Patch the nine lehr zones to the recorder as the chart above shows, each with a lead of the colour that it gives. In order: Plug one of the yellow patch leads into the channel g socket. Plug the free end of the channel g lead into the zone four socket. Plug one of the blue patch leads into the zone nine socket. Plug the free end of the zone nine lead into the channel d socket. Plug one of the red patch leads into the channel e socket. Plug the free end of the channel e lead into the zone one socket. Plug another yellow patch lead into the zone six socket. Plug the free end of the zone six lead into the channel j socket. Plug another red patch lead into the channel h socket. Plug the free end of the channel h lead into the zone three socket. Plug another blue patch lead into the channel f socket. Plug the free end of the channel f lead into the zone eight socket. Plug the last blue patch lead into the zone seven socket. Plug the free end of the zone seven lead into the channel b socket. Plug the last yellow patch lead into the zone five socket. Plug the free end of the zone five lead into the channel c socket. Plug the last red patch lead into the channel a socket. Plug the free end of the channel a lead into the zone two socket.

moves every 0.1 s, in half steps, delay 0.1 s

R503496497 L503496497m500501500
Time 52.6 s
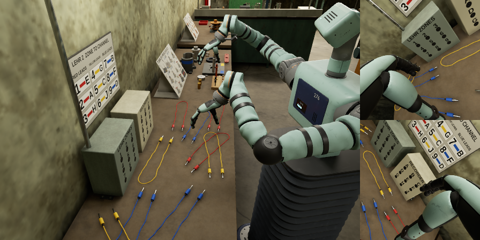C532 R535610559500600500401500484081t513490603i518589604m503590605e613600599 L524639463500600500599500516080t513510603i518411604m503410605e567621399

L513478474510498495500t500494501i500506501m500506500
L529450440526496486500t500489501i500511501m500512500
L541430415538494480500t500489501i500512501m500512500
L545422405540494477500t500488500i500511500m500512500e527478397
L546420404540494477500t500489500i500511500m500512500e536482402
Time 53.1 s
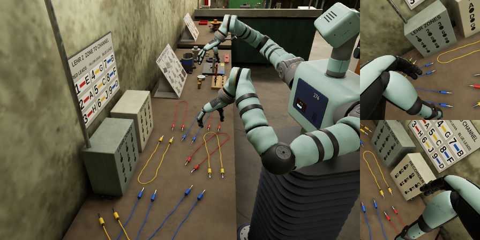C532 R535610559500600500401500484081t513490603i518589604m503590605e612600599 L530628451510597521597486518064t513500605i518423606m504422605e569617385

L545422405540494477500t500488500i500511500m500512500e545482405
L546422406542494476500t500488500i500511500m500511500e552480409
L546422406542494476500t500493500i500503500m500502500e558484414
L546422406542494476500t501480496i500512498m500506499e562484421
L548422405542494476500t500499500i500503500m500503500e565484430
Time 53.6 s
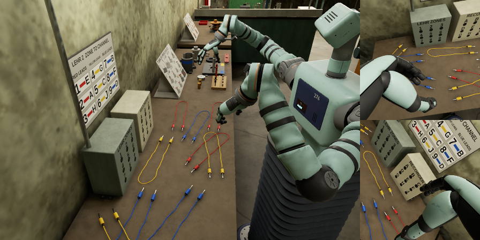C532 R535610559500600500401500484081t513490603i518589604m503590605e613601599 L544605424528575560590458511032t513482604i518438605m504436605e586612355

L546426406539496479500t500494499i500507499m500504499e564486440
L544430412536496482500t499506501i500497500m500500501e560484450
L533448438525496485500e545486466
L516474474
L504492496503502497500
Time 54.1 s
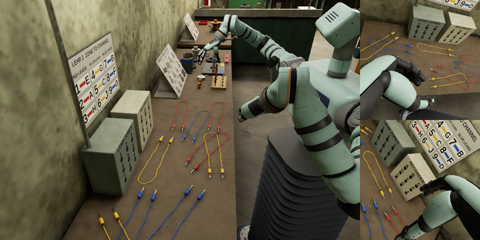C532 R535610558500600500401500484081t513490603i518589604m503590605e613600599 L553590406534552578583444502029t513481604i518440605m504439606e598609344

Lm500500499
R501498501 L501498501500500500500
Rm500499500
Ri498500500m500484499
Ri496500500m500463488
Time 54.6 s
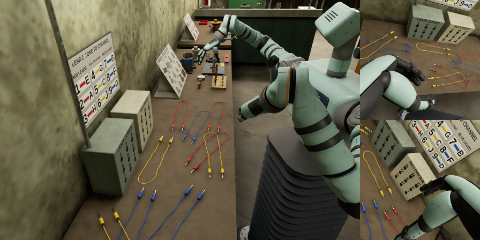C532 R535610559500600500401500484081t513490603i518589604m503589605e613600599 L553590407534552578582443501030t512482604i518439605m504439605e599609344

Ri496500500m501453468
Ri497500500m502464463
Rm501483472
hold
Rm500498494
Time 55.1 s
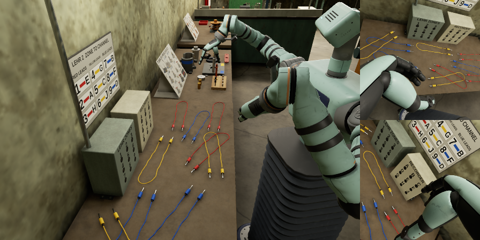C532 R535610559500600500401500484061t513490603i513589604m505537567e613600599 L553590407534552578582443501030t512482604i518439605m504439605e599609344

Rm500500496
R505520518507506501500t500506501i500495501
R507556548517514502500t500511501i500489501
R510580569524520503500t500512501i500488501
R511588576528522502500t500513500i500487500
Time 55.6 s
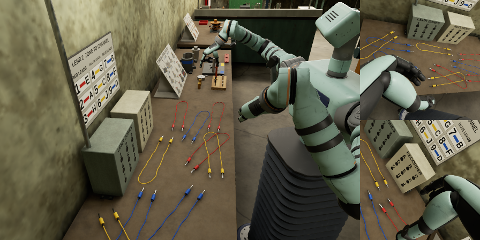C532 R536619566499600508400500491049t513497604i513581605m505537563e615605599 L553590406534552578582443501030t512482604i518439605m504439605e599609344

R510590577530524500500t500512500i500487500
R508592576530524500500t500512500i500488500e528562496
R508592576530524498500t500502500i500499500
R508592576530524495500t501513499i501489499m501500499
R508592576530522495500t500501500i500497500m501500500
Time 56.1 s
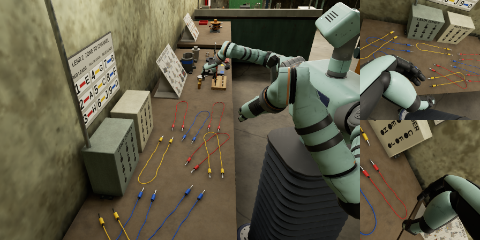C532 R538644588505594534401500514028t513511605i513567605m505537563e623623599 L553590407534552578582443501030t512482604i518439605m504439605e599609344

R508594579530522495500t500503500i500495500
R508594579530524495500t500504499i500495499
R507594578529524492500t501521495i502480495m500500498
R507588575528522491500t499501500i499501500m499500500
R507582569524520492500t500496501
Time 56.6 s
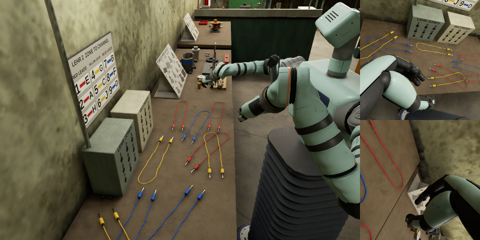C532 R540671611521581555407500536006t513526603i514550603m506537561e625632597 L553590407534552578582443501030t512482604i518439605m504439605e599609344

R505556548517514494500t499491502m500500501
R504522520t500496501
R503500503503500500500
R503496500
hold
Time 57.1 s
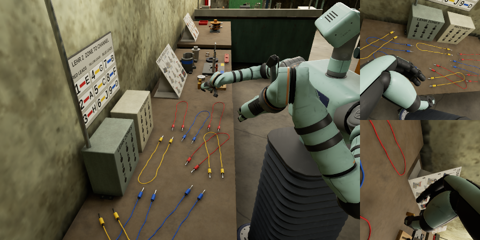C532 R541681619529574560410500543019t513518605i513561605m505537562e622638595 L553590407534552578582443501030t512482604i518439605m504439605e599609344

hold
hold
R501496499
R501494499
hold
R503494500
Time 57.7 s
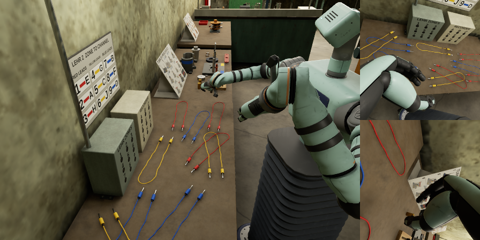C532 R541681619529574560410500543019t513518605i513561605m505537562e622638595 L553590407534552578582443501030t512482604i518439605m504439605e599609344

hold
hold
B501501500
B505505503
B513513509
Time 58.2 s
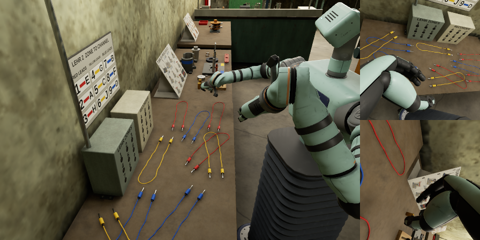C532 R541680619529574560410500543019t513518605i513561605m505537562e622637595 L553590407534552578582443501030t512482604i518439605m504439605e599609343

B521523514
B528531519
B534537523
B539542526
B542545528
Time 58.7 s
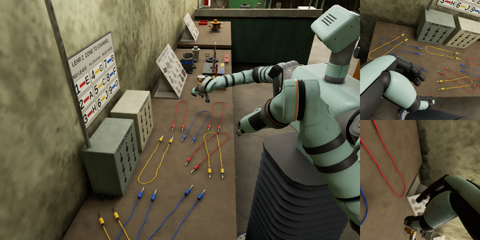C532 R522680598525574562407500537019t513518605i513561605m505537562e604638578 L547589386530552580582443506030t512482604i518439605m504439605e596609326

B542546528
B541545528
B538542526
B534538523
B529531519
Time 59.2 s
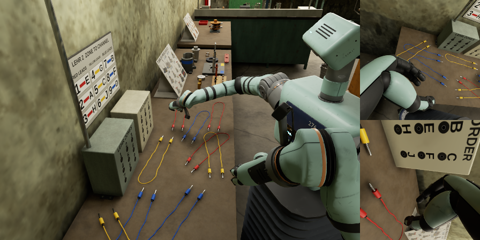C532 R490680555518574565404500527019t513518605i513561605m505537562e575637545 L537590347521552583581443515030t512482604i518439605m504439605e593609293

B522524515
B514515510
R505502510
hold
hold
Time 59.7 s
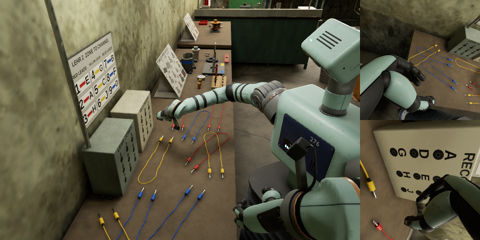C532 R478680534515574566403500523019t513518605i513561605m505537562e563637529 L535590328517551584580443518030t512482604i518439605m504439605e594609278

hold
hold
hold
hold
hold
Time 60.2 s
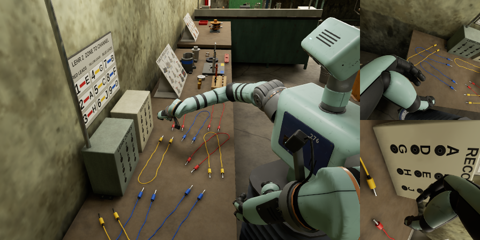C532 R478680536515574565403500523019t513518605i513561605m505537562e563638529 L535590331517552584580443519030t512482604i518439605m504439605e593609279

hold
hold
R483530501
R462562497
R456580495
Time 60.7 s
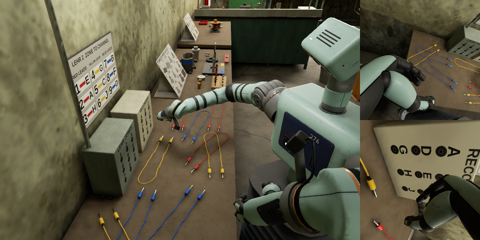C532 R477683536515574565403500523019t513518605i513561605m505537562e562639528 L536589331517552584580443519030t512482604i518439605m504439605e593609279

R462584494
R476576499
R492560503
R500532503
hold
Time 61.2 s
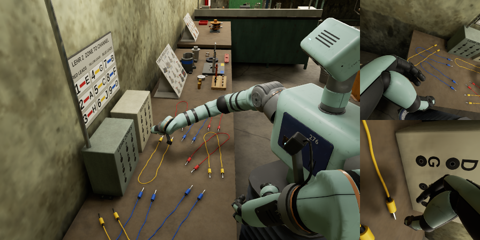C532 R468705536516574565403500523019t513518605i513561605m505537562e553650519 L535590331517552584580443519030t512482604i518439605m504439605e594609279

hold
hold
hold
R500498500e509530481
R500496500e520560461
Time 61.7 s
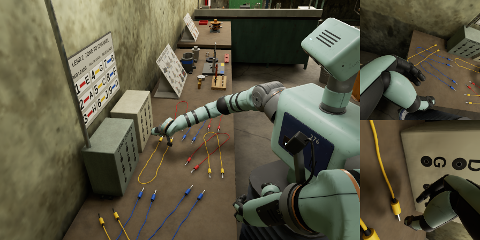C532 R468705536515574565403500523019t513518605i513561605m505537562e554652517 L535590330517552584580443519030t512482604i518439605m504439605e593609279

Re521572445
Re516570436
Re509562429
R501498499501500501500e501554422
Re494546418
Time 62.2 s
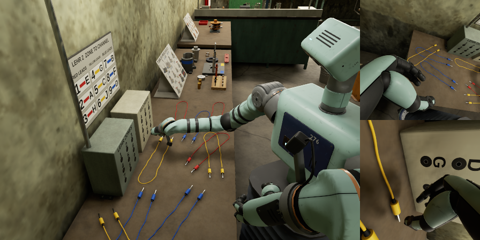C532 R468706536515575565403500523019t513518605i513561605m505537562e557667504 L535590331517552584580443519030t512482604i518439605m504439605e593609279

R503496500e487538414
Re485526431
R501498499
hold
hold
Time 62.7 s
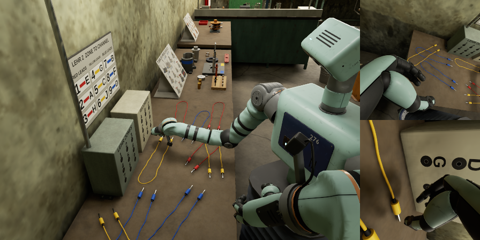C532 R468706536515575565403500523019t513518605i513561605m505537562e555675486 L535590330517552584580443519030t512482604i518439605m504439605e593609279

hold
R502526507500502500500t500501500i500499500
R502552513501504499500
R502548510
R502534504
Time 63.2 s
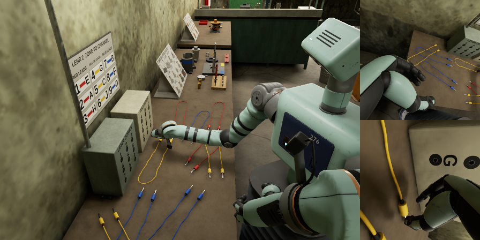C532 R468712537517574565403500524018t513518605i513561605m505537562e555675487 L535590330517552584580443519030t512482604i518439605m504439605e593609279

R503516500
R501502499
hold
hold
Rt501503500i500498500
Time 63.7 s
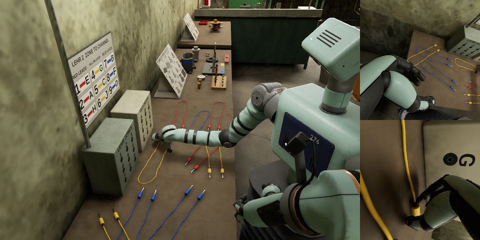C532 R468717538517574565403500524018t511519605i512560605m505537562e554675487 L535590330517552584580443519030t512482604i518439605m504439605e593609279

Rt501505500i500496500
hold
R503498500t502506500i501495500
Ri501495500
Rt501505500i501495500
Rt501505500i501495500
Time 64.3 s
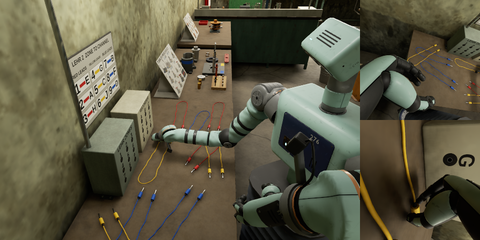C532 R468716538516574565403500524010t512525605i512557605m506537562e554675487 L535590330517552584580443519030t512482604i518439605m504439605e593609279

Rt501505500i501494500
Rt501505500i501494500
Rt501505500i501493500
Rt501502499i501496499
Rt501509497i502488496m500500499
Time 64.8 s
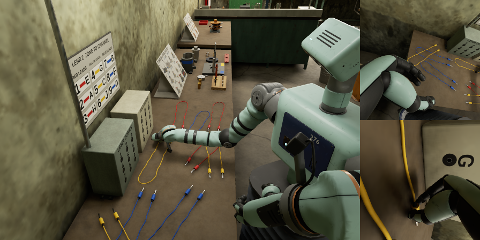C532 R468716537516574565403500524004t512529605i513554607m506537562e554675487 L535590330517552584580443519030t512482604i518439605m504439605e593609279

Rt502517493i503481492m500500497
Rt502522491i504477490
Rm500500497
Rm500500497
R503500500t503521491
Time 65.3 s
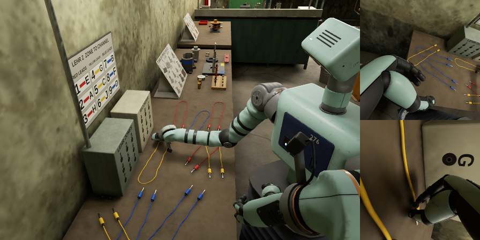C532 R468716538516574566403500524001t512531604i514552606m506537559e554675487 L535590330517552584580443519030t512482604i518439605m504439605e593609279

Rm500500497
hold
hold
R501496499t504521491m500500498
R503476497
R503454497500492500500
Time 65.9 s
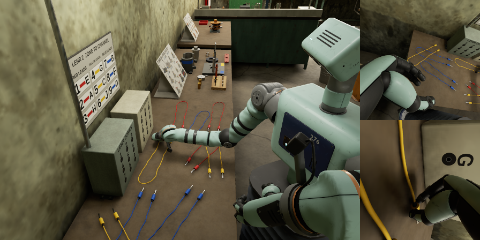C532 R468715537517574565403500524001t512531604i515552606m506537555e554675486 L535590330517552584580443519030t512482604i518439605m504439605e593609279

R507454496500472500500t504514495i501484494m500501498
R510464493499454501500t504512496i500486495
R512472490499446501500t504515495i500484494
R514476488500444500500t503517493i501482493
R514480485500442500500t503520492i503480492
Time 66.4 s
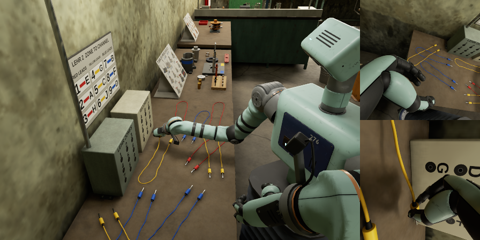C532 R469706536496574567400500495003t513530605i513552606m506538553e565674496 L535590330517552584580443519030t512482604i518439605m504439605e594609279

R515486484499442499500t503522490i504479491
R515488484497442500500
R514488483499442501500
R513488480499442501500t502521491i504478491
R515490478497442500500e488372587
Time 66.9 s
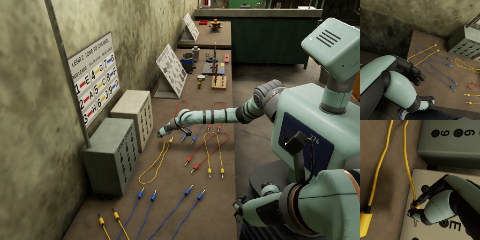C532 R471703531462574556417500444002t515531604i513552606m506538553e578659518 L535590330517552584580443519030t512482604i518439605m504439605e593609279

R514492485499450499500e471378566
R510492493500462497500e483442528
R505494491500464500500e501514493
R499496486499454501500t500518493i503481492
R494500489500446500500t500520492i503479491
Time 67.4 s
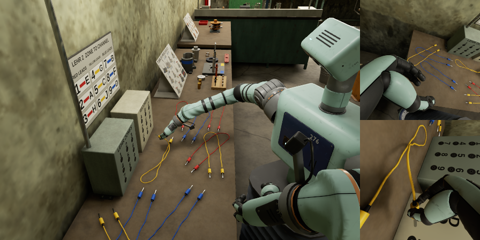C532 R473702526443574535449501414002t515531604i513552606m506538553e576641530 L535590331517552584580443519030t512482604i518439605m504439605e593609279

R486504495500452500500t500521491i503478490
R479508499499462501500
R470512502500478500500t504514495i497484494
R468512505t507509497i496490496
R480506504t508511497i498487496
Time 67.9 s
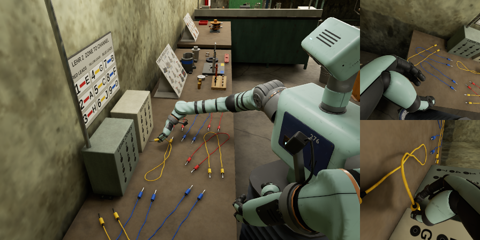C532 R467705524433574510485500401000t509531604i517551606m506538553e564650523 L535590331517552584580443519030t512482604i518439605m504439605e593609279

Rt507515495i502485495
Rt503511497i502490497
Rt500510497
hold
hold
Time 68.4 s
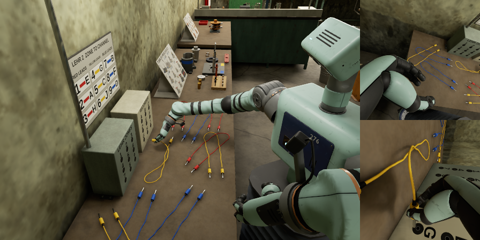C532 R464706525434574510485500401003t515530605i513552606m506538552e560650521 L535590331517552584580443519030t512482604i518439605m504439605e593609279

R497494497500496503500
R493492496499492504500
R489494498500492503500
R487494499501494501500
R483494501
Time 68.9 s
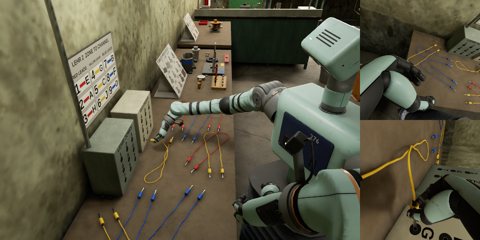C532 R462705524432573507490500401003t515530605i513552606m506538552e557651519 L535590331517552584580443519030t512482604i518439605m504439605e593609279

R480496504
R487496502
Rt499510496i501489496
hold
hold
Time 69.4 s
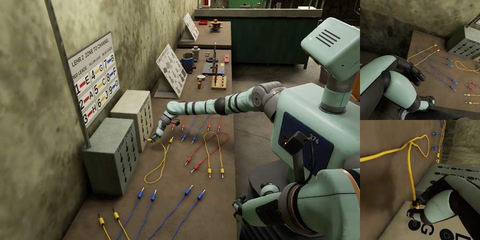C532 R458705525432573506491500400003t515530605i513552606m506538552e551650517 L535590331517552584580443519030t512482604i518439605m504439605e593609279

hold
hold
R503496497
hold
hold
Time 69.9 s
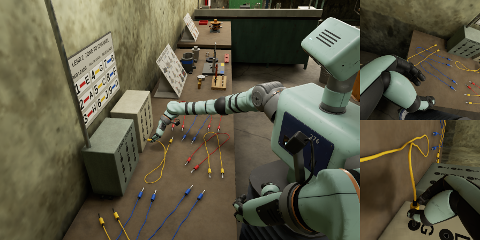C532 R458705525432573507491500400003t514529604i513552605m506538552e551650517 L535590331517552584580443519030t512482604i518439605m504439605e593609279

Rt499511497
hold
hold
R502498504500490506500t499516494i503484495m500500501
R502500507500484508500t500520491i504480492
R500500506500490506500t500523490i504478490
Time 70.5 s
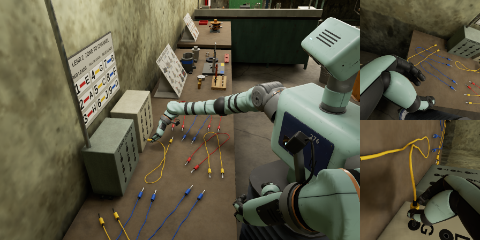C532 R459706525430571503495500400003t514530604i514552606m506538553e550650517 L535590331517552584580443519030t512482604i518439605m504439605e593609279

R499498501t500526488i502473487
R490496499501498501500t502529485i500470483m500500499
R480496501t503532482i504466480
R472496504t504535479i506463477
R472498504t505538476i508461473
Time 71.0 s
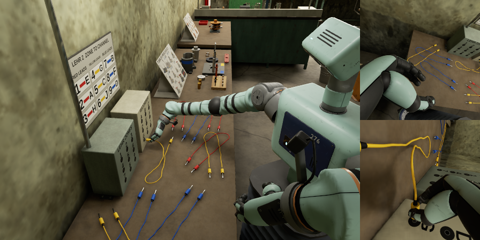C532 R455706526428570501499500400000t514532604i514552606m506538552e539647511 L536590330517552584580443519030t512482604i518439605m504439605e593609279

R476494499
hold
Rt503535477
hold
hold
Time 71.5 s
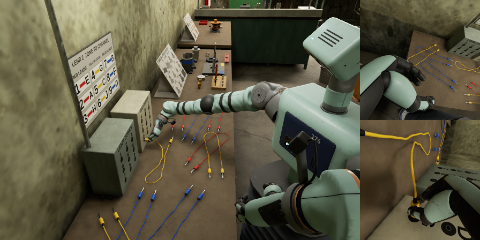C532 R454706527429570501499500400000t517533603i514553606m506538552e532643508 L536590331517552584580443519030t512482604i518439605m504439605e593609279

hold
R489498498
hold
Re486492492
hold
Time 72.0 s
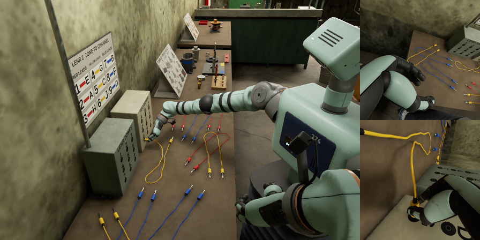C532 R453706527428570501499500400000t517533603i514552606m506538552e531642507 L536589330517552584580443519030t512482604i518439605m504439605e593609279

hold
hold
R490498496
hold
hold
Rt501536476i508461474
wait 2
R500498500t499521491i503477491e558534526
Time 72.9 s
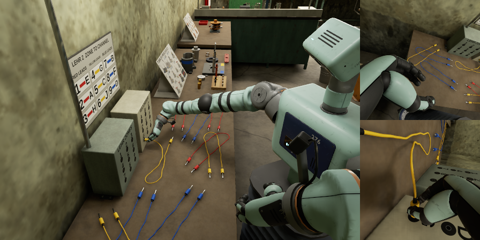C532 R453706527429570501499500400000t517533603i513552605m506538552e529641507 L536590330517552584580443519030t512482604i518439605m504439605e593609279

R517496494t500499500i500499500e601558550
R532494489i499501500e592542542
R538492492t502501499i499503500
R537488493t502501499i499503500
R531490493t500495500i500505500m500499502
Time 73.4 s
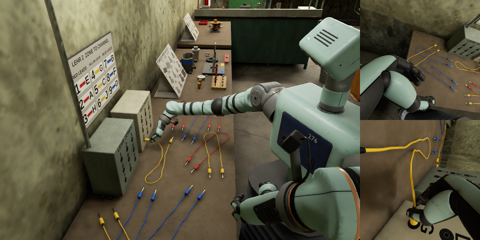C532 R458705525429570501499501400003t517530604i514554606m506538552e548650515 L535590331517552584580443519030t512482604i518439605m504439605e593609279

R522494494499502499500t497493501i499503500m500499505
R515500495498508496500m500499507
R513500495498514493500t497496500m500499506
R513498495498516493500t498498500m500500502
R513496495497516494500m500500502
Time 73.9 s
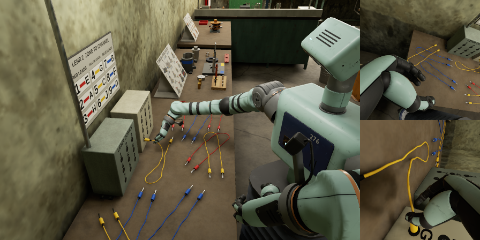C532 R464705524432573506491500400011t514523604i513557606m506536559e557651519 L535590331517552584580443519030t512482604i518439605m504439605e593609279

R510496495t499499500
R507496498500502500500
Rm500500502
R501498499
hold
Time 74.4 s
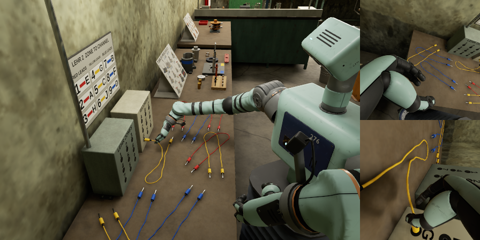C532 R465705524433574509485499401012t513522604i513557606m506536561e561651521 L535590330517552584580443519030t512482604i518439605m504439605e593609279

hold
R503496500
hold
hold
hold
R489498503501502499500
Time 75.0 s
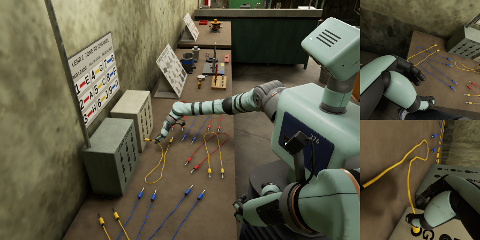C532 R465705524433574509485499401012t513522604i513557606m506536562e561652521 L535590331517552584580443519030t512482604i518439605m504439605e593609279

R478500506
R472500507
R473498505
R486496503
hold
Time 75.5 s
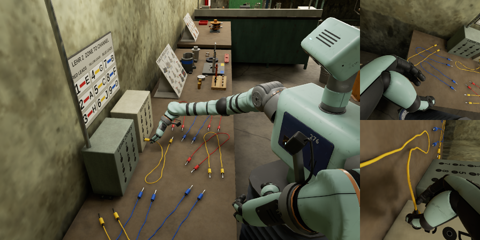C532 R458706525434574510485500401012t513522604i513557606m506536562e553651517 L535590331517552584580443519030t512482604i518439605m504439605e593609279

hold
hold
hold
R500498500t499505500i500493499
R500498500501498499500
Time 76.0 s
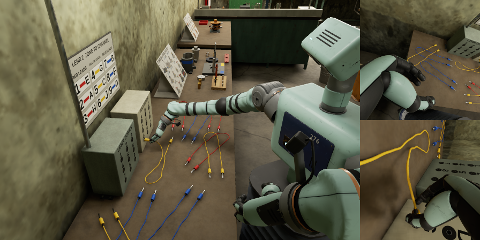C532 R459706526434574510484500401012t513522604i513557606m506536562e552651517 L535590331517552584580443519030t512482604i518439605m504439605e593609279

Ri500494500
Rt500504500i500496500
Rt500504500i500496500
R503496500t501504500i501494500
R497498500t500504500i500498500
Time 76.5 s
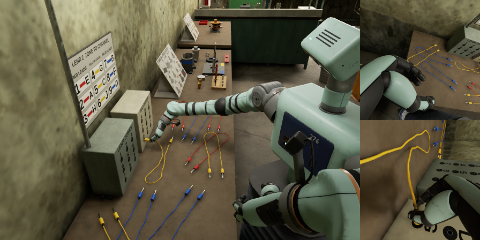C532 R458706526434575510485501401001t512529604i513549606m506536562e552650517 L535590331517552584580443519030t512482604i518439605m504439605e593609279

R489498500t500504500i500500499
R485496502t500504500i500501499
R485496502t500502499i501496499
R480496504t499507497i501489497m500500499
R477498504t499512495i502483494m500500497
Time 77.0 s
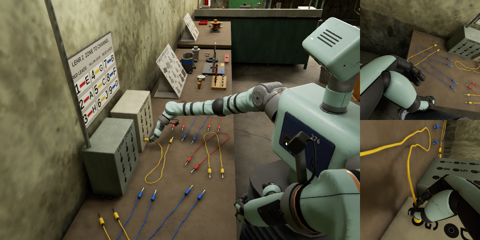C532 R456706526435575510486501401000t515532604i514548605m506536562e548650515 L536590330517552584580443519030t512482604i518439605m504439605e593609279

R482498502500502503500t500515494i503482493
R483496503500502503500m500500497
Rm500500497
hold
Rt499514494i503487494m500500498
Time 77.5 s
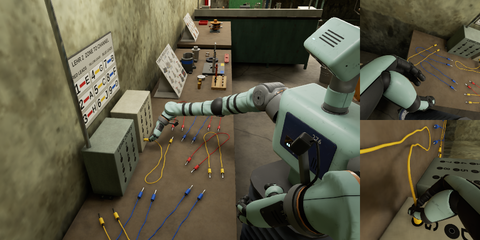C532 R456707526435575510486500401000t516533604i514543604m506536558e545650514 L536590330517552584580444519030t512482604i518439605m504439605e593609279

R490496505t498507497i501494497m499500500
R496496502t498494500i500508500m500500503
R500498500t497485501i499517501m500500503
R510494498t497484501i498519501
R535476494t497486500i498519501m500500502
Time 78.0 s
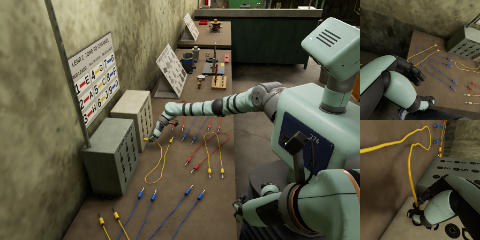C532 R456707526434575510485500401011t513523605i513556605m506536560e549650516 L535590331517552584580443519030t512482604i518439605m504439605e593609279

R556460492500504500500t499494500i499507500
R549458491500522500500t500499500i500501500m500500503e587482548
R525466493500542500500i500498500
R507476496500554500500
R497484500500558500500
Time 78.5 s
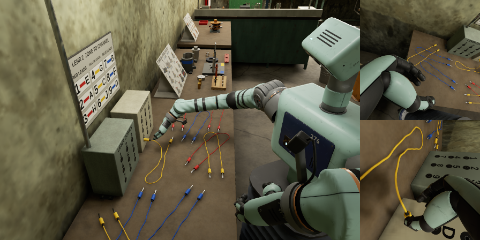C532 R465699525439575526463502407020t513517605i513562605m506536562e566647525 L536589331517552584580443519030t512482604i518439605m504439605e594609279

R499488499499552501500e506460522
R501488496497546503500e520522494
R506488500500548503500e528578464
R513492509501556501500
R520498513501562501500
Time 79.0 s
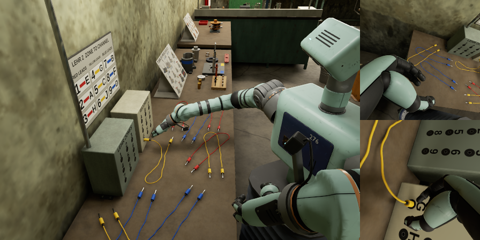C532 R465697526458575551424501435019t513517605i513562605m506536563e572647527 L535590331517552584580443519030t512482604i518439605m504439605e593609279

R526504513501562501500
R530508512501562501500
R536510511500562500500
R540514510501560499500
R543516507501560499500
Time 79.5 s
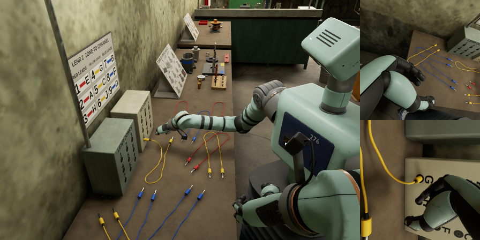C532 R475699530495575566400500493019t513517605i513562605m506536563e573672503 L535590330517552584580443519030t512482604i518439605m504439605e593609279

R537522507501552499500
R527534506501538499500
R517530505501522499500
R509514503
R503502503500502497500
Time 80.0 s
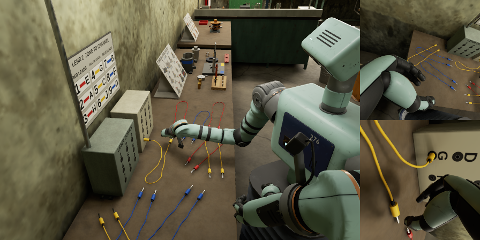C532 R482706531515574565403500523019t513518605i513562605m506536563e571677492 L535590330517552584580443519030t512482604i518439605m504439605e593609279

hold
R503498500500500500500
R502514504t500502499
R503540514500504500500t501507499i501494500m500500499
R505550515t500501500i500499500
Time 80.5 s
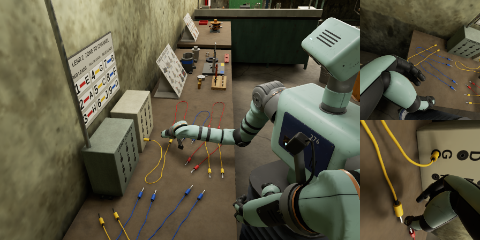C532 R482709532516574565403501523018t513519604i513562605m506536563e571677492 L535590330517552584580443519030t512482604i518439605m504439605e593609279

R503542508500502503500t500506499i501494499
R503526503t500497500i500502500
Rm500500501
Rt500496501
R500502500499500499500t501496501
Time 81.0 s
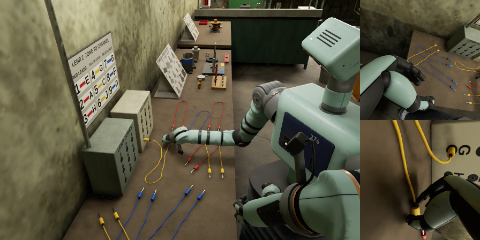C532 R483717534516574565403499525014t512521604i513558605m506536562e571678491 L535590330517552584580443519030t512482604i518439605m504439605e593609279

R500502500i500502501
Ri500503501
Rt501504501i500498501
R501500501t501505500i500496500
Rt501506500
Rt501507500i500494500
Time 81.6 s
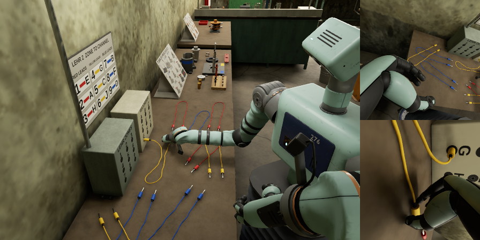C532 R482717533517574565403500525015t511520605i512558605m506536563e570678491 L535590330517552584580443519030t512482604i518439605m504439605e593609279

hold
Rt501506500i501494500
Rt501506500i501492500
Rt501506499i501492499
Rt501506499i502491499
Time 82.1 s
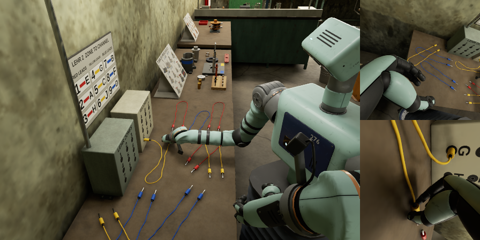C532 R482716534517574565403500525005t512528605i512554606m506536563e570678491 L535590330517552584580443519030t512482604i518439605m504439605e593609279

Rt501506498i502490497m500500499
Rt502513495i503482494m500500498
Rt503521491i505475489m500500497
Rt503522491i505475489
Rt502521491i505475489m500500497
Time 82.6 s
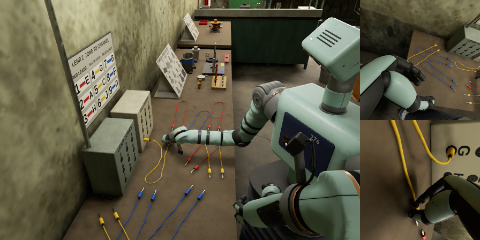C532 R482716534516574565403499525001t513531604i513552606m506536561e570678491 L535590330517552584580443519030t512482604i518439605m504439605e593609279

hold
Rm500500497
hold
hold
R501486499m500500497
R501458496499496499500
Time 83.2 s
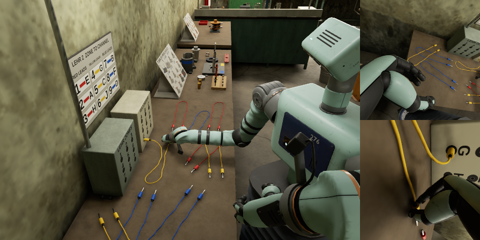C532 R482716534517574565403499525001t512531604i513552606m506537557e570678491 L535590330517552584580443519030t512482604i518439605m504439605e593609279

R496436475500484500500t502518493i504478491
R492430441500464500500t502516494i504480492m500501498
R490442417500450500500t502518493i504478491e532492527
R485462404500444500500t502520492i502476490
R484476400500442500500t505521491i499476489
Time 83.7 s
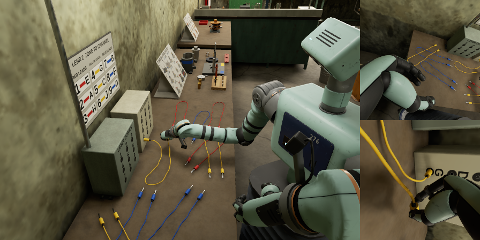C532 R480702522501574567400500501001t511531604i518551606m506537553e575677494 L535590330517552584580443519030t512482604i518439605m504439605e593609279

R482478399500444500500t507521491
R482476399500444500500
R481474397497442500500
R482474399497442500500
R482474399497442500500
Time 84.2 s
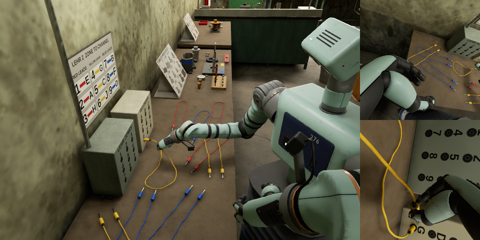C532 R473696494466574558413500450002t512530604i513551606m506538553e576672503 L535590330517552584580443519030t512482604i518439605m504439605e593609279

R482474399499442499500
R481474400499442499500
R480474402497442500500
R475476403497444500500
R467486415499446499500
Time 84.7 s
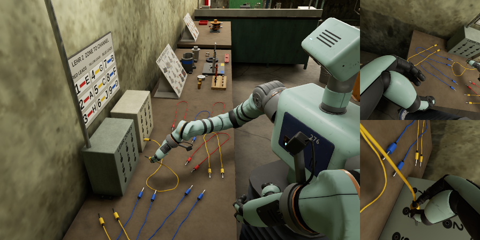C532 R467690465442574533452500412002t513530604i513551606m506538553e563663511 L535590330517552584580443519030t512482604i518439605m504439605e593609279

R454500435500452500500
R448508465499468501500
R453510492497486500500
R469508504
R489502503t503519493i504479492
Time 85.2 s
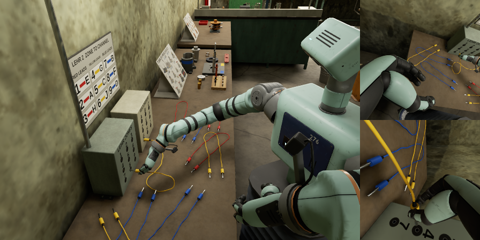C532 R455690450434575511484500401002t513530604i513551606m506538553e545653511 L535590330517552584580443519030t512482604i518439605m504439605e593609279

Rt502512496i503486495m500500499
Rt501511497i502488496
hold
R496496499
R487492499e488504489
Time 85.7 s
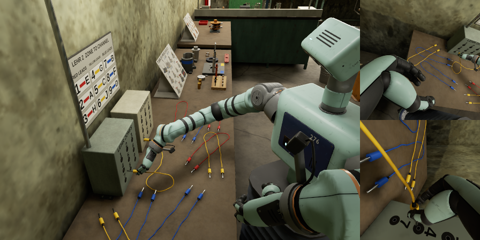C532 R453691451434575510485500401003t513529605i513551606m506538552e544653510 L535590330517552584580443519030t512482604i518439605m504439605e594609279

R482492499
R479494502
R483496503
R493496502
hold
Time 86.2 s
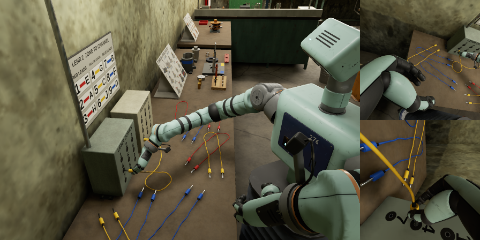C532 R448690451434575510485500401003t513529605i513551606m506538552e540653508 L535590330517552584580443519030t512482604i518439605m504439605e593609279

hold
R500498500500500506500t502518493i503483494m500500501
R497500500502500510500t502522491i504479491
R496498499
R494498500i504478490
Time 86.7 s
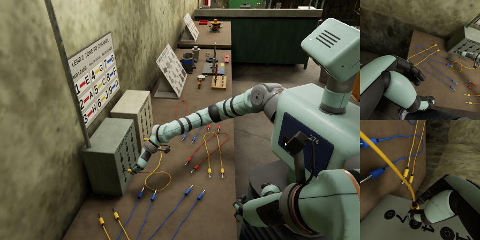C532 R447691451432572511485500401002t514530605i513551606m506538553e541654507 L535590330517552584580443519030t512482604i518439605m504439605e593609279

R486498503t502525488i505474488
R477498504t502529485i506471485
R472498504t503533482i506468482
R470496502t503537479i507465479
R466498504t503540475i508463475
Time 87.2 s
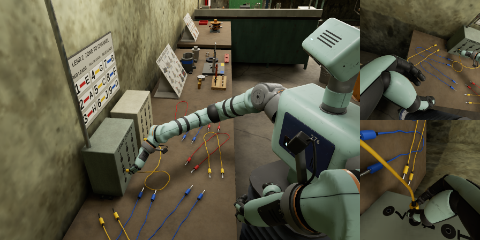C532 R443691452431572511485500401002t515529605i513550606m506538553e537652505 L536590330517552584580443519030t512482604i518439605m504439605e593609279

R466500504t504542473i509463474
R475498504t504541474i509462473
hold
hold
hold
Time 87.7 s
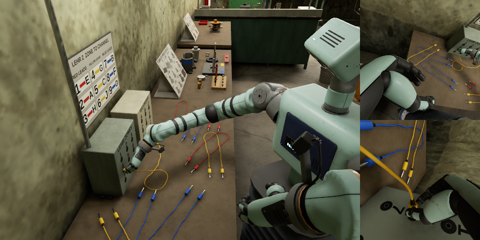C532 R441690452431572511485500401002t518529605i514549605m506538553e535652504 L537589330517552584580444519030t512482604i518439605m504439605e593609279

R489500500t499523490i503478490
R497500500t499500500i500499500
R500498500t500499500i500501500
R508494500t500499500i499502500
R534478496t500499499
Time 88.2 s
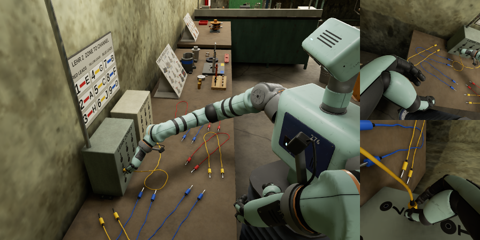C532 R441690452431572511485500401005t519526605i514550606m506538553e536652505 L535590330517552584580443519030t512482604i518439605m504439605e593609279

R559458489499504501500t500499499i500502499
R569434485500520500500t497493499i499508499m500500502e536514517
R567420481500538497500t496491500i499510500m500500505e527530492
R560418474499552499500t496493500e509542464
R551426466500558500500t497497500m499500505e491548437
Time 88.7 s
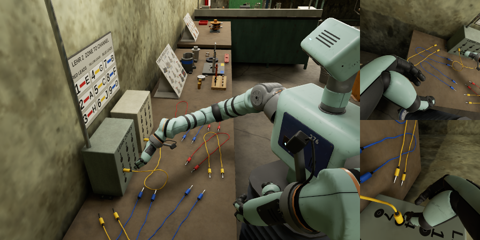C532 R455678449434572521470500405014t516520604i513557605m506537555e544655509 L536589331517552584580443519030t512482604i518439605m504439605e594609279

R536446465500560500500t498499500m499500504
R523466467500562500500m500499504
R512488470500562500500t499500500
R503508473499560499500
R493530475499560499500m500500501
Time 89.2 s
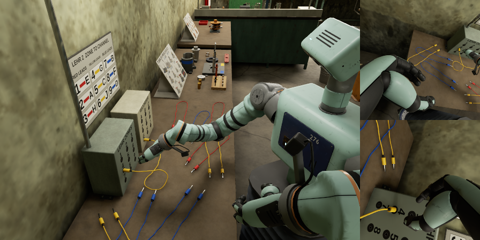C532 R463667441455573552424500435019t513517604i513561605m505537562e540667485 L535590330517552584580443519030t512482604i518439605m504439605e593609279

R484550477500560500500
R472568480500558500500
R465584484500558500500e479490420
R460600487500558500500e472478425
R460608490500552500500e463466425
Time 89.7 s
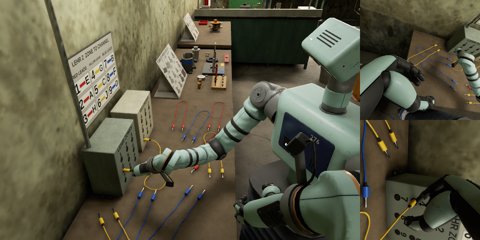C532 R459682436491574567401500487019t513517604i513561605m506536562e537670460 L535590330517552584580443519030t512482604i518439605m504439605e594609279

R470600497497540500500e465464440
R485580502497526500500e473468459
R496544504499514501500
R502512504
hold
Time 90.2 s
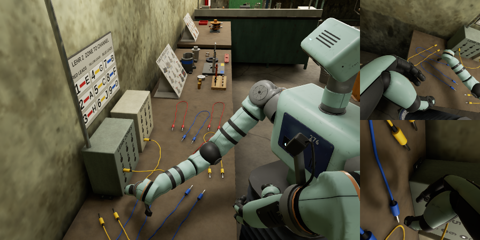C532 R452706435514574566402500521019t513517604i513561605m506536562e529663446 L535590330517552584580443519030t512482604i518439605m504439605e594609279

hold
hold
hold
R500498503
hold
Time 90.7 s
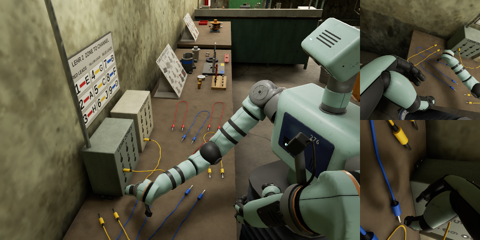C532 R452706435513574566402500520019t513517604i513561605m506536562e529663446 L535590330517552584580443519030t512482604i518439605m504439605e594609279

hold
R502524513i500499500
R504550520499502499500t500505499i500495499m500500499
R502548515t500501500i500499500m499500500
R502534507
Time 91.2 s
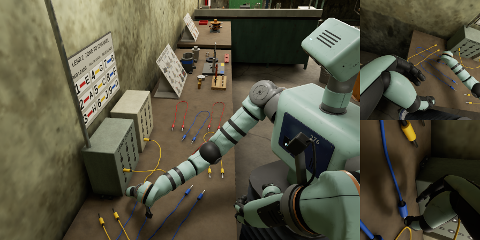C532 R452712438514574566402500521018t513518604i513560605m506536562e529662446 L535590330517552584580443519030t512482604i518439605m504439605e594609279

R503516503
hold
hold
hold
Rt500501500i500497500m501500500
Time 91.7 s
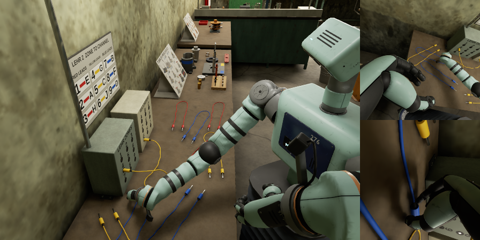C532 R452716438514574566402500521017t512519604i513560605m505536562e528661445 L535590330517552584580443519030t512482604i518439605m504439605e594609279

Rt500504500i500495500
R503498503i500495500
Rt501504500i501494500
Rt501504500i501493500
Ri501493500
R503498503t500503500i501493499
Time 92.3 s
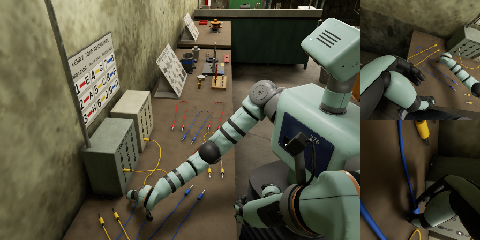C532 R452716438514574565402500521009t513524604i512555606m506536562e529662445 L535590330517552584580443519030t512482604i518439605m504439605e594609279

R503494503t500503500i501492499
R504470504500498500500t500504500i501493499
R506438508500496500500t500503499
R510406512500488500500t501512496i502489495m500500498
R513382515500482500500t502520492i503482491m500500497e517522543
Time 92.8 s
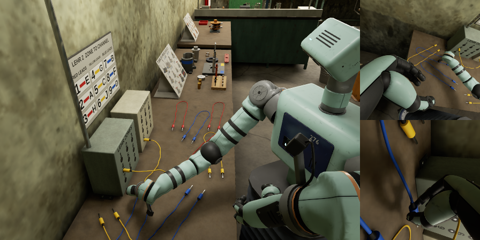C532 R453707439512575565402500518005t513525605i513549606m506536562e531664448 L535590330517552584580443519030t512482604i518439605m504439605e594609279

R518374519500478500500t502521492i504481491e511514541
R519374521501476499500t502521492i501480491m500500497e507508534
R519374523503474500500t505519493m500500497
R521374525503472500500t507520493
R524374527503470500500m500500497
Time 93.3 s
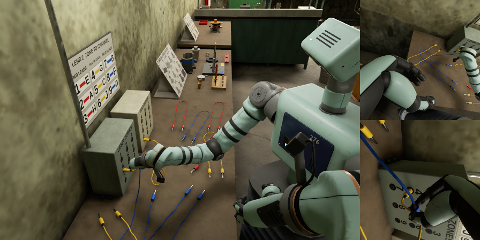C532 R457674444497575566400500495003t511527604i514548605m506537558e534669459 L535590330517552584580443519030t512482604i518439605m504439605e594609279

R527376530500468500500e486488515
R531380537500464500500e484486515
R534386543503458500500t502520492m500500498e483486509
R540410548503452500500e492494514
R544442555500446500500
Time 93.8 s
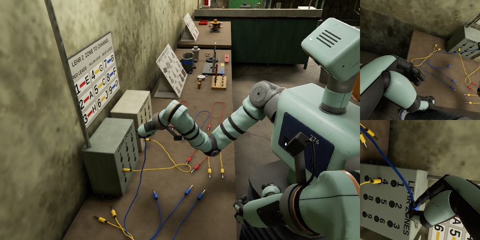C532 R464643453473575561409500460003t515527604i513548605m506537555e532666463 L535590330517552584580443519030t512482604i518439605m504439605e594609279

R545496558500442500500t501520492m500501499
R545544558501444499500
R541580552501450499500e611546592
R537604545500454500500e631546567
R531612540499460501500e629538541
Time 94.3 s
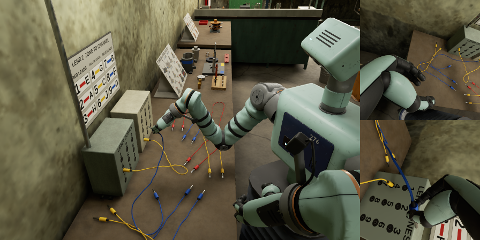C532 R475652467447574540440501420003t515527604i513548605m506538553e547674480 L535590330517552584580443519030t512482604i518439605m504439605e594609279

R525614534500466500500e613526520
R521616533500470500500e597516508
R520616532500472500500e579508503
R517616532500472500500e558504502
R508612532500472500500e533500506
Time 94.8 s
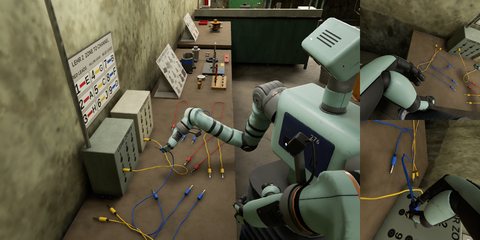C532 R480685475437575522467500405003t515527604i513548605m506538553e577680486 L535590330517552584580443519030t512482604i518439605m504439605e593609279

R482588537500474500500t500520492m500500499e489494517
R449560540501478501500
R423538530
R412522519501496499500
R425510513
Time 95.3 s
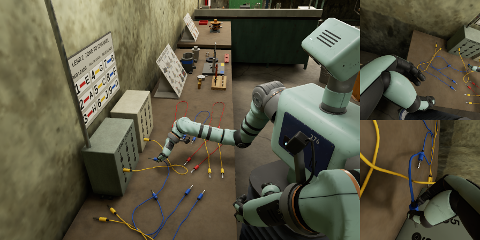C532 R468705484434574510485499401003t514527604i513549605m506538552e571678490 L535590331517552584580443519030t512482604i518439605m504439605e593609279

R449500507
R476494502
hold
hold
hold
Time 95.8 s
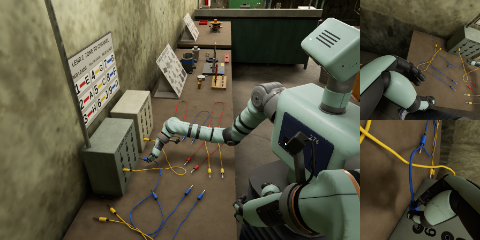C532 R458706485434575510486500401003t514527604i513549605m506538552e559675490 L535590330517552584580443519030t512482604i518439605m504439605e594609279

hold
hold
R501498499
hold
hold
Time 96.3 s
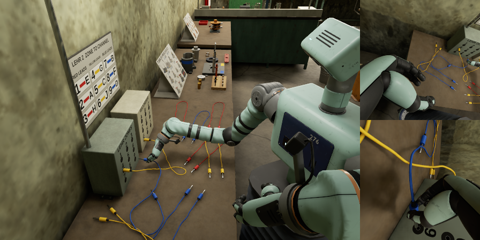C532 R458706485434575510485500401003t514527604i513549605m506538552e559675490 L535590330517552584580443519030t512482604i518439605m504439605e593609279

hold
R497496497
R490498493
R487498493t500520492e484500488
R487496496
R483496501
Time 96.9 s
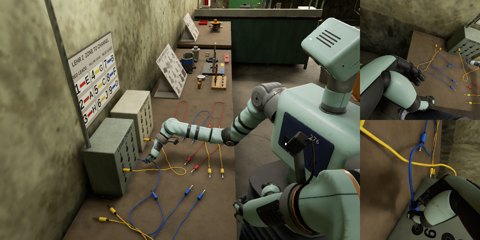C532 R456706484434575510485500401003t514527604i513549605m506538552e556675488 L535590330517552584580443519030t512482604i518439605m504439605e593609279

R480496504
R489496503
hold
hold
hold
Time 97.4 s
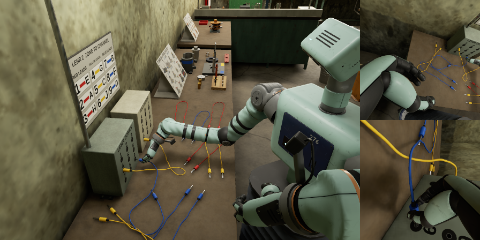C532 R452706485434575510485500401003t513527604i513549605m506538552e553674488 L535590330517552584580443519030t512482604i518439605m504439605e593609279

hold
hold
R500496503500494500500
R499494507500488500500t502529485i506470482m500500501
R497494506t504537478i509464474
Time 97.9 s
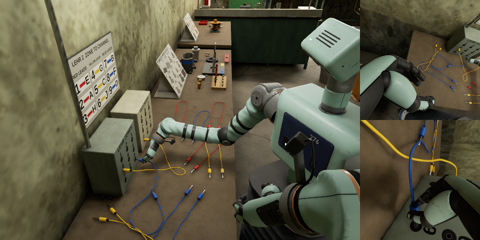C532 R452706485434575509487500401003t513527604i513549605m506538552e552673489 L535590330517552584580443519030t512482604i518439605m504439605e593609279

R496496502i509463473
R490496502t504538477i509462473
R480498504m500500499
R472498504
R470498505
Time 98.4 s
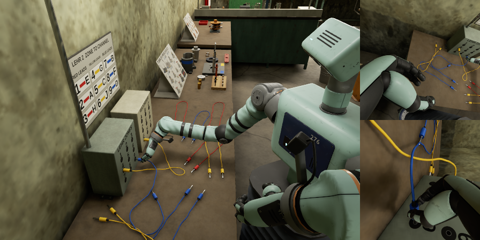C532 R450706486434575506491500400002t514529604i513549605m506538553e549671490 L536590330517552584580443519030t512482604i518439605m504439605e593609279

R468496505
R462498506
hold
R482498502t502537477
hold
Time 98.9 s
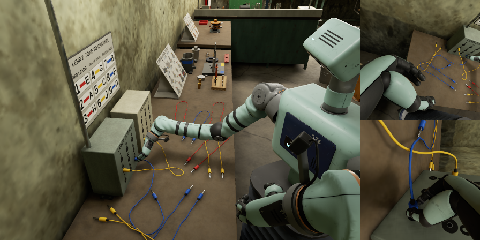C532 R446705486434575506491500400002t518529604i514549605m506538552e543668489 L536590330517552584580444519030t512482604i518439605m504439605e593609279

hold
R490500502t500529486i506469482
R497498500t500511497i502488496
R500498500t500499500i500501500
R508494500
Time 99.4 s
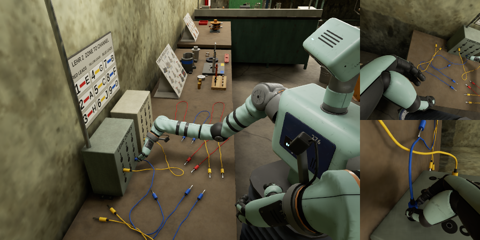C532 R446705486434575506491501400003t518527604i514549606m506538552e544669490 L536590330517552584580443519030t512482604i518439605m504439605e593609279

R531480496t499499499i499502499
R556460492t500499499i500502499
R572442490t499496500i499506500m500500502e566520517
R573438489t497491501i499510501m500498503e560514518
R546460491t496492501m499499507
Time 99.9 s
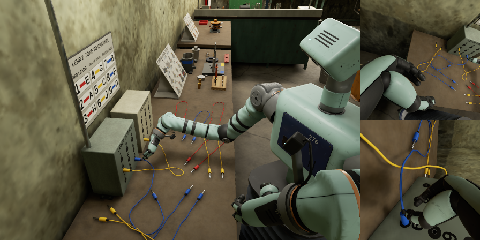C532 R458696485434575507490501400009t518524604i513554605m506537553e559673494 L535589330517552584580443519030t512482604i518439605m504439605e594609279

Ri500505500m499499507
Rt497498500
R499498501500498500500m500500502
Rm500500502
hold
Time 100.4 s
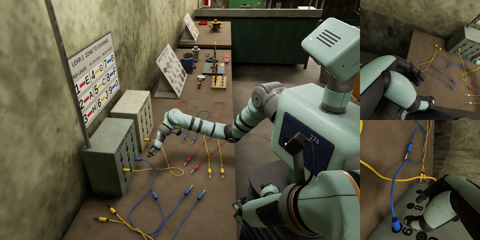C532 R461693484434575506491501400018t513518604i513561605m505536560e560673494 L535590330517552584580443519030t512482604i518439605m504439605e593609279

Re507484534
Rm500501501e511466565
Re510456572
Re505448571
Re499442565
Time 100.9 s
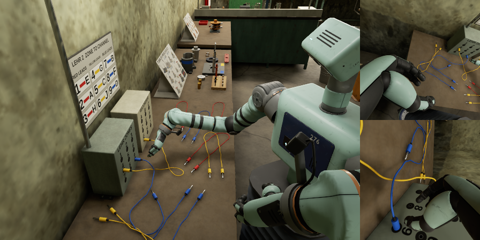C532 R462693484434575507491501400019t513518604i513561605m505536562e562667506 L535590330517552584580443519030t512482604i518439605m504439605e593609279

Re497456544
hold
hold
R522468474500512500500
R539438446500526500500
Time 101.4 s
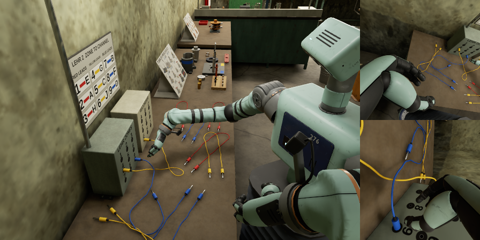C532 R461693484434575506491501400019t513518604i513561605m505537562e562659515 L535590330517552584580443519030t512482604i518439605m504439605e593609279

R548428430500532500500e527506503
R551432422500536500500e515528478
R548444413499542501500e498550449
R539460408499548501500e482566420
R524490407499552501500e475576386
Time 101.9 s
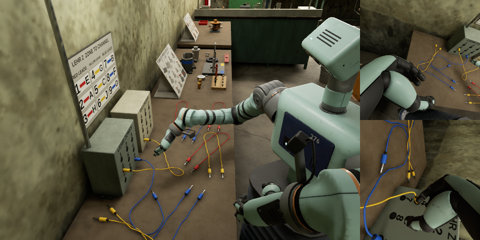C532 R474677466439574527460501408019t513518604i513561605m505537562e567663512 L535590330517552584580443519030t512482604i518439605m504439605e593609279

R511520409499552501500
R500550415499548501500
R490572425500544500500
R484586435500538500500
R481592447500532500500
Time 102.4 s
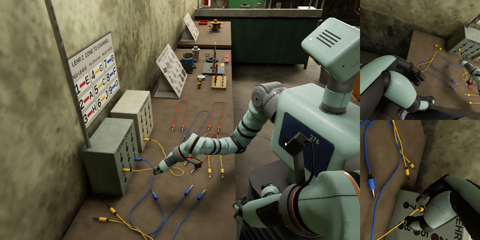C532 R476688441459574553421500439019t513518604i513561605m505537562e563681474 L535590330517552584580443519030t512482604i518439605m504439605e593609279

R483586468500522500500e490504458
R487572485500512500500e484498491
R494542497500506500500e487496505
R500514503
hold
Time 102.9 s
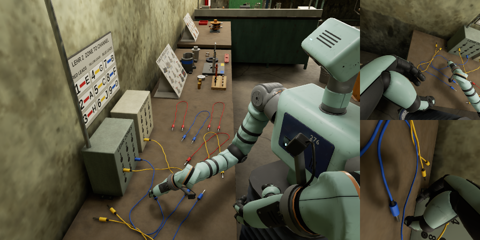C532 R472705434468574559412500452019t513518604i513561605m505537562e561681468 L535590330517552584580443519030t512482604i518439605m504439605e594609279

hold
hold
hold
R502498504
hold
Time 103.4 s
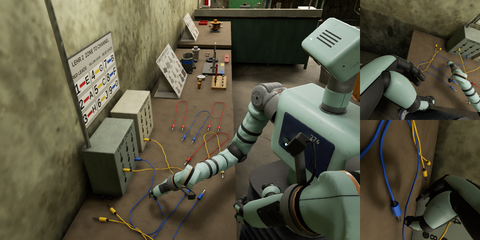C532 R472706434468574559412500452019t513518604i513561605m505537562e561681469 L535590330517552584580443519030t512482604i518439605m504439605e594609279

R502498504
hold
hold
hold
R495526509500498500500t500502500i500498500
R492552514t500507499i500492499m500500499
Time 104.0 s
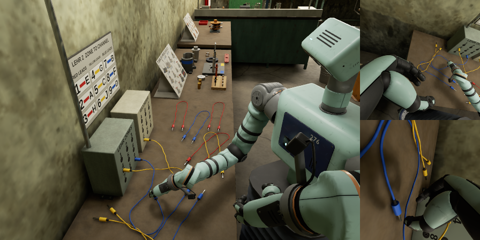C532 R472706434468574559412500452019t513518604i513561605m505537562e561681469 L535590330517552584580443519030t512482604i518439605m504439605e594609279

R495550512t500502500i500497500m501500500
R497534506t500499500i500501500m500500501
R500516503m500500501
hold
Rt500498501i500503501
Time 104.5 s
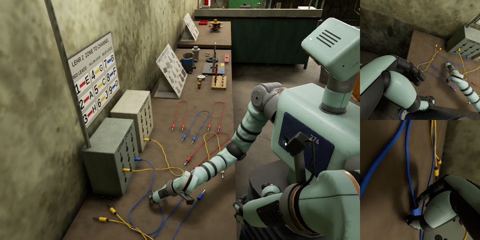C532 R471716436467574559413500451015t512520604i513557605m505537563e560681471 L535590330517552584580443519030t512482604i518439605m504439605e593609279

Ri500503501
Rt501501500i500499500
Rt501505500i500495500
Rt501506500
hold
Rt501505500i501493500
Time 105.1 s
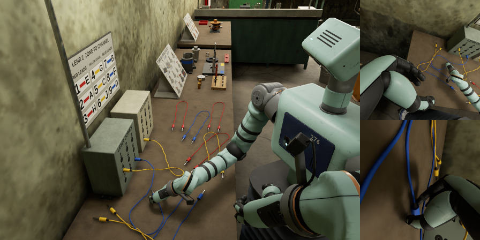C532 R471716436467574559413500451013t512522605i512557606m505537563e560681471 L535590330517552584580443519030t512482604i518439605m504439605e593609279

Rt501505500
Rt501505500i501492500
Rt500505500i501490499
Rt500505500i501489499
Rt500501500
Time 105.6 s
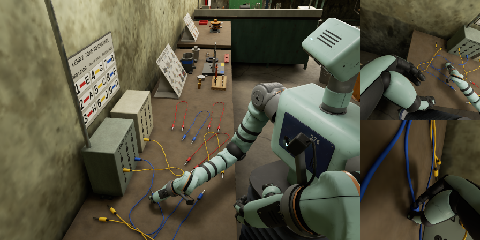C532 R471716436467574558413499451005t512528605i512553607m505537563e560681471 L535590330517552584580443519030t512482604i518439605m504439605e593609279

Rt501508497i502485495m500500499
Rt502517493i504479491m500500497
Rt503523490i505474488
Rm500500497
R504500504m500500497
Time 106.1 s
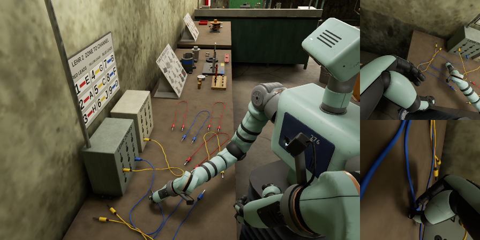C532 R471716436467574558413499451002t512529604i513551607m505537560e560681471 L535590330517552584580443519030t512482604i518439605m504439605e593609279

hold
Rm500500497
hold
R502496504
R502472507499498499500m500500498
R503442511t503518493i504477490m500500498
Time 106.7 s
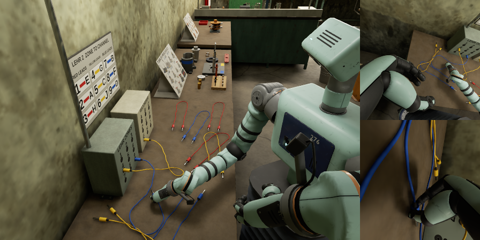C532 R471716436467574559413500451002t512529604i513550607m505537556e561681471 L535590330517552584580443519030t512482604i518439605m504439605e593609279

R511416524500492500500t502512496i503484494m500500498e504496525
R520402538501486501500t502511497i502485495m500500498e509494546
R529406560500480500500t502514496i502483494m500501498
R533416579500476500500t502517494i502481493
R532422589500474500500t502520493i503480492
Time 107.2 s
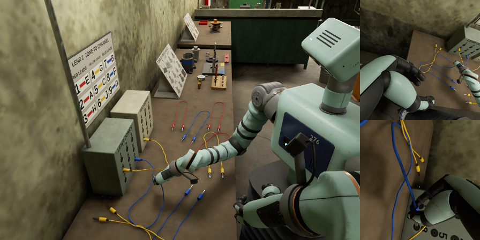C532 R476693446460575553420500440003t513528605i514550606m505538553e565678487 L535590330517551584580443519030t512482604i518439605m504439605e594609279

R530428594500474500500t503522491i504478490
R526432598501474501500t503524490i504476489
R522440603503472500500
R517454608501468499500t503523491
R511466611500468500500
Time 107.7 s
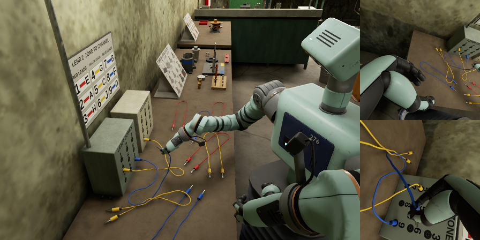C532 R482675473447574541439500421003t513528605i513549606m505538553e576657520 L535590330517552584580443519030t512482604i518439605m504439605e593609279

R503484615500468500500e552390579
R494502615500468500500e537398557
R484516614500470500500e515422536
R477528613500472500500e498472511
R473540609501474501500t503520492i504479491
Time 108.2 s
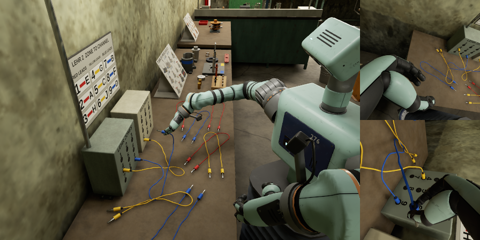C532 R481675501439575525463500407003t513528605i513549606m505538553e583635533 L535590330517552584580443519030t512482604i518439605m504439605e593609279

R467546597500474503500t502522491i504477490
R457550572499478501500t503523490i505476489
R451548544500484500500
R453536522503490500500
R462520506
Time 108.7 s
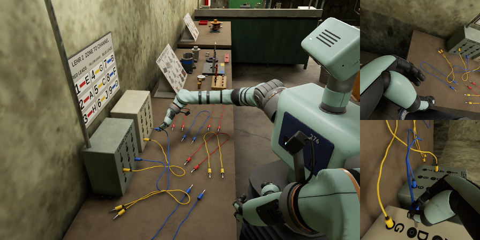C532 R469688524434574510484499401003t514528605i513549606m506538553e570645527 L535590331517552584580443519030t512482604i518439605m504439605e593609279

R482506499
Rt501519492i504479491
Rt500513496i503485495
R503496497t500511497i502487496
Rt500512496
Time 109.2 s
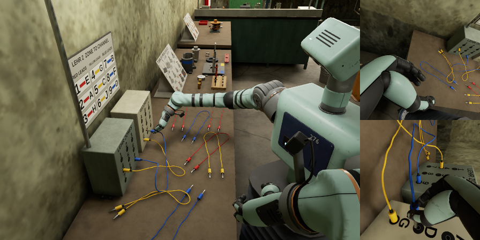C532 R464691525434574510485500401003t514528604i513549606m506538553e563646525 L535590331517552584580443519030t512482604i518439605m504439605e593609279

hold
R501496496
hold
hold
hold
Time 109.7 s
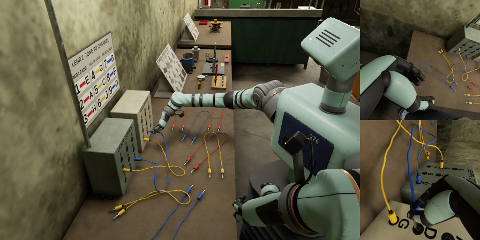C532 R464691524434575510485500401004t514528605i513550607m506538553e563646525 L535590331517552584580443519030t512482604i518439605m504439605e593609279

hold
R498494496
R494492495
R493494496
R490496499
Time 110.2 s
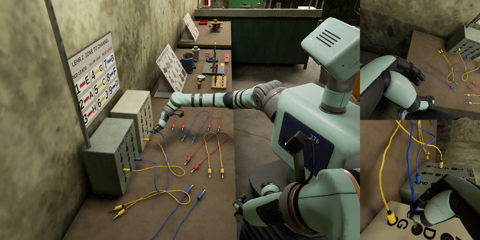C532 R463691524434574510485500401004t514528605i513550607m506538553e562646524 L535590331517552584580443519030t512482604i518439605m504439605e593609279

R486496501
R483494501
R489496500
R497496500
hold
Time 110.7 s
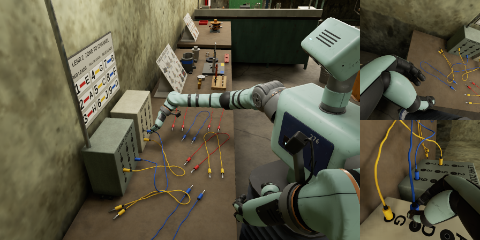C532 R459691524434575510485500401003t514528605i513550607m506538553e558646523 L535590331517552584580443519030t512482604i518439605m504439605e593609279

Rt499512496
hold
hold
R503496500
hold
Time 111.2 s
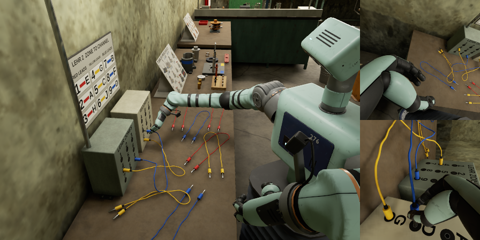C532 R459690524434574510485500401003t513528604i513550607m506538553e558646523 L535590331517552584580443519030t512482604i518439605m504439605e593609279

hold
R503496503500492503500t500514495i503484494
R503496506500486506500t501520492i504478490m500500501
R500496506500490506500t501521492i504476490
R497496503t501522491
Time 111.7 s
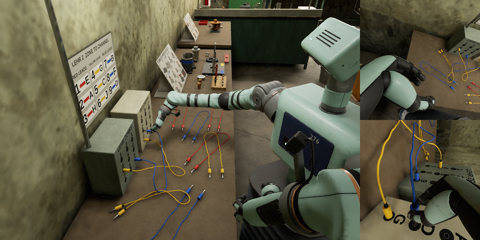C532 R459690525432573506491500400003t513528604i514550606m506538553e556646522 L535590331517552584580443519030t512482604i518439605m504439605e593609279

R489496500i503477490m500500499
R482496502
R475496504t502525489i504473487
R472498504t502529486i505469483
R469496504t502532483i506465480
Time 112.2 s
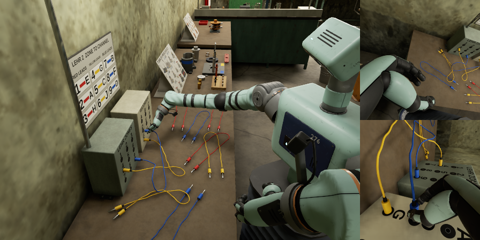C532 R455691526431573505492500400002t515529604i514550607m506538552e551646520 L536590330517552584580443519030t512482604i518439605m504439605e593609279

R468498505t503535480i508462475
R475498504t504538477i509459471
Rt503539476i509458469
hold
hold
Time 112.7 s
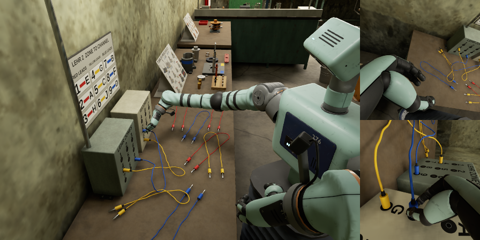C532 R452690526431573505493500400001t518530604i514550607m506538552e545644517 L536589330517552584580444519030t512482604i518439605m504439605e593609279

R494498500t500531484i506465480
R500496500t500511496i502486495
R503494500t501499500i500501500
R510492498t501499500
R531478496t500498500i499501500
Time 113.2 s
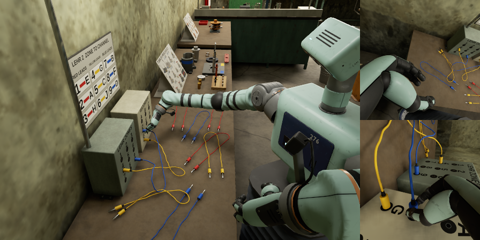C532 R453690526431573505492500400004t518528604i514552607m506538552e547645518 L535590330517552584580443519030t512482604i518439605m504439605e593609279

R559460492t500499499i500501499
R580438487500496500500t499495500i499506499m500500501e594476552
R590424485501492501500t497490500i499510499m500500502e597460552
R593420485501486501500t496491500m500499507
R590420485500480503500m500499507
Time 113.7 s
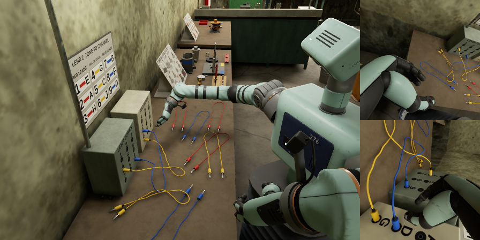C532 R471676524431572504495501400014t516521604i513559606m506538554e568640529 L536590331517552584580443519030t512482604i518439605m504439605e594609279

R588422481501476501500m500499506
R587422474503474503500i500500499m500500504
R581422460503474503500t499500501i500499500
R573424442501476501500
R561428426501476501500t499500500
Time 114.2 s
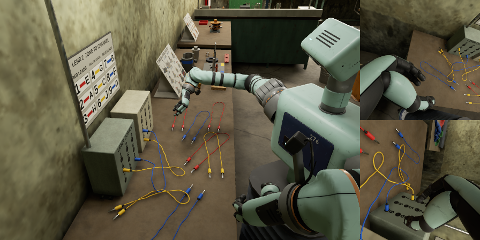C532 R494655516430571491517505402019t513517604i513561605m506537562e588630535 L535590331517552584580443519030t512482604i518439605m504439605e593609279

R552432415501474501500e518490501
R542438408503474503500
R533442403503476503500
R530442400501476501500
R529442398501474501500
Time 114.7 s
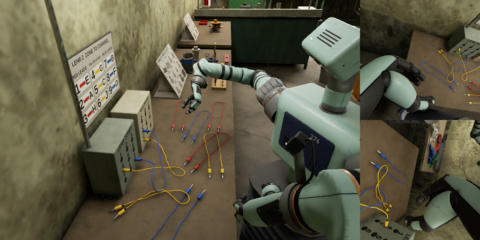C532 R506639491432570479538509408019t513518604i513561606m506537562e593624536 L535590331517552584580443519030t512482604i518439605m504439605e593609279

R530444397501474501500
R530444397502476504500
R530442397502476504500e442454503
R530442397501476501500e432442500
R529444398501476501500e425440493
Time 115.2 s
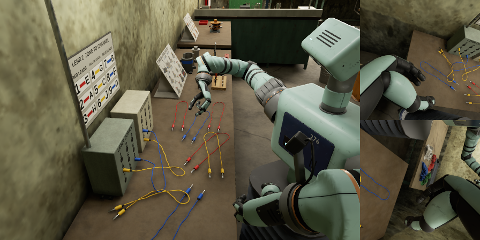C532 R514624463437569466557512419019t513517604i513561606m506537562e581614538 L535590331517552584580443519030t512482604i518439605m504439605e593609279

R529442398502474504500e422430484
R532442398502474504500e423418474
R532442398501476501500
R530442397501476501500
R529442398502476504500
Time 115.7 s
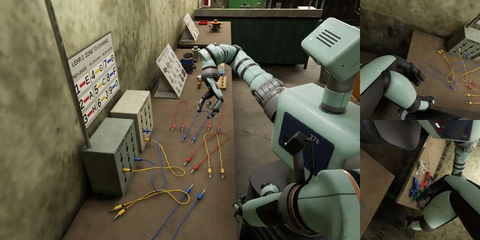C532 R521609434445570455574516434019t513517604i513561606m506537562e559593532 L535590331517552584580443519030t512482604i518439605m504439605e593609279

R530442400502476504500
R530442400502478504500e449416423
R530444403500478503500e442442419
R527452413499480501500e443464423
R517470447497488500500
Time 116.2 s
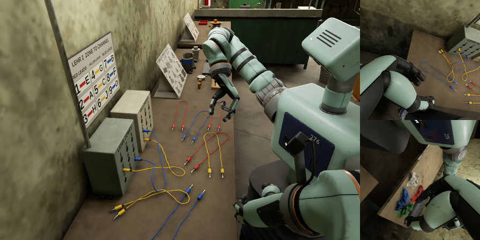C532 R529595407453570447585520452019t513517604i513561606m506537562e544569512 L535590330517552584580443519030t512482604i518439605m504439605e593609279

hold
R503494503
hold
hold
hold
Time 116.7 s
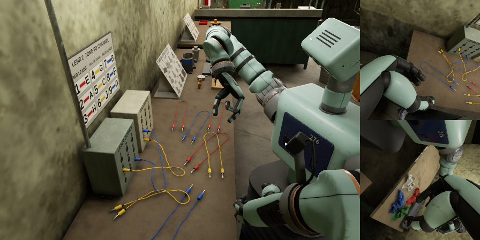C532 R531592403455570444587520454019t513517604i513561606m506537562e540566506 L535590330517552584580443519030t512482604i518439605m504439605e594609279

R500498500
hold
hold
hold
hold
Lt500503501i499496502m500504499
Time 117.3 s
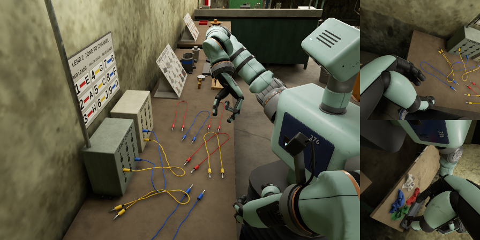C532 R530592403455570444587520454019t513517604i513561606m506537562e540566506 L535590330517552584580443519030t512482604i518439605m504439605e593609279

R501498501 Lt500512502i498487502m500516489
Lt500521500i496478500m501522475
Lt501524498i496478497m501518466
Lt501518497i497485497m501509473
Lm501502484
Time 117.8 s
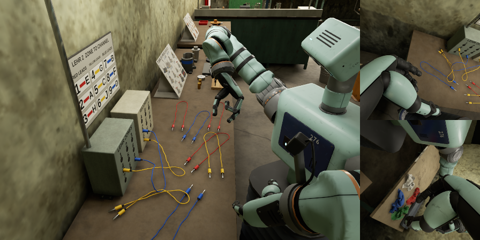C532 R530593403455570444587520454019t513517604i513561606m506537562e540566506 L535590330517552584580443519052t513504605i514416605m505462575e593609279

Lt500504499m501501492
Lm500501495
Lm500501497
B500497496
B500491489
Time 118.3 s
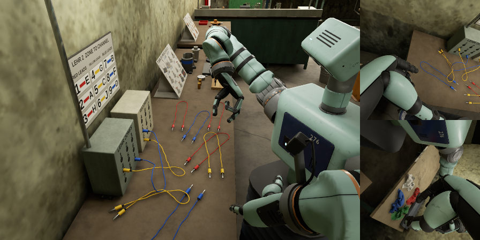C532 R530592403455570444587520454019t513517604i513561606m506537562e540566506 L535590330517552584580443519060t513510603i513411604m505463563e593609279

B500484481
B500478473
B500472465
B500465458
B499460452
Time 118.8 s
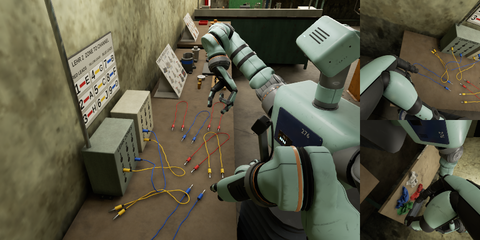C532 R527592418450570449583520447019t513517604i513561606m506537562e545567521 L526590345524551582582443512060t513511603i513411604m505463563e579609290

B498456445
B498451439
B498446434
B498443430
B497440426
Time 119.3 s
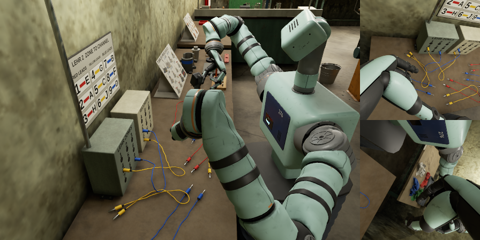C532 R524592465439570462567520429019t513517604i513561606m506537562e571566565 L505590395543551574582443491060t513511603i513411604m505463563e540609333

B497437423
B497436421
B496435420
B496434419
B496434419
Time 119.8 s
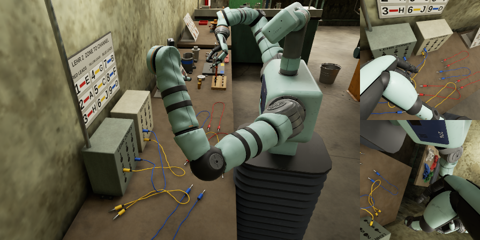C532 R535593517431570480546519413019t513517604i513561606m506537562e602566597 L498590455562552559576443470060t513511603i513411604m505463563e517609379

B497435420
B497436421
B497438424
B497441427
B497445432
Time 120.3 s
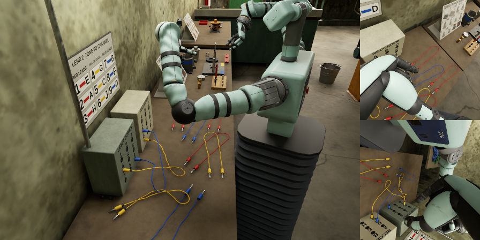C532 R567593574428570503514519403019t513517604i513561606m506537562e661566628 L511590527578552536562443446060t513511603i513411604m505463563e504609455

B498448437
B498452442
B498457447
B499463453
B500469461
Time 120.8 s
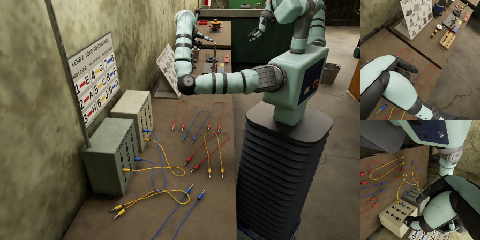C532 R597593603431570518494519402019t513517604i513561606m506537562e695566635 L532590568584552518550443434060t513511603i513411604m505463563e508609494

B500474468
B500480476
B500486483
B500493491
hold
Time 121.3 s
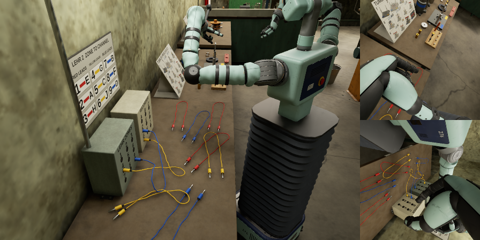C532 R614593615433570526482519403019t513517604i513561606m506537562e715566637 L547590589585552509542443429060t513511603i513411604m505463563e514609517

hold
hold
hold
hold
hold
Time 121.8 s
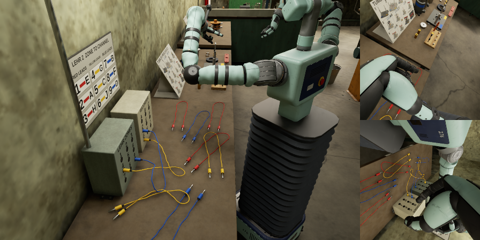C532 R614592615434570527482520404019t513517604i513561606m506537562e716566637 L546590589585551509541443429060t513511603i513411604m505463563e515609518

hold
hold
hold
L473530502493496513500t500492502i500502501
L447564510490494526500t500487501i500508501
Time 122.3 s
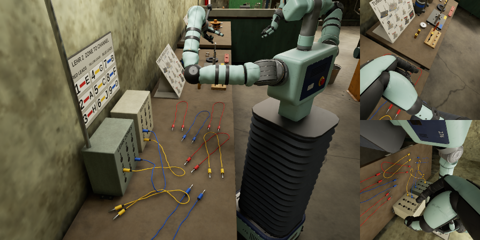C532 R614592615433570527482520404019t513517604i513561606m506537562e716566637 L547590589585552509542443429060t513511603i513411604m505463563e515609518

L435578514487492532500t500484501i500511501e501520501
L433582514483490533500t500488500i500512500e502522507
L434584512481490535500t500489500i500512500e503526508
L435586511481492535500t500487500i500513500e505532513
L437586509480490536500t500494500i500513500e506532514
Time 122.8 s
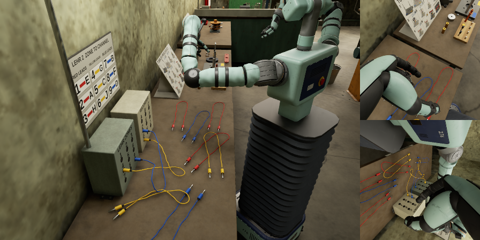C532 R614593615434570527482520404019t513517604i513561606m506537562e716566637 L528612592567574505562448440035t513493605i513426605m505463562e515614518

L438588508479490535500t500496500i500505500e508536515
L441592505477490533500t500499500i500505500e506530511
L443594502476490535500t500498500e506530508
L445596498474490536500t500501500i500501500e510538512
L449596493473490535500t501490498i501510498m500500499e515548519
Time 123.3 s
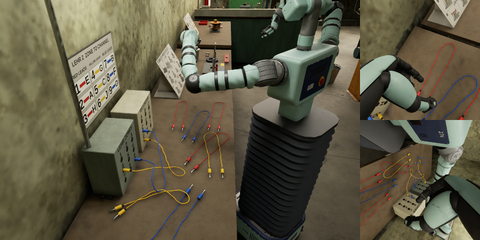C532 R614593615434570527482520404019t513517604i513561606m506537562e716566637 L508641594538592490582461458021t513485605i513438605m505463562e517625522

L453598489471490534500t500498500i500501500m500499500
L457602487470490532500t500491499i500508499m500500499
L461602483470490532500t499502501i499496501m500500501
L462604479469490531500
L467606474466490531500
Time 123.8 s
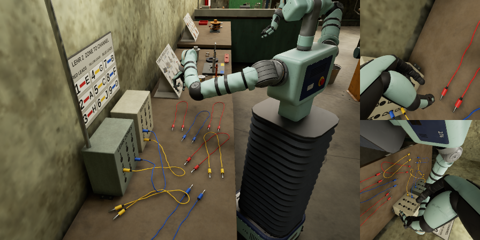C532 R614592615433570527482520404019t513517604i513561606m506537562e716566637 L496666591515594469594476474012t513478604i513444605m505463562e521635526

L471608473466490531500t500502500
L473608470466490528500i500499500
L478604468466490525500e537540540
L486592471474494519500e535534536
L495574476485498513500
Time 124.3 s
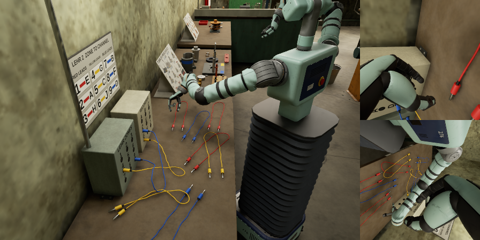C532 R614593615434570527482520404019t513517604i513561606m506537562e716566637 L486698581496578437599496489018t512482605i513439605m505463563e530647536

L499540486493500507500
hold
L501498499
hold
hold
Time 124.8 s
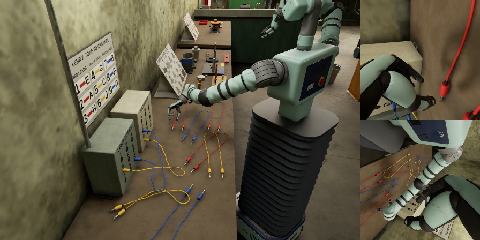C532 R614592615433570527482520404019t513517604i513561606m506537562e716566637 L486706579493574433599500490018t512482605i513439605m505463563e532649537

hold
hold
L503496497
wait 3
Le509510503
L503496500e524530503
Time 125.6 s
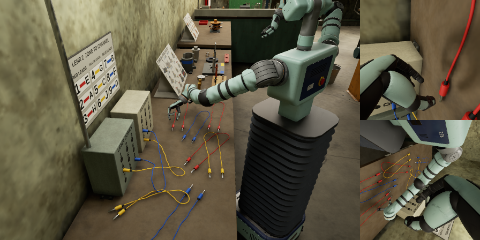C532 R614592615433570527482520404019t513517604i513561606m506537562e716566637 L486706579493574433599500490018t512482605i513439605m505463563e532649537

Le535542503
Le540544507
Le541538511
Le543532515
Le545528520
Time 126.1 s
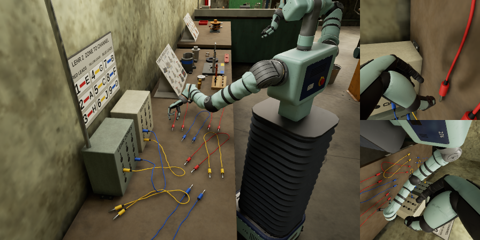C532 R614592615433570527482520404019t513517604i513561606m506537562e716566637 L486706579494575434600499490018t512482605i513439605m505463563e544660539

Le543524524
L500498497e542520525
Le539514525
hold
hold
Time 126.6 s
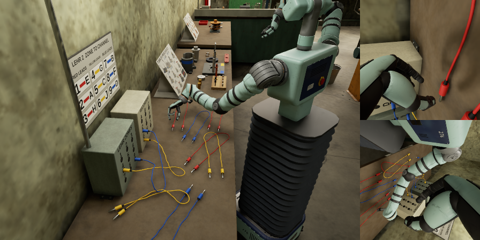C532 R614593615433570527482520404019t513517604i513561606m506537562e716566637 L486706579494575434600499490018t512482605i513439605m505463563e554665544

hold
L498526487t500499500i500501500
L495552479
L497550483
L500536492
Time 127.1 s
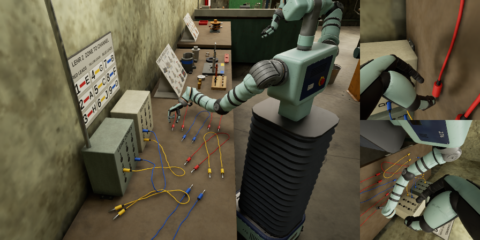C532 R615593615433570527482520404019t513517604i513561606m506537562e716566637 L485712577493574433599500490017t512482605i513440605m505463563e553666543

L501518499
L501502499
hold
Lt502501500
Lt502497500i501503500
Lt501495500i500505500
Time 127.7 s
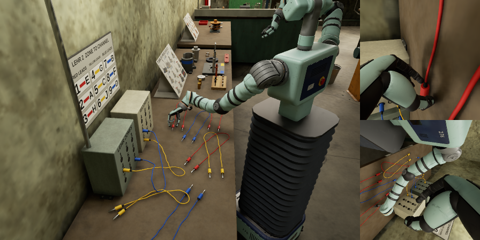C532 R615593615433570527482520404019t513517604i513561606m506537562e716566637 L485717576493574433599500490017t511481604i512440605m505463563e553665543

L501500499
Lt501495500i500506500
Lt501495500i501507500
Lt501495500i501508500
Lt501495500i501509499
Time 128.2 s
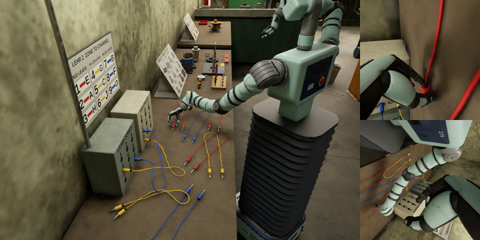C532 R615593615433570527482520404019t513517604i513561606m506537562e716566637 L485717576493574433599500490009t512475605i512443606m505463563e553665543

Lt501495500i502510499
Lt501495500i502510499
Li501508499
Lt501492497i502512496m500500499
Lt502484494i504519492m500500497
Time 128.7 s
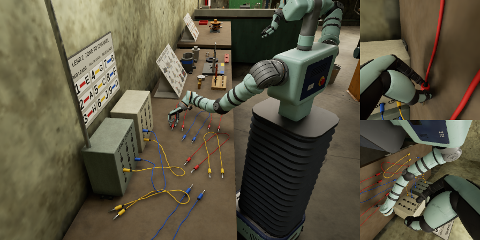C532 R615593615433570527482520404019t513517604i513561606m506537562e716566637 L485716576493574433599501490003t512472605i513447607m505463563e553665543

Lt503478490i505525488
Lt502479491i504524489m500500497
L501502499i504525489m500500497
L501500499
Lt503480491m500500497
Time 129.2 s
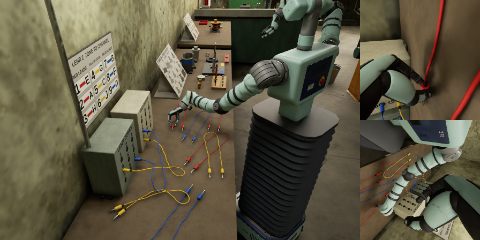C532 R615593615433570527482520404019t513517604i513561606m506537562e716566637 L485716576493574433599501490001t512470604i513449606m505463558e553665543

hold
L503496497
L503472494500504500500m500500498
L503442491500508500500t503482493i504521491m500500498
L512414481500522500500t502484494i503518493m500500498
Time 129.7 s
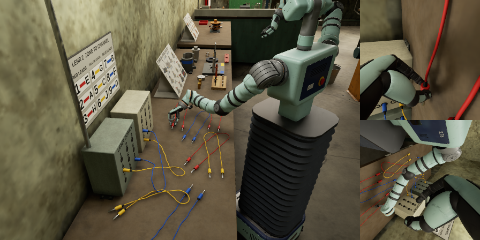C532 R614593615433570527482520404019t513517604i513561606m506537562e716566637 L485711575491574434599500487002t512471604i513449606m505463555e554668540

L524396471500540500500t503481493i504520492m500500498
L530388459500550500500t503479492i504522491m500499498
L528392452499552501500t503478491i505523490e501524405
L521404448497554500500
L514418447497554500500
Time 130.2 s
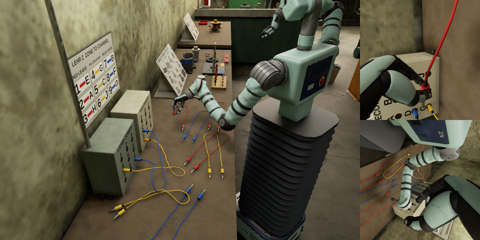C532 R615592615433570527482520404019t513517604i513561606m506537562e716566637 L491683565463575445583501444002t513471604i513449606m505462553e557676515

L505436447497554500500
L498452446499556499500
L492472446500556500500e474458369
L484488447500556500500e478442362
L474506449500556500500
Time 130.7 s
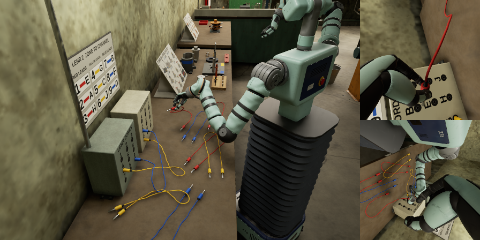C532 R614592615433570526482519404019t513517604i513561606m506537562e716566637 L490673554441574468548500412002t513471604i513449606m505462553e553671490

L467524450500556500500
L457540452501558499500
L448550457501556499500e480414427
L439552468503548500500e466426466
L437550482501536501500
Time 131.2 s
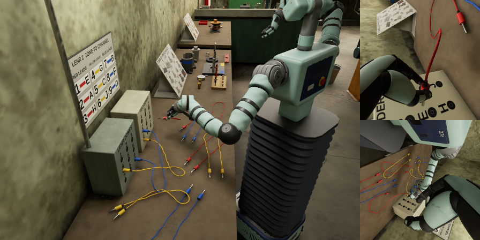C532 R614592615433570527482520404019t513517604i513561606m506537562e716566637 L478684542434575501498500400002t513471604i513449606m505462553e549650462

L443536494501518501500
L458518502500506500500
L479504502
Lt502481493i504520492
Lt502488496i503514495
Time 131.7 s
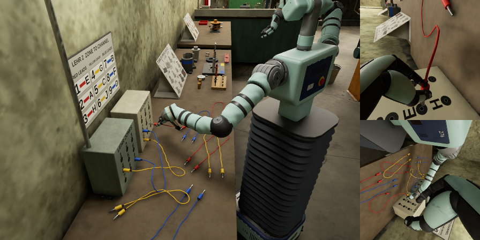C532 R614593615434570527482520404019t513517604i513561606m506537562e716566637 L466691542434575510485500401002t513471604i513449606m505462553e541644465

Lt501490497i502512496
hold
hold
L492496503
L482496505
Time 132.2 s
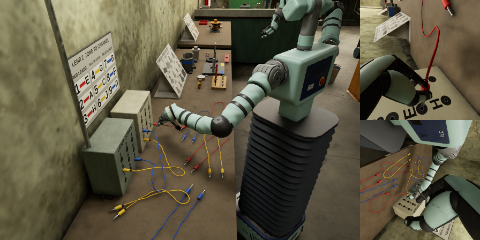C532 R614593615434570527482520404019t513517604i513561606m506537562e716566637 L466691542434575510485500401003t513472605i513449606m505462553e541644465

L479494505
L482496505
L489496503
hold
L501494499
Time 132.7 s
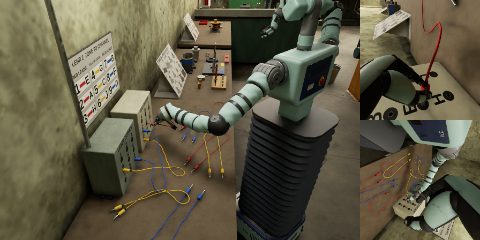C532 R614593615434570527482520404019t513517604i513561606m506537562e716566637 L461691543434575510485500401003t513472605i513449606m505462553e538644468

hold
hold
hold
L500494500t501486495i502514495
L499492501t502480493i503520492
L499494501t502479492i504522491
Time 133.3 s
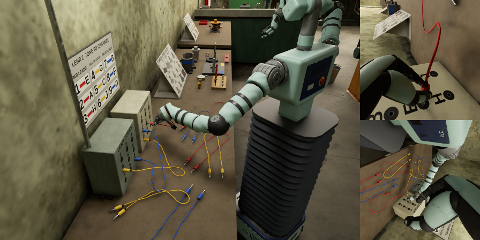C532 R614593615434570527482520404019t513517604i513561606m506537562e716566637 L461691543434575510485500401003t513471604i513449606m505462553e538644469

L496496502
L489496503t503475488i496525487
L479496505t505472486i502529484
L470496505t505468483i505532481
L468498505t505464479i506535478
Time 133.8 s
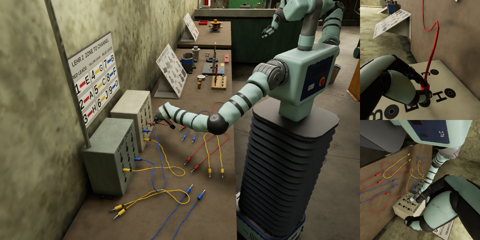C532 R615592615433570527482520404019t513517604i513561606m506537562e716566637 L459690543434575510485500401002t514471604i514451606m505462553e536645472

L465496506t504461476i508537475
L465498506t501460475i508538472
L473498505
hold
hold
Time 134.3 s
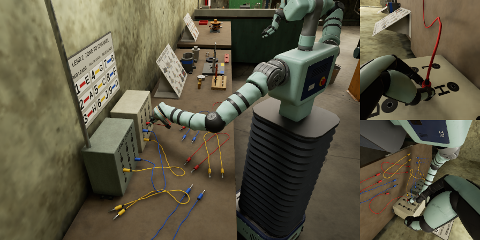C532 R615592615433570527482520404019t513517604i513561606m506537562e716566637 L454690544435575510484500401001t519471605i514452605m505462553e534645475

hold
L492498500t500468483i506530482
L497498500t499488496i501511496
L500498500t500501500i500499500
L507494498501498501500t500501500
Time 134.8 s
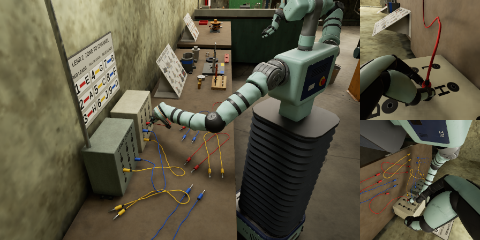C532 R615592615433570527482520404019t513517604i513561606m506537562e716566637 L454690544434575510485500401002t519472605i514452605m505462553e535645475

L528480493t500501500i500498500
L554462492500498500500t500501500i500498500
L573438497500492500500t499505500i500495500m500500501
L584422510500486500500t497509500i500489500m500499503e519466450
L587424532500480500500t495508500i499491500m500501504e519504480
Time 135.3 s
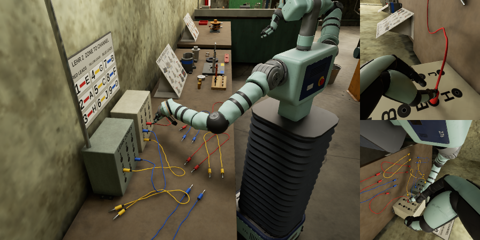C532 R614592615434570527482520404019t513517604i513561606m506537562e716566637 L466681543433574507490500401009t519477605i514447605m505462553e539637462

L583432552500476500500m500500505e507528510
L576442571500472500500t496501499m500500505e492542541
L572454581501470499500m500500505e479552573
L570464589501468499500m500501504e472556600
L568476594500466500500e475562627
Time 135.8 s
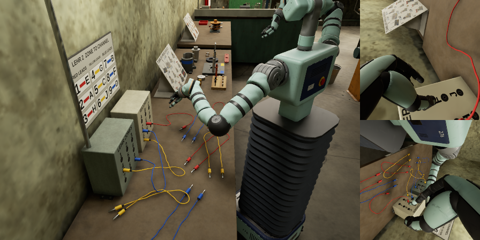C532 R614592615434570527482520404019t513517604i513561606m506537562e716566637 L486667558434574492512500401019t513482604i513439605m505462560e538646470

L563492597500466500500e490566646
L557508600500466500500e511564655
L549526600500466500500e529554650
L542542599500466500500e542538637
L533556594500468500500e542522619
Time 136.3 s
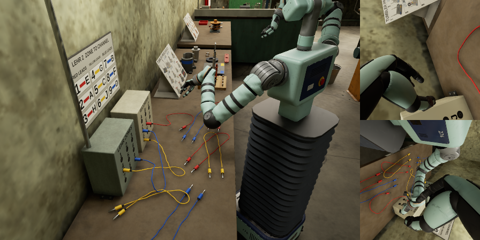C532 R614593615434570527482520404019t513517604i513561606m506537562e716566637 L502667585440574471543500410018t513482604i513439605m505463562e538663509

L526566590500470500500e541508606
L517576584500472500500e537498598
L513580580500472500500e536486594
L510576572500476500500e533478588
L506568561500480500500e528472578
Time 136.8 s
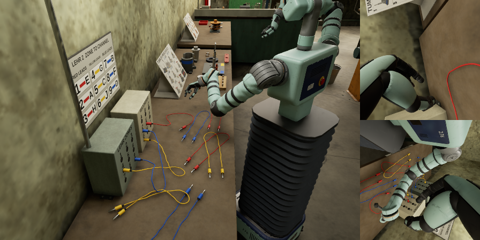C532 R615592615434570527482520404019t513517604i513561606m506537562e716566637 L509686610451574454568500427018t513482604i513439605m505463562e550664540

L503542532501488499500
hold
hold
hold
L497500494
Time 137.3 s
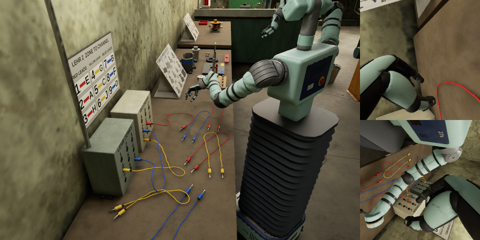C532 R615593615433570527482519404019t513517604i513561606m506537562e716566637 L511695619455574449575500434018t513482604i513439605m505463562e554660551

hold
B498502500
B490510498
B480520496
B471529495
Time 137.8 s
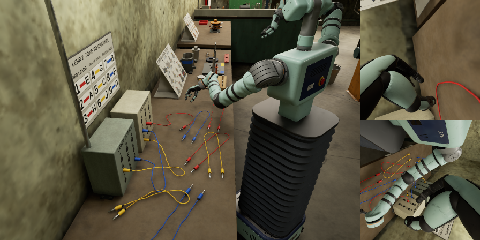C532 R615593615433570526482519403019t513517604i513561606m506537562e716566634 L510696618455574449574499433018t513482604i513439605m505463562e553661549

B465536495
B461541494
B459542493
B461540493
B466535494
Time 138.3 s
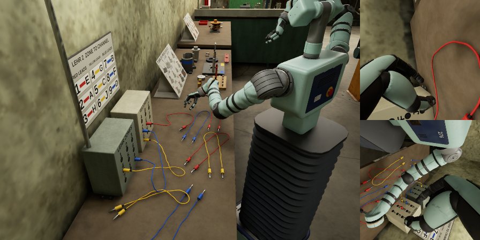C532 R612592584434570529480520404019t513517604i513561606m506537562e714566605 L508695591454574451573500432018t513482604i513439605m505463562e550661523

B473527496
B482518497
hold
hold
hold
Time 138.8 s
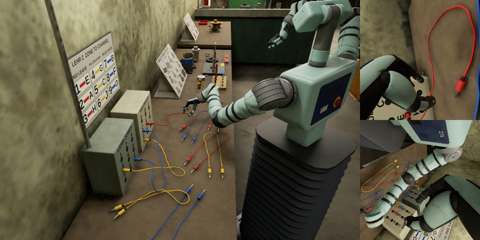C532 R610592566435570530478520405019t513517604i513561606m506537562e713566586 L506695574453574452572500430018t513482604i513439605m505463562e547660507

hold
hold
hold
hold
hold
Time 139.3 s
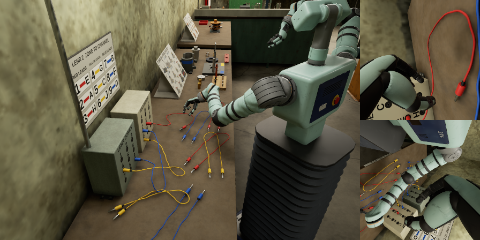C532 R611593569435570529478519404019t513517604i513561606m506537562e713566586 L507695577453574451572500431018t513482604i513439605m505463562e547661507

hold
hold
L503520500
L504542496
L501542493
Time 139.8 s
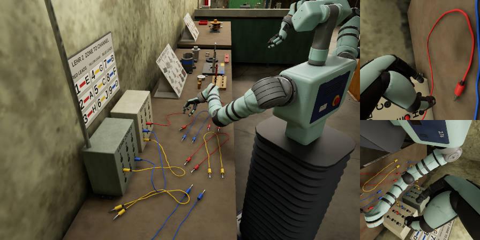C532 R611593569435570529478519404019t513517604i513561606m506537562e713566586 L507697577453574451572499431018t513482604i513439605m505463562e548661507

L497534492
L497520494
hold
hold
hold
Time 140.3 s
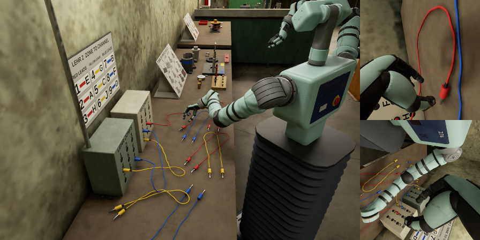C532 R611593569435570529478520404019t513517604i513561606m506537562e713566586 L507705576453574451572500431018t513482604i513439605m505463562e548661507

hold
hold
L500496494
hold
hold
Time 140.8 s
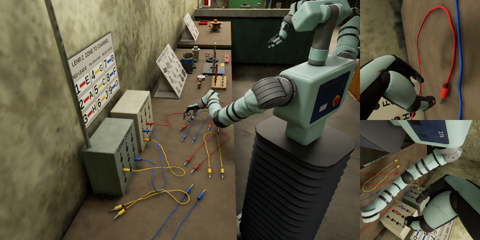C532 R611593569435570529478520404019t513517604i513561606m506537562e713566586 L507705575453574451572500431018t513482604i513439605m505463562e548661507

hold
L491518489t500498500i500503500
L484536482503500500500t501493499i501508498m500500499
L487540482t500498500i500503500m499500500
L491536486t500501500i500498500m500500501
L496528493t499503501m500500501
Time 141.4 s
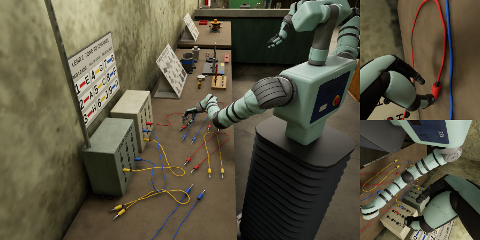C532 R611593569435570529478520404019t513517604i513561606m506537562e713566586 L504712573453574452572500431012t513478604i513444604m505463562e548662505

L500518497
L500508497
hold
L500500497
Lt501501500
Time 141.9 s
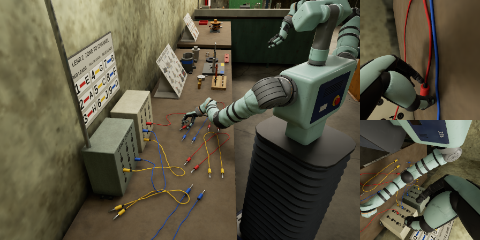C532 R611592569434570529478520404019t513517604i513561606m506537562e713566586 L504717573453574452572501431016t512481605i513440605m505463562e548662506

Lt501496500i500501500
Lt501494500i500504500
hold
Lt501495500
Lt501495500i500505500
Lt501495500
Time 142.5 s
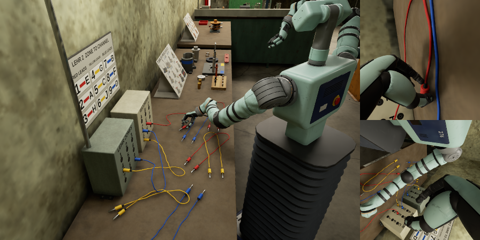C532 R611593569435570529478520404019t513517604i513561606m506537562e713566586 L504717573453574452572501431011t511476605i512442605m505463562e548662506

Lt501495500i500505500
Lt502494500i501506500
Lt501494500i501507500
L500500497t501494500i501507500
Lt501498499i501505499
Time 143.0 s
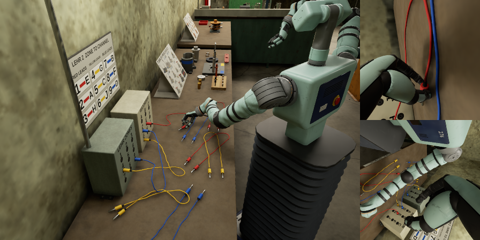C532 R611593569435570529478520404019t513517604i513561606m506537562e713566586 L504716573453574452572501430003t512470605i512445606m505463562e548662506

Lt502490496i502512496m500500499
Lt503482492i504520492m500500497
Lt503478490i504524490
Lm500500497
L503502497m500500497
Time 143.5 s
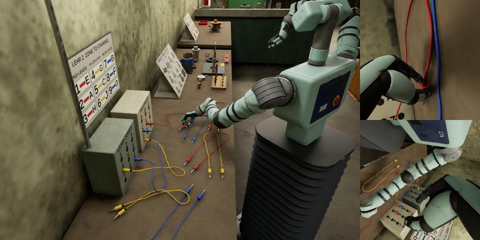C532 R611592569435570529478520404019t513517604i513561606m506537562e713566586 L503716573453574452572501431000t512468604i515447606m505463560e548662506

Lt503481492
Lm500500497
hold
Lt507481492m500500497
L503500497
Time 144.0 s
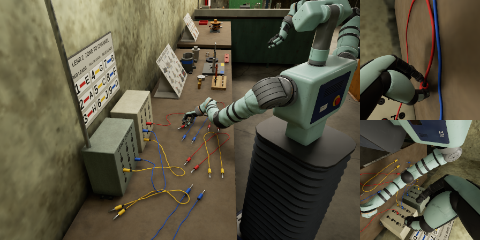C532 R611593569435570529478520404019t513517604i513561606m506537562e713566586 L503716573453574452572501431000t510467604i516447606m505463556e548662506

L501474493
L495442485t507481492i500524489m500499498e478506471
L479416461
L464408436
L452422414500502500500
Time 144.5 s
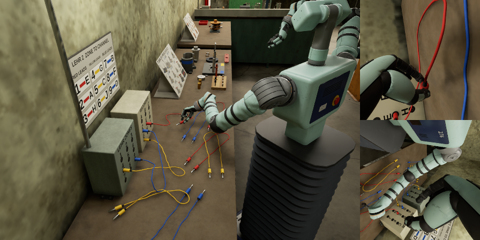C532 R611593569435570529478519404019t513517604i513561606m506537562e713566586 L500703567453575453572501430000t511468604i516448606m505462553e544664499

L447444399
L445460392e463502402
L445470389497500500500e462492397
L448474386497502500500
L453472383
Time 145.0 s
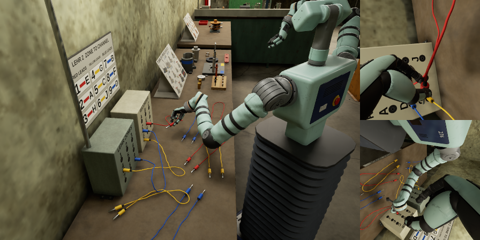C532 R611592569435570529478520404019t513517604i513561606m506537562e713566586 L486690539453575453570500429001t514469604i515448606m505462553e534665473

L459468383
L465464382500500500500e485464390
L470462382
L476464382499502501500t505479491i502522490
L482466379
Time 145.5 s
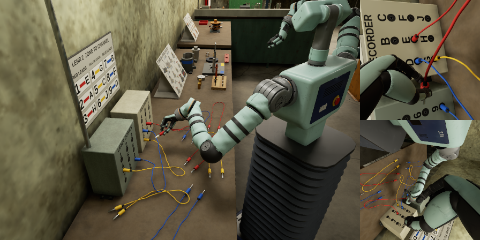C532 R611592569435570529478520404019t513517604i513561606m506537562e713566586 L476682507452575455569500428001t514469604i515448606m505462553e530657442

L489468377
L496470378500500500500
L500470377500502500500t499478491i504520492
L505472377
L508476377t497479491
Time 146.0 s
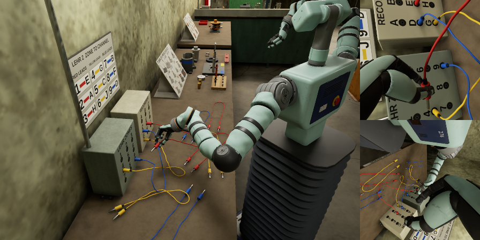C532 R610593569435570529478520404019t513517604i513561606m506537562e713566586 L473674473451575456567501426001t519469605i513449605m505462553e538638410

L513478375497500500500
L515478378t496479491i504522491
L514478388499500501500e596486453
L511484406499502501500e590518471
L497496451497514500500e548518490
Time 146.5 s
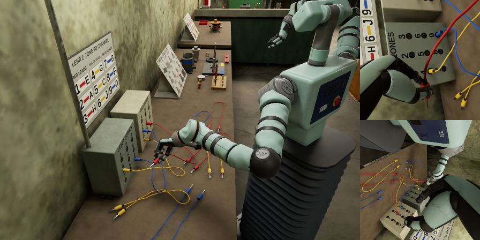C532 R611592568435570529478520404019t513517604i513561606m506537562e713566586 L477668439450575457566501425001t516468605i513448606m505462553e566627390

L480506495499526499500e506506500
L465510520500538500500t498483493i503520492e482498505
L459514527500548500500t497489496i502514495e463482507
L456514527500552500500t497490497i502513496e454462506
L456514524499550501500t499487495i503515495e443468515
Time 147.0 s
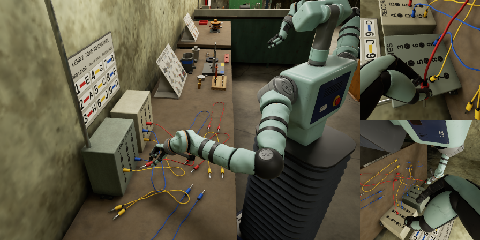C532 R611593568435570529478520404019t513517604i513561606m506537562e713566586 L468671442439575475538500407002t514469605i513448606m505462553e563626391

L455510521499548501500t501484494i503517494e451508523
L457510523499548501500t502481493i503518493e457550534
L464508524500544500500t502480492i503520492
L471504519501536501500t502478490i504522490
L476502514501524501500
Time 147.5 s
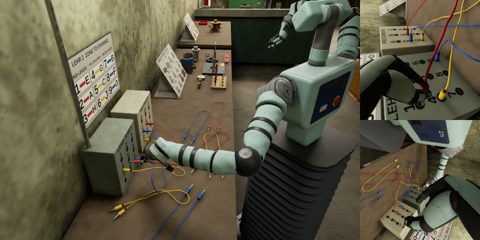C532 R610592568435570529478520404019t513517604i513561606m506537562e713566586 L456675449434575505493500400001t512469605i513448606m505462553e549633400

L482502511500516500500
L492500506t502485494i503516494
L499496501t501490497i502511497
hold
hold
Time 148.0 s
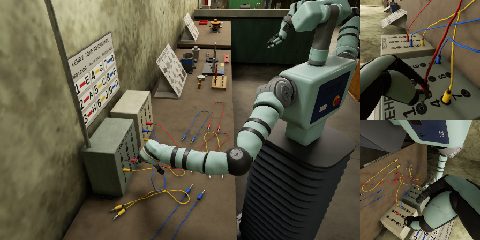C532 R610592568435570529478520404019t513517604i513561606m506537562e713566586 L453676450434575510486500401002t512470605i513448606m505462553e545635403

hold
hold
L503496503
L503496506
hold
hold
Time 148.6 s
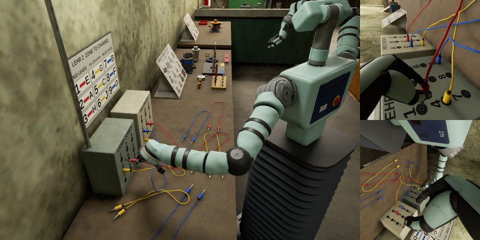C532 R610592568435570529478520404019t513517604i513561606m506537562e713566586 L453676451434575510486500401002t512470605i513448606m505462553e545635403

L503496500
hold
L499496499
L489494498
L482494499
L479496502
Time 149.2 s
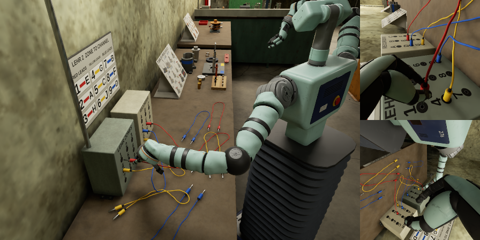C532 R611592568435570529478520404019t513517604i513561606m506537562e713566586 L451676450434575510486500401002t512470605i513448606m505462553e544635404

L485496502
L493496502
hold
hold
hold
L500494503500498500500t502483494i502516494
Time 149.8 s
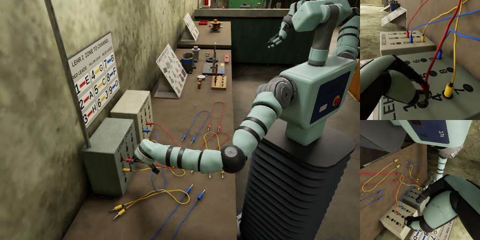C532 R610592568435570529478520404019t513517604i513561606m506537562e713566586 L448676450434575510486500401002t512470605i513448606m505462553e541635406

L497492506500496500500t503479491i503520492
L497494506500496500500t503478491
L496496502i504521492
L487496502
L479496505t503475489i505525489
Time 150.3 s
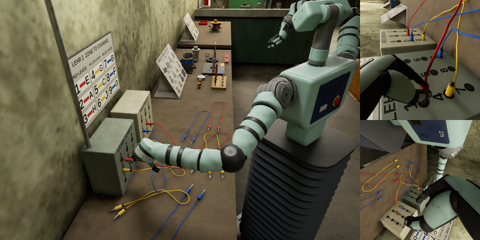C532 R611592568435570529478520404019t513517604i513561606m506537562e713566586 L447675451434575508488500401001t513469605i513448606m505462553e540635406

L473496505t503471486i506528486
L470496505t504467482i507531482
L466496507t503464479i507534479
L466498507t503461475i508536476
L475498504t503459473i508537475
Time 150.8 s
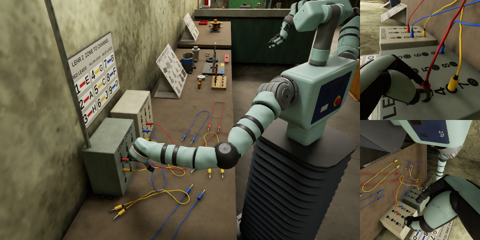C532 R611592568434570529478520404019t513517604i513561606m506537562e713566586 L441675452435575509488500401001t516470605i514450605m505462553e534635412

Lt503459473
Li508537474
hold
Lt500468482i505530483
L492498503t499488496i501511496
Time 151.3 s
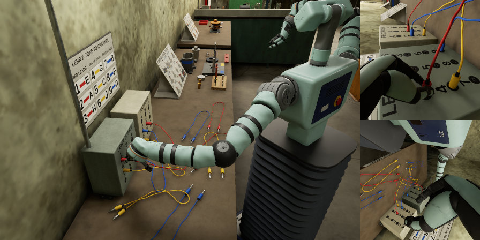C532 R612592568434569529478520404019t513517604i513561606m506537562e713566586 L441675452434575508487500401001t519470605i514450605m505462553e534635413

L500498500t499500500i500499500
L503498500t499501500i500499500
L508494500t499501500i500498500e507490487
L531480496t500502500i500498500
L549466488t499506499i500495500m500500501
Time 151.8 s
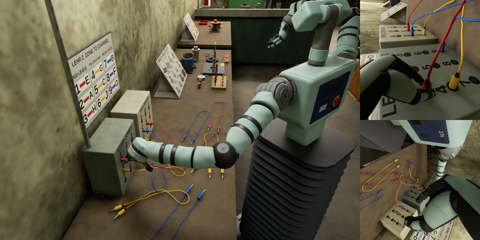C532 R610593568435570529478520404019t513517604i513561606m506537562e713566586 L442675452434575508488500401005t518473605i514447605m505462553e537633408

L546460471t497511499i500490500m500501505
L528462452500498500500t496509500i499493500m500502506
L494470445500490500500t496506500i499497500m500501506
L466482446500480500500t497502500i499500500m500500505
L465504459500464503500
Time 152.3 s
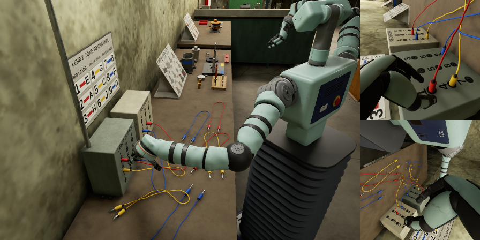C532 R611592568434570529478520404019t513517604i513561606m506537562e713566586 L447666441434575505494500400018t514482605i513439605m505464559e543628402

L476528470499452504500t499500500e512484487
L489562474499450504500m500500501
L496588475499452504500
L498592476497456503500m500500501
L499582480497460503500e493526513
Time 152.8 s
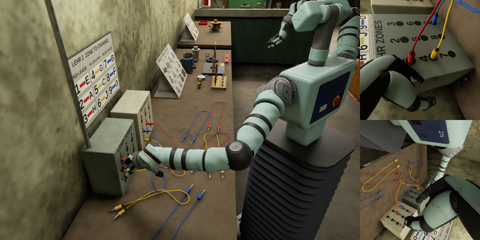C532 R611592568435570529478520404019t513517604i513561606m506537562e713566586 L442679432435573478532500405019t513483605i513439605m505464562e544627401

L499576480499460504500e522600526
L499572477499454504500e537642548
L502564477497456503500
L501558482497466503500
L500540492499480501500
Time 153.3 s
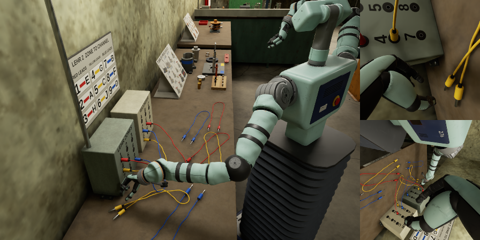C532 R610592568435570529478520404019t513517604i513561606m506537562e713566586 L442700424448571453566500425019t513483605i513439605m505464562e548650410

L501516499
hold
hold
L495516490503498497500t500497500i500503500
L489534479505496494500t500494499i501505499
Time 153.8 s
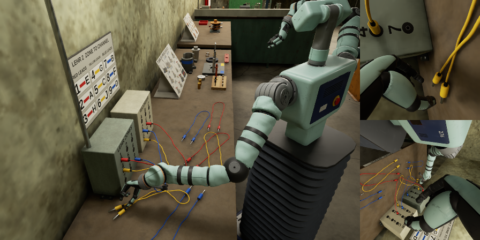C532 R610592568435570529478520404019t513517604i513561606m506537562e713566586 L441706423452571449573500431019t513483605i513439605m505464562e548656415

L489534479504498496500t501481495i502518495m500500498
L492530488504498498500t500497500i500503500m499500500
L497524494t501487496i502513496m500500499
L503516500t499508502i499492502m500500501
L504510501i499492502
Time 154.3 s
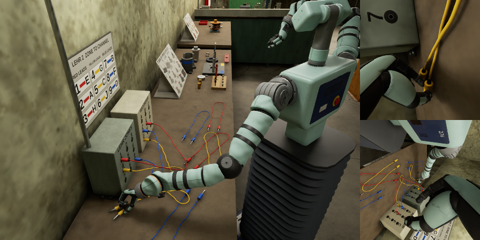C532 R610592569435570529478520404019t513517604i513561606m506537562e713566586 L439715419455574450574501433003t513472603i514449604m505464562e542654419

Lt500509502i498491502
L500504500t500504501i499492502
hold
Lt501500500i501500500
hold
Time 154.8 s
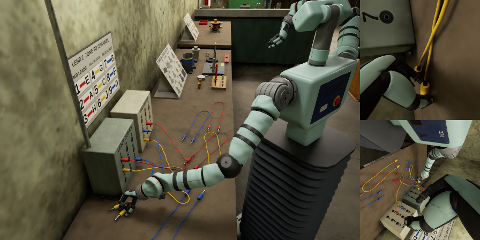C532 R611592568435570529478520404019t513517604i513561606m506537562e713566586 L439717419455574450574500433014t512479604i512441606m505464562e542655419

Li501501500
hold
Lt501499500i500503499
L501500501500496500500t501495500i501507499
L501498501500490500500
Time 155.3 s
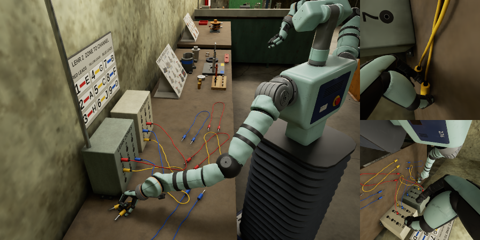C532 R611592568435570529478520404019t513517604i513561606m506537562e713566586 L439717419455574450574501433014t512479604i512441606m505464562e542655419

L503498500499490499500
Lt501496500i500504500
L503498500t500496500i500504500
L503496500t500496500i500505500
L504476501t501495500i501506500
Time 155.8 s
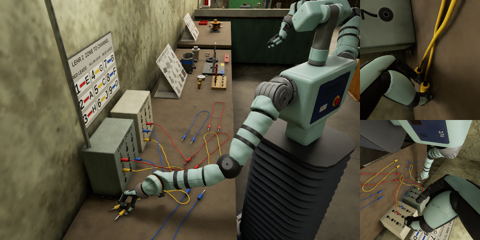C532 R611593569435570529478520404019t513517604i513561606m506537562e713566586 L439716419458574447578500437005t512474604i513447606m505464562e543658422

L507444504500502500500t501496498i501506498
L510412510500506500500t501488496i502512496m500500498
L513386515500512500500t502483493i503516493m500500497
L519374521501514501500t502481493i503517493
L522372526500514500500t502480492i503519492m500500497
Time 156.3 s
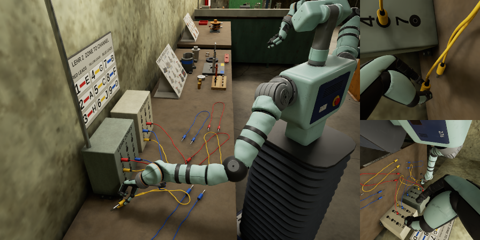C532 R610592568435570529478520404019t513517604i513561606m506537562e713566586 L441699421456574449575500434002t512472604i513450605m505463561e547652412

L524372527500516500500i503519491m500500497e508438453
L524374530500518500500t503480492e506436459
L527376533500518500500m500500497
L528378537500518500500
L531380540500520500500
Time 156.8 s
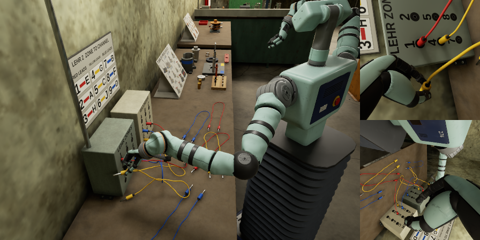C532 R610593568435570529478520404019t513517604i513561606m506537562e713566586 L447666429448574457564500423001t511471604i517450605m505463557e550635400

L536382544500522500500t506480492m500500498
L540386551500524500500
L546394559500528500500e497466494
L556428572500536500500t507480492m500499499e499504501
L565470583500542500500e504520501
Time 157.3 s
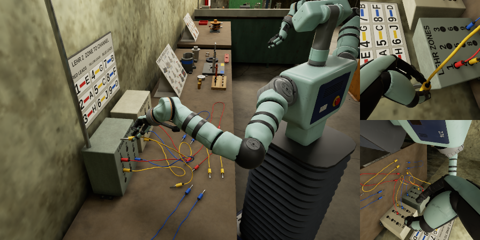C532 R611592568435570529478520404019t513517604i513561606m506537562e713566586 L457636442440574469546500411001t511471604i517450605m505463554e550620395

L564520581501540499500
L556564572501536499500t507480492
L547592561501532499500
L541604552501528499500
L536608547503524500500t508480491
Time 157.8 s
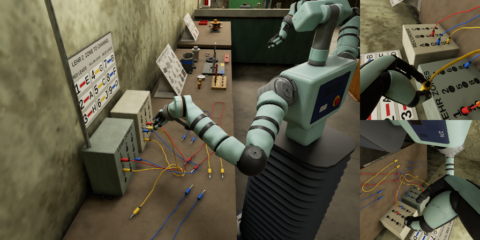C532 R611592568435570529478520404019t513517604i513561606m506537562e713566586 L473645463433574491513499401002t512471604i517450605m505462553e554629396

L533610544501522501500e525570520
L528612543500520500500e522568526
L523610543500518497500e515562531
L499596545500518497500e493550537
L466574548500516500500t503481493i500521491
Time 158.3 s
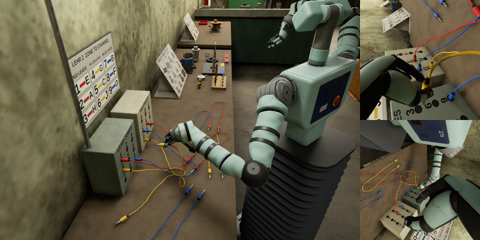C532 R611592568435570529478520404019t513517604i513561606m506537562e713566586 L480677475433574505493500400002t517470604i517449605m505462553e560648402

L433550539500510500500
L410530526i501520491
L416514514t499481492i503518492
L439504506
L468496503
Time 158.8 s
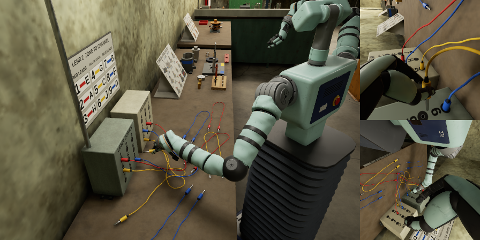C532 R610593569435570529478520404019t513517604i513561606m506537562e713566586 L463691485434574511484500401001t520470604i513450605m505462553e545653415

L490492499t497482492
Lt496486495i503515494m500500499
L501494499t495492498i502510497
Lt495494498i501508497
Lt496493497i501509497
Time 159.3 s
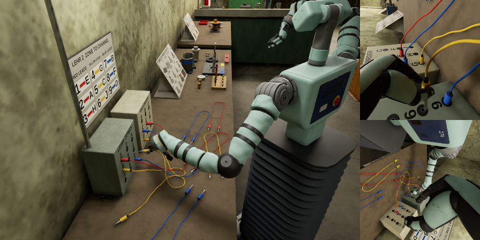C532 R611592569435570529478520404019t513517604i513561606m506537562e713566586 L458691485434574510485500401002t518471604i513449605m505462553e542653418

Lt499491497
hold
hold
L497498500498502496500
L490498502498506493500
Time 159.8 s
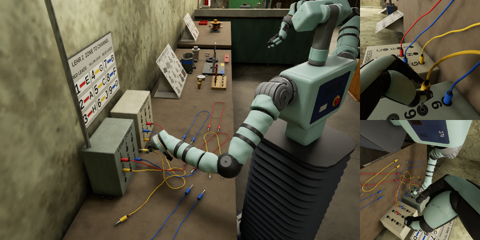C532 R610593569435570529478520404019t513517604i513561606m506537562e713566586 L458691485434575510485500401003t514472604i513449605m506462552e541653419

L486498503498506493500
L483498503500504494500
L482496502
L482496502
L490496502
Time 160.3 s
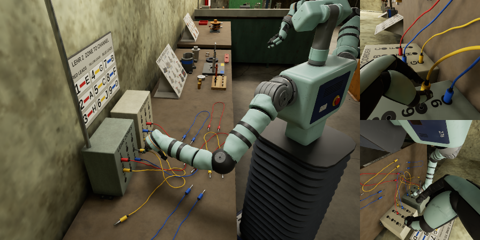C532 R610593569435570529478520404019t513517604i513561606m506537562e713566586 L453691486438578512481500402003t514472604i513449605m506462552e536651423

Lt499491497
hold
hold
L496494499500502506500
L493492499500504511500
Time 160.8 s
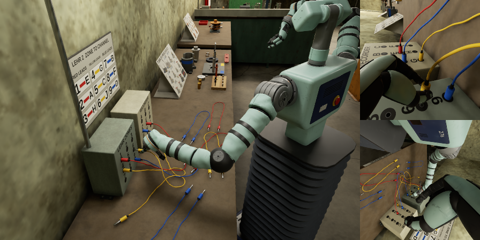C532 R610592569435570529478520404019t513517604i513561606m506537562e713566586 L452691486438578512481500402003t514472604i513449605m506462552e536651423

L496494499500504508500
hold
L500496500t500490497i502510497
Lt500488496i502512496
Lt501483494i503517494m500500501
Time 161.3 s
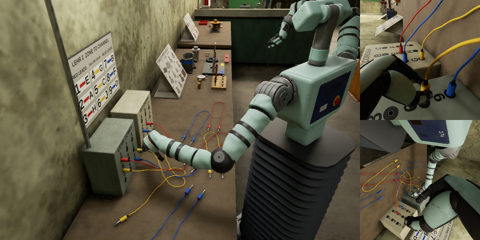C532 R611592569435570529478520404019t513517604i513561606m506537562e713566586 L451691486435574514479499402003t514472604i513449605m506462552e536652424

Lt502473487i505526486
L501496501t504464479i507535478
Lt502469484i505529483
L499496501t501477490i504523489m500499499
L490496502t500482493i503518493
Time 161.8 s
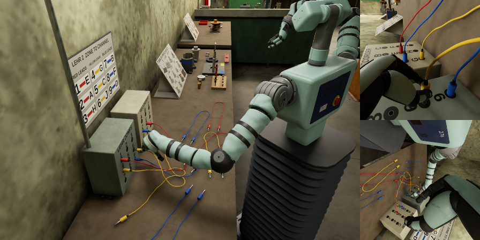C532 R610592569435570529478520404019t513517604i513561606m506537562e713566586 L451691486435574514479499402001t514471604i514450605m506462553e536652424

L480496504t500480492i503520491
L476496505t501476489i504524488
L473496505t501473487i503528485
L470498505t501469484i504531482m500501500
L469498507501500501500t502466481i507534479
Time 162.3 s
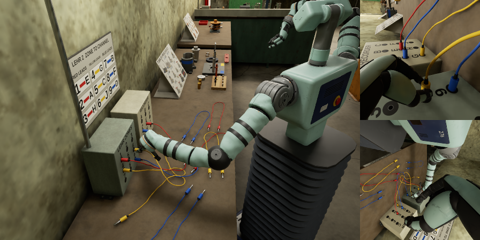C532 R611592568434570529478520404019t513517604i513561606m506537562e713566586 L447690487435574514479499402002t515470604i514450605m506461552e533652427

L476498505t504463477i508536475
hold
hold
hold
L490500502t499480491i503521490
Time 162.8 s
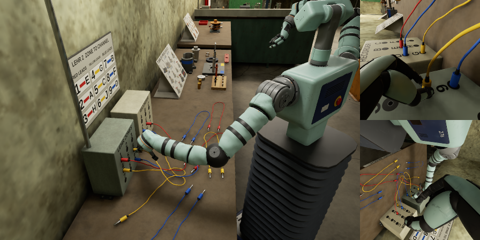C532 R612592568434569529478520404019t513517604i513561606m506537562e713566586 L445690487435574514478499402001t519470603i514450605m506462552e531652430

L497498500t499500500i500500501
L500498500t500501500i500499500
L507494498t499501500i499499500
L530480495t499501499i499499499
L553460487t500502500i500498500
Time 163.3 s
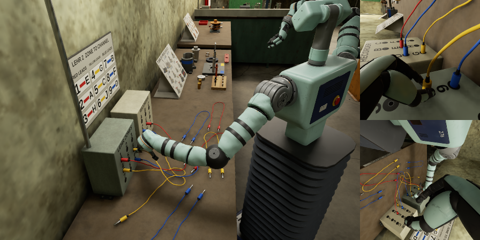C532 R610593569435570529478520404019t513517604i513561606m506537562e713566586 L445690487434574514478500402004t519472604i514448606m506462552e532652428

L555444464t498509500i500492500m500501504
L539430441t496509501m500501505
L512414434t495508501i499494500m500499506
L486408435m500500505
L470434420499498499500m500500505
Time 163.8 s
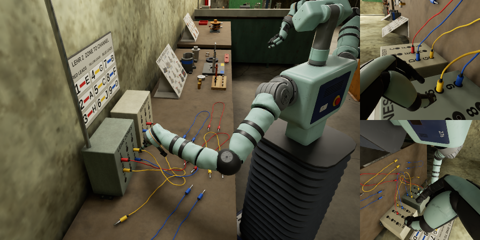C532 R611592568435570529478520404019t513517604i513561606m506537562e713566586 L455674475434574514479500402016t515481604i514440605m506463557e540643412

L461466404500494500500t499501500
L465486399500474500500t499500500
L474496402500452500500m500500501
L484498403499444501500
L488504404499444501500
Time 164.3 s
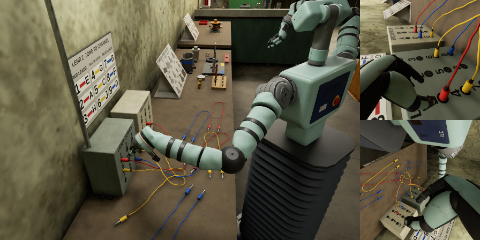C532 R610593569435570529478520404019t513517604i513561606m506537562e713566586 L446665450433575502498500400018t513482605i513439605m506463562e542636406

L491540418499452501500
L495582435499462501500
L495604449499470501500
L497610456500474500500
L500606450500470500500
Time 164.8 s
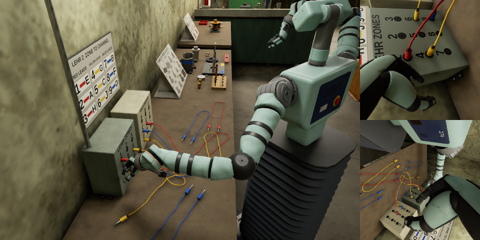C532 R611592568435570529478520404019t513517604i513561606m506537562e713566586 L444680428438574475537500407018t513482605i513439605m506463562e549642404

L501594441499464501500
L499576442499468501500
L498560455500474500500
L498532476
L500510494497494500500e499512510
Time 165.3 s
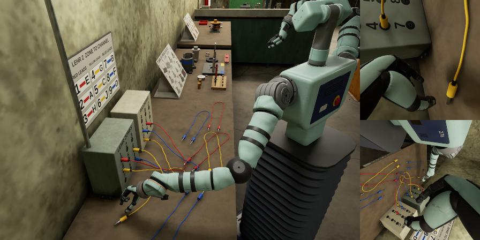C532 R611592568435570529478520404019t513517604i513561606m506537562e713566586 L443704413447574460561501421018t513482605i513439605m506463562e549652411

Le502510507
L503496500500500500500
hold
hold
L500526500500498500500t500498500i500501500
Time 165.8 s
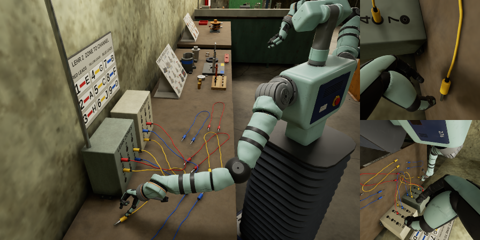C532 R611592568435570529478520404019t513517604i513561606m506537562e713566586 L443706412448574458563500422018t513482605i513439605m506463562e549654412

L500552500500496500500t500499500
L501548501499496501500
L501532501
L501514501
hold
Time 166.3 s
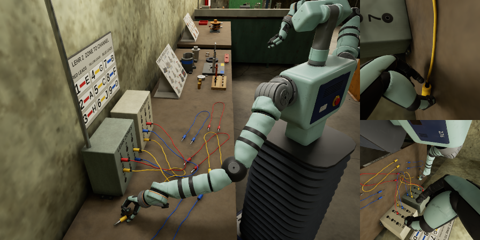C532 R610592568435570529478520404019t513517604i513561606m506537562e713566586 L443716412449574456565500424017t513481605i513440605m506463562e547657418

L503500500
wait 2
Lt501497500i500503500
Lt501495500i500505500
hold
L501498499t501495500i501506500
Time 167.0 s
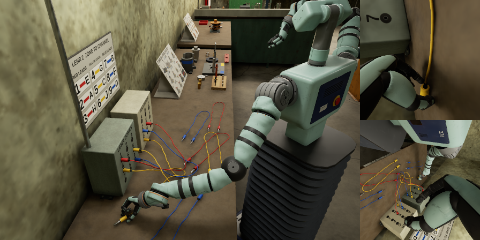C532 R611592569435570529478520404019t513517604i513561606m506537562e713566586 L443717412448574456565500424015t512480605i512441606m506463562e547657418

Lt501495500i501507500
Lt501495500i501507500
Lt501495500i501508500
Lt500495500i501509499
Lt500495500i501510499
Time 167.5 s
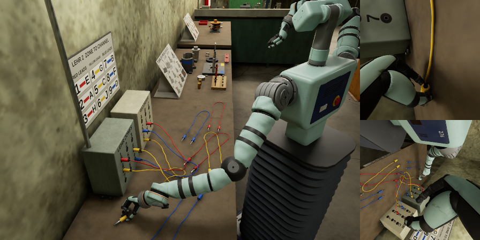C532 R611592569435570529478520404019t513517604i513561606m506537562e713566586 L443716412448574456565500424006t512474605i512446606m506463562e547657418

Lt500497499i501508498
Lt502488496i503516495m500500499
Lt502481492i504523490m500500497
Lt503478491i505525489
Lt503478491i505526488m500500497
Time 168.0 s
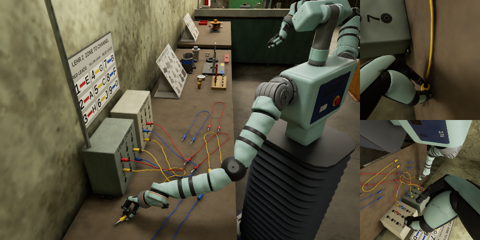C532 R611592569435570529478520404019t513517604i513561606m506537562e713566586 L442716412448574456565501424002t513471604i514450607m506463560e546657418

Lm500500497
hold
Lm500500497
hold
L501494499
L503470503m500500498
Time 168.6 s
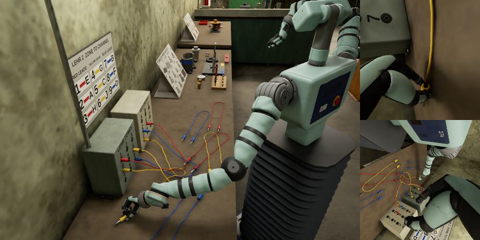C532 R611593569435570529478520404019t513517604i513561606m506537562e713566586 L443716412448574456565500424002t513471604i513450606m506463556e547657418

L507440510500504500500t502481493i504522491m500500498
L518414528500508500500t501487496i503516494m500500498
L528398543501512499500t501488496i502515495m500499498e537480458
L530388541500512500500t502485495i503517494e530474459
L524384536500512500500t502483494i503519493e518462460
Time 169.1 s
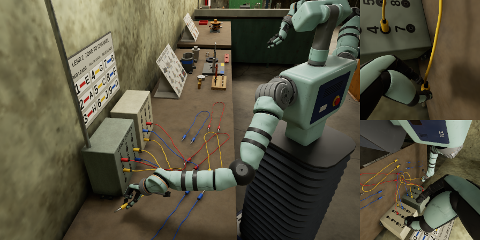C532 R610592568435570529478520404019t513517604i513561606m506537562e713566586 L446700418447574459561500420003t513472605i513450606m506463553e553653409

L520382532500510500500t502481493i504521491
L520386535500510500500t503479492i504523490
L529404551500514500500t503477491i505525489
L539430569501518499500t503477490
L548474586501524499500t503477491
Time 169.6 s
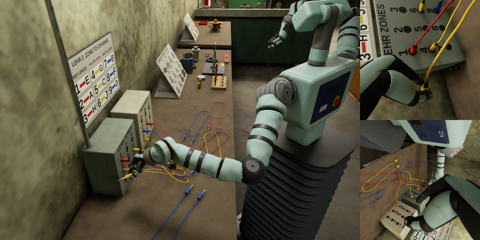C532 R610592568435570529478520404019t513517604i513561606m506537562e713566586 L452670429442574465552499414003t513472605i513451606m506462552e556641400

L554512597500526500500e514522505
L556528601501528501500e513532512
L555530603501528499500e506528514
L552530606501528499500
L551528607501530499500
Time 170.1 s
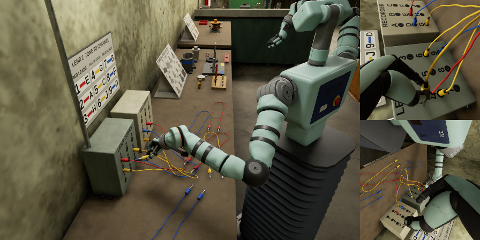C532 R611592568435570529478520404019t513517604i513561606m506537562e713566586 L466672455436574479531499405003t513472605i513451606m506462552e559645401

L549524609501530499500
L546520609501530499500e478526529
L545510610501530499500
L542500613500530500500
L539498613500530500500
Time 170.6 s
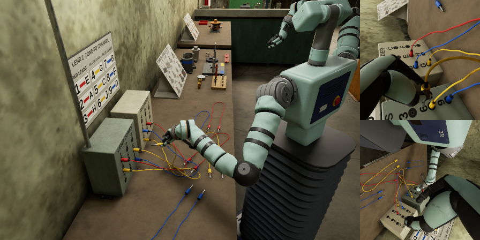C532 R611592568435570529478520404019t513517604i513561606m506537562e713566586 L479679485433574497504499400002t513472605i513451606m506462552e554652408

L537502613501532499500e454518553
L534508613501532499500
L531514614501530499500
L528520614501530499500
L525524614503530500500e462522579
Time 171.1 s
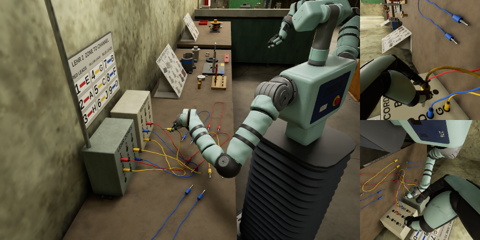C532 R611593569435570529478520404019t513517604i513561606m506537562e713566586 L488681516435574515476499403002t513472605i513451606m506462552e541657423

L522528611501530501500e468522585
L522532611500530500500e472518589
L520534611501530499500e475512594
L519536608501528499500e479508596
L518534598500526500500e485506590
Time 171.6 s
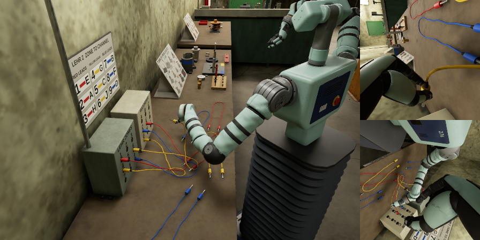C532 R610592569435570529478520404019t513517604i513561606m506537562e713566586 L494690548442574533451500413003t513472605i513451606m506462552e532662447

L510526583500520500500
L480510542501496501500
L448494500501472501500
L426484483501456499500
L419486479500450500500
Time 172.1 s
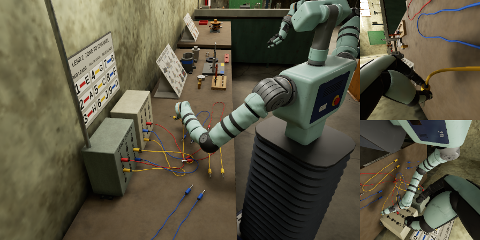C532 R611593569435570529478520404019t513517604i513561606m506537562e713566586 L490696564442574535448499415003t513472605i513451606m506462552e530663463

L429524483500456500500
L443560488501466501500
L457554493500476503500
L467532497499482501500
L481512496
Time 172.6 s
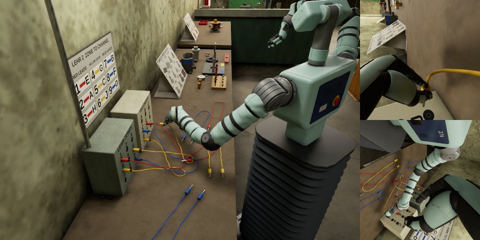C532 R611593569435570529478520404019t513517604i513561606m506537562e713566586 L472704560434574513481500402003t513472605i513451606m506462552e533665470

hold
Lt503483494i503518493
Lt502489497i502512496
Lt502488496
hold
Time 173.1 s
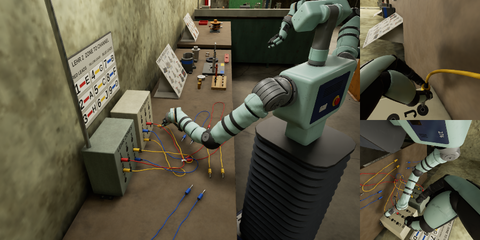C532 R611592569435570529478520404019t513517604i513561606m506537562e713566586 L469706559434574510485500401003t513472605i513451606m506462552e533665472

L499498499t502487496
hold
hold
hold
L493494499
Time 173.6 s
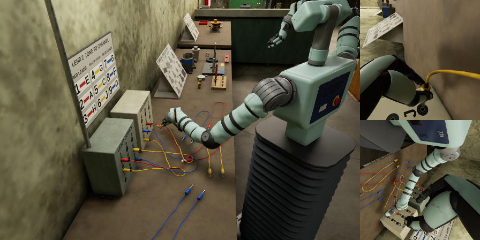C532 R611593569435570529478520404019t513517604i513561606m506537562e713566586 L469706559434574510485500401003t513473605i513451606m506462552e533665472

L484494499
L480496501
L482496502
L489496500
hold
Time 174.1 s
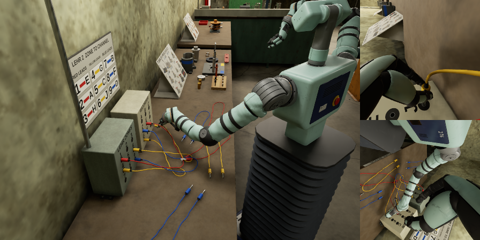C532 R610593569435570529478520404019t513517604i513561606m506537562e713566586 L464706560434574510485499401003t513473605i513451606m506462552e530662474

L501496499
hold
hold
hold
L500496500501496501500t502482493i503517493m500500501
L499496501500494503500t503477491i504522491
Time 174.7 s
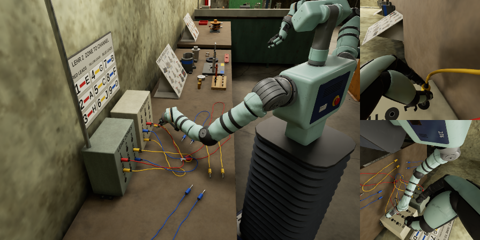C532 R611592569435570529478520404019t513517604i513561606m506537562e713566586 L464706560434574510485500401003t513473605i513451606m506462552e531663475

L497496500500494503500
L497496500
L489496500i504522490
L479498502
L473498502t503473488i505526487
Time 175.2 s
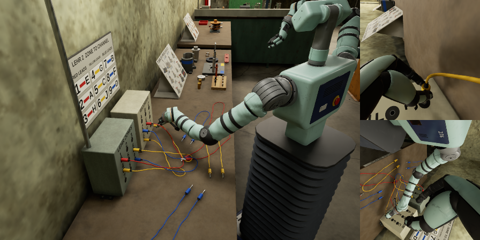C532 R611592569435570529478520404019t513517604i513561606m506537562e713566586 L463706560432573508488500401003t513472605i513451606m506462553e531662476

L470498502t504469485i506529485m500500499
L468496503t503465482i507532482
L463498501t501463479i508536476
L467500500t500460476i509538473
L479500499500500500500t501459474i510539471
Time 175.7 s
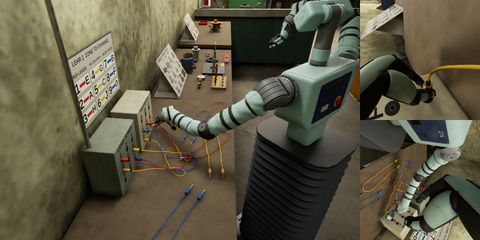C532 R612592569434570529478520404019t513517604i513561606m506537562e713566586 L457705561432573508488500401002t519473605i513453606m506462552e527657481

L486500498
hold
Lt499467483i507532481
L491500497t499488496i502512495
L497498497t500501500i500499500
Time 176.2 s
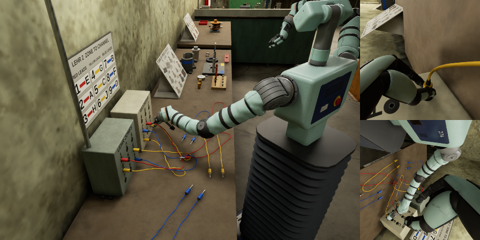C532 R612592569434570529478520404019t513517604i513561606m506537562e713566586 L457705562433573508488500401002t520473605i514453606m506462552e527657481

L500498497t500501500i500499500
L507494496t500501500i500498500
L531480493t500501500i500498500
L555462491t499504499i500494499m500500501
L567436486t495504499m500500502e528532461
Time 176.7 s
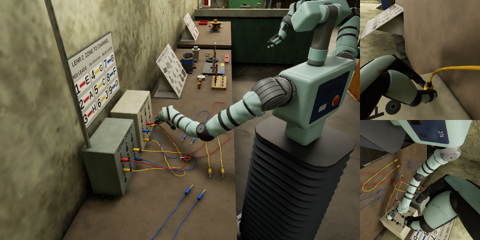C532 R610593569435570529478520404019t513517604i513561606m506537562e713566586 L460704561433573508488500401007t520476605i513450606m506462552e529660477

L569420482500496500500t494501500i499496500m500501506e527528465
L555418464500492500500e518520460
L540430442501488499500t497498500e515518451
L537468419501488499500e527522435
L540508404499488499500m499500502
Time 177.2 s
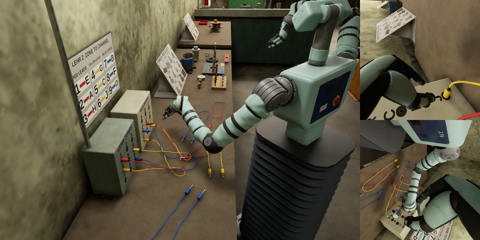C532 R611593569435570529478519404019t513517604i513561606m506537562e713566586 L476684550432573504495501400011t514477605i512444606m506463558e537669461

L552522401499488499500
L566522406500488500500t499500500
L576524412500490500500m500500502
L581524419499490499500
L585526423499490499500m500500502e597516434
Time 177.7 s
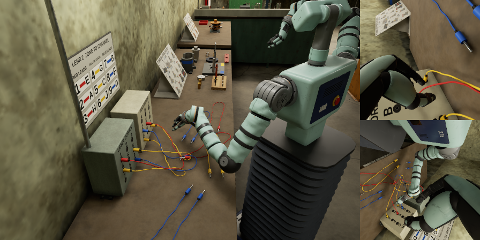C532 R611592569435570529478520404019t513517604i513561606m506537562e713566586 L491690527432574498504501400010t513477604i512444606m505463560e551674442

L586530425500492500500m500500502e605508434
L587534428501492499500e607496435
L581538433500492497500e605486442
L559546448e583484457
L536548465500498500500e554486474
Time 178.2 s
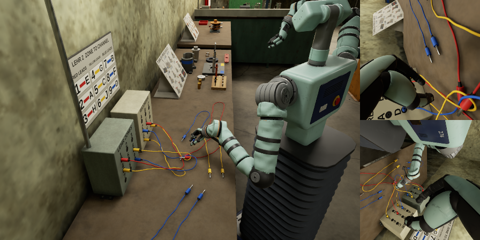C532 R611592569435570529478520404019t513517604i513561606m506537562e713566586 L514699507433574492512501401010t513477604i512444606m505464562e579674424

L516530482e526494489
Le507500498
L499500501
hold
hold
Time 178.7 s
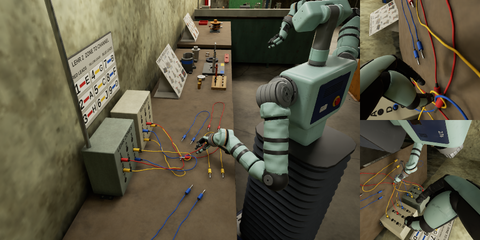C532 R611593569435570529478520404019t513517604i513561606m506537562e713567586 L519705502433574492513501401010t513477604i512444606m505464562e587673420

hold
L507528498499498499500
L511556497499496499500
L506552497
L496534499
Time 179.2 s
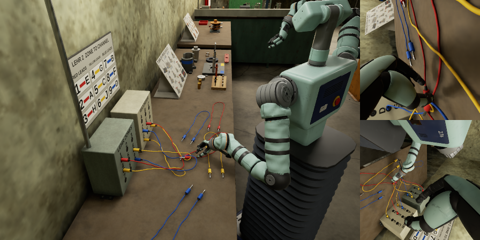C532 R611592569435570529478520404019t513517604i513561606m506537562e713567586 L520713502434574490515500401010t513477604i512444606m505464562e589673422

L496516499
L499504499
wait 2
Lt501495500i501507500
L499502499
L499502499499502499500i501508499
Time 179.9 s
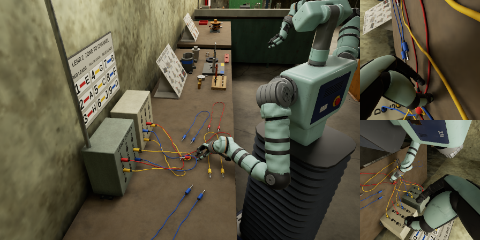C532 R611592569435570529478520404019t513517604i513561606m506537562e713567586 L520717502434574490515500401009t512476604i512445606m505464562e590674423

Lt500495500i501510499
Lt500496500
Lt500496500i501510499
Lt500496500i502511498
L501502499t500496500i502511497
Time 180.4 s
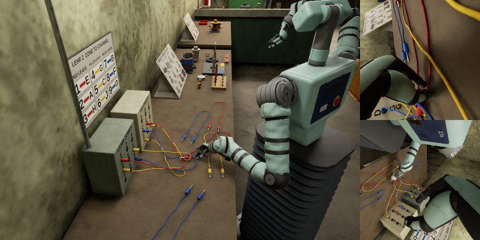C532 R611593569435570529478520404019t513517604i513561606m506537562e713567586 L520716502434574491514500401000t513469604i513449607m505463563e589674422

L521500503t500495500i502511497
L541498511i501504499
L551498515t501490496i502511496m500500499
L549498515t502482493i503519492m500500497e536498509
L530498509t503476489i505525487e517496502
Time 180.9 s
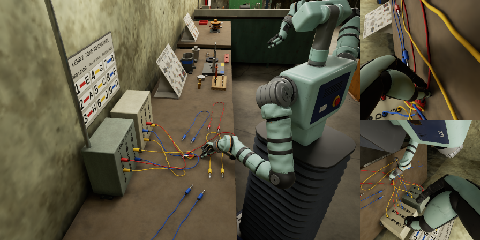C532 R611592568435570529478520404019t513517604i513561606m506537562e713567586 L527716504434575490514500401000t512468605i514456606m505463562e596674424

L509498503500500500500m500500497e504498501
Lm500500497
Lt502482493i503518492
Lt501487496i502513495m500500497
hold
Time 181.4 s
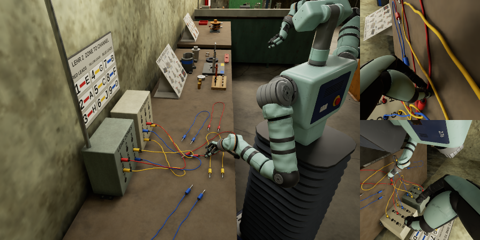C532 R611592569435570529478520404019t513517604i513561606m506537562e713566586 L531716506434574490514500401000t512468605i514456606m505463558e598674425

Lm500500497
hold
Lm500500498
Lm500499498
hold
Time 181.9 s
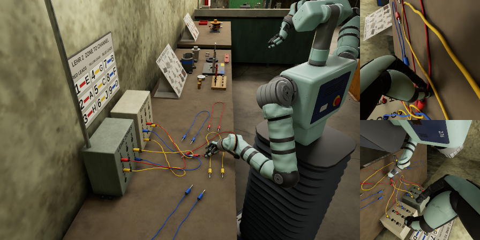C532 R611592569435570529478520404019t513517604i513561606m506537562e713566586 L531716506434574490514500401000t512468605i514456606m505463554e598674425

hold
hold
hold
hold
hold
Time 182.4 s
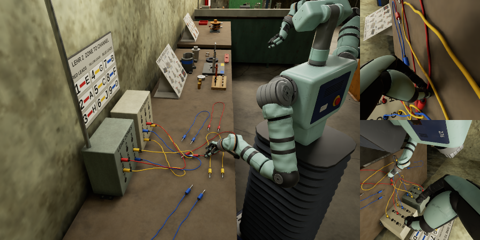C532 R611592569435570529478520404019t513517604i513561606m506537562e713566586 L531716506434574490514500401000t512468605i514456606m505462553e598674425

hold
Lt501494497i501506497m500500502e494500497
Lt501505499i500493500m500500505e488498495
Lt501513500i499484500m500502507
L500500500t501515500i499483500m500501504
Li499484499m500500502
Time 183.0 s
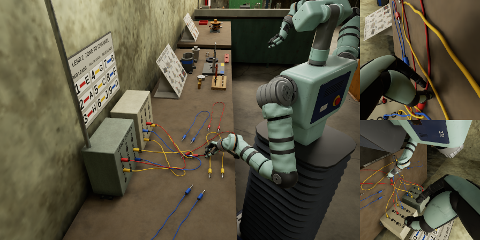C532 R611592569435570529478520404019t513517604i513561606m506537562e713566586 L531716506434574490514500401006t513475605i513448606m505464558e597673424

Li499489499m500500502
Li500493499m500500503
Lt500502500i500501500m500500503
L499496499i500504501
L499490499
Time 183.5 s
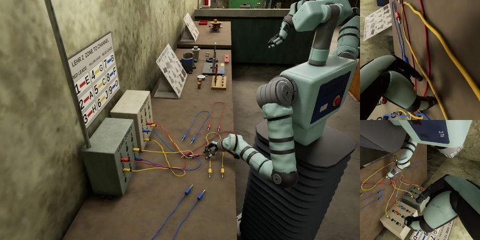C532 R611593569435570529478520404019t513517604i513561606m506537562e713566586 L531716506434574490514500401021t512483604i513435605m505464562e597673424

L489470500500504500500t501500500
L477452501500508500500t500499500
L463452501500510500500
L456460503500510500500
L470476502501506501500
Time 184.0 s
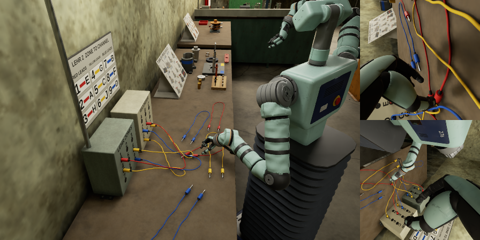C532 R611592569434570529478520404019t513517604i513561606m506537562e713566586 L525707506433574494508499400019t513483604i513438606m505463562e588673421

hold
hold
L501498499
L499502499500502500500t500498500i500504500
L490518496500506500500t500497499i500504499
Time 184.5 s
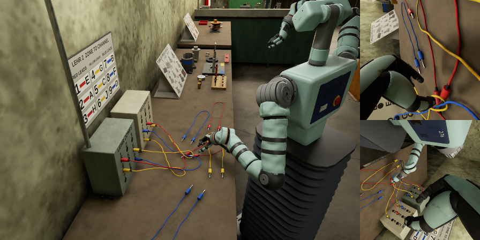C532 R611592569435570529478520404019t513517604i513561606m506537562e713566586 L522706506433574496506500400019t513483604i513438606m505463562e583672420

L483536495499510499500t501490498i501511498m500500498
L484540496499508499500t500499500i500502500m500500501
L490534496500506500500t500494499i501507498m500500499
L497524497t499503501i499496501m500500501
L501518499
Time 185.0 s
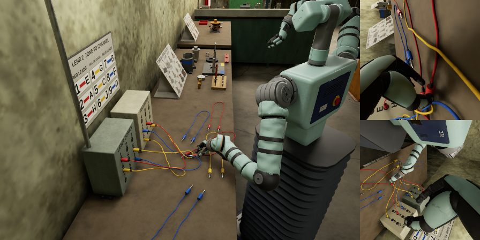C532 R611592569435570529478520404019t513517604i513561606m506537562e713566586 L519715506433574500500500400008t513477603i513447604m505464562e578670418

Lt500503501i499495501
hold
L500500500
hold
Lt501497500i500501500
L499500499t501495500i501504500
L498500496
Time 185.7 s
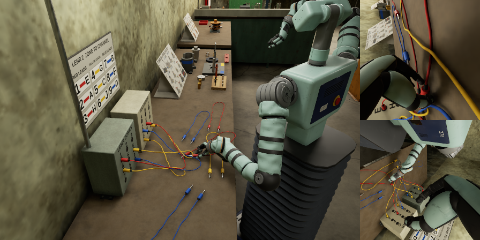C532 R611592569435570529478520404019t513517604i513561606m506537562e713566586 L519717506433574500500500400012t512479604i512443605m505464562e578670418

Lt501495500
L498500496t501496500i501505500
Lt500496500
Lt500495500i500505500
Li500506500
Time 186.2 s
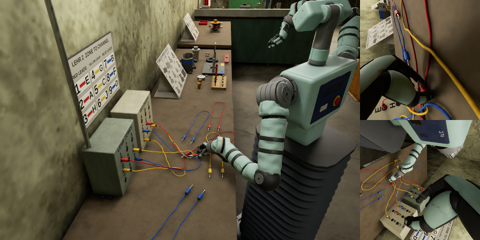C532 R611592569435570529478520404019t513517604i513561606m506537562e713566586 L519716505433574500499500400005t512472605i513446606m505464562e578670418

L503498497t501499500i501507500
L524490498t501493498i501509497m500500499
L541476500t502485494i503516493m500500497
L510446512t502483494
L467426527t501489496i501508497m500500497
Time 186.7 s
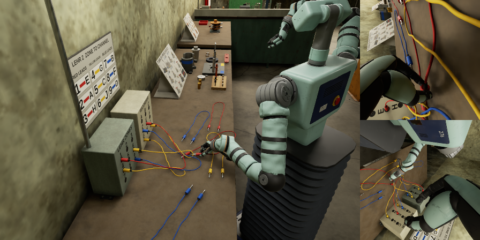C532 R611592568435570529478520404019t513517604i513561606m506537562e713566586 L523711506433574500500500400002t513471604i513449605m505463560e581670417

L431436545500504500500m500500497
L412456560500506500500t501490497
L408468570500506500500t501488496i502512496m500500497
L411472575500506500500t501486495i502514495
L422468581500508500500t502484494i503516494m500500497
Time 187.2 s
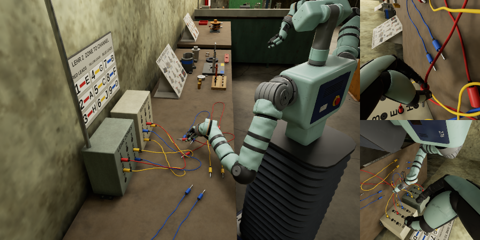C532 R610593569435570529478520404019t513517604i513561606m506537562e713566586 L503700521433574503495499400002t513471604i513448605m505463557e559671427

L435470587500508500500t502482493i503518493
L451492591501510501500t502480492i503519492m500500498
L461518586501512501500t502479491i504520491m500499498
L444536566500510500500
L421540538501506499500i504520492
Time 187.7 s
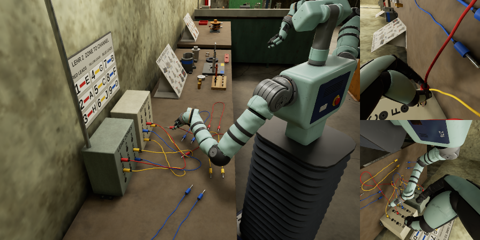C532 R611593569435570529478520404019t513517604i513561606m506537562e713566586 L485700546434574508486499401002t512470604i513449605m506462553e537667452

L411532510
L417522486501502501500e464470518
L447512469
L477502463
L495498473t502486495i503516494
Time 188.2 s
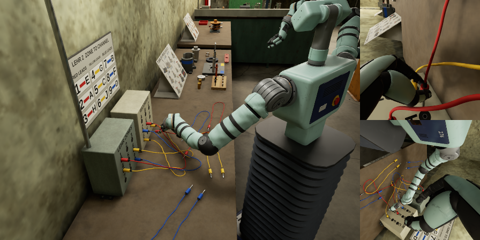C532 R610593569435570529478520404019t513517604i513561606m506537562e713566586 L467706544434574510485500401001t512470604i513448605m506462553e529661456

Lt501491498i501510497
L503498497
Lt501491497
Lt501490497i502511497
L494498497
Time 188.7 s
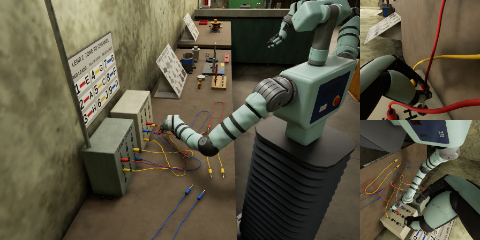C532 R611593569435570529478520404019t513517604i513561606m506537562e713566586 L467706542434574510485500401003t512471605i513448605m506462553e528660454

L487496499
L483494501
L482496502
L487496502
hold
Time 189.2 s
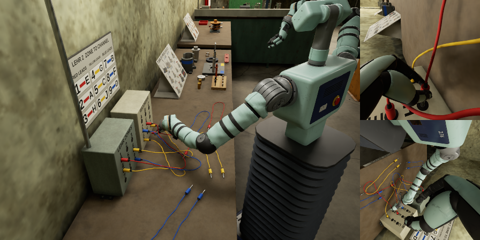C532 R611592569435570529478520404019t513517604i513561606m506537562e713566586 L462706542434574510485500401003t512471605i513448606m506462553e526658456

hold
hold
hold
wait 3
L501496499t502484494i502516494
L499494499499502499500t502480492i503520492
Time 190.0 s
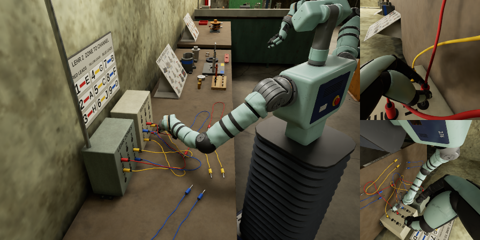C532 R611592569435570529478520404019t513517604i513561606m506537562e713566586 L462706542434574510485500401003t512471605i513449606m506462553e526657456

L496494499t503479492i504521492
L496498499i504521491
L489498500
L479496502t503475489i505525488
L472496504t503471486i506528486
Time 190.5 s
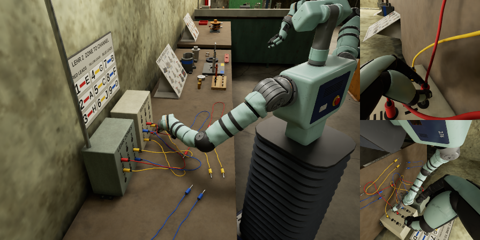C532 R611592569435570529478520404019t513517604i513561606m506537562e713566586 L461706542434575510484499401002t513470605i513449605m506462553e525656457

L470500502t503468483i506531483
L468498503t503464479i507534479
L463498501t502462476i508536476
L466500501t500461475i508538474
Lt499461475
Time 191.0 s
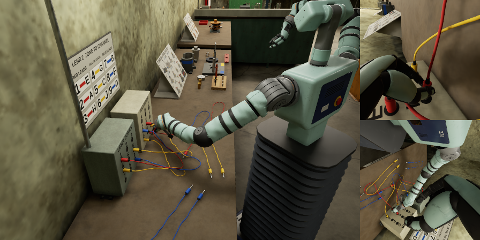C532 R612592568434569529478520404019t513517604i513561606m506537562e713566586 L456705543434575511483499401001t520470604i514450605m506462553e522653461

hold
hold
L482502499
L477502501
hold
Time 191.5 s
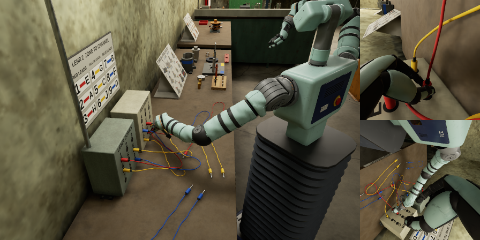C532 R612592569434570529478520404019t513517604i513561606m506537562e713566586 L455705543435575511483499401001t521469604i513450605m506462553e521653462

hold
hold
hold
L489502500t499462476
L497500497t498472485i505528484m500500502
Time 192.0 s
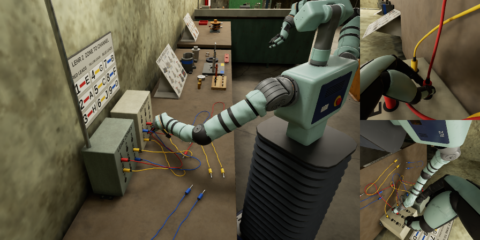C532 R612592568434569529478520404019t513517604i513561606m506537562e713566586 L454705544435575511483499402001t521469604i514450605m506462553e521653462

L500500497t494494497i501507496m500501503
L508496497t492511500i499491500m500501508
L531482493t492513500i499488500m500501505
L555462491500498500500t493513500i500488501
L565440489500490500500t497507500i500494500m500500502
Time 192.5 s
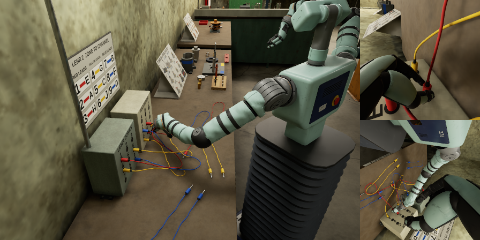C532 R610593569435570529478520404019t513517604i513561606m506537562e713566586 L457704543434575510484499401010t515477604i513444605m506464559e522654458

L563426491500480500500t499502500i500499500m500500503
L541424497500464500500e528534505
L516432501500450500500t501499500e528540540
L511450502501444501500
L521470501501444501500
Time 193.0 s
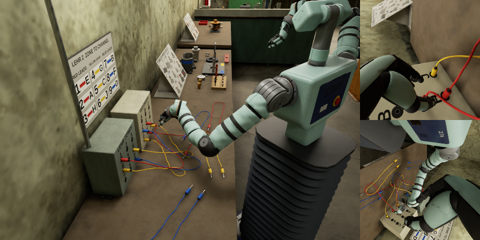C532 R611592568435570529478520404019t513517604i513561606m506537562e713566586 L470686541434575493509499400019t512483604i513438605m506464562e529661455

L535494497499444501500
L551516493499444501500
L569534490499444501500
L582546489500444500500
L592554487499444499500e587534548
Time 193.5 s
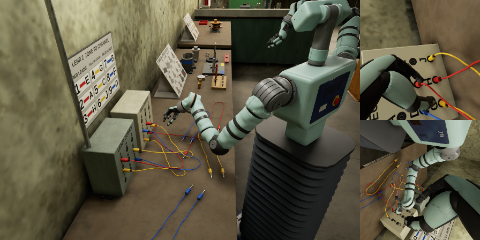C532 R611592569435570529478520404019t513517604i513561606m506537562e713566586 L481687539446575461558500419019t513483604i513439605m506464562e544673471

L598558482497446500500e569524531
L600556475497450500500e569520523
L592552468499454499500e580520520
L562546460499466499500e562516503
L531542455499478499500e535510483
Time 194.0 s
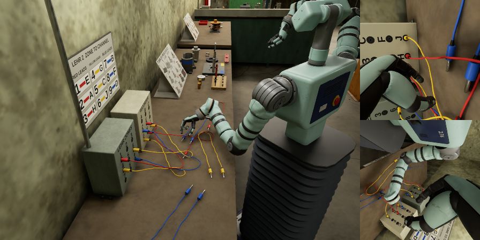C532 R611593569435570529478520404019t513517604i513561606m506537562e713566586 L506702532471575440590500456019t513483604i513439605m506464562e566681479

L510524469e515506487
hold
hold
L500498500500500500500
L500502497t500498500i500502500
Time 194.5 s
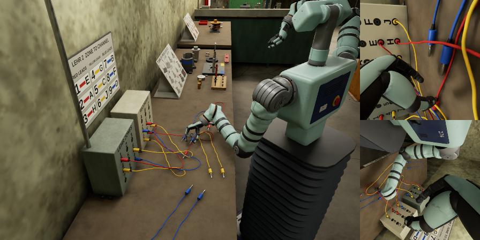C532 R611593569435570529478520404019t513517604i513561606m506537562e713566586 L510708526477575437594499465019t513483604i513439605m506464562e570682477

L492526479500498500500t500496500i500504500
L483548462t501485497i502515497m500500498
L480538451499498501500t500498500i500502500m499500500
L480518448t500503501i500497501m500500501
L484506455e484498458
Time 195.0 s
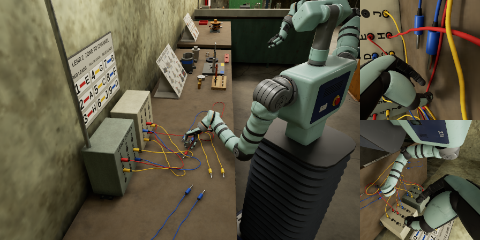C532 R611592569435570529478520404019t513517604i513561606m506537562e713566586 L507716518477574436594500466007t513475603i514446604m505464561e569683468

L490500469i499496501e483496465
L495502482t500503500i499497500
hold
Lt501502500i500498500
Li500498500
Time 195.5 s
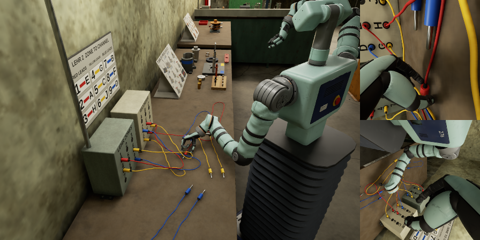C532 R611593569435570529478520404019t513517604i513561606m506537562e713566586 L505717512477574436594500466015t512481604i512441605m506464563e567683464

Lt501499500i500501500
Lt501496500i500504500
hold
Lt501496500i501504500
Lt501496500i501505500
Lt501496500i501505500
Lt501496500i501506500
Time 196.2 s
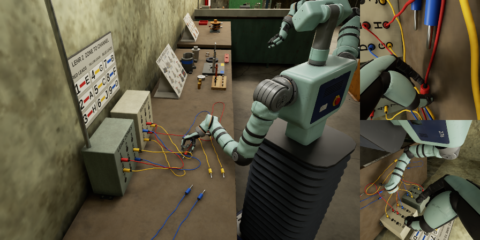C532 R611593569435570529478520404019t513517604i513561606m506537562e713566586 L505717512477574436594500466011t512477604i512443606m506464563e567683464

L500500497501500499500t501496500i501507500
Lt501496500i501508499
Lt500496500i501509499
Lt500496500i501509499
Lt501500500i501505499
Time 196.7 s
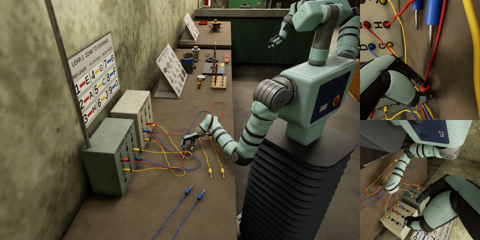C532 R611593569435570529478520404019t513517604i513561606m506537562e713566586 L505716512477574437594500467004t512473605i513447606m506464563e566683464

Lt501491497i502513496m500500499
Lt502482494i504521492m500500497
Lt503477491i505526489
L503502500m500500497
Lm500500497e493500496
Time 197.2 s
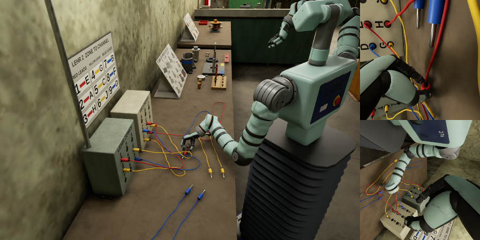C532 R611592569434570529478520404019t513517604i513561606m506537562e713566586 L505716512477574437594501467001t513470604i514449606m506464560e566683464

hold
Lm500500497
hold
L504500504
L514500529m500500498e495498523
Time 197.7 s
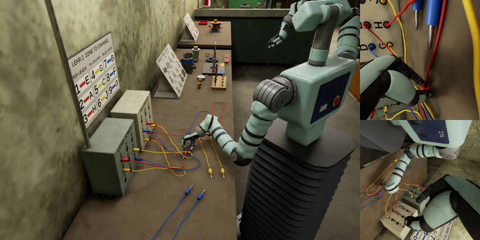C532 R611593569435570529478520404019t513517604i513561606m506537562e713566586 L505716512477574437594500467001t513471604i513450606m506463556e565683463

L522496559
L523476584
L519450594500504500500m500499498
L494422568500518500500t501484494i503519492
L464402530501532499500t501489497i502514496e452486499
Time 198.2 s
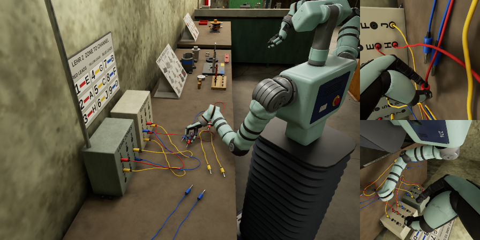C532 R611593569435570529478520404019t513517604i513561606m506537562e713566586 L509709531476574437593500464002t513471604i513450606m506463554e566681478

L443400485501542499500e439488451
L433410449501550501500t501486495i503516494
L431424425501554501500t502483494i503518493
L436436413500556500500t502481493i503519492
L449444406500558500500t503479492i504521491
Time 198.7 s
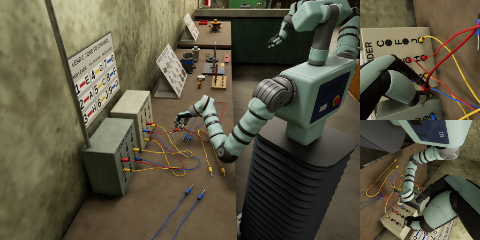C532 R611592569435570529478520404019t513517604i513561606m506537562e713566586 L490684519448574458564500423003t513472605i513451606m506462553e546674453

L464450401500558500500t503477491i504523490
L481456397500558500500t503476490i503524489
L492460397500558500500
L499466395500560500500i504523489
L496474401500558500500
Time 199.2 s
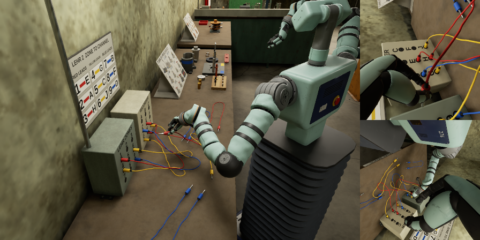C532 R610593569435570529478520404019t513517604i513561606m506537562e713566586 L484673496434574488517500402002t512472605i513451606m506462553e541649415

L465492426500546500500
L431508457501532499500e451360506
L403516486500516500500e433416539
Re500502500 L394516505t503480492i504521491e444500549
L416512512t503478491i504523490e467544535
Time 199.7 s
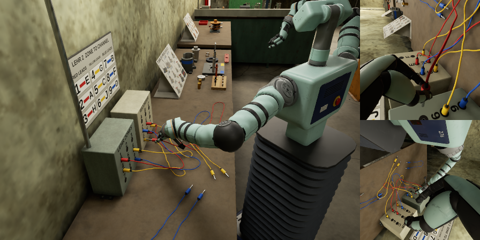C532 R611593569435570529478520404019t513517604i513561606m506537562e713567586 L466675484434575510485500401002t513472605i513451606m506462553e534613406

L446504508t503477490e478538526
L477500504
Lt503480492i504521491
Lt502487496i502515495m500500499
Lt501489497i502513496
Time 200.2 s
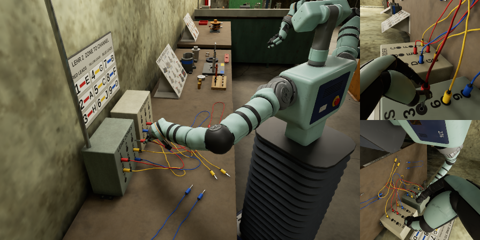C532 R611592568435570529478520404019t513517604i513561606m506537562e713567586 L458676485434575510485500401002t513471605i513450606m506462553e531618410

hold
Lt501488496
hold
L501496501
hold
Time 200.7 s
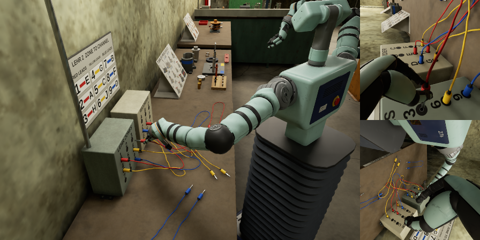C532 R610593569435570529478520404019t513517604i513561606m506537562e713567586 L458676485434575510485500401003t513472605i513450607m506462552e531618410

hold
L494496503
L488496508500502500500
L482496508
L480496504
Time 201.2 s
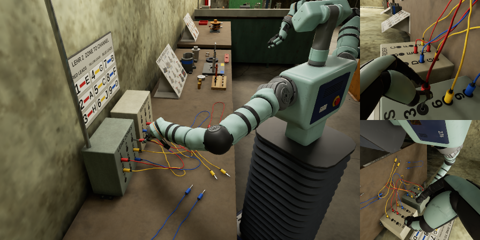C532 R611592569435570529478520404019t513517604i513561606m506537562e713567586 L456676486434575510484500401003t513472605i513450607m506462552e530620411

L487496502
hold
hold
hold
hold
hold
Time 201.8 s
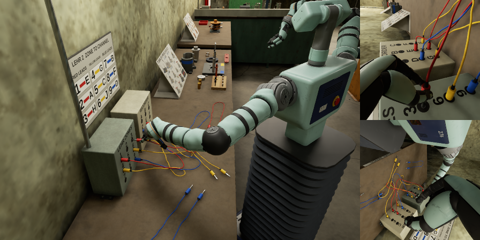C532 R610592569435570529478520404019t513517604i513561606m506537562e713567586 L453676487434575510484500401003t514472605i513450607m506462552e529622413

L504494498
hold
hold
hold
L498494496499506499500t500483494i503518493m500500501
L497492494500512497500t501478492i504523490
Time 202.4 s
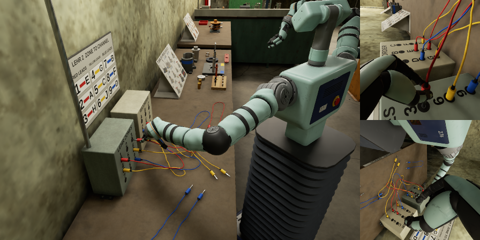C532 R610592569435570529478520404019t513517604i513561606m506537562e713567586 L454676487434575510484500401003t514472605i513450607m506462552e529622413

L497492497t501478491
L496494499500504500500
L490494502
L485494505
L482496505t501475489i504527486
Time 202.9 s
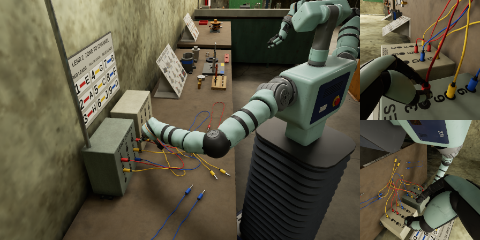C532 R611592568435570529478520404019t513517604i513561606m506537562e713567586 L452675486436576514478500402002t514471604i515450607m506462553e529626414

L479498505t502471486i505531483
L476498505t502467483i506534480
L473496505t502464479i508536476
L468498505t502461476i509539472
L465500506t501460474i509540470
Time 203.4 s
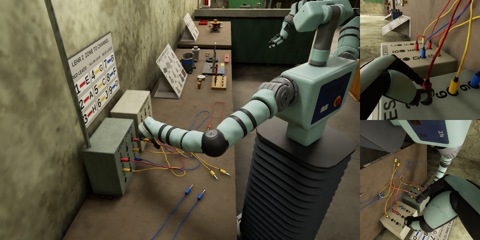C532 R612592568434569529478520404019t513517604i513561606m506537562e713567586 L448675487436576514478500402002t518471605i514451606m506462553e527628417

Li509539471
Lm500500499
hold
hold
L492498503t499468484i506533481
L499496501t499488496i502512496
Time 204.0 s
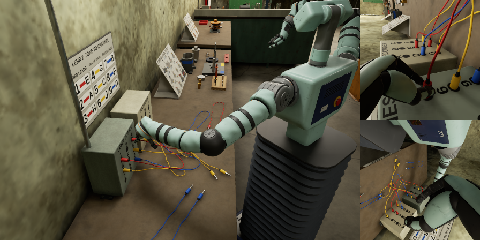C532 R612592568434569529478520404019t513517604i513561606m506537562e713567586 L446675487436576515477500403001t520470604i514451606m506462552e525629420

L503496500t500501500i500499500
L510494498
L530480495t500501499i499498499
L549464494500496500500t500501499i499498499e516444463
L551458501500488500500t499504500i499495500m500500502
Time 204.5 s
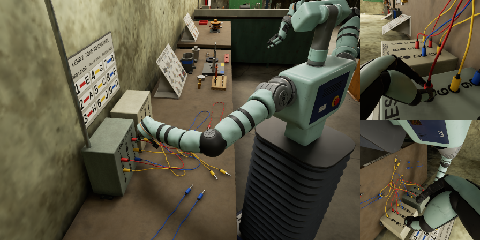C532 R610593569435570529478520404019t513517604i513561606m506537562e713567586 L448674487436576514478500402005t520473605i513449606m506462552e527626416

L542460514499480501500t496510500i499490500m500500504
L533464520499474501500t495509501i500491500m500501507e486368517
L531480534501478499500t495506500i500494500m499501504e483412530
L523492549503480497500t496502500i500498500m499500505e485498519
L509496549503476500500m500500504e488560508
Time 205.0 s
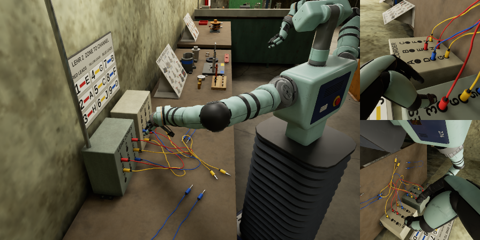C532 R611592568435570529478520404019t513517604i513561606m506537562e713566586 L459665490434575502496499400018t515482605i513439606m506463558e526599415

Re499504501 L506498546501474501500m500500502e486580512
L512502552500470500500m500500502e481592529
L518512572500460500500e474616560
L526528590500454503500e474636593
L536544594500452503500
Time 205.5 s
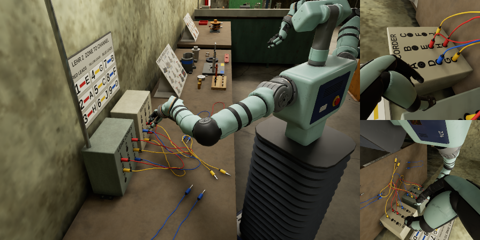C532 R610592568435570529478520404019t513517604i513561606m506537562e713567587 L462667505437576484524500403019t513482604i513439606m505463562e521622422

L547554590500454500500
L555552587500454500500
L565548583499454501500
L573546574499454501500
L577546569499456501500
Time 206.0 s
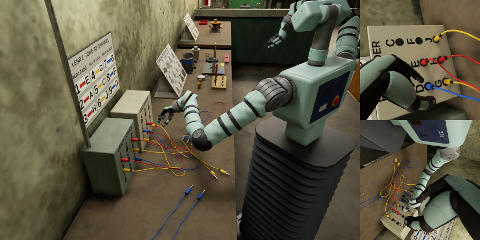C532 R610593569435570529478520404019t513517604i513561606m506537562e713567587 L475681529449575458564500423019t513482604i513439606m505463562e523655457

L580548566499460501500
L581550562499460501500
L580554558500462500500
L571558547500466500500e565508585
L551558528500476500500e539496555
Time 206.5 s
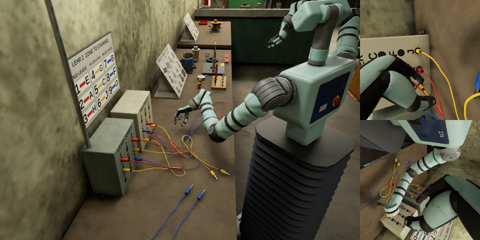C532 R611593569435570529478520404019t513517604i513561606m506537562e713567586 L499697549471574440590500457019t513482604i513439606m505463562e547669494

L529548510500486500500e518494530
L511526500
hold
L500498497
hold
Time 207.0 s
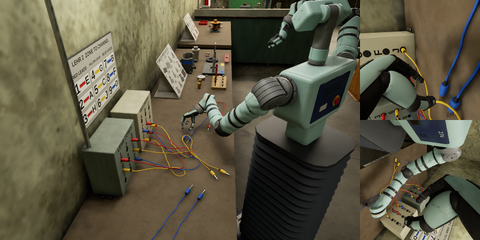C532 R611592569435570529478520404019t513517604i513561606m506537562e713567586 L505705551477574437594500466019t513482604i513439606m505463562e550668498

L497506494t499499500i500502500
L490524485501502499500t500490498i501511498m500500499
L487536482t500499500i500502500m500500501
L490538485501502499500t501489498i501511497m500500499
L494532489t500503501i500496501m500500501
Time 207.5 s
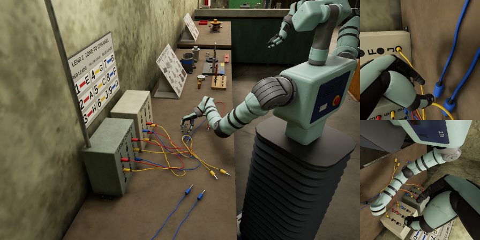C532 R611593569435570529478520404019t513517604i513561606m506537562e713567587 L503710550477574437594500465010t513477604i513445605m505463562e549668496

L497524494
L500516497i499494501
hold
hold
hold
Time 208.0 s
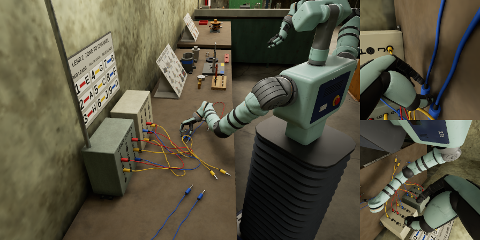C532 R611592569435570529478520404019t513517604i513561606m506537562e713567587 L503717548476574437593500464013t512479604i512442605m505463563e548668495

hold
Lt501496500i500503500
Lt501495500i501504500
hold
Lt501495500i501505500
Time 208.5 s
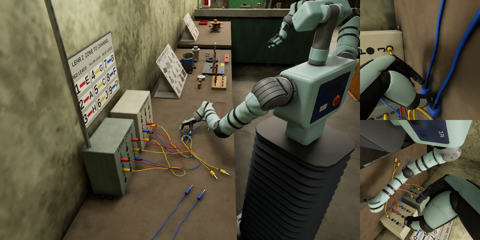C532 R611593569435570529478520404019t513517604i513561606m506537562e713567587 L503717548476574437593500464010t512477604i512443605m505463563e548668495

Lt501496500
Lt501496500i501506500
L503500497t501495500i501507500
Li501507500
Lt500495500i501509499
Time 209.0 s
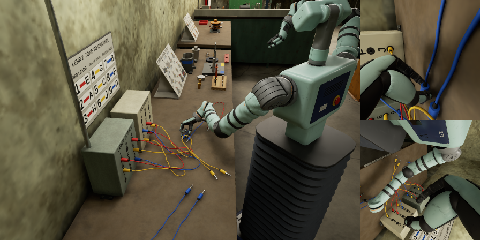C532 R611593569435570529478520404019t513517604i513561606m506537562e713567587 L503716549476574437593500464004t512471605i512445606m505463563e548668495

Lt500497499i501508498
Lt501489496i502516495m500500498
Lt502482492i504523490m500500497
Lt503479491i505525489
L503502497501502499500t502479491i504525489m500500497
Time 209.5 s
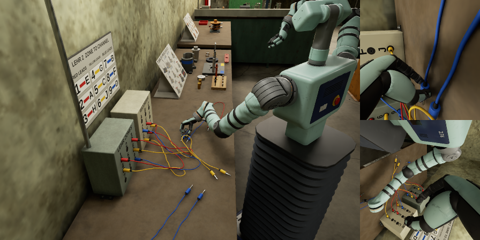C532 R611592569435570529478520404019t513517604i513561606m506537562e713567587 L502716548476574437593500464001t513469604i515448606m505463561e548668495

Lm500500497
Lt503479491
Lm500500497
hold
L504498507
L514492529t504479491m500500498
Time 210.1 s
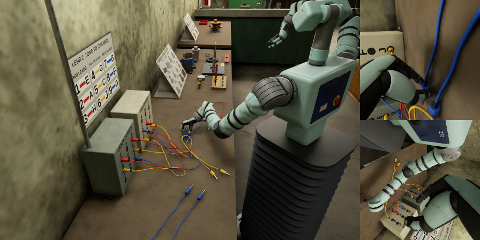C532 R611593569435570529478520404019t513517604i513561606m506537562e713567587 L503716549475574438593501464001t512469604i513448606m505463556e548669495

L510474545
L487438543t503484494i502520492m500500498
L463412531500506500500t502490497i501514496m500499498e468468520
L443408515500522500500t502490497i502513496
L431416504500538500500
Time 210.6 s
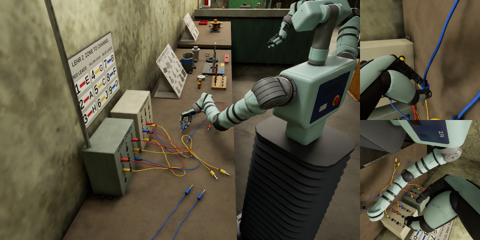C532 R611593569435570529478519404019t513517604i513561606m506537562e713567587 L500705558475574438592500462001t513470604i513448606m505463554e546663503

L431426501500550500500t502487496i503515495
L438438499500554500500t502485494i503517494
L448452498500554500500t502482493i503519493
L456466495500556500500t502480492i503521491e437458430
L466478493501556499500t502479491i504523490e445458427
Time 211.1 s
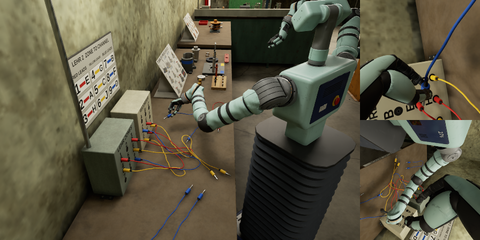C532 R611592569435570529478520404019t513517604i513561606m506537562e713567586 L481686560448574458562500422002t514470604i513449606m505462553e524652485

L476490491501554499500t502478491i504524490e456462429
L485498489501554499500
L492504488501556499500
L498508487501556499500
L498514487500552500500
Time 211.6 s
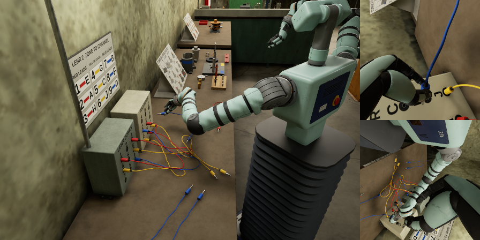C532 R611592569435570529478520404019t513517604i513561606m506537562e713567587 L475684559434574490514499401002t513470604i514449606m505462553e515642466

L493522490500544500500
L483526498501532499500
L472522501
L470512502
L485504502t503483493i502519492
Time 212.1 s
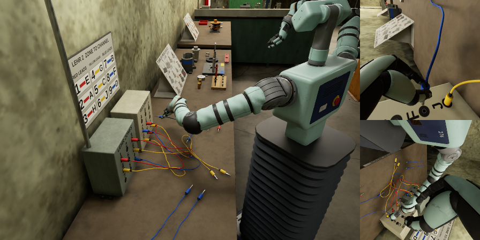C532 R611592569435570529478520404019t513517604i513561606m506537562e713567587 L471690559434574510485500401002t513470604i514449606m505462553e513638463

Lt503489497i501512496
hold
hold
Lt501488496
hold
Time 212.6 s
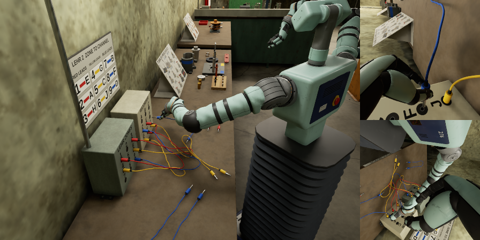C532 R611592569435570529478520404019t513517604i513561606m506537562e713567586 L469691559434574510485500401002t515471605i513449606m505462553e513638465

L501498499
hold
Lt499488496
hold
hold
L493496502500502500500
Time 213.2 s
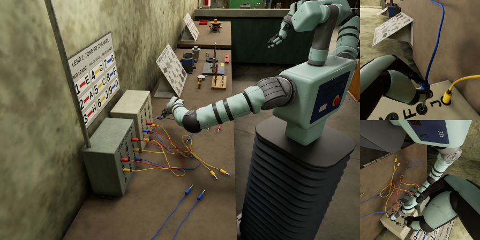C532 R611592569435570529478520404019t513517604i513561606m506537562e713567586 L469691559434575510485500401002t514471605i513449606m505462553e513638465

L485492505
L480492506
L480496504
L489496500
hold
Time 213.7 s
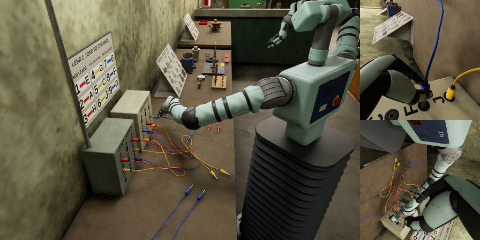C532 R610593569435570529478520404019t513517604i513561606m506537562e713567587 L464691560434575510485500401002t514471605i513449606m505462553e512636467

hold
L501496499
hold
hold
L501496496500508500500t500486495i503514495
L500496492500514500500t501480492i504521492
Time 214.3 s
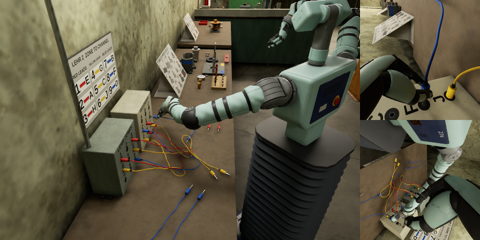C532 R611592569435570529478520404019t513517604i513561606m506537562e713567586 L464691560434575510485500401002t514471605i513449606m505462553e512635468

L498496493501510501500t501479491i504522491
L496496496
L492498500t500479491
L485498502
L479496502t500476489i505526488
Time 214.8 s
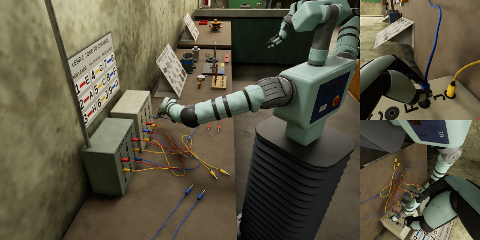C532 R611592569435570529478520404019t513517604i513561606m506537562e713567586 L463691560435574515478500402001t514470604i513449606m505462553e511632467

L477498501t501472486i506530485
L476496502t502468483i507533481
L472498501t501465480i508536478
L468498503t502463477i508539474
L465500503t501461474i509539472
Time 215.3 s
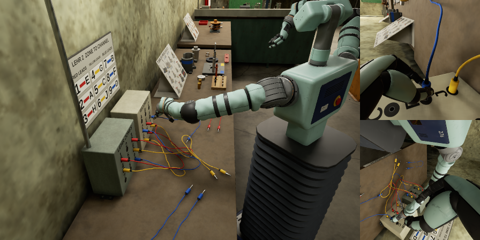C532 R612592568434569529478520404019t513517604i513561606m506537562e713567587 L459690560435574515477500403001t519469604i513450606m505462553e510629472

L472500501
L482500499
hold
hold
L492500500t499469483i506532482
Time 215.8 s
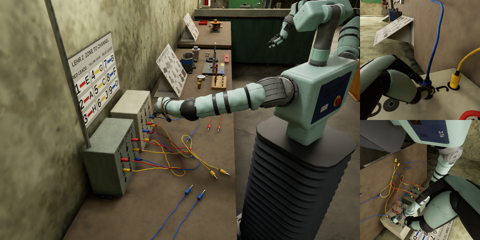C532 R612592569434570529478520404019t513517604i513561606m506537562e713567587 L457690561435574515477500403000t521469604i513450605m505462553e510629473

L499498499t499489496i502512496
L500498497500498500500t500501500i500499500
L507496496
L531480493t500501500i500498500
L554464492500496500500t500501500i500499500
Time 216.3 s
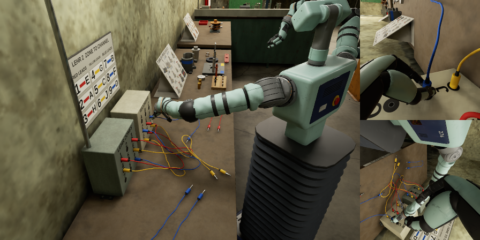C532 R610593569435570529478520404019t513517604i513561606m506537562e713567587 L457690561435574515478500403004t521471605i513448606m505462553e510629471

L552458497500480500500t499506500i500495500m500500501
L537458504500462500500t496511500i500490500m500500502
L526474510500450500500t494510500i499493500m500501506
L522492509500446500500t494506500m500500505
L527500503500444500500m500500505e520540546
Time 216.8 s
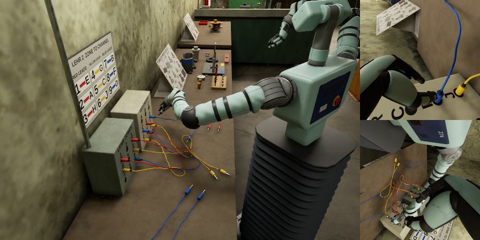C532 R611592568435570529478520404019t513517604i513561606m506537562e713567586 L468681560433575498502500400016t518480605i513440606m505463555e512635468

L537504499499444501500t497501500m500500504e524540550
L551514490499442501500m500501503e533550550
L564530481500442500500m500501503
L580542473500444500500
L589548468499444501500
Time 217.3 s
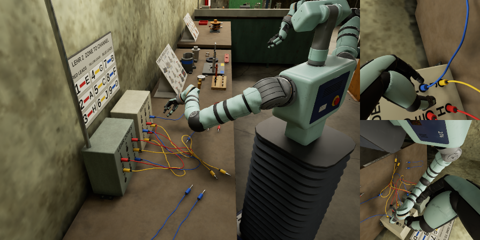C532 R611593569435570529478520404019t513517604i513561606m506537562e713567587 L479685558444575464554500416018t513482605i512439606m505464561e520648479

L599546464497446500500
L605538461497448500500
L599530461499454499500
L588524464499460499500
L556514478497476500500
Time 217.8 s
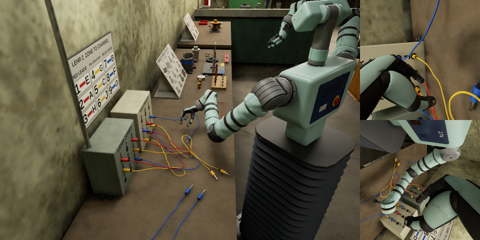C532 R611593569435570529478520404019t513517604i513561606m506537562e713567586 L506696547467575442587500451018t513482605i512439606m506464562e544669487

hold
hold
hold
hold
B501499500
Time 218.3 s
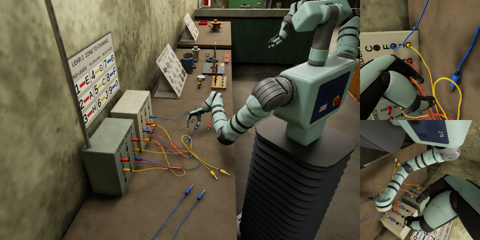C532 R611593569435570529478520404019t513517604i513561606m506537562e713567587 L513698545473574438592500460018t513482605i512439606m506464562e552673489

B506493500
B514482501
B520473502
B521473502
B515481501
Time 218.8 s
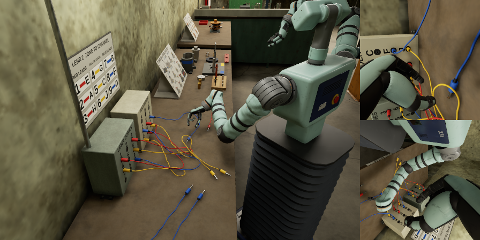C532 R612592575435570530479520404019t513517604i513561606m506537562e715567595 L515698551474575439592500461018t513482605i512439606m506464562e554673497

L500498497
hold
hold
hold
hold
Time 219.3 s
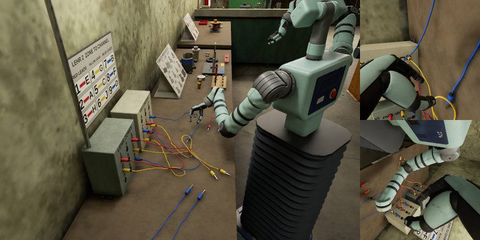C532 R614592582434570529479520404019t513517604i513561606m506537562e716566601 L517698557474574438592500461018t513482605i512439606m506464562e556674502

hold
hold
hold
hold
hold
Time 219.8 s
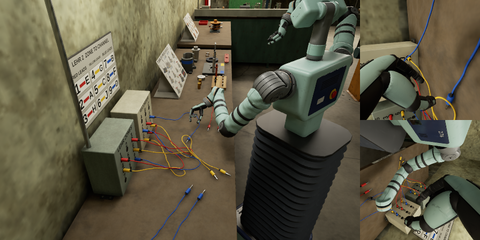C532 R615593585434570529479519404019t513517604i513561606m506537562e717567601 L517698559474574438592500461018t513482605i512439606m506464562e556673503

L503522508
R500498500 L506546522
L500544503503500500500
L491532478503500500500
L491516475
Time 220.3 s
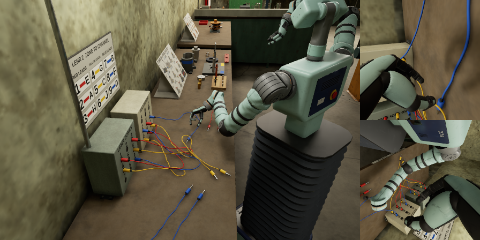C532 R614593584434570529479519404019t513517604i513561606m506537562e717567601 L517707560474574439592500461018t513482605i512439606m506464562e555673502

hold
hold
hold
hold
hold
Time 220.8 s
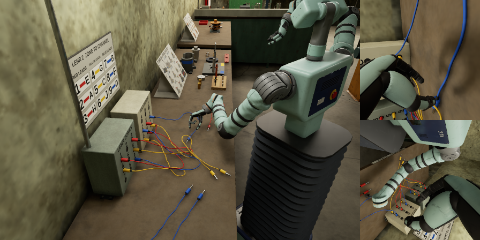C532 R614592583434570529479520404019t513517604i513561606m506537562e717567601 L516708557474575439592500461018t513482605i512439606m506464562e555674501

hold
L499496499
hold
hold
hold
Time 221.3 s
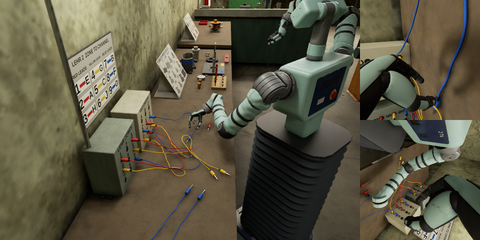C532 R614593583434570529479520404019t513517604i513561606m506537562e717567601 L516708557474575439592500461018t513482605i512439606m506464562e555673501

hold
L494528483t500499500i500501500
L486554465e483500474
L480542454e480500462
L478518450500500500500t500499500e483502457
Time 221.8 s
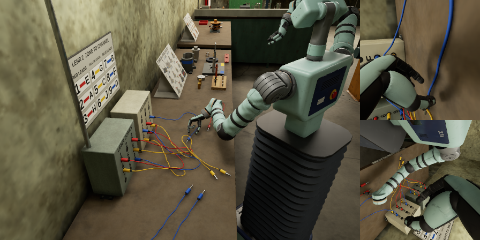C532 R615593583434570529479519404019t513517604i513561606m506537562e717567601 L514715553474574438592500461017t513482605i513440606m506464562e553674498

L483506457e487502464
L490502469e491502475
L495502482
Li500501499
Li501501499
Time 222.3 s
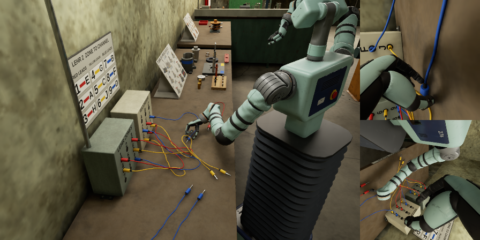C532 R615593583434570529479520404019t513517604i513561606m506537562e717567601 L511717545473574439592501461016t512481604i512440606m506464562e550674489

hold
Lt502497500i501503500
L500500497t501495500
hold
Lt501495500i500504500
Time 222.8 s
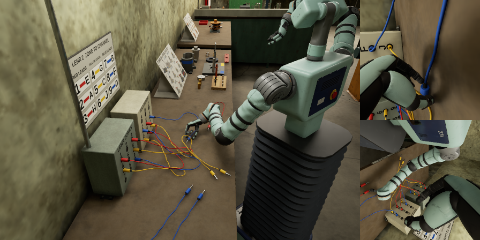C532 R615593583434570529479520404019t513517604i513561606m506537562e717567601 L510717545474574439592501461014t512479605i513441605m506464563e550674489

L500500497t501495500i500505500
hold
Lt502495500i501506500
L500500497t501495500i501506500
Lt501495500i501507500
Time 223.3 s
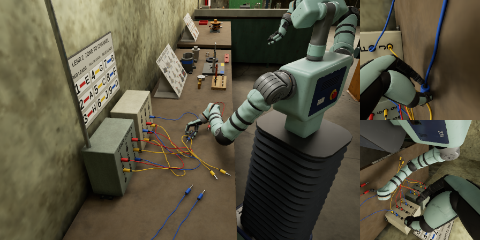C532 R615593583434570529479520404019t513517604i513561606m506537562e717567601 L510716545473574439592501461006t512473605i512444606m506464563e550674489

Lt501495500i501508500
Lt501495500i501509500
Lt501495499i501508498
Lt502487495i503515494m500500498
Lt503480491i505523490m500500497
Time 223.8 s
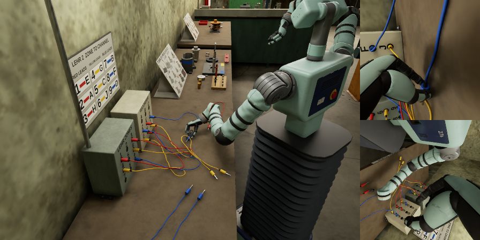C532 R615593583434570529479520404019t513517604i513561606m506537562e717567601 L510716545473574439592501461002t512470605i512447607m506464563e550674489

Lt503479490i505525489
Lt503478491i505525489m500500497
L501500499m500500497
hold
Lm500500497
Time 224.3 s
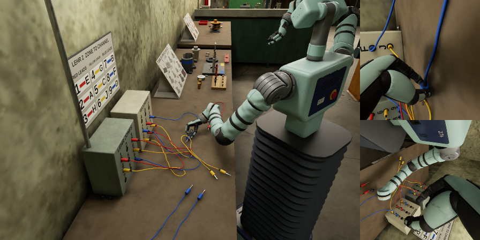C532 R615593583434570529479520404019t513517604i513561606m506537562e717567601 L510716545473574439592501461001t512469604i513448606m506464558e550674489

hold
L503500503
L512500525m500500498
L525496553
L535480579
L539458588m500499498
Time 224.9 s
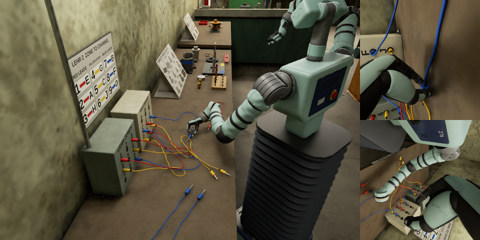C532 R614592583434570529479520404019t513517604i513561606m506537562e717567601 L512716550474574439592500461001t512469604i513448606m506463555e552674495

L529428557500506500500t501485494i503519493e513488548
L512408511500514500500t500490497i502513496e496498499
L488424451501518499500t501489496i503514495e480510443
L470452403500520500500t501486495i503516494e465512397
L462472385500520500500t502483494i503518493e456500374
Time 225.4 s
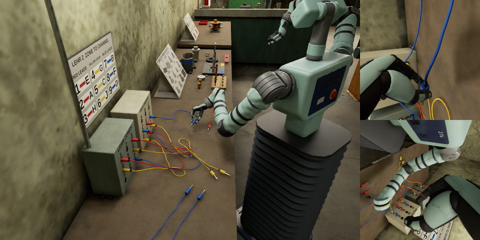C532 R615593584434570529479519404019t513517604i513561606m506537562e717567601 L517699559469575441588500453002t512470605i513448606m506462553e553673500

L460484381499520501500t502481492i502520492e453484366
L462488382499520501500t503479491i504521491e451464359
L463488384499520499500t503477490i505523490e452444357
L462486382499518499500e457420359
L462486382499518501500e464398363
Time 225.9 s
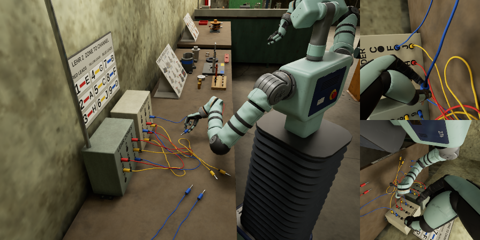C532 R614593583434570529479520404019t513517604i513561606m506537562e717567601 L506695528458575449577500437001t512470605i513449606m506462553e540666462

L463486384499520501500t503481492i504520492e471374372
L463486384500518500500t502487496i503514496
L462486385499510499500t501489496i502512496
L462486388
L462486388t502486496i501515495e504362457
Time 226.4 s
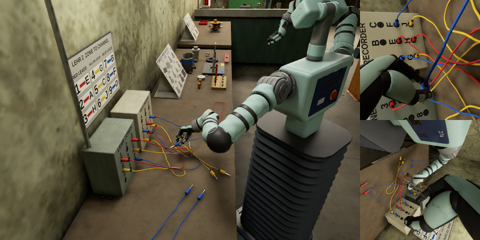C532 R614592583434570529479520404019t513517604i513561606m506537562e717567601 L495692496450574456566500425002t512470605i514448606m506462553e534631429

Re500500500 L465486397t502484494i502516494e503372479
L481490438t503481493i503518493e503428494
L495496479t503480492i504520492e501480499
Lt502482493i503518493e500498500
Lt502489497i499512496
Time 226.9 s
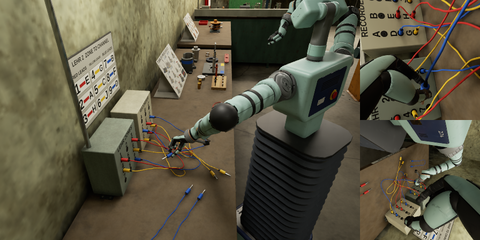C532 R614592583434570529479520404019t513517604i513561606m506537562e717567601 L487689476450575456566500425001t512470605i516449606m506462553e535606423

Lt505491497i494512495
Lt507490497i499513496
Li501512496
L503496500
L504496501
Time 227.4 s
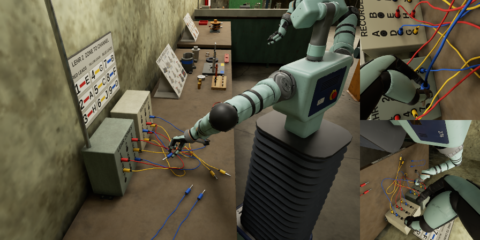C532 R614592583434570529479520404019t513517604i513561606m506537562e716567601 L487689476450574455566500425002t514471605i513449606m506462553e535606423

Lt500487496
hold
L501496499
hold
Le515520484
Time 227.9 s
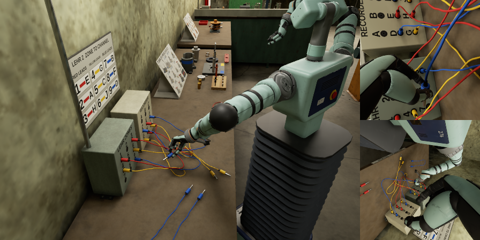C532 R614593583434570529479520404019t513517604i513561606m506537562e716567601 L488689476450574455566500425002t514470605i513448606m506462553e535606423

Le541560462
L503498500e559588454
Lt500486495i502514495e568600462
Lt500484494i502516494e574606473
Lt501481493i503518493e576608489
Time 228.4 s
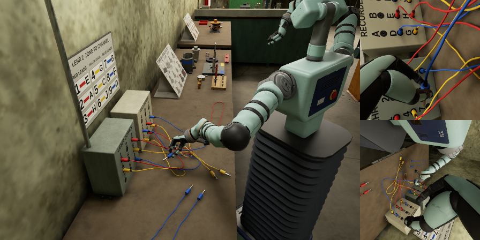C532 R614592583434570529479520404019t513517604i513561606m506537562e717567601 L488689476451575455567499425002t514470605i513448606m506462553e550629414

L501496501t501479492i504520492e577610506
R501498501 Lt501478491i504522491e576608521
Lt502477490i502524490e575606537
Lt505479491i498524489e573602551
Lt509479491i501524489e569596567
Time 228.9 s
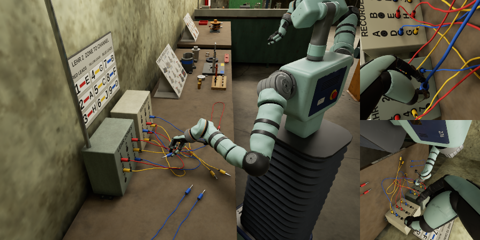C532 R614593583434570529479520404019t513517604i513561606m506537562e717567601 L488689476451575456566500425000t508468604i516449606m506462553e567653418

L500498500e564590581
Le557582594
Le550572604
Le542560613
Le534548616
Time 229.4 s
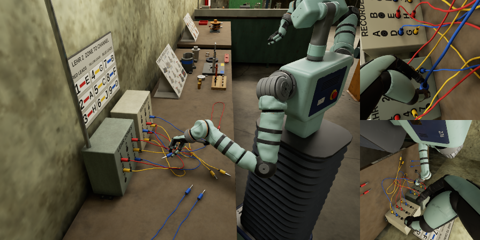C532 R614593583434570529479520404019t513517604i513561606m506537562e716567601 L488689476450575456566500425001t510469604i515448606m506462553e583676441

Lt508478490e521528580
hold
Lt508483493i501519492
L501498499t506489496i499513495
Li500512496
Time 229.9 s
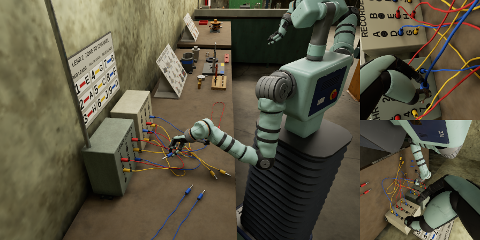C532 R614593583434570529479520404019t513517604i513561606m506537562e716567601 L488689476450574455566500425001t513469605i515448606m506462553e588683458

Lt501489496
Lt498489496
hold
L500496497
L487492464e488484445
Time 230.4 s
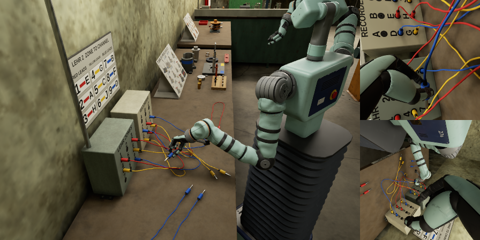C532 R614593583434570529479520404019t513517604i513561606m506537562e717567601 L488689476450574455566500425002t517470605i513448606m506462553e588683458

L470486418501500501500e475462395
L464488398t498488496
L467492404500502500500
L495504441500514500500
L529518483500528500500
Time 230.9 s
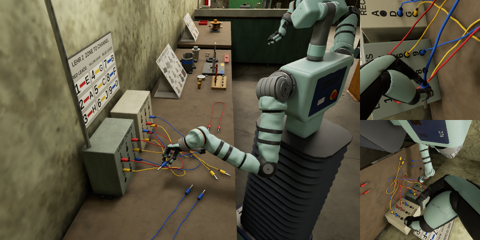C532 R614592582434570529479520404019t513517604i513561606m506537562e717567601 L481688457450575456566500425002t516470605i513448606m506462553e583674438

L543522510499542501500t498488496i502513496
L537522518501552501500t498486495i502515495e524444430
L504516523501558499500t499484494i503517494e478436430
L464508527500560500500t500482493i503520493e426436445
L427518528500556500500t501480492i504522491e395456478
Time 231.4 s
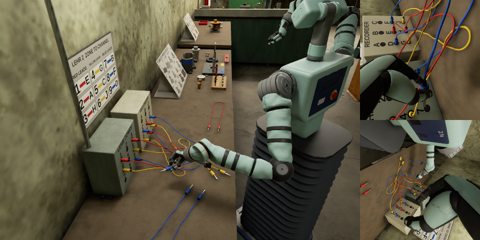C532 R615593583434570529479520404019t513517604i513561606m506537562e716567601 L487693458436574479531500405002t514470604i513448606m506462553e588661420

L403538528501548499500t501478491i504523490e379490524
L401546528500540500500
L410546526500532500500i504524489
L431532521500520500500
L451512514
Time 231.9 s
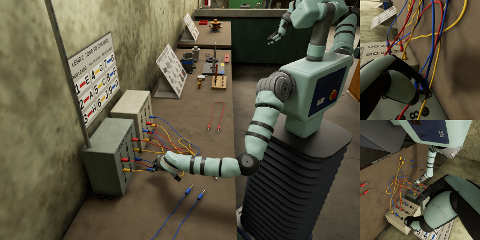C532 R614593583434570529479520404019t513517604i513561606m506537562e717567601 L463704466434574508488501401001t512470604i515449606m506462553e558658427

L473500508
L492498503i504522490
Lt502484495i503516494
Lt502489496i502512496
hold
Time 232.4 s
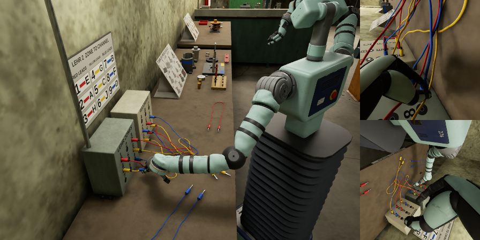C532 R614593583434570529479520404019t513517604i513561606m506537562e717567601 L456706468434574510485500401002t512470605i514449606m506462553e549658434

Lt502488496
hold
L499496501
hold
hold
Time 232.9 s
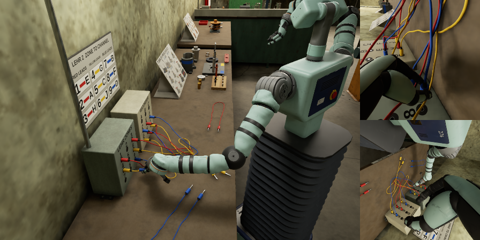C532 R614593583434570529479520404019t513517604i513561606m506537562e716567601 L455706468434574510485500401002t512471605i513449606m506462553e549658434

L494494500
L486492498
L480494498
L479496502
L489496503
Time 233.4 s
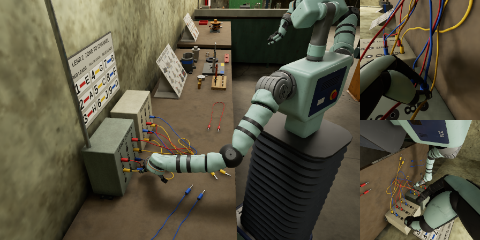C532 R614593583434570529479520404019t513517604i513561606m506537562e716567601 L452706467434574510485501401002t512471605i513449606m506462553e546657436

hold
hold
hold
hold
L501496499
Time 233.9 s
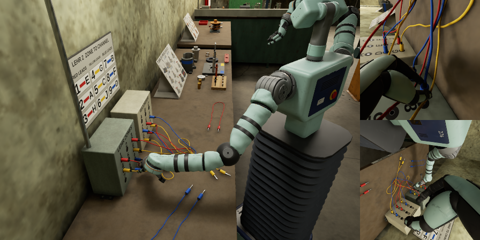C532 R614593583434570529479520404019t513517604i513561606m506537562e716567601 L451705468434574510485500401002t512471605i513449606m506462553e545657437

hold
hold
hold
L500496503500494506500t501486495i502514495
L499494507502488510500t502479492i503520492
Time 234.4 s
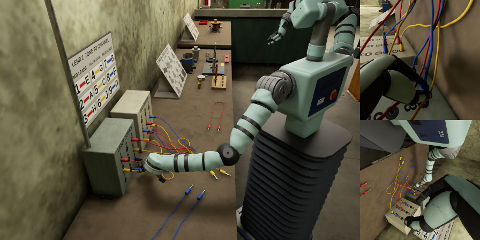C532 R614593583434570529479520404019t513517604i513561606m506537562e716567601 L450705468433574510486500401002t512471605i513449606m506462553e544657437

L497494506502490507500t503478492i504522491
L494496503t503478491
L489496503
L480496504t503474489i505526488
L476496505t503470486i506529485
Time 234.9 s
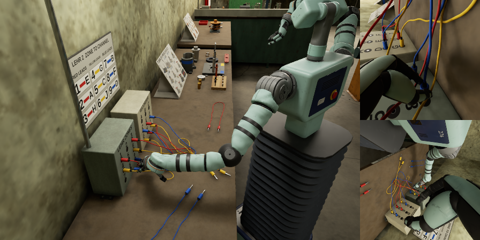C532 R615592583434570529479520404019t513517604i513561606m506537562e716567601 L449705469430571506491501400002t514471605i513450606m506462553e545658438

L473496505t503467482i507532481
L472496504t503463479i507535478
L469494504t504460475i508537475
L468494505t504459473i508538473
L470494505
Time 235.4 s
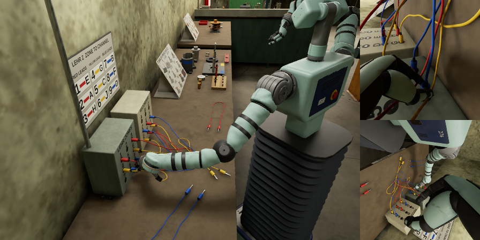C532 R615592583434570529479520404019t513517604i513561606m506537562e717567601 L444706469430572507491500400001t516471605i514451605m506462553e541657442

L477494504
hold
hold
hold
L489496503t501464478i506536477m500500501
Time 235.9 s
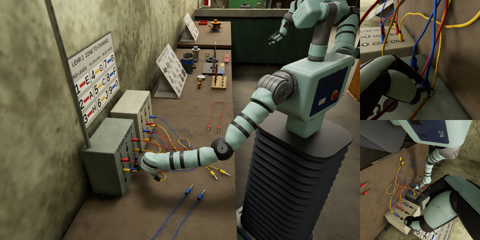C532 R615592582434569529479520404019t513517604i513561606m506537562e717567601 L443706469431572507491500400001t518469604i514450606m506462553e539656444

L497496500t497481491i502520490m500501504
L501496499t495504499i499498498m499499506
L510494498t495513500i498489500m499501508
L532478495t494513500i494488500
L561456491t496512500i496489500m500501504
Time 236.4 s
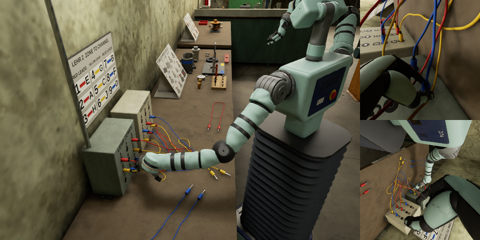C532 R614593583435570529479520404019t513517604i513561606m506537562e716567601 L445705469430571506491500400010t514476604i514444605m505463560e541657442

L584436486499504501500t499505500i499497500
L596422485499510501500t500501500
L596416485497516500500t501499500
L590412485494522497500
L582406489494526497500i500501500
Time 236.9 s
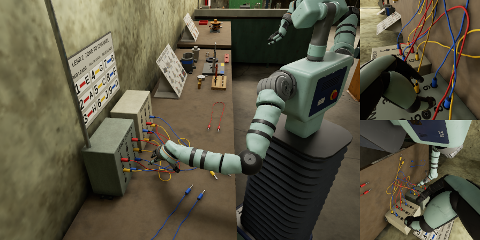C532 R615592582434570529479520404019t513517604i513561606m506537562e716567601 L468686465430571510484497401020t513483604i513438605m505464562e560652420

L575400490494526497500
L568396498493526499500
L567394508493526499500
L569400529494526497500e510450477
L573412551494526497500e498476493
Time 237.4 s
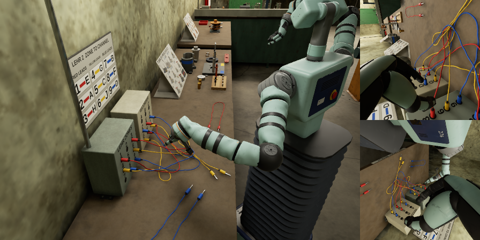C532 R614593582434570529479520404019t513517604i513561606m506537562e716567601 L488659465435573520462491408019t513483604i513439605m505464562e569633406

L572424567493526499500e487484499
L571434577493526499500e479480499
L572442584494526497500e461482510
L571444588494526497500e451476512
L571446588493526499500
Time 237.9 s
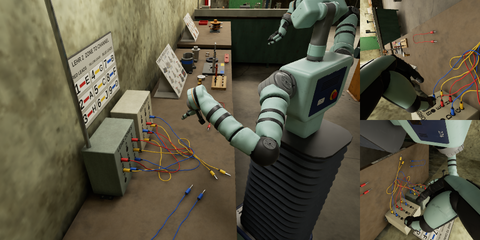C532 R614593583434570529479520404019t513517604i513561606m506537562e716567601 L508641485441575530441486420019t513483604i513439605m505464562e565627406

L573446589493526499500
L573446589496526499500
L573446589496526499500
L573446589493526499500
L573446589494526497500
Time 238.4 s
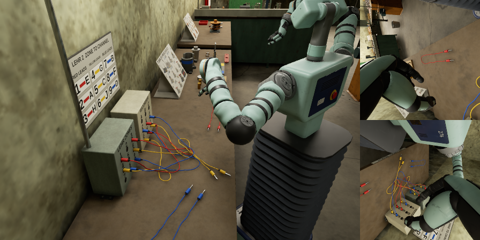C532 R614593583434570529479520404019t513517604i513561606m506537562e716567601 L527627509450578537425481437019t513483604i513439605m505464562e547612413

L573446589494526497500
L571446588493524499500
L573444589494524500500
L573444589496526499500
L573444589496526499500
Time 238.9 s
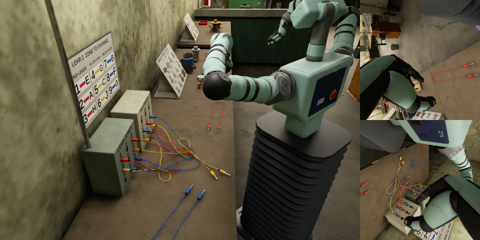C532 R614593583435570529479520404019t513517604i513561606m506537562e716567601 L549611536461582542411478460019t513483604i513439605m505464562e529579442

L572446587496524499500e502414609
L570448584496522499500e509430607
L562454574497520497500e515446596
L538470544499512499500
L515486514
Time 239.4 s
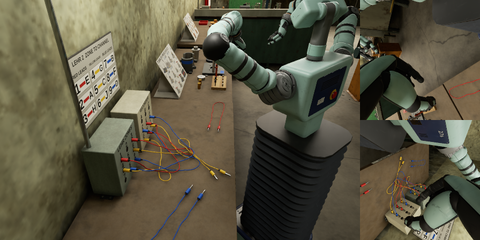C532 R614593583434570529479520404019t513517604i513561606m506537562e716567601 L565600556469585543405477477019t513483604i513439605m505464562e531563465

L503494497503502500500
hold
L498498496
hold
hold
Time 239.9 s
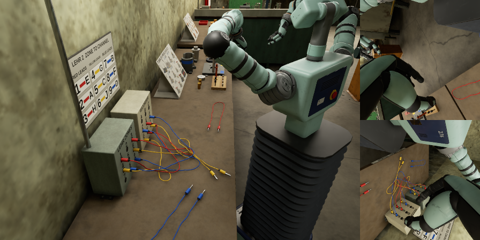C532 R614593583434570529479520404019t513517604i513561606m506537562e717567601 L565600557470584545405477478019t513483604i513439605m505464562e531561467

B500501502
B500503507
B501506515
B501510523
B500515530
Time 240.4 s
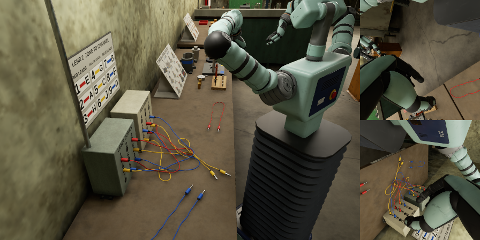C532 R611593582433570527482519404019t513517604i513561606m506537562e713567602 L563600554468584543406477475019t513483604i513439605m505464562e531561464

B500518537
B501521544
B501524551
B500526557
B500529562
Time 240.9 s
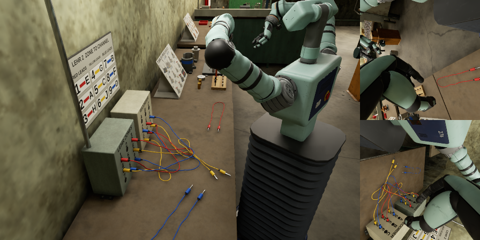C532 R587593567430570514500519402019t513517604i513561606m506537562e683567607 L545600530461584537412477458019t513483604i513439605m505464562e532561435

B500531567
B500533572
B500535575
B500536577
B500537579
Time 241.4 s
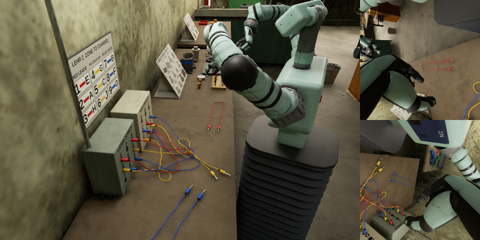C532 R562593541428570496525519405019t513517604i513561606m506537562e649567605 L530600496453584526425477437019t513483604i513439605m505464562e539561404

B500538581
B500538582
B500538582
B499537580
B499537579
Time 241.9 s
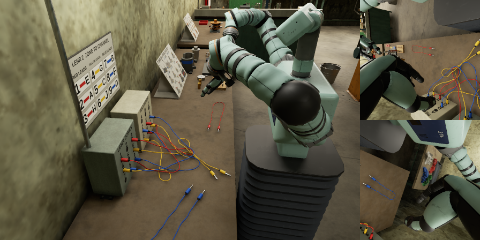C532 R539593502433570474553520417019t513517604i513561606m506537562e603567589 L523600448447584510448477417019t513483604i513439605m505464562e561561364

B500536577
B500534573
B500532568
B500530564
B500527560
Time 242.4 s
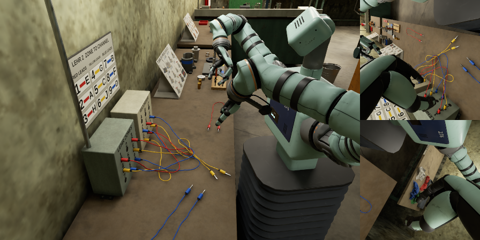C532 R531593461443570456574520435019t513517604i513561606m506537562e567567563 L531600405446584495474478406019t513483604i513439605m505464562e591561335

B500524554
B501522548
B501519540
B501516533
B500512526
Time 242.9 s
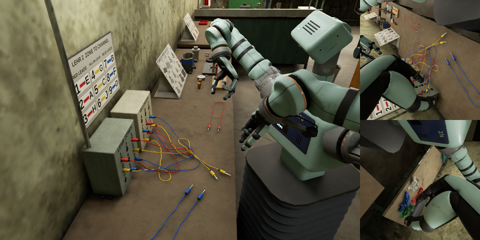C532 R532593434452570447584520450019t513517604i513561606m506537562e548567539 L542600379448584485492478403019t513483604i513439605m505464562e616561321

B500509519
B500505511
hold
hold
hold
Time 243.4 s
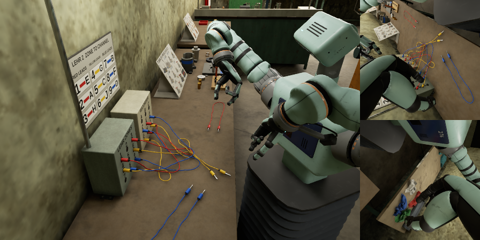C532 R534592427455570444587520455019t513517604i513561606m506537562e543567531 L546600373449584482496477403019t513483604i513439605m505464562e624561317

hold
hold
hold
hold
hold
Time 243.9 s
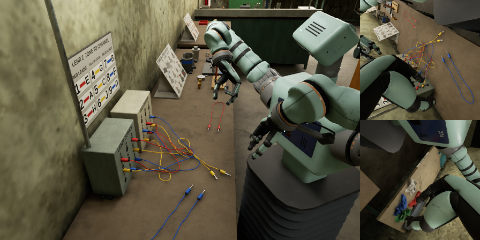C532 R533593428455570444587520454019t513517604i513561606m506537562e543567531 L546600373449584482496477403019t513483604i513439605m505464562e624561317

hold
hold
hold
R500496503501504499500
R499494507501508499500
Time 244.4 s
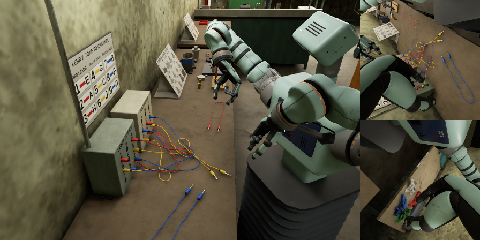C532 R533593428455570445587519454019t513517604i513561606m506537562e543567531 L546600374449584482496477403019t513483604i513439605m505464562e624561317

R498492511503512497500
R493490516504516496500
R489488520505520494500e516492509
R487486526505526494500e522492512
R487484529504530493500e523496516
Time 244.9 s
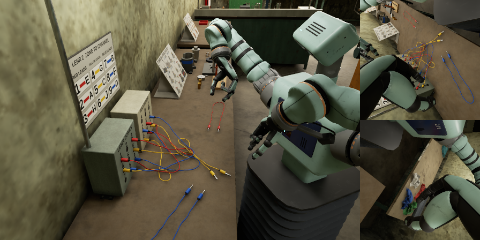C532 R530590433449574456578517440019t513517604i513561606m506537562e546566534 L546600373449584482496477403019t513483604i513439605m505464562e624561317

R486482533502534489500e522498518
R484476537501540487500e522500520
R484474540499544486500e523504522
R483472544497546483500e525508523
R483470547494548480500e525510523
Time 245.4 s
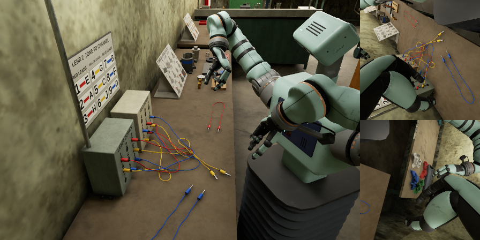C532 R525586443447581474555510417019t513517604i513561606m506537562e551566538 L546600373449584482496477403019t513483604i513439605m505464562e624561317

R485470546491552478500e521514525
R486470547486554474500e516520523
R487468546483554471500e514524524
R487468543479554470500e506528522
R487468540476554467500e501530520
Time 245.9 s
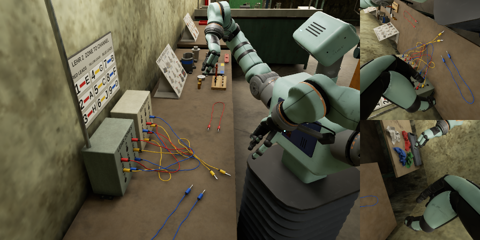C532 R521578456459590487508489401019t513517604i513561606m506537562e557571545 L546600374449584482496477403019t513483604i513439605m505464562e624562317

R490470534473554464500
R491472527470552461500
R489472520469550460500e479530508
R489472512469548457500e469528501
R489470500466546455500e460526493
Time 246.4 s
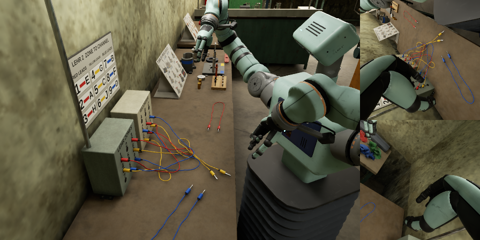C532 R518571464485596475454471416019t513517604i513561606m506537562e555580549 L546600374449584482496477403019t513483604i513439605m505464562e624561317

R484480488469542452500e453520483
R471510467477536440500e435524473
R460556438486522427500e415532456
R460596411501510422500e403540440
R476616393516504424500e404530421
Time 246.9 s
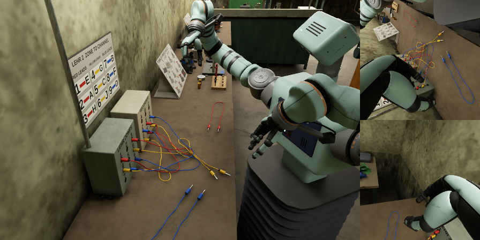C532 R512577454528585456420496441019t513517604i513561606m506537562e538587543 L546600374449584482496477403019t513483604i513439605m505464562e624562317

R500624383526504431500e412524410
R524624386536504441500e423514401
R546628395546504450500e434504392
R559628410554506463500e446494387
R563626430559506475500e459488388
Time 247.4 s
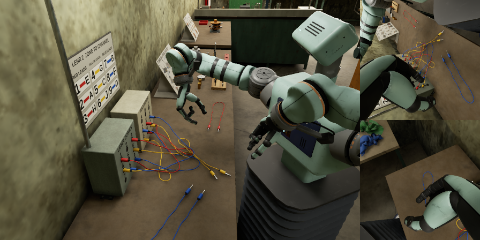C532 R517612425572566480433559455019t513517604i513561606m506537562e515593517 L546600373449584482496477403019t513483604i513439605m505464562e624561317

R560624450563508485500e471482388
R556622473565510495500e482480390
R546612494564510508500e493474396
R534602513561510516500e502474401
R521588528557510523500e511472403
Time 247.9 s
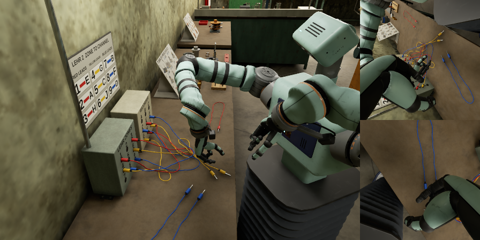C532 R532648417575564516434575510019t513517604i513561606m506537562e508586481 L546600373449584482496477403019t513483604i513439605m505464562e624562317

R506574538553510531500e515472416
R493562546549510535500e521474419
R482548549544508535500e524476427
R473534549538508535500e526476437
R471522546534506537500
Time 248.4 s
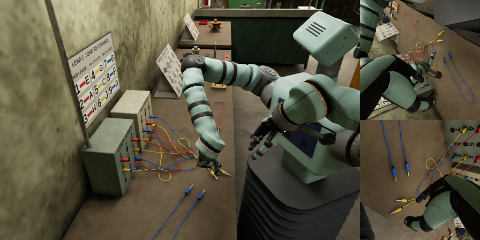C532 R529664428559571539420543542019t513517604i513561606m506537562e512580464 L546600373449584482496477403019t513483604i513439605m505464562e624562317

R469512542528504534500
R469504536524504530500
R473500532519504526500e520488467
R478496526515502522500e519490471
R482496519510500515500e513494480
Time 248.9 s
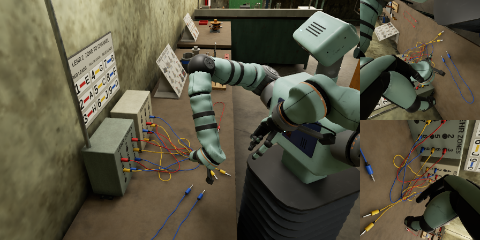C532 R520667439540574554415507552019t513517604i513561606m506537562e519576452 L546600373449584482496477403019t513483604i513439605m505464562e624561317

R489496512506500508500
R496496507503500506500
hold
hold
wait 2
R503498503
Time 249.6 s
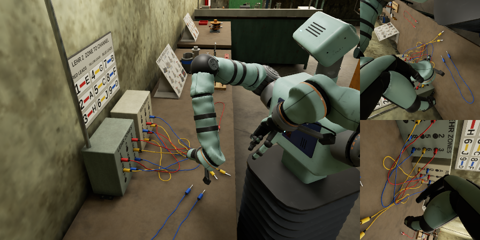C532 R518666441535574557415500552019t513517604i513561606m506537562e521575449 L546600373449584482496477403019t513483604i513439605m505464562e624562317

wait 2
R499504504
R486536506
R473570508
R464588510499500499500e473584500
R461596510e475592507
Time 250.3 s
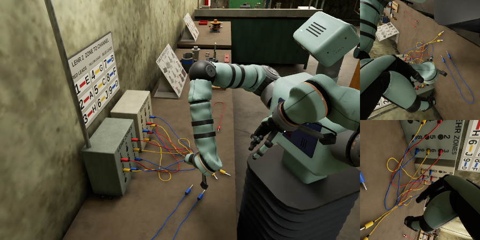C532 R515675441535574557415500553019t513517604i513561606m506537562e518582448 L546600373449584482496477403019t513483604i513439605m505464562e624562317

R462598511e482596505
R466596510e490596502
R478584506e499584499
R489570506e501570501
R496538504
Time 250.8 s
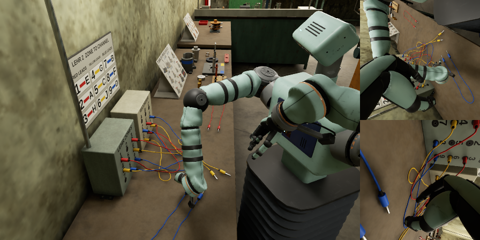C532 R505701443536573557415501553019t513517604i513561606m506537562e515607448 L546600373449584482496477403019t513483604i513439605m505464562e624561317

hold
hold
hold
R500526500499498501500t500501501i500499500
R500552500e506562508
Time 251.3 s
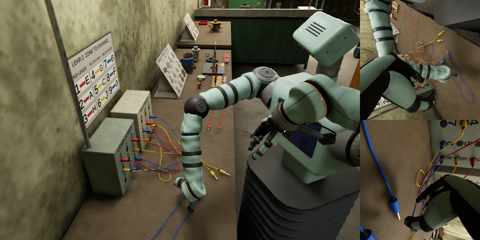C532 R504707443535574557415500552019t513517604i513561606m506537562e515614448 L546600373449584482496477403019t513483604i513439605m505464562e624561317

R500548500499498501500t500501500e505562513
R500534503e505546513
R502518504e502526510
hold
R503500503
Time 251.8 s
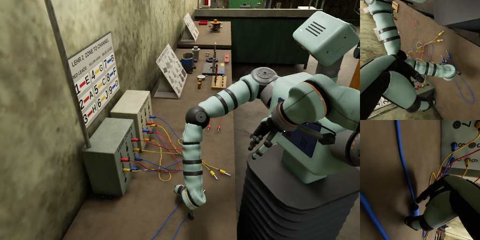C532 R504716443534575557414500551018t512518604i512560605m506537562e516624451 L546600373449584482496477403019t513483604i513439605m505464562e624561317

hold
Rt501502500i501496500
Rt501504500i501494500
hold
Rt501504500i501493499
Rt501504500i501492499
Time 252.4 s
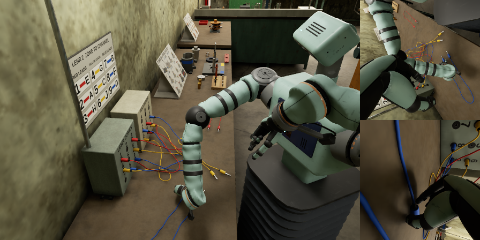C532 R504716443534575557414500551014t512521604i512559606m506537562e516624451 L546600373449584482496477403019t513483604i513439605m505464562e624561317

Rt501504500i501492499
Rt501504500
Rt501504500i501494500
Rt501504500i501494500
Rt500505500i501493500
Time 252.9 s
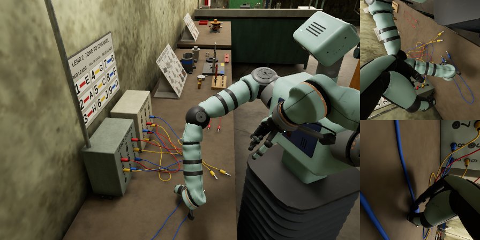C532 R504716443534575557414500551006t512526604i513553606m506537562e516624451 L546600373449584482496477403019t513483604i513439605m505464562e624561317

Rt500505500i501491499
Rt500501500i501493499
Rt501508497i502486495m500500499
Rt502516494i504479492m500500497
Rt503521491i505475488
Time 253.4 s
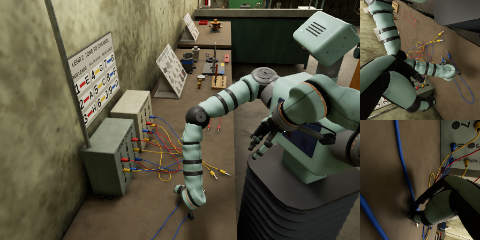C532 R504716443534575557414499551003t512528604i513551607m506537561e516624451 L546600373449584482496477403019t513483604i513439605m505464562e624561317

Rm500500497
Rt503520492i504474488m500500497
R504500501
R504500501i505475489m500500497
hold
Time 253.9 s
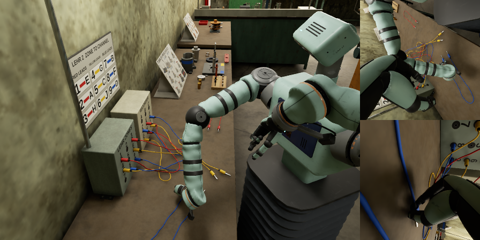C532 R504716443534575557414500551002t513529604i513550606m506537557e516624451 L546600373449584482496477403019t513483604i513439605m505464562e624561317

R503496503
R500472503500496500500t503521491i505476489m500500498
R489446503500490500500t502518493i504479491m500500498
R452438513500472500500t501512496i502485495m500500498
R417440524500454500500t501510497i502488496m500501498
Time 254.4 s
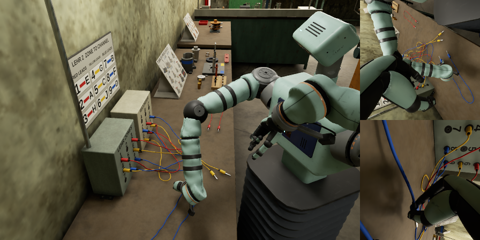C532 R501709443530575559411500545003t513528604i513550606m506537554e514618452 L546600373449584482496477403019t513483604i513439605m505464562e624561317

R406434527500448500500t501512496i502486495
R408424526500446500500t502514495i503484494
R414414521500446500500t502517494i503482493
R426408515500446500500t502519493i504480492
R437412509500446500500t502521492i504478491
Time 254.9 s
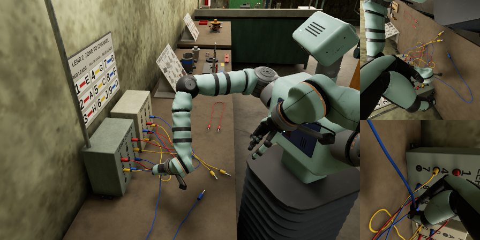C532 R475689449498575566400500496003t513528604i513550606m506538552e508601468 L546600373449584482496477403019t513483604i513439605m505464562e624561317

R449426505499444501500t503522491i505476489
R466470498499442501500
R480516492500442500500
R497550486501442501500
R513570480500440500500
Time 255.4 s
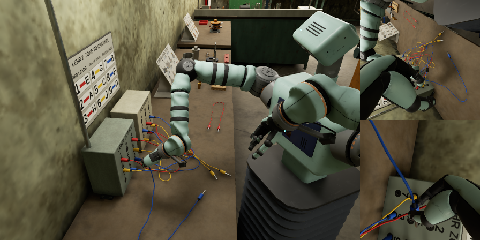C532 R464681448464575556416500445003t513528604i513549606m506538552e507592487 L546600373449584482496477403019t513483604i513439605m505464562e624561317

R527576476499440499500e497564533
R536574476497442500500
R529562481499442501500
R516548485499442499500
R486534495499446499500e507528537
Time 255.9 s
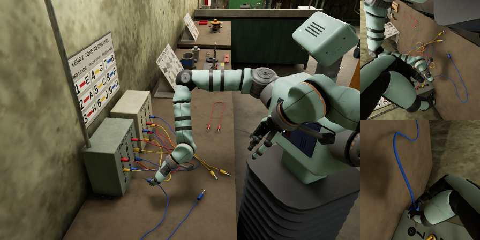C532 R469700440438575524464500407003t513528604i513549606m506538552e507607496 L546600373449584482496477403019t513483604i513439605m505464562e624562317

R454522509497454500500
R427520528499472499500
R421520541
R452514546
R486504544
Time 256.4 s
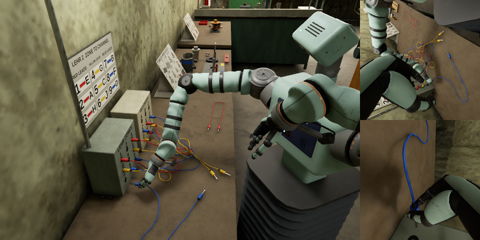C532 R453706446435575510485500401003t513528604i513549606m506538552e509613503 L546600373449584482496477403019t513483604i513439605m505464562e624562317

R501498528t502519493i504480492
Rt501512496i502486495
Rt501511497i502488496
hold
hold
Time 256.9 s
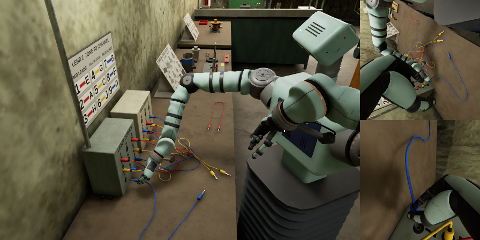C532 R453706451435575510485500401004t513528605i513550606m506538552e510615508 L546600374449584482496477403019t513483604i513439605m505464562e624562317

hold
hold
R503496497
hold
hold
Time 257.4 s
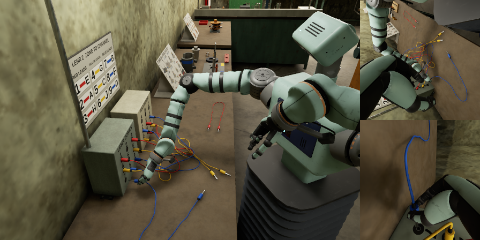C532 R453706450435575510485500401004t513527605i513550606m506538552e510615507 L546600374449584482496477403019t513483604i513439605m505464562e624562317

hold
R494496500
R486494501
R480494501
R482496502e498504490
R489496503
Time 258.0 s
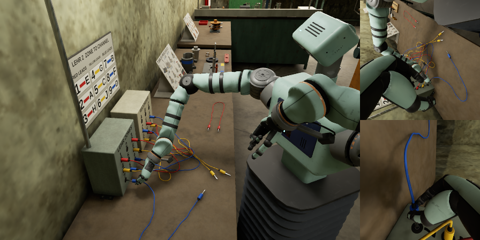C532 R450706450435575510485500401004t513527605i513550606m506538552e510616507 L546600373449584482496477403019t513483604i513439605m505464562e624562317

hold
hold
hold
R499496501t502517494i503483494m500500501
R497496503500498503500t503522491i504479491
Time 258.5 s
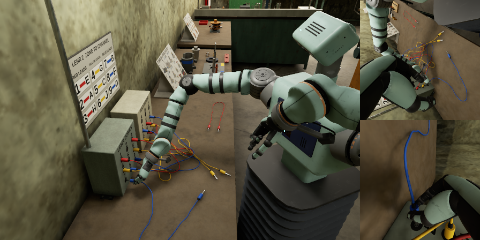C532 R448706451435575510485500401004t513528605i513550606m506538552e510616506 L546600373449584482496477403019t513483604i513439605m505464562e624561317

R499498501
R497498500t503522491i504478490
R490496502
R483496503
R480496504t502526489i505474488
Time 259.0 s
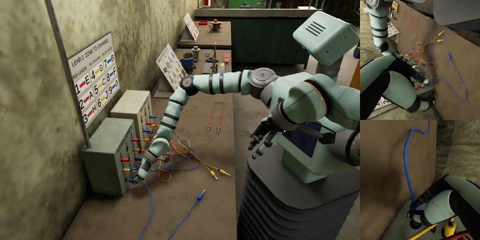C532 R446706451434574509486500401003t514528604i514549606m506538553e510617506 L546600373449584482496477403019t513483604i513439605m505464562e624561317

R479498505t502529486i505469483
R476496505t503532483i507466480
R470496505t503536480i508464477
R466498507t503539477i509461473m500500499
R469500507t503541475i509460471
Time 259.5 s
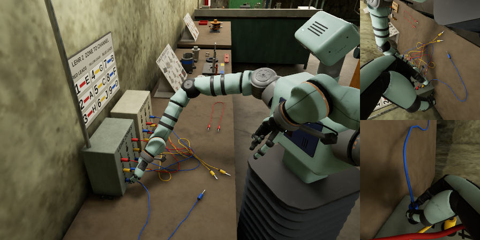C532 R442705451434575509486500401003t516528605i514548606m506538553e511620506 L547600373449584482496477403019t513483604i513439605m505464562e624561317

R478498506t503542474
hold
hold
hold
R487498502t502541475
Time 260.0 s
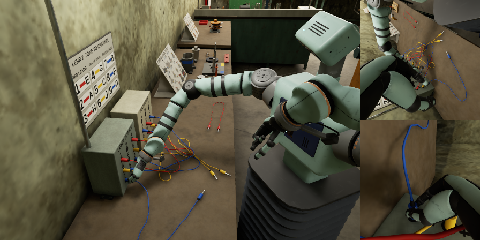C532 R441705452434575509486500401003t517528605i514548606m506538552e511622506 L547600373449584482496477403019t513483604i513439605m505464562e624561317

R496498502t500531484i506470482m500499502
R499498501t497509496i501493495m500497504
R506494500t496492500i499511500m499500506
R528478496t496490500i499514500m499500508
R555458491t496489500i499515500
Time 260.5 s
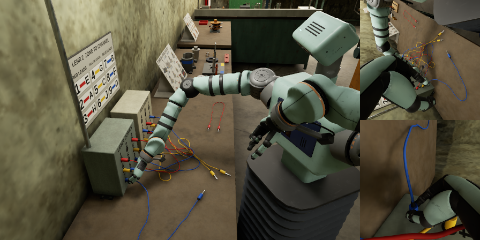C532 R442705451434574509486500401008t515524604i513552605m505537557e510620506 L545600373449584482496477403019t513483604i513439605m505464562e624561317

R579440489t497491500i499507500e496414507
R590426488500504500500t499497500i500501500e499408501
R577422487500524500500t500501500e501414493
R560424488501546499500t501502500e503442491 Le499496501
R556442487501554499500e498472485 Le497498503
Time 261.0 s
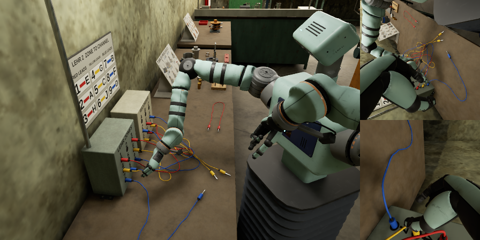C532 R462687448435574517474498404021t512516605i513562605m505537562e510598507 L546600373449584482496477403019t513483604i513439605m505464562e624561317

R559466487503556497500
R562492486501556499500
R563514485501556499500
R562522484503558500500e483544421
R562520484503556500500e488542416
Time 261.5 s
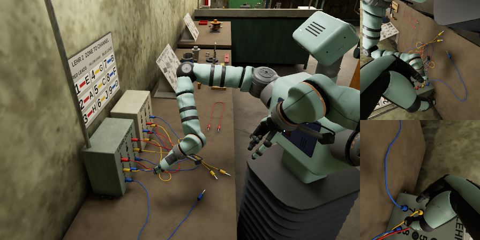C532 R478684445454575547428500430020t513517605i513562605m505537562e507599497 L546600373449584482496477403019t513483604i513439605m505464562e624561318

R562520484501556501500e494540418
R557520485500556500500e501536416
R556518484500556500500e507524413
R556520484501556499500e512514410
R555520485501556499500e518506410
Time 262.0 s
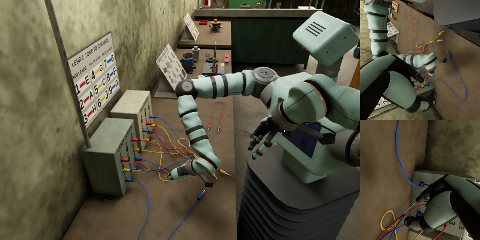C532 R495690441484574565403500476020t513517605i513562605m505537562e506608475 L546600373449584482496477403019t513483604i513439605m505464562e624561318

R555520488500556500500
R553520490500556500500
R553522490500556500500
R552526491500556500500
R548530493500554500500
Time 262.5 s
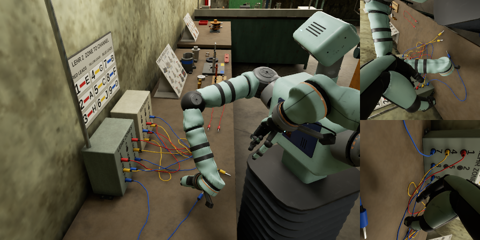C532 R510697437519574564404499529020t513517605i513562605m505537562e512610454 L546600373449584482496477403019t513483604i513439605m505464562e624561318

R538538494499542499500e514540483
R524540498499526499500e510546495
R510524501499512499500
R503506503500504500500
hold
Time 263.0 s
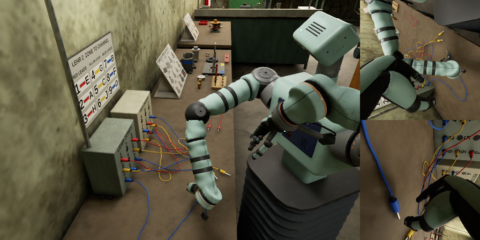C532 R518706435537574556416500555020t513517605i513562605m505537562e516619449 L546600373449584482496477403019t513483604i513439605m505464562e624561318

hold
hold
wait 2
R499498504
hold
hold
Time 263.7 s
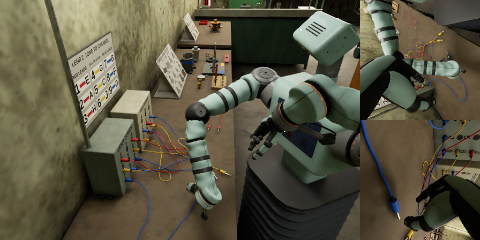C532 R517706436537574556416500555020t513517605i513562605m505537562e516619449 L546600373449584482496477403019t513483604i513439605m505464562e624561318

hold
R501526501499496499500t500503500i500497500
R501552501497494500500t501509498i501491498m500500499
R503548503499496501500t500503499i500496499m500500501
R503534503t500499500i500502500
R501518501m500500501
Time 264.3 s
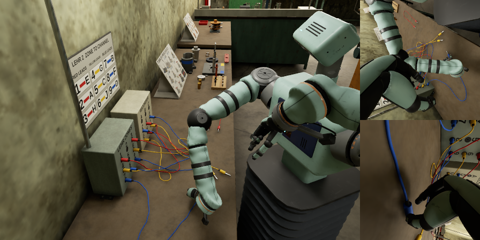C532 R517714436535574557415500552011t513523603i514556604m505537562e518626449 L546600373449584482496477403019t513483604i513439605m505464562e624561318

Rt500497501
hold
Rt501497501i500503501
R500498503
R502484504
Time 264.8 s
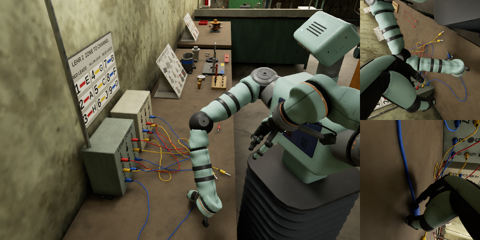C532 R517716435535574557415500552016t512519605i513559605m505537563e519628448 L546600373449584482496477403019t513483604i513439605m505464562e624561318

R503468503i500503501
R498452496t500500499i499500500
R495444490t500501500i500499500
R496460493
hold
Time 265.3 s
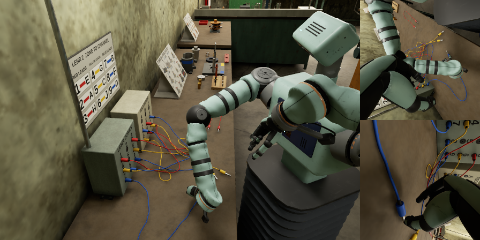C532 R517708434535575557415500552019t513518604i513561606m505537563e516620448 L546600373449584482496477403019t513483604i513439605m505464562e624561318

hold
hold
hold
R506526508e503530506
R509552514e509554508
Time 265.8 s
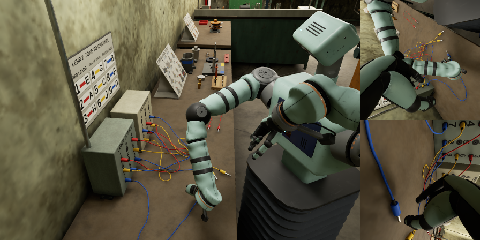C532 R516706434535574557415500552018t513518605i513561606m505537563e516619448 L546600373449584482496477403019t513483604i513439605m505464562e624561318

R506548511
R503534506
R502518504
hold
hold
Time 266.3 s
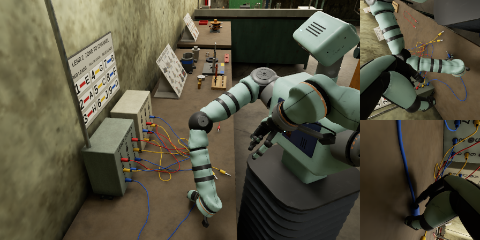C532 R518716435535574557415500552018t512518605i512560606m505537563e519629449 L546600373449584482496477403019t513483604i513439605m505464562e624561318

hold
Rt501504500i500496500
Rt501506500i500494500
R503500503t501507500i501493500
Rt501507500i501492500
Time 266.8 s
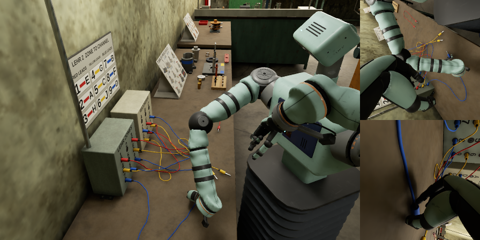C532 R517716435535574557415500552014t511521605i512559606m505536562e519629449 L546600373449584482496477403019t513483604i513439605m505464562e624561318

Rt501507499i501491499
Rt501507499i501490499
R503500503t501506500i502489499
hold
Rt500499500i501492499
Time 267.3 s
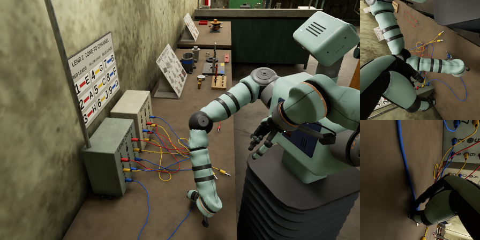C532 R517716435535574557415500552004t512529605i512554607m505537562e519629448 L546600373449584482496477403019t513483604i513439605m505464562e624561318

Rt501508497i502486496m500500499
Rt502516493i504479491m500500497
Rt503521491i505474488
Rm500500497
Ri505475489m500500497
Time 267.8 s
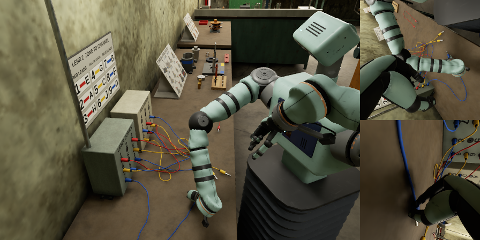C532 R517716435535574557415500552001t513531604i513552606m505537560e519629448 L546600373449584482496477403019t513483604i513439605m505464562e624561318

Rt502520491
Rm500500497
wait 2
R503494503m500500498
R502472507499498499500
R492446514500494500500t502517493i504478491m500500498
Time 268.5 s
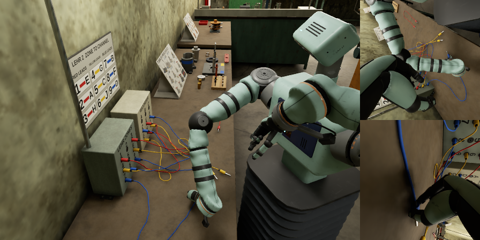C532 R518716435535574557415500552001t513530604i513552606m505537556e519628449 L546600373449584482496477403019t513483604i513439605m505464562e624561318

R467440541500480500500t501515495i503480493m500500498
R445446571500468500500t502518493i504479492m500501498e457448572
R432458587500462500500t502521491i504477490e459460593
R430466593501462499500t503523491i505477490e468466602
R434464594501462499500e477466610
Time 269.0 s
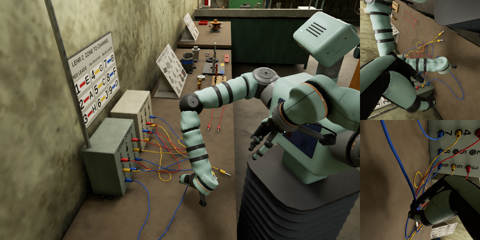C532 R506703449521575563405500532002t513529604i513551606m505538553e509614463 L546600373449584482496478403019t513483604i513439605m505464562e624561318

R440458591500462500500t503522491
R444446587501462501500
R447438587501464501500
R449436587501464501500
R449434590499460501500
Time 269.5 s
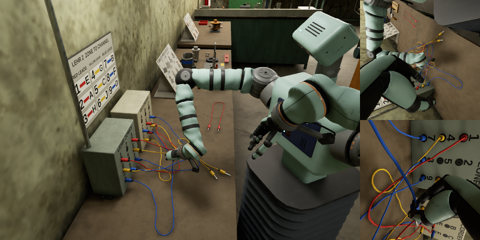C532 R488690474498574567400501497002t513530604i513551606m505538553e507602496 L546600373449584482496477403019t513483604i513439605m505464562e624561318

R452436592500458500500
R458442589501458501500e578462630
R475462556501472501500e558484584
hold
Rt502519493i504480492
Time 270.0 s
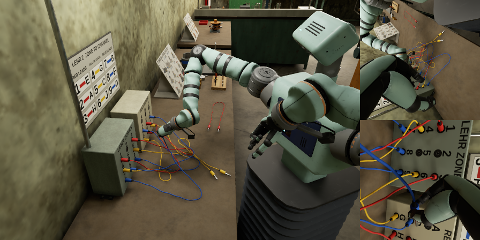C532 R476676496476575562407501462002t513530604i513551606m505538553e523590529 L546600374449584482496477403019t513483604i513439605m505464562e624561318

Rt501512496i502486495
Rt501510496i502488496
Rt501512496
hold
R504496501
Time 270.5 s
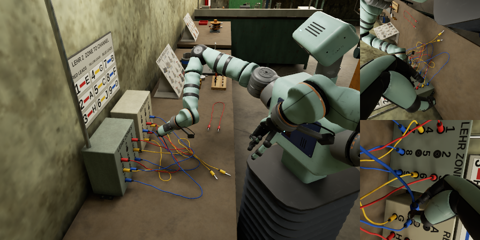C532 R476676495475574562407501462003t513529604i513551606m505538553e523591529 L546600373449584482496477403019t513483604i513439605m505464562e624561318

hold
hold
hold
Re505510510
Re511528521
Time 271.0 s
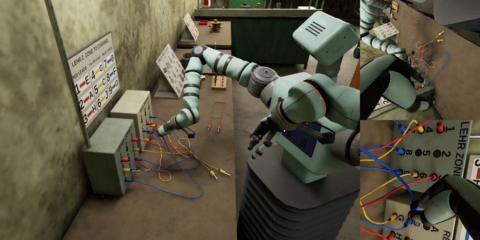C532 R476676495475574562407501462003t513529604i513551606m505538553e523591529 L546600374449584482496477403019t513483604i513439605m505464562e624561318

Re517546529
R504498501499500501500e520548532
Rt502513496e518546528
R500496500t502512496i502489496e519546523 Le497504500
Re519548521
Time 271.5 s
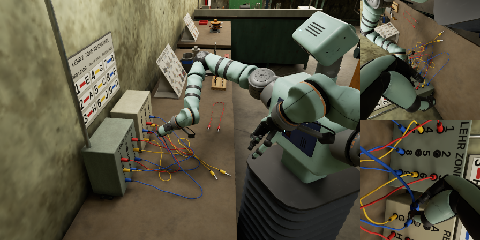C532 R476676495475575562407500462003t513529604i513551606m505538553e528604538 L546600374449584482496477403019t513483604i513439605m505464562e624562318

Re520550519
Rt501512496e522554518
Re523556516
Rt501513496i502487496e524562512
Rt501512496i502488496e527568509
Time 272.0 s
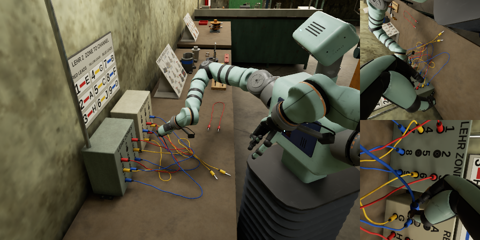C532 R476676495475575562407501462003t513529604i513551606m505538553e533615542 L546600374449584482496477403019t513483604i513439605m505464562e624561317

Rt501514495i502486495e531578505
Rt501516494i502483494e535586500
R501496499t502518493i503481493e538592492
Rt502520492i503480492e542600479
Rt503522491i504478491e546602469
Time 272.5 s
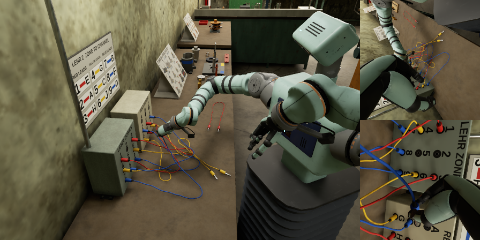C532 R476676495475575562407501462003t513530604i513551606m505538553e545643541 L546600374449584482496477403019t513483604i513439605m505464562e624561317

R503496500t503523490i505477490e534576469
R503496500e515534484
Re504508496
Rt502515494i503483494
Rt501510497i502488497
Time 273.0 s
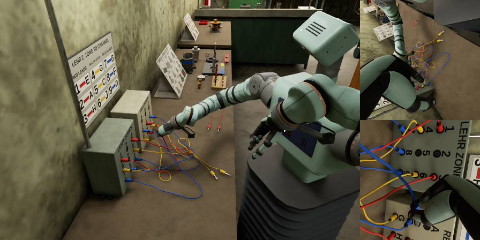C532 R476676495475575562407500462002t513530604i513551606m505538553e550652537 L546600373449584482496477403019t513483604i513439605m505464562e624561317

R499494507501496501500t501511496
R487476546501478501500
R476462584500456500500i502487496
R479478596499446501500t501513496i502485495
R488506590499448501500t501515495i503483494
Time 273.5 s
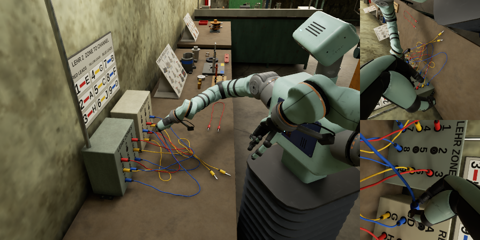C532 R472672505465574557415501447003t513530604i513552607m505538553e554638549 L546600373449584482496477403019t513483604i513439605m505464562e624561317

R499538581499458501500t502517494i504481493
R510554575499470501500t502520492i504479491
R528520581500484500500t502517493i502481492
R548474589t502511497i499488496
R569456581t502512496i501487496
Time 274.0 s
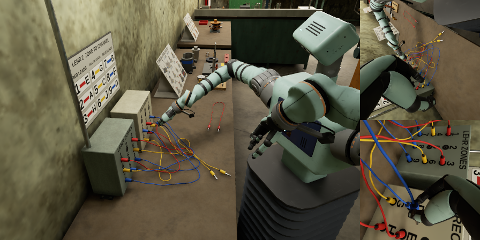C532 R473679528447574542438500422002t513530604i514551606m505538553e569617560 L546600374449584482496477403019t513483604i513439605m505464562e624561317

R582452571t502515495i502485495e590442512
R583456561t502517494i503482494e599466508
R570464548500500500500t502519492i503480492e596504502
R526484522500490500500t503520491i504478491e541508500
R480504498500478500500t503522490i505476490e473494500
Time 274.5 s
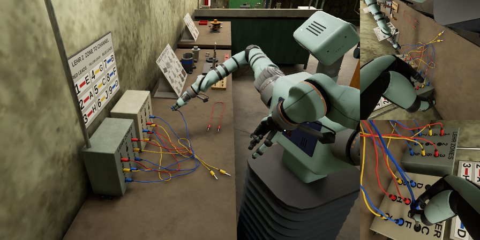C532 R492669547447574542438500421002t513530604i513551606m505538553e592604563 L546600374449584482496477403019t513483604i513439605m505464562e624561317

R449514493501472499500e453528500
R433516490500466500500t502521491
R430516481499458501500
R434514480499458501500
R440514482500462500500
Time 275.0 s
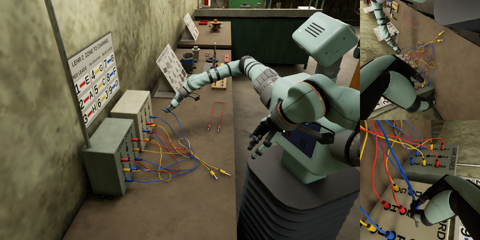C532 R479673545438574525463500407002t514530604i513551606m505538553e583620562 L546600374449584482496477403019t513483604i513439605m505464562e624562317

R453508486501472501500
R466502490501484501500
R483500495500492500500t502518493i504479492
Rt501512496i503486495
Rt500511496i502488496
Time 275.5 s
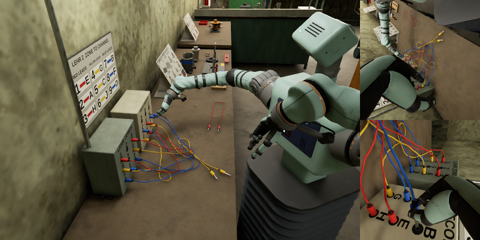C532 R467676542434574510485500401002t514530604i513551606m505538553e569631557 L546600374449584482496477403019t513483604i513439605m505464562e624562317

hold
hold
hold
R491496497
R480498498
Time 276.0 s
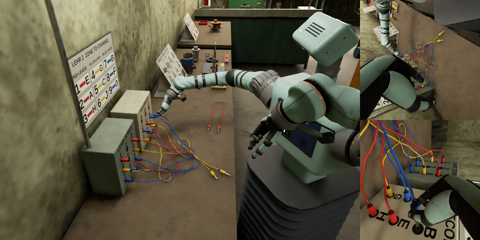C532 R467676542434574510485500401003t513530604i513552606m505538553e569631557 L546600374449584482496477403019t513483604i513439605m505464562e624562317

R476496499
R477496501
R489496500
hold
hold
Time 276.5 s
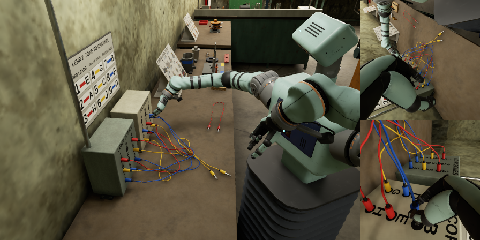C532 R461676542434574509485500401003t513530604i513552606m505538553e563632555 L546600374449584482496477403019t513483604i513439605m505464562e624562317

hold
hold
hold
R503496497
hold
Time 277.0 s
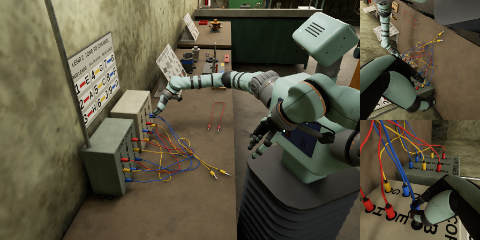C532 R461676542434574510485500401003t513530604i513552606m505538553e563632555 L546600374449584482496477403019t513483604i513439605m505464562e624562317

hold
R500492500501496499500t501513495i502485495
R500490503500494497500t502519493i504479492
R499492501500496497500t502521492i504478491
R497494500i504477491
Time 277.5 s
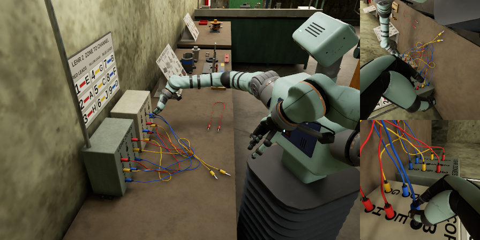C532 R461676543434575508488500401002t513530604i513551606m505538553e562632555 L546600374449584482496477403019t513483604i513439605m505464562e624562317

R490494502
R483494501t502520491
R480496501t502522490i503475489
R480496501t502526487i504471486
R477496501t503530484i505468482
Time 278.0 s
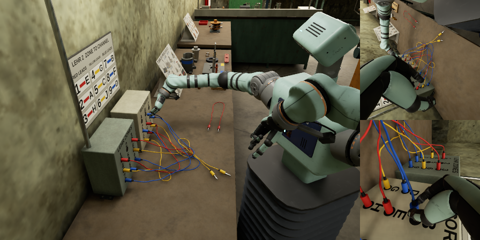C532 R458675543435576508488500401002t515531604i514551607m505538553e558632553 L546600374449584482496477403019t513483604i513439605m505464562e624562317

R475496501t503533481i506465479
R472496501t503536478i507462476
R472496501t504539474i509460472
R477496501t503538475i509459471
hold
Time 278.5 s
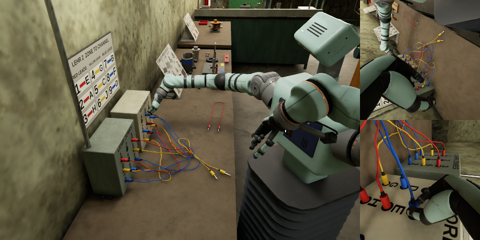C532 R454675544435576508489500401001t518531604i514551606m505538553e552633551 L547600374449584482496477403019t513483604i513439605m505464562e624562317

hold
hold
R490496499t499521490i503476489
R499496499t499500500i500499500
R501496499t500499500i500501500
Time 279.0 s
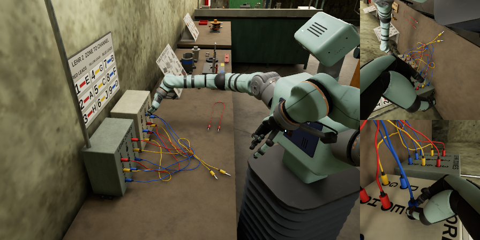C532 R454675544435576508489500401002t519530604i515551606m505538553e553633551 L547600374449584482496477403019t513483604i513439605m505464562e624562317

R510494498t500499500i499502500e513490509
R532478495t499499500i499502500
R556460487499498501500t500499499i500502499
R569452461500480500500t497493500i499507499m500499504
R571456435500464500500t496490500i499508499m500499503
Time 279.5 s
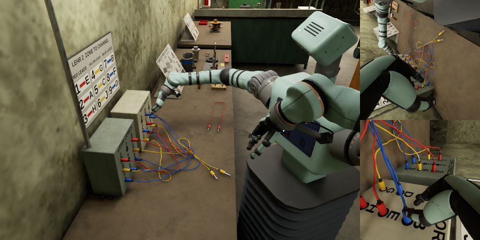C532 R462670542434575506491500400006t519527604i514554606m505538553e561629556 L545600374449584482496477403019t513483604i513439605m505464562e624561317

R561480414500454500500t495491501m500498506e520492508
R550504399499450499500m500499506e501506499
R544520394499450499500i500501500m500500505e488518492
R544526394499448501500t499499500m500501504e481524488
R549528395499444501500m500500502
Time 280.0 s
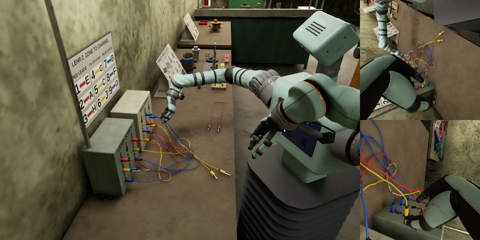C532 R478670513439575475538501407019t513517605i513562605m505536561e565629557 L546600374449584482496477403019t513483604i513439605m505464562e624561317

R552530398499444499500m500500501
R555530406499444499500
R556532413500442500500
R559532421500442500500
R561532434497442500500
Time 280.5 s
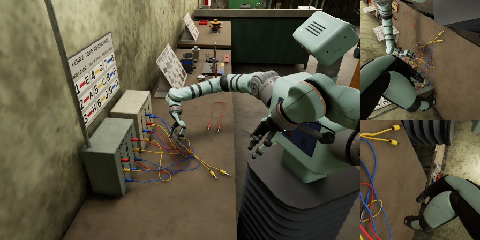C532 R494680487460575447580500440019t513518605i513562605m505536562e557637551 L546600374449584482496477403019t513483604i513439605m505464562e624561317

R565532445500442500500
R566530455500444500500
R568530465500444500500
R571532473500444500500
R574532482500444500500
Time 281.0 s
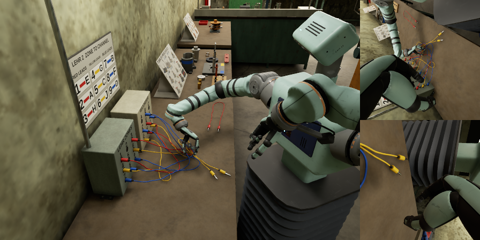C532 R511689476489575434599501485019t513518605i513562605m505536562e551642546 L546600374449584482496477403019t513483604i513439605m505464562e624561317

R576532489499444499500
R575534496500444500500
R571540500500446500500
R555546502500458500500
R537548502501472499500
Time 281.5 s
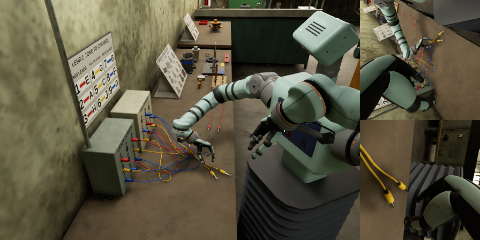C532 R533701474525574438592501538019t513518605i513562605m505536562e549648540 L546600374449584482496477403019t513483604i513439605m505464562e624561317

R518530501501486499500
R507508501
hold
R503496500501500501500
hold
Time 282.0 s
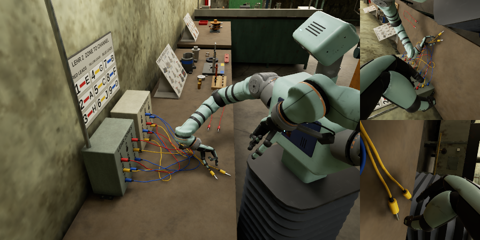C532 R535706474530574440590500544019t513518605i513562605m505536562e549650538 L546600374449584482496477403019t513483604i513439605m505464562e624561317

R500502500t500501500i500499500
R497526500499498501500
R497550500
R499548499501498501500i500499500
R500532500t499500500
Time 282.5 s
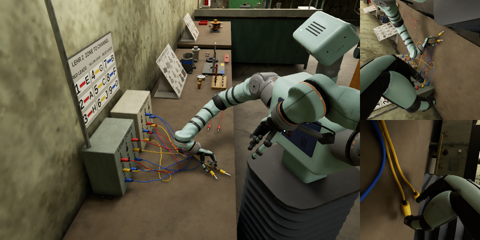C532 R534713474530574440589500545018t513518605i513561605m505536562e549654536 L546600374449584482496477403019t513483604i513439605m505464562e624561317

R501516501
hold
R503498500
R503498500500500500500
Rt501500500
Rt501503500i500497500
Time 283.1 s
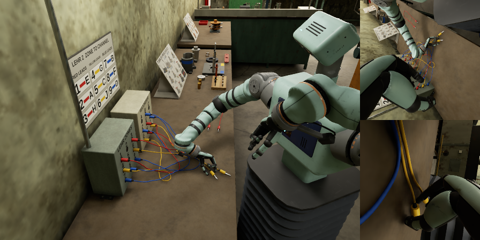C532 R534717475531574440589500546018t512518605i513560605m505536562e550656534 L546600373449584482496477403019t513483604i513439605m505464562e624561317

R501498499t501505500i500495500
Rt501506500
Rt501506500i501494500
Rt501505500i501494500
Rt501505500i501493500
Rt501505500i501492500
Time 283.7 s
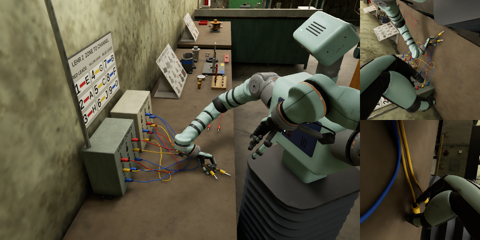C532 R534716474531574440589500546010t512524605i512556606m505536562e549656534 L546600373449584482496477403019t513483604i513439605m505464562e624561317

Rt500505499i501491499
Rt500506500i501490499
Rt500501500i501492499
Rt501508497i502486495m500500499
Rt502517493i504479491m500500497
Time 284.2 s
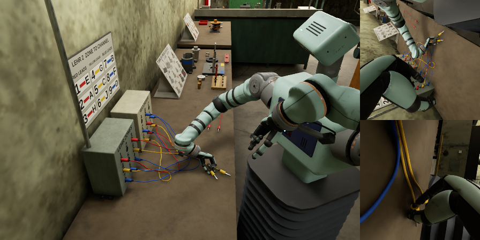C532 R534716475531574441589500546004t512528605i513552607m505536562e549656534 L546600374449584482496477403019t513483604i513439605m505464562e624561317

Rt503523490i505475488
R500498500t503522491m500500497
Ri504476489m500500497
hold
Rm500500497
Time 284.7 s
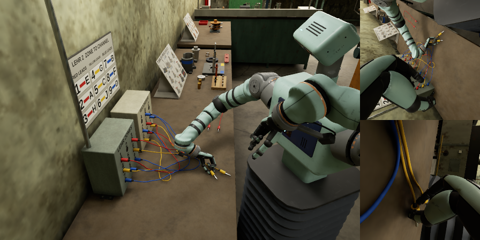C532 R534716474531574441589500546002t513529604i513550606m505536558e549656534 L546600373449584482496477403019t513483604i513439605m505464562e624561317

hold
R500492500
R497470497500504500500m500500498
R494446489500510500500t502518493i503479492m500500498
R487442461500530500500t502516494i503481493
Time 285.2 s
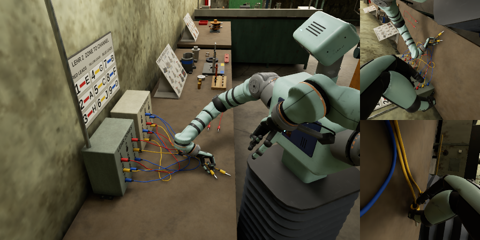C532 R533712474529574440590500544002t513529604i514550606m505537555e548653536 L546600374449584482496477403019t513483604i513439605m505464562e624561317

R479448431500550500500t503518493i503479491m500501498
R472456422499558501500t503520492i501477490
R466462422499560501500t505521491i500477489
R462466426499560499500
R459470435499560499500
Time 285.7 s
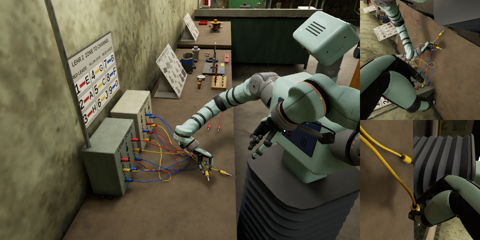C532 R525700455498575434600501498002t512529604i513550606m505538553e551657534 L546600373449584482496477403019t513483604i513439605m505464562e624561317

R457472446499560501500e523530484
R456472456499560501500
R455474469499562501500
R454474482499562501500
R452474496499560501500
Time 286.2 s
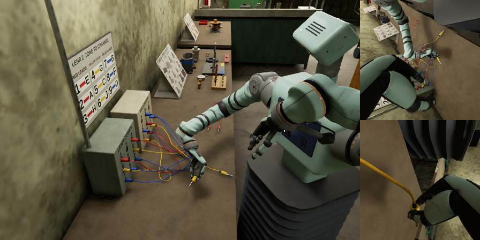C532 R512694444466575443586501449003t513529604i513549606m505538553e555662531 L546600373449584482496477403019t513483604i513439605m505464562e624561317

R449476507499560501500
R448476520499560501500e527516498
R447478530499560501500e528518496
R445480542500560500500e525514496
R444480552500560500500e524514492
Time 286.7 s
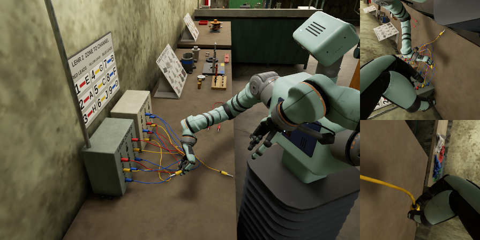C532 R497688448441575470546500411003t513529604i513549606m505538553e561666531 L546600373449584482496477403019t513483604i513439605m505464562e624561317

R441484560501560501500e522518488
R439492563501560501500
R428502548501550501500
R413512531501538501500
R405520520501520501500e452504461
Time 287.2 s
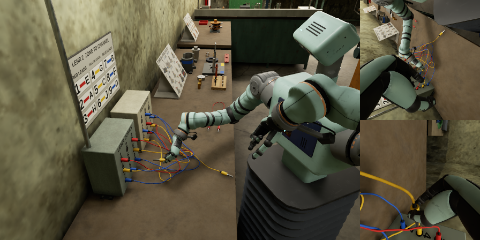C532 R479686463434575504494500400003t513529604i513549606m505538553e563670527 L546600374449584482496477403019t513483604i513439605m505464562e624561317

R403520516e442492468
R423514513500502500500
R449506510
R475500507
Rt504519493i504481492
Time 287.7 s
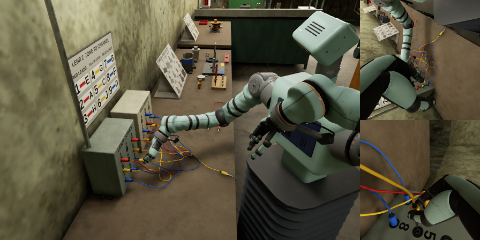C532 R456691468435575510486500401003t513529604i513549606m505538553e549667519 L546600373449584482496477403019t513483604i513439605m505464562e624561317

Rt503512496i502487495
Rt503511497i502489497
Rt501511496i502489496
hold
R500498500
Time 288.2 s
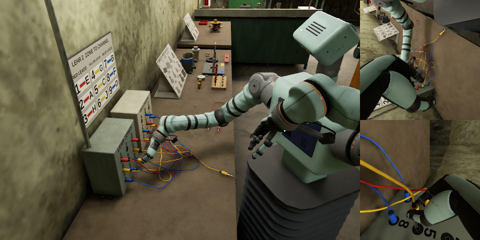C532 R456691468434575510485501401003t515528605i513550606m505538553e549667519 L546600373449584482496477403019t513483604i513439605m505464562e624561317

hold
R501498501
hold
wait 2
R498496496
R494496495
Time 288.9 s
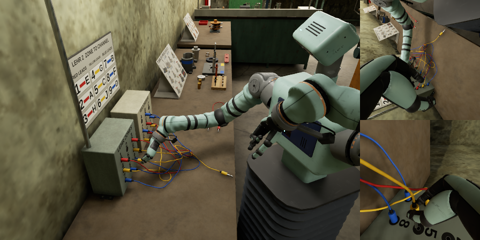C532 R455691468434575510485501401004t515528604i513550606m505538553e549667519 L546600374449584482496477403019t513483604i513439605m505464562e624561317

R491496495
R489496498t500512497
R484496499
R482496502
R489494503
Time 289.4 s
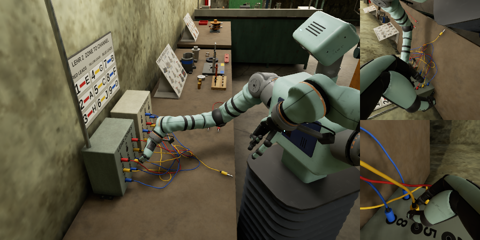C532 R451691467434575510485501401004t514528605i513550606m505538553e546666517 L546600373449584482496477403019t513483604i513439605m505464562e624561317

hold
hold
hold
hold
R502496504500494503500t499514495i502487496
R500494506502490504500t500521492i503481492m500500501
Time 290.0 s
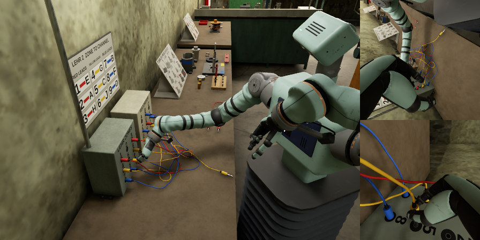C532 R450691467434575510485501401004t514528605i513550606m505538553e545666517 L546600374449584482496477403019t513483604i513439605m505464562e624561317

R500494506500492503500t501522491i504479491
R499496501i501478490
R492496500t502525489i498474487
R483496501t503528486i503470484m500500499
R479496502t504531483i505467481
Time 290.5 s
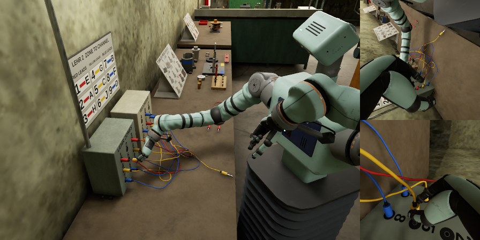C532 R449690468433574507491500400002t514529604i516550606m505538553e544664519 L546600374449584482496477403019t513483604i513439605m505464562e624561317

R473496505t503535480i506464477
R468496505t503537477i508461474
R466498507t502539475i509460471
R466496507
R469496504t498538476
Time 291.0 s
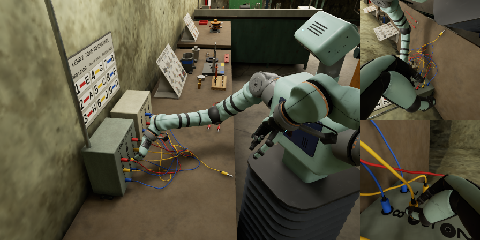C532 R445690469433574506491501400001t521530604i513549606m505538552e541663517 L547600373449584482496477403019t513483604i513439605m505464562e624561317

R479494502
hold
R486496503
hold
Rt499531484i507469481
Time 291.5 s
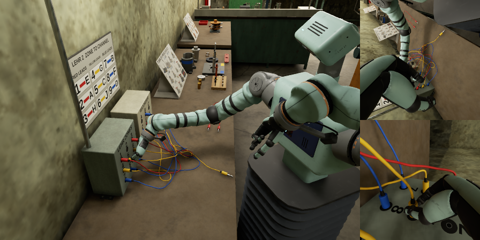C532 R443690469433574506492501400001t522530604i514548605m505538552e539662516 L547600373449584482496477403019t513483604i513439605m505464562e624561317

R493496502t499511496i502488496
R499496501t500499500i500501500
R501498501i500502500
R508494500t499499500
R534478496t499499500i499502500
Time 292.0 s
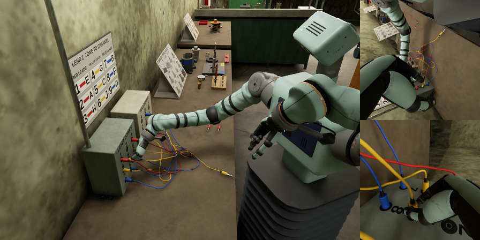C532 R443690469433574506491501400004t523527604i514550606m505538552e540662516 L546600373449584482496477403019t513483604i513439605m505464562e624561317

R561458491500498500500t498496500i499505500m500500501
R577440479500488500500t494490500i499510500m500500502e529502533
R584432466500476500500t493491500m500500505
R589450449500460500500t494495500m500498505
R591476434499448499500t496498500m500499507
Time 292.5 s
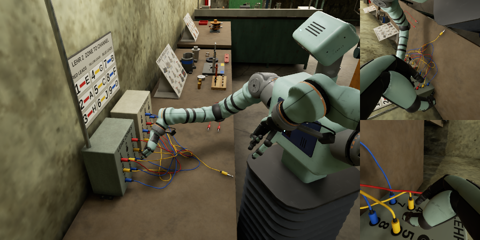C532 R461677463432573498504501400018t516518605i512560606m505537556e547661526 L546600374449584482496477403019t513483604i513439605m505464562e624561317

R594494429499444499500m500500505e506498508
R598504433499442499500t498500500m500500502e504504501
R598510441499440499500m500500502e503502500
R596512447500438500500e498500496
R592516454500438500500e494500492
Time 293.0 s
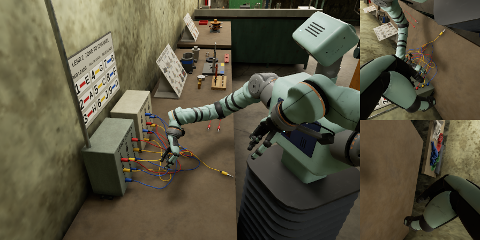C532 R484678446440573467549501413019t513517605i512561606m505536561e548661527 L546600373449584482496477403019t513483604i513439605m505464562e624562317

R586520463500440497500e491502492
R583520473500440497500
R579520483499440499500
R573520495499440499500
R570520505501440499500
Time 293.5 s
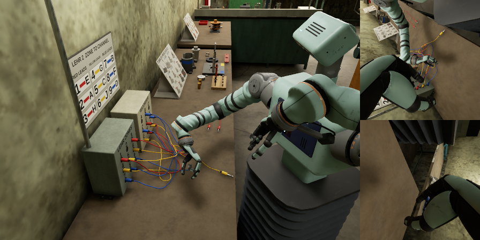C532 R508683436467574441588501452019t513517605i512561606m505536562e546661526 L546600373449584482496477403019t513483604i513439605m505464562e624561317

R567520516501440499500
R563520526500440500500
R558520535500440500500
R554520545501440499500
R551520553501438499500
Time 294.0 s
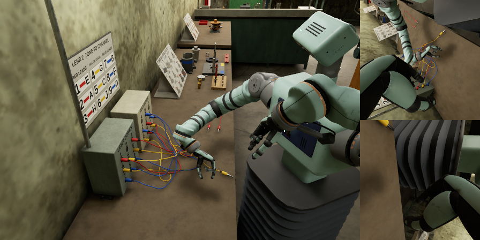C532 R527690441503574433600501506019t513517605i512561606m505536562e542658526 L546600373449584482496477403019t513483604i513439605m505464562e624561317

R549520562501440499500
R545520569501440499500
R544522573500440500500
R541526579500440500500e498484514
R538530579501442499500e496482513
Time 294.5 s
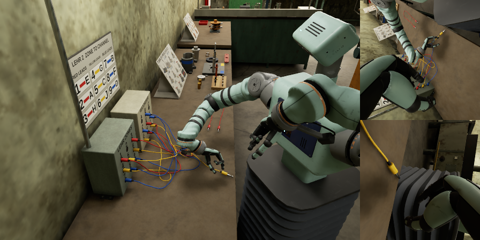C532 R541696459539574445581501558019t513517605i512561606m505536562e539651530 L546600373449584482496477403019t513483604i513439605m505464562e624561317

R529538563501454499500e495486506
R518542542500468500500e497496500
R511528521501482501500e497500497
hold
hold
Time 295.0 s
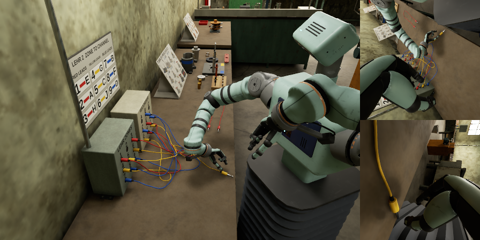C532 R548706474557574463555500584019t513517605i512561606m505536562e539649532 L546600374449584482496477403019t513483604i513439605m505464562e624561317

hold
R501526501t500501500i500499500
R500554500
R500550500500498503500
R500532500500498503500
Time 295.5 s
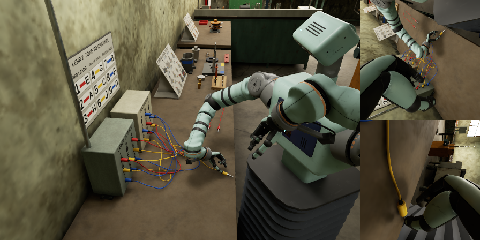C532 R548713474557574464554500584018t513518605i512561606m505536562e541654529 L546600374449584482496477403019t513483604i513439605m505464562e624561317

R503516500
hold
hold
Rt501505500i501494500
hold
R501498499t501505500i501493500
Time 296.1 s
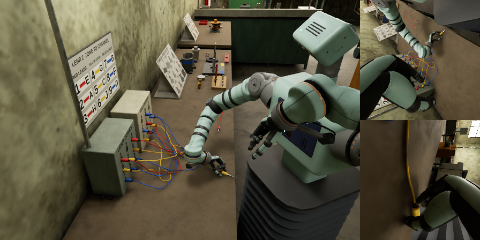C532 R548717474556574464554500584017t512519605i512560606m505536562e542656528 L546600373449584482496477403019t513483604i513439605m505464562e624561317

Rt501505500i501492499
Ri501492499
Rt500504500i501492499
Rt501505500
Rt501505500i501494500
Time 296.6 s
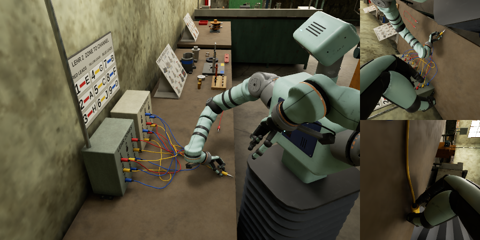C532 R548716473556574464554500584007t512525605i513553606m505536562e541655528 L546600373449584482496477403019t513483604i513439605m505464562e624561317

Rt501505500i501493500
Rt501504498i501494498
R503500500t501512496i502487495m500500498
Rt502519492i504479490m500500497
Rt502521492i504477490
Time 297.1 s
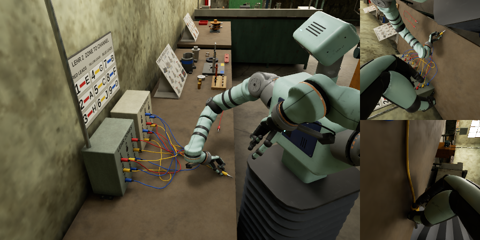C532 R548716474556574464554500584003t513528604i513552606m505536562e541655528 L546600373449584482496477403019t513483604i513439605m505464562e624561317

R500498500i504477490m500500497
R500498500m500500497
hold
Rm500500497
hold
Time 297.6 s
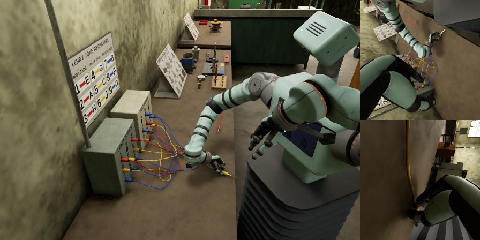C532 R548716474556574464554500584002t512530604i514551606m506536557e541655528 L546600373449584482496477403019t513483604i513439605m505464562e624561317

R499484501500502500500
R496456502500504500500t504520492m500500498
R484440496499518501500t504518493i502479491
R468438484500540500500t504520492i502478490m500501498
R455446480500554500500t504520492e505476524
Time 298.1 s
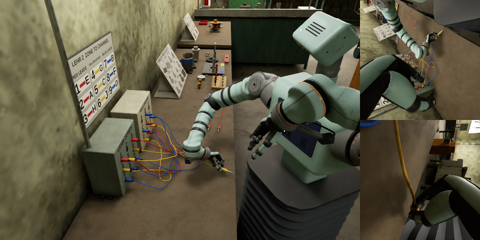C532 R546709473554575460559500581002t512529604i515550606m506536554e539650531 L546600373449584482496477403019t513483604i513439605m505464562e624561317

R449456485500558500500e514484524
R447466492499558499500m500501499
R446470499499558499500
R448470506500558500500
R448472512500556500500
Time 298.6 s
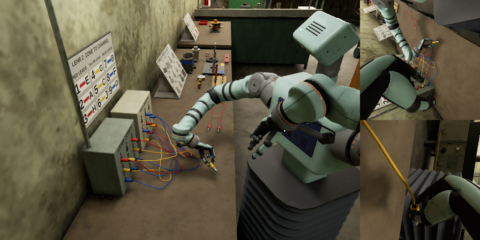C532 R531698469526574438592500539003t512529604i515550606m506538553e543645538 L546600374449584482496477403019t513483604i513439605m505464562e624561317

R450472519499556501500t505520492
R450470527499558501500t505517493i502481491
R452470537500558500500t505519492i502479490
R454472547500558500500t504521491i503478490
R454472555500558500500i504480491
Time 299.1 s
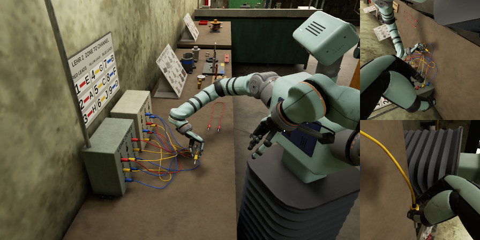C532 R515690476490575434599500484003t515528604i513549605m506538552e551639547 L546600374449584482496477403019t513483604i513439605m505464562e624561317

R456470565500556500500
R457470575499556501500
R456472585499558501500
R458472592501556501500
R460472599501556501500e554498515
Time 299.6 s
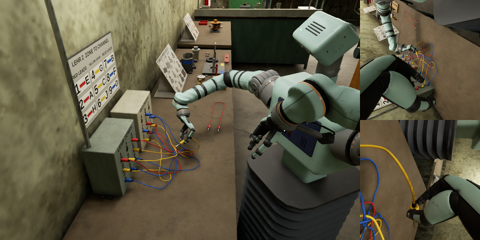C532 R500683496457574449576500435003t515528604i513549605m506538552e565630556 L546600374449584482496477403019t513483604i513439605m505464562e624561317

R461472606500556500500
R463472607500552500500t501521492i504479491
R464474609501550501500e533508503
R464478609501550501500e524510501
R464480609500550500500e511498502
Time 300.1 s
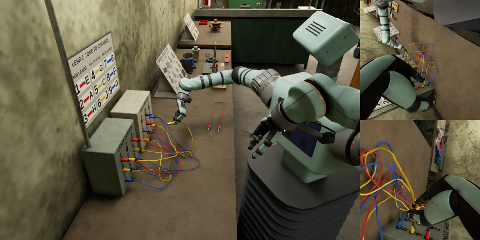C532 R488676526437574477534500406003t515528604i513550605m506538552e577629559 L546600374449584482496477403019t513483604i513439605m505464562e624561317

R461480609500548500500e500490503
R458488598501544501500t500521491e487498499
R452502584501540501500e476504494
R451512558503530500500
R456516527501514499500
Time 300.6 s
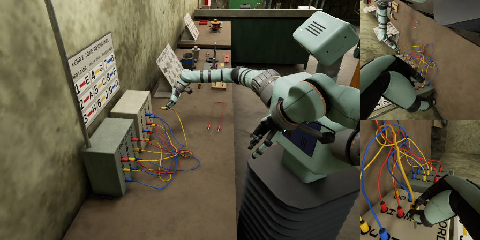C532 R476673556433574505491499400003t514529604i513550605m506538552e575629559 L546600374449584482496477403019t513483604i513439605m505464562e624561317

R468512505
R487504496
Rt500518493i504481492
R503498497501502501500t499511496i502487495
Rt499509497i502489496
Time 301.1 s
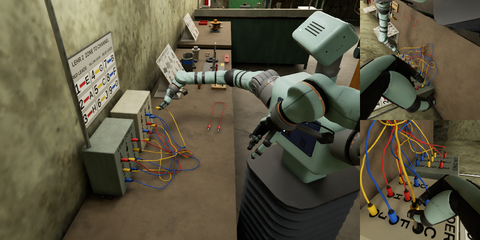C532 R469676560434575510485500401003t514529604i513550606m506538552e568631557 L546600374449584482496477403019t513483604i513439605m505464562e624561317

R504496498
hold
hold
hold
hold
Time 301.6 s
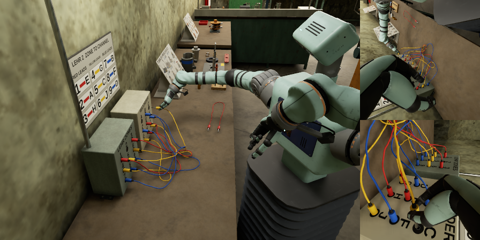C532 R469676560434574511484500401004t513528604i513550605m506538552e568631557 L546600374449584482496477403019t513483604i513439605m505464562e624561317

hold
R503496497
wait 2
R493496496
R483496495
R480496498
R480496501
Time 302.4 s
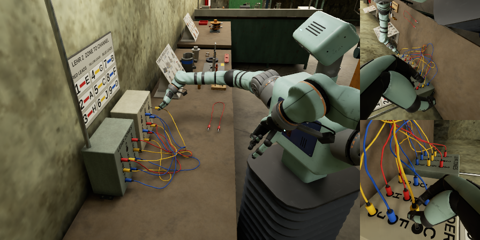C532 R468676559434574511484500401004t513527604i513550605m506538552e566631556 L546600374449584482496477403019t513483604i513439605m505464562e624561317

R487494499
hold
hold
hold
R503496503500492503500t501516495i503485494m500500501
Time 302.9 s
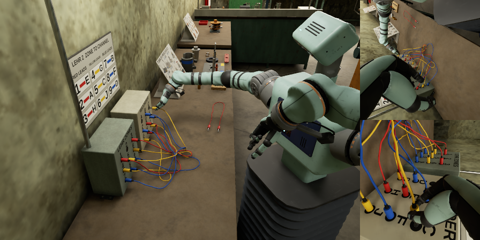C532 R464676559434574511484500401004t513527604i513550605m506538552e563632555 L546600374449584482496477403019t513483604i513439605m505464562e624561317

R500496506500484503500t501520493i503481492
R497496503t501521492i503480491
R497496500t502522491i501478490e490510493
R491496497t502526488i498475486
R486496498t503529486i502471484m500500499
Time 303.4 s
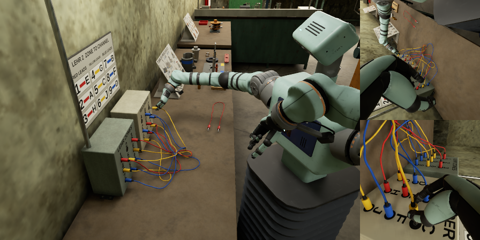C532 R464676560433574506491500400003t513529604i515550606m506538553e558634553 L546600374449584482496477403019t513483604i513439605m505464562e624561317

R482494499t503525489i504474487
R479496502t504529486i506471484
R476496502t503533483i506468481
R473496502t503536480i507465477
R472496504t504538476i509462473
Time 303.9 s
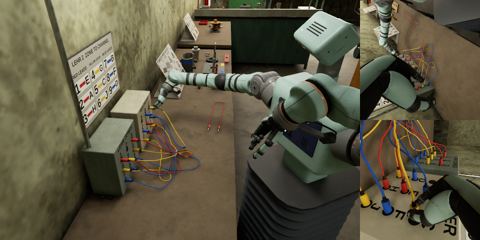C532 R460675560433574506492500400002t515529604i514550605m506538552e553634550 L547600374449584482496477403019t513483604i513439605m505464562e624561317

R473496502
R480496501t503538476i508462473
hold
R483498501
hold
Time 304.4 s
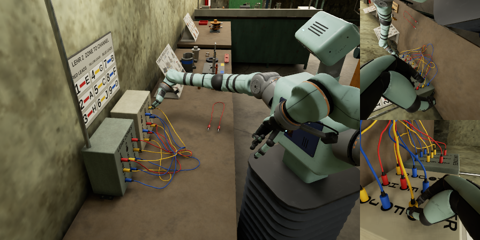C532 R457675561433574506492500400001t519531604i514550605m506538552e548633548 L547600374449584482496477403019t513483604i513439605m505464562e624561317

hold
R490498499t500529484i506468482
R497496500t499511496i501488496
R501496499t500499500i500501500
R507492498t500499500i500501500
R530478495t500499500i500502500
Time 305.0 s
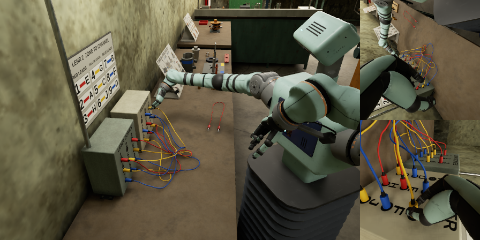C532 R458675561433574506492500400004t519529604i514552606m506538552e551633550 L546600374449584482496477403019t513483604i513439605m505464562e624561317

R556460487500496500500t500499500i500502500
R578452463500482500500t499494500i500505500m500500502
R584458442499466501500t497490500i500508499m500499505e569496523
R574486421499458501500t496491500
R562514404499454499500t496494501m500500505
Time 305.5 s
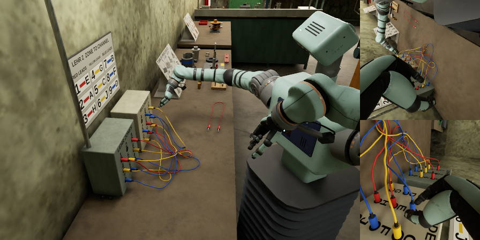C532 R473667554432574498504501400011t518524604i514557606m506538554e568631557 L546600374449584482496477403019t513483604i513439605m505464562e624561317

R554532398500452497500t497497500i499502500m500500505
R553538396499450499500
R556538399499450499500m500499503
R562536402499450499500t499500500e501518493
R567536404499450499500e500514494
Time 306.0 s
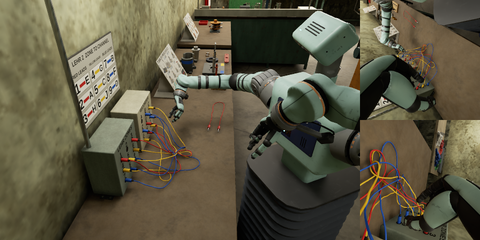C532 R488675526440574469546501411019t514518604i513562605m506537561e573637556 L546600374449584482496477403019t513483604i513439605m505464562e624561317

R570538404499450499500
R572540408499448499500
R575540414500448500500
R578540417500448500500
R579538418500448497500
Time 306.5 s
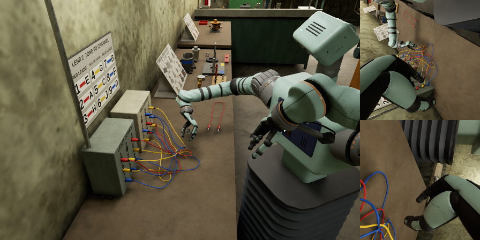C532 R508686501461574445582501442019t513518604i513562605m506536562e573643554 L546600374449584482496477403019t513483604i513439605m505464562e624561317

R577536424500450497500
R568532435500456500500
R541518462500474500500
hold
R504498498
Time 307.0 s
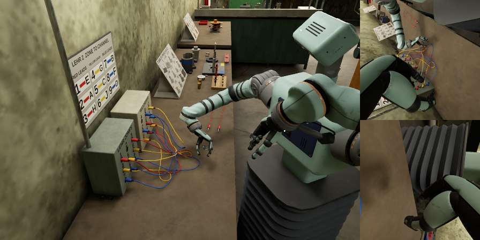C532 R526696483485574435597500478019t513518604i513562605m506536562e570649549 L546600374449584482496477403019t513483604i513439605m505464562e624561317

hold
hold
hold
B499498500
B495492500
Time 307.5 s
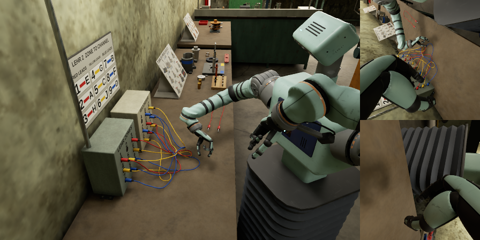C532 R526696483486574435598500478019t513518604i513562605m506536562e570649549 L546600374449584482496477403019t513483604i513439605m505464562e624561317

B489483499
B484475499
B479467499
B474460499
B470454499
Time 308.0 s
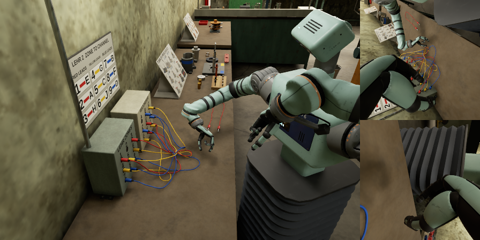C532 R529696494486575435598500478019t513518604i513562605m506536562e573649562 L548600385449584483496478403019t513483604i513439605m505464562e626561330

B468449498
B466446498
B465445498
B465445499
B465446499
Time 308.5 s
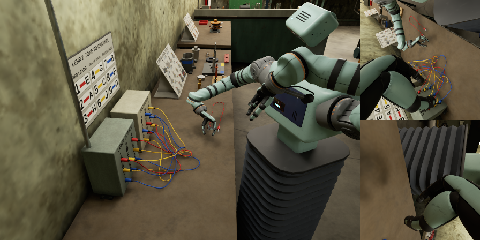C532 R536696532485574435597500477019t513518604i513562605m506536562e581649602 L555600423449584483495477403019t513483604i513439605m505464562e633561370

B467448498
B469452498
B472457499
B477463499
B482471499
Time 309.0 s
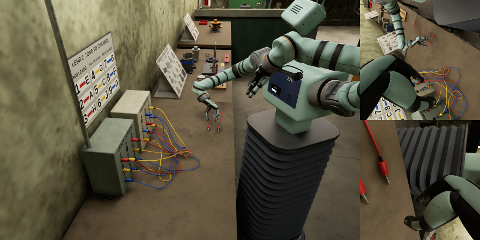C532 R543696562485574435597500477019t513518604i513562605m506536562e587649627 L561600453449584483495477403019t513483604i513439605m505464562e638561394

B487480499
B492488500
hold
hold
hold
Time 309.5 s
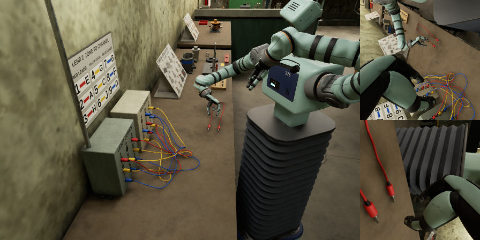C532 R545696573485574435597500477019t513518604i513562605m506536562e590649639 L564600464449584483495477403019t513483604i513439605m505464562e641562406

hold
hold
hold
hold
hold
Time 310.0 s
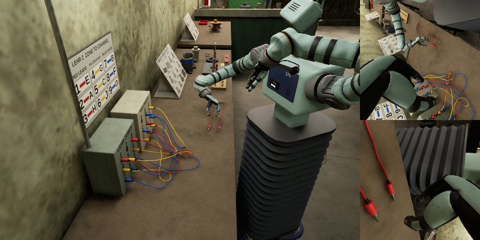C532 R545696573485574435597500477019t513518604i513562605m506536562e590649639 L563600463449584483495477403019t513483604i513439605m505464562e640561406

hold
R489516512
R478536526500498500500
R482542519
R492540503501500501500
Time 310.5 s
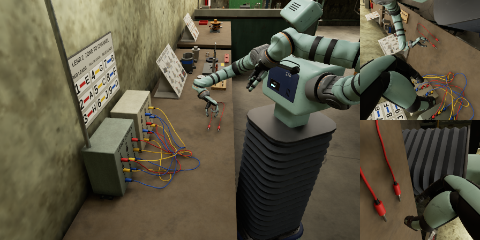C532 R543700575485574435597499478019t513518604i513562605m506536562e589650637 L563600463449584483495477403019t513483604i513439605m505464562e640561406

R499524499
hold
hold
hold
hold
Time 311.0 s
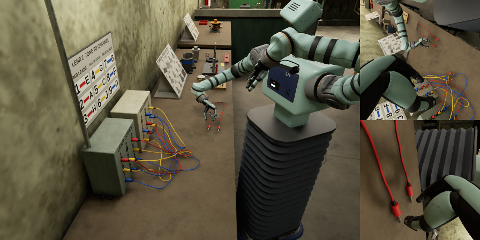C532 R541706576485574435597500478019t513518604i513562605m506536562e588653635 L563600463449584483495477403019t513483604i513439605m505464562e640561406

hold
hold
R501498501
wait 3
R497524492499498501500t500502500i500498500
R494550486t500510498i501490498m500500499
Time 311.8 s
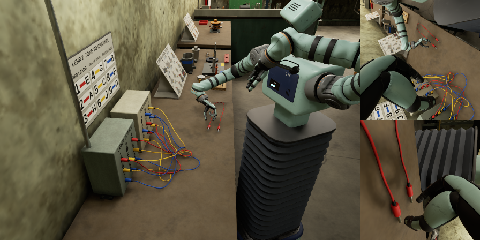C532 R541707576485574435597500478019t513518604i513562605m506536562e588655634 L563600463449584483495477403019t513483604i513439605m505464562e640561406

R497548489500498500500t500503500i501497500m499500500
R500532494t500498501i500501501
R501514499t500495501m500500501
R503502500
hold
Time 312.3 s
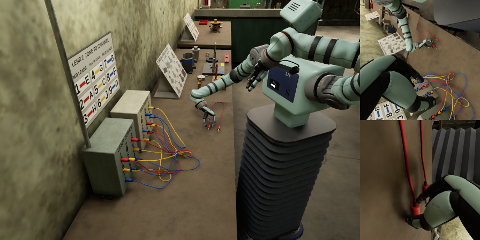C532 R540716574486574434598500479014t512521604i513558605m505536562e586659630 L563600463449584483495477403019t513483604i513439605m505464562e640561406

Rt501498500i500503500
Rt501503500i500498500
Rt500505500i500495500
Ri500496500
R501496499t501505500i501494500
Rt501504500i501493500
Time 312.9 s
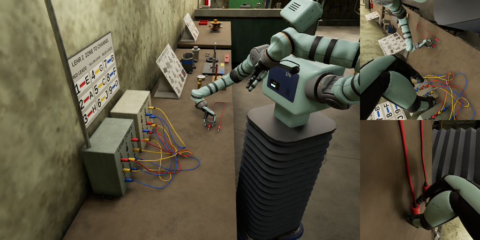C532 R540717574486574434598500479010t512524604i512555606m505536562e587659630 L563600463449584483495477403019t513483604i513439605m505464562e640561406

Rt501504500
Rt500504500i501493500
Rt500504500i501493499
Rt500503499i501493498
Rt501512496i502486494m500500498
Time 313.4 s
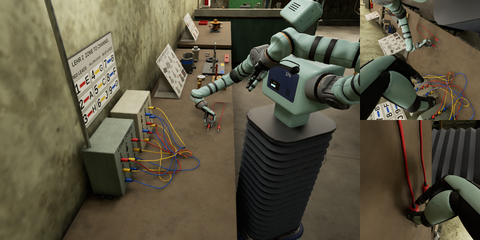C532 R540716574486574434598500479004t513526605i513550606m505536562e587659630 L563600463449584483495477403019t513483604i513439605m505464562e640561406

Rt502520492i504480491m500500497
Rt502516494i503486494
Rt501509497i501491497m500500497
Rm500500497
R501496501t501510497i501490497
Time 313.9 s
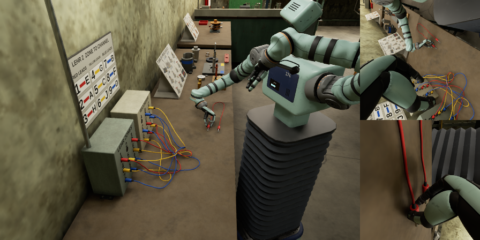C532 R540716574486574434598500479004t513527604i513549605m506536559e587659630 L563600463449584483495477403019t513483604i513439605m505464562e640561406

Rt501510497i501491497m500500497
hold
Rm500500497
R501492499
R500466494500504500500
R494438489500512500500m500501498
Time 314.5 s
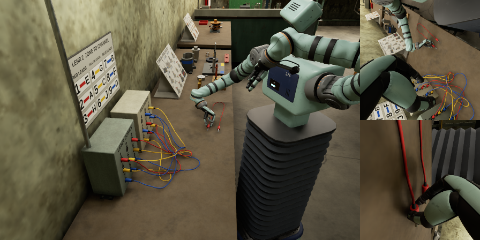C532 R540716574486574434598500479004t513527604i513549606m506537554e587659630 L563600463449584483495477403019t513483604i513439605m505464562e640561406

R476426467500530500500i502490496
R458424445500548500500t502513496i502488495
R445430430500556500500t502515495i502486494
R438438423497560500500t502517494i503484494e495528473
R435442420497560500500t502519493i503482493e487532466
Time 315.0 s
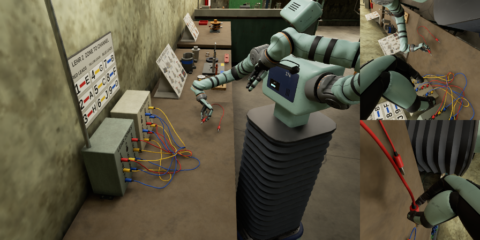C532 R531698563466575444586501449004t513527604i513549605m506538553e587657632 L563600463449584483495477403019t513483604i513439605m505464562e640561406

R435442417499560501500t503521492i504481492e475528463
R433442416499560501500i503480491e462528456
R435444417499560501500i503480491e453528445
R435444417499560501500e444528431
R432442418499560501500e438528414
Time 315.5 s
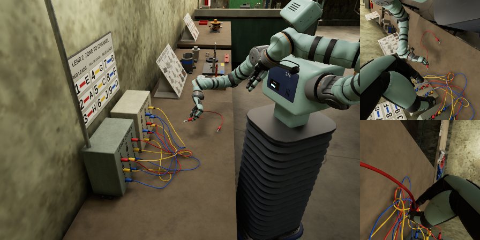C532 R511683542441575471545501411003t513527604i513549605m506538552e578664621 L563600463449584483495477403019t513483604i513439605m505464562e640561406

R426446421500560503500e434526395
R419452425500558503500e435518382
R407474444499548501500
R397498470499536501500
R395512495501520501500
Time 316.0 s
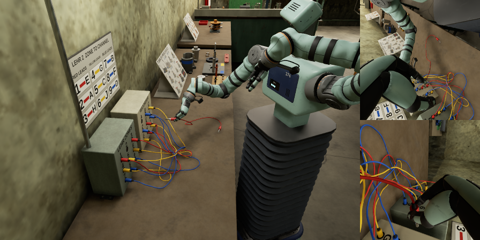C532 R489672523434575504494500400003t513527604i513549605m506538552e561669594 L563600463449584483495477403019t513483604i513439605m505464562e640561406

R401518512
R423514516
R447506510
R473500505
hold
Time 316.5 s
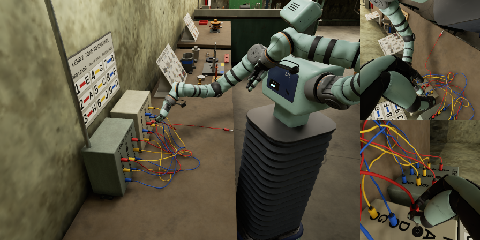C532 R464676524434575510485500401003t513527604i513549605m506538552e549661587 L563600463449584483495477403019t513483604i513439605m505464562e641561406

Rt503518493i503484493
Rt503511496i502490496
R501498501t502509497i501492497
hold
hold
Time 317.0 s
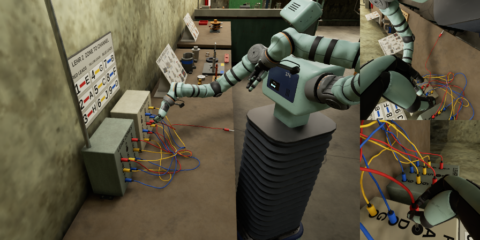C532 R464676524434574510485501401004t514527604i513550605m506538552e549661587 L563600463449584483495477403019t513483604i513439605m505464562e641561406

R501498501
hold
hold
hold
R493498499
R484498496
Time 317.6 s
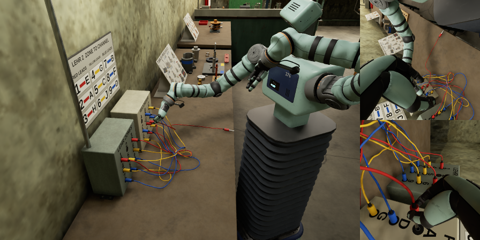C532 R463676524434574510485501401004t514527604i513550605m506538552e549661586 L563600463449584483495477403019t513483604i513439605m505464562e641561406

R480496498
R479496502499500501500
R489496503
hold
hold
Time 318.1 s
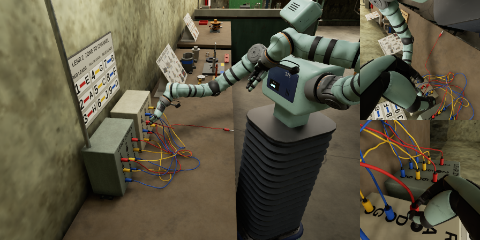C532 R459676524434574510485500401004t514527604i513550605m506538552e547659585 L563600463449584483495477403019t513483604i513439605m505464562e641561406

hold
Rt500509498
hold
hold
R503496500
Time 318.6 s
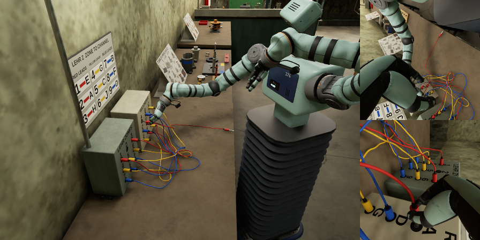C532 R459676524434574510485500401004t514527604i513550605m506538552e547659585 L563600463449584483495477403019t513483604i513439605m505464562e641561406

hold
hold
R500496503499494499500t500511496i502488496
R500494506500490497500t500518493i503482493m500500501
R499494504t501519492i504481492
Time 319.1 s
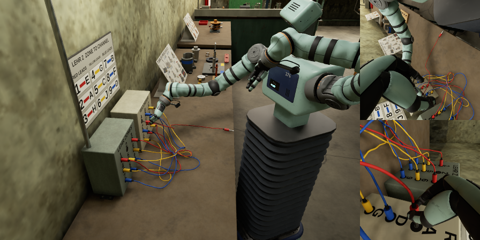C532 R459676525434575507489500401004t513528604i513550605m506538553e546658586 L563600463449584483495477403019t513483604i513439605m505464562e641561406

R496496504499498499500t501519493
R490496505i504480492
R486496503m500500499
R480496504t501523490i504477489
R476498505t501527488i505473486
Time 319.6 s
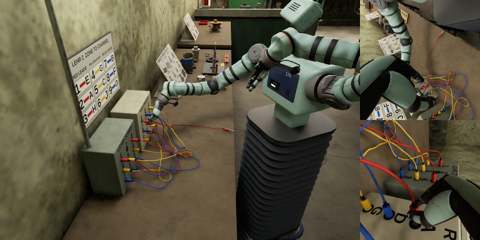C532 R457675525435575506490499400003t514528604i513549605m506538553e545656585 L564600463449584483495477403019t513483604i513439605m505464562e641561406

R476498505t502531485i507470483
R473498508t501534481i506467479
R468500508t502537478i507464475
R466500507t502538476i508463473
Rt502538477
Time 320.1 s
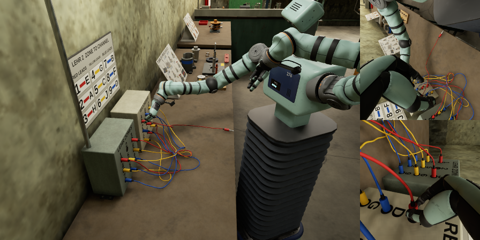C532 R452675526435576506490499400002t518528604i514548605m506537552e542653583 L564600463449584483495477403019t513483604i513439605m505464562e640561406

hold
hold
hold
R492500503t499530485i505471482
R499498501t499511497i501489496
R501498501t500499500i500501500
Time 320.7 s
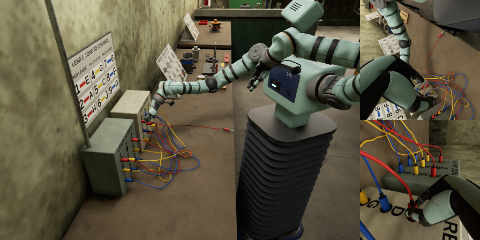C532 R452675526435575506490500400003t519528604i514548605m506537552e541653583 L564600463449584483495477403019t513483604i513439605m505464562e640561406

R508494500t500499500i500501500
R532478497t500499500i500502500e514516508
R558462491501498501500t500499500i500502500
R580454479500482503500t499496500i500506500m500500502
R597456470500466500500t497492500i500510500m500498503
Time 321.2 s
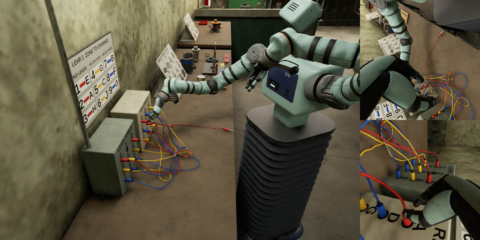C532 R460670524434575505493500400007t519525604i514551605m506537552e544656586 L563600463449584483495477403019t513483604i513439605m505464562e640561406

R606474468499454499500t495493500i499509500m500499507
R612494473499446499500m500500507
R610508482500444500500t496498500m500500505e527514536
R607516488500444500500m499500504e527516530
R604520493500442497500e524512530
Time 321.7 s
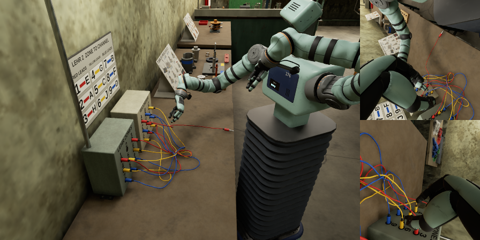C532 R490667516438574475537500407018t514518604i513561605m506536560e551660596 L563600463449584483495477403019t513483604i513439605m505464562e641561406

R603522498500442497500e521506528
R599522502500442500500e519504526
R595522509500442500500e516500523
R591522517500442497500e514498524
R587522524500442497500
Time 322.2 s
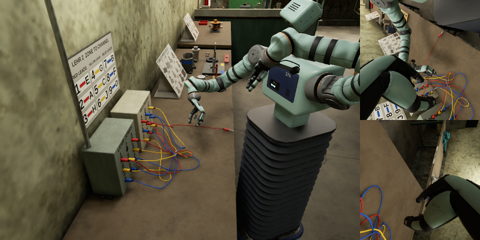C532 R519674516462575445583500444019t513517605i513561605m505536562e558662605 L563600463449584483495477403019t513483604i513439605m505464562e640561406

R583522531499442499500
R578522540500442500500
R574522547501442499500
R570522554501442499500
R566522561500442500500
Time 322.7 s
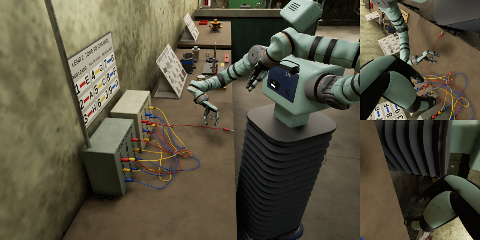C532 R539680526492575434599500488019t513517605i513561605m505536562e560659612 L563600463449584483495477403019t513483604i513439605m505464562e640561406

R563520570499442499500
R558520579501442499500
R555522584501444499500e504472531
R551522592501442499500
R549522597501442499500
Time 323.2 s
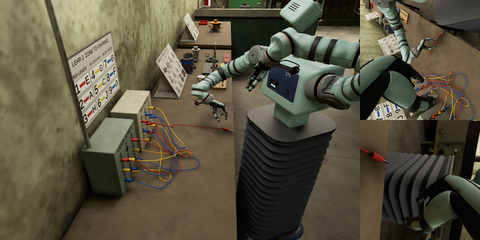C532 R556686546527574439591500541019t513517605i513561605m505536562e561652621 L563600463449584483495477403019t513483604i513439605m505464562e640561406

R546522600501442499500e500446541
R545522605500444500500e496434540
R542520607500444500500e496428537
R541520606503446500500e501438531
R538518601503450500500e514454529
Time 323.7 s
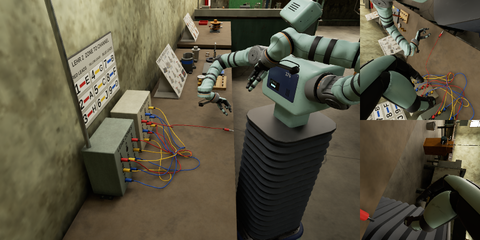C532 R570694578556574463555500584019t513517605i513561605m505536562e563634634 L563600463449584483495477403019t513483604i513439605m505464562e640561406

R533514588501456499500e521474522
R520506554501472499500
hold
hold
hold
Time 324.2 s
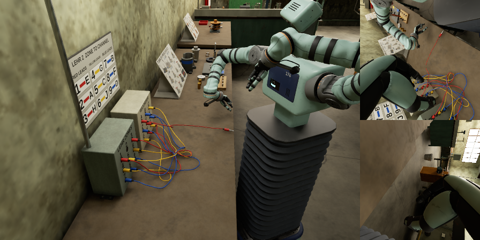C532 R574696591563574476536500593019t513517605i513561605m505536562e566630637 L563600463449584483495477403019t513483604i513439605m505464562e640561406

B501501500
B506507501
B516518502
B525529503
B531535504
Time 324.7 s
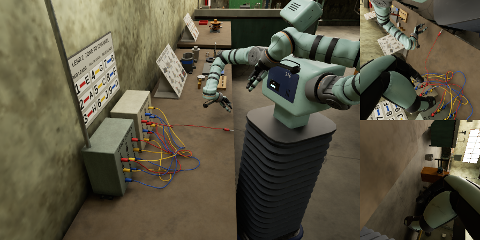C532 R572696586563574476536500593019t513517605i513561605m505536562e563630633 L562599460448584482495476403019t513483604i513439605m505464562e639561401

B532535504
B527531504
B518521503
hold
hold
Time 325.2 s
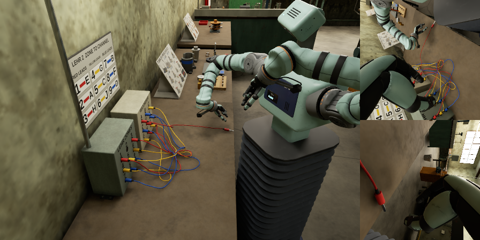C532 R562695561564574478534498594019t513517605i513561605m505536562e554630611 L553601432450585483496479402019t513483604i513439605m505464562e633561381

hold
hold
hold
hold
hold
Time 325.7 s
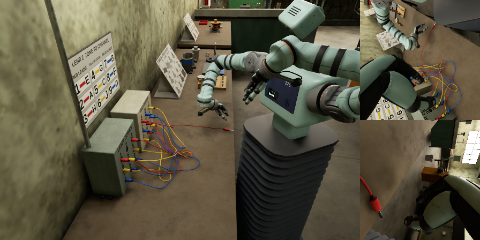C532 R564696565563574477534500594019t513517605i513561605m505536562e554630611 L555600438449584482497477403019t513483604i513439605m505464562e633561381

hold
hold
R504502507
R504522504
R506540503499500501500 L500500497
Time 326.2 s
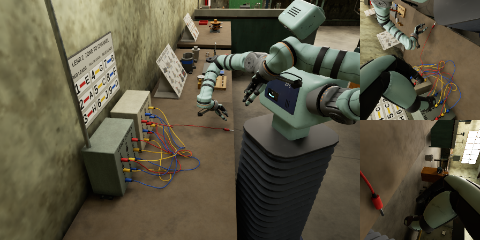C532 R563697565563574477534500594019t513517605i513561605m505536562e554630611 L555600437449584482496477403019t513483604i513439605m505464562e633561381

R504544501
R503536500 L501498496
R503520500
R503504500500498503500
hold
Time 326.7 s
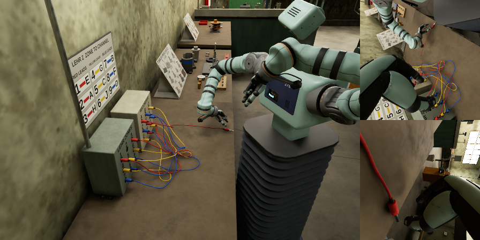C532 R564706565563574477534500594019t513517605i513561605m505536562e557638609 L554600437449584482496477403019t513483604i513439605m505464562e633561381

hold
R498524496t500501500i500499500
R494550492
R497548494
R500532497
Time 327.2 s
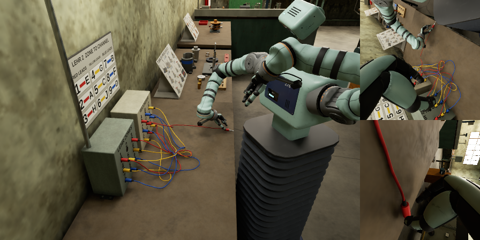C532 R563713564563574477534500594018t513518605i513560605m505536562e558643607 L555600437449584482496477403019t513483604i513439605m505464562e633561381

R503516500
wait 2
Rt501501500
Rt501503500i500498500
R503498500t501505500i500495500
hold
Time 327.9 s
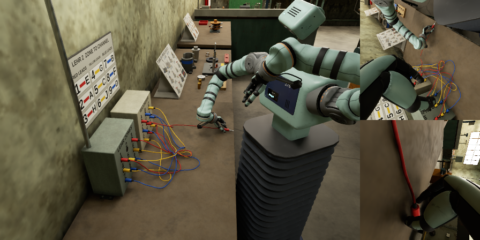C532 R563717564563574478534500594017t512519605i512560605m505536562e559646606 L555600437449584482496477403019t513483604i513439605m505464562e633561381

Rt501505500i501495500
Rt501505500i501494500
Rt501505500i501494500
Rt501505500i501493500
Rt500505500i501492499
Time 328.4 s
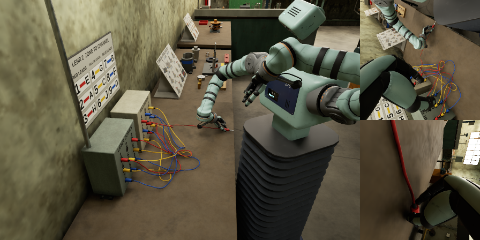C532 R563716564563574478534500594009t512525605i512556606m505536562e559646606 L555600437449584482496477403019t513483604i513439605m505464562e633561381

Rt500505500i501491499
Rt500505500i501491499
Rt501501500i501495499
Rt501509497i502488496m500500499
Rt502517493i504481492m500500497
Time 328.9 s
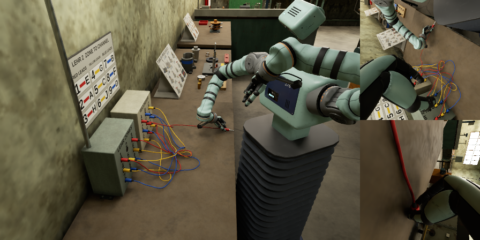C532 R563716564563574478533500594004t512528605i513553607m505536562e559646606 L555600437449584482496477403019t513483604i513439605m505464562e633561381

Rt503522490i505476489
Rt502520491
Rt502520492i504476490m500500497
R501498499t502518493i504478491
Rt502520492i504476490
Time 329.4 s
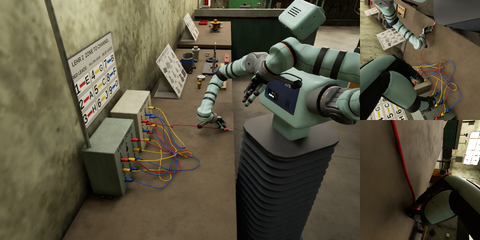C532 R563716564563574478534500594001t513530604i513551606m505536558e559646606 L555600437449584482496477403019t513483604i513439605m505464562e633561381

Rm501500497
R500498500
R499494499500502500500
R497470494500504500500t503520491i503476489m500500498
R492442485500508500500t504518493i501480491
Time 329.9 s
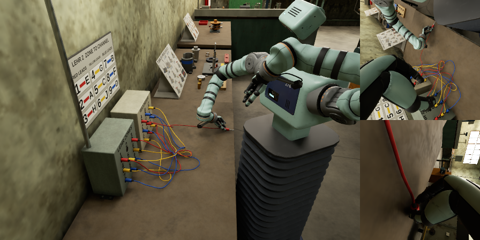C532 R563715564563574477535500594001t511530604i515551606m506536555e558646606 L555600437449584482496477403019t513483604i513439605m505464562e633561381

R480434454500528500500t505516495i501482493m500501498e475468501
R467438421500548500500t505518493i500480491e470484488
R460448402500554500500t507520492i498479490e467500477
R454460394499556499500t507522491i500478490
R449464393499556499500t508522491
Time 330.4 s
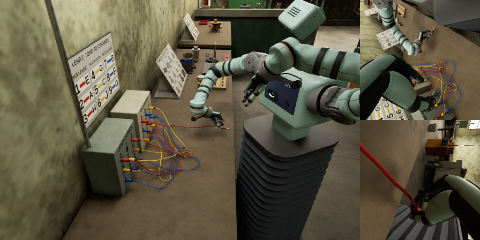C532 R554700545550575457565500576002t511530604i515550606m506537553e551640604 L555600437449584482496477403019t513483604i513439605m505464562e633561381

R448466394499558499500t507522491
R447466396499560501500
R445466397499558501500
R444464399497560500500t501522491i504479491
R441464399497560500500
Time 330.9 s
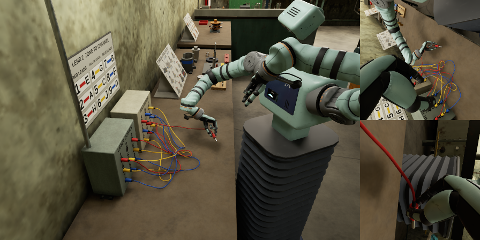C532 R538692515521575437595500532002t517529605i513550606m506537553e544645595 L555600437449584482496477403019t513483604i513439605m505464562e633561381

R436466402500560500500
R434466406500560500500t499522491
R433464410499562501500
R430464411497562503500
R428464413499560501500
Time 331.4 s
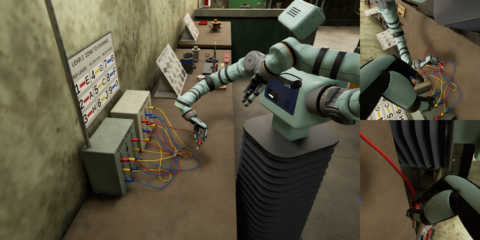C532 R519683489484575436597500476002t516529605i513550606m506537553e539650584 L554600437449584482496477403019t513483604i513439605m505464562e633561381

R426464418499560501500
R424464421499562501500
R421464421499562501500e476500434
R419464422499560501500t499522490i504478490e476498426
R419466425500560503500e475492422
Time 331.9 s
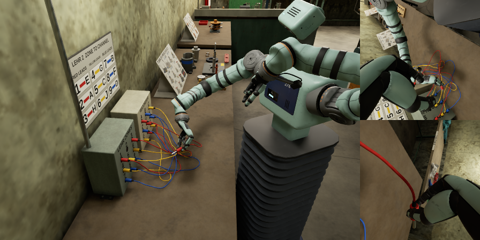C532 R496674467453575454569500428002t516529605i513550606m506537553e532651568 L555600437449584482497477403019t513483604i513439605m505464562e633561381

R425468433500556503500
R433472446497550503500
R447490483497546503500
R455508521500544503500
R452518543500548503500
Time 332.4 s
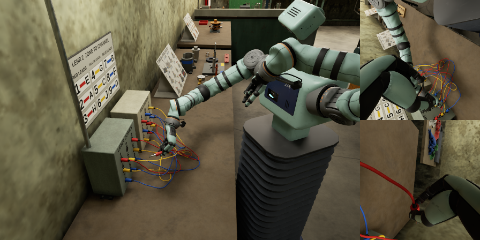C532 R477669456437575481528500404002t511530604i515550606m506537553e527649551 L555600436449584482496477403019t513483604i513439605m505464562e633561381

R441520549500554503500t505521492
R434522542500552500500
R433518531500542500500
R443512518501524501500t506522491
R455506510
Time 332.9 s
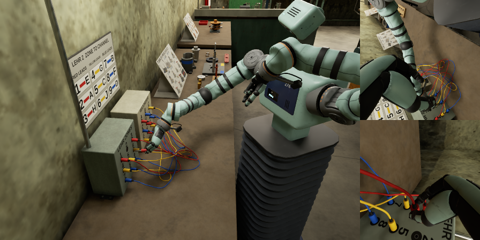C532 R460675467434575509487500401002t511530604i515550606m506537553e530652547 L555600437449584482497477403019t513483604i513439605m505464562e633561381

R476500508
R495496506t506519493i502481492
Rt505512496i500487495
Rt505511496i499489496
R501498501
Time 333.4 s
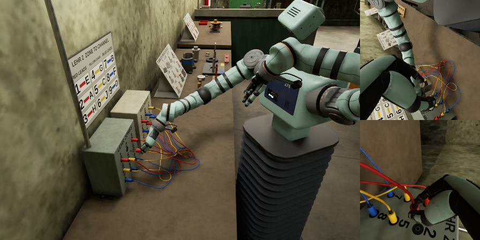C532 R456676468434575510485500401003t513529604i514551606m506537553e528650545 L555600437449584482496477403019t513483604i513439605m505464562e633561381

Rt503511497i501489497
hold
hold
R501496501
R499494501500496503500t500511496
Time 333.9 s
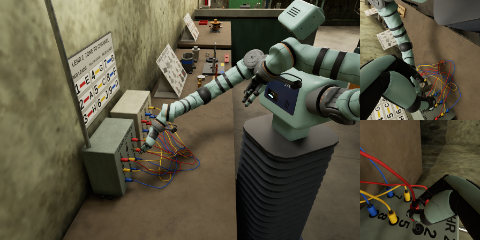C532 R455676468434575510485500401003t516529605i513551606m506537553e528650545 L555600436449584482496477403019t513483604i513439605m505464562e633561381

R496492499500492503500
R492494500500494503500
R490494502500496503500t499510497i502488496
R486496503
R482496505
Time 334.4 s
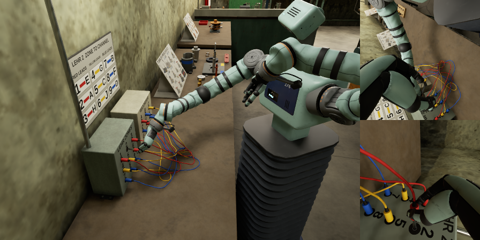C532 R453675467432573507490500401003t515529605i513551606m506537553e527649545 L555600436449584482496477403019t513483604i513439605m505464562e633561381

R489496503
hold
hold
R502498504500494506500t499514495i502487495
R500500508500490508500t500520492i503481492
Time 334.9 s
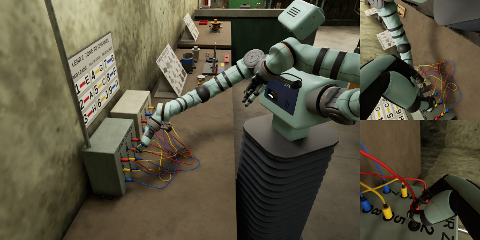C532 R450675468431572506491500400003t514529605i513551606m506537553e526647545 L555600436449584482496477403019t513483604i513439605m505464562e633561381

R499500507t501521491i504479491
R499498504
R492498503500498500500
R485496505t501520492
R480496506t500522491i504477490
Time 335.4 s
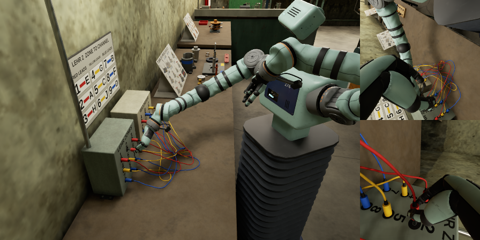C532 R449676469429570504495500400002t514530604i513551606m506537553e526647546 L555600436449584482497477403019t513483604i513439605m505464562e633561381

R479496505t501526488i505473487
R478496506t501530485i506470483
R473498508t501533482i506467480
R472500507t501536478i507464476
R473498508t502539475i508462473
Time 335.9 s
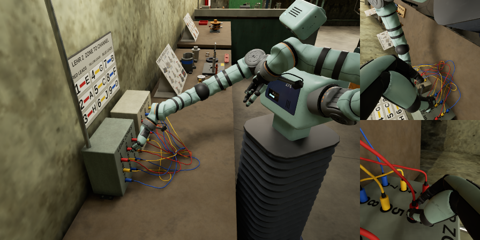C532 R444675469429571503495500400002t517529604i514549605m506537553e524643543 L555600436449584482497477403019t513483604i513439605m505464562e633561381

R478498506t502539475
hold
Ri508462473
hold
R483500506t500531484i506469482
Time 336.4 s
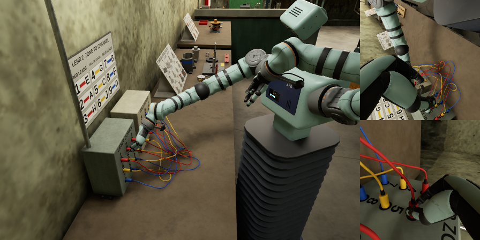C532 R444675469429571503496500400001t520530604i514550605m506537553e524643543 L556600436449584482497477403019t513483604i513439605m505464562e633561381

R490500505t499511496i502488496
R497500503t499499500i500501500
R501500501t499499500i500501500
R508496500t499499500i499502500
R532478497t499499500i499502500
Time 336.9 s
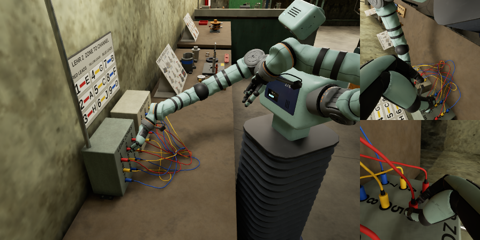C532 R444675469429571504495500400005t520528604i514552606m506537553e524643544 L554600436449584482496477403019t513483604i513439605m505464562e633561381

R561458494t499495500i500505500m500500501
R583440490t496489500i500510500m500499504
R594428487t495485500i500514500m500500505
R593432488t495483500i499517500m499500505e510514507
R584446488t496484500i499515499m499500505
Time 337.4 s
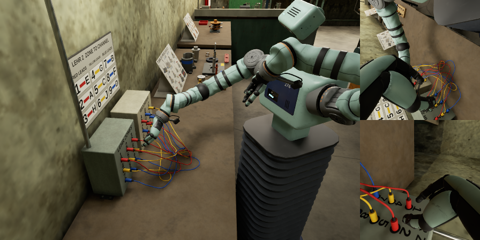C532 R463662467429570504495500400022t516516605i513564606m506537557e526647550 L555600436449584482496477403019t513483604i513439605m505464562e633561381

R549470494m500500504
R517488499m500500503
Rm500500502
hold
hold
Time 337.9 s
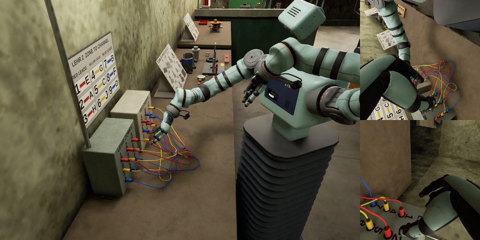C532 R471657465429570504495500400042t513502605i513576605m505537562e528649550 L554600436449584482496477403019t513483604i513439605m505464562e633561381

hold
hold
R501498501
hold
hold
hold
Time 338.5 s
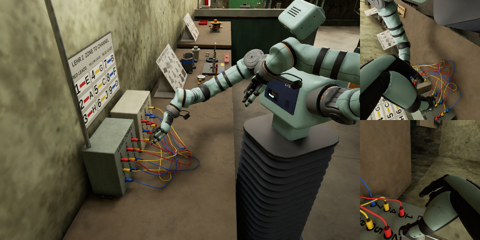C532 R471657465429570504495500400042t513502604i513576605m505537562e528649550 L555600436449584482496477403019t513483604i513439605m505464562e633561381

hold
hold
hold
hold
hold
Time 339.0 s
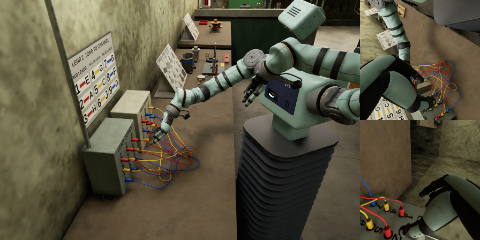C532 R471657465429570504495500400042t513502604i513576605m505537562e528649550 L555600436449584482496477403019t513483604i513439605m505464562e633561381

done
